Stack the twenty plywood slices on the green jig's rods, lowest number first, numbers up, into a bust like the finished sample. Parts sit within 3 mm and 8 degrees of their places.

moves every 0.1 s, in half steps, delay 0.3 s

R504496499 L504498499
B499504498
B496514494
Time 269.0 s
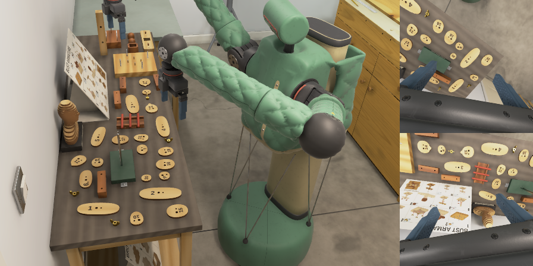C537 R426671646500600500552500414110e489628756 L486687537500600500552500414110e585652461

B492527488
B488540482
B486551477
B485557475
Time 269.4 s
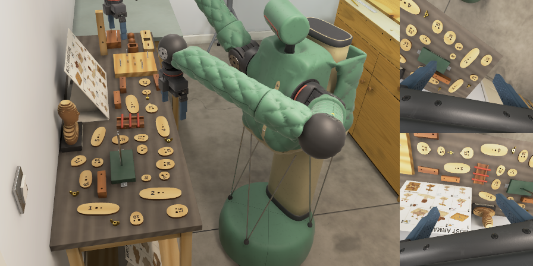C537 R428671646501600500551499414110e491627755 L487687536501600500551499414110e586652460

B483562473
R496502504 L496500504 B483561473
B484557474
B487548478
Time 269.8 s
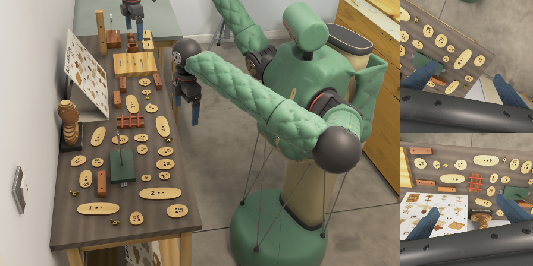C537 R447670641500600500545500411110e514627747 L498687528500600500545500411110e591652447

B489538483
B493525489
hold
hold
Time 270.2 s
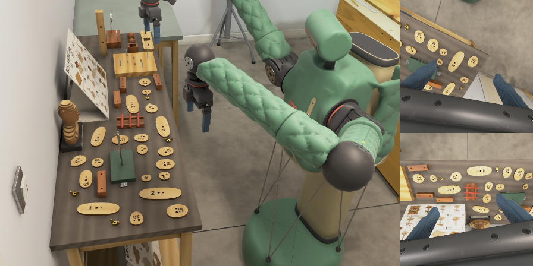C537 R463670637500600500538500408110e539628738 L507687520500600500539500408110e593652433

hold
hold
hold
hold
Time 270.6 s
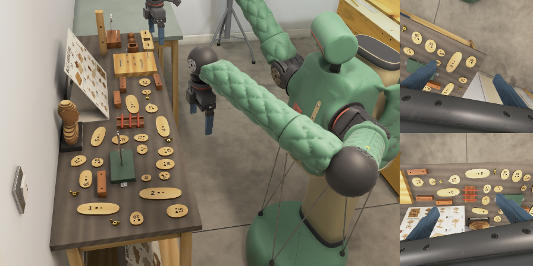C537 R466671636500600500537500407110e545628735 L508687519500600500537500407110e594652429

hold
hold
hold
hold
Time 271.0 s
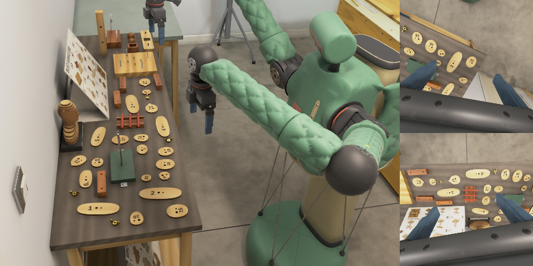C537 R467670636500600500537500407110e546627735 L508687519500600500537500407110e594652429

hold
L490508494502490498460
L472522490502478496460
L446542485504462492460
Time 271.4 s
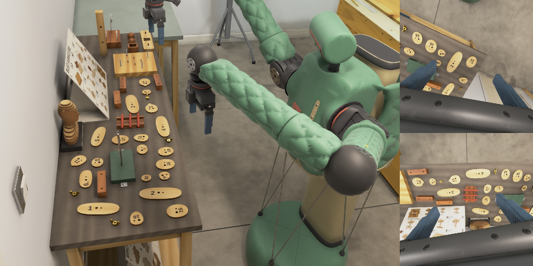C537 R466671637500600500537500407110e546628735 L508687519500600500537500407110e594652429

L428554483506446490500e454522517
L422560481510436488500e456524515
L426556483512432490500e460526513
L432554481512430492500e464530509
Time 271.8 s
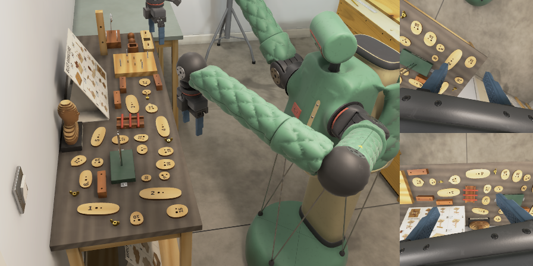C537 R466670637500600500537500407110e546627735 L500693517504600503555500417069e590654430

L436548481514430494500e470530505
L438548483514430494500e472532503
L438548485516430496500e476532502
L438548485516428498500e482532498
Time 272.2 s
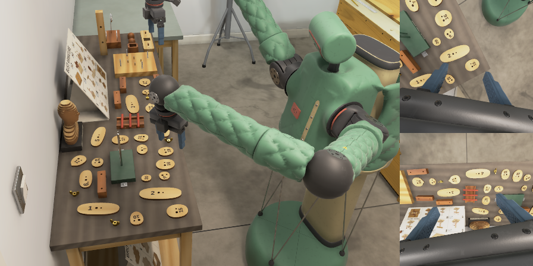C537 R466671637500600500537500407110e546628735 L484706513508599514588499452069e583658432

L438544485516430502500e486530496
L442544485516430504500e490526496
L442542485516430506500
L442544485516430508500
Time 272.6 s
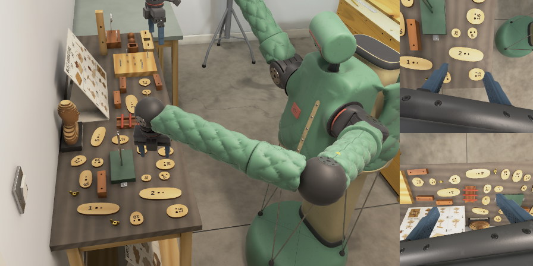C537 R466671637500600500537500407110e546628735 L470716510500596528600499502069e580663432

L440544485514430510500
L438546483514430510500e486506508
L436546483512428512500
L434546485510430514500
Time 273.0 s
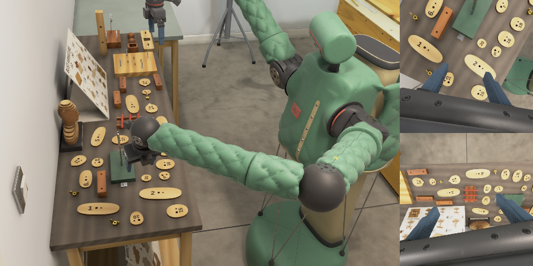C537 R466671637500600500537500407110e546628735 L457726508481592534587500550069e580667430

L432550485508430516500
L428554483506430516500
L424556481504432518500e439470565
L430558483502440516500e431486567
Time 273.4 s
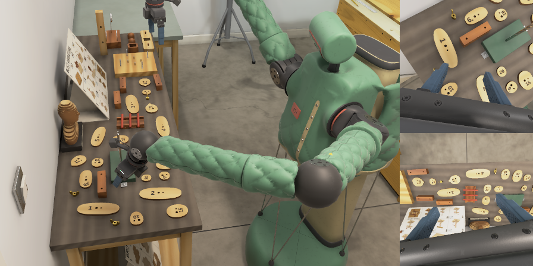C537 R466671637500600500537500407110e546628735 L443737504459587526552499586069e578666432

L442558487500450514500e435526547
L464552491500468508500e448546527
L486542494500486504500
L502520496
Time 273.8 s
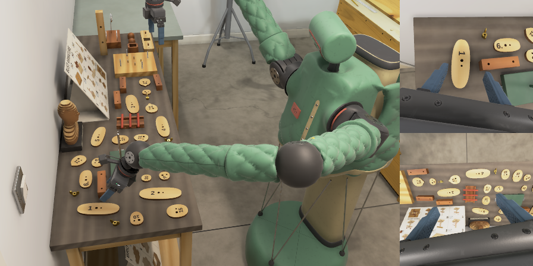C537 R466671637500600500537500407110e546628735 L428749501443582505509500600069e569660443

hold
hold
L502496502
hold
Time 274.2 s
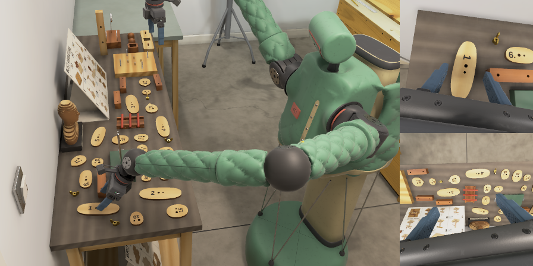C537 R466671636500600500537500407110e546627735 L425757500440580499498500600069e563666445

hold
L504496496
L506494496
hold
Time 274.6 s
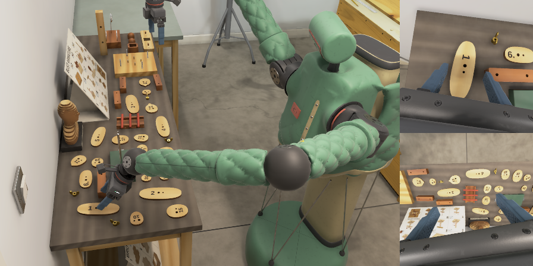C537 R466671637500600500537500407110e546628735 L425757500440580499498500600069e563666446

hold
hold
L500516498500498502500
L500532496
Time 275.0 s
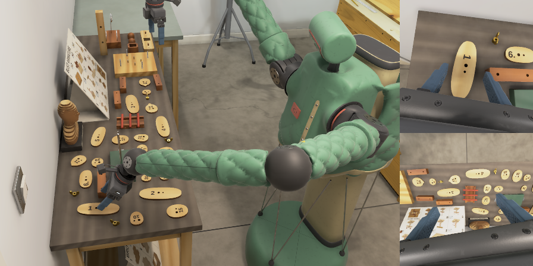C537 R466671637500600500537500407110e546627735 L425757500440580499498500600069e563665445

L502540498
L502534498
L504528500e480524510
L502518500e484518510
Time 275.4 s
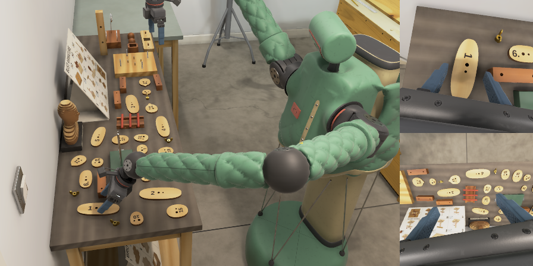C537 R466671637500600500537500407110e546627735 L425761499440580499498500600069e562667445

L502506500
hold
hold
L504496498500500500460
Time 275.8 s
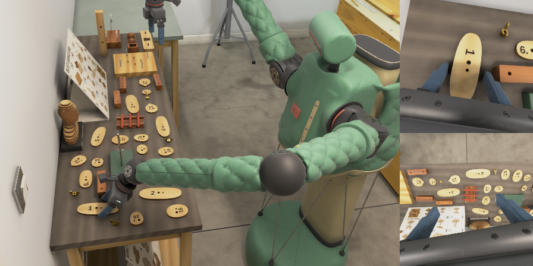C537 R466671637500600500537500407110e546628735 L425767500439580499498500600069e561670446

L504496498500500500460
L502496500500500500460
L502496500500500500490
L502494500500500500490
L504478498500498500490
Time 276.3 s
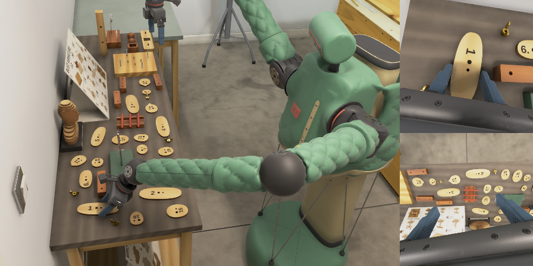C537 R466671637500600500537500407110e546628735 L425767499440580499498500600051e561670445

L502458502500494500500
L500430520500476500500e485464534
L497414540500456500500e467446565
L495408562500438500500e448440595
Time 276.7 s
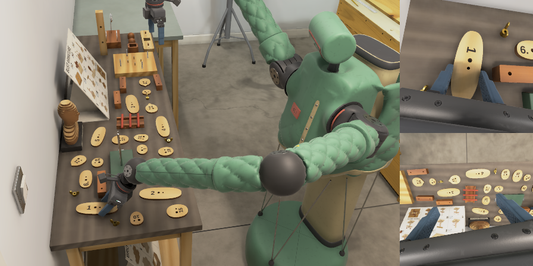C537 R466671637500600500537500407110e546628735 L425766499440580498497500600050e561670446

L495418570500430500500e438450613
L493428574500428500500e432460625
L493434572498428500500
L493440570498428500500
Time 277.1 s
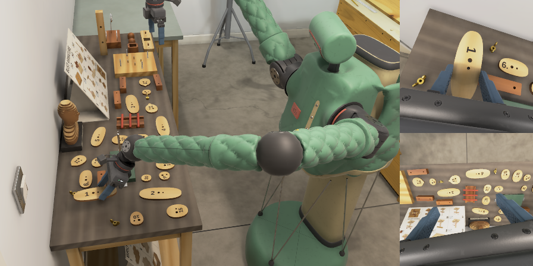C537 R466671637500600500537500407110e546628735 L424750506443580482470499595050e557658456

L493440570500426500500
L495440568500428500500
L495440572498430500500
L493438574498430500500
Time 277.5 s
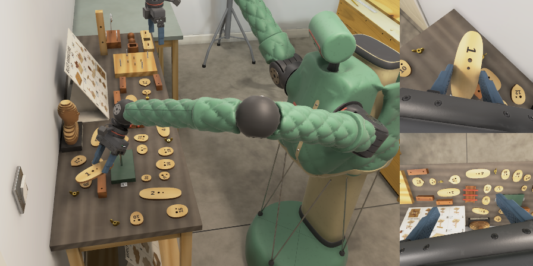C537 R466671637500600500537500407110e546627735 L422737522459580456427500568050e546650481

L493436580500430500500
L493444576500440502500
L495458572498450502500
L497482552498464500500
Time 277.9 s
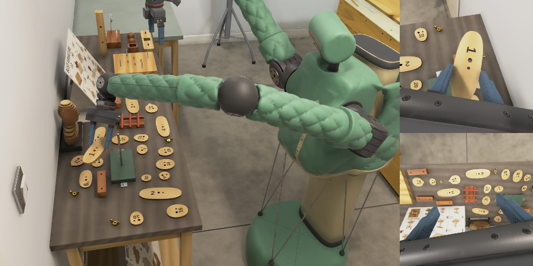C537 R466671637500600500537500407110e546627735 L420725537487580441402500522050e535651507

L501502530500478500500
L502510508
hold
hold
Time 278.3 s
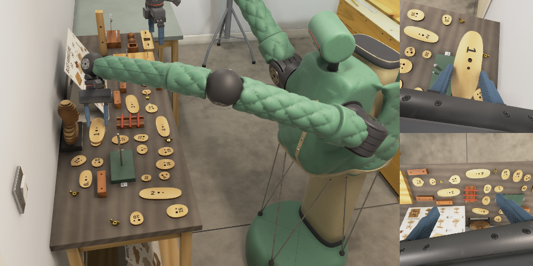C537 R466671637500600500537500407110e546627734 L418717552509580440401500485050e528660529

hold
hold
hold
L518500502
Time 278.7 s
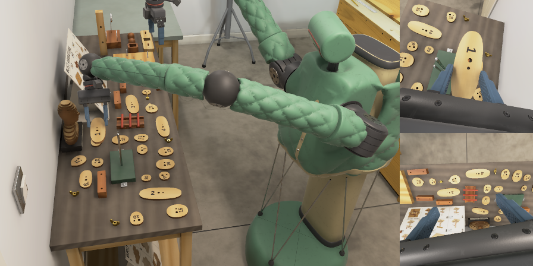C537 R466671636500600500537500407110e546627734 L418718553511580441402500481050e527662531

L534504505
L548504507e502490488
L554506511e506486488
L558508513500498500500
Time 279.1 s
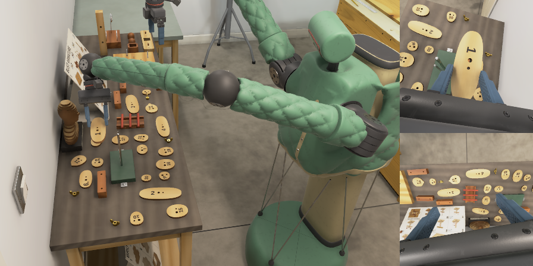C537 R466671637500600500537500407110e546627735 L419719554511580441402500481050e528661531

L552508513
L540506509
L528502504
L518500502
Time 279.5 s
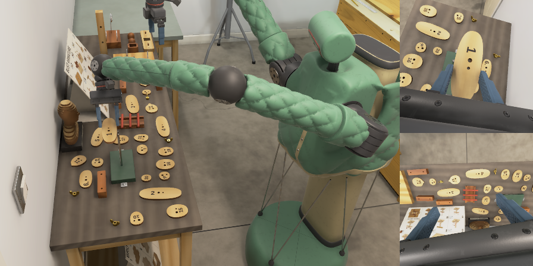C537 R466670637500600500537500407110e546627735 L429720556511580440402499481050e531654524

L512500502
L506500500
L504502498
L504506498
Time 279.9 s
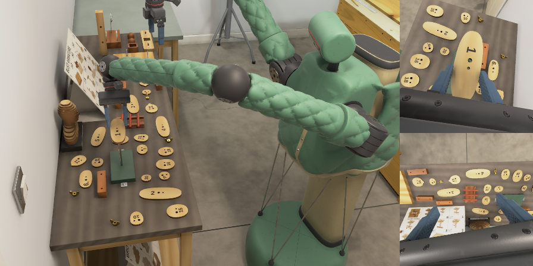C537 R466671637500600500537500407110e546627734 L434722557511580441402500481050e533651521

L504510498
L502520498
L504532498
L504552498
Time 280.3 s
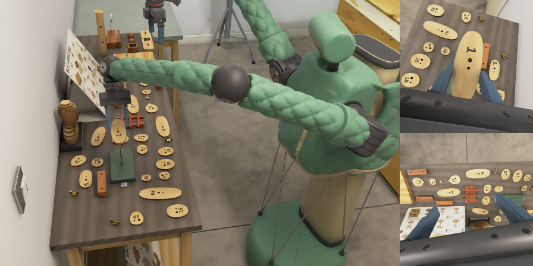C537 R466671637500600500537500407110e546627734 L435723557512580441402500481050e533651521

L504572500
L502584500
L502584500
L504582498
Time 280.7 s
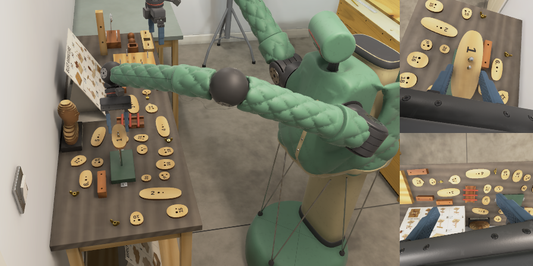C537 R466671637500600500537500407110e546627734 L435730557511580441402500481050e531654520

L504582500
L504570500
L504556500
L504532498
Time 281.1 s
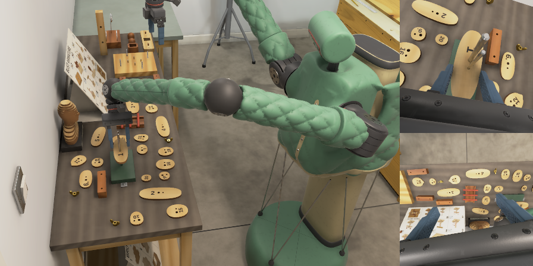C537 R466671637500600500537500407110e546627735 L435748557512580441402500481050e528664520

L502518498
hold
hold
hold
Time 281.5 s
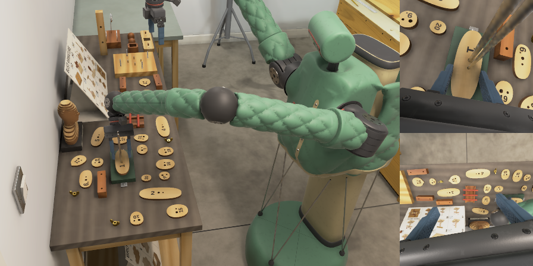C537 R466671637500600500537500407110e546627735 L435761557511579440402500481050e525670520

hold
hold
hold
hold
hold
L504496500500500500522
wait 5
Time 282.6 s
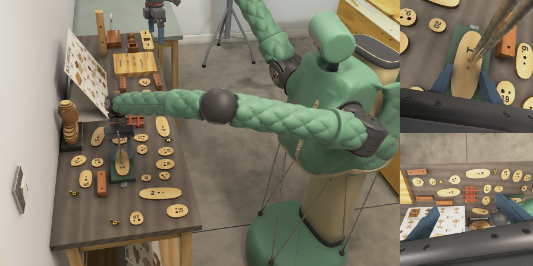C537 R466671637500600500537500407110e546627735 L435762557512580441402500481050e525671520

hold
hold
L502488500
L502474504500502500500
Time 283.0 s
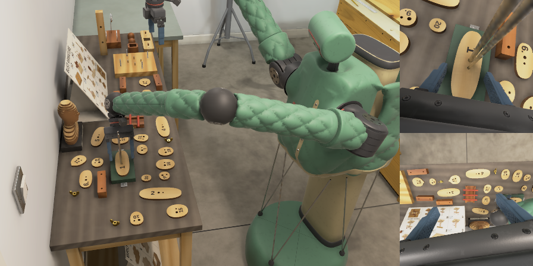C537 R466671637500600500537500407110e546627735 L435762558512580441402500481072e525671520

L500462518502518500500
L495458538504542500500
L499458542504556500500
L509462532504560500500e516460490
L522472506504560500500
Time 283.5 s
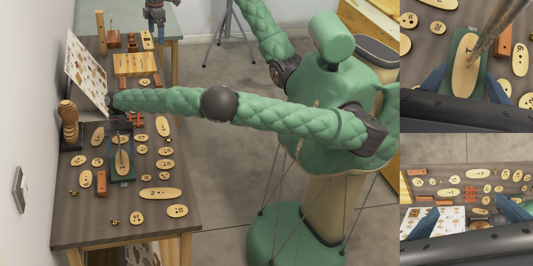C537 R466671637500600500537500407110e546627735 L435758559509580440401500486072e526668520

L532482481506564500500
L539490465506568498500
L539492459506570496500
L537496459504568496500
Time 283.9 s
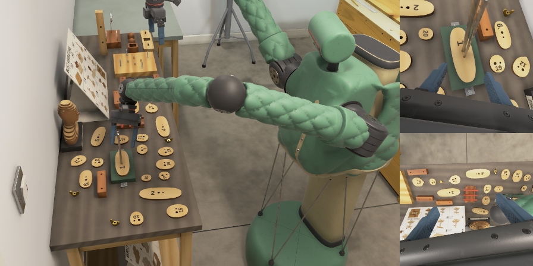C537 R466671637500600500537500407110e546627734 L436751566484581444404500527072e531657516

L537496457504570496500e544494393
L539498459504570496500e546502393
L539498455504570496500e550512389
L541498449502568494500
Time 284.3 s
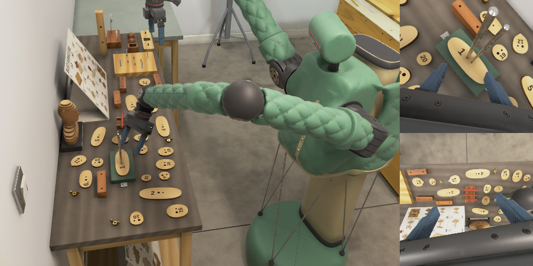C537 R466671636500600500537500407110e546627734 L443750558462584461429500570072e541649493

L547498441502566494500
L555500431502552496500e566526391
L568500415500528498500e570516405
L576500409e571508419
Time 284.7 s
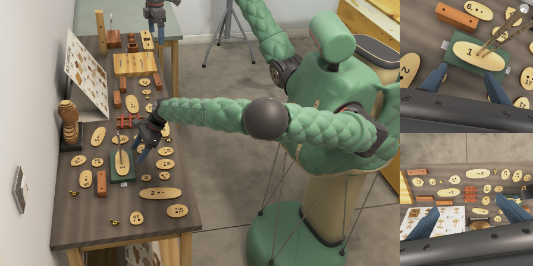C537 R466671637500600500537500407110e546627735 L451750549451586485472500596072e553649469

L578500407e575508423
L567504417e567512433
L553514433e549516449
L533524459e521520470
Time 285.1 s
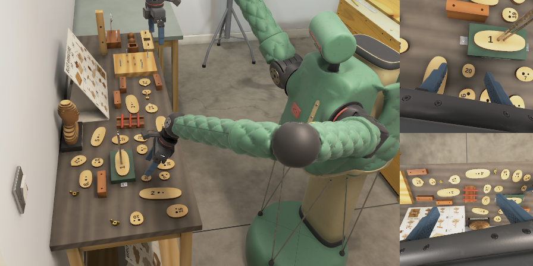C537 R466671636500600500537500407110e546627735 L464750532450586497496501600072e569650448

L516532480500500500500e498522488
L504526496
hold
hold
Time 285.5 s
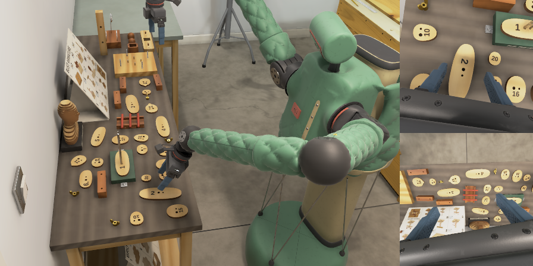C537 R466670636500600500537500407110e546628735 L475753519450586498495500600072e581652437

L504496498
hold
L504506500
L502522500
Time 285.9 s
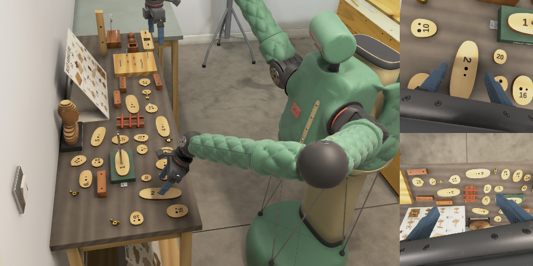C537 R466671637500600500537500407110e546628735 L475757518450586498496500600072e581654436

L502536500
L502538498e478526502
L504530498e480520504
L504522500e484518502
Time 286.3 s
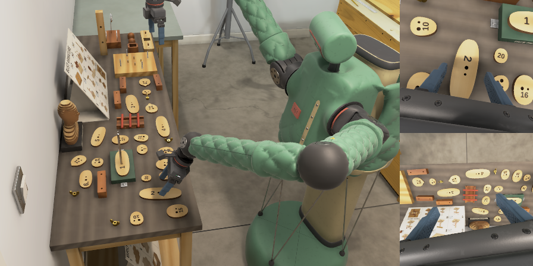C537 R466671637500600500537500407110e546628735 L475759518450586498495500600072e580656436

L504512500e486516504
hold
L502498498
hold
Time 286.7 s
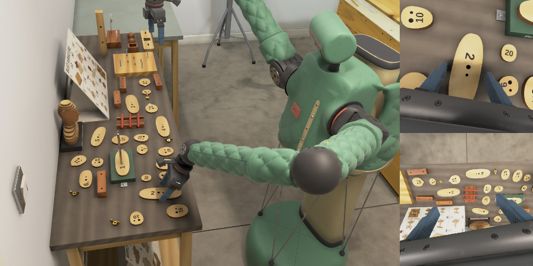C537 R466671637500600500537500407110e546627735 L475766518450586498496500600072e578659436

hold
L502498500502500500460
L502498500500500500460
L502496498500500500460
L502496500500500500460
L502498500500500500490
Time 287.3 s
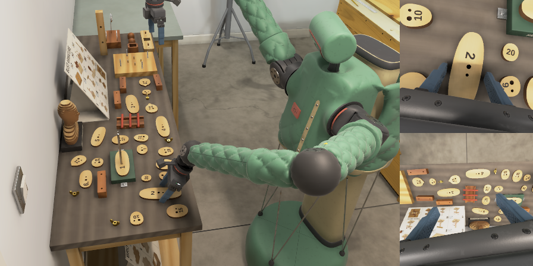C537 R466671637500600500537500407110e546628735 L475767518450586498496500600072e577660436

L504498500500500500490
L504488498500500500490
L502472498
L498446502500488500500e498472516
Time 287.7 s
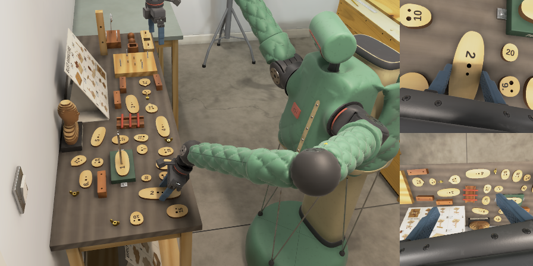C537 R466671637500600500537500407110e546628735 L475767518450587498496500600055e577660436

L490420510500470500500e487454536
L480404522500452500500e469444559
L467404533500440500500e449444581
L457412541500434500500e434448597
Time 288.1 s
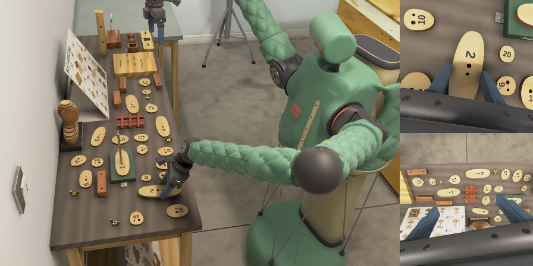C537 R466671636500600500537500407110e546628735 L475762518450587497493500600055e578657436

L453422545500432500500e428456607
L453432543498434500500e430468609
L451436543498434500500e428478613
L451438545500432502500e428488615
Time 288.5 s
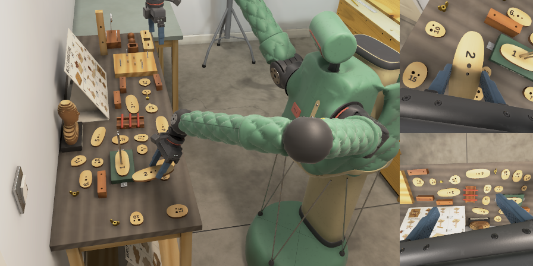C537 R466671637500600500537500407110e546627735 L468743525456587478454500589055e571644451

L449442547500432502500e430496615
L447442551500432500500
L445442553498434500500
L441446553498436500500
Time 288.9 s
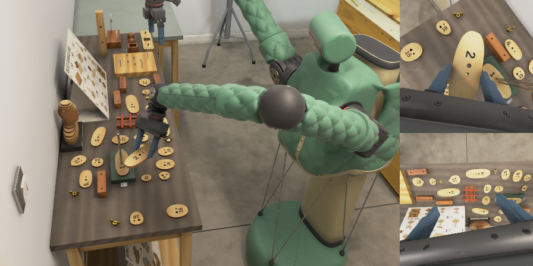C537 R466671637500600500537500407110e546627735 L458730534472587459418500557055e558637473

L437450557498440502500
L445470549500452502500
L459496539500462502500
L478522522500476500500
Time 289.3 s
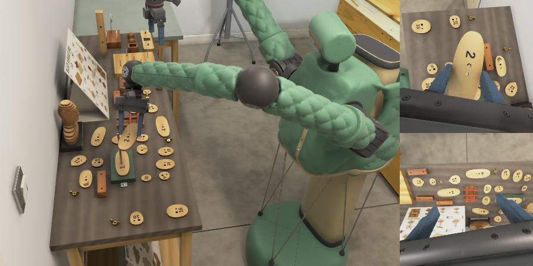C537 R466671637500600500537500407110e546627735 L445719545495587450401501512055e546638497

L492530508
L500524500500496502500
hold
L504500498500500500500
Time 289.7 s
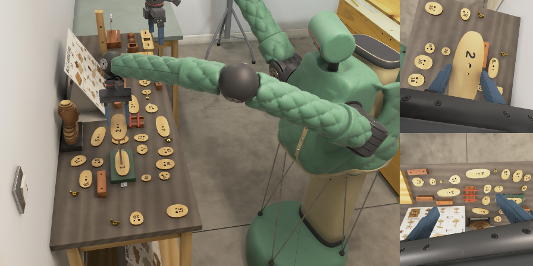C537 R466671637500600500537500407110e546627734 L436718554509586451401501483055e537646513

hold
hold
L502500500
L504502502
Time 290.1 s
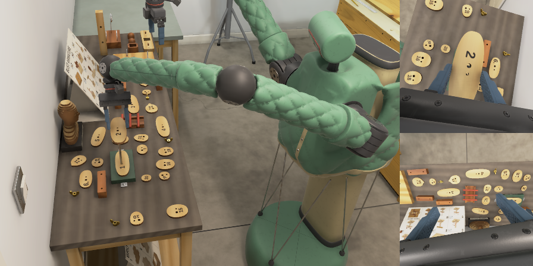C537 R466671636500600500537500407110e546627735 L435721554510586451402500481055e536648513

L504504500
L504504500
L504506498
L504508500
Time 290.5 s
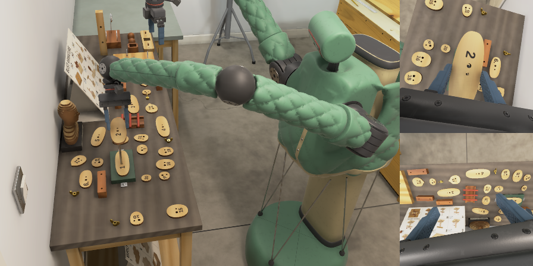C537 R466671637500600500537500407110e546627735 L435722554510586451402501482055e535648514

L502518498
L504532500
L504552498
L504566498
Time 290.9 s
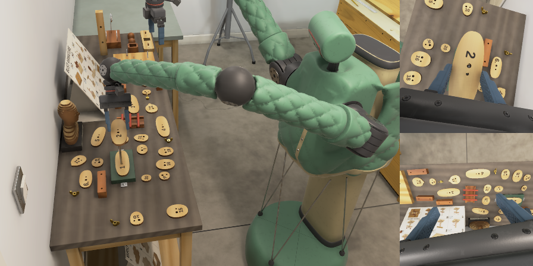C537 R466671637500600500537500407110e546627735 L435724554510586450402500482055e535649513

L504578498
L504582500
L504578500
L504576500
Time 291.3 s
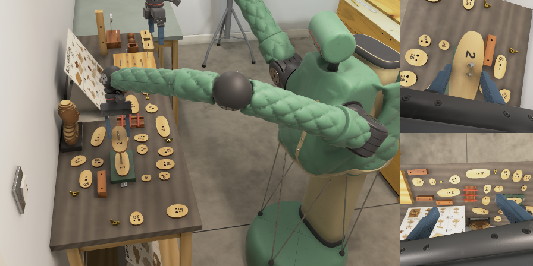C537 R466671637500600500537500407110e546627735 L435734554510586451402501481055e533653513

L504566498e478550518
L504552500
L504532500
L504516498
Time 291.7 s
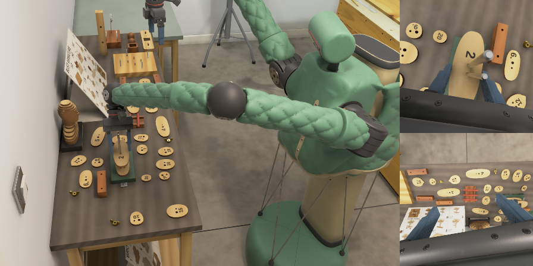C537 R466671637500600500537500407110e546627735 L435751554510586450402500482055e529662512

L504504498
hold
hold
hold
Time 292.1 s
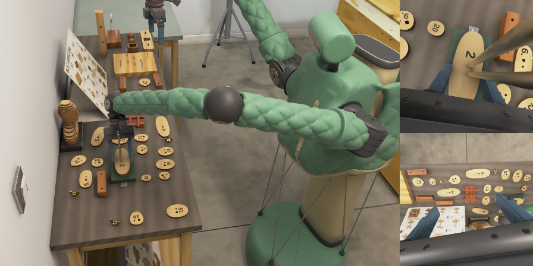C537 R466671637500600500537500407110e546627735 L435760555509586450402500482055e528665513

hold
R504496500
R504496504500502500500
R504496508500504500500
R502496512500506502500
R502494516500506502500
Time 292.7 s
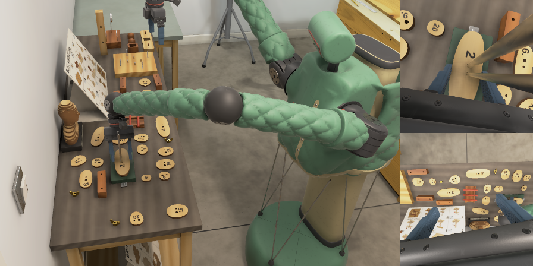C537 R466671637500600500537500407110e546627735 L435760554509586451402500482055e528665513

R504494520500506502500e502504504
R504494524500508500500e504504506
R503494528500510500500e504506510
R503494532498512502500e506508512
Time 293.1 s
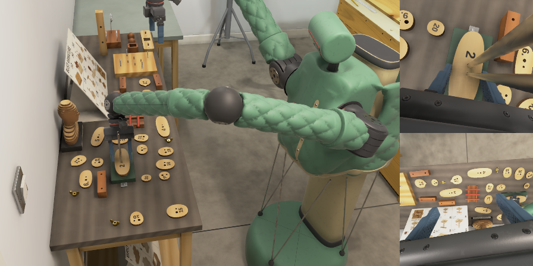C537 R466670640499600500533500406110e547628736 L435760554510586451402500482055e528665513

R503496536498514502500
R505496538500514502500
R505496542500516502500e510512516
R505496542498516502500e514512518
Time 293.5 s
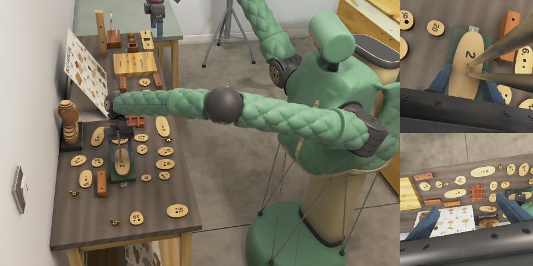C537 R466670646499600499526499404110e551629740 L435760555510586451402500482055e528665513

R505498546498518500500e514516520
R505500548498518500500e512520522
R507500550498518502500e514520522
R509502550498520502500e516522524
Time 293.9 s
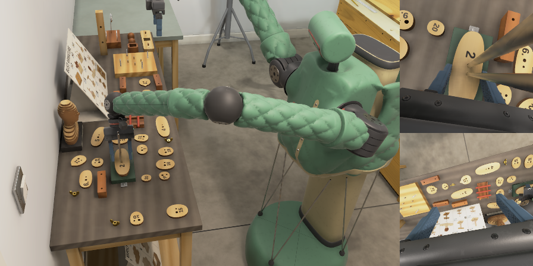C537 R466670655498600498515498401110e556632745 L435760555509586451402500482055e528665513

R509506552498522500500e516524524
R509508552496520500500e514526524
R509508552496520500500e514530526
R511512554496522498500e514534526
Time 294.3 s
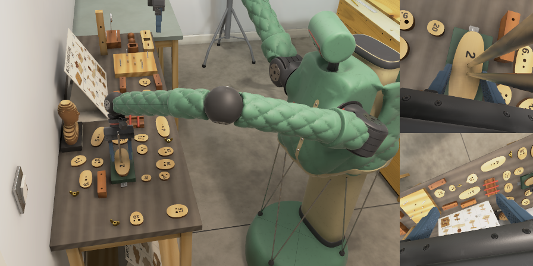C537 R467671666497600496501496400110e561636751 L435760555509586451402500482055e528665513

R511514552496522498500e512534524
R509516550496522498500e512536526
R509518548496522498500e510538526
R511522548496522498500e510542526
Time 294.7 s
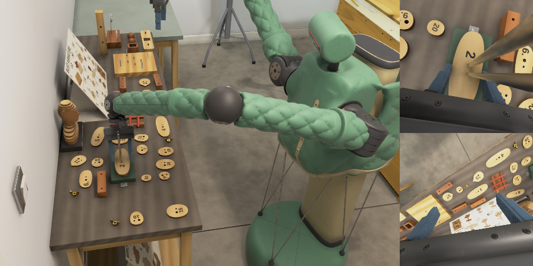C537 R468674677497600493485493401110e567643758 L435760555509586451402500482055e528666513

R511524544494522498500
R509526542494522498500
R509530538494522496500
R509532534496522496500e500548520
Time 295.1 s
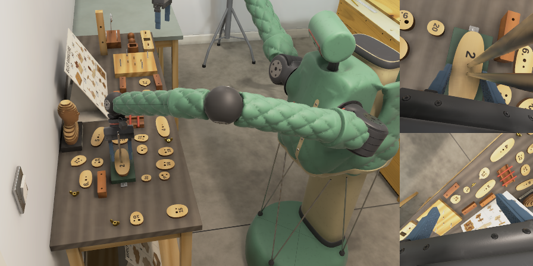C537 R470679688497599490470490405110e571651764 L435760555509586451402500482055e528665513

R507532528496520496500e494554520
R506534526494520494500e490558518
R506534522494520494500e490556516
R506536518494520494500e486556514
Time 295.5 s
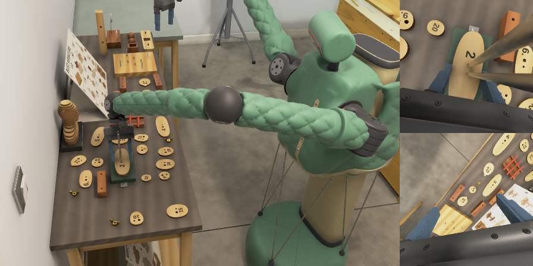C537 R471686696498599486455486412110e575661770 L435760555509586451402500482055e528666513

R504534512496518496500e484558514
R502534506496516494500e478560512
R502536502496516494500e474564510
R500536500496516494500e470560505
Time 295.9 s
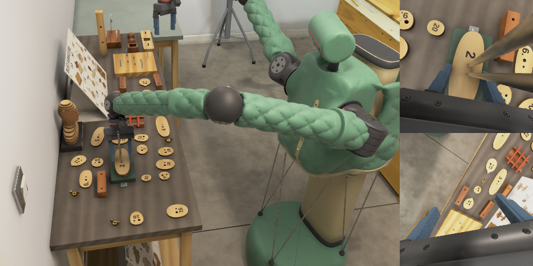C537 R471694700500598482442485420110e576672774 L435760555509586451402500482055e528666513

R500534494496514494500e472560505
R498532490496514494500e466558501
R496530488498512494500e464556499
R496528484498512494500e462554497
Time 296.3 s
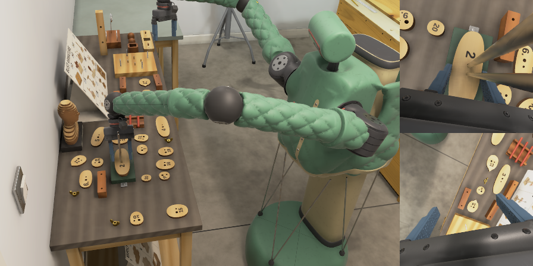C537 R471702701501598478433485428110e574682776 L435760555509586451402500482055e528666513

R496526480498512494500e462548495
R494524478500512494500e460544493
R494524474500510494500e458542491
R495520472500510496500e456542489
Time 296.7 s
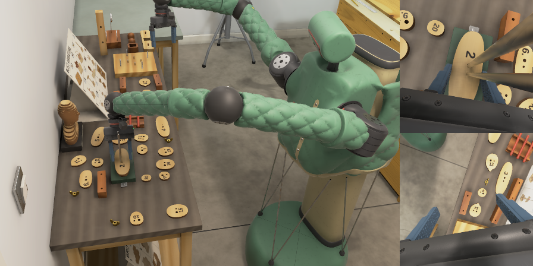C537 R469709698504597476426487434110e570692777 L435760555510586451402500482055e528666513

R495518472500510496500e460538489
R495514470502510496500e458532487
R495514468502508496500e456528487
R495512468502508496500e458524485
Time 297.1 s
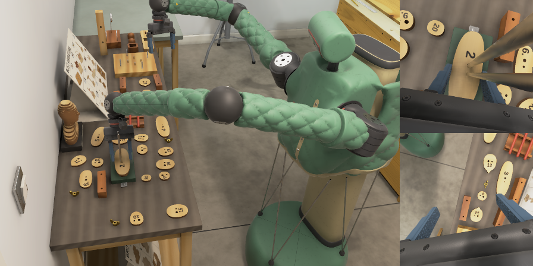C537 R468714693506597476420490440110e564699776 L435760555510586451402500482055e528666513

R495508470502508498500e460520485
R495508470502506498500
R495506468502506498500
R495502470504506498500
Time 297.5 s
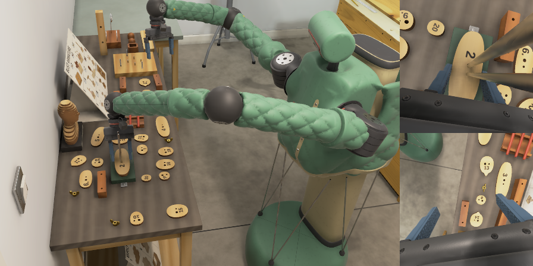C537 R466718687507597477416493446110e557704773 L435760555510586451402500482055e528665513

R497502470504506498500
R497500472504506498500
R497500472502506500500e468506483
R499498472502504500500e470500485 Le492518514
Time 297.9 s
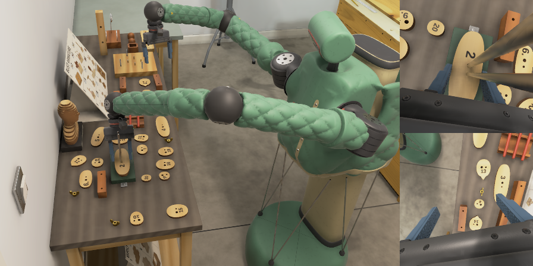C537 R464720681508597479414496449110e551707771 L435760555510586451402500482055e528666513

R500498474504504500500e472500484
R498496474504504500500e468504481
R496494474504504500500e468500481
R498496480504504500500e474500484
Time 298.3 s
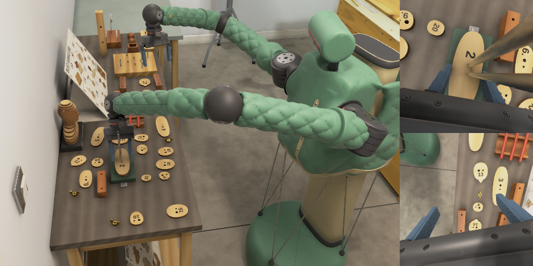C537 R463721676508598480412497452110e546708768 L435760555509586451402500482055e528665513

R500494482504504500500e478500486
R502496484e478500486
R502494486502502500500e482498488
R500494488502504500500e484498490
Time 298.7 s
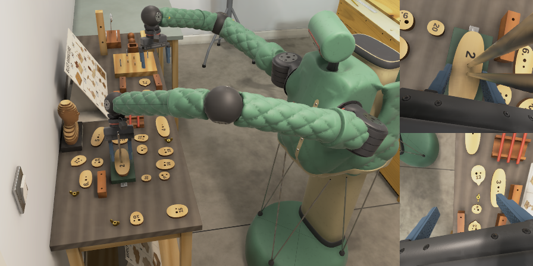C537 R462720671507598483411499455110e542708766 L435760555510586451402500482055e528665513

R500496488
R502496490502502500500
R502496492
hold
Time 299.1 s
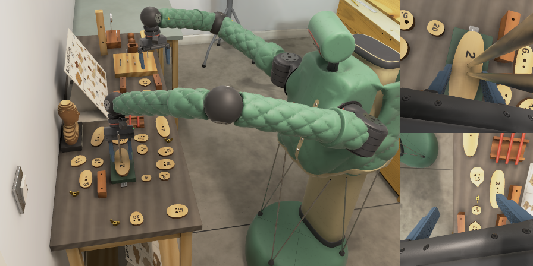C537 R462720669507598484410500457110e539707764 L435760555510586451402500482055e528665513

hold
R504496498
hold
hold
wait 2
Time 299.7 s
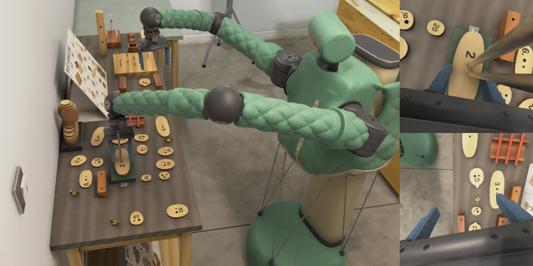C537 R462720667507599485410500457110e538707764 L435760555510586451402500482055e528665513

hold
R504492498
R506492498
hold
R504496498
hold
R502496498500500500460 L504498498500500500516
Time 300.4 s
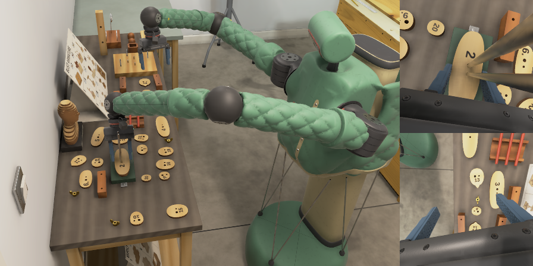C537 R462720667507599485410500457110e538707764 L435760555510586451402500482055e528665513

R496504496500516500460
R486514492498538500460
R480524490498556500479
R476526490496566500500 L502496500
R478524488496572500500 L502482500
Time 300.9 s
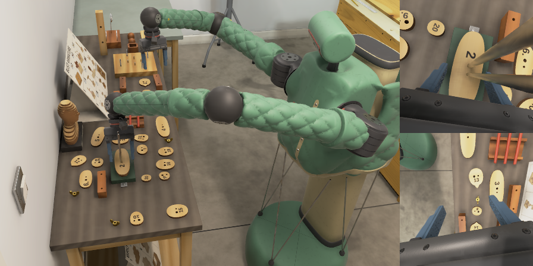C537 R461721667506599484407500464074e538707764 L436760554509586451402500482071e528665513

R480520490496572502500 L502462498
R482518490496570502500 L504432498500506500500
R484518490496570502500 L504404498500512500500
R484518490496570502500 L506386494500516500500
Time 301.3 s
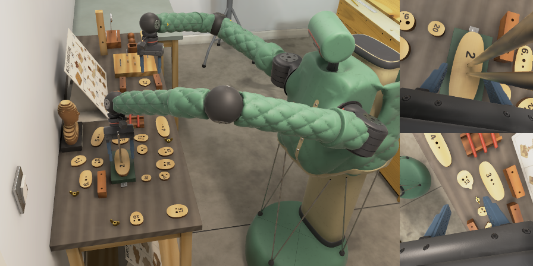C537 R456727665498598481401500511063e539708764 L435758555510586451402501482071e528665513

R484518492498570504500 L510380486500518500500
R484518492498572504500e492500494 L519378472500520500500
R484516492498572504500e486500490 L527384458500520500500
R484516490498572504500e482502486 L537394443500522500500
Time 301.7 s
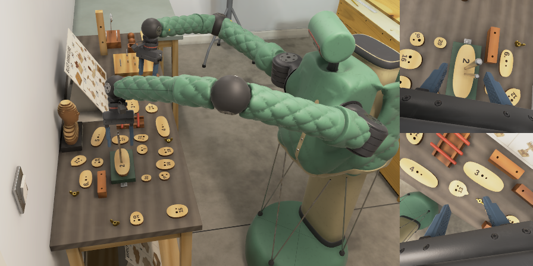C537 R452731663487597482419500559063e539709765 L436739554505586450400501491071e532655511

R484518490498572504500e478506486 L547408429500524500500
R484516492498572504500 L556422415500526500500
R484516492500572504500 L562436409500526500500
R484518492500572504500 L566450403500526500500
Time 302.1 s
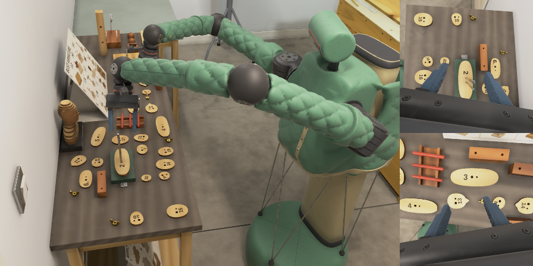C537 R448736661477597490459500591063e538708764 L442716545497586450400500506071e543640502

R484518492500570504500 L568464401502526500500e574478405
R482518494502572506500 L570472395500528500500
R482518492502572506500 L572472395500528500500
R482518492502572504500 L572476397500528498500
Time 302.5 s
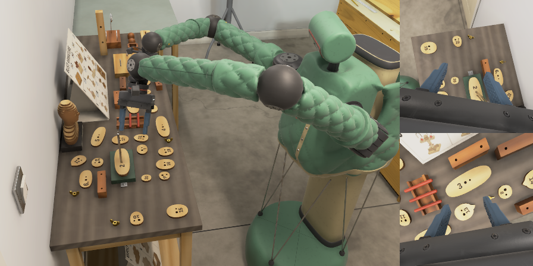C537 R444740660472596502509500600063e532709760 L454704526487586451403500525071e560630481

R482520492502572502500e447506457 L574476397500530498500e590510404
R482522490502572502500e447506453 L576476399500530500500e600514406
R480522490504572504500e447508453 L582474403500530500500e604522408
R480530492504572504500 L586474408500530500500e608530410
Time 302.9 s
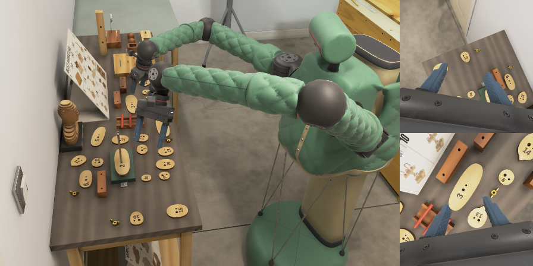C537 R440744658475595517557500582063e524711754 L469700504478587455411500545071e580627459

R482532490504570502500 L588474412500530500500e610536416
R488536494502552502500 L592476416500528500500e611544420
R496536498502528502500 L595476420500528498500e615550426
R500526500 L599474422500530498500e619558430
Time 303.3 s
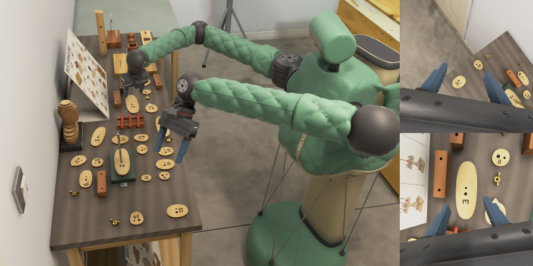C537 R435751656485594530590500543063e514712746 L485695484468586461423500564071e605630438

L601474426500528500500e619566438
R502496500500500500500 L603476430500526500500e617572446
R502496500 L605478434500526500500e617578454
L607478438500526500500e613584460
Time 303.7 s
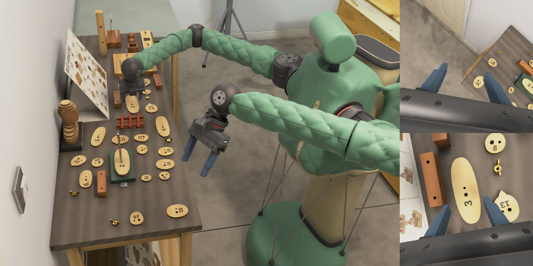C537 R434758656491594533597501525063e511714742 L505690468461586469438500579071e632640422

L609476440500526498500e609592466
L611476440500526498500e603600472
L611476440502524498500e590612476
L609478440502522500500
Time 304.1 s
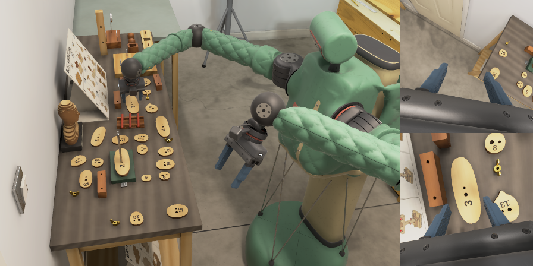C537 R434757656491594533597500525063e510715742 L526686454455586477454500589071e659657411

L609478438500520500500
L605484442500518498500
L597494448500516498500
L571510463500512498500
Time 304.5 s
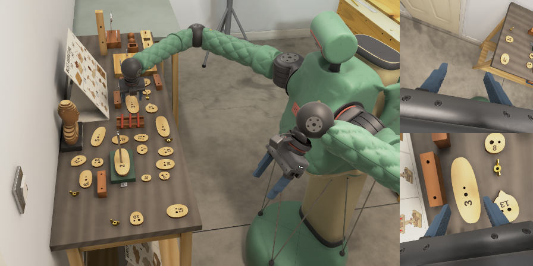C537 R434757656491594533597500525063e510714742 L549681442451586486471499596071e681680406

L542520479
L516518492500502498500
L506508500
hold
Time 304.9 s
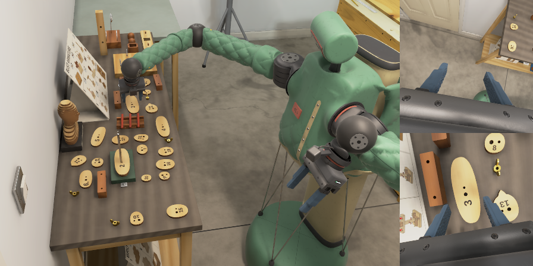C537 R434757656491594533597500525063e510714741 L566682432451586491481499598071e695700407

hold
hold
hold
hold
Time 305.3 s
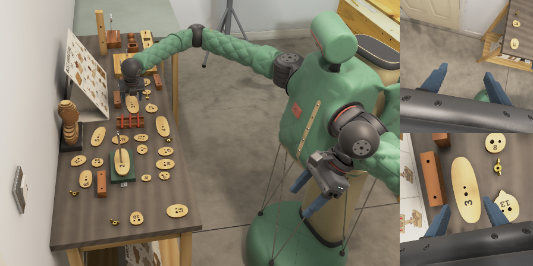C537 R434757656491594533597500525063e510714741 L568684431451587491481500598071e697704407

R500498504 L500496504
hold
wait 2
R504516502500500500503
R506532502
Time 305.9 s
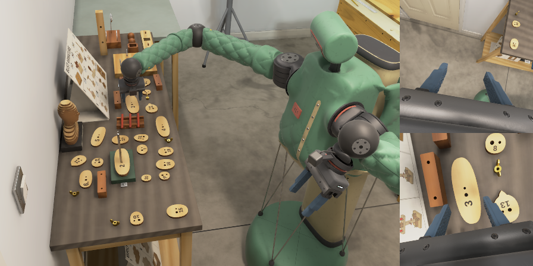C537 R434757656491594533597500525063e510714742 L567684432451587491481500598071e697703407

R506540502 L502498502
R504536502
R502528502
R500516500
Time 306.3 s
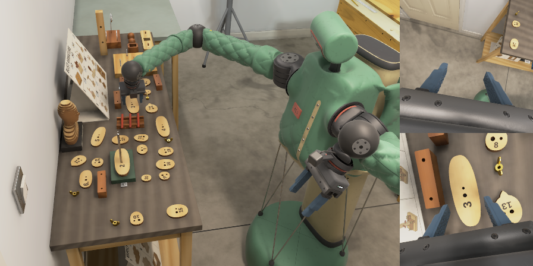C537 R434762656491594533597500525066e511715742 L567684431451587491481500598071e697703407

R502508500
hold
hold
hold
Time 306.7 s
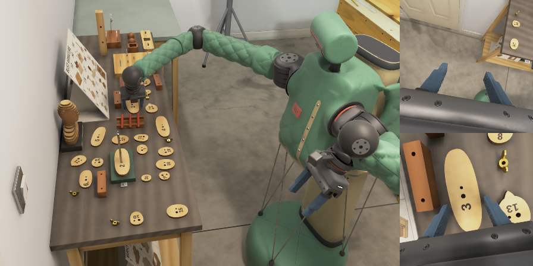C537 R434767656491594533597500525066e511717742 L567684432451587491481500598071e697703407

R500498502500500498460
R500498502500500498460
R502498500500500500460
R502498502500500502490
R502486502500500500490
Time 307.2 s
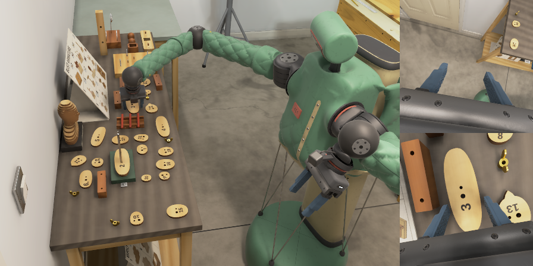C537 R434768656492594533597499525057e511717742 L567684432451587491481500598071e697703407

R502468502500500500490
R502446486
R503430464
R501422436e455482451
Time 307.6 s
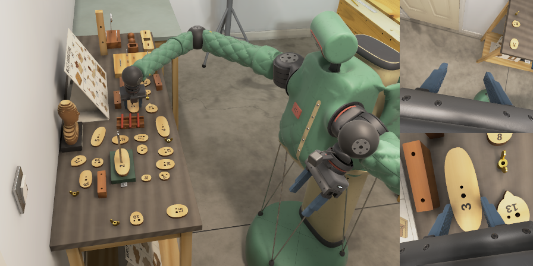C537 R435766656492594533597499525054e511717742 L567684432451587491481500598071e697703407

R502432416498502500500e445460439
R502440404e445436433 Le496496498
R504446400496502502500e449428431
R504450398494500504500e453426427
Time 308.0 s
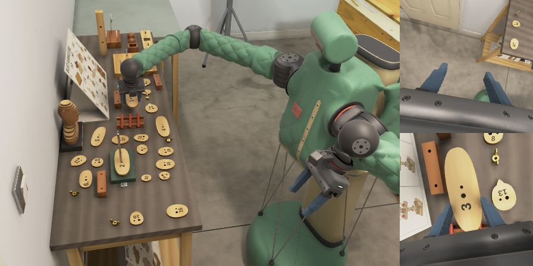C537 R435753647492594533597500525054e506715737 L568684432451587491481500598071e697703407

R504454398492500504500e457436427
R504454398492500502500e459446425
R504454400490500502500e461448421
R504456398490500502500e463456419
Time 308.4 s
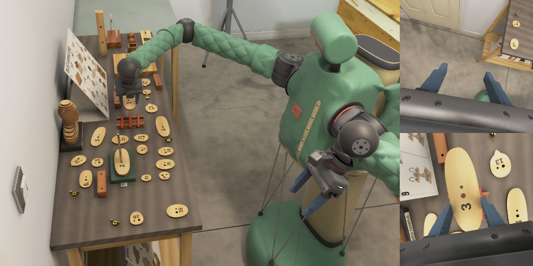C537 R435743626490595531597502524054e497700724 L567684431451587491481500598071e697703407

R502454402490502504500
R504454400490502502500
R504456400490500502500
R504456400488500502500 L502496504
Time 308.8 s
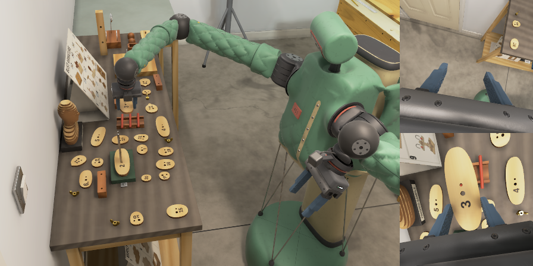C537 R435733604489596525597505523054e490689710 L567684431451587491481500598071e697703407

R502454400486500504500
R504454400482498504500e479484426
R504456400480498504500e481486428
R504460400490500502500e480482408
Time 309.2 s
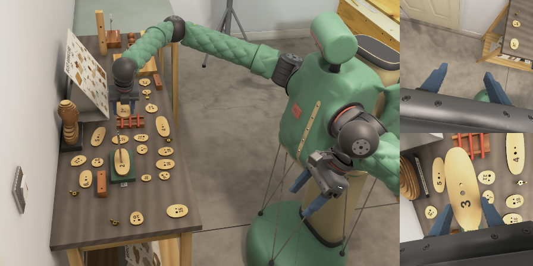C537 R436724582488598517597508522054e484685694 L567684431451587491481500598071e697703407

R504466396508504498500e482454370
R504486406528506495500e495424346
R503506424538506493500e507416342
R503524452534506493500e512434368
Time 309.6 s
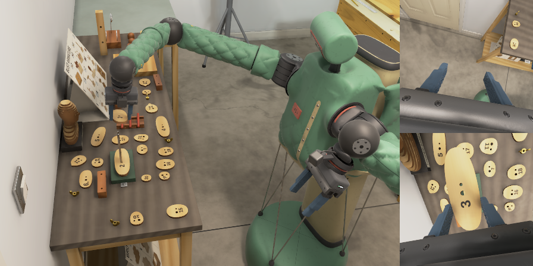C537 R436716561487599509597511522054e480681679 L568684432451587491481500598071e697703407

R500532484520504496500e511458418
R500528504506502498500e507482462
R500512508
R502502504500500500500
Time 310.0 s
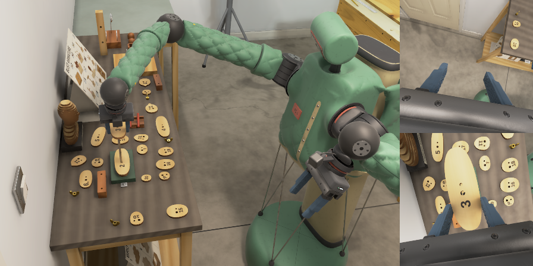C537 R437719546493594533598501519054e481665651 L568684431451587491481499598071e697703407

hold
R502498500
hold
hold
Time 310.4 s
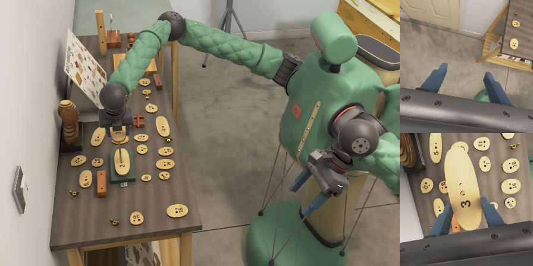C537 R437722547494594534598500518054e482662648 L568684432451587491481500598071e697703407

R500496506
R500496506
hold
hold
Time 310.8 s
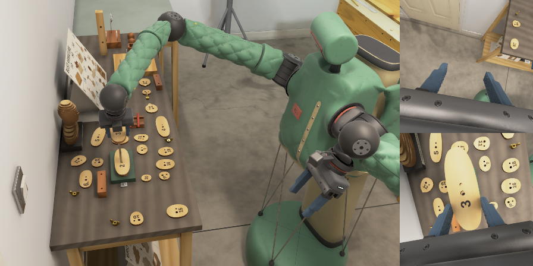C537 R436722547494594534598500518054e482662648 L568684431451587491481500598071e697703407

hold
R502498500504500500500e502496474
R502500498506500502500e505488464
R504500496508500502500e507484458
R504500496508500502500e507488460
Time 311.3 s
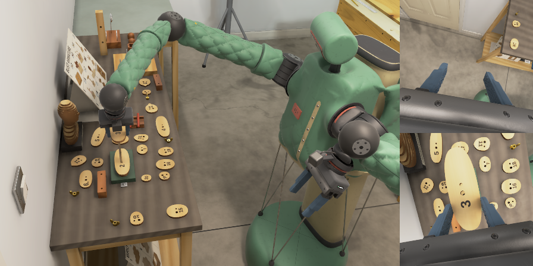C537 R436722547494594534598500518054e482662648 L568684431451587491481500598071e697703407

R502502500e505494470
R500504502
R500506504
R502510502
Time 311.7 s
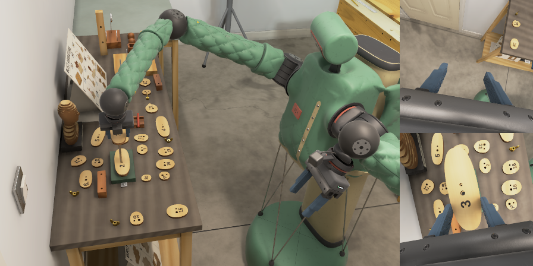C537 R437723546493592539598500518054e484657644 L568684431451587491481500598071e697703407

R502518502
R502530502
R502548504
R502564504
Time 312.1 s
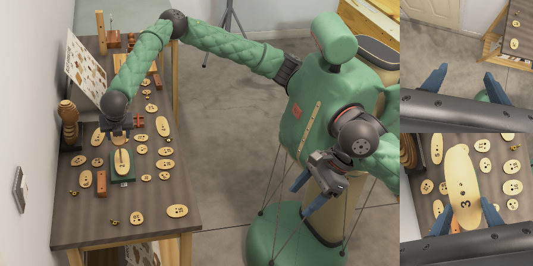C537 R437725546493592540598500518054e484657643 L568684432451587491481500598071e697703407

R500572504
R500576502
R502574502
R502572502
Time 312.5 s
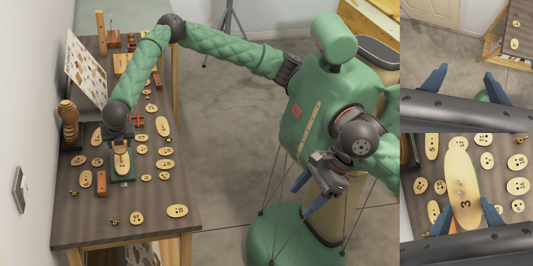C537 R437736546492592540598500518054e482662643 L568684431451587491481500598071e697703407

R502564502
R502548502
R502530502
R502514502
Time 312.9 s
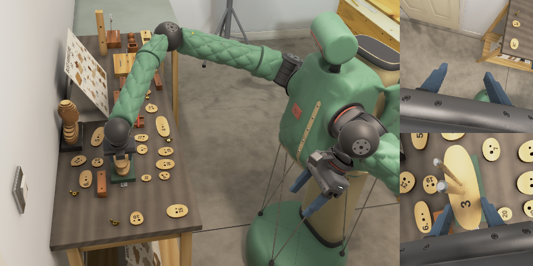C537 R437752546493592540598500518054e479669642 L568684431451587491481500598071e697703407

hold
R502500504
hold
hold
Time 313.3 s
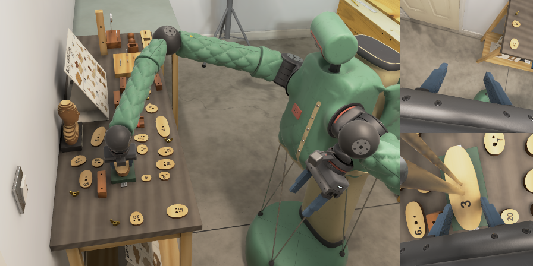C537 R437759546492592539598500518054e478673641 L568684431451587491481500598071e697703407

R500498502500500500515
hold
hold
hold
R502494502
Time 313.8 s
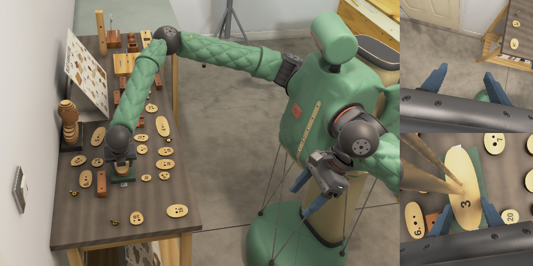C537 R437759546493592539598500518054e478674641 L568684431451587491481500598071e697703407

R502482498500498500500
R504466490500492500500
R509456470500476500500
R515454454502460500500
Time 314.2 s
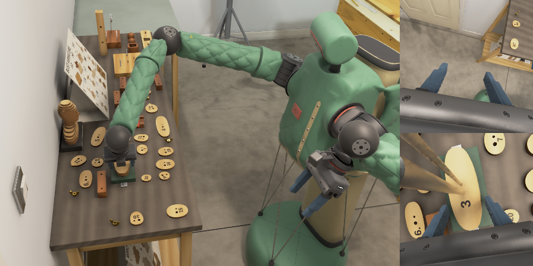C537 R437758546493592539598500518069e478674641 L568684431451587491481500598071e697703407

R523460468502454502500e511474472
R526470502502456502500
R529480541500446502500
R533490567500436500500
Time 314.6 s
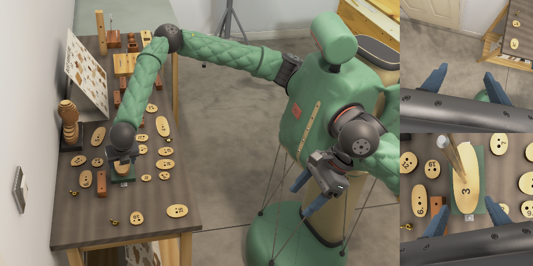C537 R439750538485591538593500538069e480670637 L568684431451587491481500598071e697703407

R531496579502430500500
R529500577502428502500
R527502572502426502500e512500608
R525500568500428502500
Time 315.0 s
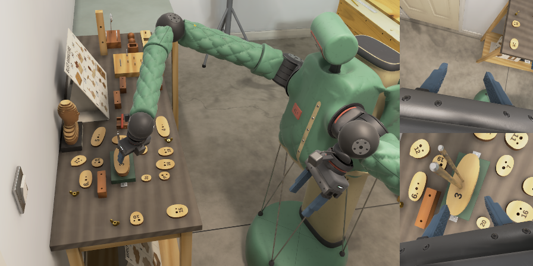C537 R445747547470591529570500572069e481664649 L567684432451587491481500598071e696703407

R525500568500428502500
R525502568500428502500
R523502566500428502500e530524617
R523502566500428502500
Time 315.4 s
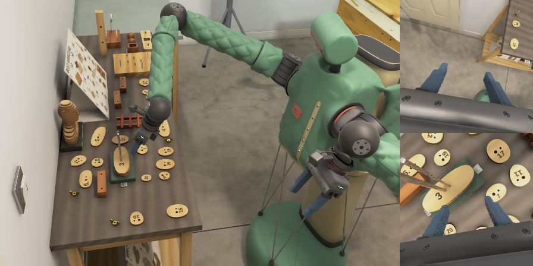C537 R450748561457590510523500597069e484663674 L568684431451587491481499598071e697703407

R523500566500430502500
R523500566500428502500e546544617
R523500566498428502500e552546611
R525502568498428502500e556550605
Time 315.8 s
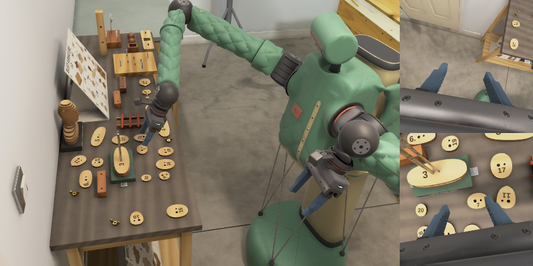C537 R455749575456589487472500596069e491668701 L568684432451587491481500598071e697703407

R525504570498428500500e558552599
R523502568498430500500e556550587
R525502570498430500500e557552579
R527502574498428502500e557554573
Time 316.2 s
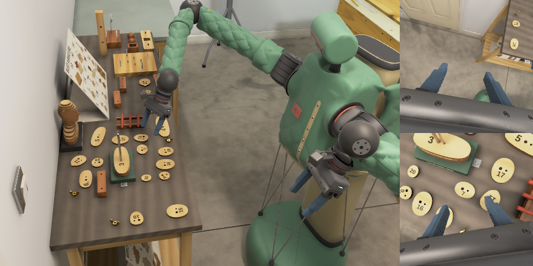C537 R460749589467588466428500569069e503677727 L568684432451587491481499598071e697703407

R529502581498428502500e555566567
R530504587498428500500e551562557
R529512583498434500500
R525516568498446500500
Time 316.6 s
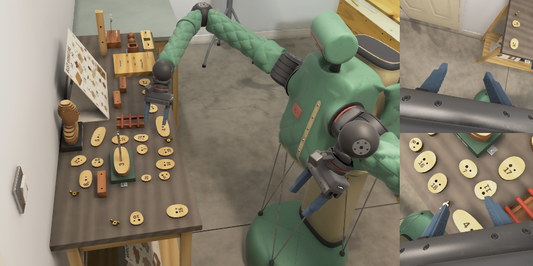C537 R465750604487587453403500526069e516688745 L568684431451587491481499598071e697703407

R517526544500466500500
R508530518500484500500
R504524504
hold
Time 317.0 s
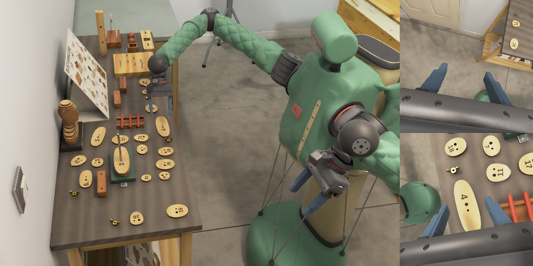C537 R470753619508587451401500484069e527699756 L568684432451587491481500598071e697703407

hold
hold
hold
hold
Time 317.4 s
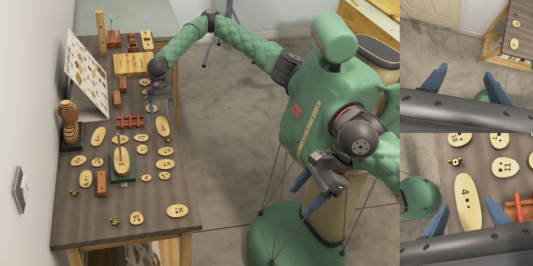C537 R471757620510587451402500480069e528701757 L567684432451587491481500598071e697703407

R500498498
hold
hold
hold
R502512502
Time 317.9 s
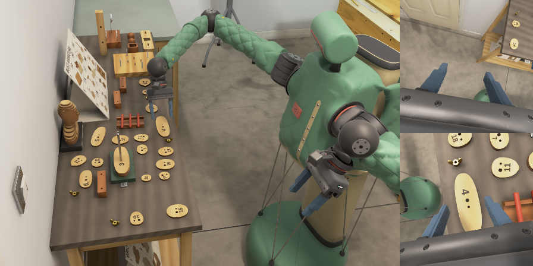C537 R471757620510587451402500480069e528701756 L567684432451587491481500598071e697703407

R502528500
R502538500
R502536500
R502528502
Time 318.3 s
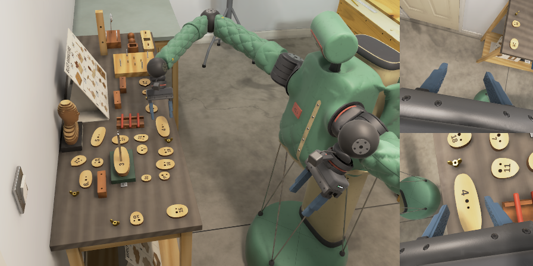C537 R471758620510587451402500480069e527701756 L568684432451587491481500598071e697703407

R502518502
R502508502
hold
hold
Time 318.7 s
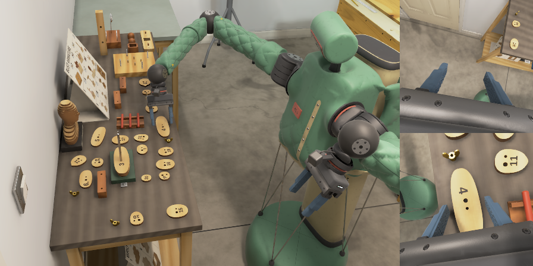C537 R471766620510587451402500480069e527703756 L567684432451587491481500598071e697703407

R502498502500500500460
R502498502500500500460
R502498502500500500460
R500498500500500500460
R500494500500500500490
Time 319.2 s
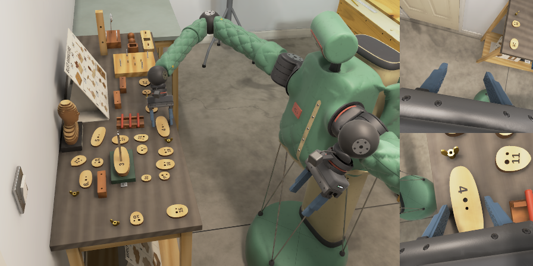C537 R471767620510587451402500480069e527703756 L568684432451587491481500598071e697703407

R502480500500500500490
R500460498500500500490e494482494
R492438484
R483422468
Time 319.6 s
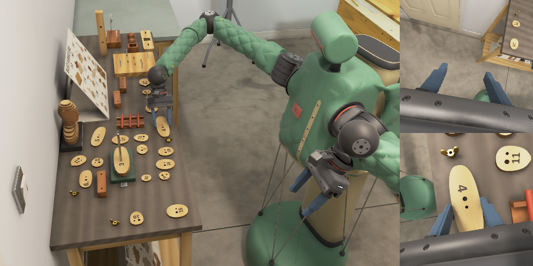C537 R471767620510587451402500480052e527703756 L568684432451587491481500598071e697703407

R473420448
R465426433
R461434425
R459438421e435454429
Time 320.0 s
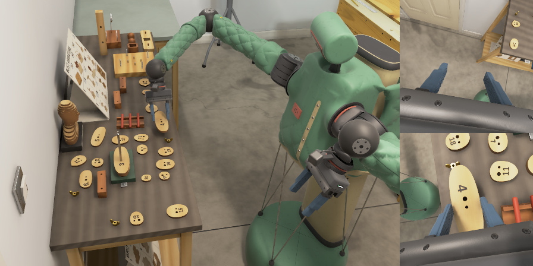C537 R469756617510587451402500480052e524699753 L568684432451587491481500598071e697703407

R459440423498502502500e439454425
R459440421e441456423
R459442423e443462419
R459442421e445464417
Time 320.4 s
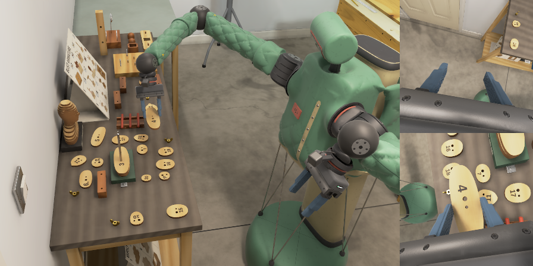C537 R461742602511587451402501479052e512690741 L567684431451587491481500598071e697703407

R459442421500502500500e449464415
R457444423e454464413
R459444425e458466413
R459446423e460472413
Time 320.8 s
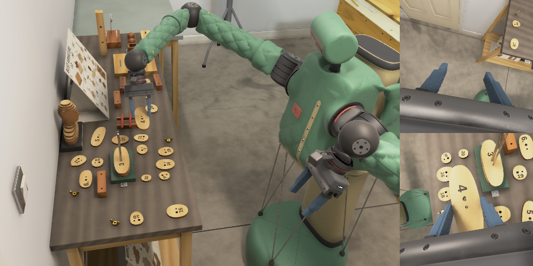C537 R452731585510587451402500480052e501681726 L568684431451587491481500598071e697703407

R457452421e460476407
R457464421e462482405
R465488435e469494423
R477514458e477504446
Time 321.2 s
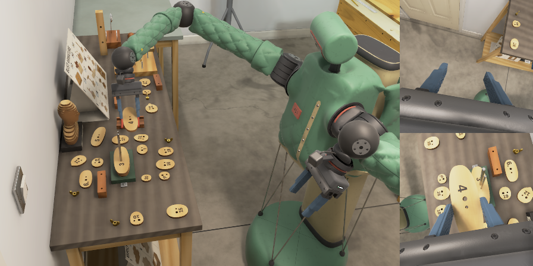C537 R443719568510587451402500481052e493674709 L568684431451587491481500598071e697703407

R488528482e484516472
R496530496e488518484
R502520504
hold
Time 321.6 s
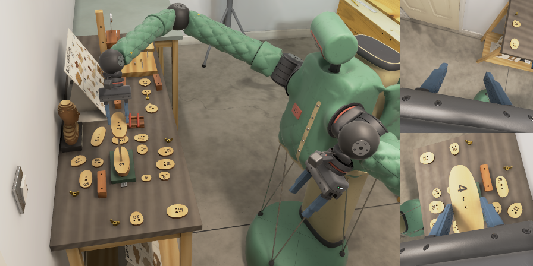C537 R435717554510587451402500481052e488671695 L567684431451587491481499598071e697703407

hold
hold
hold
hold
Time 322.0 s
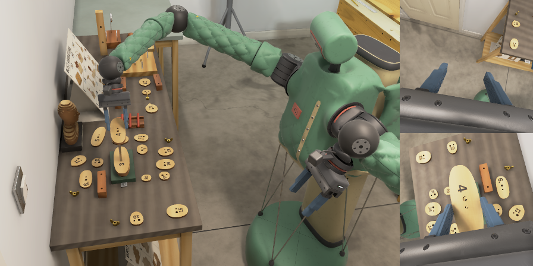C537 R435722553510587451402500481052e487673694 L568684432451587491481500598071e697703407

R500498506
hold
hold
R502496504
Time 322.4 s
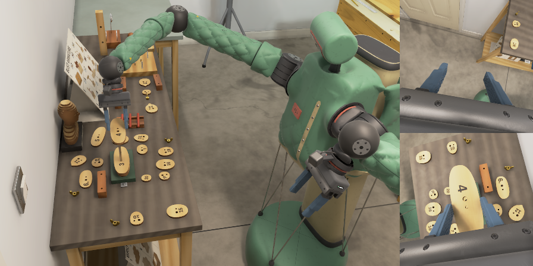C537 R435722553510587451402500481052e487673694 L568684431451587491481500598071e697703407

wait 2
R502500504500502500500
R502502506
R502502506500502500500
R500504506
R500506504
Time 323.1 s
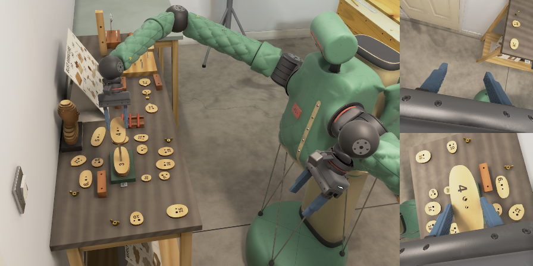C537 R435722554509587451402500481052e487673694 L568684431451587491481500598071e697703407

R502510502
R502520502
R502538504
R502562504
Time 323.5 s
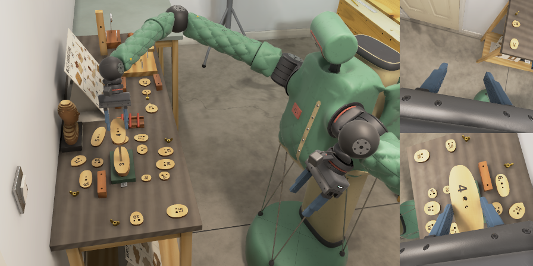C537 R435723555509587451402500482052e487674695 L568684431451587491481500598071e697703407

R502584502e486538490
R502594502e486538488
R502590502e486540488
R502580504e486538486
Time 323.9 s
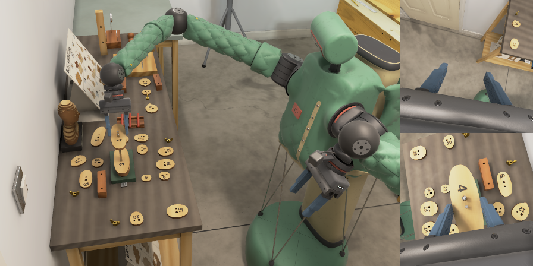C537 R435731554509587451402500482052e486677695 L568684431451587491481500598071e697703407

R502560504e488530486
R502538502
R502520502
R502506504
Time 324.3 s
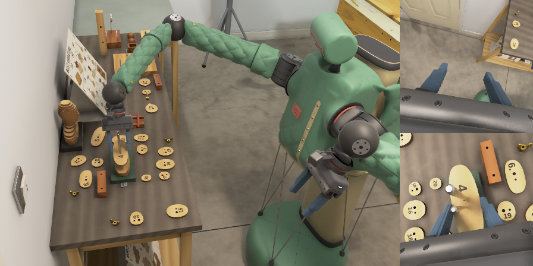C537 R435750554509587451402500482052e484684695 L567684431451587491481500598071e697703407

hold
hold
R502498502500500500513
hold
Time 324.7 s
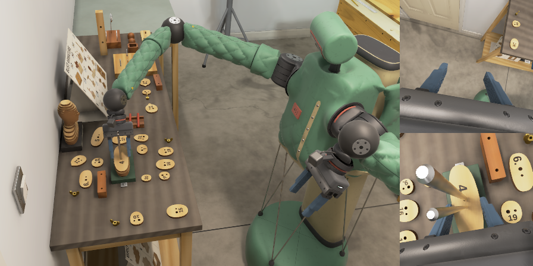C537 R435756554509587451402500482052e483687695 L568684431451587491481500598071e697703407

hold
hold
R502494504
R500482506
R498466514
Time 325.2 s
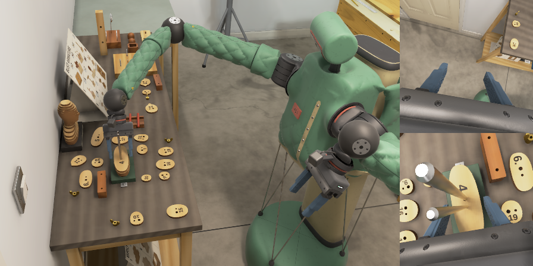C537 R435756554509587451402500482065e483687695 L568684431451587491481500598071e697703407

R493454538502504500500
R489454566504506500500
R474462586506510502500e519484538
R460476591508512502500e519488536
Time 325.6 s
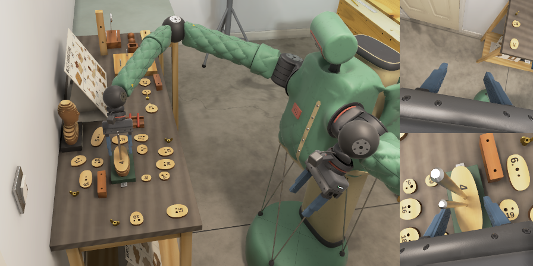C537 R434752556509587451402500483065e484686696 L567684431451587491481500598071e697703407

R448490591510512500500e514496526
R440502591510512500500e508504518
R438512585510512500500e506506514
R436514585510514500500e504508510
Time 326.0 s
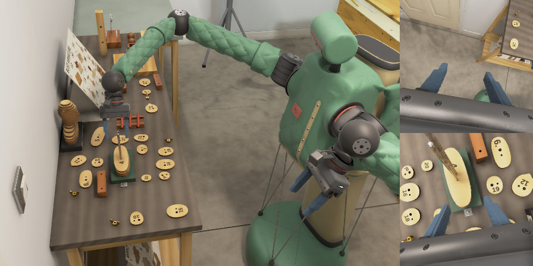C537 R428746573504589455400500490065e489682705 L568684432451587491481500598071e697703407

R436514585510514500500e502508506
R439516581510512500500e498508500
R449522569508508500500
R459528553504506502500
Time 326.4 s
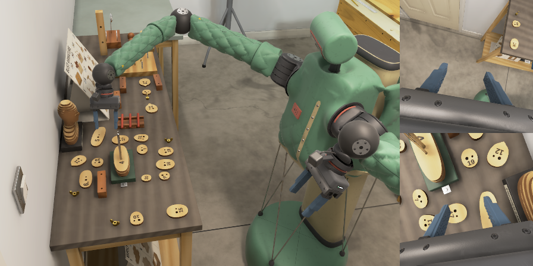C537 R415748591501592461400501499065e492683711 L568684431451587491481500598071e697703407

R477534530502504502500
R494532512
R500518502
hold
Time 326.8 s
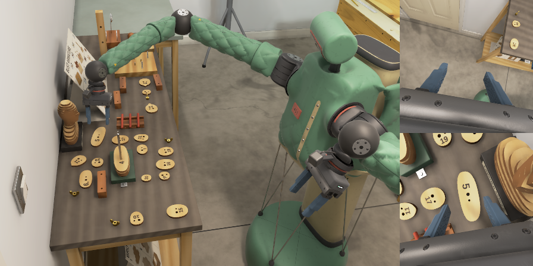C537 R405754604498594465400500505065e493685713 L568684431451587491481500598071e697703407

hold
hold
hold
hold
R502498498
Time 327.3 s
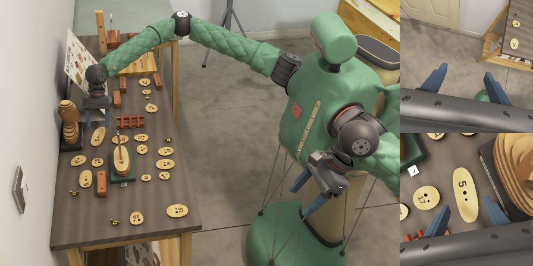C537 R404758604498594466400500505065e492687714 L568684431451587491481500598071e697703407

hold
hold
hold
R502514504
R502530504
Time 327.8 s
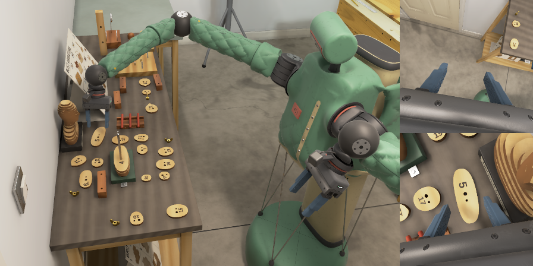C537 R404758603498594466400500505065e492687713 L568684431451587491481500598071e697703407

R502538504
R500534502e488512484
R500528502
R502516502
R502508502
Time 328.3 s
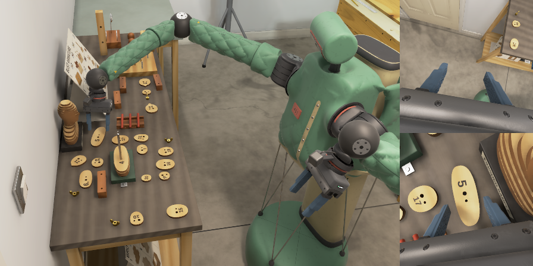C537 R404763604498594466400500505065e492689713 L568684431451587491481500598071e697703407

hold
hold
hold
R502496502500500500460
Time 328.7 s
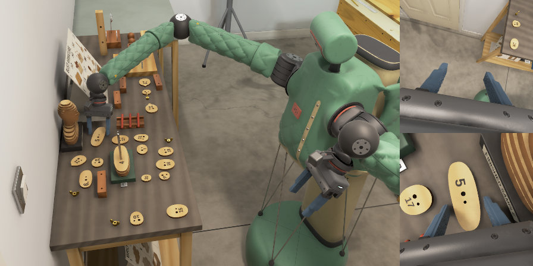C537 R404767604498594466400500505065e491690713 L568684431451587491481500598071e697703407

R502496502500500500460
R502498502500500500460
R502498502500500500460
R502498502500500500490
R500498502500500500490
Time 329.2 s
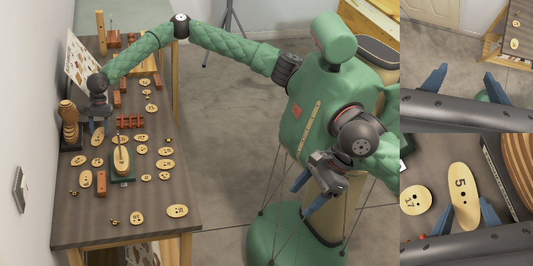C537 R404767604498594466400500505048e491690713 L568684431451587491481500598071e697703407

R500488502500500500490
R502472502
R504446500
R506422496500498500500
R512406486500494500500e498468484
R518402472500492500500e496460476
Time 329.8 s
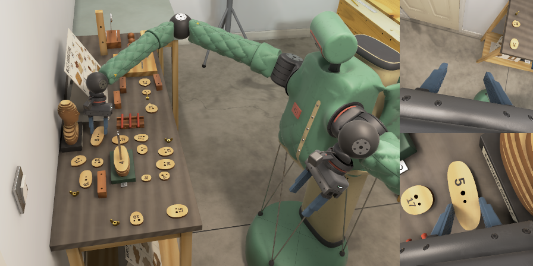C537 R404765603498594466400500505047e491689713 L567684431451587491481500598071e697703407

R527406460500490500500
R533410451500490500500
R539422445500490500500
R543428437500490500500
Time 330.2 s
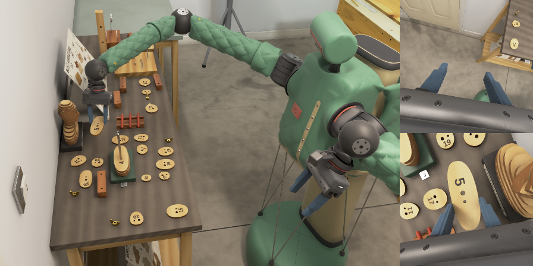C537 R406748600499594466400500502047e492683712 L568684432451587491481500598071e697704407

R545434433498488500500e487468454
R549440427498488500500
R549444427500490500500
R551450425500490498500
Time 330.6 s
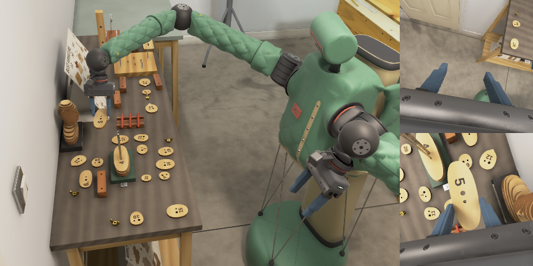C537 R414732589501594466400500495047e492676707 L568684431451587491481500598071e697703407

R551452423498490500500e485472442
R551462425498492500500
R547478433500494500500
R535506449500494500500
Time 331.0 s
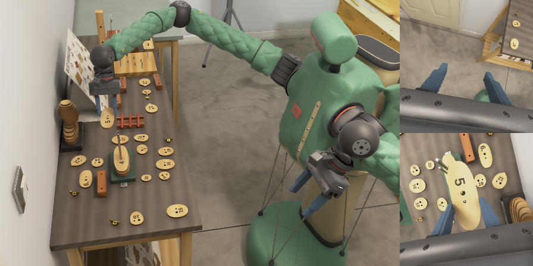C537 R424720573504594466401500487047e490669698 L568684431451587491481500598071e697703407

R523526468
R510534490
R502524502
R500510504
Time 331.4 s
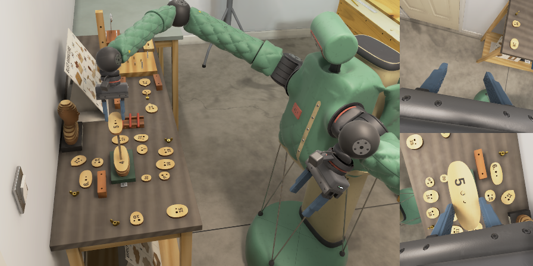C537 R433716558506594467402500482047e488665690 L568684431451587491481500598071e697703407

R502500502
hold
hold
R502500504
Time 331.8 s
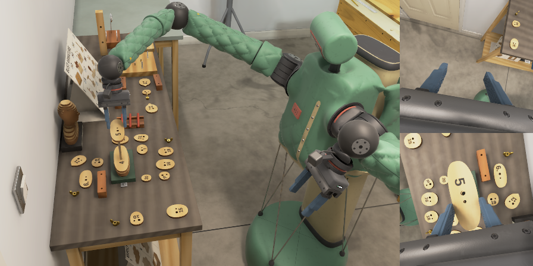C537 R434722557506594466402500481047e487667689 L567684432451587491481500598071e697703407

R502502506500502500500
R502502504
R502504504
R502506502
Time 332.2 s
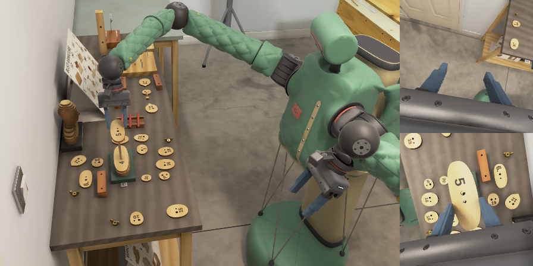C537 R434722556506594466402500481047e487667689 L568684431451587491481499598071e697703407

R502510502
R502520502e492508486
R502538504e490516488
R502564502e486528488
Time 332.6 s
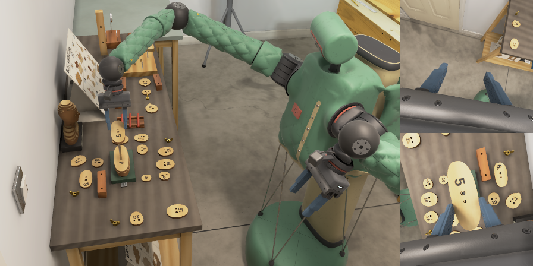C537 R434724557506594466402500482047e487668690 L568684431451587491481500598071e697703407

R502580502e484536488
R502586502e484540488
R502584502e484542488
R502574502e486536488
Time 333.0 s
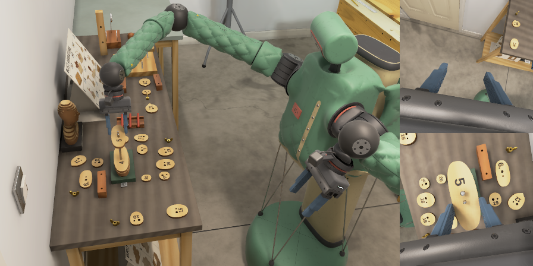C537 R434731557506594466402500482047e486670690 L568684431451587491481500598071e697703407

R502560502e488530488
R502536502e490522488
R502518502e492516488
R502506502e494508488
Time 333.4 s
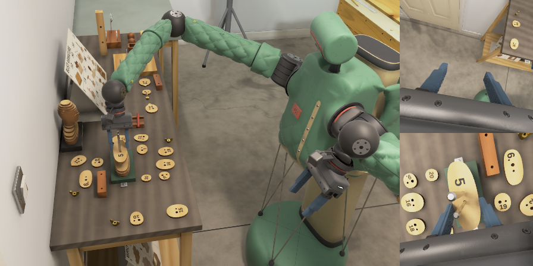C537 R434749557506594467402500482047e484677689 L568684431451587491481500598071e697703407

hold
hold
R502498502500500500513
hold
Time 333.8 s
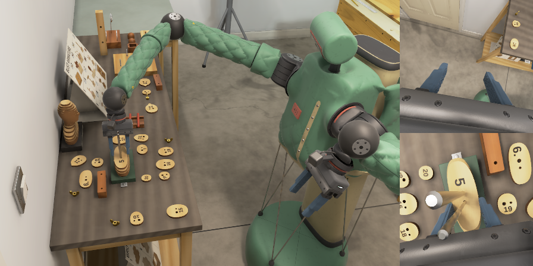C537 R434754557506594466402500482047e483679689 L568684431451587491481500598071e697703407

hold
hold
R500486504
R500470504
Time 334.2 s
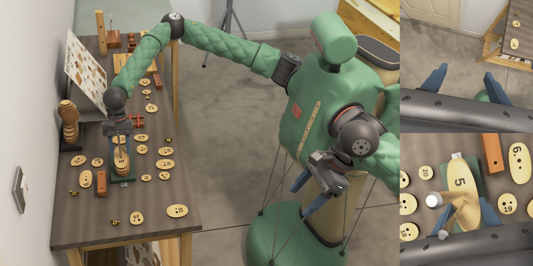C537 R434755557506594466402500482058e483679689 L568684431451587491481500598071e697703407

R500446504
R500422502
R498406500e504468486
R494396496e504464480
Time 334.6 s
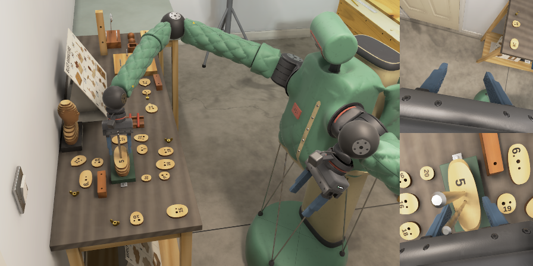C537 R434752557506594467402500482060e483678689 L568684431451587491481500598071e697703407

R484398492e501466470
R470408485e497474460
R456432477e489484444
R443462469e481500430
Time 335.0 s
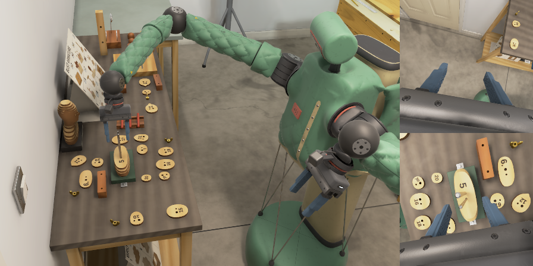C537 R433734556506594466402500482060e485671689 L568684431451587491481500598071e697703407

R429496461500502500500e475514418
R425528461e472530413
R429552463e471542417
R437568467e471550419
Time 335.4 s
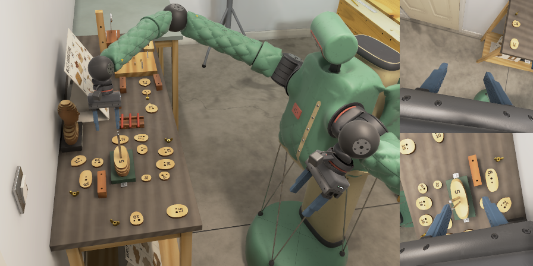C537 R425720551506594467402500482060e484667680 L568684431451587491481500598071e697703407

R448582473e477554434
R460592481e479560444
R474594490e483556458
R488590496
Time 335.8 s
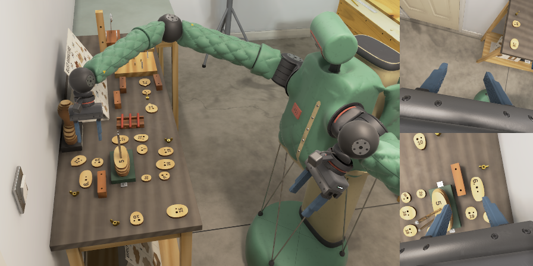C537 R410729543506594467401501483060e479673666 L567684431451587491481500598071e697703407

R496576500
R500556502
R500530502
R502512502
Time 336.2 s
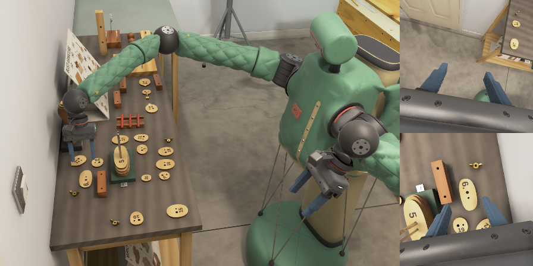C537 R403749540506594467401500483060e476683659 L567684431451587491481500598071e697703407

hold
hold
hold
hold
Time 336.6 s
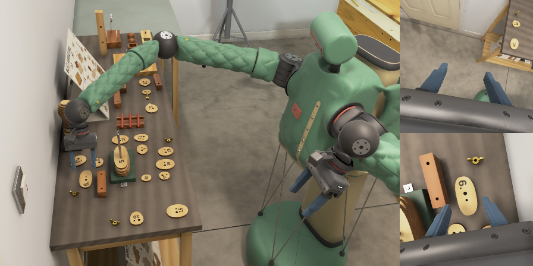C537 R403758539506594467401500483060e475687659 L568684431451587491481500598071e697703407

hold
R500496504
hold
R502496504
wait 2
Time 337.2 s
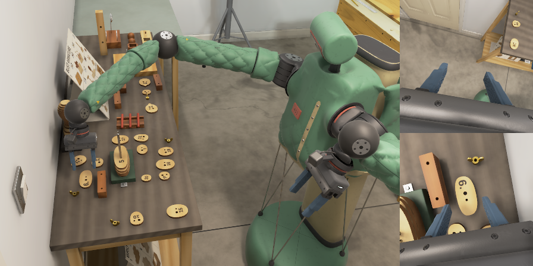C537 R403758540506594467401500483060e475687659 L568684431451587491481500598071e697703407

R502514502500500500495
R502530502
R502540502
R500534502
R500526502
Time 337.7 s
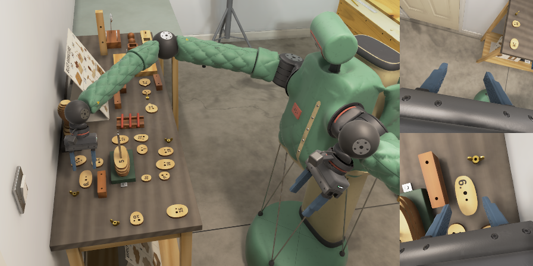C537 R403760540506594467401500483056e475688659 L568684431451587491481500598071e697703407

R502518504
hold
hold
hold
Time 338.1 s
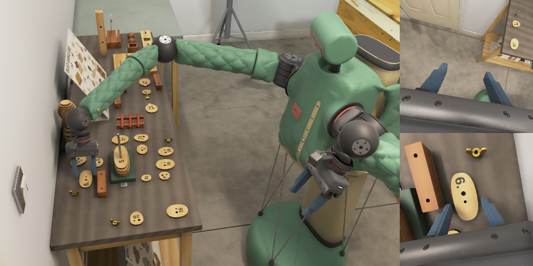C537 R403767540506594467401500483055e475692659 L567684431451587491481500598071e697703407

hold
R500498502500500500460
R500498502500500500460
R502498502500500500460
R502496502498500500490
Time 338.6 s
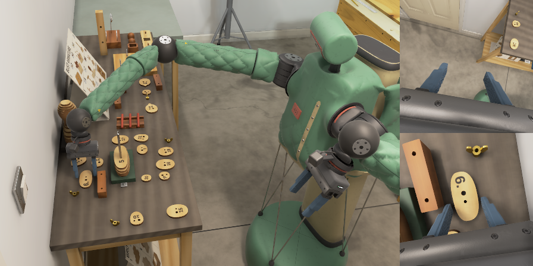C537 R403767540506594467401500483055e475692659 L568684431451587491481500598071e697703407

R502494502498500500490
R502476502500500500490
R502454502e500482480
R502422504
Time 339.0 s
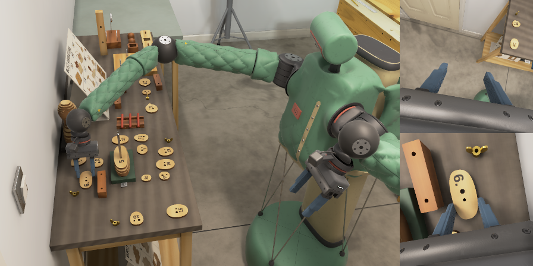C537 R403767540506594466401500483043e475692659 L568684431451587491481500598071e697703407

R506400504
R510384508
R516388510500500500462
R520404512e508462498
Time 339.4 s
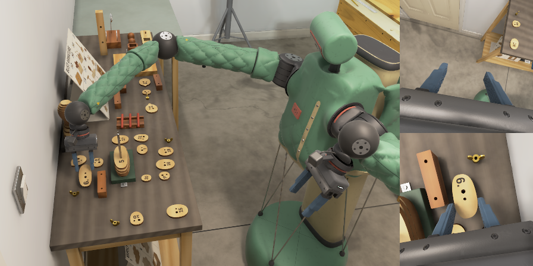C537 R403756540506594466401500483044e475688659 L568684431451587491481500598071e697703407

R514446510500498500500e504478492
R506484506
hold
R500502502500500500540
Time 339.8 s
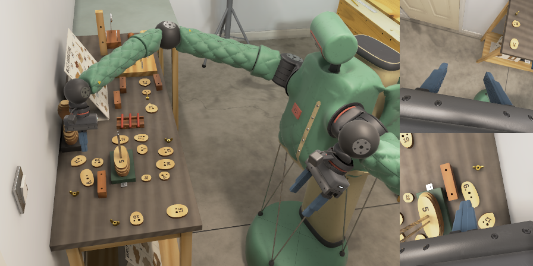C537 R406736541505594467401500483000e478678663 L568684431451587491481500598071e697703407

R500512502500496500540
R498526502500492500540
R492550500500484500540
R488566498498478500535
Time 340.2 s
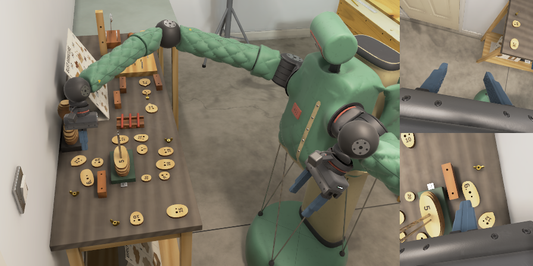C537 R406736542506594467402500482000e478676663 L567684431451587491481500598071e697703407

R490576498498478500500
R492570500500482500500
R498550502
R502530502e494524478
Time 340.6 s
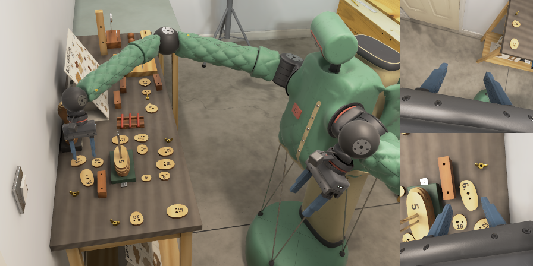C537 R404747541510594467404500470056e476683660 L568684431451587491481500598071e697703407

R502512504e498512484
Re498508482
hold
hold
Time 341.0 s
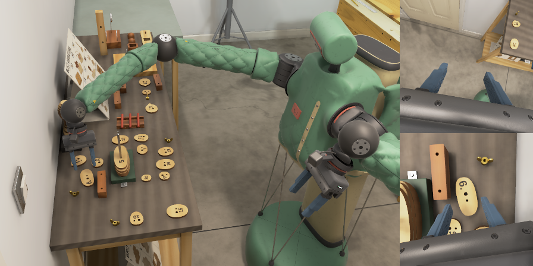C537 R403757541512594468406500465056e475690658 L568684431451587491481500598071e697703407

R500514502
R500528500
R500538500
R500534502
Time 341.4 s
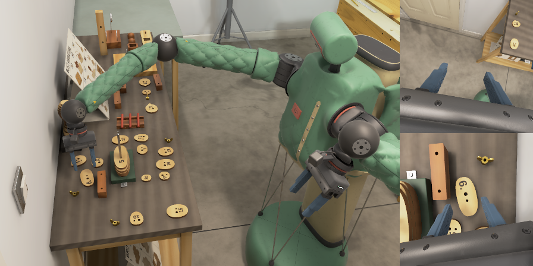C537 R403758541512594468406500465056e475690658 L568684431451587491481500598071e697703407

R500526504
R502516502
R502506502
R502500502
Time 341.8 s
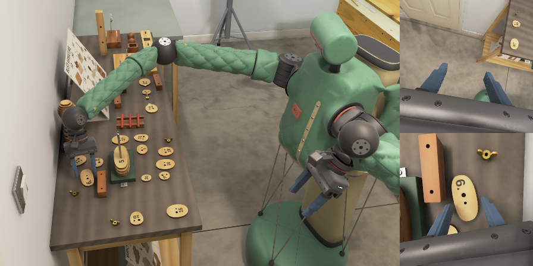C537 R403766540512594468406500465056e474693657 L567684431451587491481500598071e697703407

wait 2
R502496502498500500460
R502496502498500500460
R500496504500500500460
R500496504500500500460
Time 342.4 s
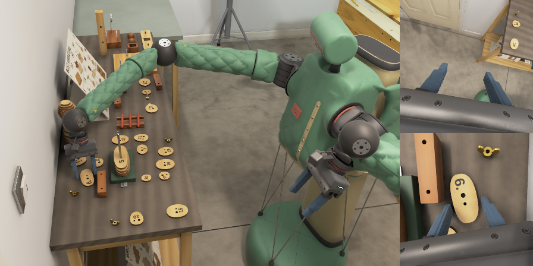C537 R403768540512594468406500465056e474695657 L568684431451587491481500598071e697703407

R502498502500500500490
R502498502500500500490
R502494502500500500490
R502478502
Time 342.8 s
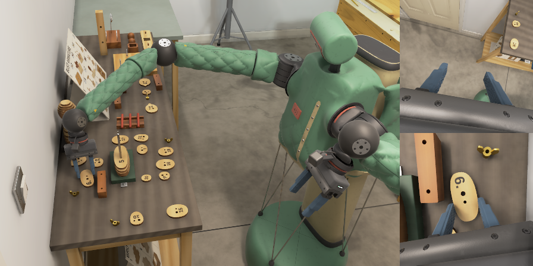C537 R403768540512594468406500465043e474695657 L568684431451587491481500598071e697703407

R502454502
R502422504500502500500
R504400506500506500500e506456490
R510384506500508500500e510446496
R518386508500508500500e510450500
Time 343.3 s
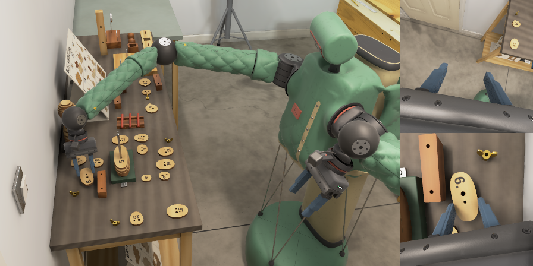C537 R403763540512594468406500465043e474693658 L567684431451587491481500598071e697703407

R526390514500508500500e510456508
R536392523500508500500e514452520
R553408531500508498500e517454536
R569420539500510498500
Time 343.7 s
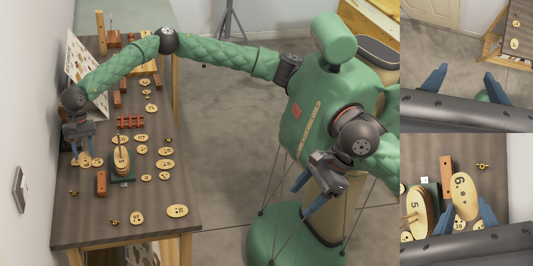C537 R405742541510594467405500470043e477682660 L568684431451587491481500598071e697703407

R585442544500510500500
R593460548500508500500
R585480546e521484560
R565498535500504498500
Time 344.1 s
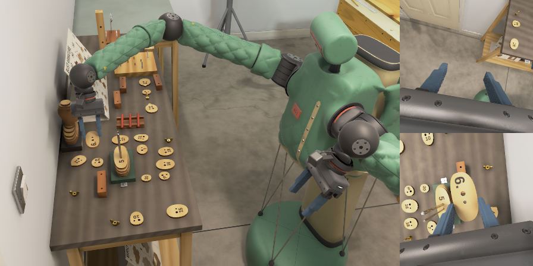C537 R415723547508594467403500476043e481670671 L568684431451587491481500598071e697703407

R540516521
R516526510
R504520504
hold
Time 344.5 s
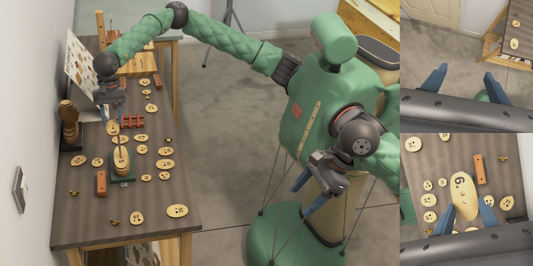C537 R432718555506594467402500481043e487665686 L568684432451587491481500598071e697703407

hold
hold
hold
R502500504
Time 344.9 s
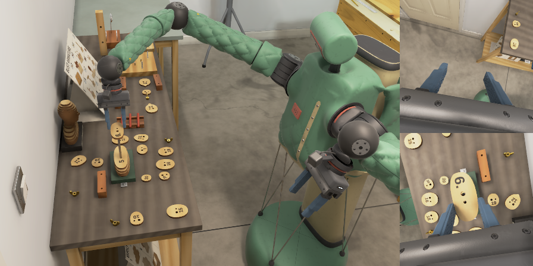C537 R434722556507594467402500481043e487667688 L567684431451587491481500598071e697703407

R502502506
R502504508
R502504506
R502506504
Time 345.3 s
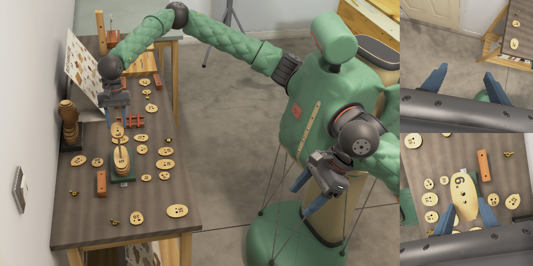C537 R434722556507594467402500481043e487667689 L568684431451587491481500598071e697703407

R502510502
R502520502
R502532502
R502552504e488522488
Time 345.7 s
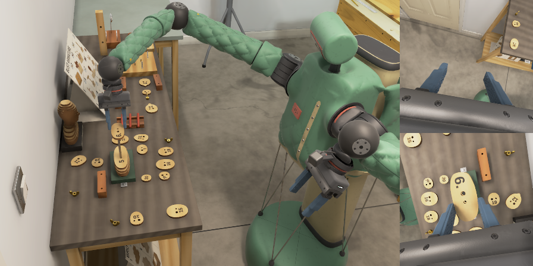C537 R434723557507594467402500481043e487668689 L568684431451587491481500598071e697703407

R502570504e486528488
R502580502e484536488
R502582502e484540486
R502568502e486534486
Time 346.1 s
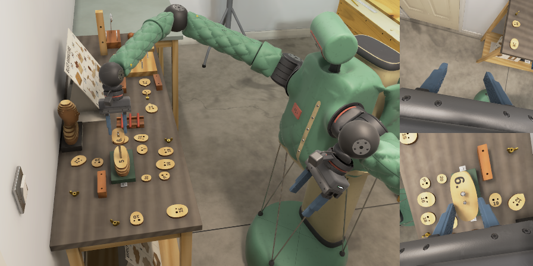C537 R434731557506594467402500481043e486670689 L568684431451587491481500598071e697703407

R502556502e488530488
R502532502
R502518504
R502504504
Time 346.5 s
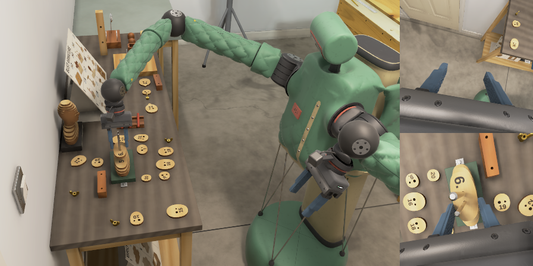C537 R434747557507594467402500481044e484677689 L568684431451587491481500598071e697703407

hold
hold
R502498502500500500524
hold
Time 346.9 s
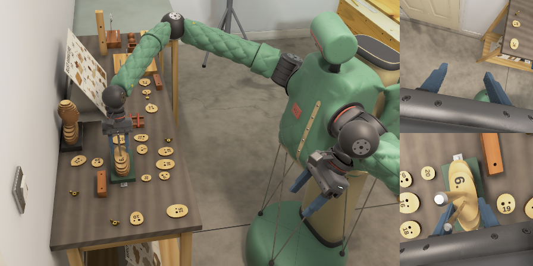C537 R434753557506594467402500481044e483679689 L568684431451587491481500598071e697703407

hold
hold
R500496502
hold
R502488504500502500500
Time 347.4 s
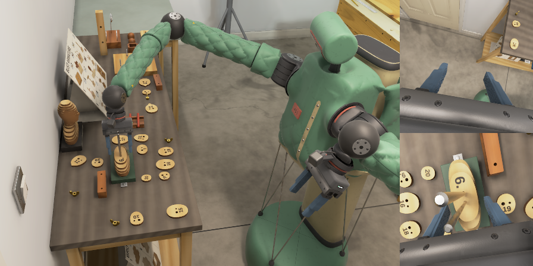C537 R434753557506594467402500481068e483679689 L568684431451587491481500598071e697703407

R502470504500504500500
R510462514496518500500
R523466532494542500500
R535478549492560500500e531468557
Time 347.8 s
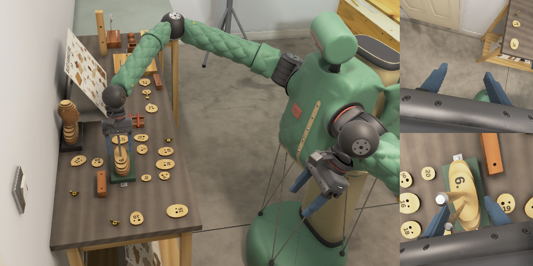C537 R434751557506594467402500482068e483679689 L567684431451587491481500598071e697703407

R537486551490570502500e535462557
R535494547490572502500e533464549
R533498545490574502500e529466537
R533500545492574504500e525472528
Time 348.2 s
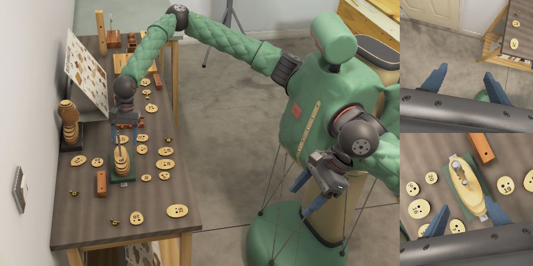C537 R439746563495592462401500514068e488673698 L568684432451587491481500598071e697703407

R533506547492574506500e515502528
R531520543494574506500e502516516
R527538539494572506500e490514490
R520546526496558506500e484508478
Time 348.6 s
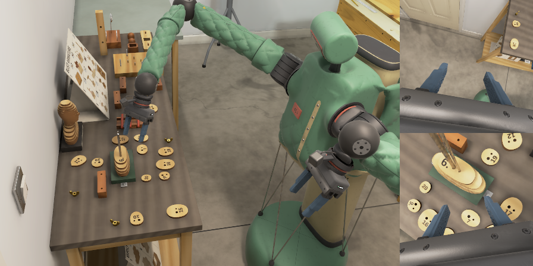C537 R446746572472589465421500562068e496666708 L568684431451587491481499598071e697703407

R510546514498532504500e482512476
R504532504500512502500
R502516502
hold
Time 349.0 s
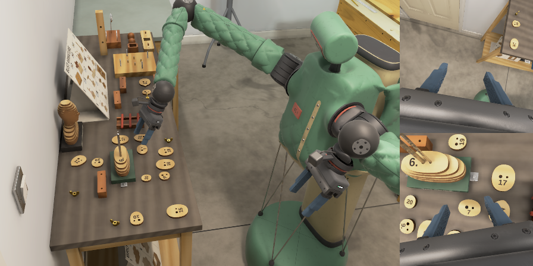C537 R451754579455587478456500590068e496668710 L568684431451587491481500598071e697703407

hold
hold
R500514502
R500530502
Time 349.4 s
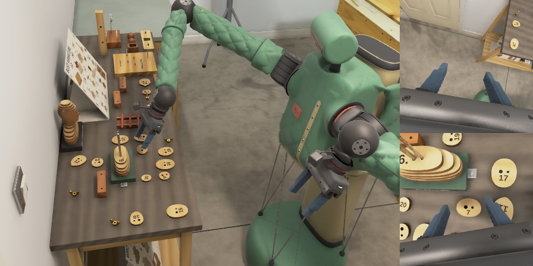C537 R451757579454587480459500591068e494670709 L568684432451587491481500598071e697703407

R502538504
R502534504
R502528504
R502518502e490522494
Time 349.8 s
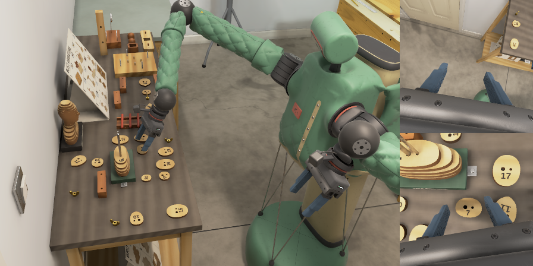C537 R451761579454587480459500591068e493671708 L568684431451587491481500598071e697703407

R500506502
hold
hold
R502498502
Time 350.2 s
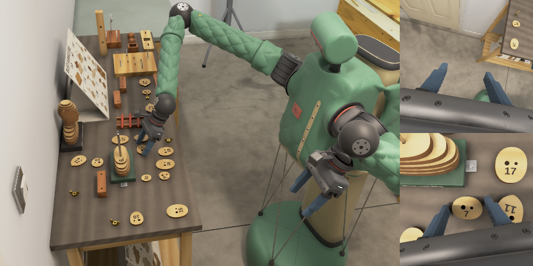C537 R451767579454587479458500591068e492675708 L568684431451587491481500598071e697703407

R502498502498500498460
R502498502498500500460
R500498502500500500460
R502498502500500500460
R502494502500500500490
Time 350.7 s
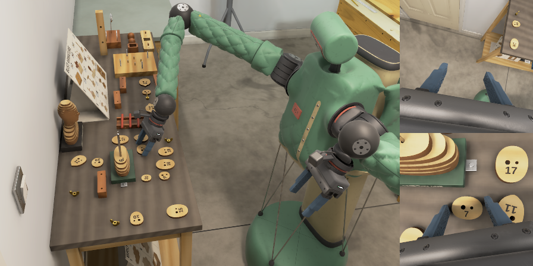C537 R451767579455587479458500591066e492676708 L568684431451587491481500598071e697703407

R502478502500500500490
R500456502500500500490
R500426502e510470502
R500404500e514460502
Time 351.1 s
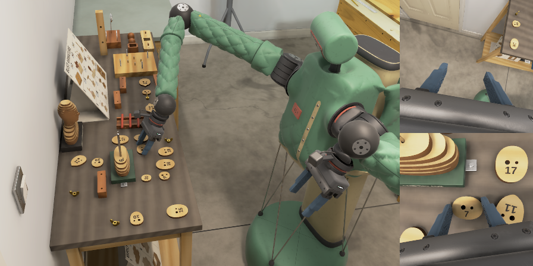C537 R451767579455587479458500591056e492676708 L568684431451587491481500598071e697703407

R498390496e514458498
R494390492e512458494
R486388482500498500500e508454482
R480396474e503456470
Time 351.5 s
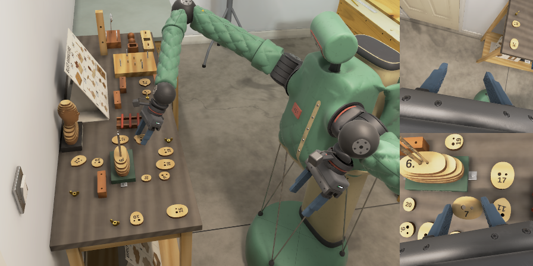C537 R451751579455587479458500591056e495670710 L568684431451587491481500598071e697703407

R473404457e493460452
R463416443500498502500e485464436
R453438429e476472418
R447456421e470480407
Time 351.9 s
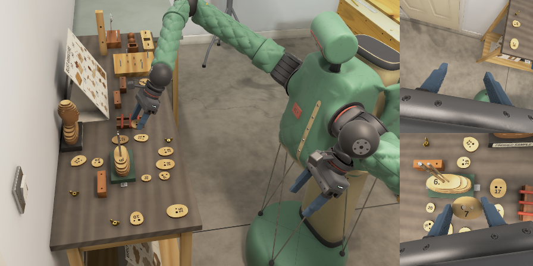C537 R447729574455587479458500591056e498661709 L568684431451587491481500598071e697703407

R455478429e470490415
R463494443e473500428
R479514470e479512454
R492524492e486514476
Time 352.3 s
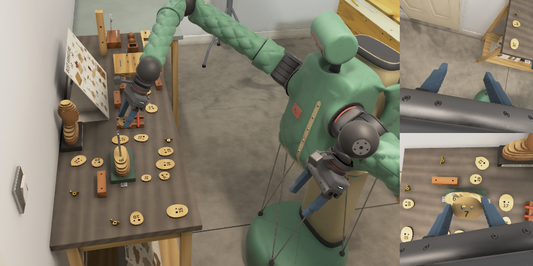C537 R438718559455587479457500590056e494654695 L567684431451587491481500598071e697703407

R500518502
R502506504
hold
hold
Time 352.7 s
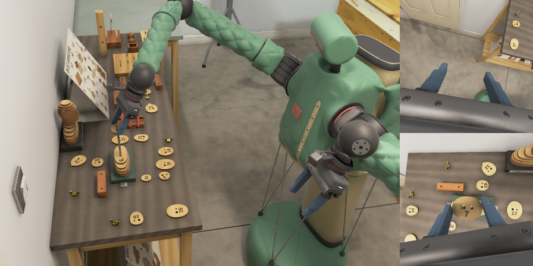C537 R433721553455586479457500590056e491655686 L567684432451587491481500598071e697703407

R502500502
R504504502
R504506502
R502506502
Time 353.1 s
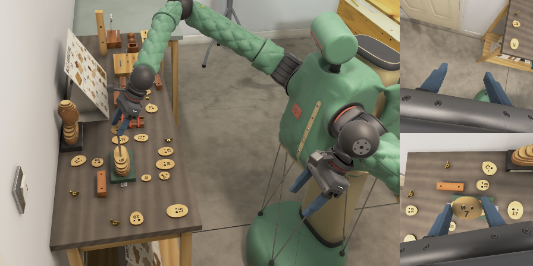C537 R434721552455586479457500590056e491655686 L568684431451587491481500598071e697703407

R502506502
R502508502
R502516502
R500530502
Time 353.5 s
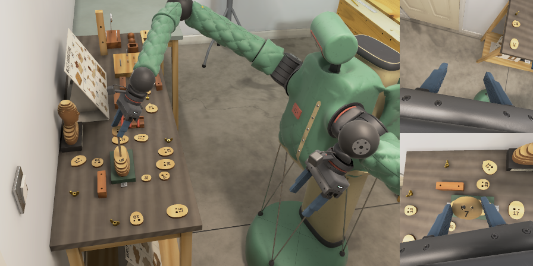C537 R434723552455586479457500590056e490656686 L568684431451587491481500598071e697703407

R500550502
R502566502e482530486
R502574502e482532484
R502574502e482532482
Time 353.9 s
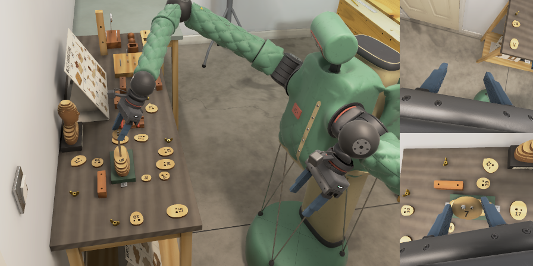C537 R434728552454586479457500590056e489657685 L568684431451587491481500598071e697703407

R502564502e482532482
R502548502e486524488
R502532502
R502520502
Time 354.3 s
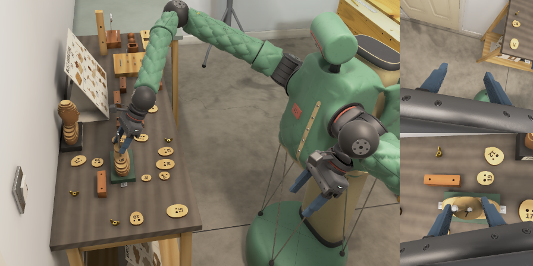C537 R434744552455586479457500590056e487663684 L568684431451587491481500598071e697703407

hold
hold
hold
R502496502498500500513
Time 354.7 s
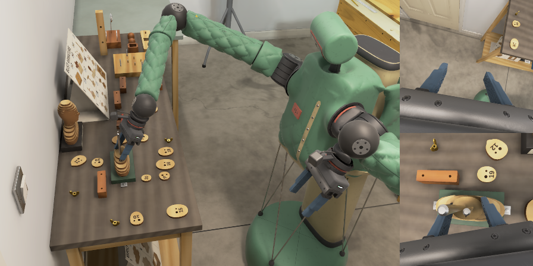C537 R434750552454586479457499590056e485666683 L568684431451587491481500598071e697703407

hold
hold
hold
R502488504
R502472504
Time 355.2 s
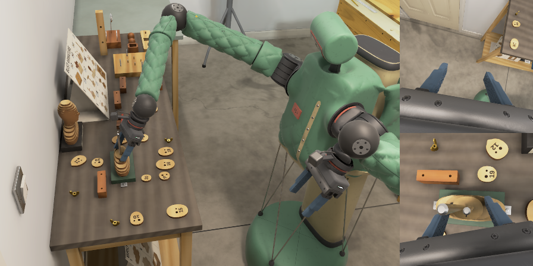C537 R434750552454586478457500590069e485667683 L568684431451587491481500598071e697703407

R508466518500498500500
R517470542500494500500
R529484571500490500500e521504564
R538494591500486500500e530510589
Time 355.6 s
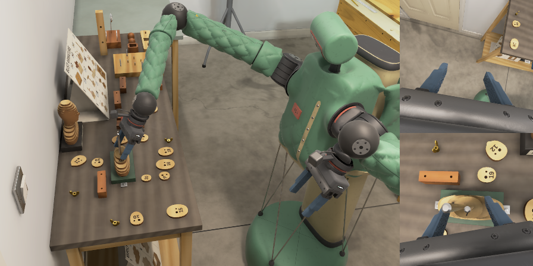C537 R434747552454586478457500590069e485666684 L568684431451587491481500598071e697703407

R544502601500484500500e536520601
R546504603500482498500e542526607
R546504601500482498500
R546504603500480500500
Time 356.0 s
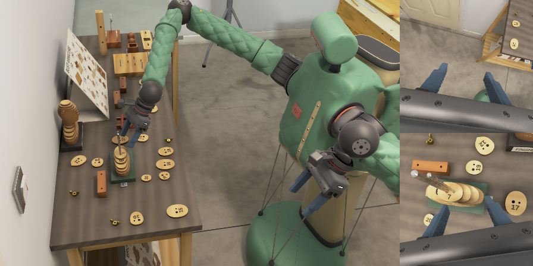C537 R440745567456586475450500586069e491666698 L568684432451587491481500598071e697703407

R542504605500478500500
R536502605500478498500e566546605
R532502607500478498500e570548595
R528504609500478500500e578554597
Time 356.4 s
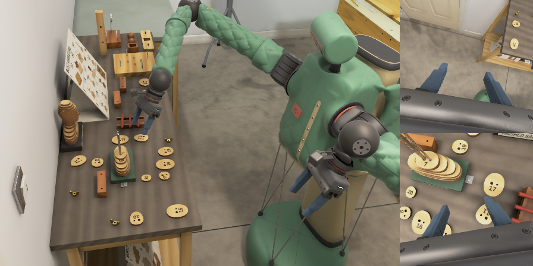C537 R450746588460586469438500579069e502673722 L568684431451587491481499598071e697703407

R522506610500476500500
R516504610500476500500
R508504612500476500500
R502504612502478500500
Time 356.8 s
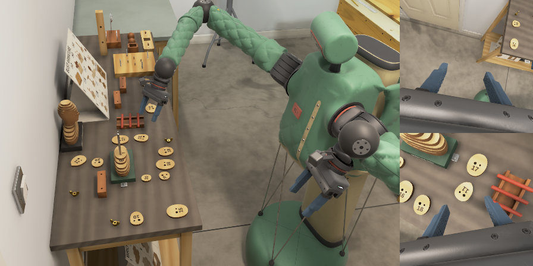C537 R456747610466586463426500568069e518684745 L568684431451587491481499598071e697703407

R498504610502478500500
R492504610500478498500
R486504612500478498500
R482504608500478500500
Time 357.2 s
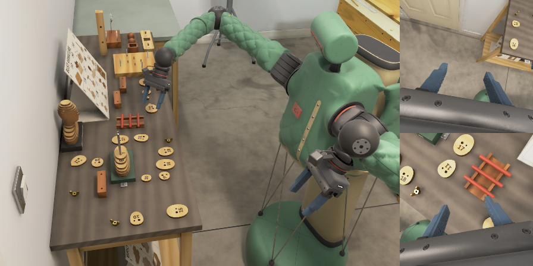C537 R457748633472586458416500554069e537699762 L568684432451587491481500598071e697703407

R478504610502478500500
R478504606502480500500
R478502606500482500500e534532511
R478502608500484500500e530534511
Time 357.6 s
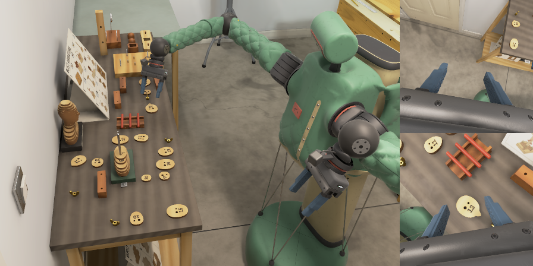C537 R454750656480586454408501540069e551711771 L568684432451587491481500598071e697703407

R478506598500486500500
R483516582502488500500
R491524550
R496530522
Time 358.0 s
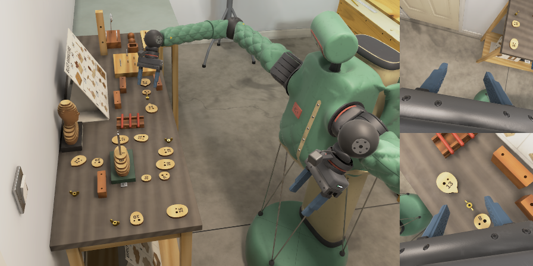C537 R449750678486586451404500528069e560719774 L567684432451587491481500598071e697703407

R500524504500498500500
R502512500
hold
hold
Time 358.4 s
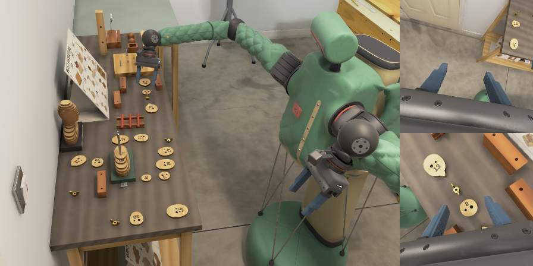C537 R447756687488587451403501524069e563721775 L567684432451587491481500598071e697703407

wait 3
R504496496
hold
R502496496
hold
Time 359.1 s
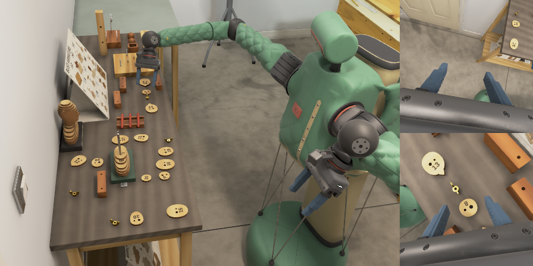C537 R447757687489586451403501524069e563721775 L567684432451587491481500598071e697703407

hold
R504512500500500502488
R504528500
R504536502
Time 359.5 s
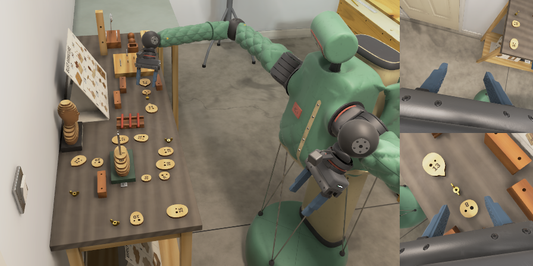C537 R447757687489586451403501524069e563721775 L567684432451587491481500598071e697703407

R502534500
R502528500
R502516500
R502506500
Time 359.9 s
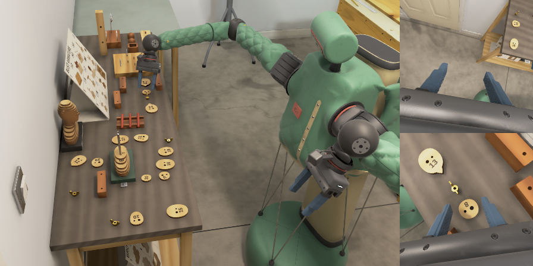C537 R447762687488586451403500523057e564721775 L567684432451587491481500598071e697703407

R502500500
hold
hold
R502496500500498500460
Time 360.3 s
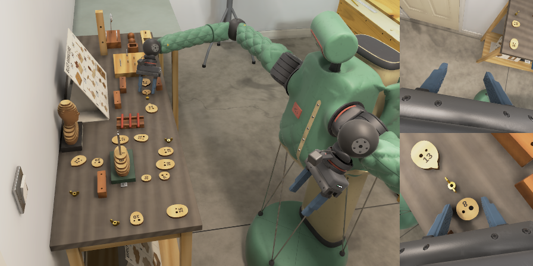C537 R447767687488586451403500524057e564721776 L567684432451587491481500598071e697703407

R502496500500498500460
R502496500500500500460
hold
R502496498500500500490
R502496498500500500490
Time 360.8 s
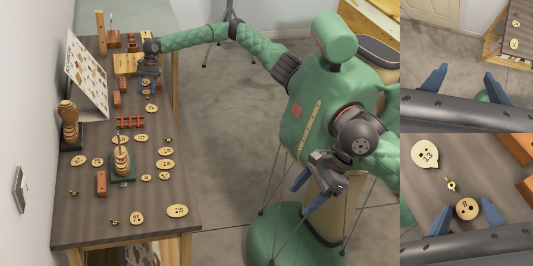C537 R447767687489586451403500523046e564721775 L567684432451587491481500598071e697703407

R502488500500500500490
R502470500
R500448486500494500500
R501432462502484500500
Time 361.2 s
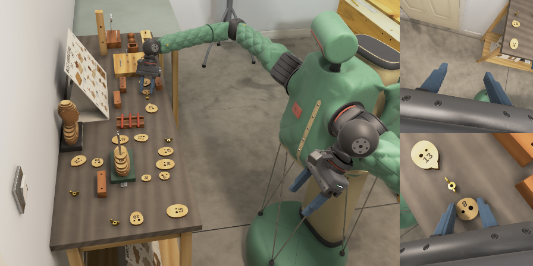C537 R447767687489586451403500523041e563721775 L567684432451587491481500598071e697703407

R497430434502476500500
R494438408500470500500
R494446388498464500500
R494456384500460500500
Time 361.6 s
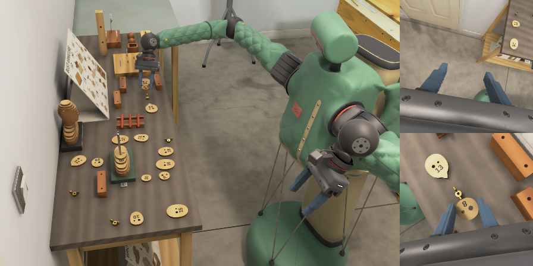C537 R447756682492587451401500516041e560718774 L568684432451587491481500598071e697703407

R494458382500458500490
R494462384500456500490e401426432
R494462384498454500490e399428422
R494460386498454500500e400430412
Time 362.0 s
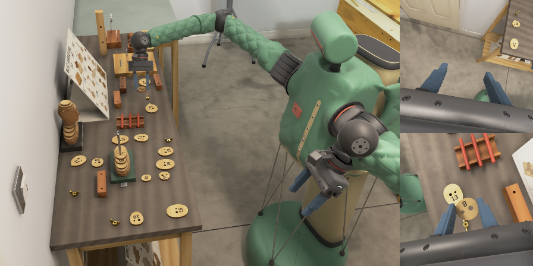C537 R445747659506587451401500489041e543705767 L567684432451587491481500598071e697703407

R494462382498452500500e400434402
R494464384500452502500
R494464384500452500500
R494464384500450500500
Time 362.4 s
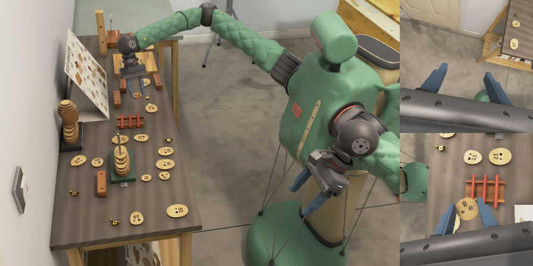C537 R443739635522586455409501458040e523691752 L567684432451587491481500598071e697703407

R494462384498452500500e414456372
R494462386498452500500
R494462386500454500500
R494464384500454500500e433476357
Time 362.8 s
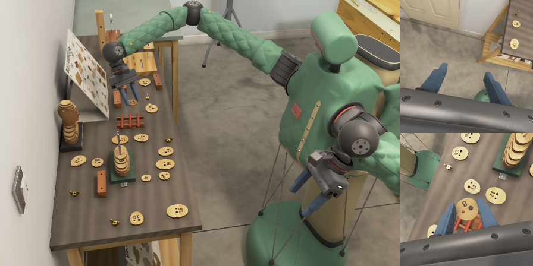C537 R441732610536586465430500428040e505681730 L567684432451587491481500598071e697703407

R492464386500458502500e443478357
R492462384498458502500e449480351
R494464390498462500500e459486355
R494464388500464500500e465490349
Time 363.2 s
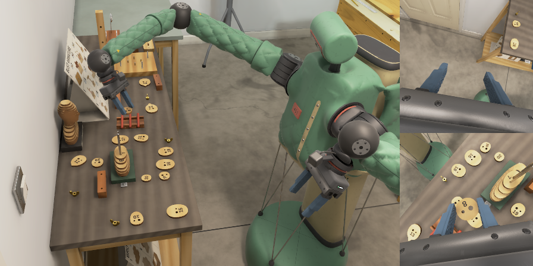C537 R440725586546586479458501409040e491673704 L568684431451587491481500598071e697703407

R494474402500472500500e472498361
R495488422500480500500
R499506452498486500500
R500522480
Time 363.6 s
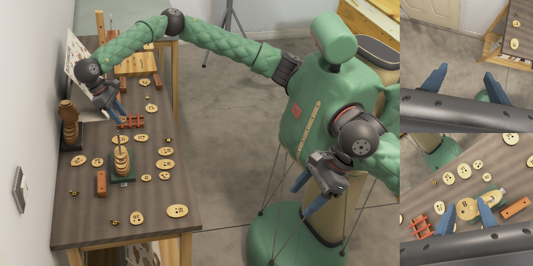C537 R438718562550586492483500401040e482669675 L568684431451587491481500598071e697703407

R500522500
R502510504500500502500
R502500502
hold
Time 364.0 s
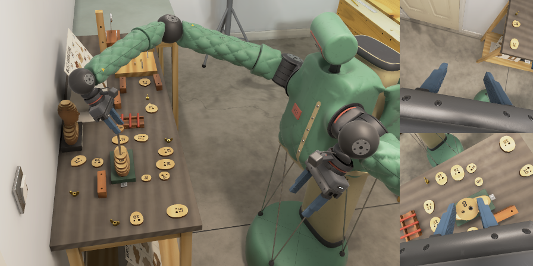C537 R437721552551586496492500400040e480670662 L568684431451587491481500598071e697703407

hold
hold
hold
R500498508
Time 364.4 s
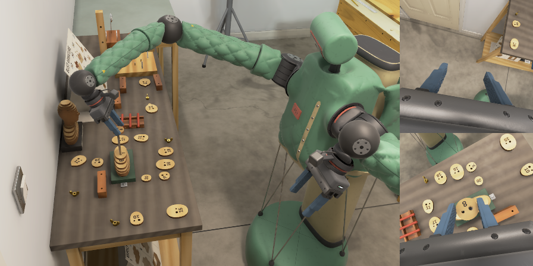C537 R437722552550587496492500400040e480671661 L568684431451587491481500598071e697703407

R500498508
hold
hold
R502500502500498500500
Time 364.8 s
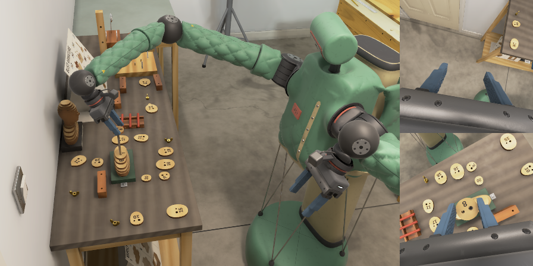C537 R437722553550586496492500400040e480671662 L568684431451587491481500598071e697703407

R502502504500496500500
R502504504
R502506504
R502508504
R502510502
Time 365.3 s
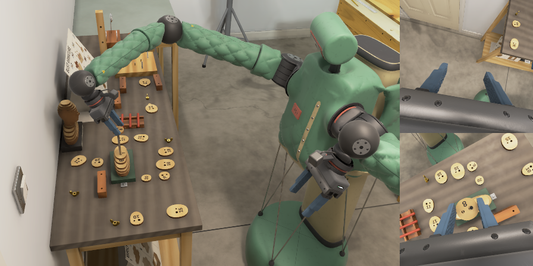C537 R437722553550586497493500400040e480671662 L568684431451587491481500598071e697703407

R502518502
R500530504e494514484
R500544504
R502558504
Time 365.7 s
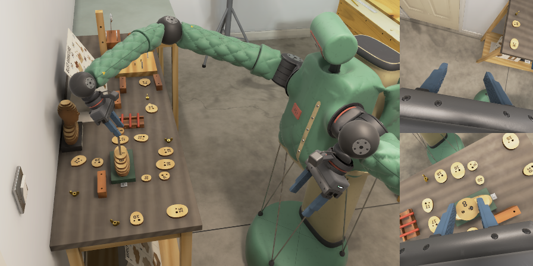C537 R437724553550586496494500400041e479672662 L568684431451587491481500598071e697703407

R502570504
R502568504e488538484
R502560504e490530482
R502546504
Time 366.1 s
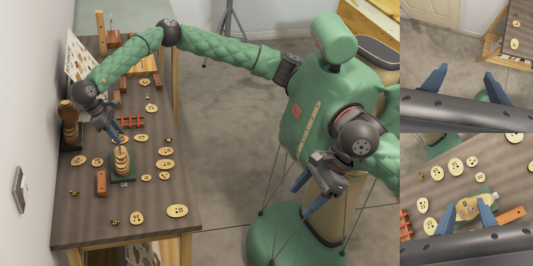C537 R437733553550586497494500400040e478676662 L568684431451587491481500598071e697703407

R502528504
R502518504
hold
hold
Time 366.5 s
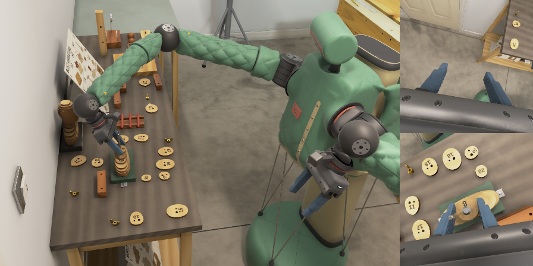C537 R437746553550586497494500400041e477681662 L568684431451587491481500598071e697703407

hold
R502498504500500500514
hold
hold
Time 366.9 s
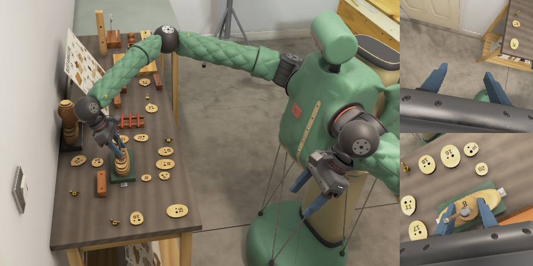C537 R437748553550586496494499400040e477682662 L568684431451587491481500598071e697703407

hold
hold
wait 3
R502488502
R502472502
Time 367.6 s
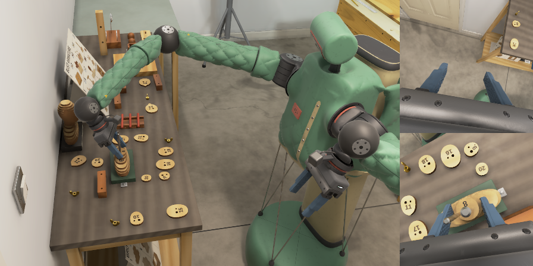C537 R437748553550586496494500400054e477682662 L568684431451587491481500598071e697703407

R512454498500510500500
R530440493500524500500e508472512
R554440487500542500500e513462532
R578450479500554500500
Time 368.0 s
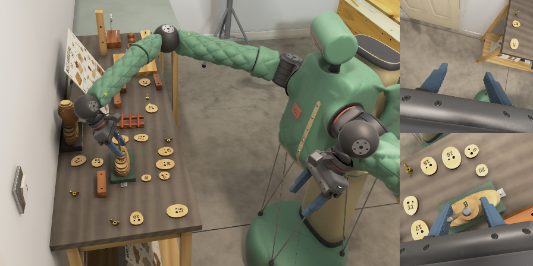C537 R437745553550586496493500400054e477682662 L567684431451587491481500598071e697703407

R592464474500564500500
R595474470500568500500
R589490472500566500500e521464542
R589508472498566500500e521462532
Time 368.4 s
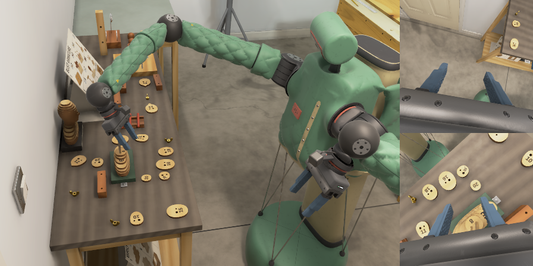C537 R450735549546587481462500407054e480674671 L568684431451587491481500598071e697703407

R582532474498566500500e520462522
R568562481498566500500e516466508
R546580489500560500500e510470490
R528586495500550498500e502478474
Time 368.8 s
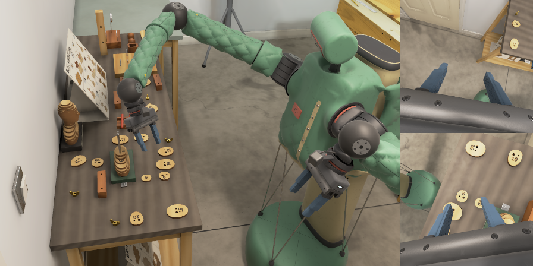C537 R468735543532587462424500435054e485665682 L568684431451587491481500598071e697703407

R512572498498532500500e497488470
R504556502500516500500
R502530504
R502512504
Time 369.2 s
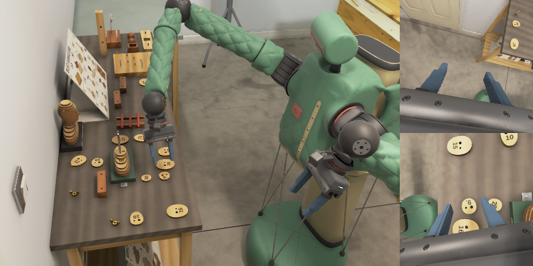C537 R477751540515587453405501470054e489658683 L568684431451587491481500598071e697703407

hold
hold
hold
R500496502
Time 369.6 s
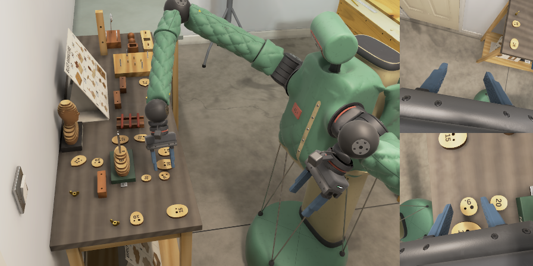C537 R477757540513587452404500474054e488657681 L567684431451587491481500598071e697703407

hold
R500496500
hold
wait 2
R502514502
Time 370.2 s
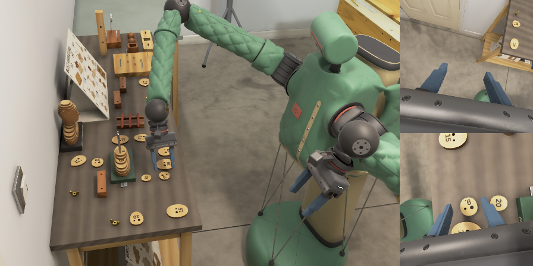C537 R477757540513587452404500474054e488657680 L568684431451587491481500598071e697703407

R502530502
R502538502498500500500
R500534502
R502526502
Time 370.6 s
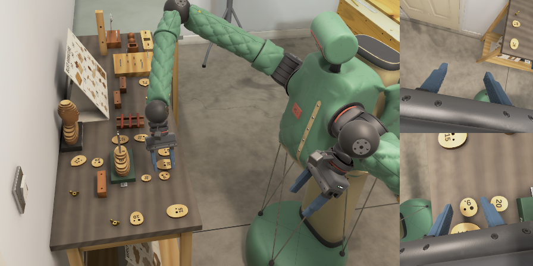C537 R477759540513587452404500473054e488658680 L568684431451587491481500598071e697703407

R502518502e488524490
Re490522494
hold
hold
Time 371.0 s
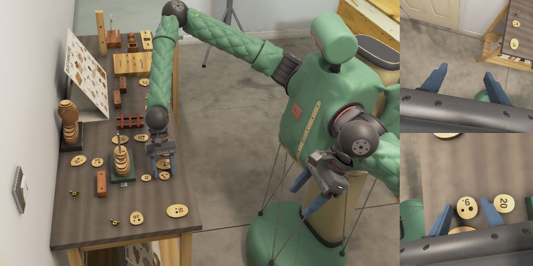C537 R477766540514586452404500473054e486661679 L567684431451587491481500598071e697703407

hold
R502498502500500500460
R500498502500500500460
R500498502500500500460
R502498502500500500460
R502496502500500500490
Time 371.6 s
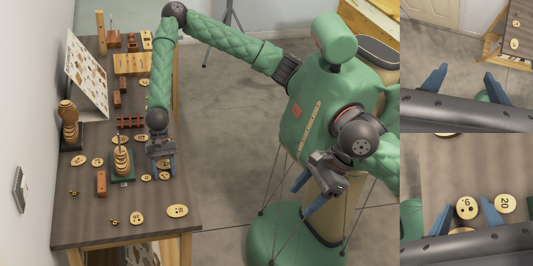C537 R477767540513587452404500473054e485663679 L568684431451587491481500598071e697703407

R502496502500500500490
R500494502500500500490
R500480502
R500460502500496502500
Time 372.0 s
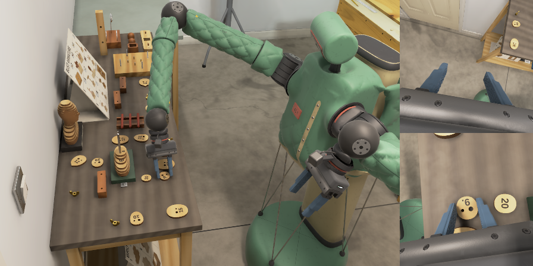C537 R477767540514587452404500473038e485663679 L568684431451587491481500598071e697703407

R500430504500480502500
R496408506500462500500
R486396508500446498500e490536510
R476394512500436498500e486532490
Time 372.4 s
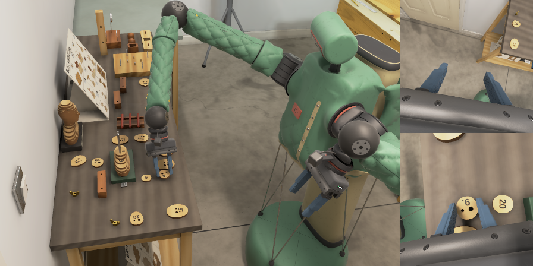C537 R477763539514587452404500473038e486662680 L567684431451587491481500598071e697703407

R466402513498432498500e483528472
R458412515500430500500e481520456
R448424519500430500500e481514442
R438432525500430500500e481512432
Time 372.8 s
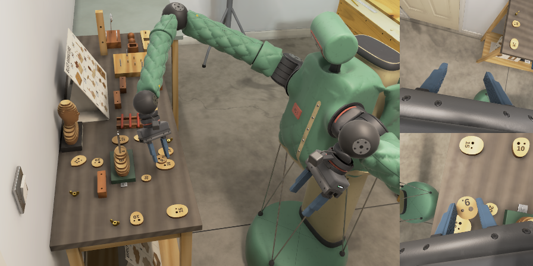C537 R474743541529587460419500441038e485667683 L568684432451587491481500598071e697703407

R427446529500432500500e481514428
R417454531500432500500e481512418
R411460534502434500500e484510412
R409464534502438502500e488508412
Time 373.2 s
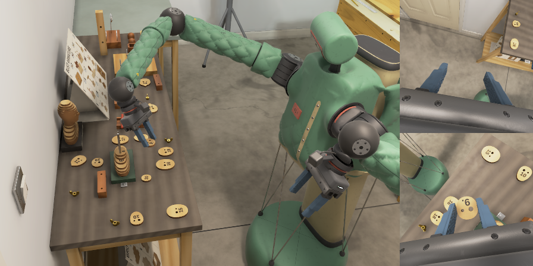C537 R463727544545586478457500410038e482669675 L568684431451587491481500598071e697703407

R423478529502452502500
R444494523502466502500
R470514513500482502500
R488524508500492502500
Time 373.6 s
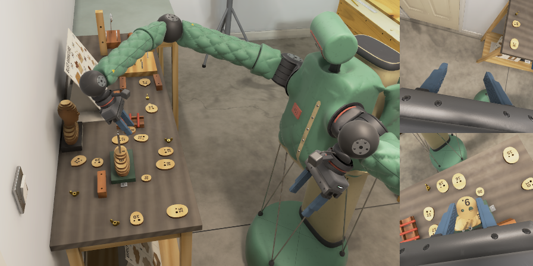C537 R445719551551586501502500400038e480670661 L567684431451587491481500598071e697703407

R498518504
hold
R502498502
hold
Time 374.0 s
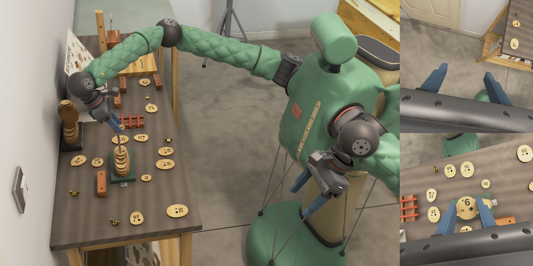C537 R437720553550586509519500402038e479673656 L568684431451587491481500598071e697703407

hold
hold
R502500504
hold
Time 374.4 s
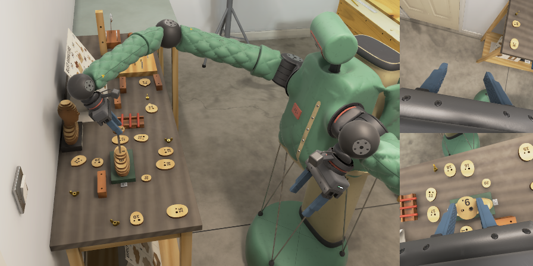C537 R437721553549587510519500402038e478673656 L568684431451587491481500598071e697703407

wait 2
R502500502
R502502504500498500500
R502504504
R502506504
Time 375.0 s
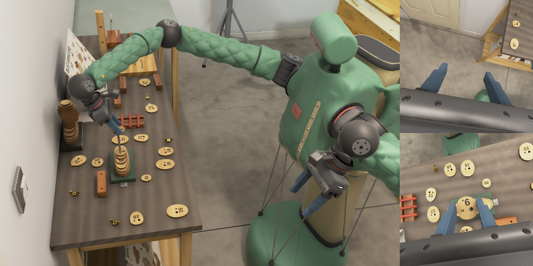C537 R437722553549587510519500402038e478673656 L568684431451587491481500598071e697703407

R502508502
R502510502
R502520502
R502538504e494520486
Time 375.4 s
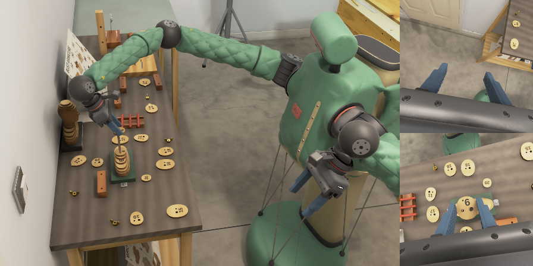C537 R437723554549587510520501402038e478674656 L568684431451587491481500598071e697703407

R502564504e492530486
R502580504e488542486
R502578504e488544486
R502564502e490538484
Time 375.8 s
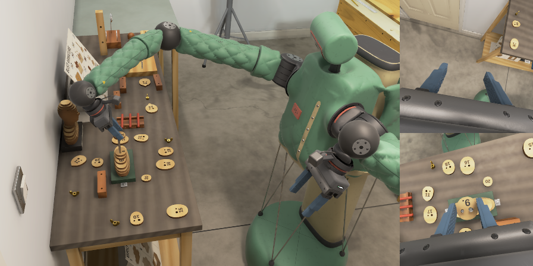C537 R437729554549586510520500402038e478676656 L568684431451587491481500598071e697703407

R502540502
R502522502
hold
hold
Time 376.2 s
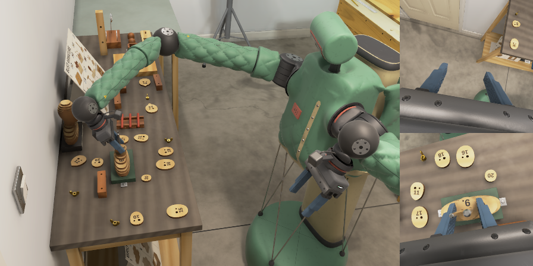C537 R437745554549586510520500402038e476682656 L567684431451587491481500598071e697703407

hold
hold
R500500504500500500534
hold
hold
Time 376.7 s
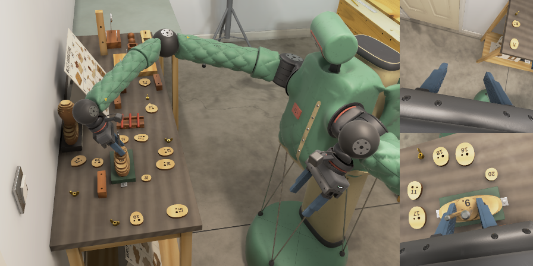C537 R437746554549586510520500402038e476684656 L568684431451587491481500598071e697703407

hold
R500486502
R496472500
R480460498498500502500
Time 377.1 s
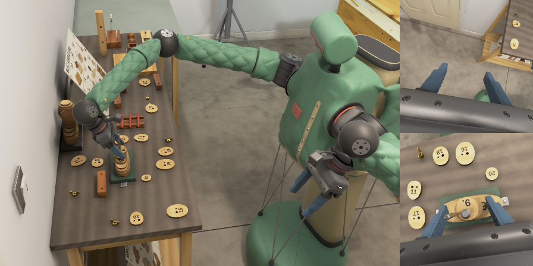C537 R437747554549586510520501402072e476684656 L567684431451587491481500598071e697703407

R456456491
R448460477500498504500
R463474457500498504500e502498414
R493490436500498506500e504498414
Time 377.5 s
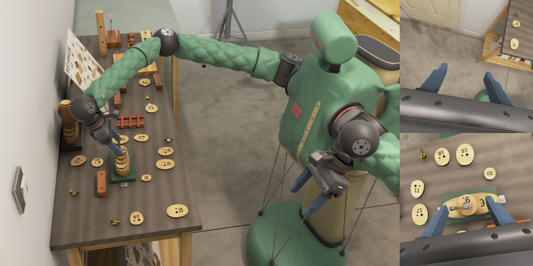C537 R434741553549587510520500402072e476683655 L568684431451587491481500598071e697703407

R519504418498498506500e504508416
R540514405498498508500e504514416
R548522405498498508500e505516418
R552524405498498508500e507516418
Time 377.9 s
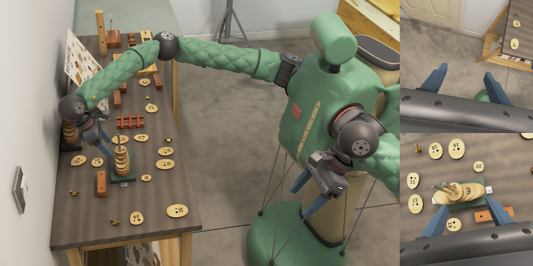C537 R428737542546588510521501402072e476681643 L567684431451587491481500598071e697703407

R554524407498498508500e509518420
R554522409498498508500e511518418
R554522409496500508500e513516418
R554524407496500508500
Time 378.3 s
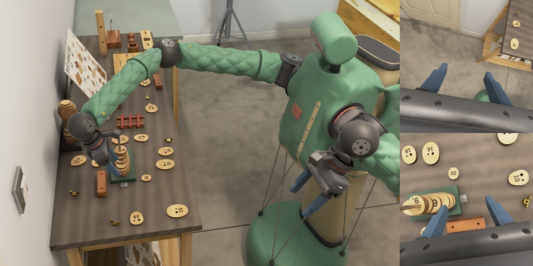C537 R438742522541591510522501403072e477681629 L568684431451587491481500598071e697703407

R552524409498498508500
R547526419498498506500
R541532431
R527534454498500502500
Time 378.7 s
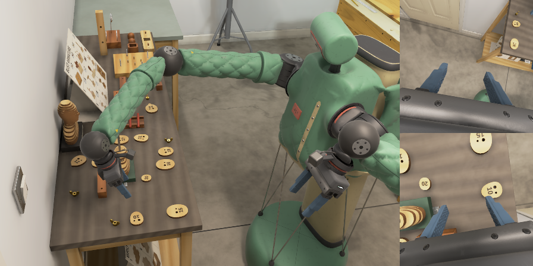C537 R449747502536593509523500403072e480683616 L568684431451587491481500598071e697703407

R514536480e511524460
R504526500e504522476
R500510504e504518480
hold
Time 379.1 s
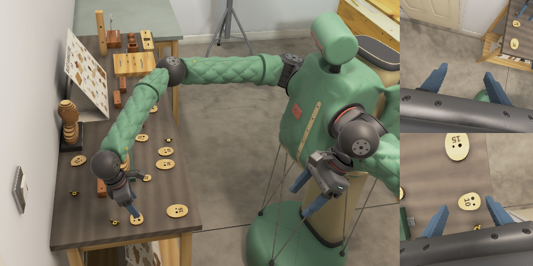C537 R456755489534594509524500403072e483687603 L568684431451587491481500598071e696703407

R502496502
hold
R502506502
R500520502
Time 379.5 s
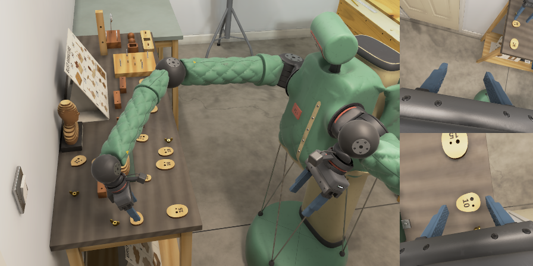C537 R456758489534594508524500403072e483688603 L568684432451587491481500598071e697703407

R500534502
R500536502
R502530502
R502522502
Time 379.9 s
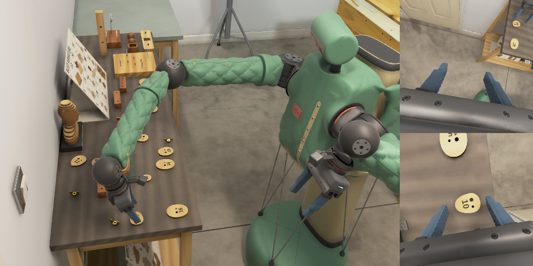C537 R456761489534594508524500403072e483689602 L568684431451587491481500598071e697703407

R502512502
hold
R502498504
hold
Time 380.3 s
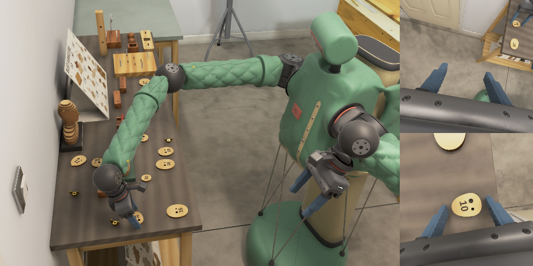C537 R456767489534594508524500403072e482693602 L568684431451587491481500598071e697703407

hold
R502496502500500502460
R502496502500500502460
R502496502500500500460
R500496504500500500460
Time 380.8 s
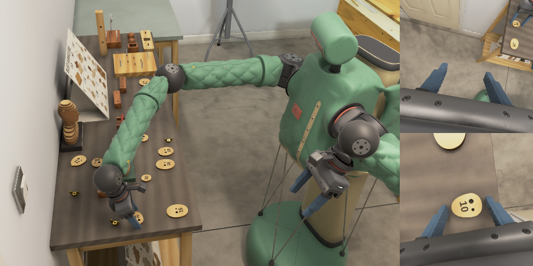C537 R456768489534594508524500403072e482694602 L568684431451587491481500598071e697703407

R500498502500500500490
R500496502498500500490
R502488502498500500490
R502472504
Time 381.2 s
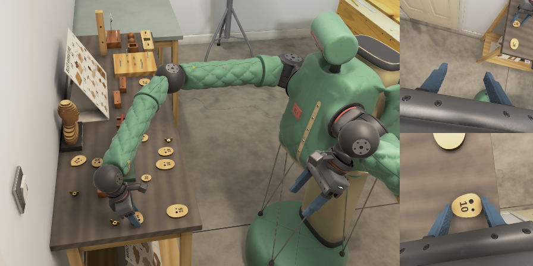C537 R456768489533594509524500403055e482693602 L568684431451587491481500598071e697703407

R498454516500508500500
R491440538500522500500e493472530
R485430564500538500500e487460568
R479424582500552500500e482460590
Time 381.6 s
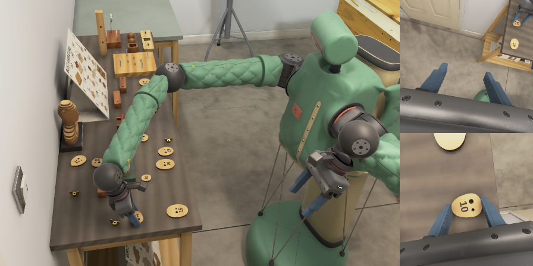C537 R456766489533594508524500403055e482692603 L567684431451587491481500598071e697703407

R476426590500560498500e486460604
R476426592500566498500e492456612
R476428588500570498500e498454608
R478430586500570500500
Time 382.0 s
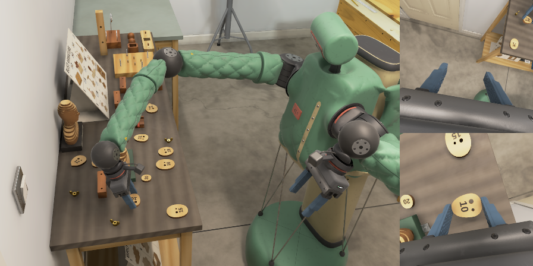C537 R453753500533594500500500400055e479683618 L568684432451587491481500598071e696703407

R478430584500568500500
R478432584500566500500
R476432588500568498500e524450592
R476430590500568500500
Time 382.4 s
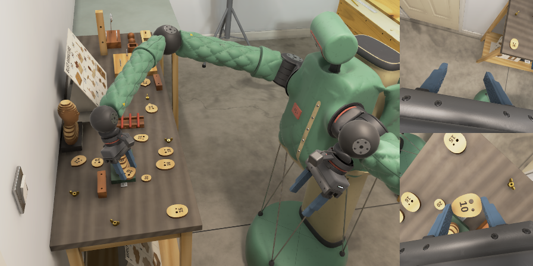C537 R448738518530594484452500412055e479671644 L568684431451587491481500598071e697703407

R476432590500564500500
R476440590500558500500
R479462580500546500500e525476562
R483492564500534500500e517488544
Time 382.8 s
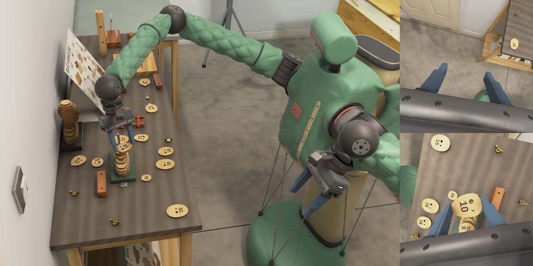C537 R443724535519594471416500445055e484660667 L568684432451587491481500598071e697703407

R489518540500520500500e506502520
R496532518500510500500
R500526506
R502512502500502500500
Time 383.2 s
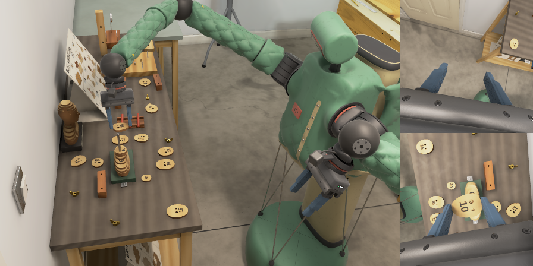C537 R438717551508594466403500477055e491653683 L568684432451587491481500598071e697703407

R502500504
hold
hold
R502500502
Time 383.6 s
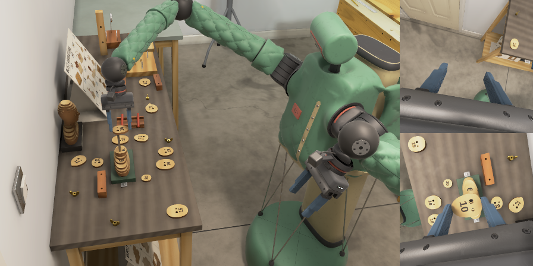C537 R437722553506594466402500482055e491655685 L567684431451587491481499598071e697703407

R502502500
R502504502
R502504502
R502506504
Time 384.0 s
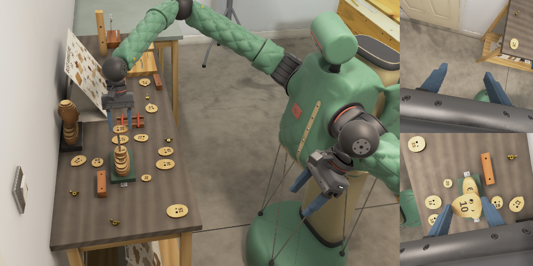C537 R438722553506594466402500482055e491655685 L568684432451587491481500598071e697703407

R502508502
R500518502
R502534502
R502558502e484526486
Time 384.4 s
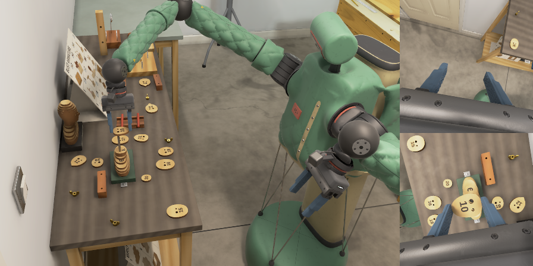C537 R438724553506594466402500482055e490655685 L568684431451587491481500598071e697703407

R502572504e482530484
R502570504e480534484
R502558504e482530484
R502536502e486520484
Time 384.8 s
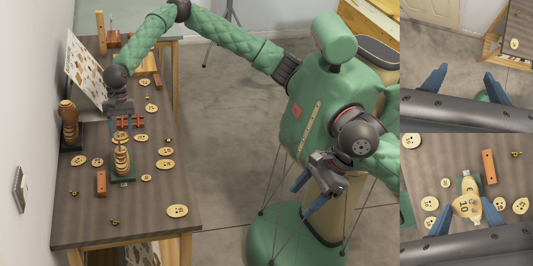C537 R438731553506594466402500482055e489658685 L568684431451587491481500598071e697703407

R502520502
hold
hold
hold
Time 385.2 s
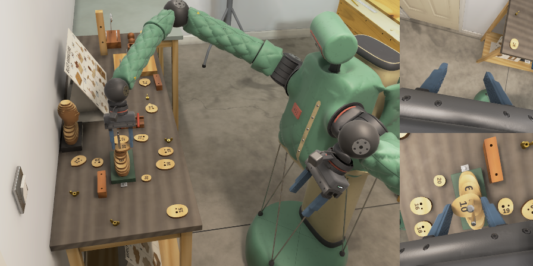C537 R438744553506594466402500482055e487663684 L568684431451587491481500598071e697703407

R502498504500500500513
hold
hold
hold
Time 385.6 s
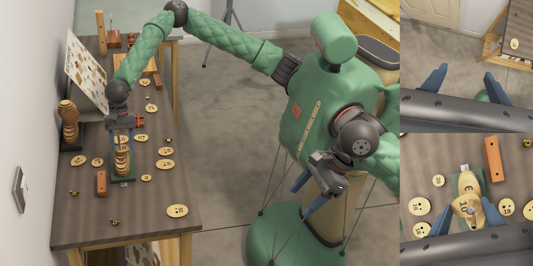C537 R438745553506594466402500482055e487663684 L568684431451587491481500598071e697703407

R500490504500498500500
R500476508
R498470526500490500500
R493472552500472500500
R495486574500454500500
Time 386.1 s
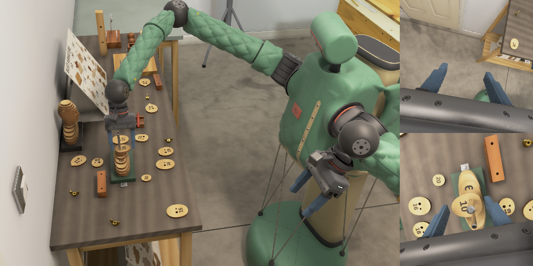C537 R438744553506594466402500481068e487663684 L568684431451587491481500598071e697703407

R504498586500442500500e501538540
R518510586500434500500e501536536
R527516578500430500500e499536530
R533520571500430500500e498534522
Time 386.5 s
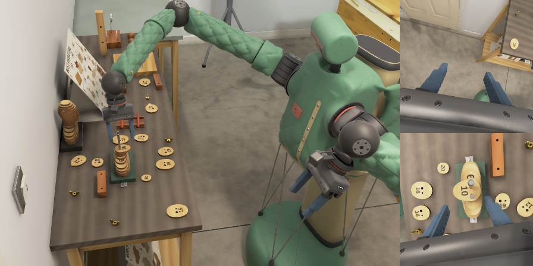C537 R437740562512594468407500464068e488666691 L568684431451587491481500598071e697703407

R535524571500430500500e498532518
R539526569502432500500e500528518
R541528575502430500500e504524522
R541532571500436500500
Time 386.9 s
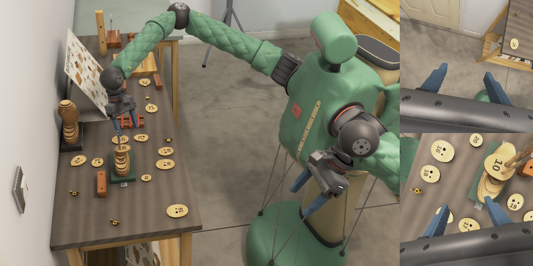C537 R441743579526594477435499424068e489673701 L568684431451587491481500598071e697703407

R533536561500448498500
R523540542500464498500
R512538520500484500500
R504528508
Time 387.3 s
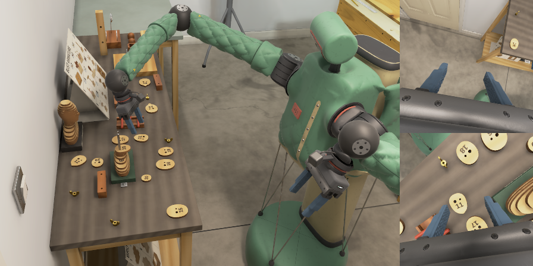C537 R449749593533594492477499403068e491678708 L568684431451587491481500598071e697703407

R502512502
R502500502500500500500
hold
hold
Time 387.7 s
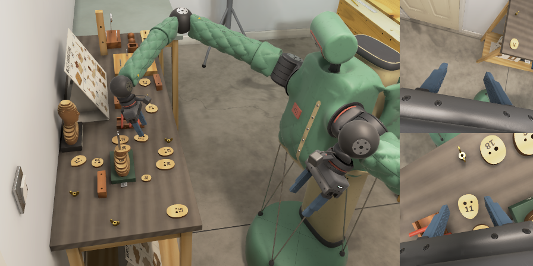C537 R452757598534594497493500400068e491682710 L568684431451587491481500598071e697703407

hold
hold
R500498500
hold
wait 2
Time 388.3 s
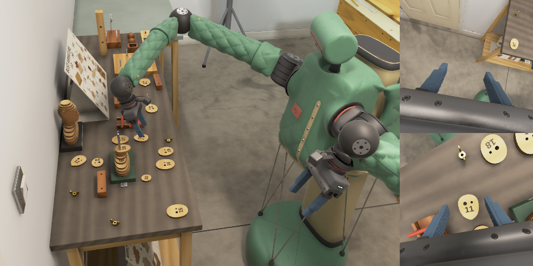C537 R452757598534594497493500400068e491682710 L568684431451587491481500598071e697703407

R502514504500500500495e492502486
R502530504
R502538502
R500536502
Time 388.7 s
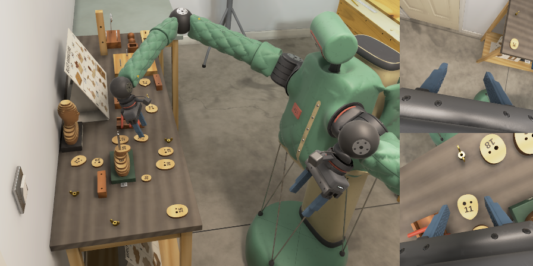C537 R452758598534594497493500400068e491682710 L568684431451587491481500598071e697703407

R502528502
R502518502
R502508502
hold
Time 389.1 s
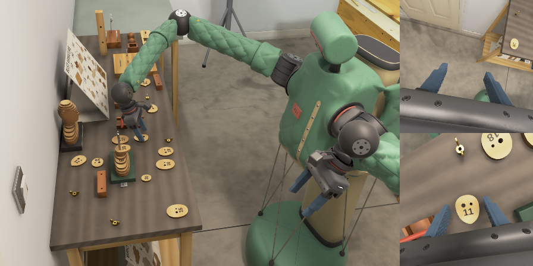C537 R452765598534594498494500400063e490684709 L568684431451587491481500598071e697703407

hold
hold
R500498504500500500460
R500498504500500500460
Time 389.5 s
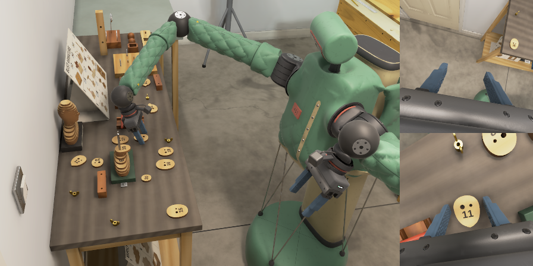C537 R452768598534594498493500400063e490686709 L568684431451587491481500598071e697703407

R502498502500500500460
R502496502500500500460
R502496502500500500490
R500498502500500500490
R500488502500502500490
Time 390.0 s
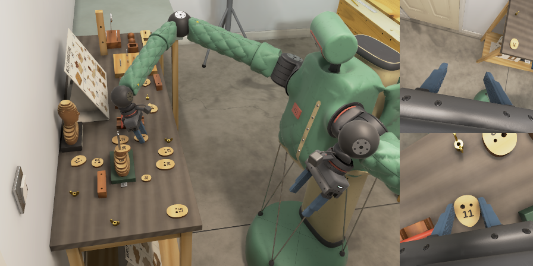C537 R452768598534594498493500400046e490686709 L568684431451587491481500598071e697703407

R502468502500504500500e500486494
R500446496500520502500e504478498
R494432484500546502500e508474504
R490430474498566500500e508476504
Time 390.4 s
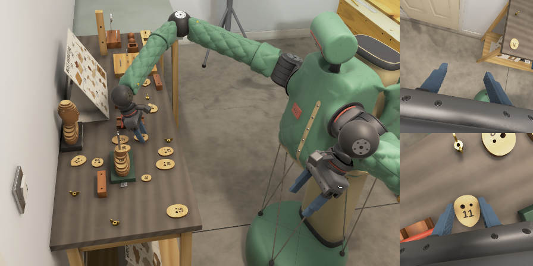C537 R452766598534594498493500400046e490685709 L567684431451587491481500598071e697703407

R489434468498572500500e508474502
R487444466500572500500e506476498
R487450466500572500500e506474496
R487454466498574500500e506472494
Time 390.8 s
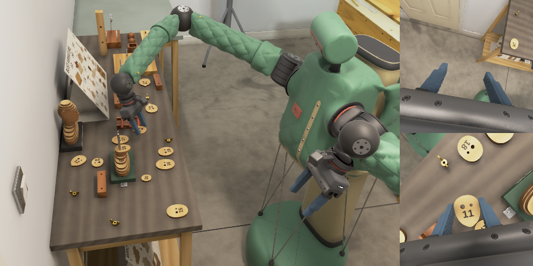C537 R451753594531594486459500409046e493680711 L568684431451587491481500598071e697703407

R487456466498576500500e506468492
R487456466498574500500e504464486
R487460466500572500500e504458482
R487460466500574500500e504454476
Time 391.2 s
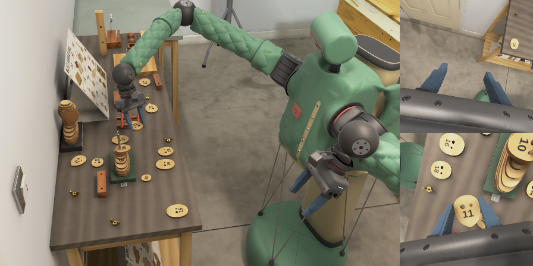C537 R447743586520594472418500442046e495674712 L568684431451587491481500598071e697703407

R487462466500574500500e505450470
R487460466500574502500e505442462
R489460466500572502500e499456458
R487458466500574500500e495466456
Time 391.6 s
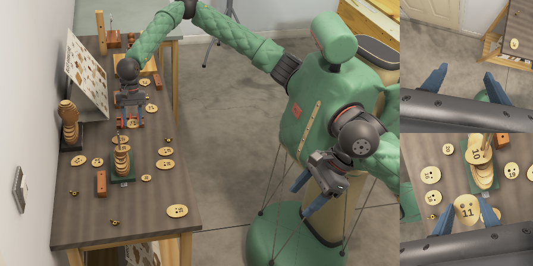C537 R444735578503594466400500492046e497665710 L568684431451587491481500598071e697703407

R485460466498576500500
R485458464500574500500e491458436
R487458462500574500500e487464430
R485458458500574502500
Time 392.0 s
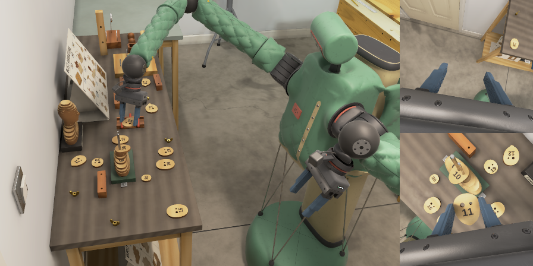C537 R441727571485594469410500543046e498655704 L568684431451587491481500598071e697703407

R481460452500574502500
R481470450500568500500
R483488454500560500500e482486406
R489510468500544502500e475514432
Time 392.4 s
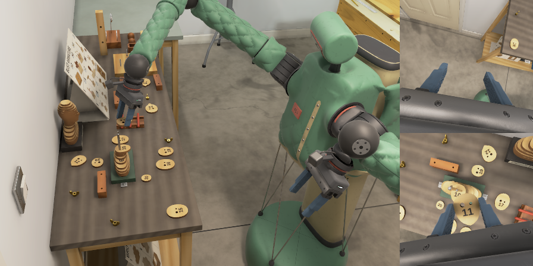C537 R438719562471594481444500583046e498645691 L568684431451587491481500598071e697703407

R494528488498526502500
R498528502498512500500
hold
R504500502
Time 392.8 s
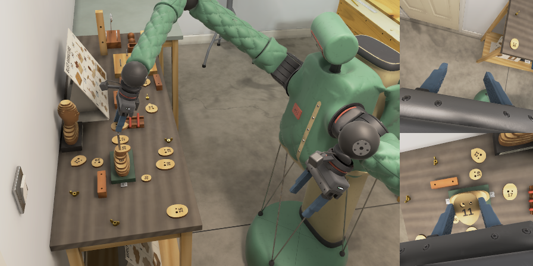C537 R435719553466594493479499598046e496640675 L567684431451587491481499598071e697703407

hold
hold
hold
R500498504
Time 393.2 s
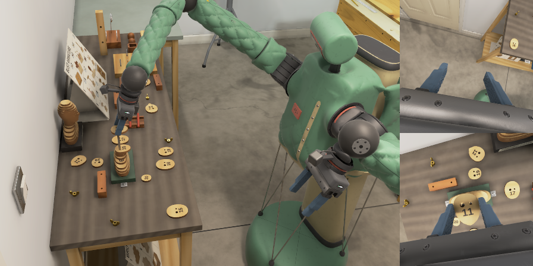C537 R435722553466594494482500598046e495641673 L568684432451587491481500598071e697703407

R500498506
hold
hold
hold
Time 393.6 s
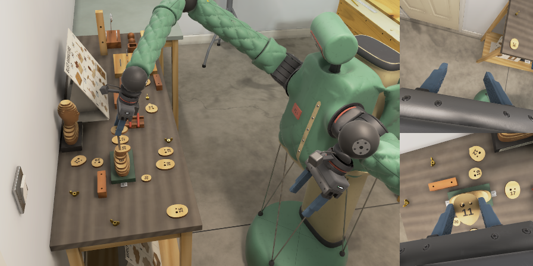C537 R434722553466594494482500598046e495641673 L568684431451587491481500598071e697703407

R506500504
R508504504
R506504504
R504504502
R502506502
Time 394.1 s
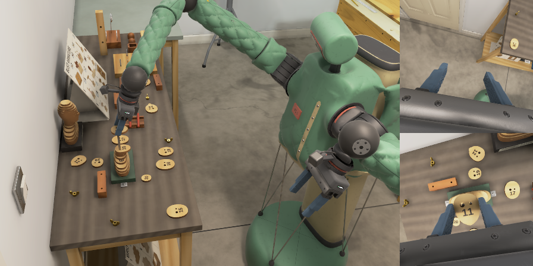C537 R435722553466594494482500598046e495641673 L568684431451587491481500598071e697703407

R500510502
R500518504
R502530504
R502550504
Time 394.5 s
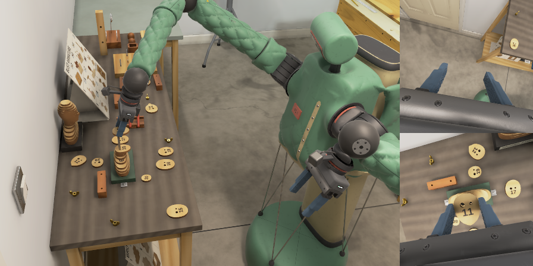C537 R435724553466594494482500598046e495642674 L568684431451587491481500598071e697703407

R502564504
R500564502e472542485
R502552502e470552491
R502532504e478542494
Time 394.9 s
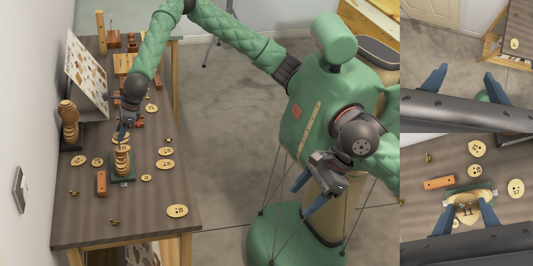C537 R435731553466594494482500598046e493645673 L568684431451587491481500598071e697703407

R502518504e486526492
Re492512488
hold
hold
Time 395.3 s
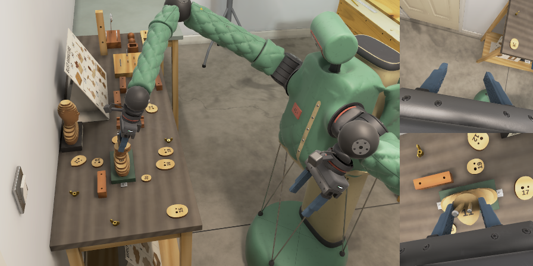C537 R435742553466594494482500598046e489652673 L567684431451587491481500598071e697703407

hold
R500498504500500500521
hold
hold
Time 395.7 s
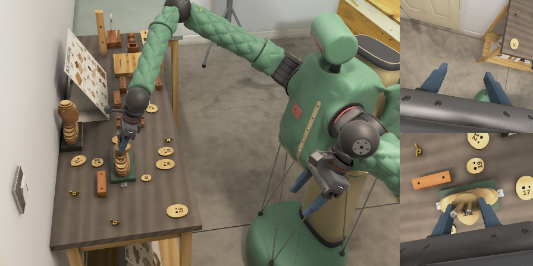C537 R435743553466594494482500598046e488653673 L568684431451587491481500598071e697703407

hold
R502494502
R502478502
R500458502500498500500
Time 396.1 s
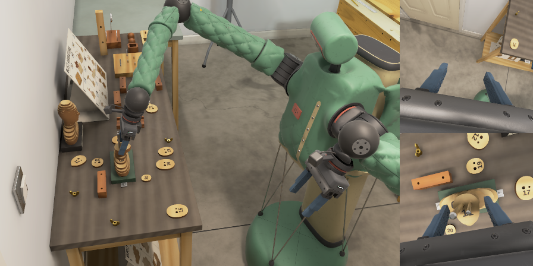C537 R435743553466594494482500598067e488653673 L568684431451587491481500598071e697703407

R496430504500488500500
R492410504500480500500
R476408508500476500500e508490512
R458424509498472500500e502500506
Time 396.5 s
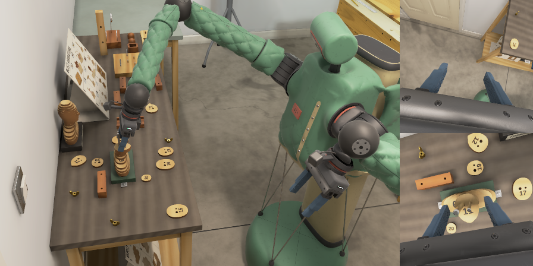C537 R435737553466594494480499598067e489652674 L568684431451587491481500598071e697703407

R434462515500470500500
R420500517500468500500
R414532516500466500500
R418550517498464500500
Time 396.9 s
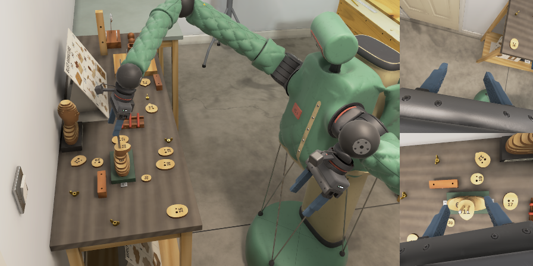C537 R429721554468594487462500593067e492649678 L568684431451587491481500598071e697703407

R420562519500462500500
R422568519500462502500e468570481
R428570515500466502500e470568475
R432574513498468500500e471572471
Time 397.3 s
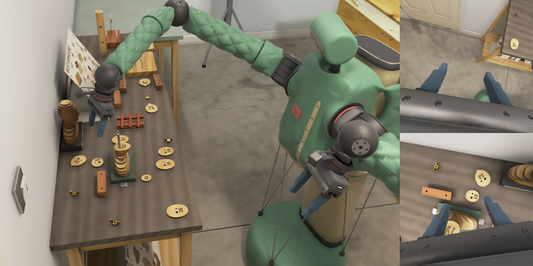C537 R411728557473594480440500580067e487660680 L567684431451587491481500598071e697703407

R444582513498470500500
R458582511500476502500
R478564508500486502500
R494544504
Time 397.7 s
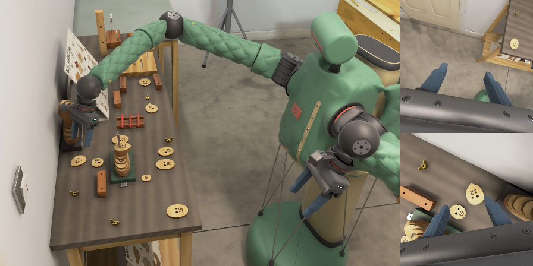C537 R395744560479594474422500563067e481673677 L568684431451587491481500598071e697703407

R502518502
hold
hold
hold
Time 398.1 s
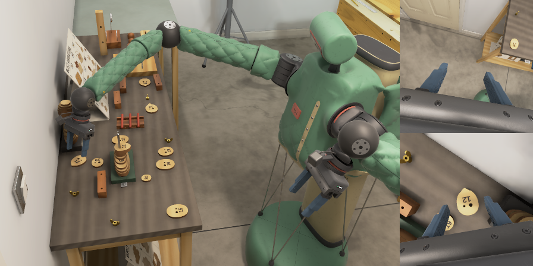C537 R391757561481594472417500556067e479683676 L567684431451587491481500598071e697703407

hold
R502498504
R502506504
R502522502
R502536502
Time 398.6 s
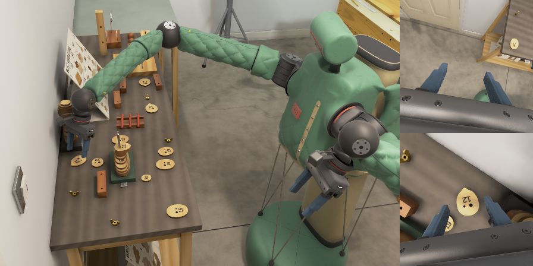C537 R391757561481594472417500556067e479683676 L568684431451587491481500598071e697703407

R500538502
R500532502
R502522502
R502510502
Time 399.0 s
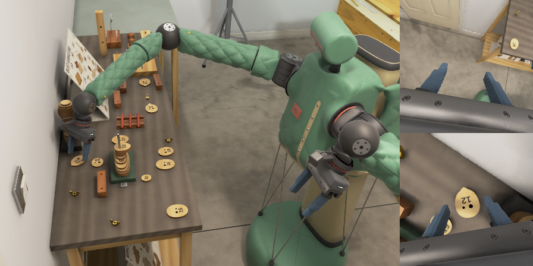C537 R391763561481594472417500556067e478685676 L568684431451587491481500598071e697703407

R502502502
hold
hold
hold
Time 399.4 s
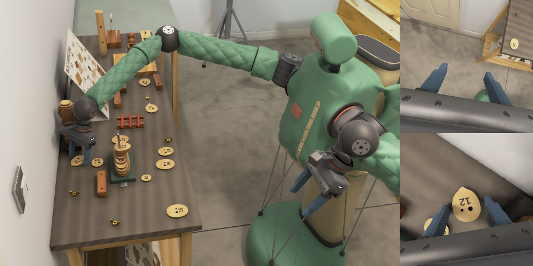C537 R391767561481594472417500556067e478688675 L568684431451587491481500598071e697703407

hold
R502496502
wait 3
R502498502500500500460
R502498502500500500460
R502498502500500500460
hold
R502496502500500500460
R502496502500500500490
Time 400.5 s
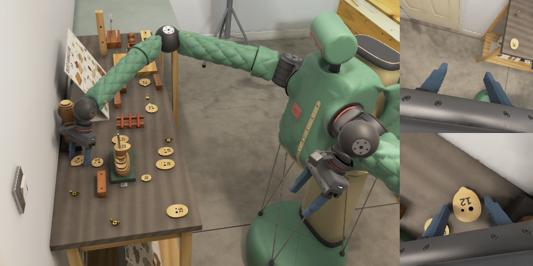C537 R391768561481594472417500556057e478688675 L568684431451587491481500598071e697703407

R502486502500498500490
R502466502500496500490e500490488
R504440502498482500500
R510416502500456500500
R516410502500436500500
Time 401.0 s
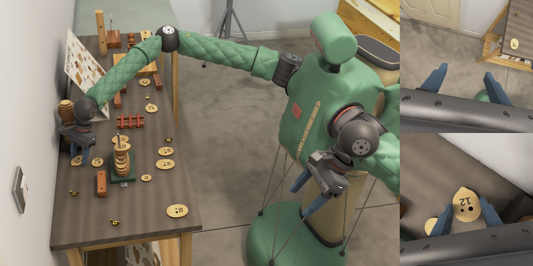C537 R391767561481594472417500556050e478688675 L568684431451587491481500598071e697703407

R524412498500428500500
R532424497500426498500
R538428495500424500500e494502474
R542438495498426500500e493498468
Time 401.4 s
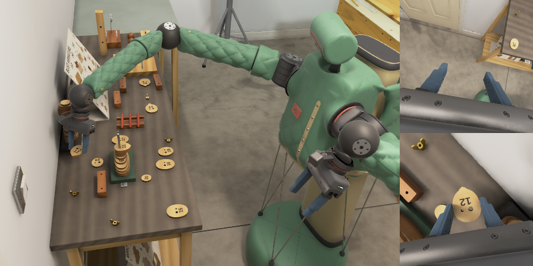C537 R393752561489594468405499531050e478685677 L568684431451587491481500598071e697703407

R544440495500426500500
R548446495500424500500
R550452495500426500500
R554454493500424498500
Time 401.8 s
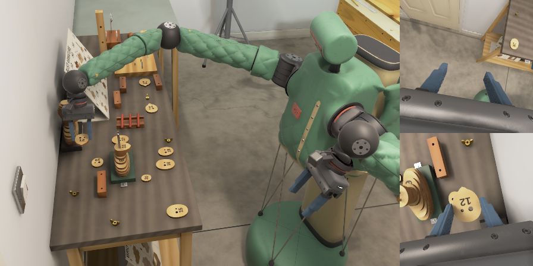C537 R400738559507594467402499479050e478684675 L568684431451587491481500598071e697703407

R556456493500426498500
R560456493500424500500e495488454
R564456493500424500500e497482454
R568458491500426500500
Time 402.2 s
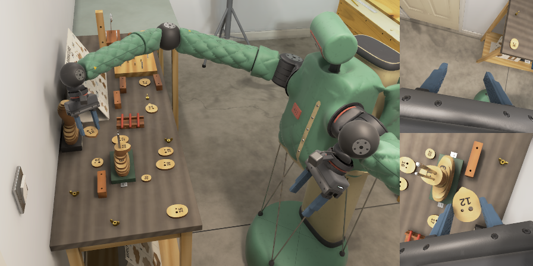C537 R410728558523594475427499432050e478683670 L568684431451587491481500598071e697703407

R574460491500426500500
R572474491500434500500
R566496493500444498500
R548518495500458498500
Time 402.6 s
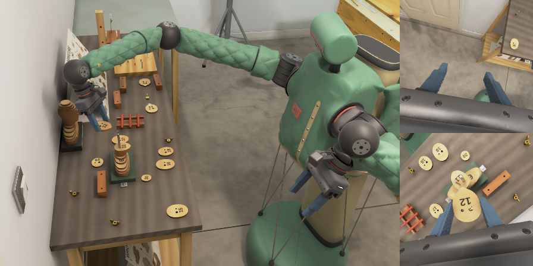C537 R423719556533594490474499404050e478679665 L568684431451587491481500598071e697703407

R522530498500476500500e494514480
R508528502500490500500
R502514504
hold
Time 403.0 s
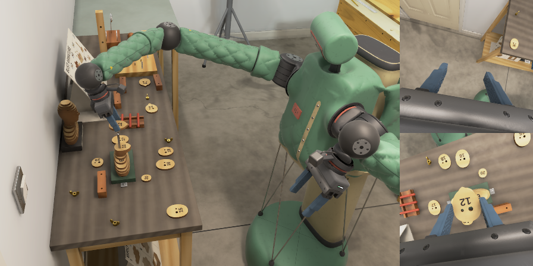C537 R436718553534594504514500401050e477679663 L568684431451587491481500598071e697703407

hold
hold
R502500502
R502504502500498500500
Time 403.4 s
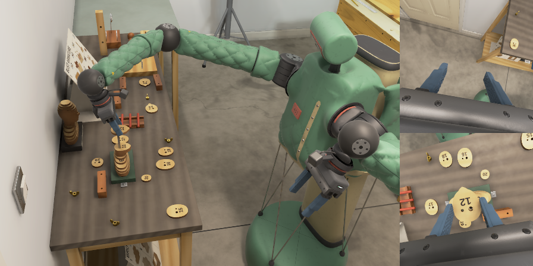C537 R437722553534594506519500402050e477680663 L567684431451587491481500598071e697703407

R502506504
R502506504
R502506504
R502510502
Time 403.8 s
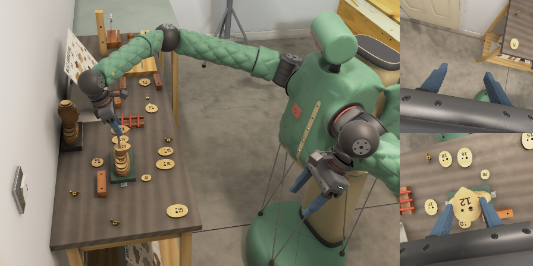C537 R437723553534594506519500402050e477681662 L568684431451587491481500598071e697703407

R500516502
R502526502
R502542504
R502556504
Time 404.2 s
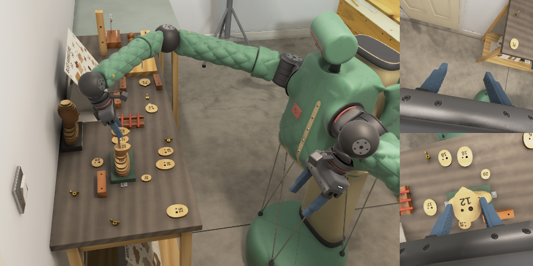C537 R437725553534594506519500402050e477682663 L568684431451587491481500598071e697703407

R502556502e494530490
R502546502e494522486
R502526502
R502514502
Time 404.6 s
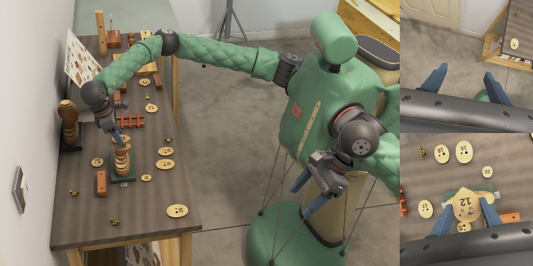C537 R437735553534594507519500402050e476686663 L568684431451587491481500598071e697703407

R502506502
hold
hold
R500498504500500500520
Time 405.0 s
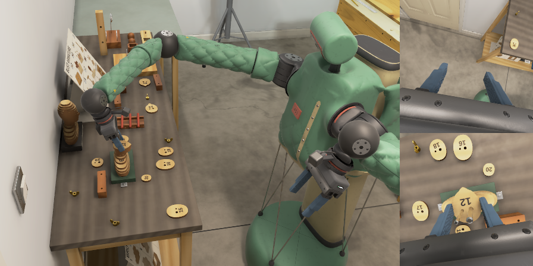C537 R437741553534594506519500402050e476689664 L568684431451587491481500598071e697703407

hold
hold
hold
R502494502
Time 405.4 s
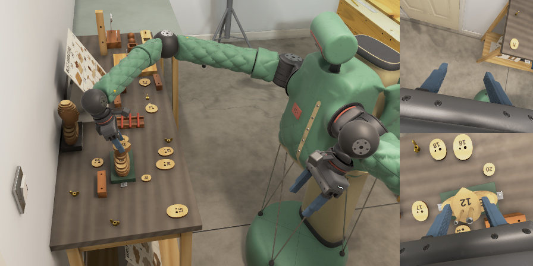C537 R437741553534594507519500402069e476689664 L568684431451587491481500598071e697703407

R498478502500502500500
R492458500500504500500
R476434498500512500500
R460418495500518500500
R456418505498522500500e505468472
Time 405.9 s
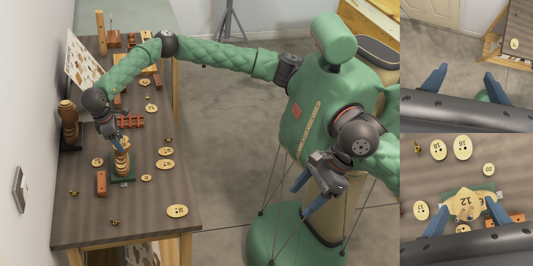C537 R436738553534594506519500402070e476688663 L568684431451587491481500598071e697703407

R466434521498522500500
R485460556500526502500
R503484584500530502500
R516506604500534500500
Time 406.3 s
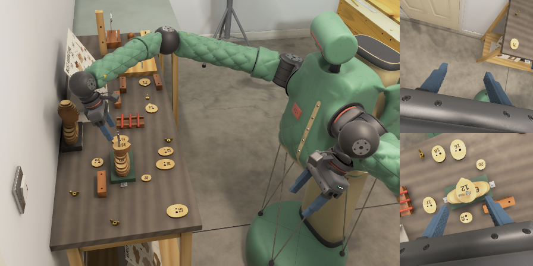C537 R429723553535594501505500400070e476682660 L568684431451587491481499598071e697703407

R526518606500536500500e520516608
R530526601500538500500e526516608
R532528597500538500500e530520605
R532532595500538498500e536524605
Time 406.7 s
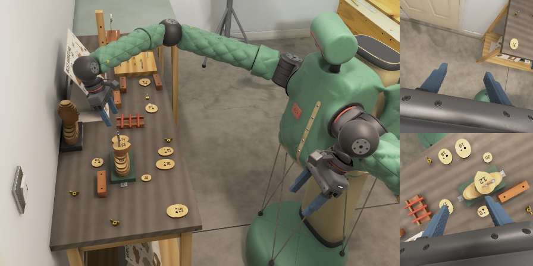C537 R429722570534594494483500401070e479681677 L568684432451587491481500598071e697703407

R532532595500538498500
R530530593500538500500
R532534595500540500500
R532534597500540500500
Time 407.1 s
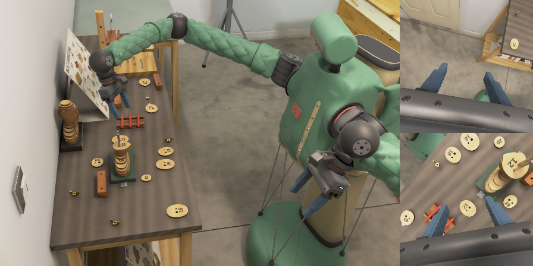C537 R436728590531594485457500410070e487685702 L568684431451587491481499598071e697704407

R532532595500538498500e558524591
R532534597500538498500e562524587
R534534597500538500500e568530587
R536536603500538500500e574532585
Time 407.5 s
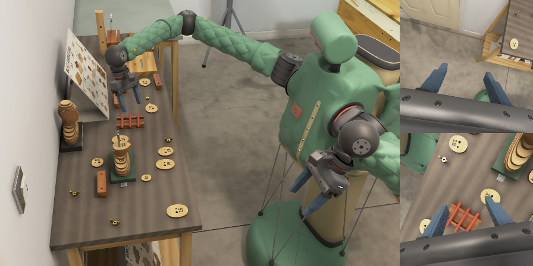C537 R442735609525594477433500426070e498690724 L568684432451587491481500598071e697703407

R536534603500536500500
R534532601500532500500
R532536599500528500500
R528538585500524500500
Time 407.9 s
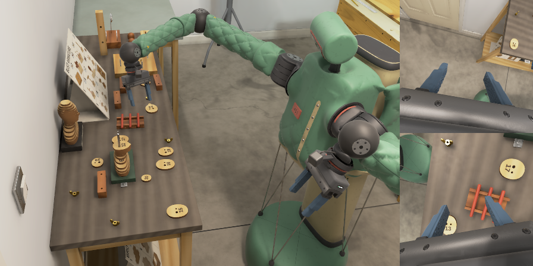C537 R449743630518594471415500447070e514696744 L568684432451587491481500598071e697703407

R525542568500520500500
R515538536
R506536516500504498500
R502520500
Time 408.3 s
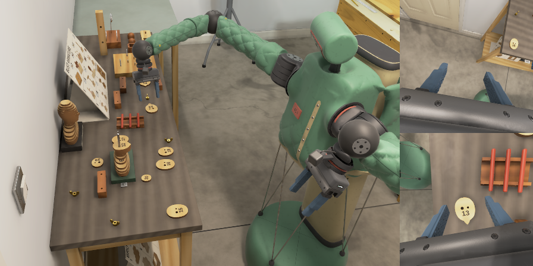C537 R456751648512594468407500464070e532704759 L568684432451587491481500598071e697703407

hold
R502496500
hold
hold
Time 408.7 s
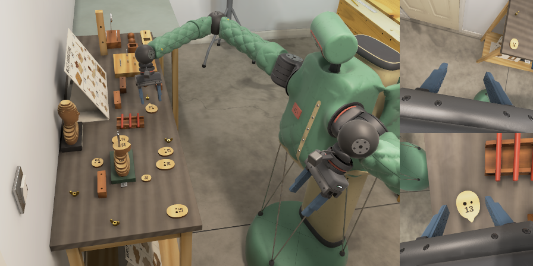C537 R457758652512594467405500467070e536707762 L567684432451587491481500598071e697703407

hold
R502498498
hold
R502498498
hold
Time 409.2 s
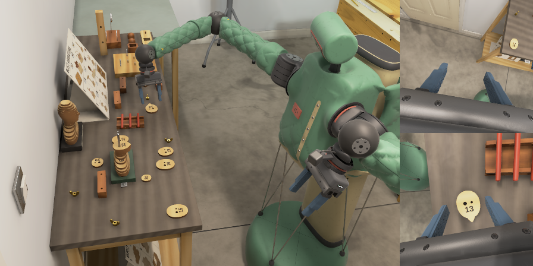C537 R457757652512594468405500467070e536707763 L567684432451587491481500598071e697703407

hold
hold
R502512500
R502528502
R502538502
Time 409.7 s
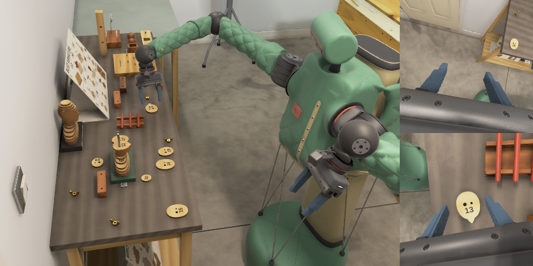C537 R457758651512594468405500467070e536706762 L567684432451587491481500598071e697703407

R502536502
R502528500500500502500
R502518500
R502508500
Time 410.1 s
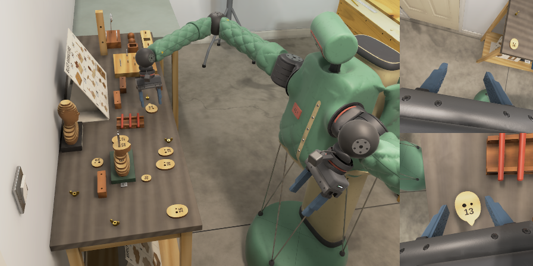C537 R457763651512594468405500467070e536707762 L567684432451587491481500598071e697703407

hold
hold
hold
R502496502500500500460
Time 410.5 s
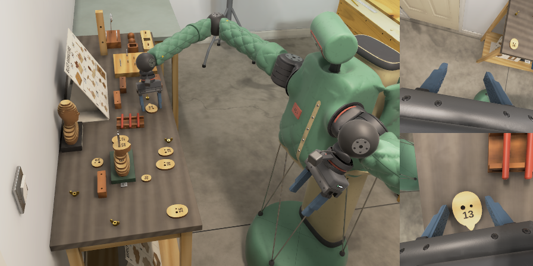C537 R457767651511594468405500467070e536708762 L567684432451587491481500598071e697703407

R502496502500500500460
R500498500500500500460
R500498500500500500460
R502498500500500500490
R502498500500500500490
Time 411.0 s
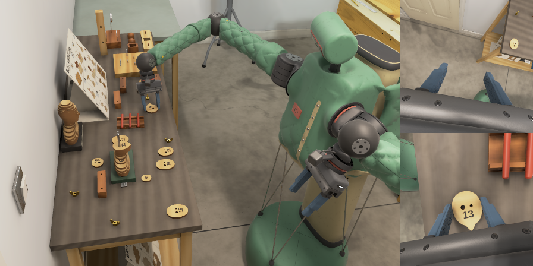C537 R457767652511594468405500467053e536708762 L567684432451587491481500598071e697703407

R502488500500500500490
R502472500e496486496
R500446492500508500500
R496424478500518500500
R493416454500530500500
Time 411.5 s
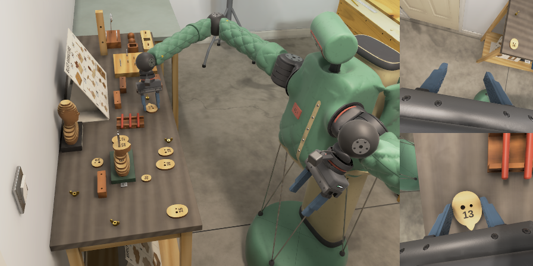C537 R457766651511594468405500467053e536708762 L567684432451587491481500598071e697703407

R487418430500538500500
R482426410500546500500
R478436402500550500500
R478444396500554502500
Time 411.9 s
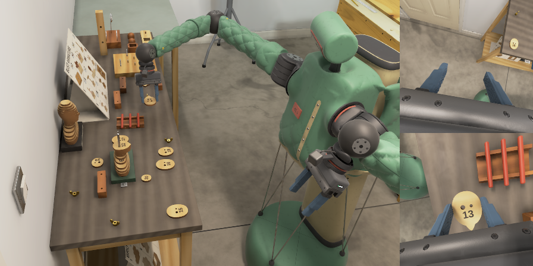C537 R455752645506594466402500483053e534705761 L568684432451587491481500598071e697703407

R478450394500556502500e427454431
R478456392498558500500e427448425
R476458390498560500500
R476462390500562502500
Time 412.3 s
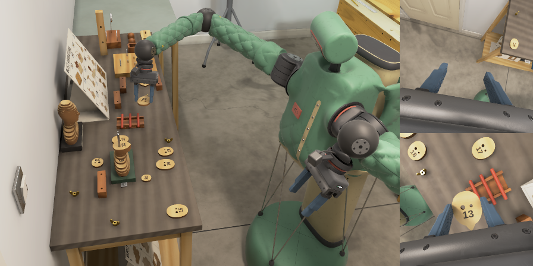C537 R450739624493594467402500519053e522698751 L567684432451587491481500598071e697703407

R476464392500560502500
R476462390500560502500e430442389
R478460390500560500500e434438379
R478460394498556500500e442442377
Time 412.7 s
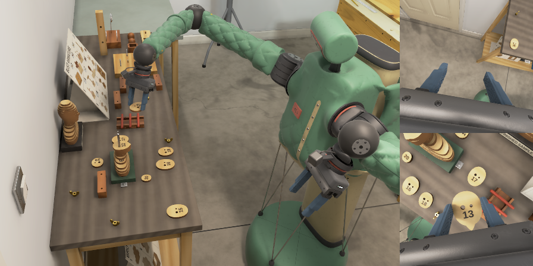C537 R445731601480594473419500558053e507688735 L567684432451587491481500598071e697703407

R478460394498552502500
R476462394500550502500
R476464394500546500500
R480474408500536500500
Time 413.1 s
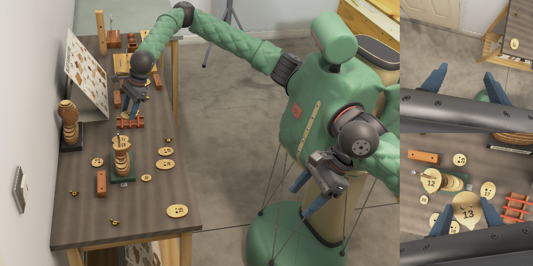C537 R440724578471594483449500586053e494675712 L567684431451587491481500598071e697703407

R485488430500526502500e478480406
R491506458498516502500e485490434
R496518482498508502500e489506464
R500522500e490516482
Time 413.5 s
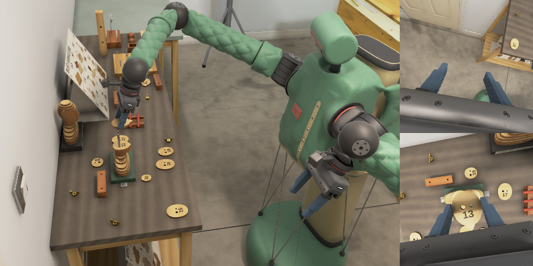C537 R435718557467594493476499597053e486667686 L567684431451587491481499598071e697703407

hold
hold
hold
hold
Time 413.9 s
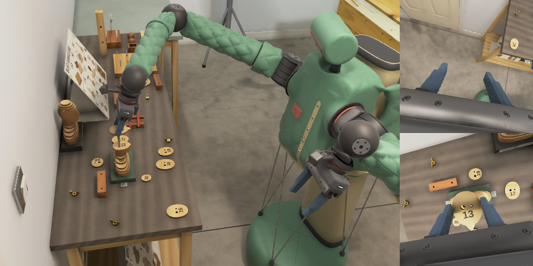C537 R434722553466594494482500598053e484666679 L568684432451587491481500598071e697703407

hold
hold
R500498506
hold
R502498506
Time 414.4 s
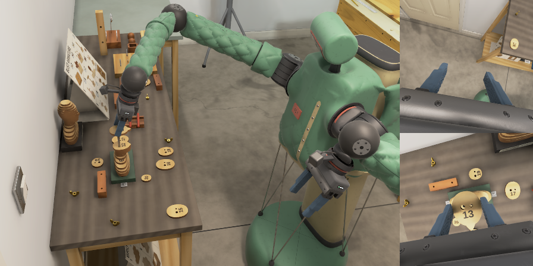C537 R434722552466594494481500598053e484666679 L568684431451587491481499598071e697703407

hold
hold
R502498502
R502502502
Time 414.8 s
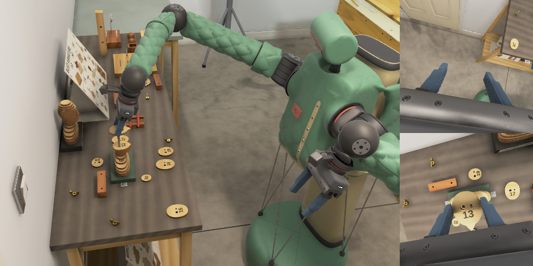C537 R434722553466594494481500598053e484666679 L568684431451587491481500598071e697703407

R502504502
R502506504
R502506504
R502508502
R502514502
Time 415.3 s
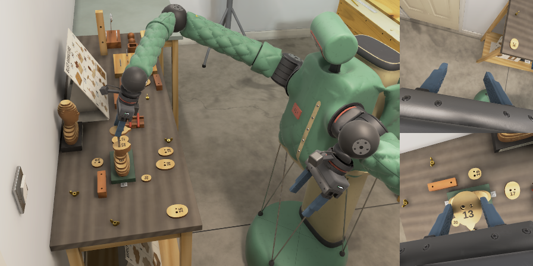C537 R434723553466594494481500598053e484666680 L568684431451587491481500598071e697703407

R500526504
R502540504
R502550504
R502548504
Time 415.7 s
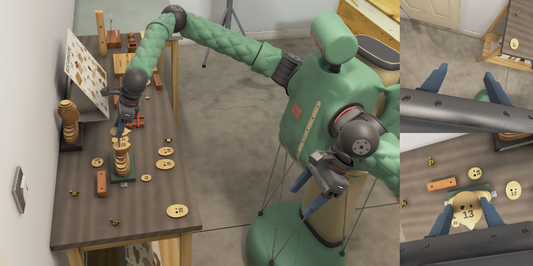C537 R434725553466594494481500598053e484667680 L568684431451587491481500598071e697703407

R502538504e492514488
R502528504e492512484
R500516504e494508486
Re494510488
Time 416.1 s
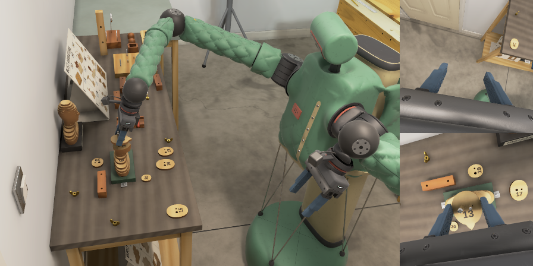C537 R434734553466594494481500598053e483672680 L568684431451587491481500598071e697703407

hold
hold
hold
R500498504500500500513
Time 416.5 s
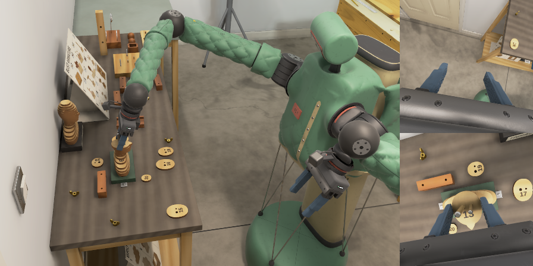C537 R434739553466594494481500598053e482673679 L568684431451587491481500598071e697703407

hold
hold
hold
R504488502
R510472502
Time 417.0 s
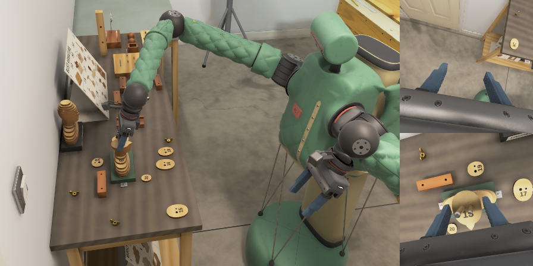C537 R434739553466594494481500598066e482673680 L568684431451587491481500598071e697703407

R526458506500506500500
R550452515500512500500
R561458533500518500500
R557470561500522500500e517480536
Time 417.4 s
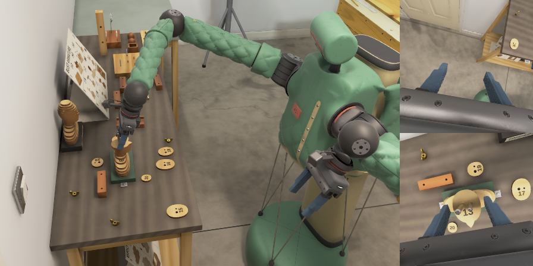C537 R435736553466594494482500598066e482672680 L567684431451587491481500598071e697703407

R538486589500526500500e521492558
R522500614500532500500e525504574
R508512626500536498500e527516580
R500514626500538498500e529520581
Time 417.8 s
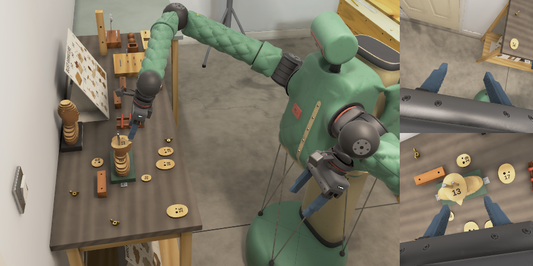C537 R447729562465594498495500600066e486667686 L568684431451587491481499598071e697703407

R498516624502538500500e529522577
R496518628502542500500e533522579
R498518628500544500500
R496518628500544500500
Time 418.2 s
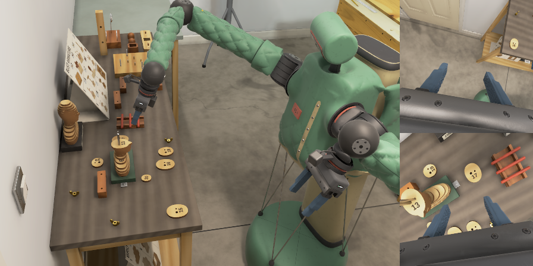C537 R448731587466594507521500598066e492669704 L568684432451587491481500598071e697703407

R496518626500544500500e537530567
R496518628500546498500e541528567
R498516626500546498500e541532563
R498518628502548500500e543534563
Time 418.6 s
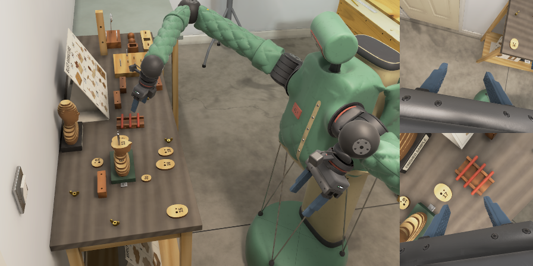C537 R447735613470594517550500587066e501675722 L568684431451587491481499598071e697703407

R496516626502546500500e543536559
R496516626500546500500e547538559
R496518624500544500500e547538555
R496518626502542500500e547538551
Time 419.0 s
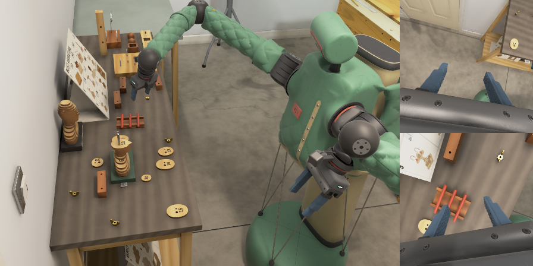C537 R446739639478594526576500565066e511681737 L568684431451587491481499598071e697703407

R496518628502542500500e549536549
R498518626500542500500
R498516624500540500500
R498516622500536500500
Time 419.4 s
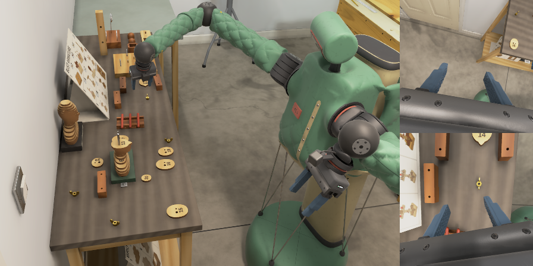C537 R445743665487594532592500539066e522690751 L568684432451587491481500598071e697703407

R496516624502534500500
R496518624502532500500
R498520610502526502500
R500524590500520502500
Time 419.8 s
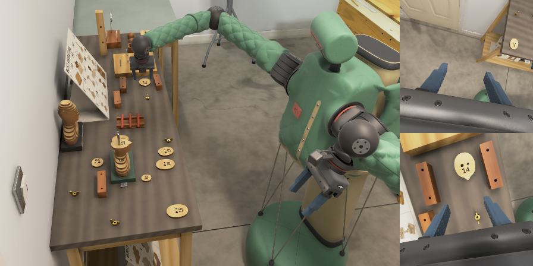C537 R444747691497594533599500511066e534699761 L568684432451587491481500598071e697703407

R501528558500514500500
R500532524
R500526504
hold
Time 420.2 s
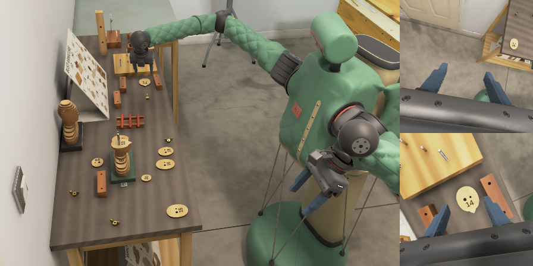C537 R443753712502594534600500493066e544706767 L568684432451587491481500598071e697703407

hold
R504496500
hold
hold
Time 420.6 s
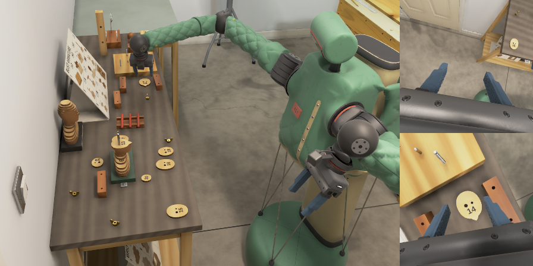C537 R443757714503594534600499492066e545708768 L567684432451587491481500598071e697703407

hold
R502498496
R502496494
R502496496
hold
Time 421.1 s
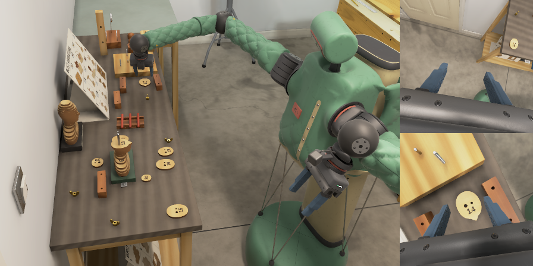C537 R443757714503594534600500492066e545708768 L567684432451587491481500598071e697703407

hold
R502500500
R502514500
R504528500500502500500
R504536502
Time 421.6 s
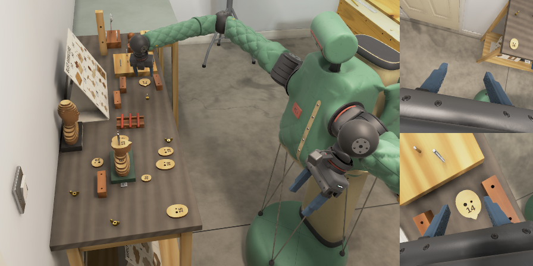C537 R443757713503594534600500492066e545708768 L567684432451587491481500598071e697703407

R502534500
R502526500
R502518500
hold
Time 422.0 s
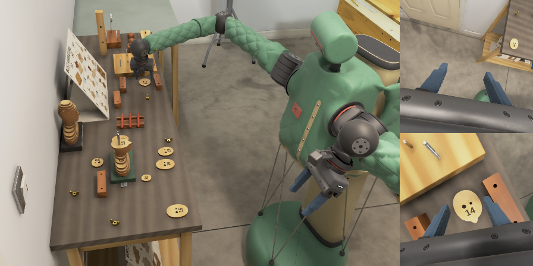C537 R443764714504594534600499491066e545708768 L567684432451587491481500598071e697703407

hold
hold
hold
R502498500500500502460
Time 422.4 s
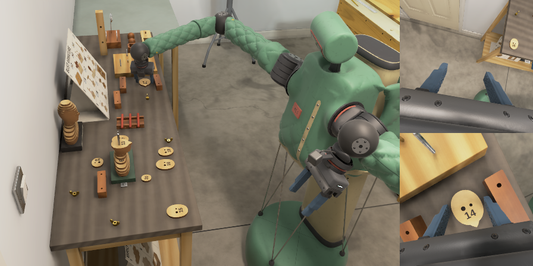C537 R443767714504594534600500491066e545709768 L567684432451587491481500598071e697703407

R502498500500500502460
R502496500500500500460
R502496500500500500490
R502494500500500500490
R502478498500500500490
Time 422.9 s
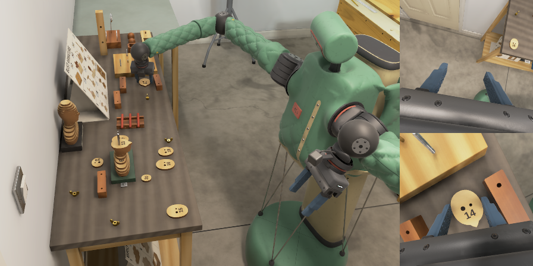C537 R443768714503594534600500491057e545709768 L567684432451587491481500598071e697703407

R502460494500498500500
R500440474500492500500e482482488
R501432450502486500500e472470482
R497436420502480500500
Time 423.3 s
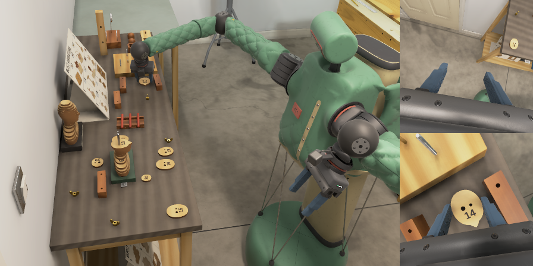C537 R443765713503594534600500491056e545709768 L567684432451587491481500598071e697703407

R496446396500474500500
R496458386500472500500
R496464382500470500500
R496468384498468500500e437450449
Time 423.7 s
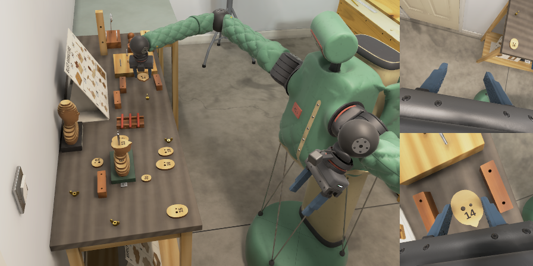C537 R443753701499594535600500503056e540704765 L568684432451587491481500598071e697703407

R494468380498466500500
R494466382498466500500
R496468382500464500500
R496470382500462500500e439456435
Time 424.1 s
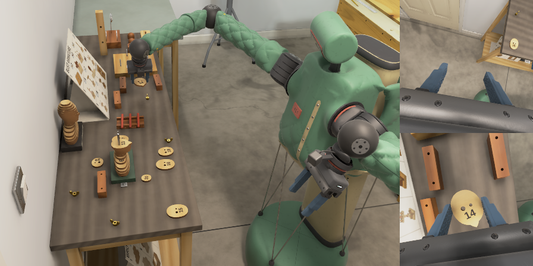C537 R441746677491594533597500525056e529695756 L567684432451587491481500598071e697703407

R496468382500462500500e441452431
R494466384498462500500e443456427
R494468382498460500500e443460423
R494470384498460500500e445464421
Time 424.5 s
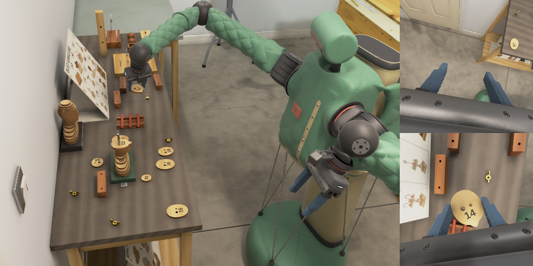C537 R440740652483594531587499549056e516686745 L567684432451587491481500598071e697703407

R496470386500462500500e449466423
R494468382500462500500e450466415
R494468382500462500500e452468413
R494468384498462500500e456472413
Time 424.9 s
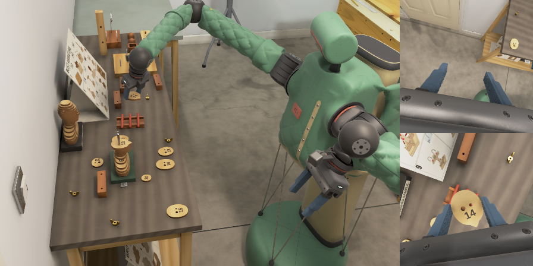C537 R438734627476594524570499571056e506678730 L568684431451587491481500598071e697703407

R496468384498464500500e460474413
R494468384498464500500e460478407
R494468384498466502500e462480405
R494470386498468502500e466480405
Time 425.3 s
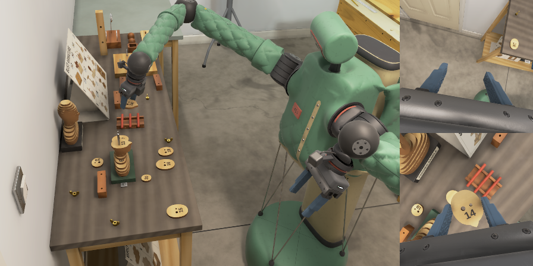C537 R437728602471594517548499588056e497670714 L568684431451587491481500598071e697703407

R496468384500470500500
R494468384500472500500
R494472390500474500500
R496484410498480502500
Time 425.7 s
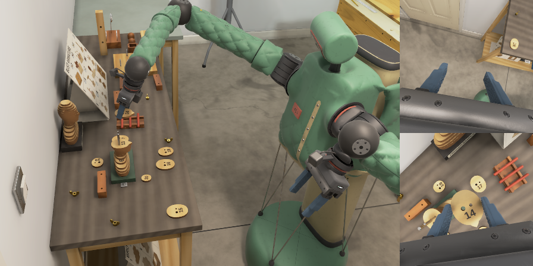C537 R436722577467594510526499597056e490665696 L568684431451587491481500598071e697703407

R497500438498486502500e485500438
R499516468
R502522490
R502518502
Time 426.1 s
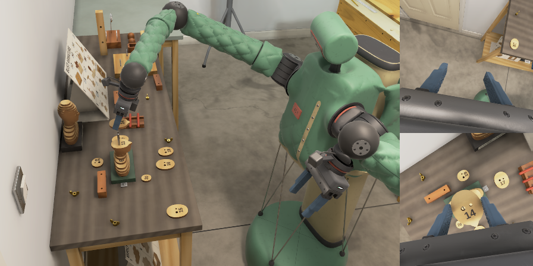C537 R434718556466594504510499599056e485663678 L567684431451587491481499598071e697703407

hold
hold
R502496502500498500500
hold
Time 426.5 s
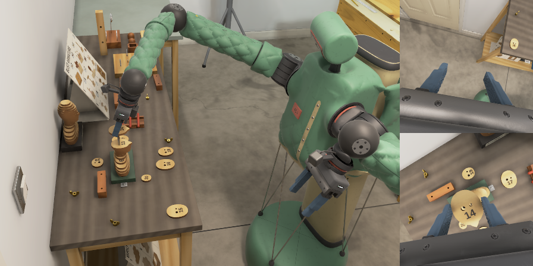C537 R434722553466594503508499600056e484664674 L568684432451587491481500598071e697703407

hold
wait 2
R500498504
R500498508
hold
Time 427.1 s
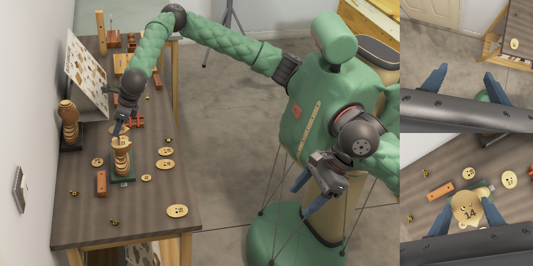C537 R434722553466594503507499600056e484664674 L568684431451587491481500598071e697703407

hold
hold
R502500500
R504502500
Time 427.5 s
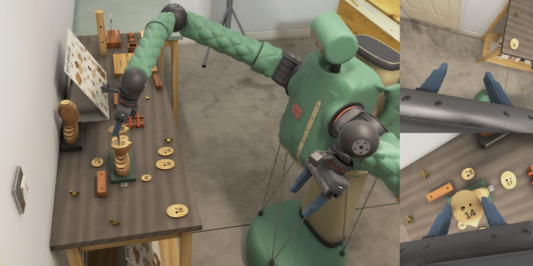C537 R434722554466594503507499600056e484664675 L568684431451587491481500598071e697703407

R504504502
R502504504
R500508504
R500512502
R502522502
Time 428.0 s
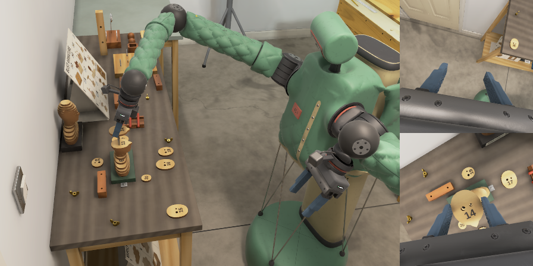C537 R434723553466594503507499600056e484664675 L568684431451587491481500598071e697703407

R502532502
R502546504
R500552504
R500538502
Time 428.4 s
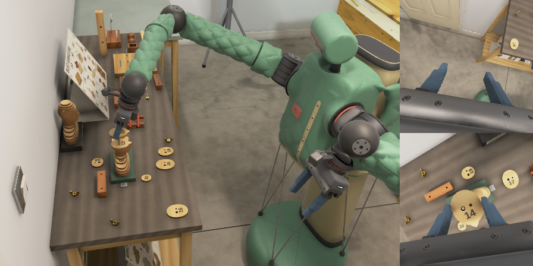C537 R434726553466594503507499600056e483666675 L568684431451587491481500598071e697703407

R502520502e494510486
R504506502e498500488
Re498500488
hold
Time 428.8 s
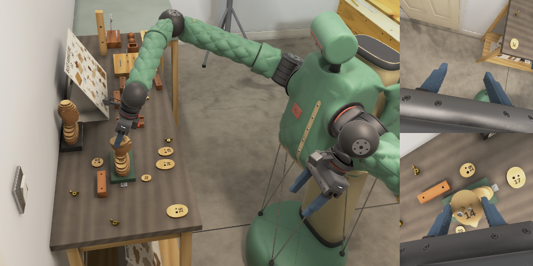C537 R434736553466594503507499600056e482670675 L567684431451587491481500598071e697703407

hold
R502498502500498500517
hold
hold
hold
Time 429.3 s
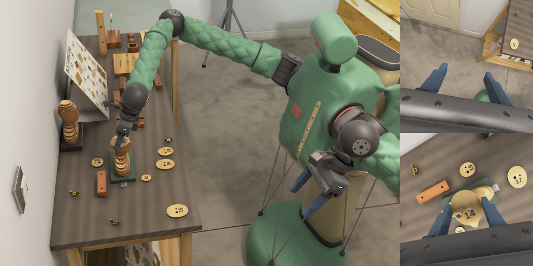C537 R434737553465594503507499600056e482670674 L568684431451587491481500598071e697703407

R502494504
R506482502
R514466502
R540456499
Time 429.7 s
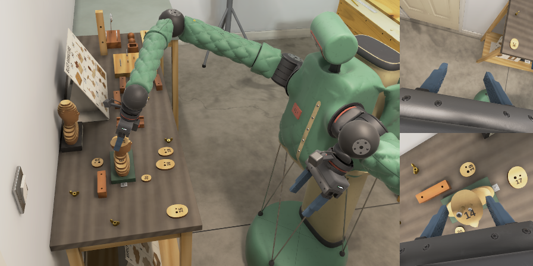C537 R434737553465594503506499600073e482670674 L568684431451587491481500598071e697703407

R564454493500496500500
R578470475500494500500
R583488453500492500500
R579512435500492498500e489496434
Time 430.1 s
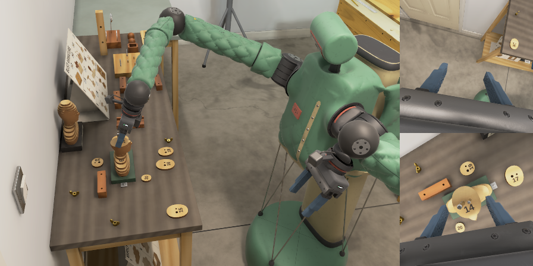C537 R438732553465594503506499600073e483667675 L567684431451587491481500598071e697703407

R571526425500492498500e487500422
R565534421498492500500e488506416
R565536419498490500500
R561536421500490500500
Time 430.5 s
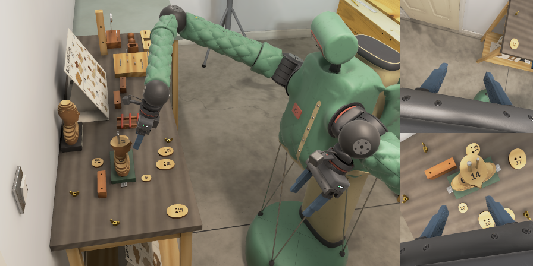C537 R454729544465594501501499600073e483664669 L568684431451587491481500598071e697703407

R563538419500490500500
R561538419498490500500e496516404
R561540417498490500500
R561538417498490500500
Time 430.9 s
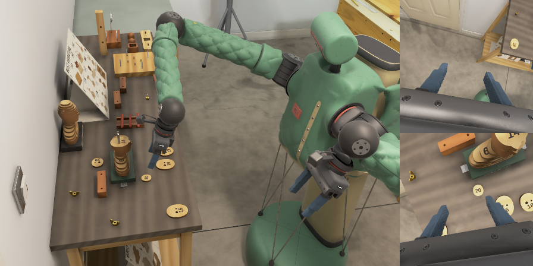C537 R467737527465594499494499600073e481665652 L568684431451587491481500598071e697703407

R559538421500492500500
R553540433500494500500
R541542449498494500500
R522540472
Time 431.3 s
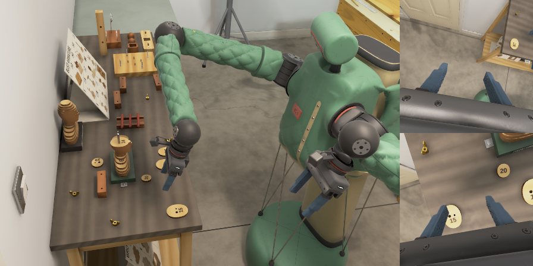C537 R480746509466594496488500599073e481668634 L568684431451587491481500598071e697703407

R510536492
R500518502500500500500
hold
R502498502
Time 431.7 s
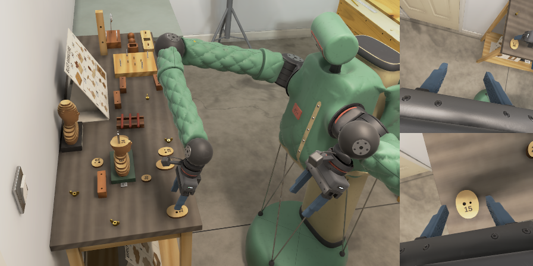C537 R489755497466594495484500599073e481673621 L568684431451587491481500598071e696703407

hold
R502500502
R500512502e500510486
R502528502500502500500e498518484
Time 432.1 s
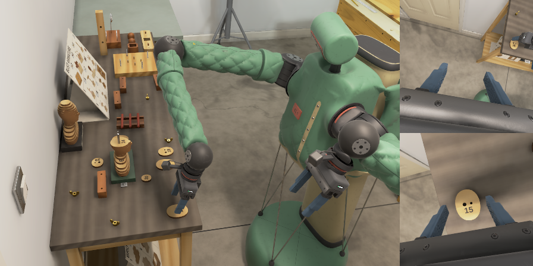C537 R489758497466594495484500599073e481674620 L568684431451587491481500598071e697703407

R502536502e496526484
R502536502e496528484
R500526502e498520486
R502516502
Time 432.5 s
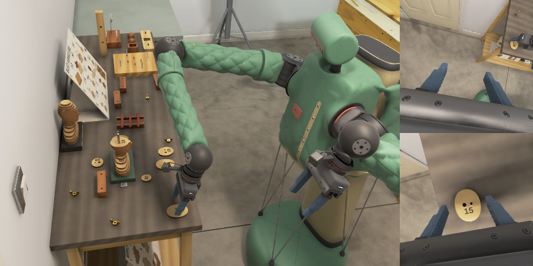C537 R489761497466594495484500599073e481675619 L568684431451587491481500598071e697703407

R502508504
hold
hold
hold
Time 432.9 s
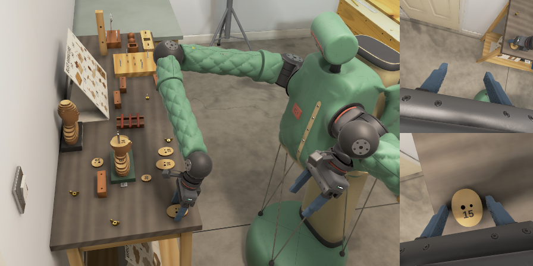C537 R489767497466594495485500599073e480678618 L568684431451587491481500598071e696703407

R500496502498500500460
R502496502498500500460
R502496502500500500460
hold
hold
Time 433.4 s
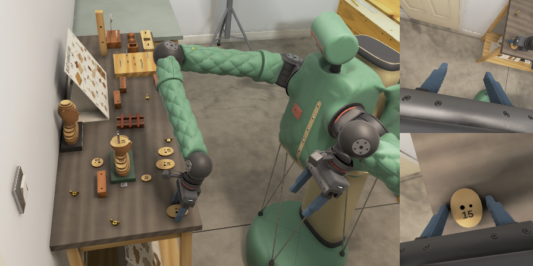C537 R489768497466594495485500599073e480679619 L568684431451587491481500598071e696703407

hold
R500498502500500500460
R500498502500500500490
R502488502500500500490
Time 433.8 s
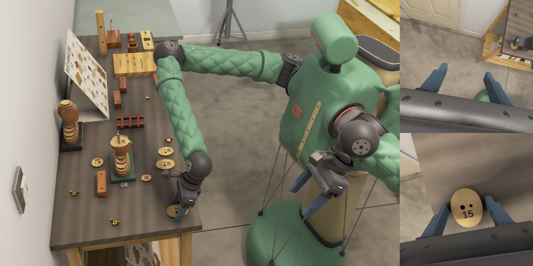C537 R489768497466594495485500599061e480679618 L568684431451587491481500598071e696703407

R502472504500500500490
R492454514
R473444530
R457438547
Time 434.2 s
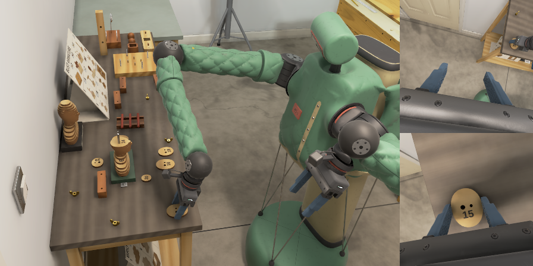C537 R489766497466594495485500599056e480679618 L568684431451587491481500598071e696703407

R445436561
R439436565e497478570
R437436567500498500500e499480570
R439438567e501482566
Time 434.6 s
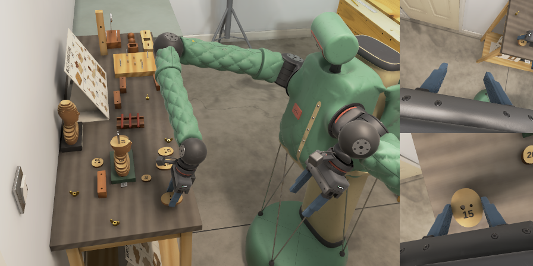C537 R482755504466594495484500599056e480674626 L568684431451587491481500598071e696703407

R439438567e503486564
R439436565e503490562
R437436567e505490560
R439438567e507488556
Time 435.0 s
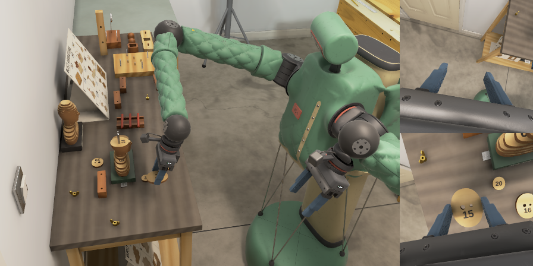C537 R469743517466594494483500599056e480669643 L568684431451587491481500598071e697703407

R439440567500498500500e507490554
R439438567
R439440567
R437444569
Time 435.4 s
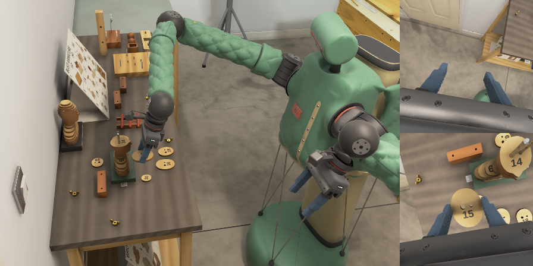C537 R456730531466594494483500599056e481665658 L568684431451587491481500598071e697703407

R435448569
R443468563500500502500
R457496549e502510522
R473520532
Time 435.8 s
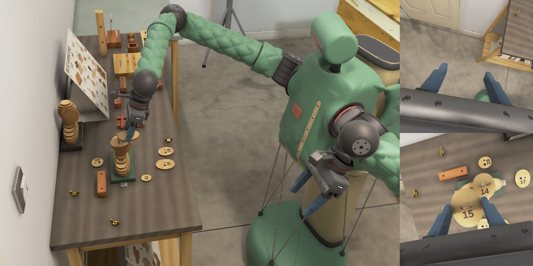C537 R443719544467594494482500598056e483663671 L568684431451587491481500598071e697703407

R488530516
R498528506
R502514502
R502500502
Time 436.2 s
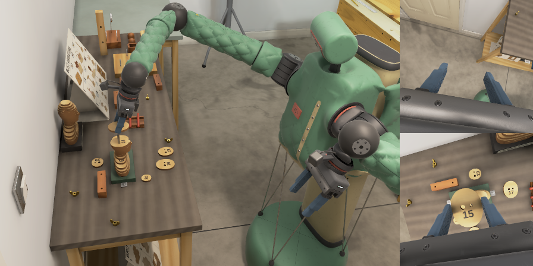C537 R434719553466594494482500598056e485665679 L568684431451587491481500598071e697703407

hold
hold
hold
hold
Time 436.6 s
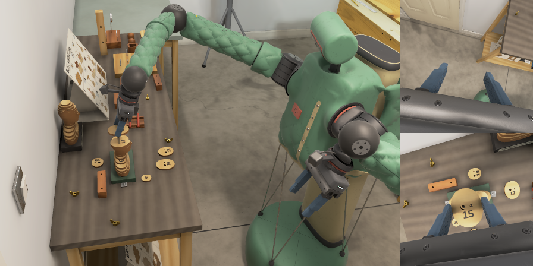C537 R434722553466594494482500598056e484666680 L568684431451587491481500598071e697703407

R502498500
hold
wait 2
R502500504
R502502504
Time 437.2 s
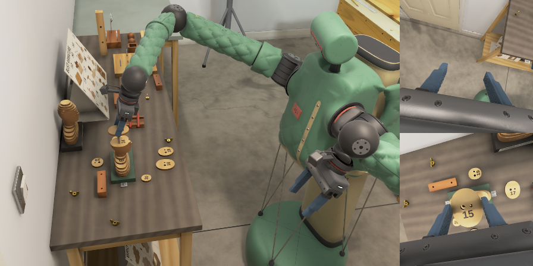C537 R434722553466594494482500598056e484666679 L568684431451587491481500598071e697703407

R502504502
R500504502
R502506502
R502510504
R502518504
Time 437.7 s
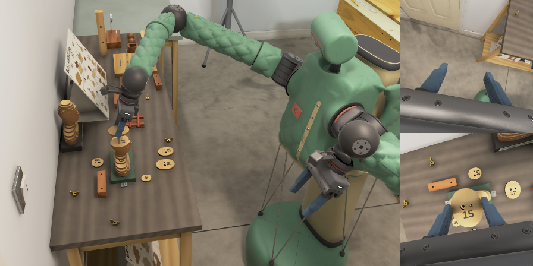C537 R434723553466594494482500598056e484667679 L568684431451587491481500598071e697703407

R500530502
R502538502
R502542502e492516488
R502530502e492516488
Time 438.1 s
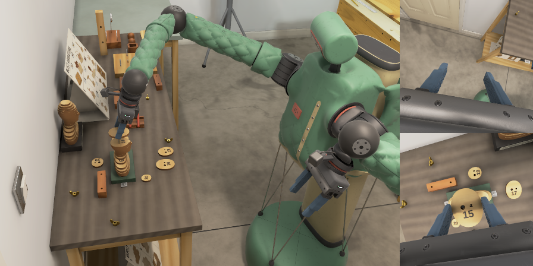C537 R434726553466594494482500598056e484668679 L568684431451587491481500598071e697703407

R502518502e494510488
Re494508488
hold
hold
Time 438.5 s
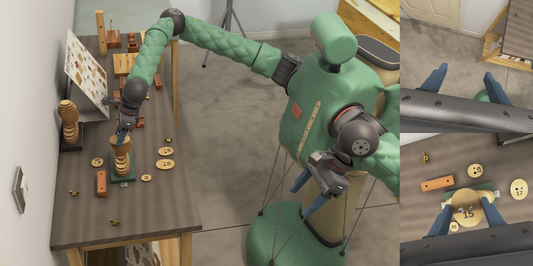C537 R434734553466594494482500598056e483671679 L567684431451587491481500598071e697703407

hold
R500498502500500500513
hold
hold
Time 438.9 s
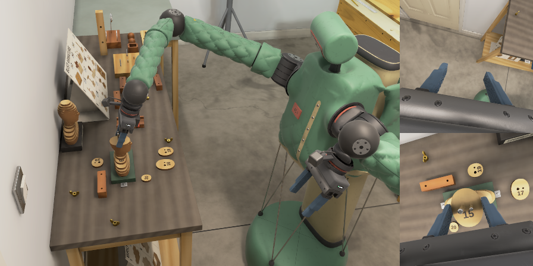C537 R434735553466594494482500598056e482671679 L568684431451587491481500598071e697703407

R502498504
R502494504
R506480504
R514466504
R540456509
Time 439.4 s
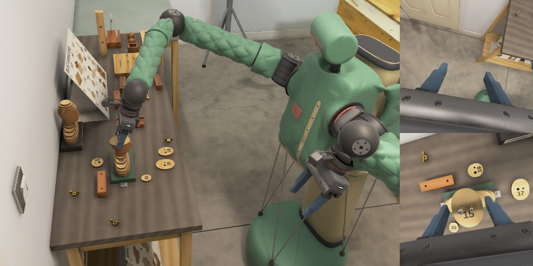C537 R434735553466594494482500598069e482671679 L568684431451587491481500598071e697703407

R566456513500502500500
R584478515e510482512
R592510516500504500500
R592544514500506498500
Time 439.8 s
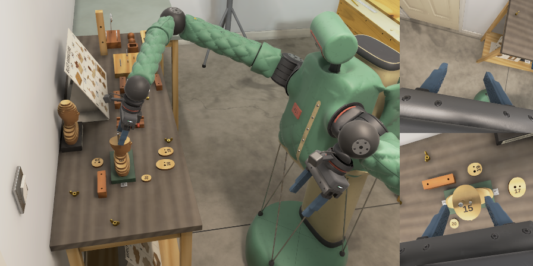C537 R438730553466594494482500598069e483669680 L567684431451587491481500598071e697703407

R586562510
R580576507500504498500e488524490
R576580507500504500500e488522484
R568578505500504500500
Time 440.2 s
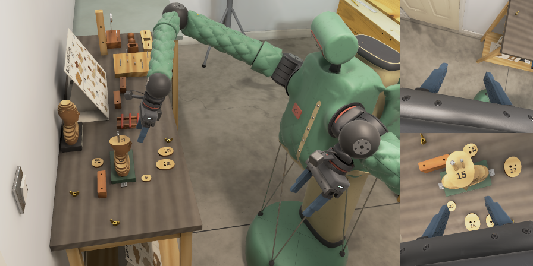C537 R456731556465594495485500599069e485667684 L568684431451587491481500598071e697703407

R558574505
R534560505500502498500
R514546504
R502522502
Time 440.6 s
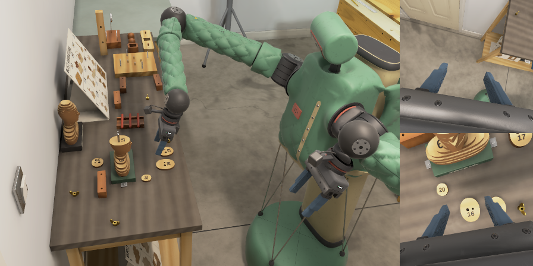C537 R471747557465594496488500599069e483672683 L568684431451587491481500598071e697703407

hold
hold
hold
R500514502e494508490
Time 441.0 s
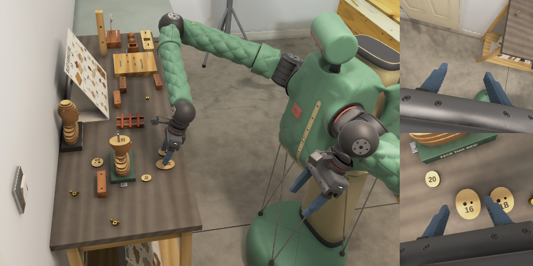C537 R476758557466594497489500599069e482677681 L567684431451587491481500598071e697703407

R500530504e492516488
R500538504e492518488
R502536502
R502526502
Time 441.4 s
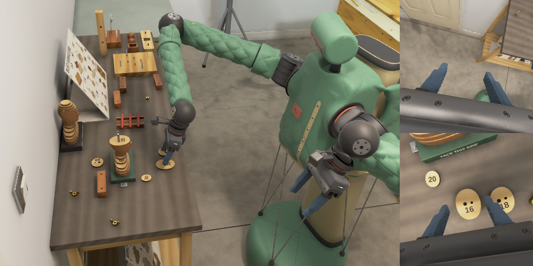C537 R476759557466594497489500599069e481677681 L568684431451587491481500598071e697703407

R502516502
R502506502
hold
R500498502
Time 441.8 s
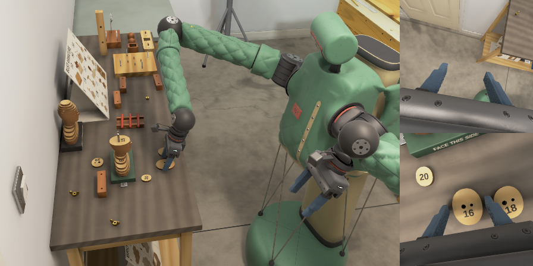C537 R476766557466594497489500599069e480680680 L568684431451587491481500598071e697703407

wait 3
R502498504498500500460
R502498504498500500460
R502498502500500500460
R500496502500500500490
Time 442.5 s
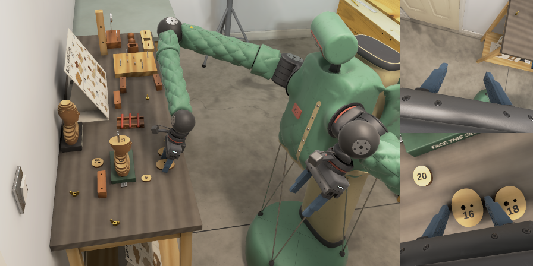C537 R475767557466594497489500599069e480681680 L568684431451587491481500598071e697703407

R500486502500500500490
R500470502500500500490
R502446502
R500420502e510462502
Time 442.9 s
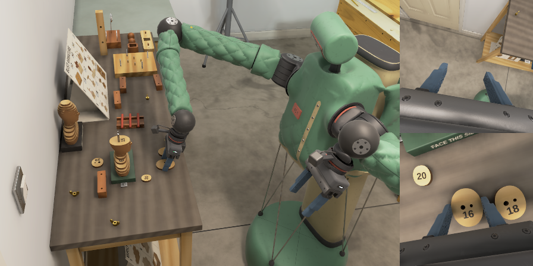C537 R476767557466594496489500599056e480681680 L568684431451587491481500598071e697703407

R496400502500498500500e514454506
R490392500e514456506
R482392500500496500500e514460506
R472396499500496500500e514462502
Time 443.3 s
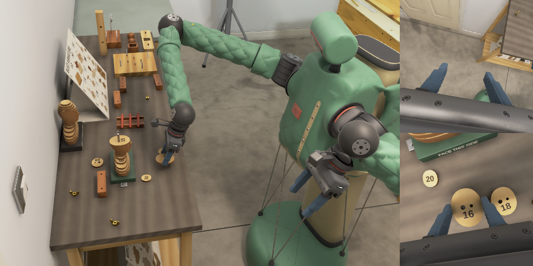C537 R475758557466594496489500599056e482676682 L568684431451587491481500598071e697703407

R456402499500496500500e512468498
R442414497500496500500e506478494
R424428495e500488488
R410446494500496502500e496496480
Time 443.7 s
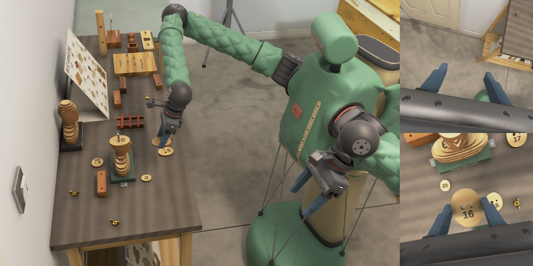C537 R471736557466594495486500599056e485667684 L568684431451587491481500598071e697703407

R402462492e492504476
R400472492500498502500e489508470
R406482494500498502500e487510468
R424494497e487514472
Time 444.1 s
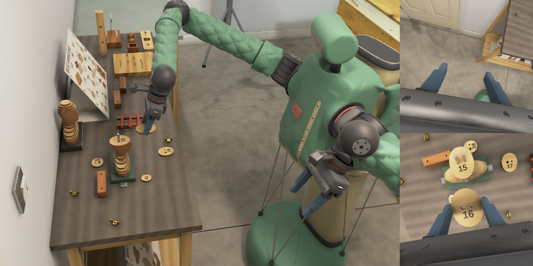C537 R456721555467594495484500599056e487663684 L568684431451587491481500598071e697703407

R452510497500498502500e488516478
R478522500
R494522502
R500512504
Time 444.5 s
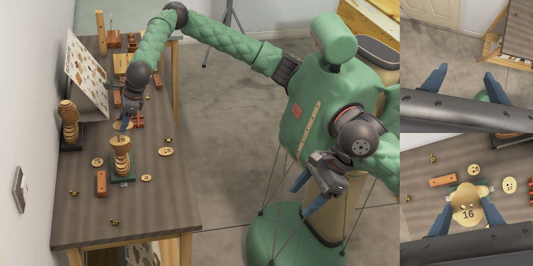C537 R437718553467594495482499598056e485664680 L567684431451587491481500598071e697703407

hold
hold
hold
R502500502
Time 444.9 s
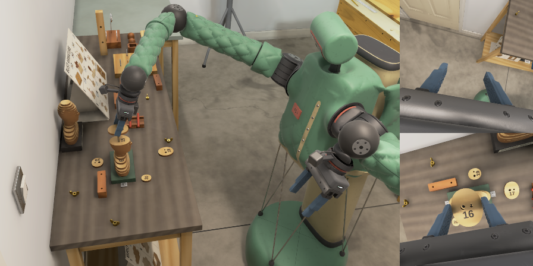C537 R434722553466594494482499598056e484666679 L568684431451587491481500598071e697703407

R504504502
R504504502
R502504502
R500506502
R500510502
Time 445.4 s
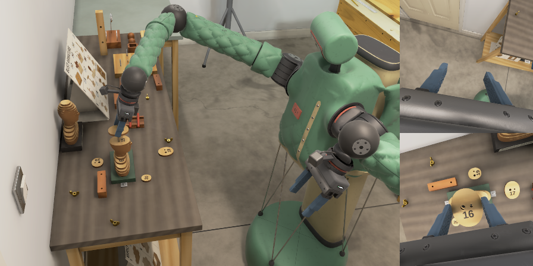C537 R434723553466594494482499598056e484667679 L568684431451587491481500598071e697703407

R502516502
R502522502
R502530504
R502532504
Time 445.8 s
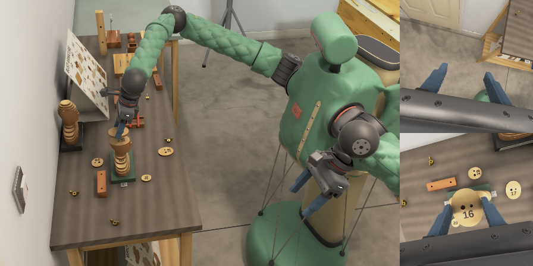C537 R434725553466594494482499598056e484667679 L568684431451587491481500598071e697703407

R502524502
R500514502
hold
hold
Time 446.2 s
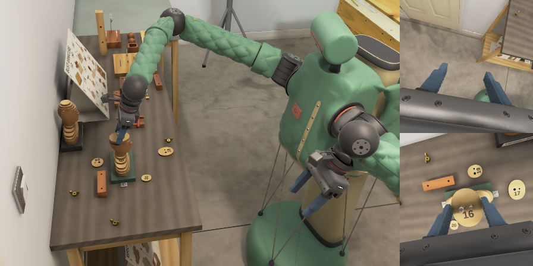C537 R434731553466594494482499598056e483670679 L568684431451587491481500598071e697703407

hold
R502498502500500500515
hold
hold
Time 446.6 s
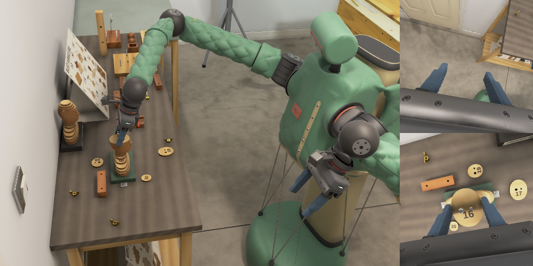C537 R434733553466594494482499598056e482671679 L568684431451587491481500598071e697703407

hold
R502494504
R502476504
R500456506e504482492
R498436520e508476500
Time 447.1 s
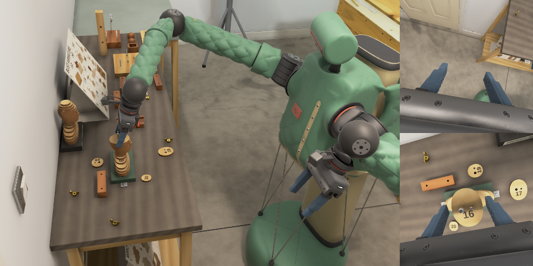C537 R434733553466594495482499598071e482671679 L568684431451587491481500598071e697703407

R495430538500502500500e512480520
R489450570e515494546
R482482596500502500500e517510566
R480514606498504500500e519526578
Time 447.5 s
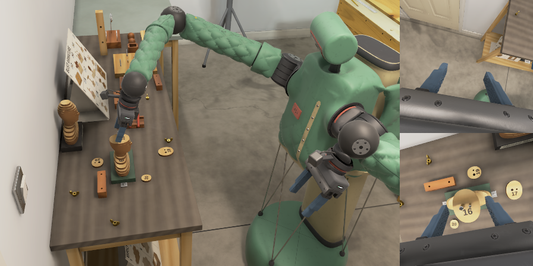C537 R434726554466594495482499598071e484668680 L568684431451587491481500598071e697703407

R482534606e519534576
R484554598500502500500e517540568
R486566586500502500500e513544558
R487584574500504500500e509548548
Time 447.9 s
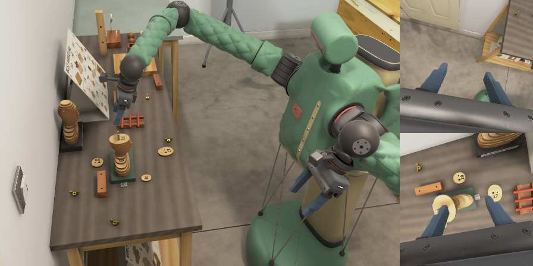C537 R431720571466594495484500599071e489668695 L568684432451587491481500598071e697703407

R491592558500504500500e503548532
R493600540e498546518
R498596524500502500500e492542504
R500578512e490532496
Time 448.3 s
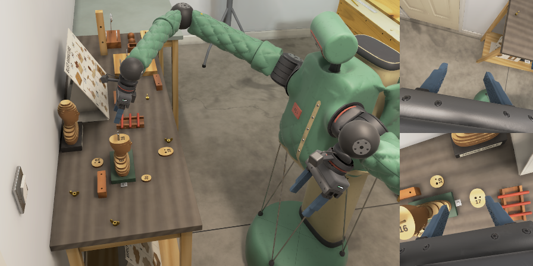C537 R427735589466594495485500599071e493677710 L568684431451587491481499598071e697703407

R502552504
R502524502
hold
hold
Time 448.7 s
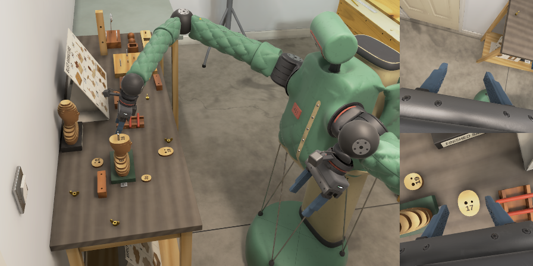C537 R426754595466594496487500599071e493685713 L567684431451587491481500598071e697703407

hold
R500514502
R500530502
R500540502
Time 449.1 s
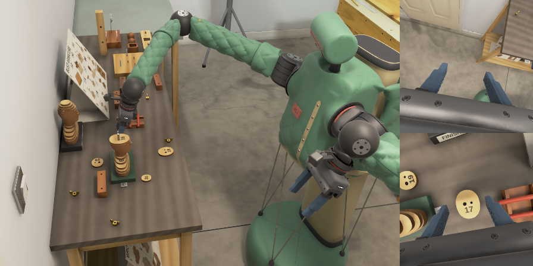C537 R427757595466594496487500599071e492686713 L568684431451587491481500598071e697703407

R500536502
R502528502
R502518502
hold
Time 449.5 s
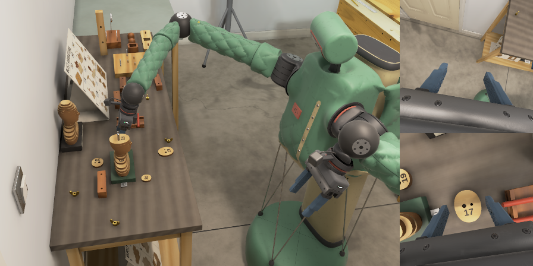C537 R426764595466594496487500599071e491689713 L568684431451587491481500598071e697703407

hold
hold
R502498504500500500460
R502498504500500500460
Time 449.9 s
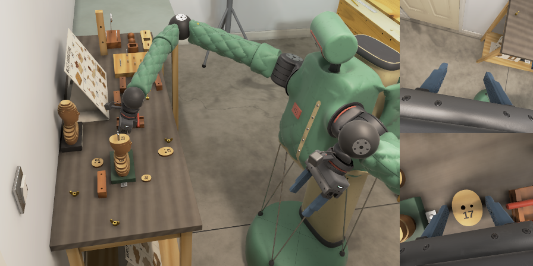C537 R426767595466594496487500599071e491691713 L568684431451587491481500598071e697703407

R502498502500500500460
R500498502500500500460
R500498502500500500490
R502498502498500500490
R502488502498500500490e496492490
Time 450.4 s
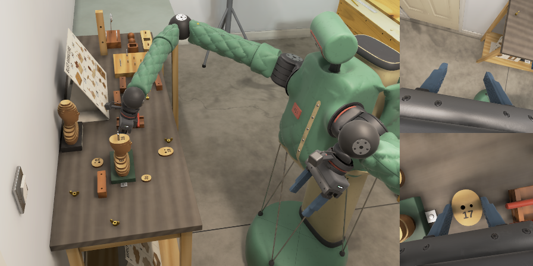C537 R426768595466594496487500599054e491691713 L568684431451587491481500598071e697703407

R502470502
R500442502
R502418500
R502400496500498500500
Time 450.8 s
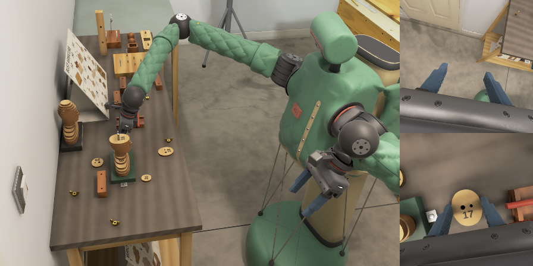C537 R426766595466594495487500599054e491690713 L567684431451587491481500598071e697703407

R504390490e502458486
R504392482502498500500e498452476
R507394470502498500500e493456466
R509402456500496500500e487460454
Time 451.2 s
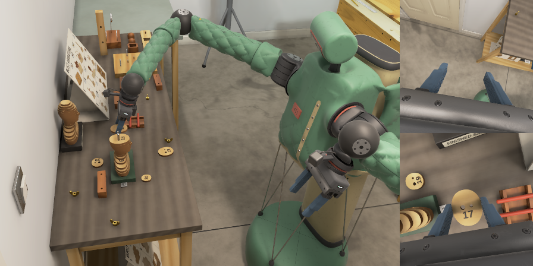C537 R427749594466594495486500599054e493685714 L568684431451587491481500598071e697703407

R513414442e483462444
R515430426500498500500e477464430
R518448412500498500500e474468416
R520464402500496500500e472472407
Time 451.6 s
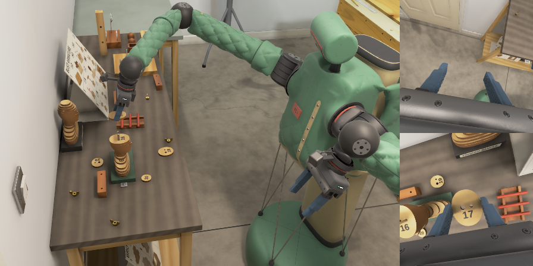C537 R428729586466594495484500599054e492675709 L568684431451587491481500598071e697703407

R520472398e474476404
R518480410
R515494428
R511510452
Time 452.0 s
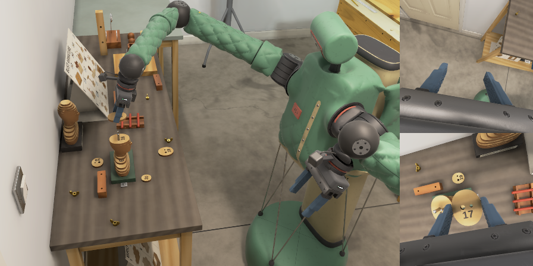C537 R431719567467594494482500598054e488668694 L568684431451587491481500598071e697703407

R506524478
R502522498498498500500
R502510504
hold
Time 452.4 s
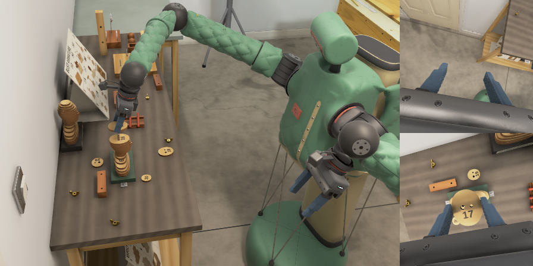C537 R434719553467594494482500598054e485665680 L568684431451587491481500598071e697703407

hold
hold
R502502502
R502506504
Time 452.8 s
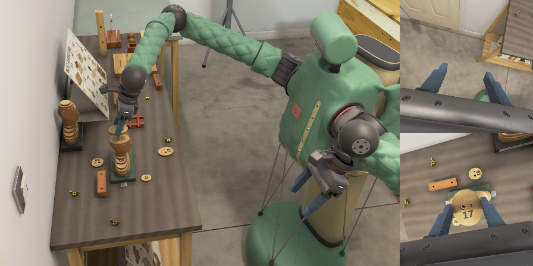C537 R434722553467594493481500598054e484667680 L568684432451587491481500598071e697703407

R502506504
R502506502
R502506502
R502508502
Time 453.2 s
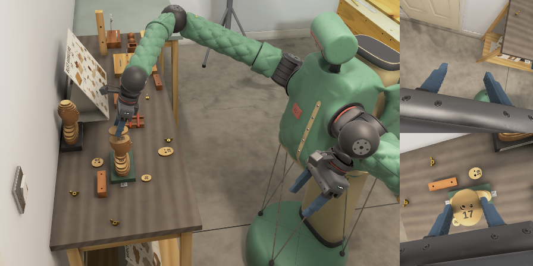C537 R434723553467594493481500598054e484667680 L568684431451587491481500598071e697703407

R500512504
R500516504
R502520502
R502522502
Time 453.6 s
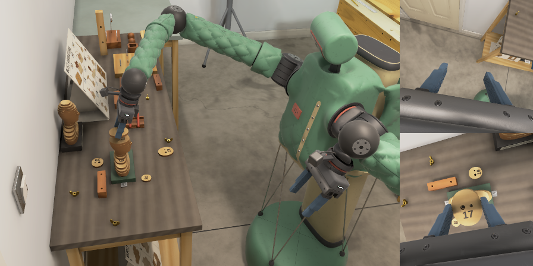C537 R434725553467594493481500598054e484668680 L568684431451587491481500598071e697703407

R502518502
R502512504
R502504502
hold
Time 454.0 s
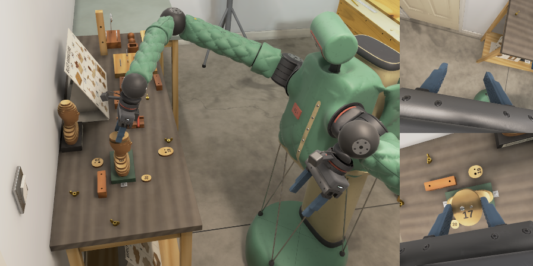C537 R434730553467594493481500598054e483670680 L568684431451587491481500598071e697703407

hold
R500498502500500500513
hold
hold
R502498504
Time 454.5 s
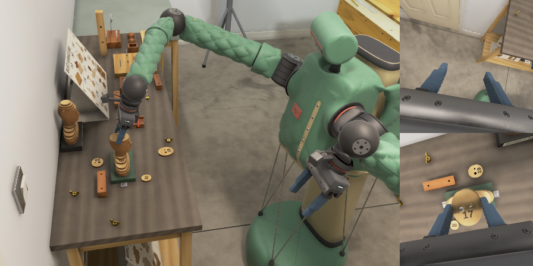C537 R434731553466594494481500598054e483671680 L568684431451587491481500598071e697703407

R502488504e500494492
R502470504
R512456508
R532458519500498500500
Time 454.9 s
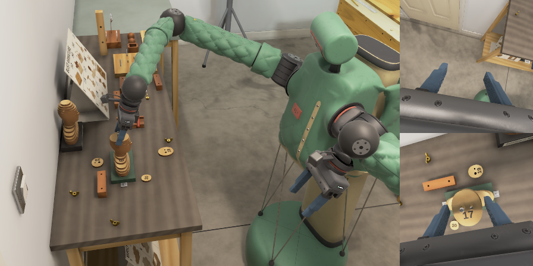C537 R434731553467594494481500598067e483671679 L568684431451587491481500598071e697703407

R553474533500496500500
R573500545500496500500
R585520552500496500500e513506550
R589532554500496500500e513512552
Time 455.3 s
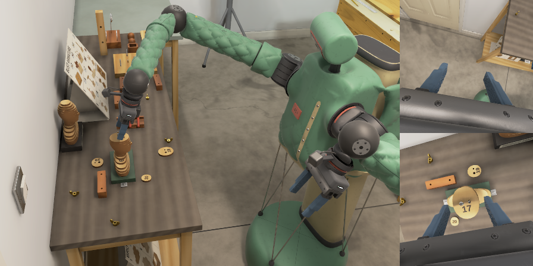C537 R437724554466594494481500598067e484667682 L568684431451587491481499598071e697703407

R589540554500494498500e513516550
R585550550500494498500e511522546
R579558545500494500500e507528540
R573570543500494500500e503536532
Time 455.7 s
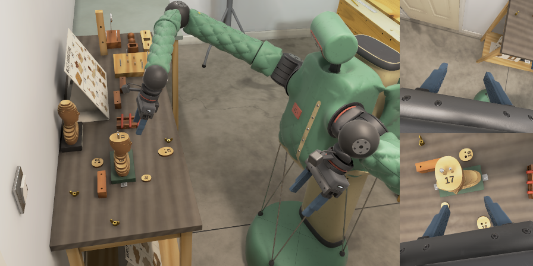C537 R453727564466594492478500598067e488668694 L568684432451587491481500598071e697703407

R557580535e498538522
R538586525500496498500e492542506
R522580514e488540496
R510558508e490528492
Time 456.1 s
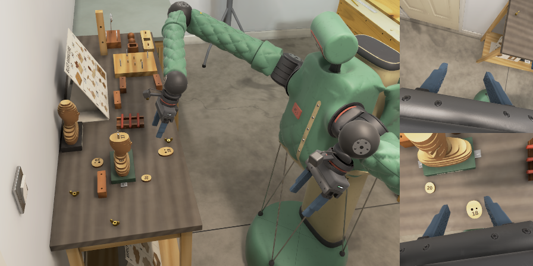C537 R470740573466594491474500596067e491673704 L568684431451587491481499598071e697703407

R504532502
R502512502
hold
hold
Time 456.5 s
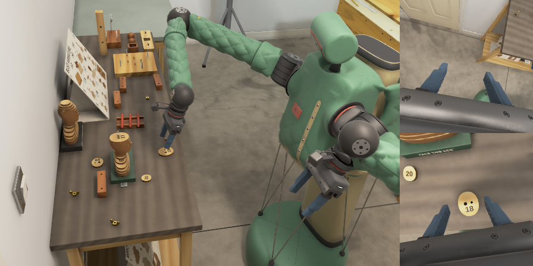C537 R475756576467594490472500596067e490680706 L567684431451587491481500598071e697703407

hold
R500514502
R502530502
R502538502
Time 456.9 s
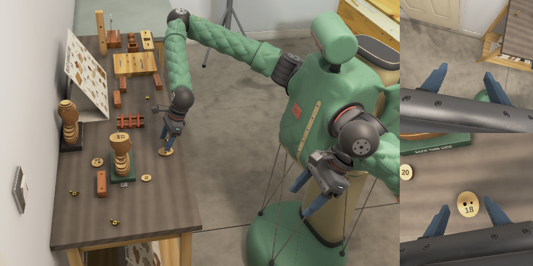C537 R475757576467594490472500596067e489681705 L568684431451587491481500598071e697703407

R502536504
R500528504
R502518502
R502508502e496498490
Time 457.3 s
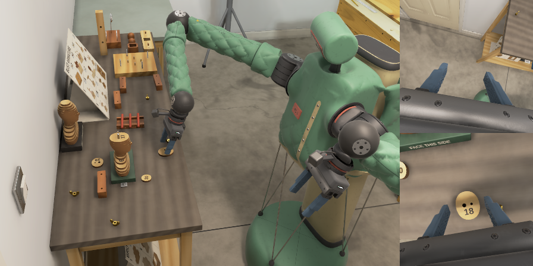C537 R475763576467594490472500596067e488684705 L568684431451587491481500598071e697703407

Re496498490
hold
R500496502
hold
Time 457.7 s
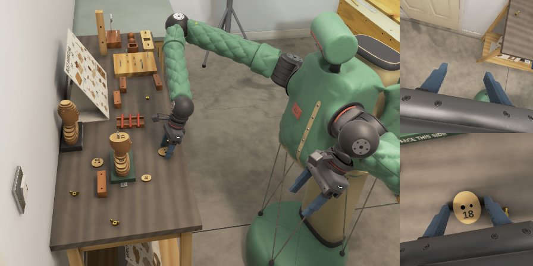C537 R475768576467594490472500596067e488686704 L568684431451587491481500598071e697703407

hold
R502498502500500500460
R502498502500500500460
R502498502500500500460
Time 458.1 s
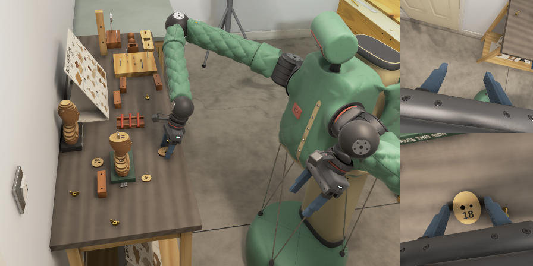C537 R475768576467594490472500596067e488685704 L568684431451587491481500598071e697703407

R500498502500500500490
R500488502500500500490
R500470502500500500490
R500444502
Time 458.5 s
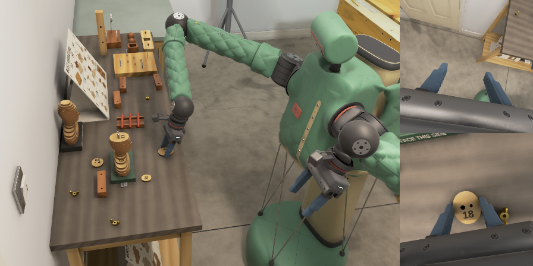C537 R475768576467594491472500596049e488685704 L568684431451587491481500598071e697703407

R498418500500502500500e508464500
R490400496500504500500e508456494
R482392490500504500500e508450490
R470400485500504500500e504458482
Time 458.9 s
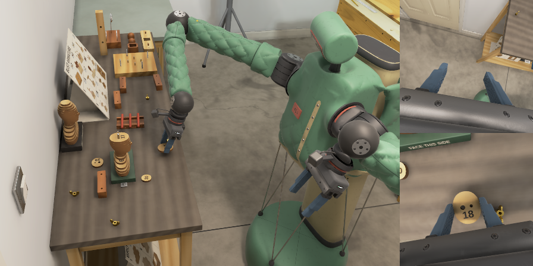C537 R475760576467594491472500596049e488683705 L568684431451587491481500598071e697703407

R458404477500504500500e499462472
R445412469500506500500e493466460
R433422463e489470450
R425440459500504502500e483482444
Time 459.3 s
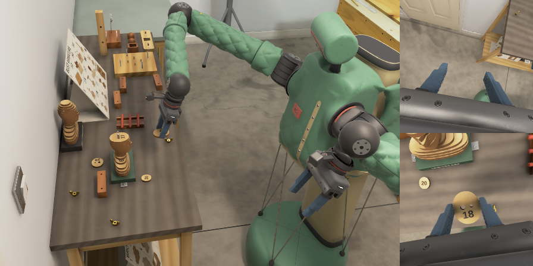C537 R470739573467594492475500597049e491674704 L568684431451587491481500598071e697703407

R417448455500506502500e479486436
R415458452e479488432
R415464454498504502500e481490432
R421470457498504502500
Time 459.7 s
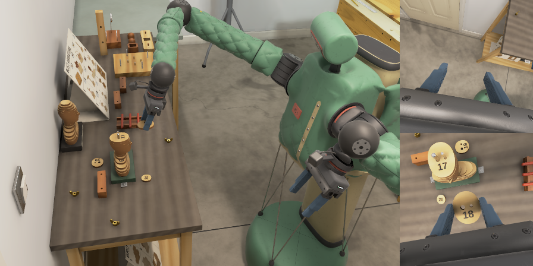C537 R455724565467594493478500598049e489667696 L568684431451587491481500598071e697703407

R435486465
R456504477
R478520492
R496522500
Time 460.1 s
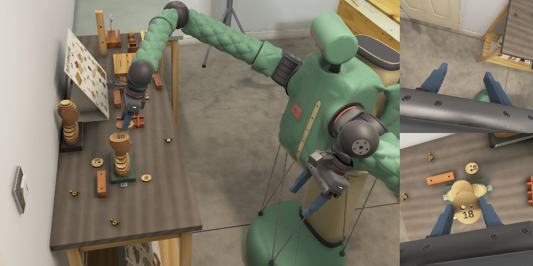C537 R439718555467594494481500598049e486664684 L567684431451587491481500598071e697703407

hold
hold
hold
hold
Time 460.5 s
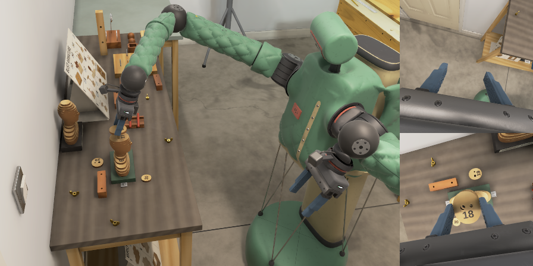C537 R434722553466594494481500598049e484667680 L567684432451587491481500598071e697703407

R502502502
R502504504
R502504504
R500504504
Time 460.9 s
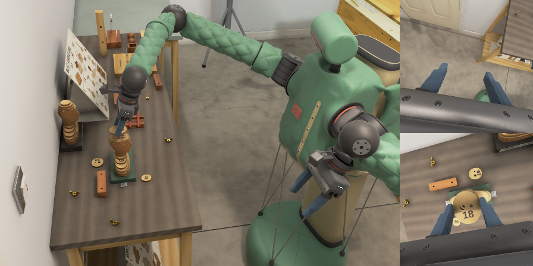C537 R434722553466594494481500598049e484667679 L568684431451587491481500598071e697703407

R500508502
R502510502
R502510502
R502508502
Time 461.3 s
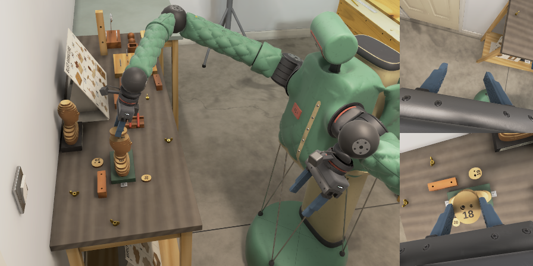C537 R434724553466594494481500598049e484667680 L568684431451587491481500598071e697703407

R502510502
R502512504
R502512504
R500508502e496502488
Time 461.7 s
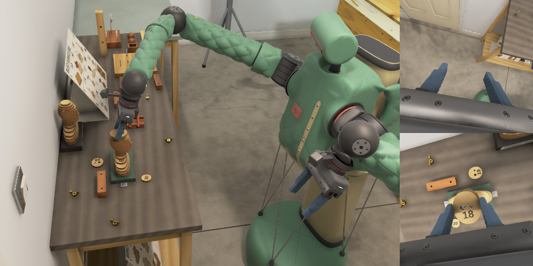C537 R434726553466594494481500598049e483669679 L568684431451587491481500598071e697703407

R500504502
hold
R502498504500502500500
hold
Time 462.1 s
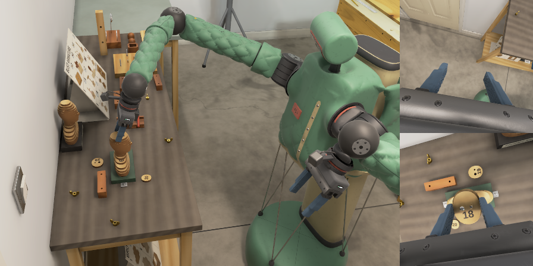C537 R434729553466594494481500598049e483669680 L568684431451587491481500598071e697703407

hold
R502498502500500500517
hold
hold
hold
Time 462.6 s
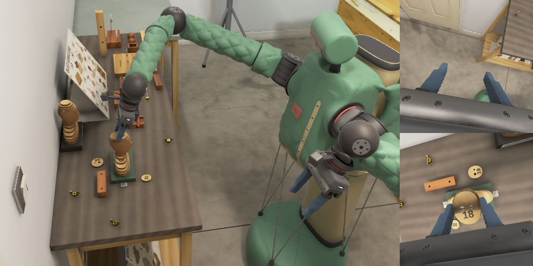C537 R434729553466594494482500598049e483669679 L568684431451587491481500598071e697703407

R500494502
R500480502
R498462504
R486452508
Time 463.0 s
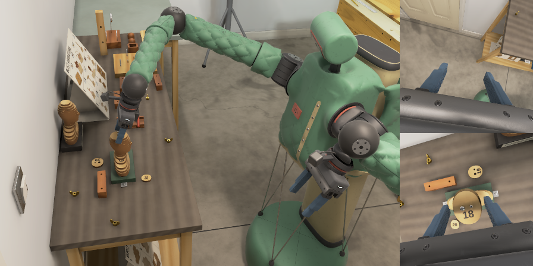C537 R434729553466594494482500598066e483669679 L568684431451587491481500598071e697703407

R470452511500500496500
R448472515502502484500
R434496519505502472500
R432522519507502466500
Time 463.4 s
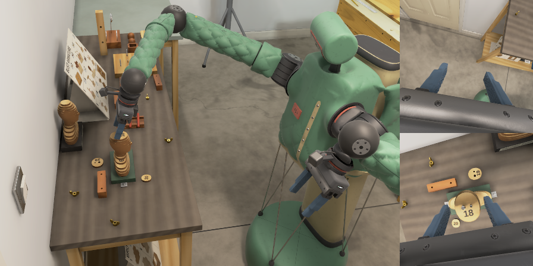C537 R433723553466594494482500598066e484667679 L568684431451587491481500598071e697703407

R440536519507502466500
R452558515505502470500
R462576513502504476500e479550454
R474594510502502486500e483550464
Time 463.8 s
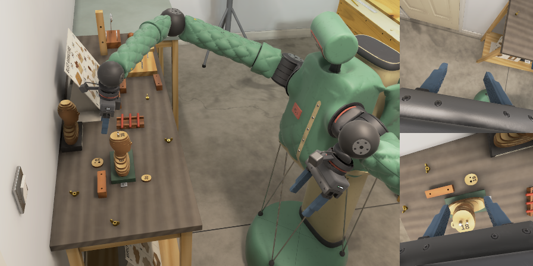C537 R421721556482598497483500599066e482670674 L567684431451587491481500598071e697703407

R482598508
R490596508
R496588506
R500570504
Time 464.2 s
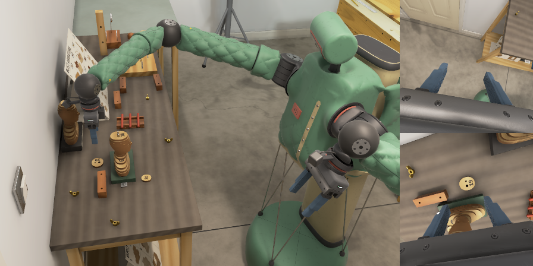C537 R412737558500600500485500599066e478679667 L567684431451587491481500598071e697703407

R502542502
R502518502
hold
R500496502
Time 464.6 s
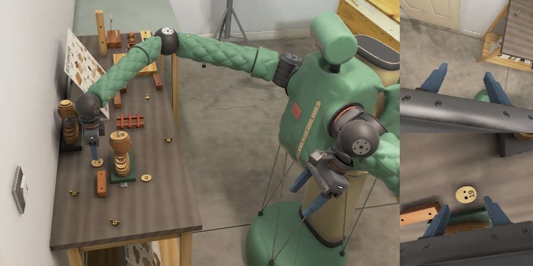C537 R410756559500600500485500599066e476688667 L568684431451587491481500598071e697703407

hold
R500500502
R502514502
R502528502
R502538504
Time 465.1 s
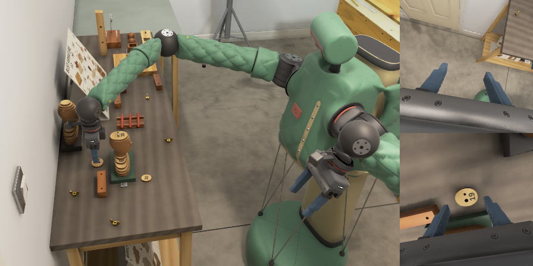C537 R410758559500600500485500599066e476689667 L568684431451587491481500598071e697703407

R500536504
R502528502
R502516502
R502508502
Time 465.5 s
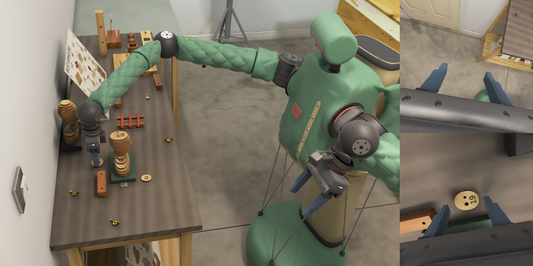C537 R410764559500600500485500599066e476691667 L568684431451587491481500598071e697703407

hold
hold
hold
R502496502500500500460
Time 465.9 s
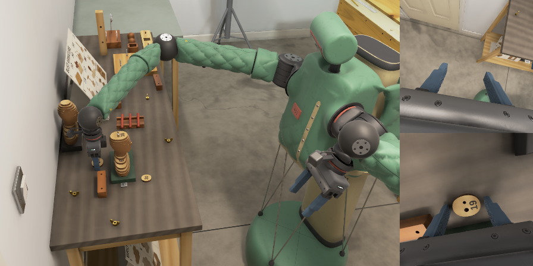C537 R410768559500600500485500599066e475694667 L568684431451587491481500598071e697703407

R502496502500500500460
R502496502500500500460
R500498504500500500460
R500498504498500500490
R502498502498500500490
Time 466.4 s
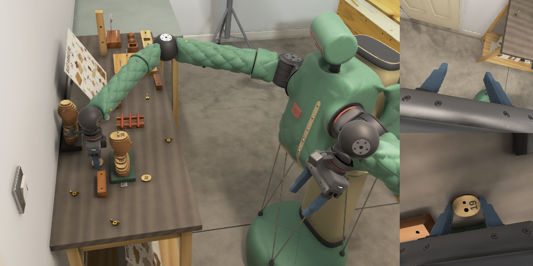C537 R410768559500600500485500599050e475694666 L568684431451587491481500598071e697703407

R502488502500500500490
R502472502500502500500
R500446502500514500500e502476486
R502418502500532500500
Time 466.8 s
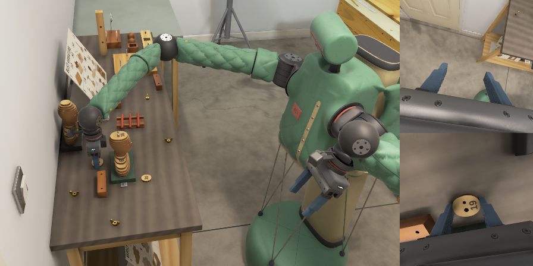C537 R410768559500600500485500599049e475694667 L568684431451587491481500598071e697703407

R502400502500550500500
R502398502500560500500
R504402502500566500500
R508406502500568500500
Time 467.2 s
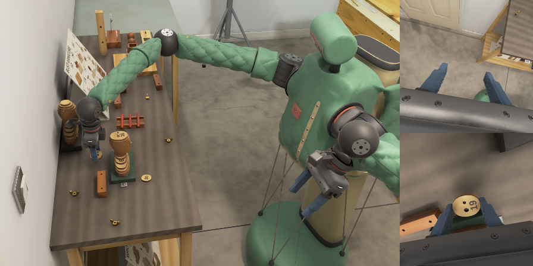C537 R410756559500600500500500600049e476688667 L568684431451587491481500598071e697703407

R514408500500570500500
R518414498500568500500e510452482
R530416495500568500500
R542422493500568500500
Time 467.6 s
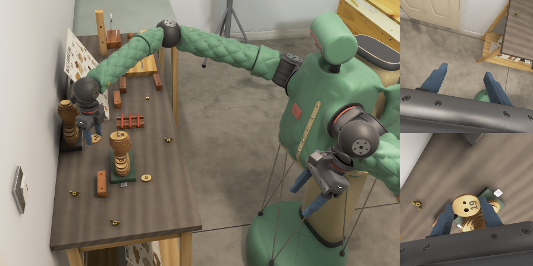C537 R411736559500600500546500589049e478678667 L568684431451587491481500598071e697703407

R560442489500566500500
R578464485500564498500
R582488485500558498500
R574504487500546498500
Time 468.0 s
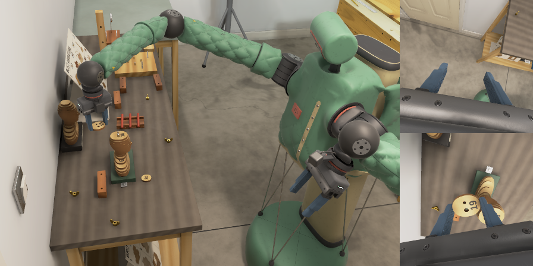C537 R418720557500600500583500556049e481667667 L568684431451587491481500598071e697703407

R548518493500528500500
R524528498500514500500
R508524502
R502512502
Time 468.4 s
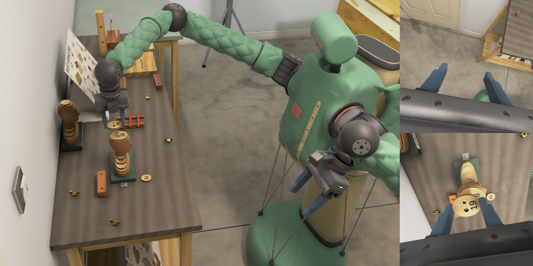C537 R434719553500600500597500522049e484662670 L568684431451587491481500598071e697703407

hold
R502496502
hold
hold
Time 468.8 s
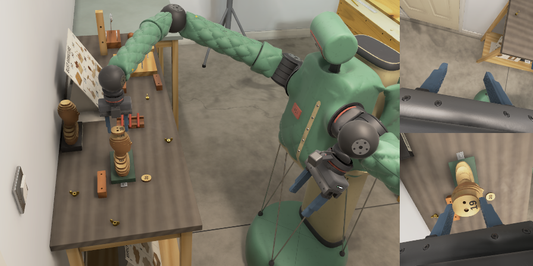C537 R435723553500600500598500519049e484663671 L567684431451587491481500598071e697703407

R500500502
R500502502
R502504504
R502504504
R502506504
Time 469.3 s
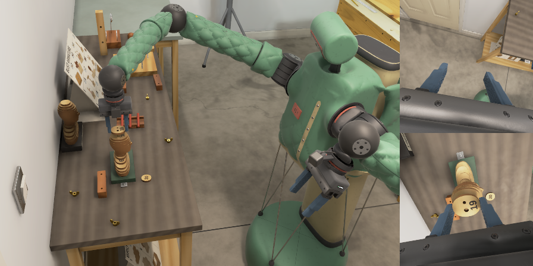C537 R435723553500600500598500519049e484663671 L568684431451587491481500598071e697703407

R502508502
R502514502e494506482
R502516502
R502508502
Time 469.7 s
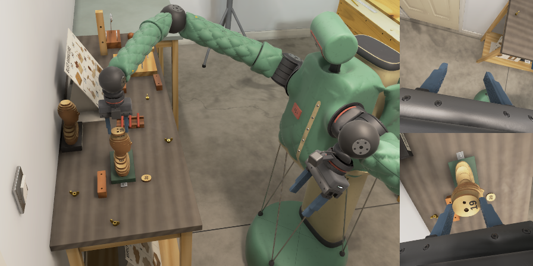C537 R435725553500600500598500519049e483663671 L568684431451587491481500598071e697703407

hold
R500498504
hold
hold
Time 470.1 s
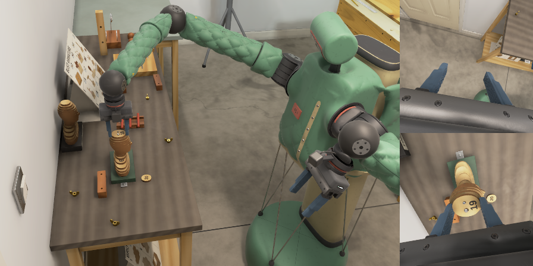C537 R435728553500600500598500519049e483664671 L568684431451587491481500598071e697703407

hold
R502498502500502500513
hold
hold
hold
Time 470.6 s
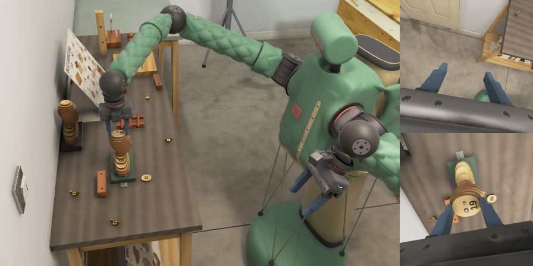C537 R435728553500600500598500519049e483664671 L568684431451587491481500598071e697703407

R502488504
R502472502500498500500
R514464494504492502500
R536470481510482502500
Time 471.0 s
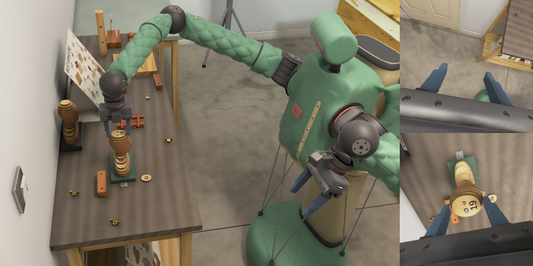C537 R435728553500600500598500518062e483664671 L568684431451587491481500598071e697703407

R561484465518470504500
R577496453524458508500
R579520451528448515500
R567550463528444517500
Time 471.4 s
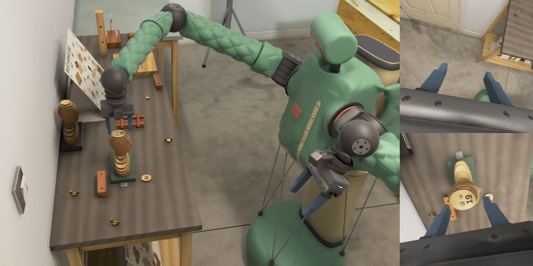C537 R438723551499600504597500524062e484661668 L568684432451587491481500598071e697703407

R548578475528442518500e497500428
R532598485528440522500
R520602492522444524500
R512602496518452522500
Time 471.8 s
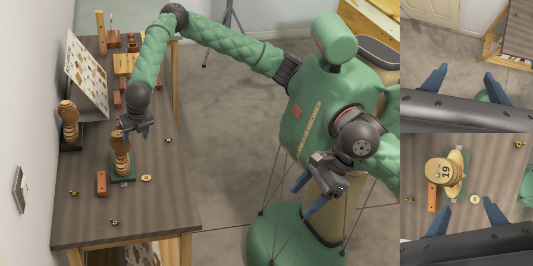C537 R453727542486597520583501556062e485656655 L568684431451587491481499598071e697703407

R506582498510468516500
R502558500504484508500
R502534504
Re498506484
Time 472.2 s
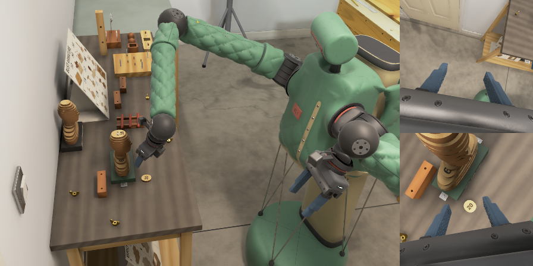C537 R458748539461589525555500584062e483658645 L567684431451587491481500598071e696703407

hold
hold
hold
R500514502500500500489
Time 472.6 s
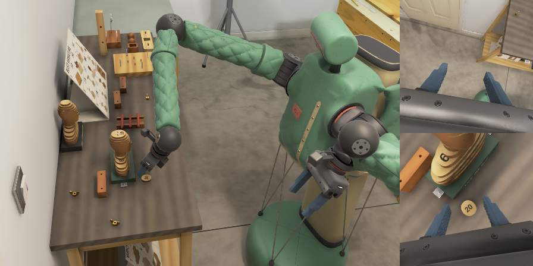C537 R458757539457587524548500588062e482661643 L567684431451587491481500598071e697703407

R500530502
R502540502
R502534502
R502526502
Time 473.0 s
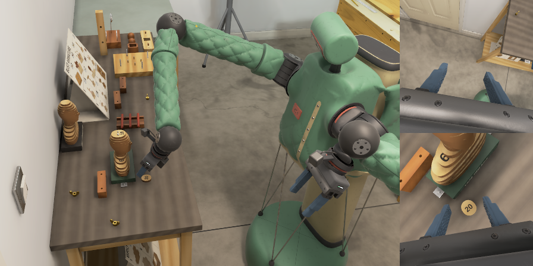C537 R458758539456587524548500588062e482661643 L568684431451587491481500598071e697703407

R502516502
R502508502
hold
hold
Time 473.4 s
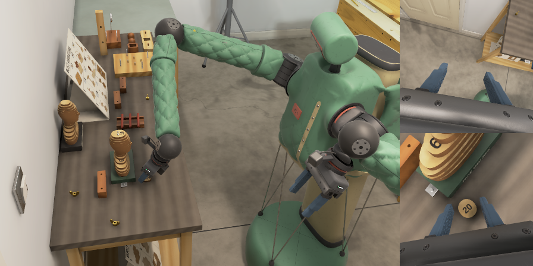C537 R458766538457587524548500587051e481666641 L567684431451587491481500598071e697703407

hold
R500496502500500500460
R500496502500500500460
R500498502500500500460
R502498502500500500463
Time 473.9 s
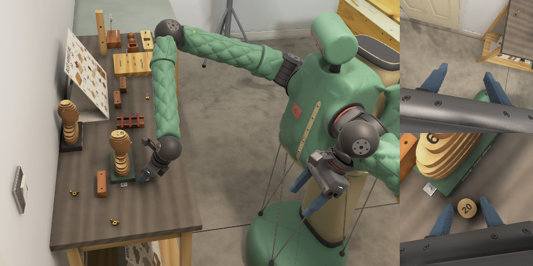C537 R458767538456587524548500588051e480666641 L568684431451587491481500598071e697703407

hold
hold
R500488504
R500470504
R500442502498498500500
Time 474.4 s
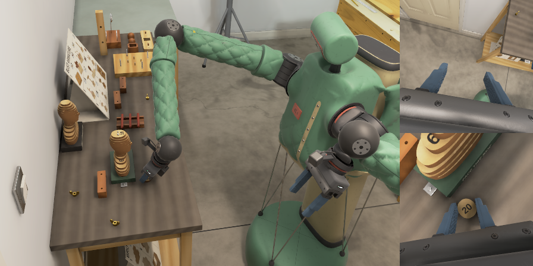C537 R458767538457587524548500588034e480666641 L568684431451587491481500598071e697703407

R502416502498496500500e514462508
R500396504500494500500
R494390508502492500500
R488394512500492500500
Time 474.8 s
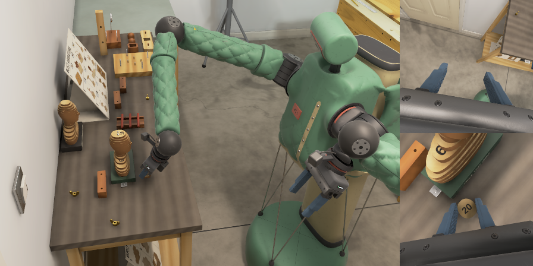C537 R458760538456587523547500588034e481664642 L567684431451587491481500598071e697703407

R478390516500492500500
R468396523500492500500e517464528
R455408531500492500500
R441426539500492502500
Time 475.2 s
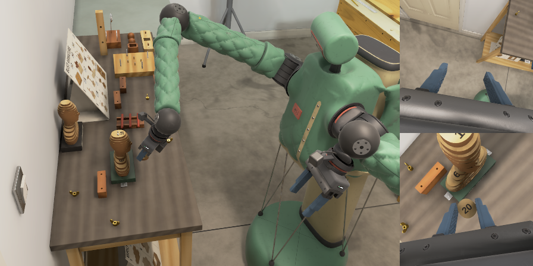C537 R456738540455587521543500590034e485654649 L568684431451587491481500598071e697703407

R427446549500492502500
R425468551500492500500
R435488543500494500500
R457506529
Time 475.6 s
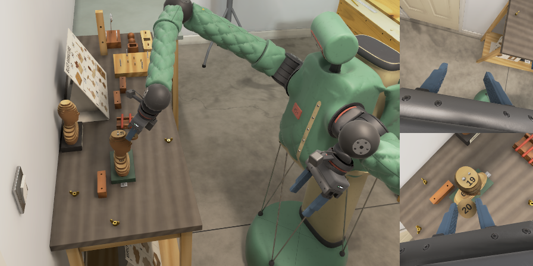C537 R446720546454587519537500593034e489647658 L568684431451587491481500598071e697703407

R480520516e492514496
R496522506e494510488
hold
hold
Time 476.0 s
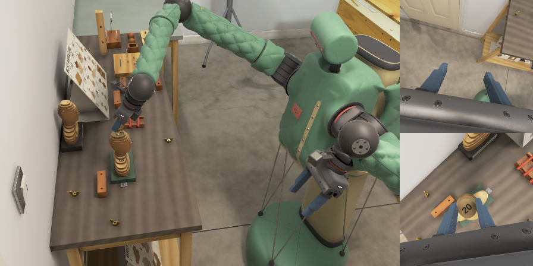C537 R434719554453587517534500594034e489650666 L567684432451587491481500598071e697703407

R502496502
hold
R502500502
R502500502
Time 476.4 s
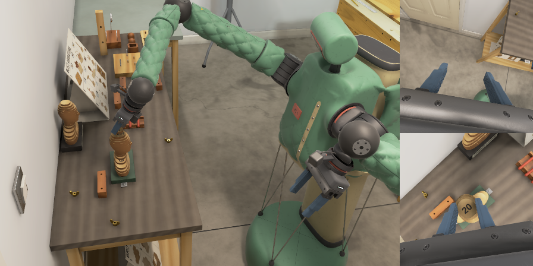C537 R434722554453587517534500594034e488650666 L568684431451587491481499598071e697703407

R502502502
R502504502
R502506504
R502508504
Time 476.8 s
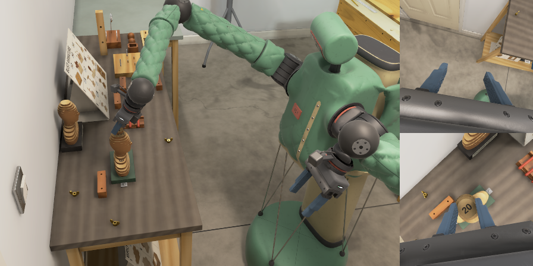C537 R434722554453587517534500594034e488650666 L568684431451587491481500598071e697703407

R502508504
R500506502
R500504502
hold
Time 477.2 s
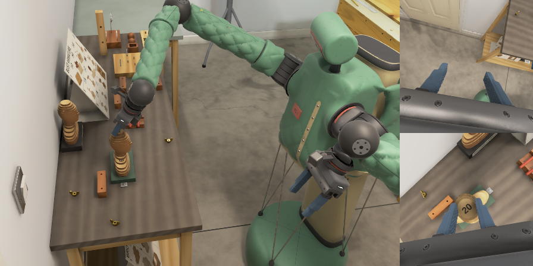C537 R434724554453587517534500594034e488651666 L568684431451587491481500598071e697703407

hold
R502502504500498500540
R502500504500498500540
R500500504500500500540
R500500502500500500540
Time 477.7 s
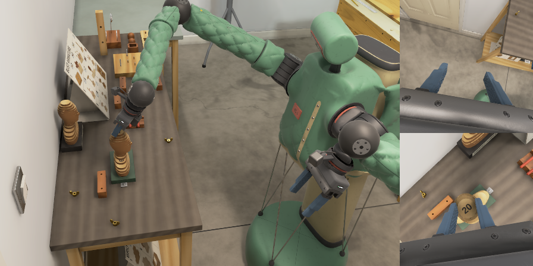C537 R434725554453586517534500594034e488652666 L568684431451587491481500598071e697703407

R502498502500500500540
R504498502500500500535
hold
hold
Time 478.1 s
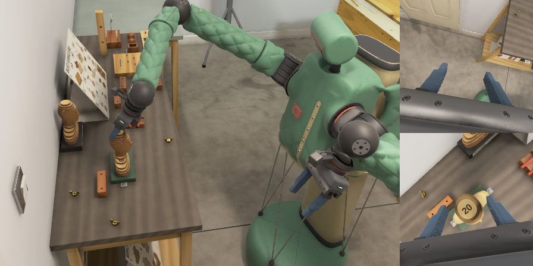C537 R434725554453586517533500594086e488652666 L567684431451587491481500598071e697703407

R500492504
R500486504
R500470502
R502450502
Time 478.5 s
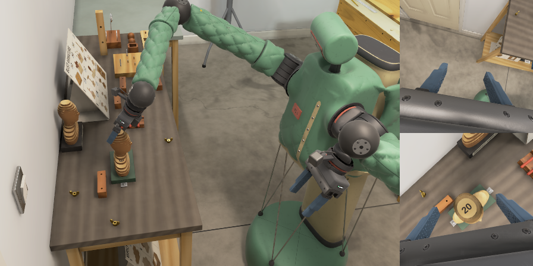C537 R434725554453586517533499594110e488652666 L568684431451587491481500598071e697703407

R504428502
R508412502e514468490
R512406500e516464488
R516406496e516466484
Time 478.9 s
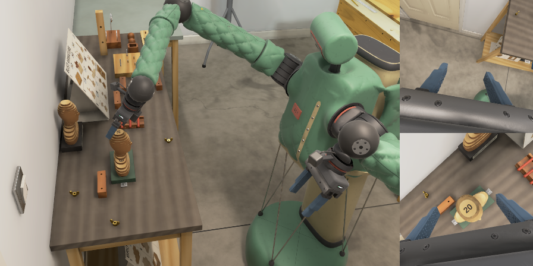C537 R434718554453586517533499594110e489650666 L567684431451587491481500598071e697703407

R516424496e512476484
R512442498e508482484
R508466502e502492486
Re498500488
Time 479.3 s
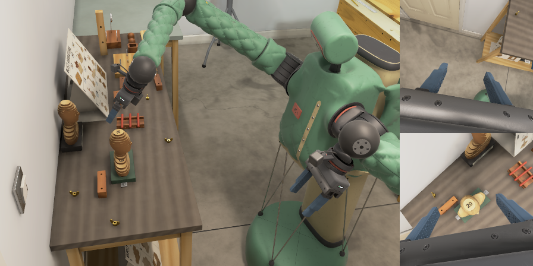C537 R436700553453586517533500594110e493642667 L568684431451587491481500598071e697703407

hold
hold
hold
hold
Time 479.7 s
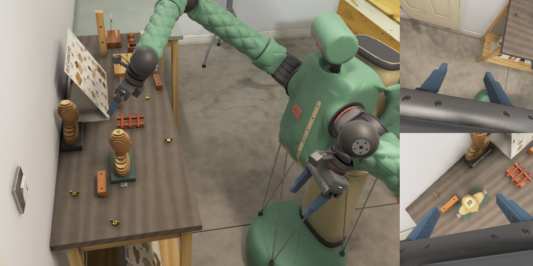C537 R438694552453586517533499594110e495639666 L568684431451587491481500598071e697703407

hold
hold
hold
hold
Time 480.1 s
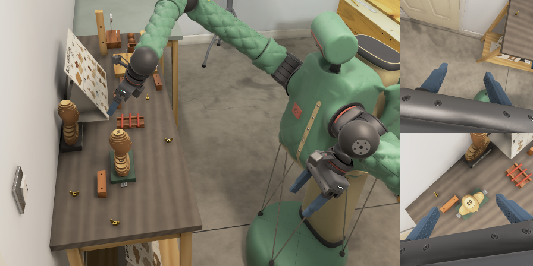C537 R438694552453586517533499594110e495639666 L568684431451587491481500598071e697703407

hold
hold
hold
hold
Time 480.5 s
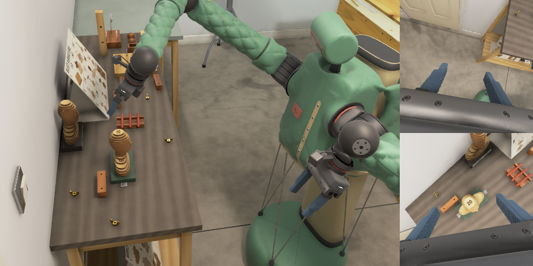C537 R438694552453586517533499594110e495639666 L568684431451587491481500598071e697703407

done
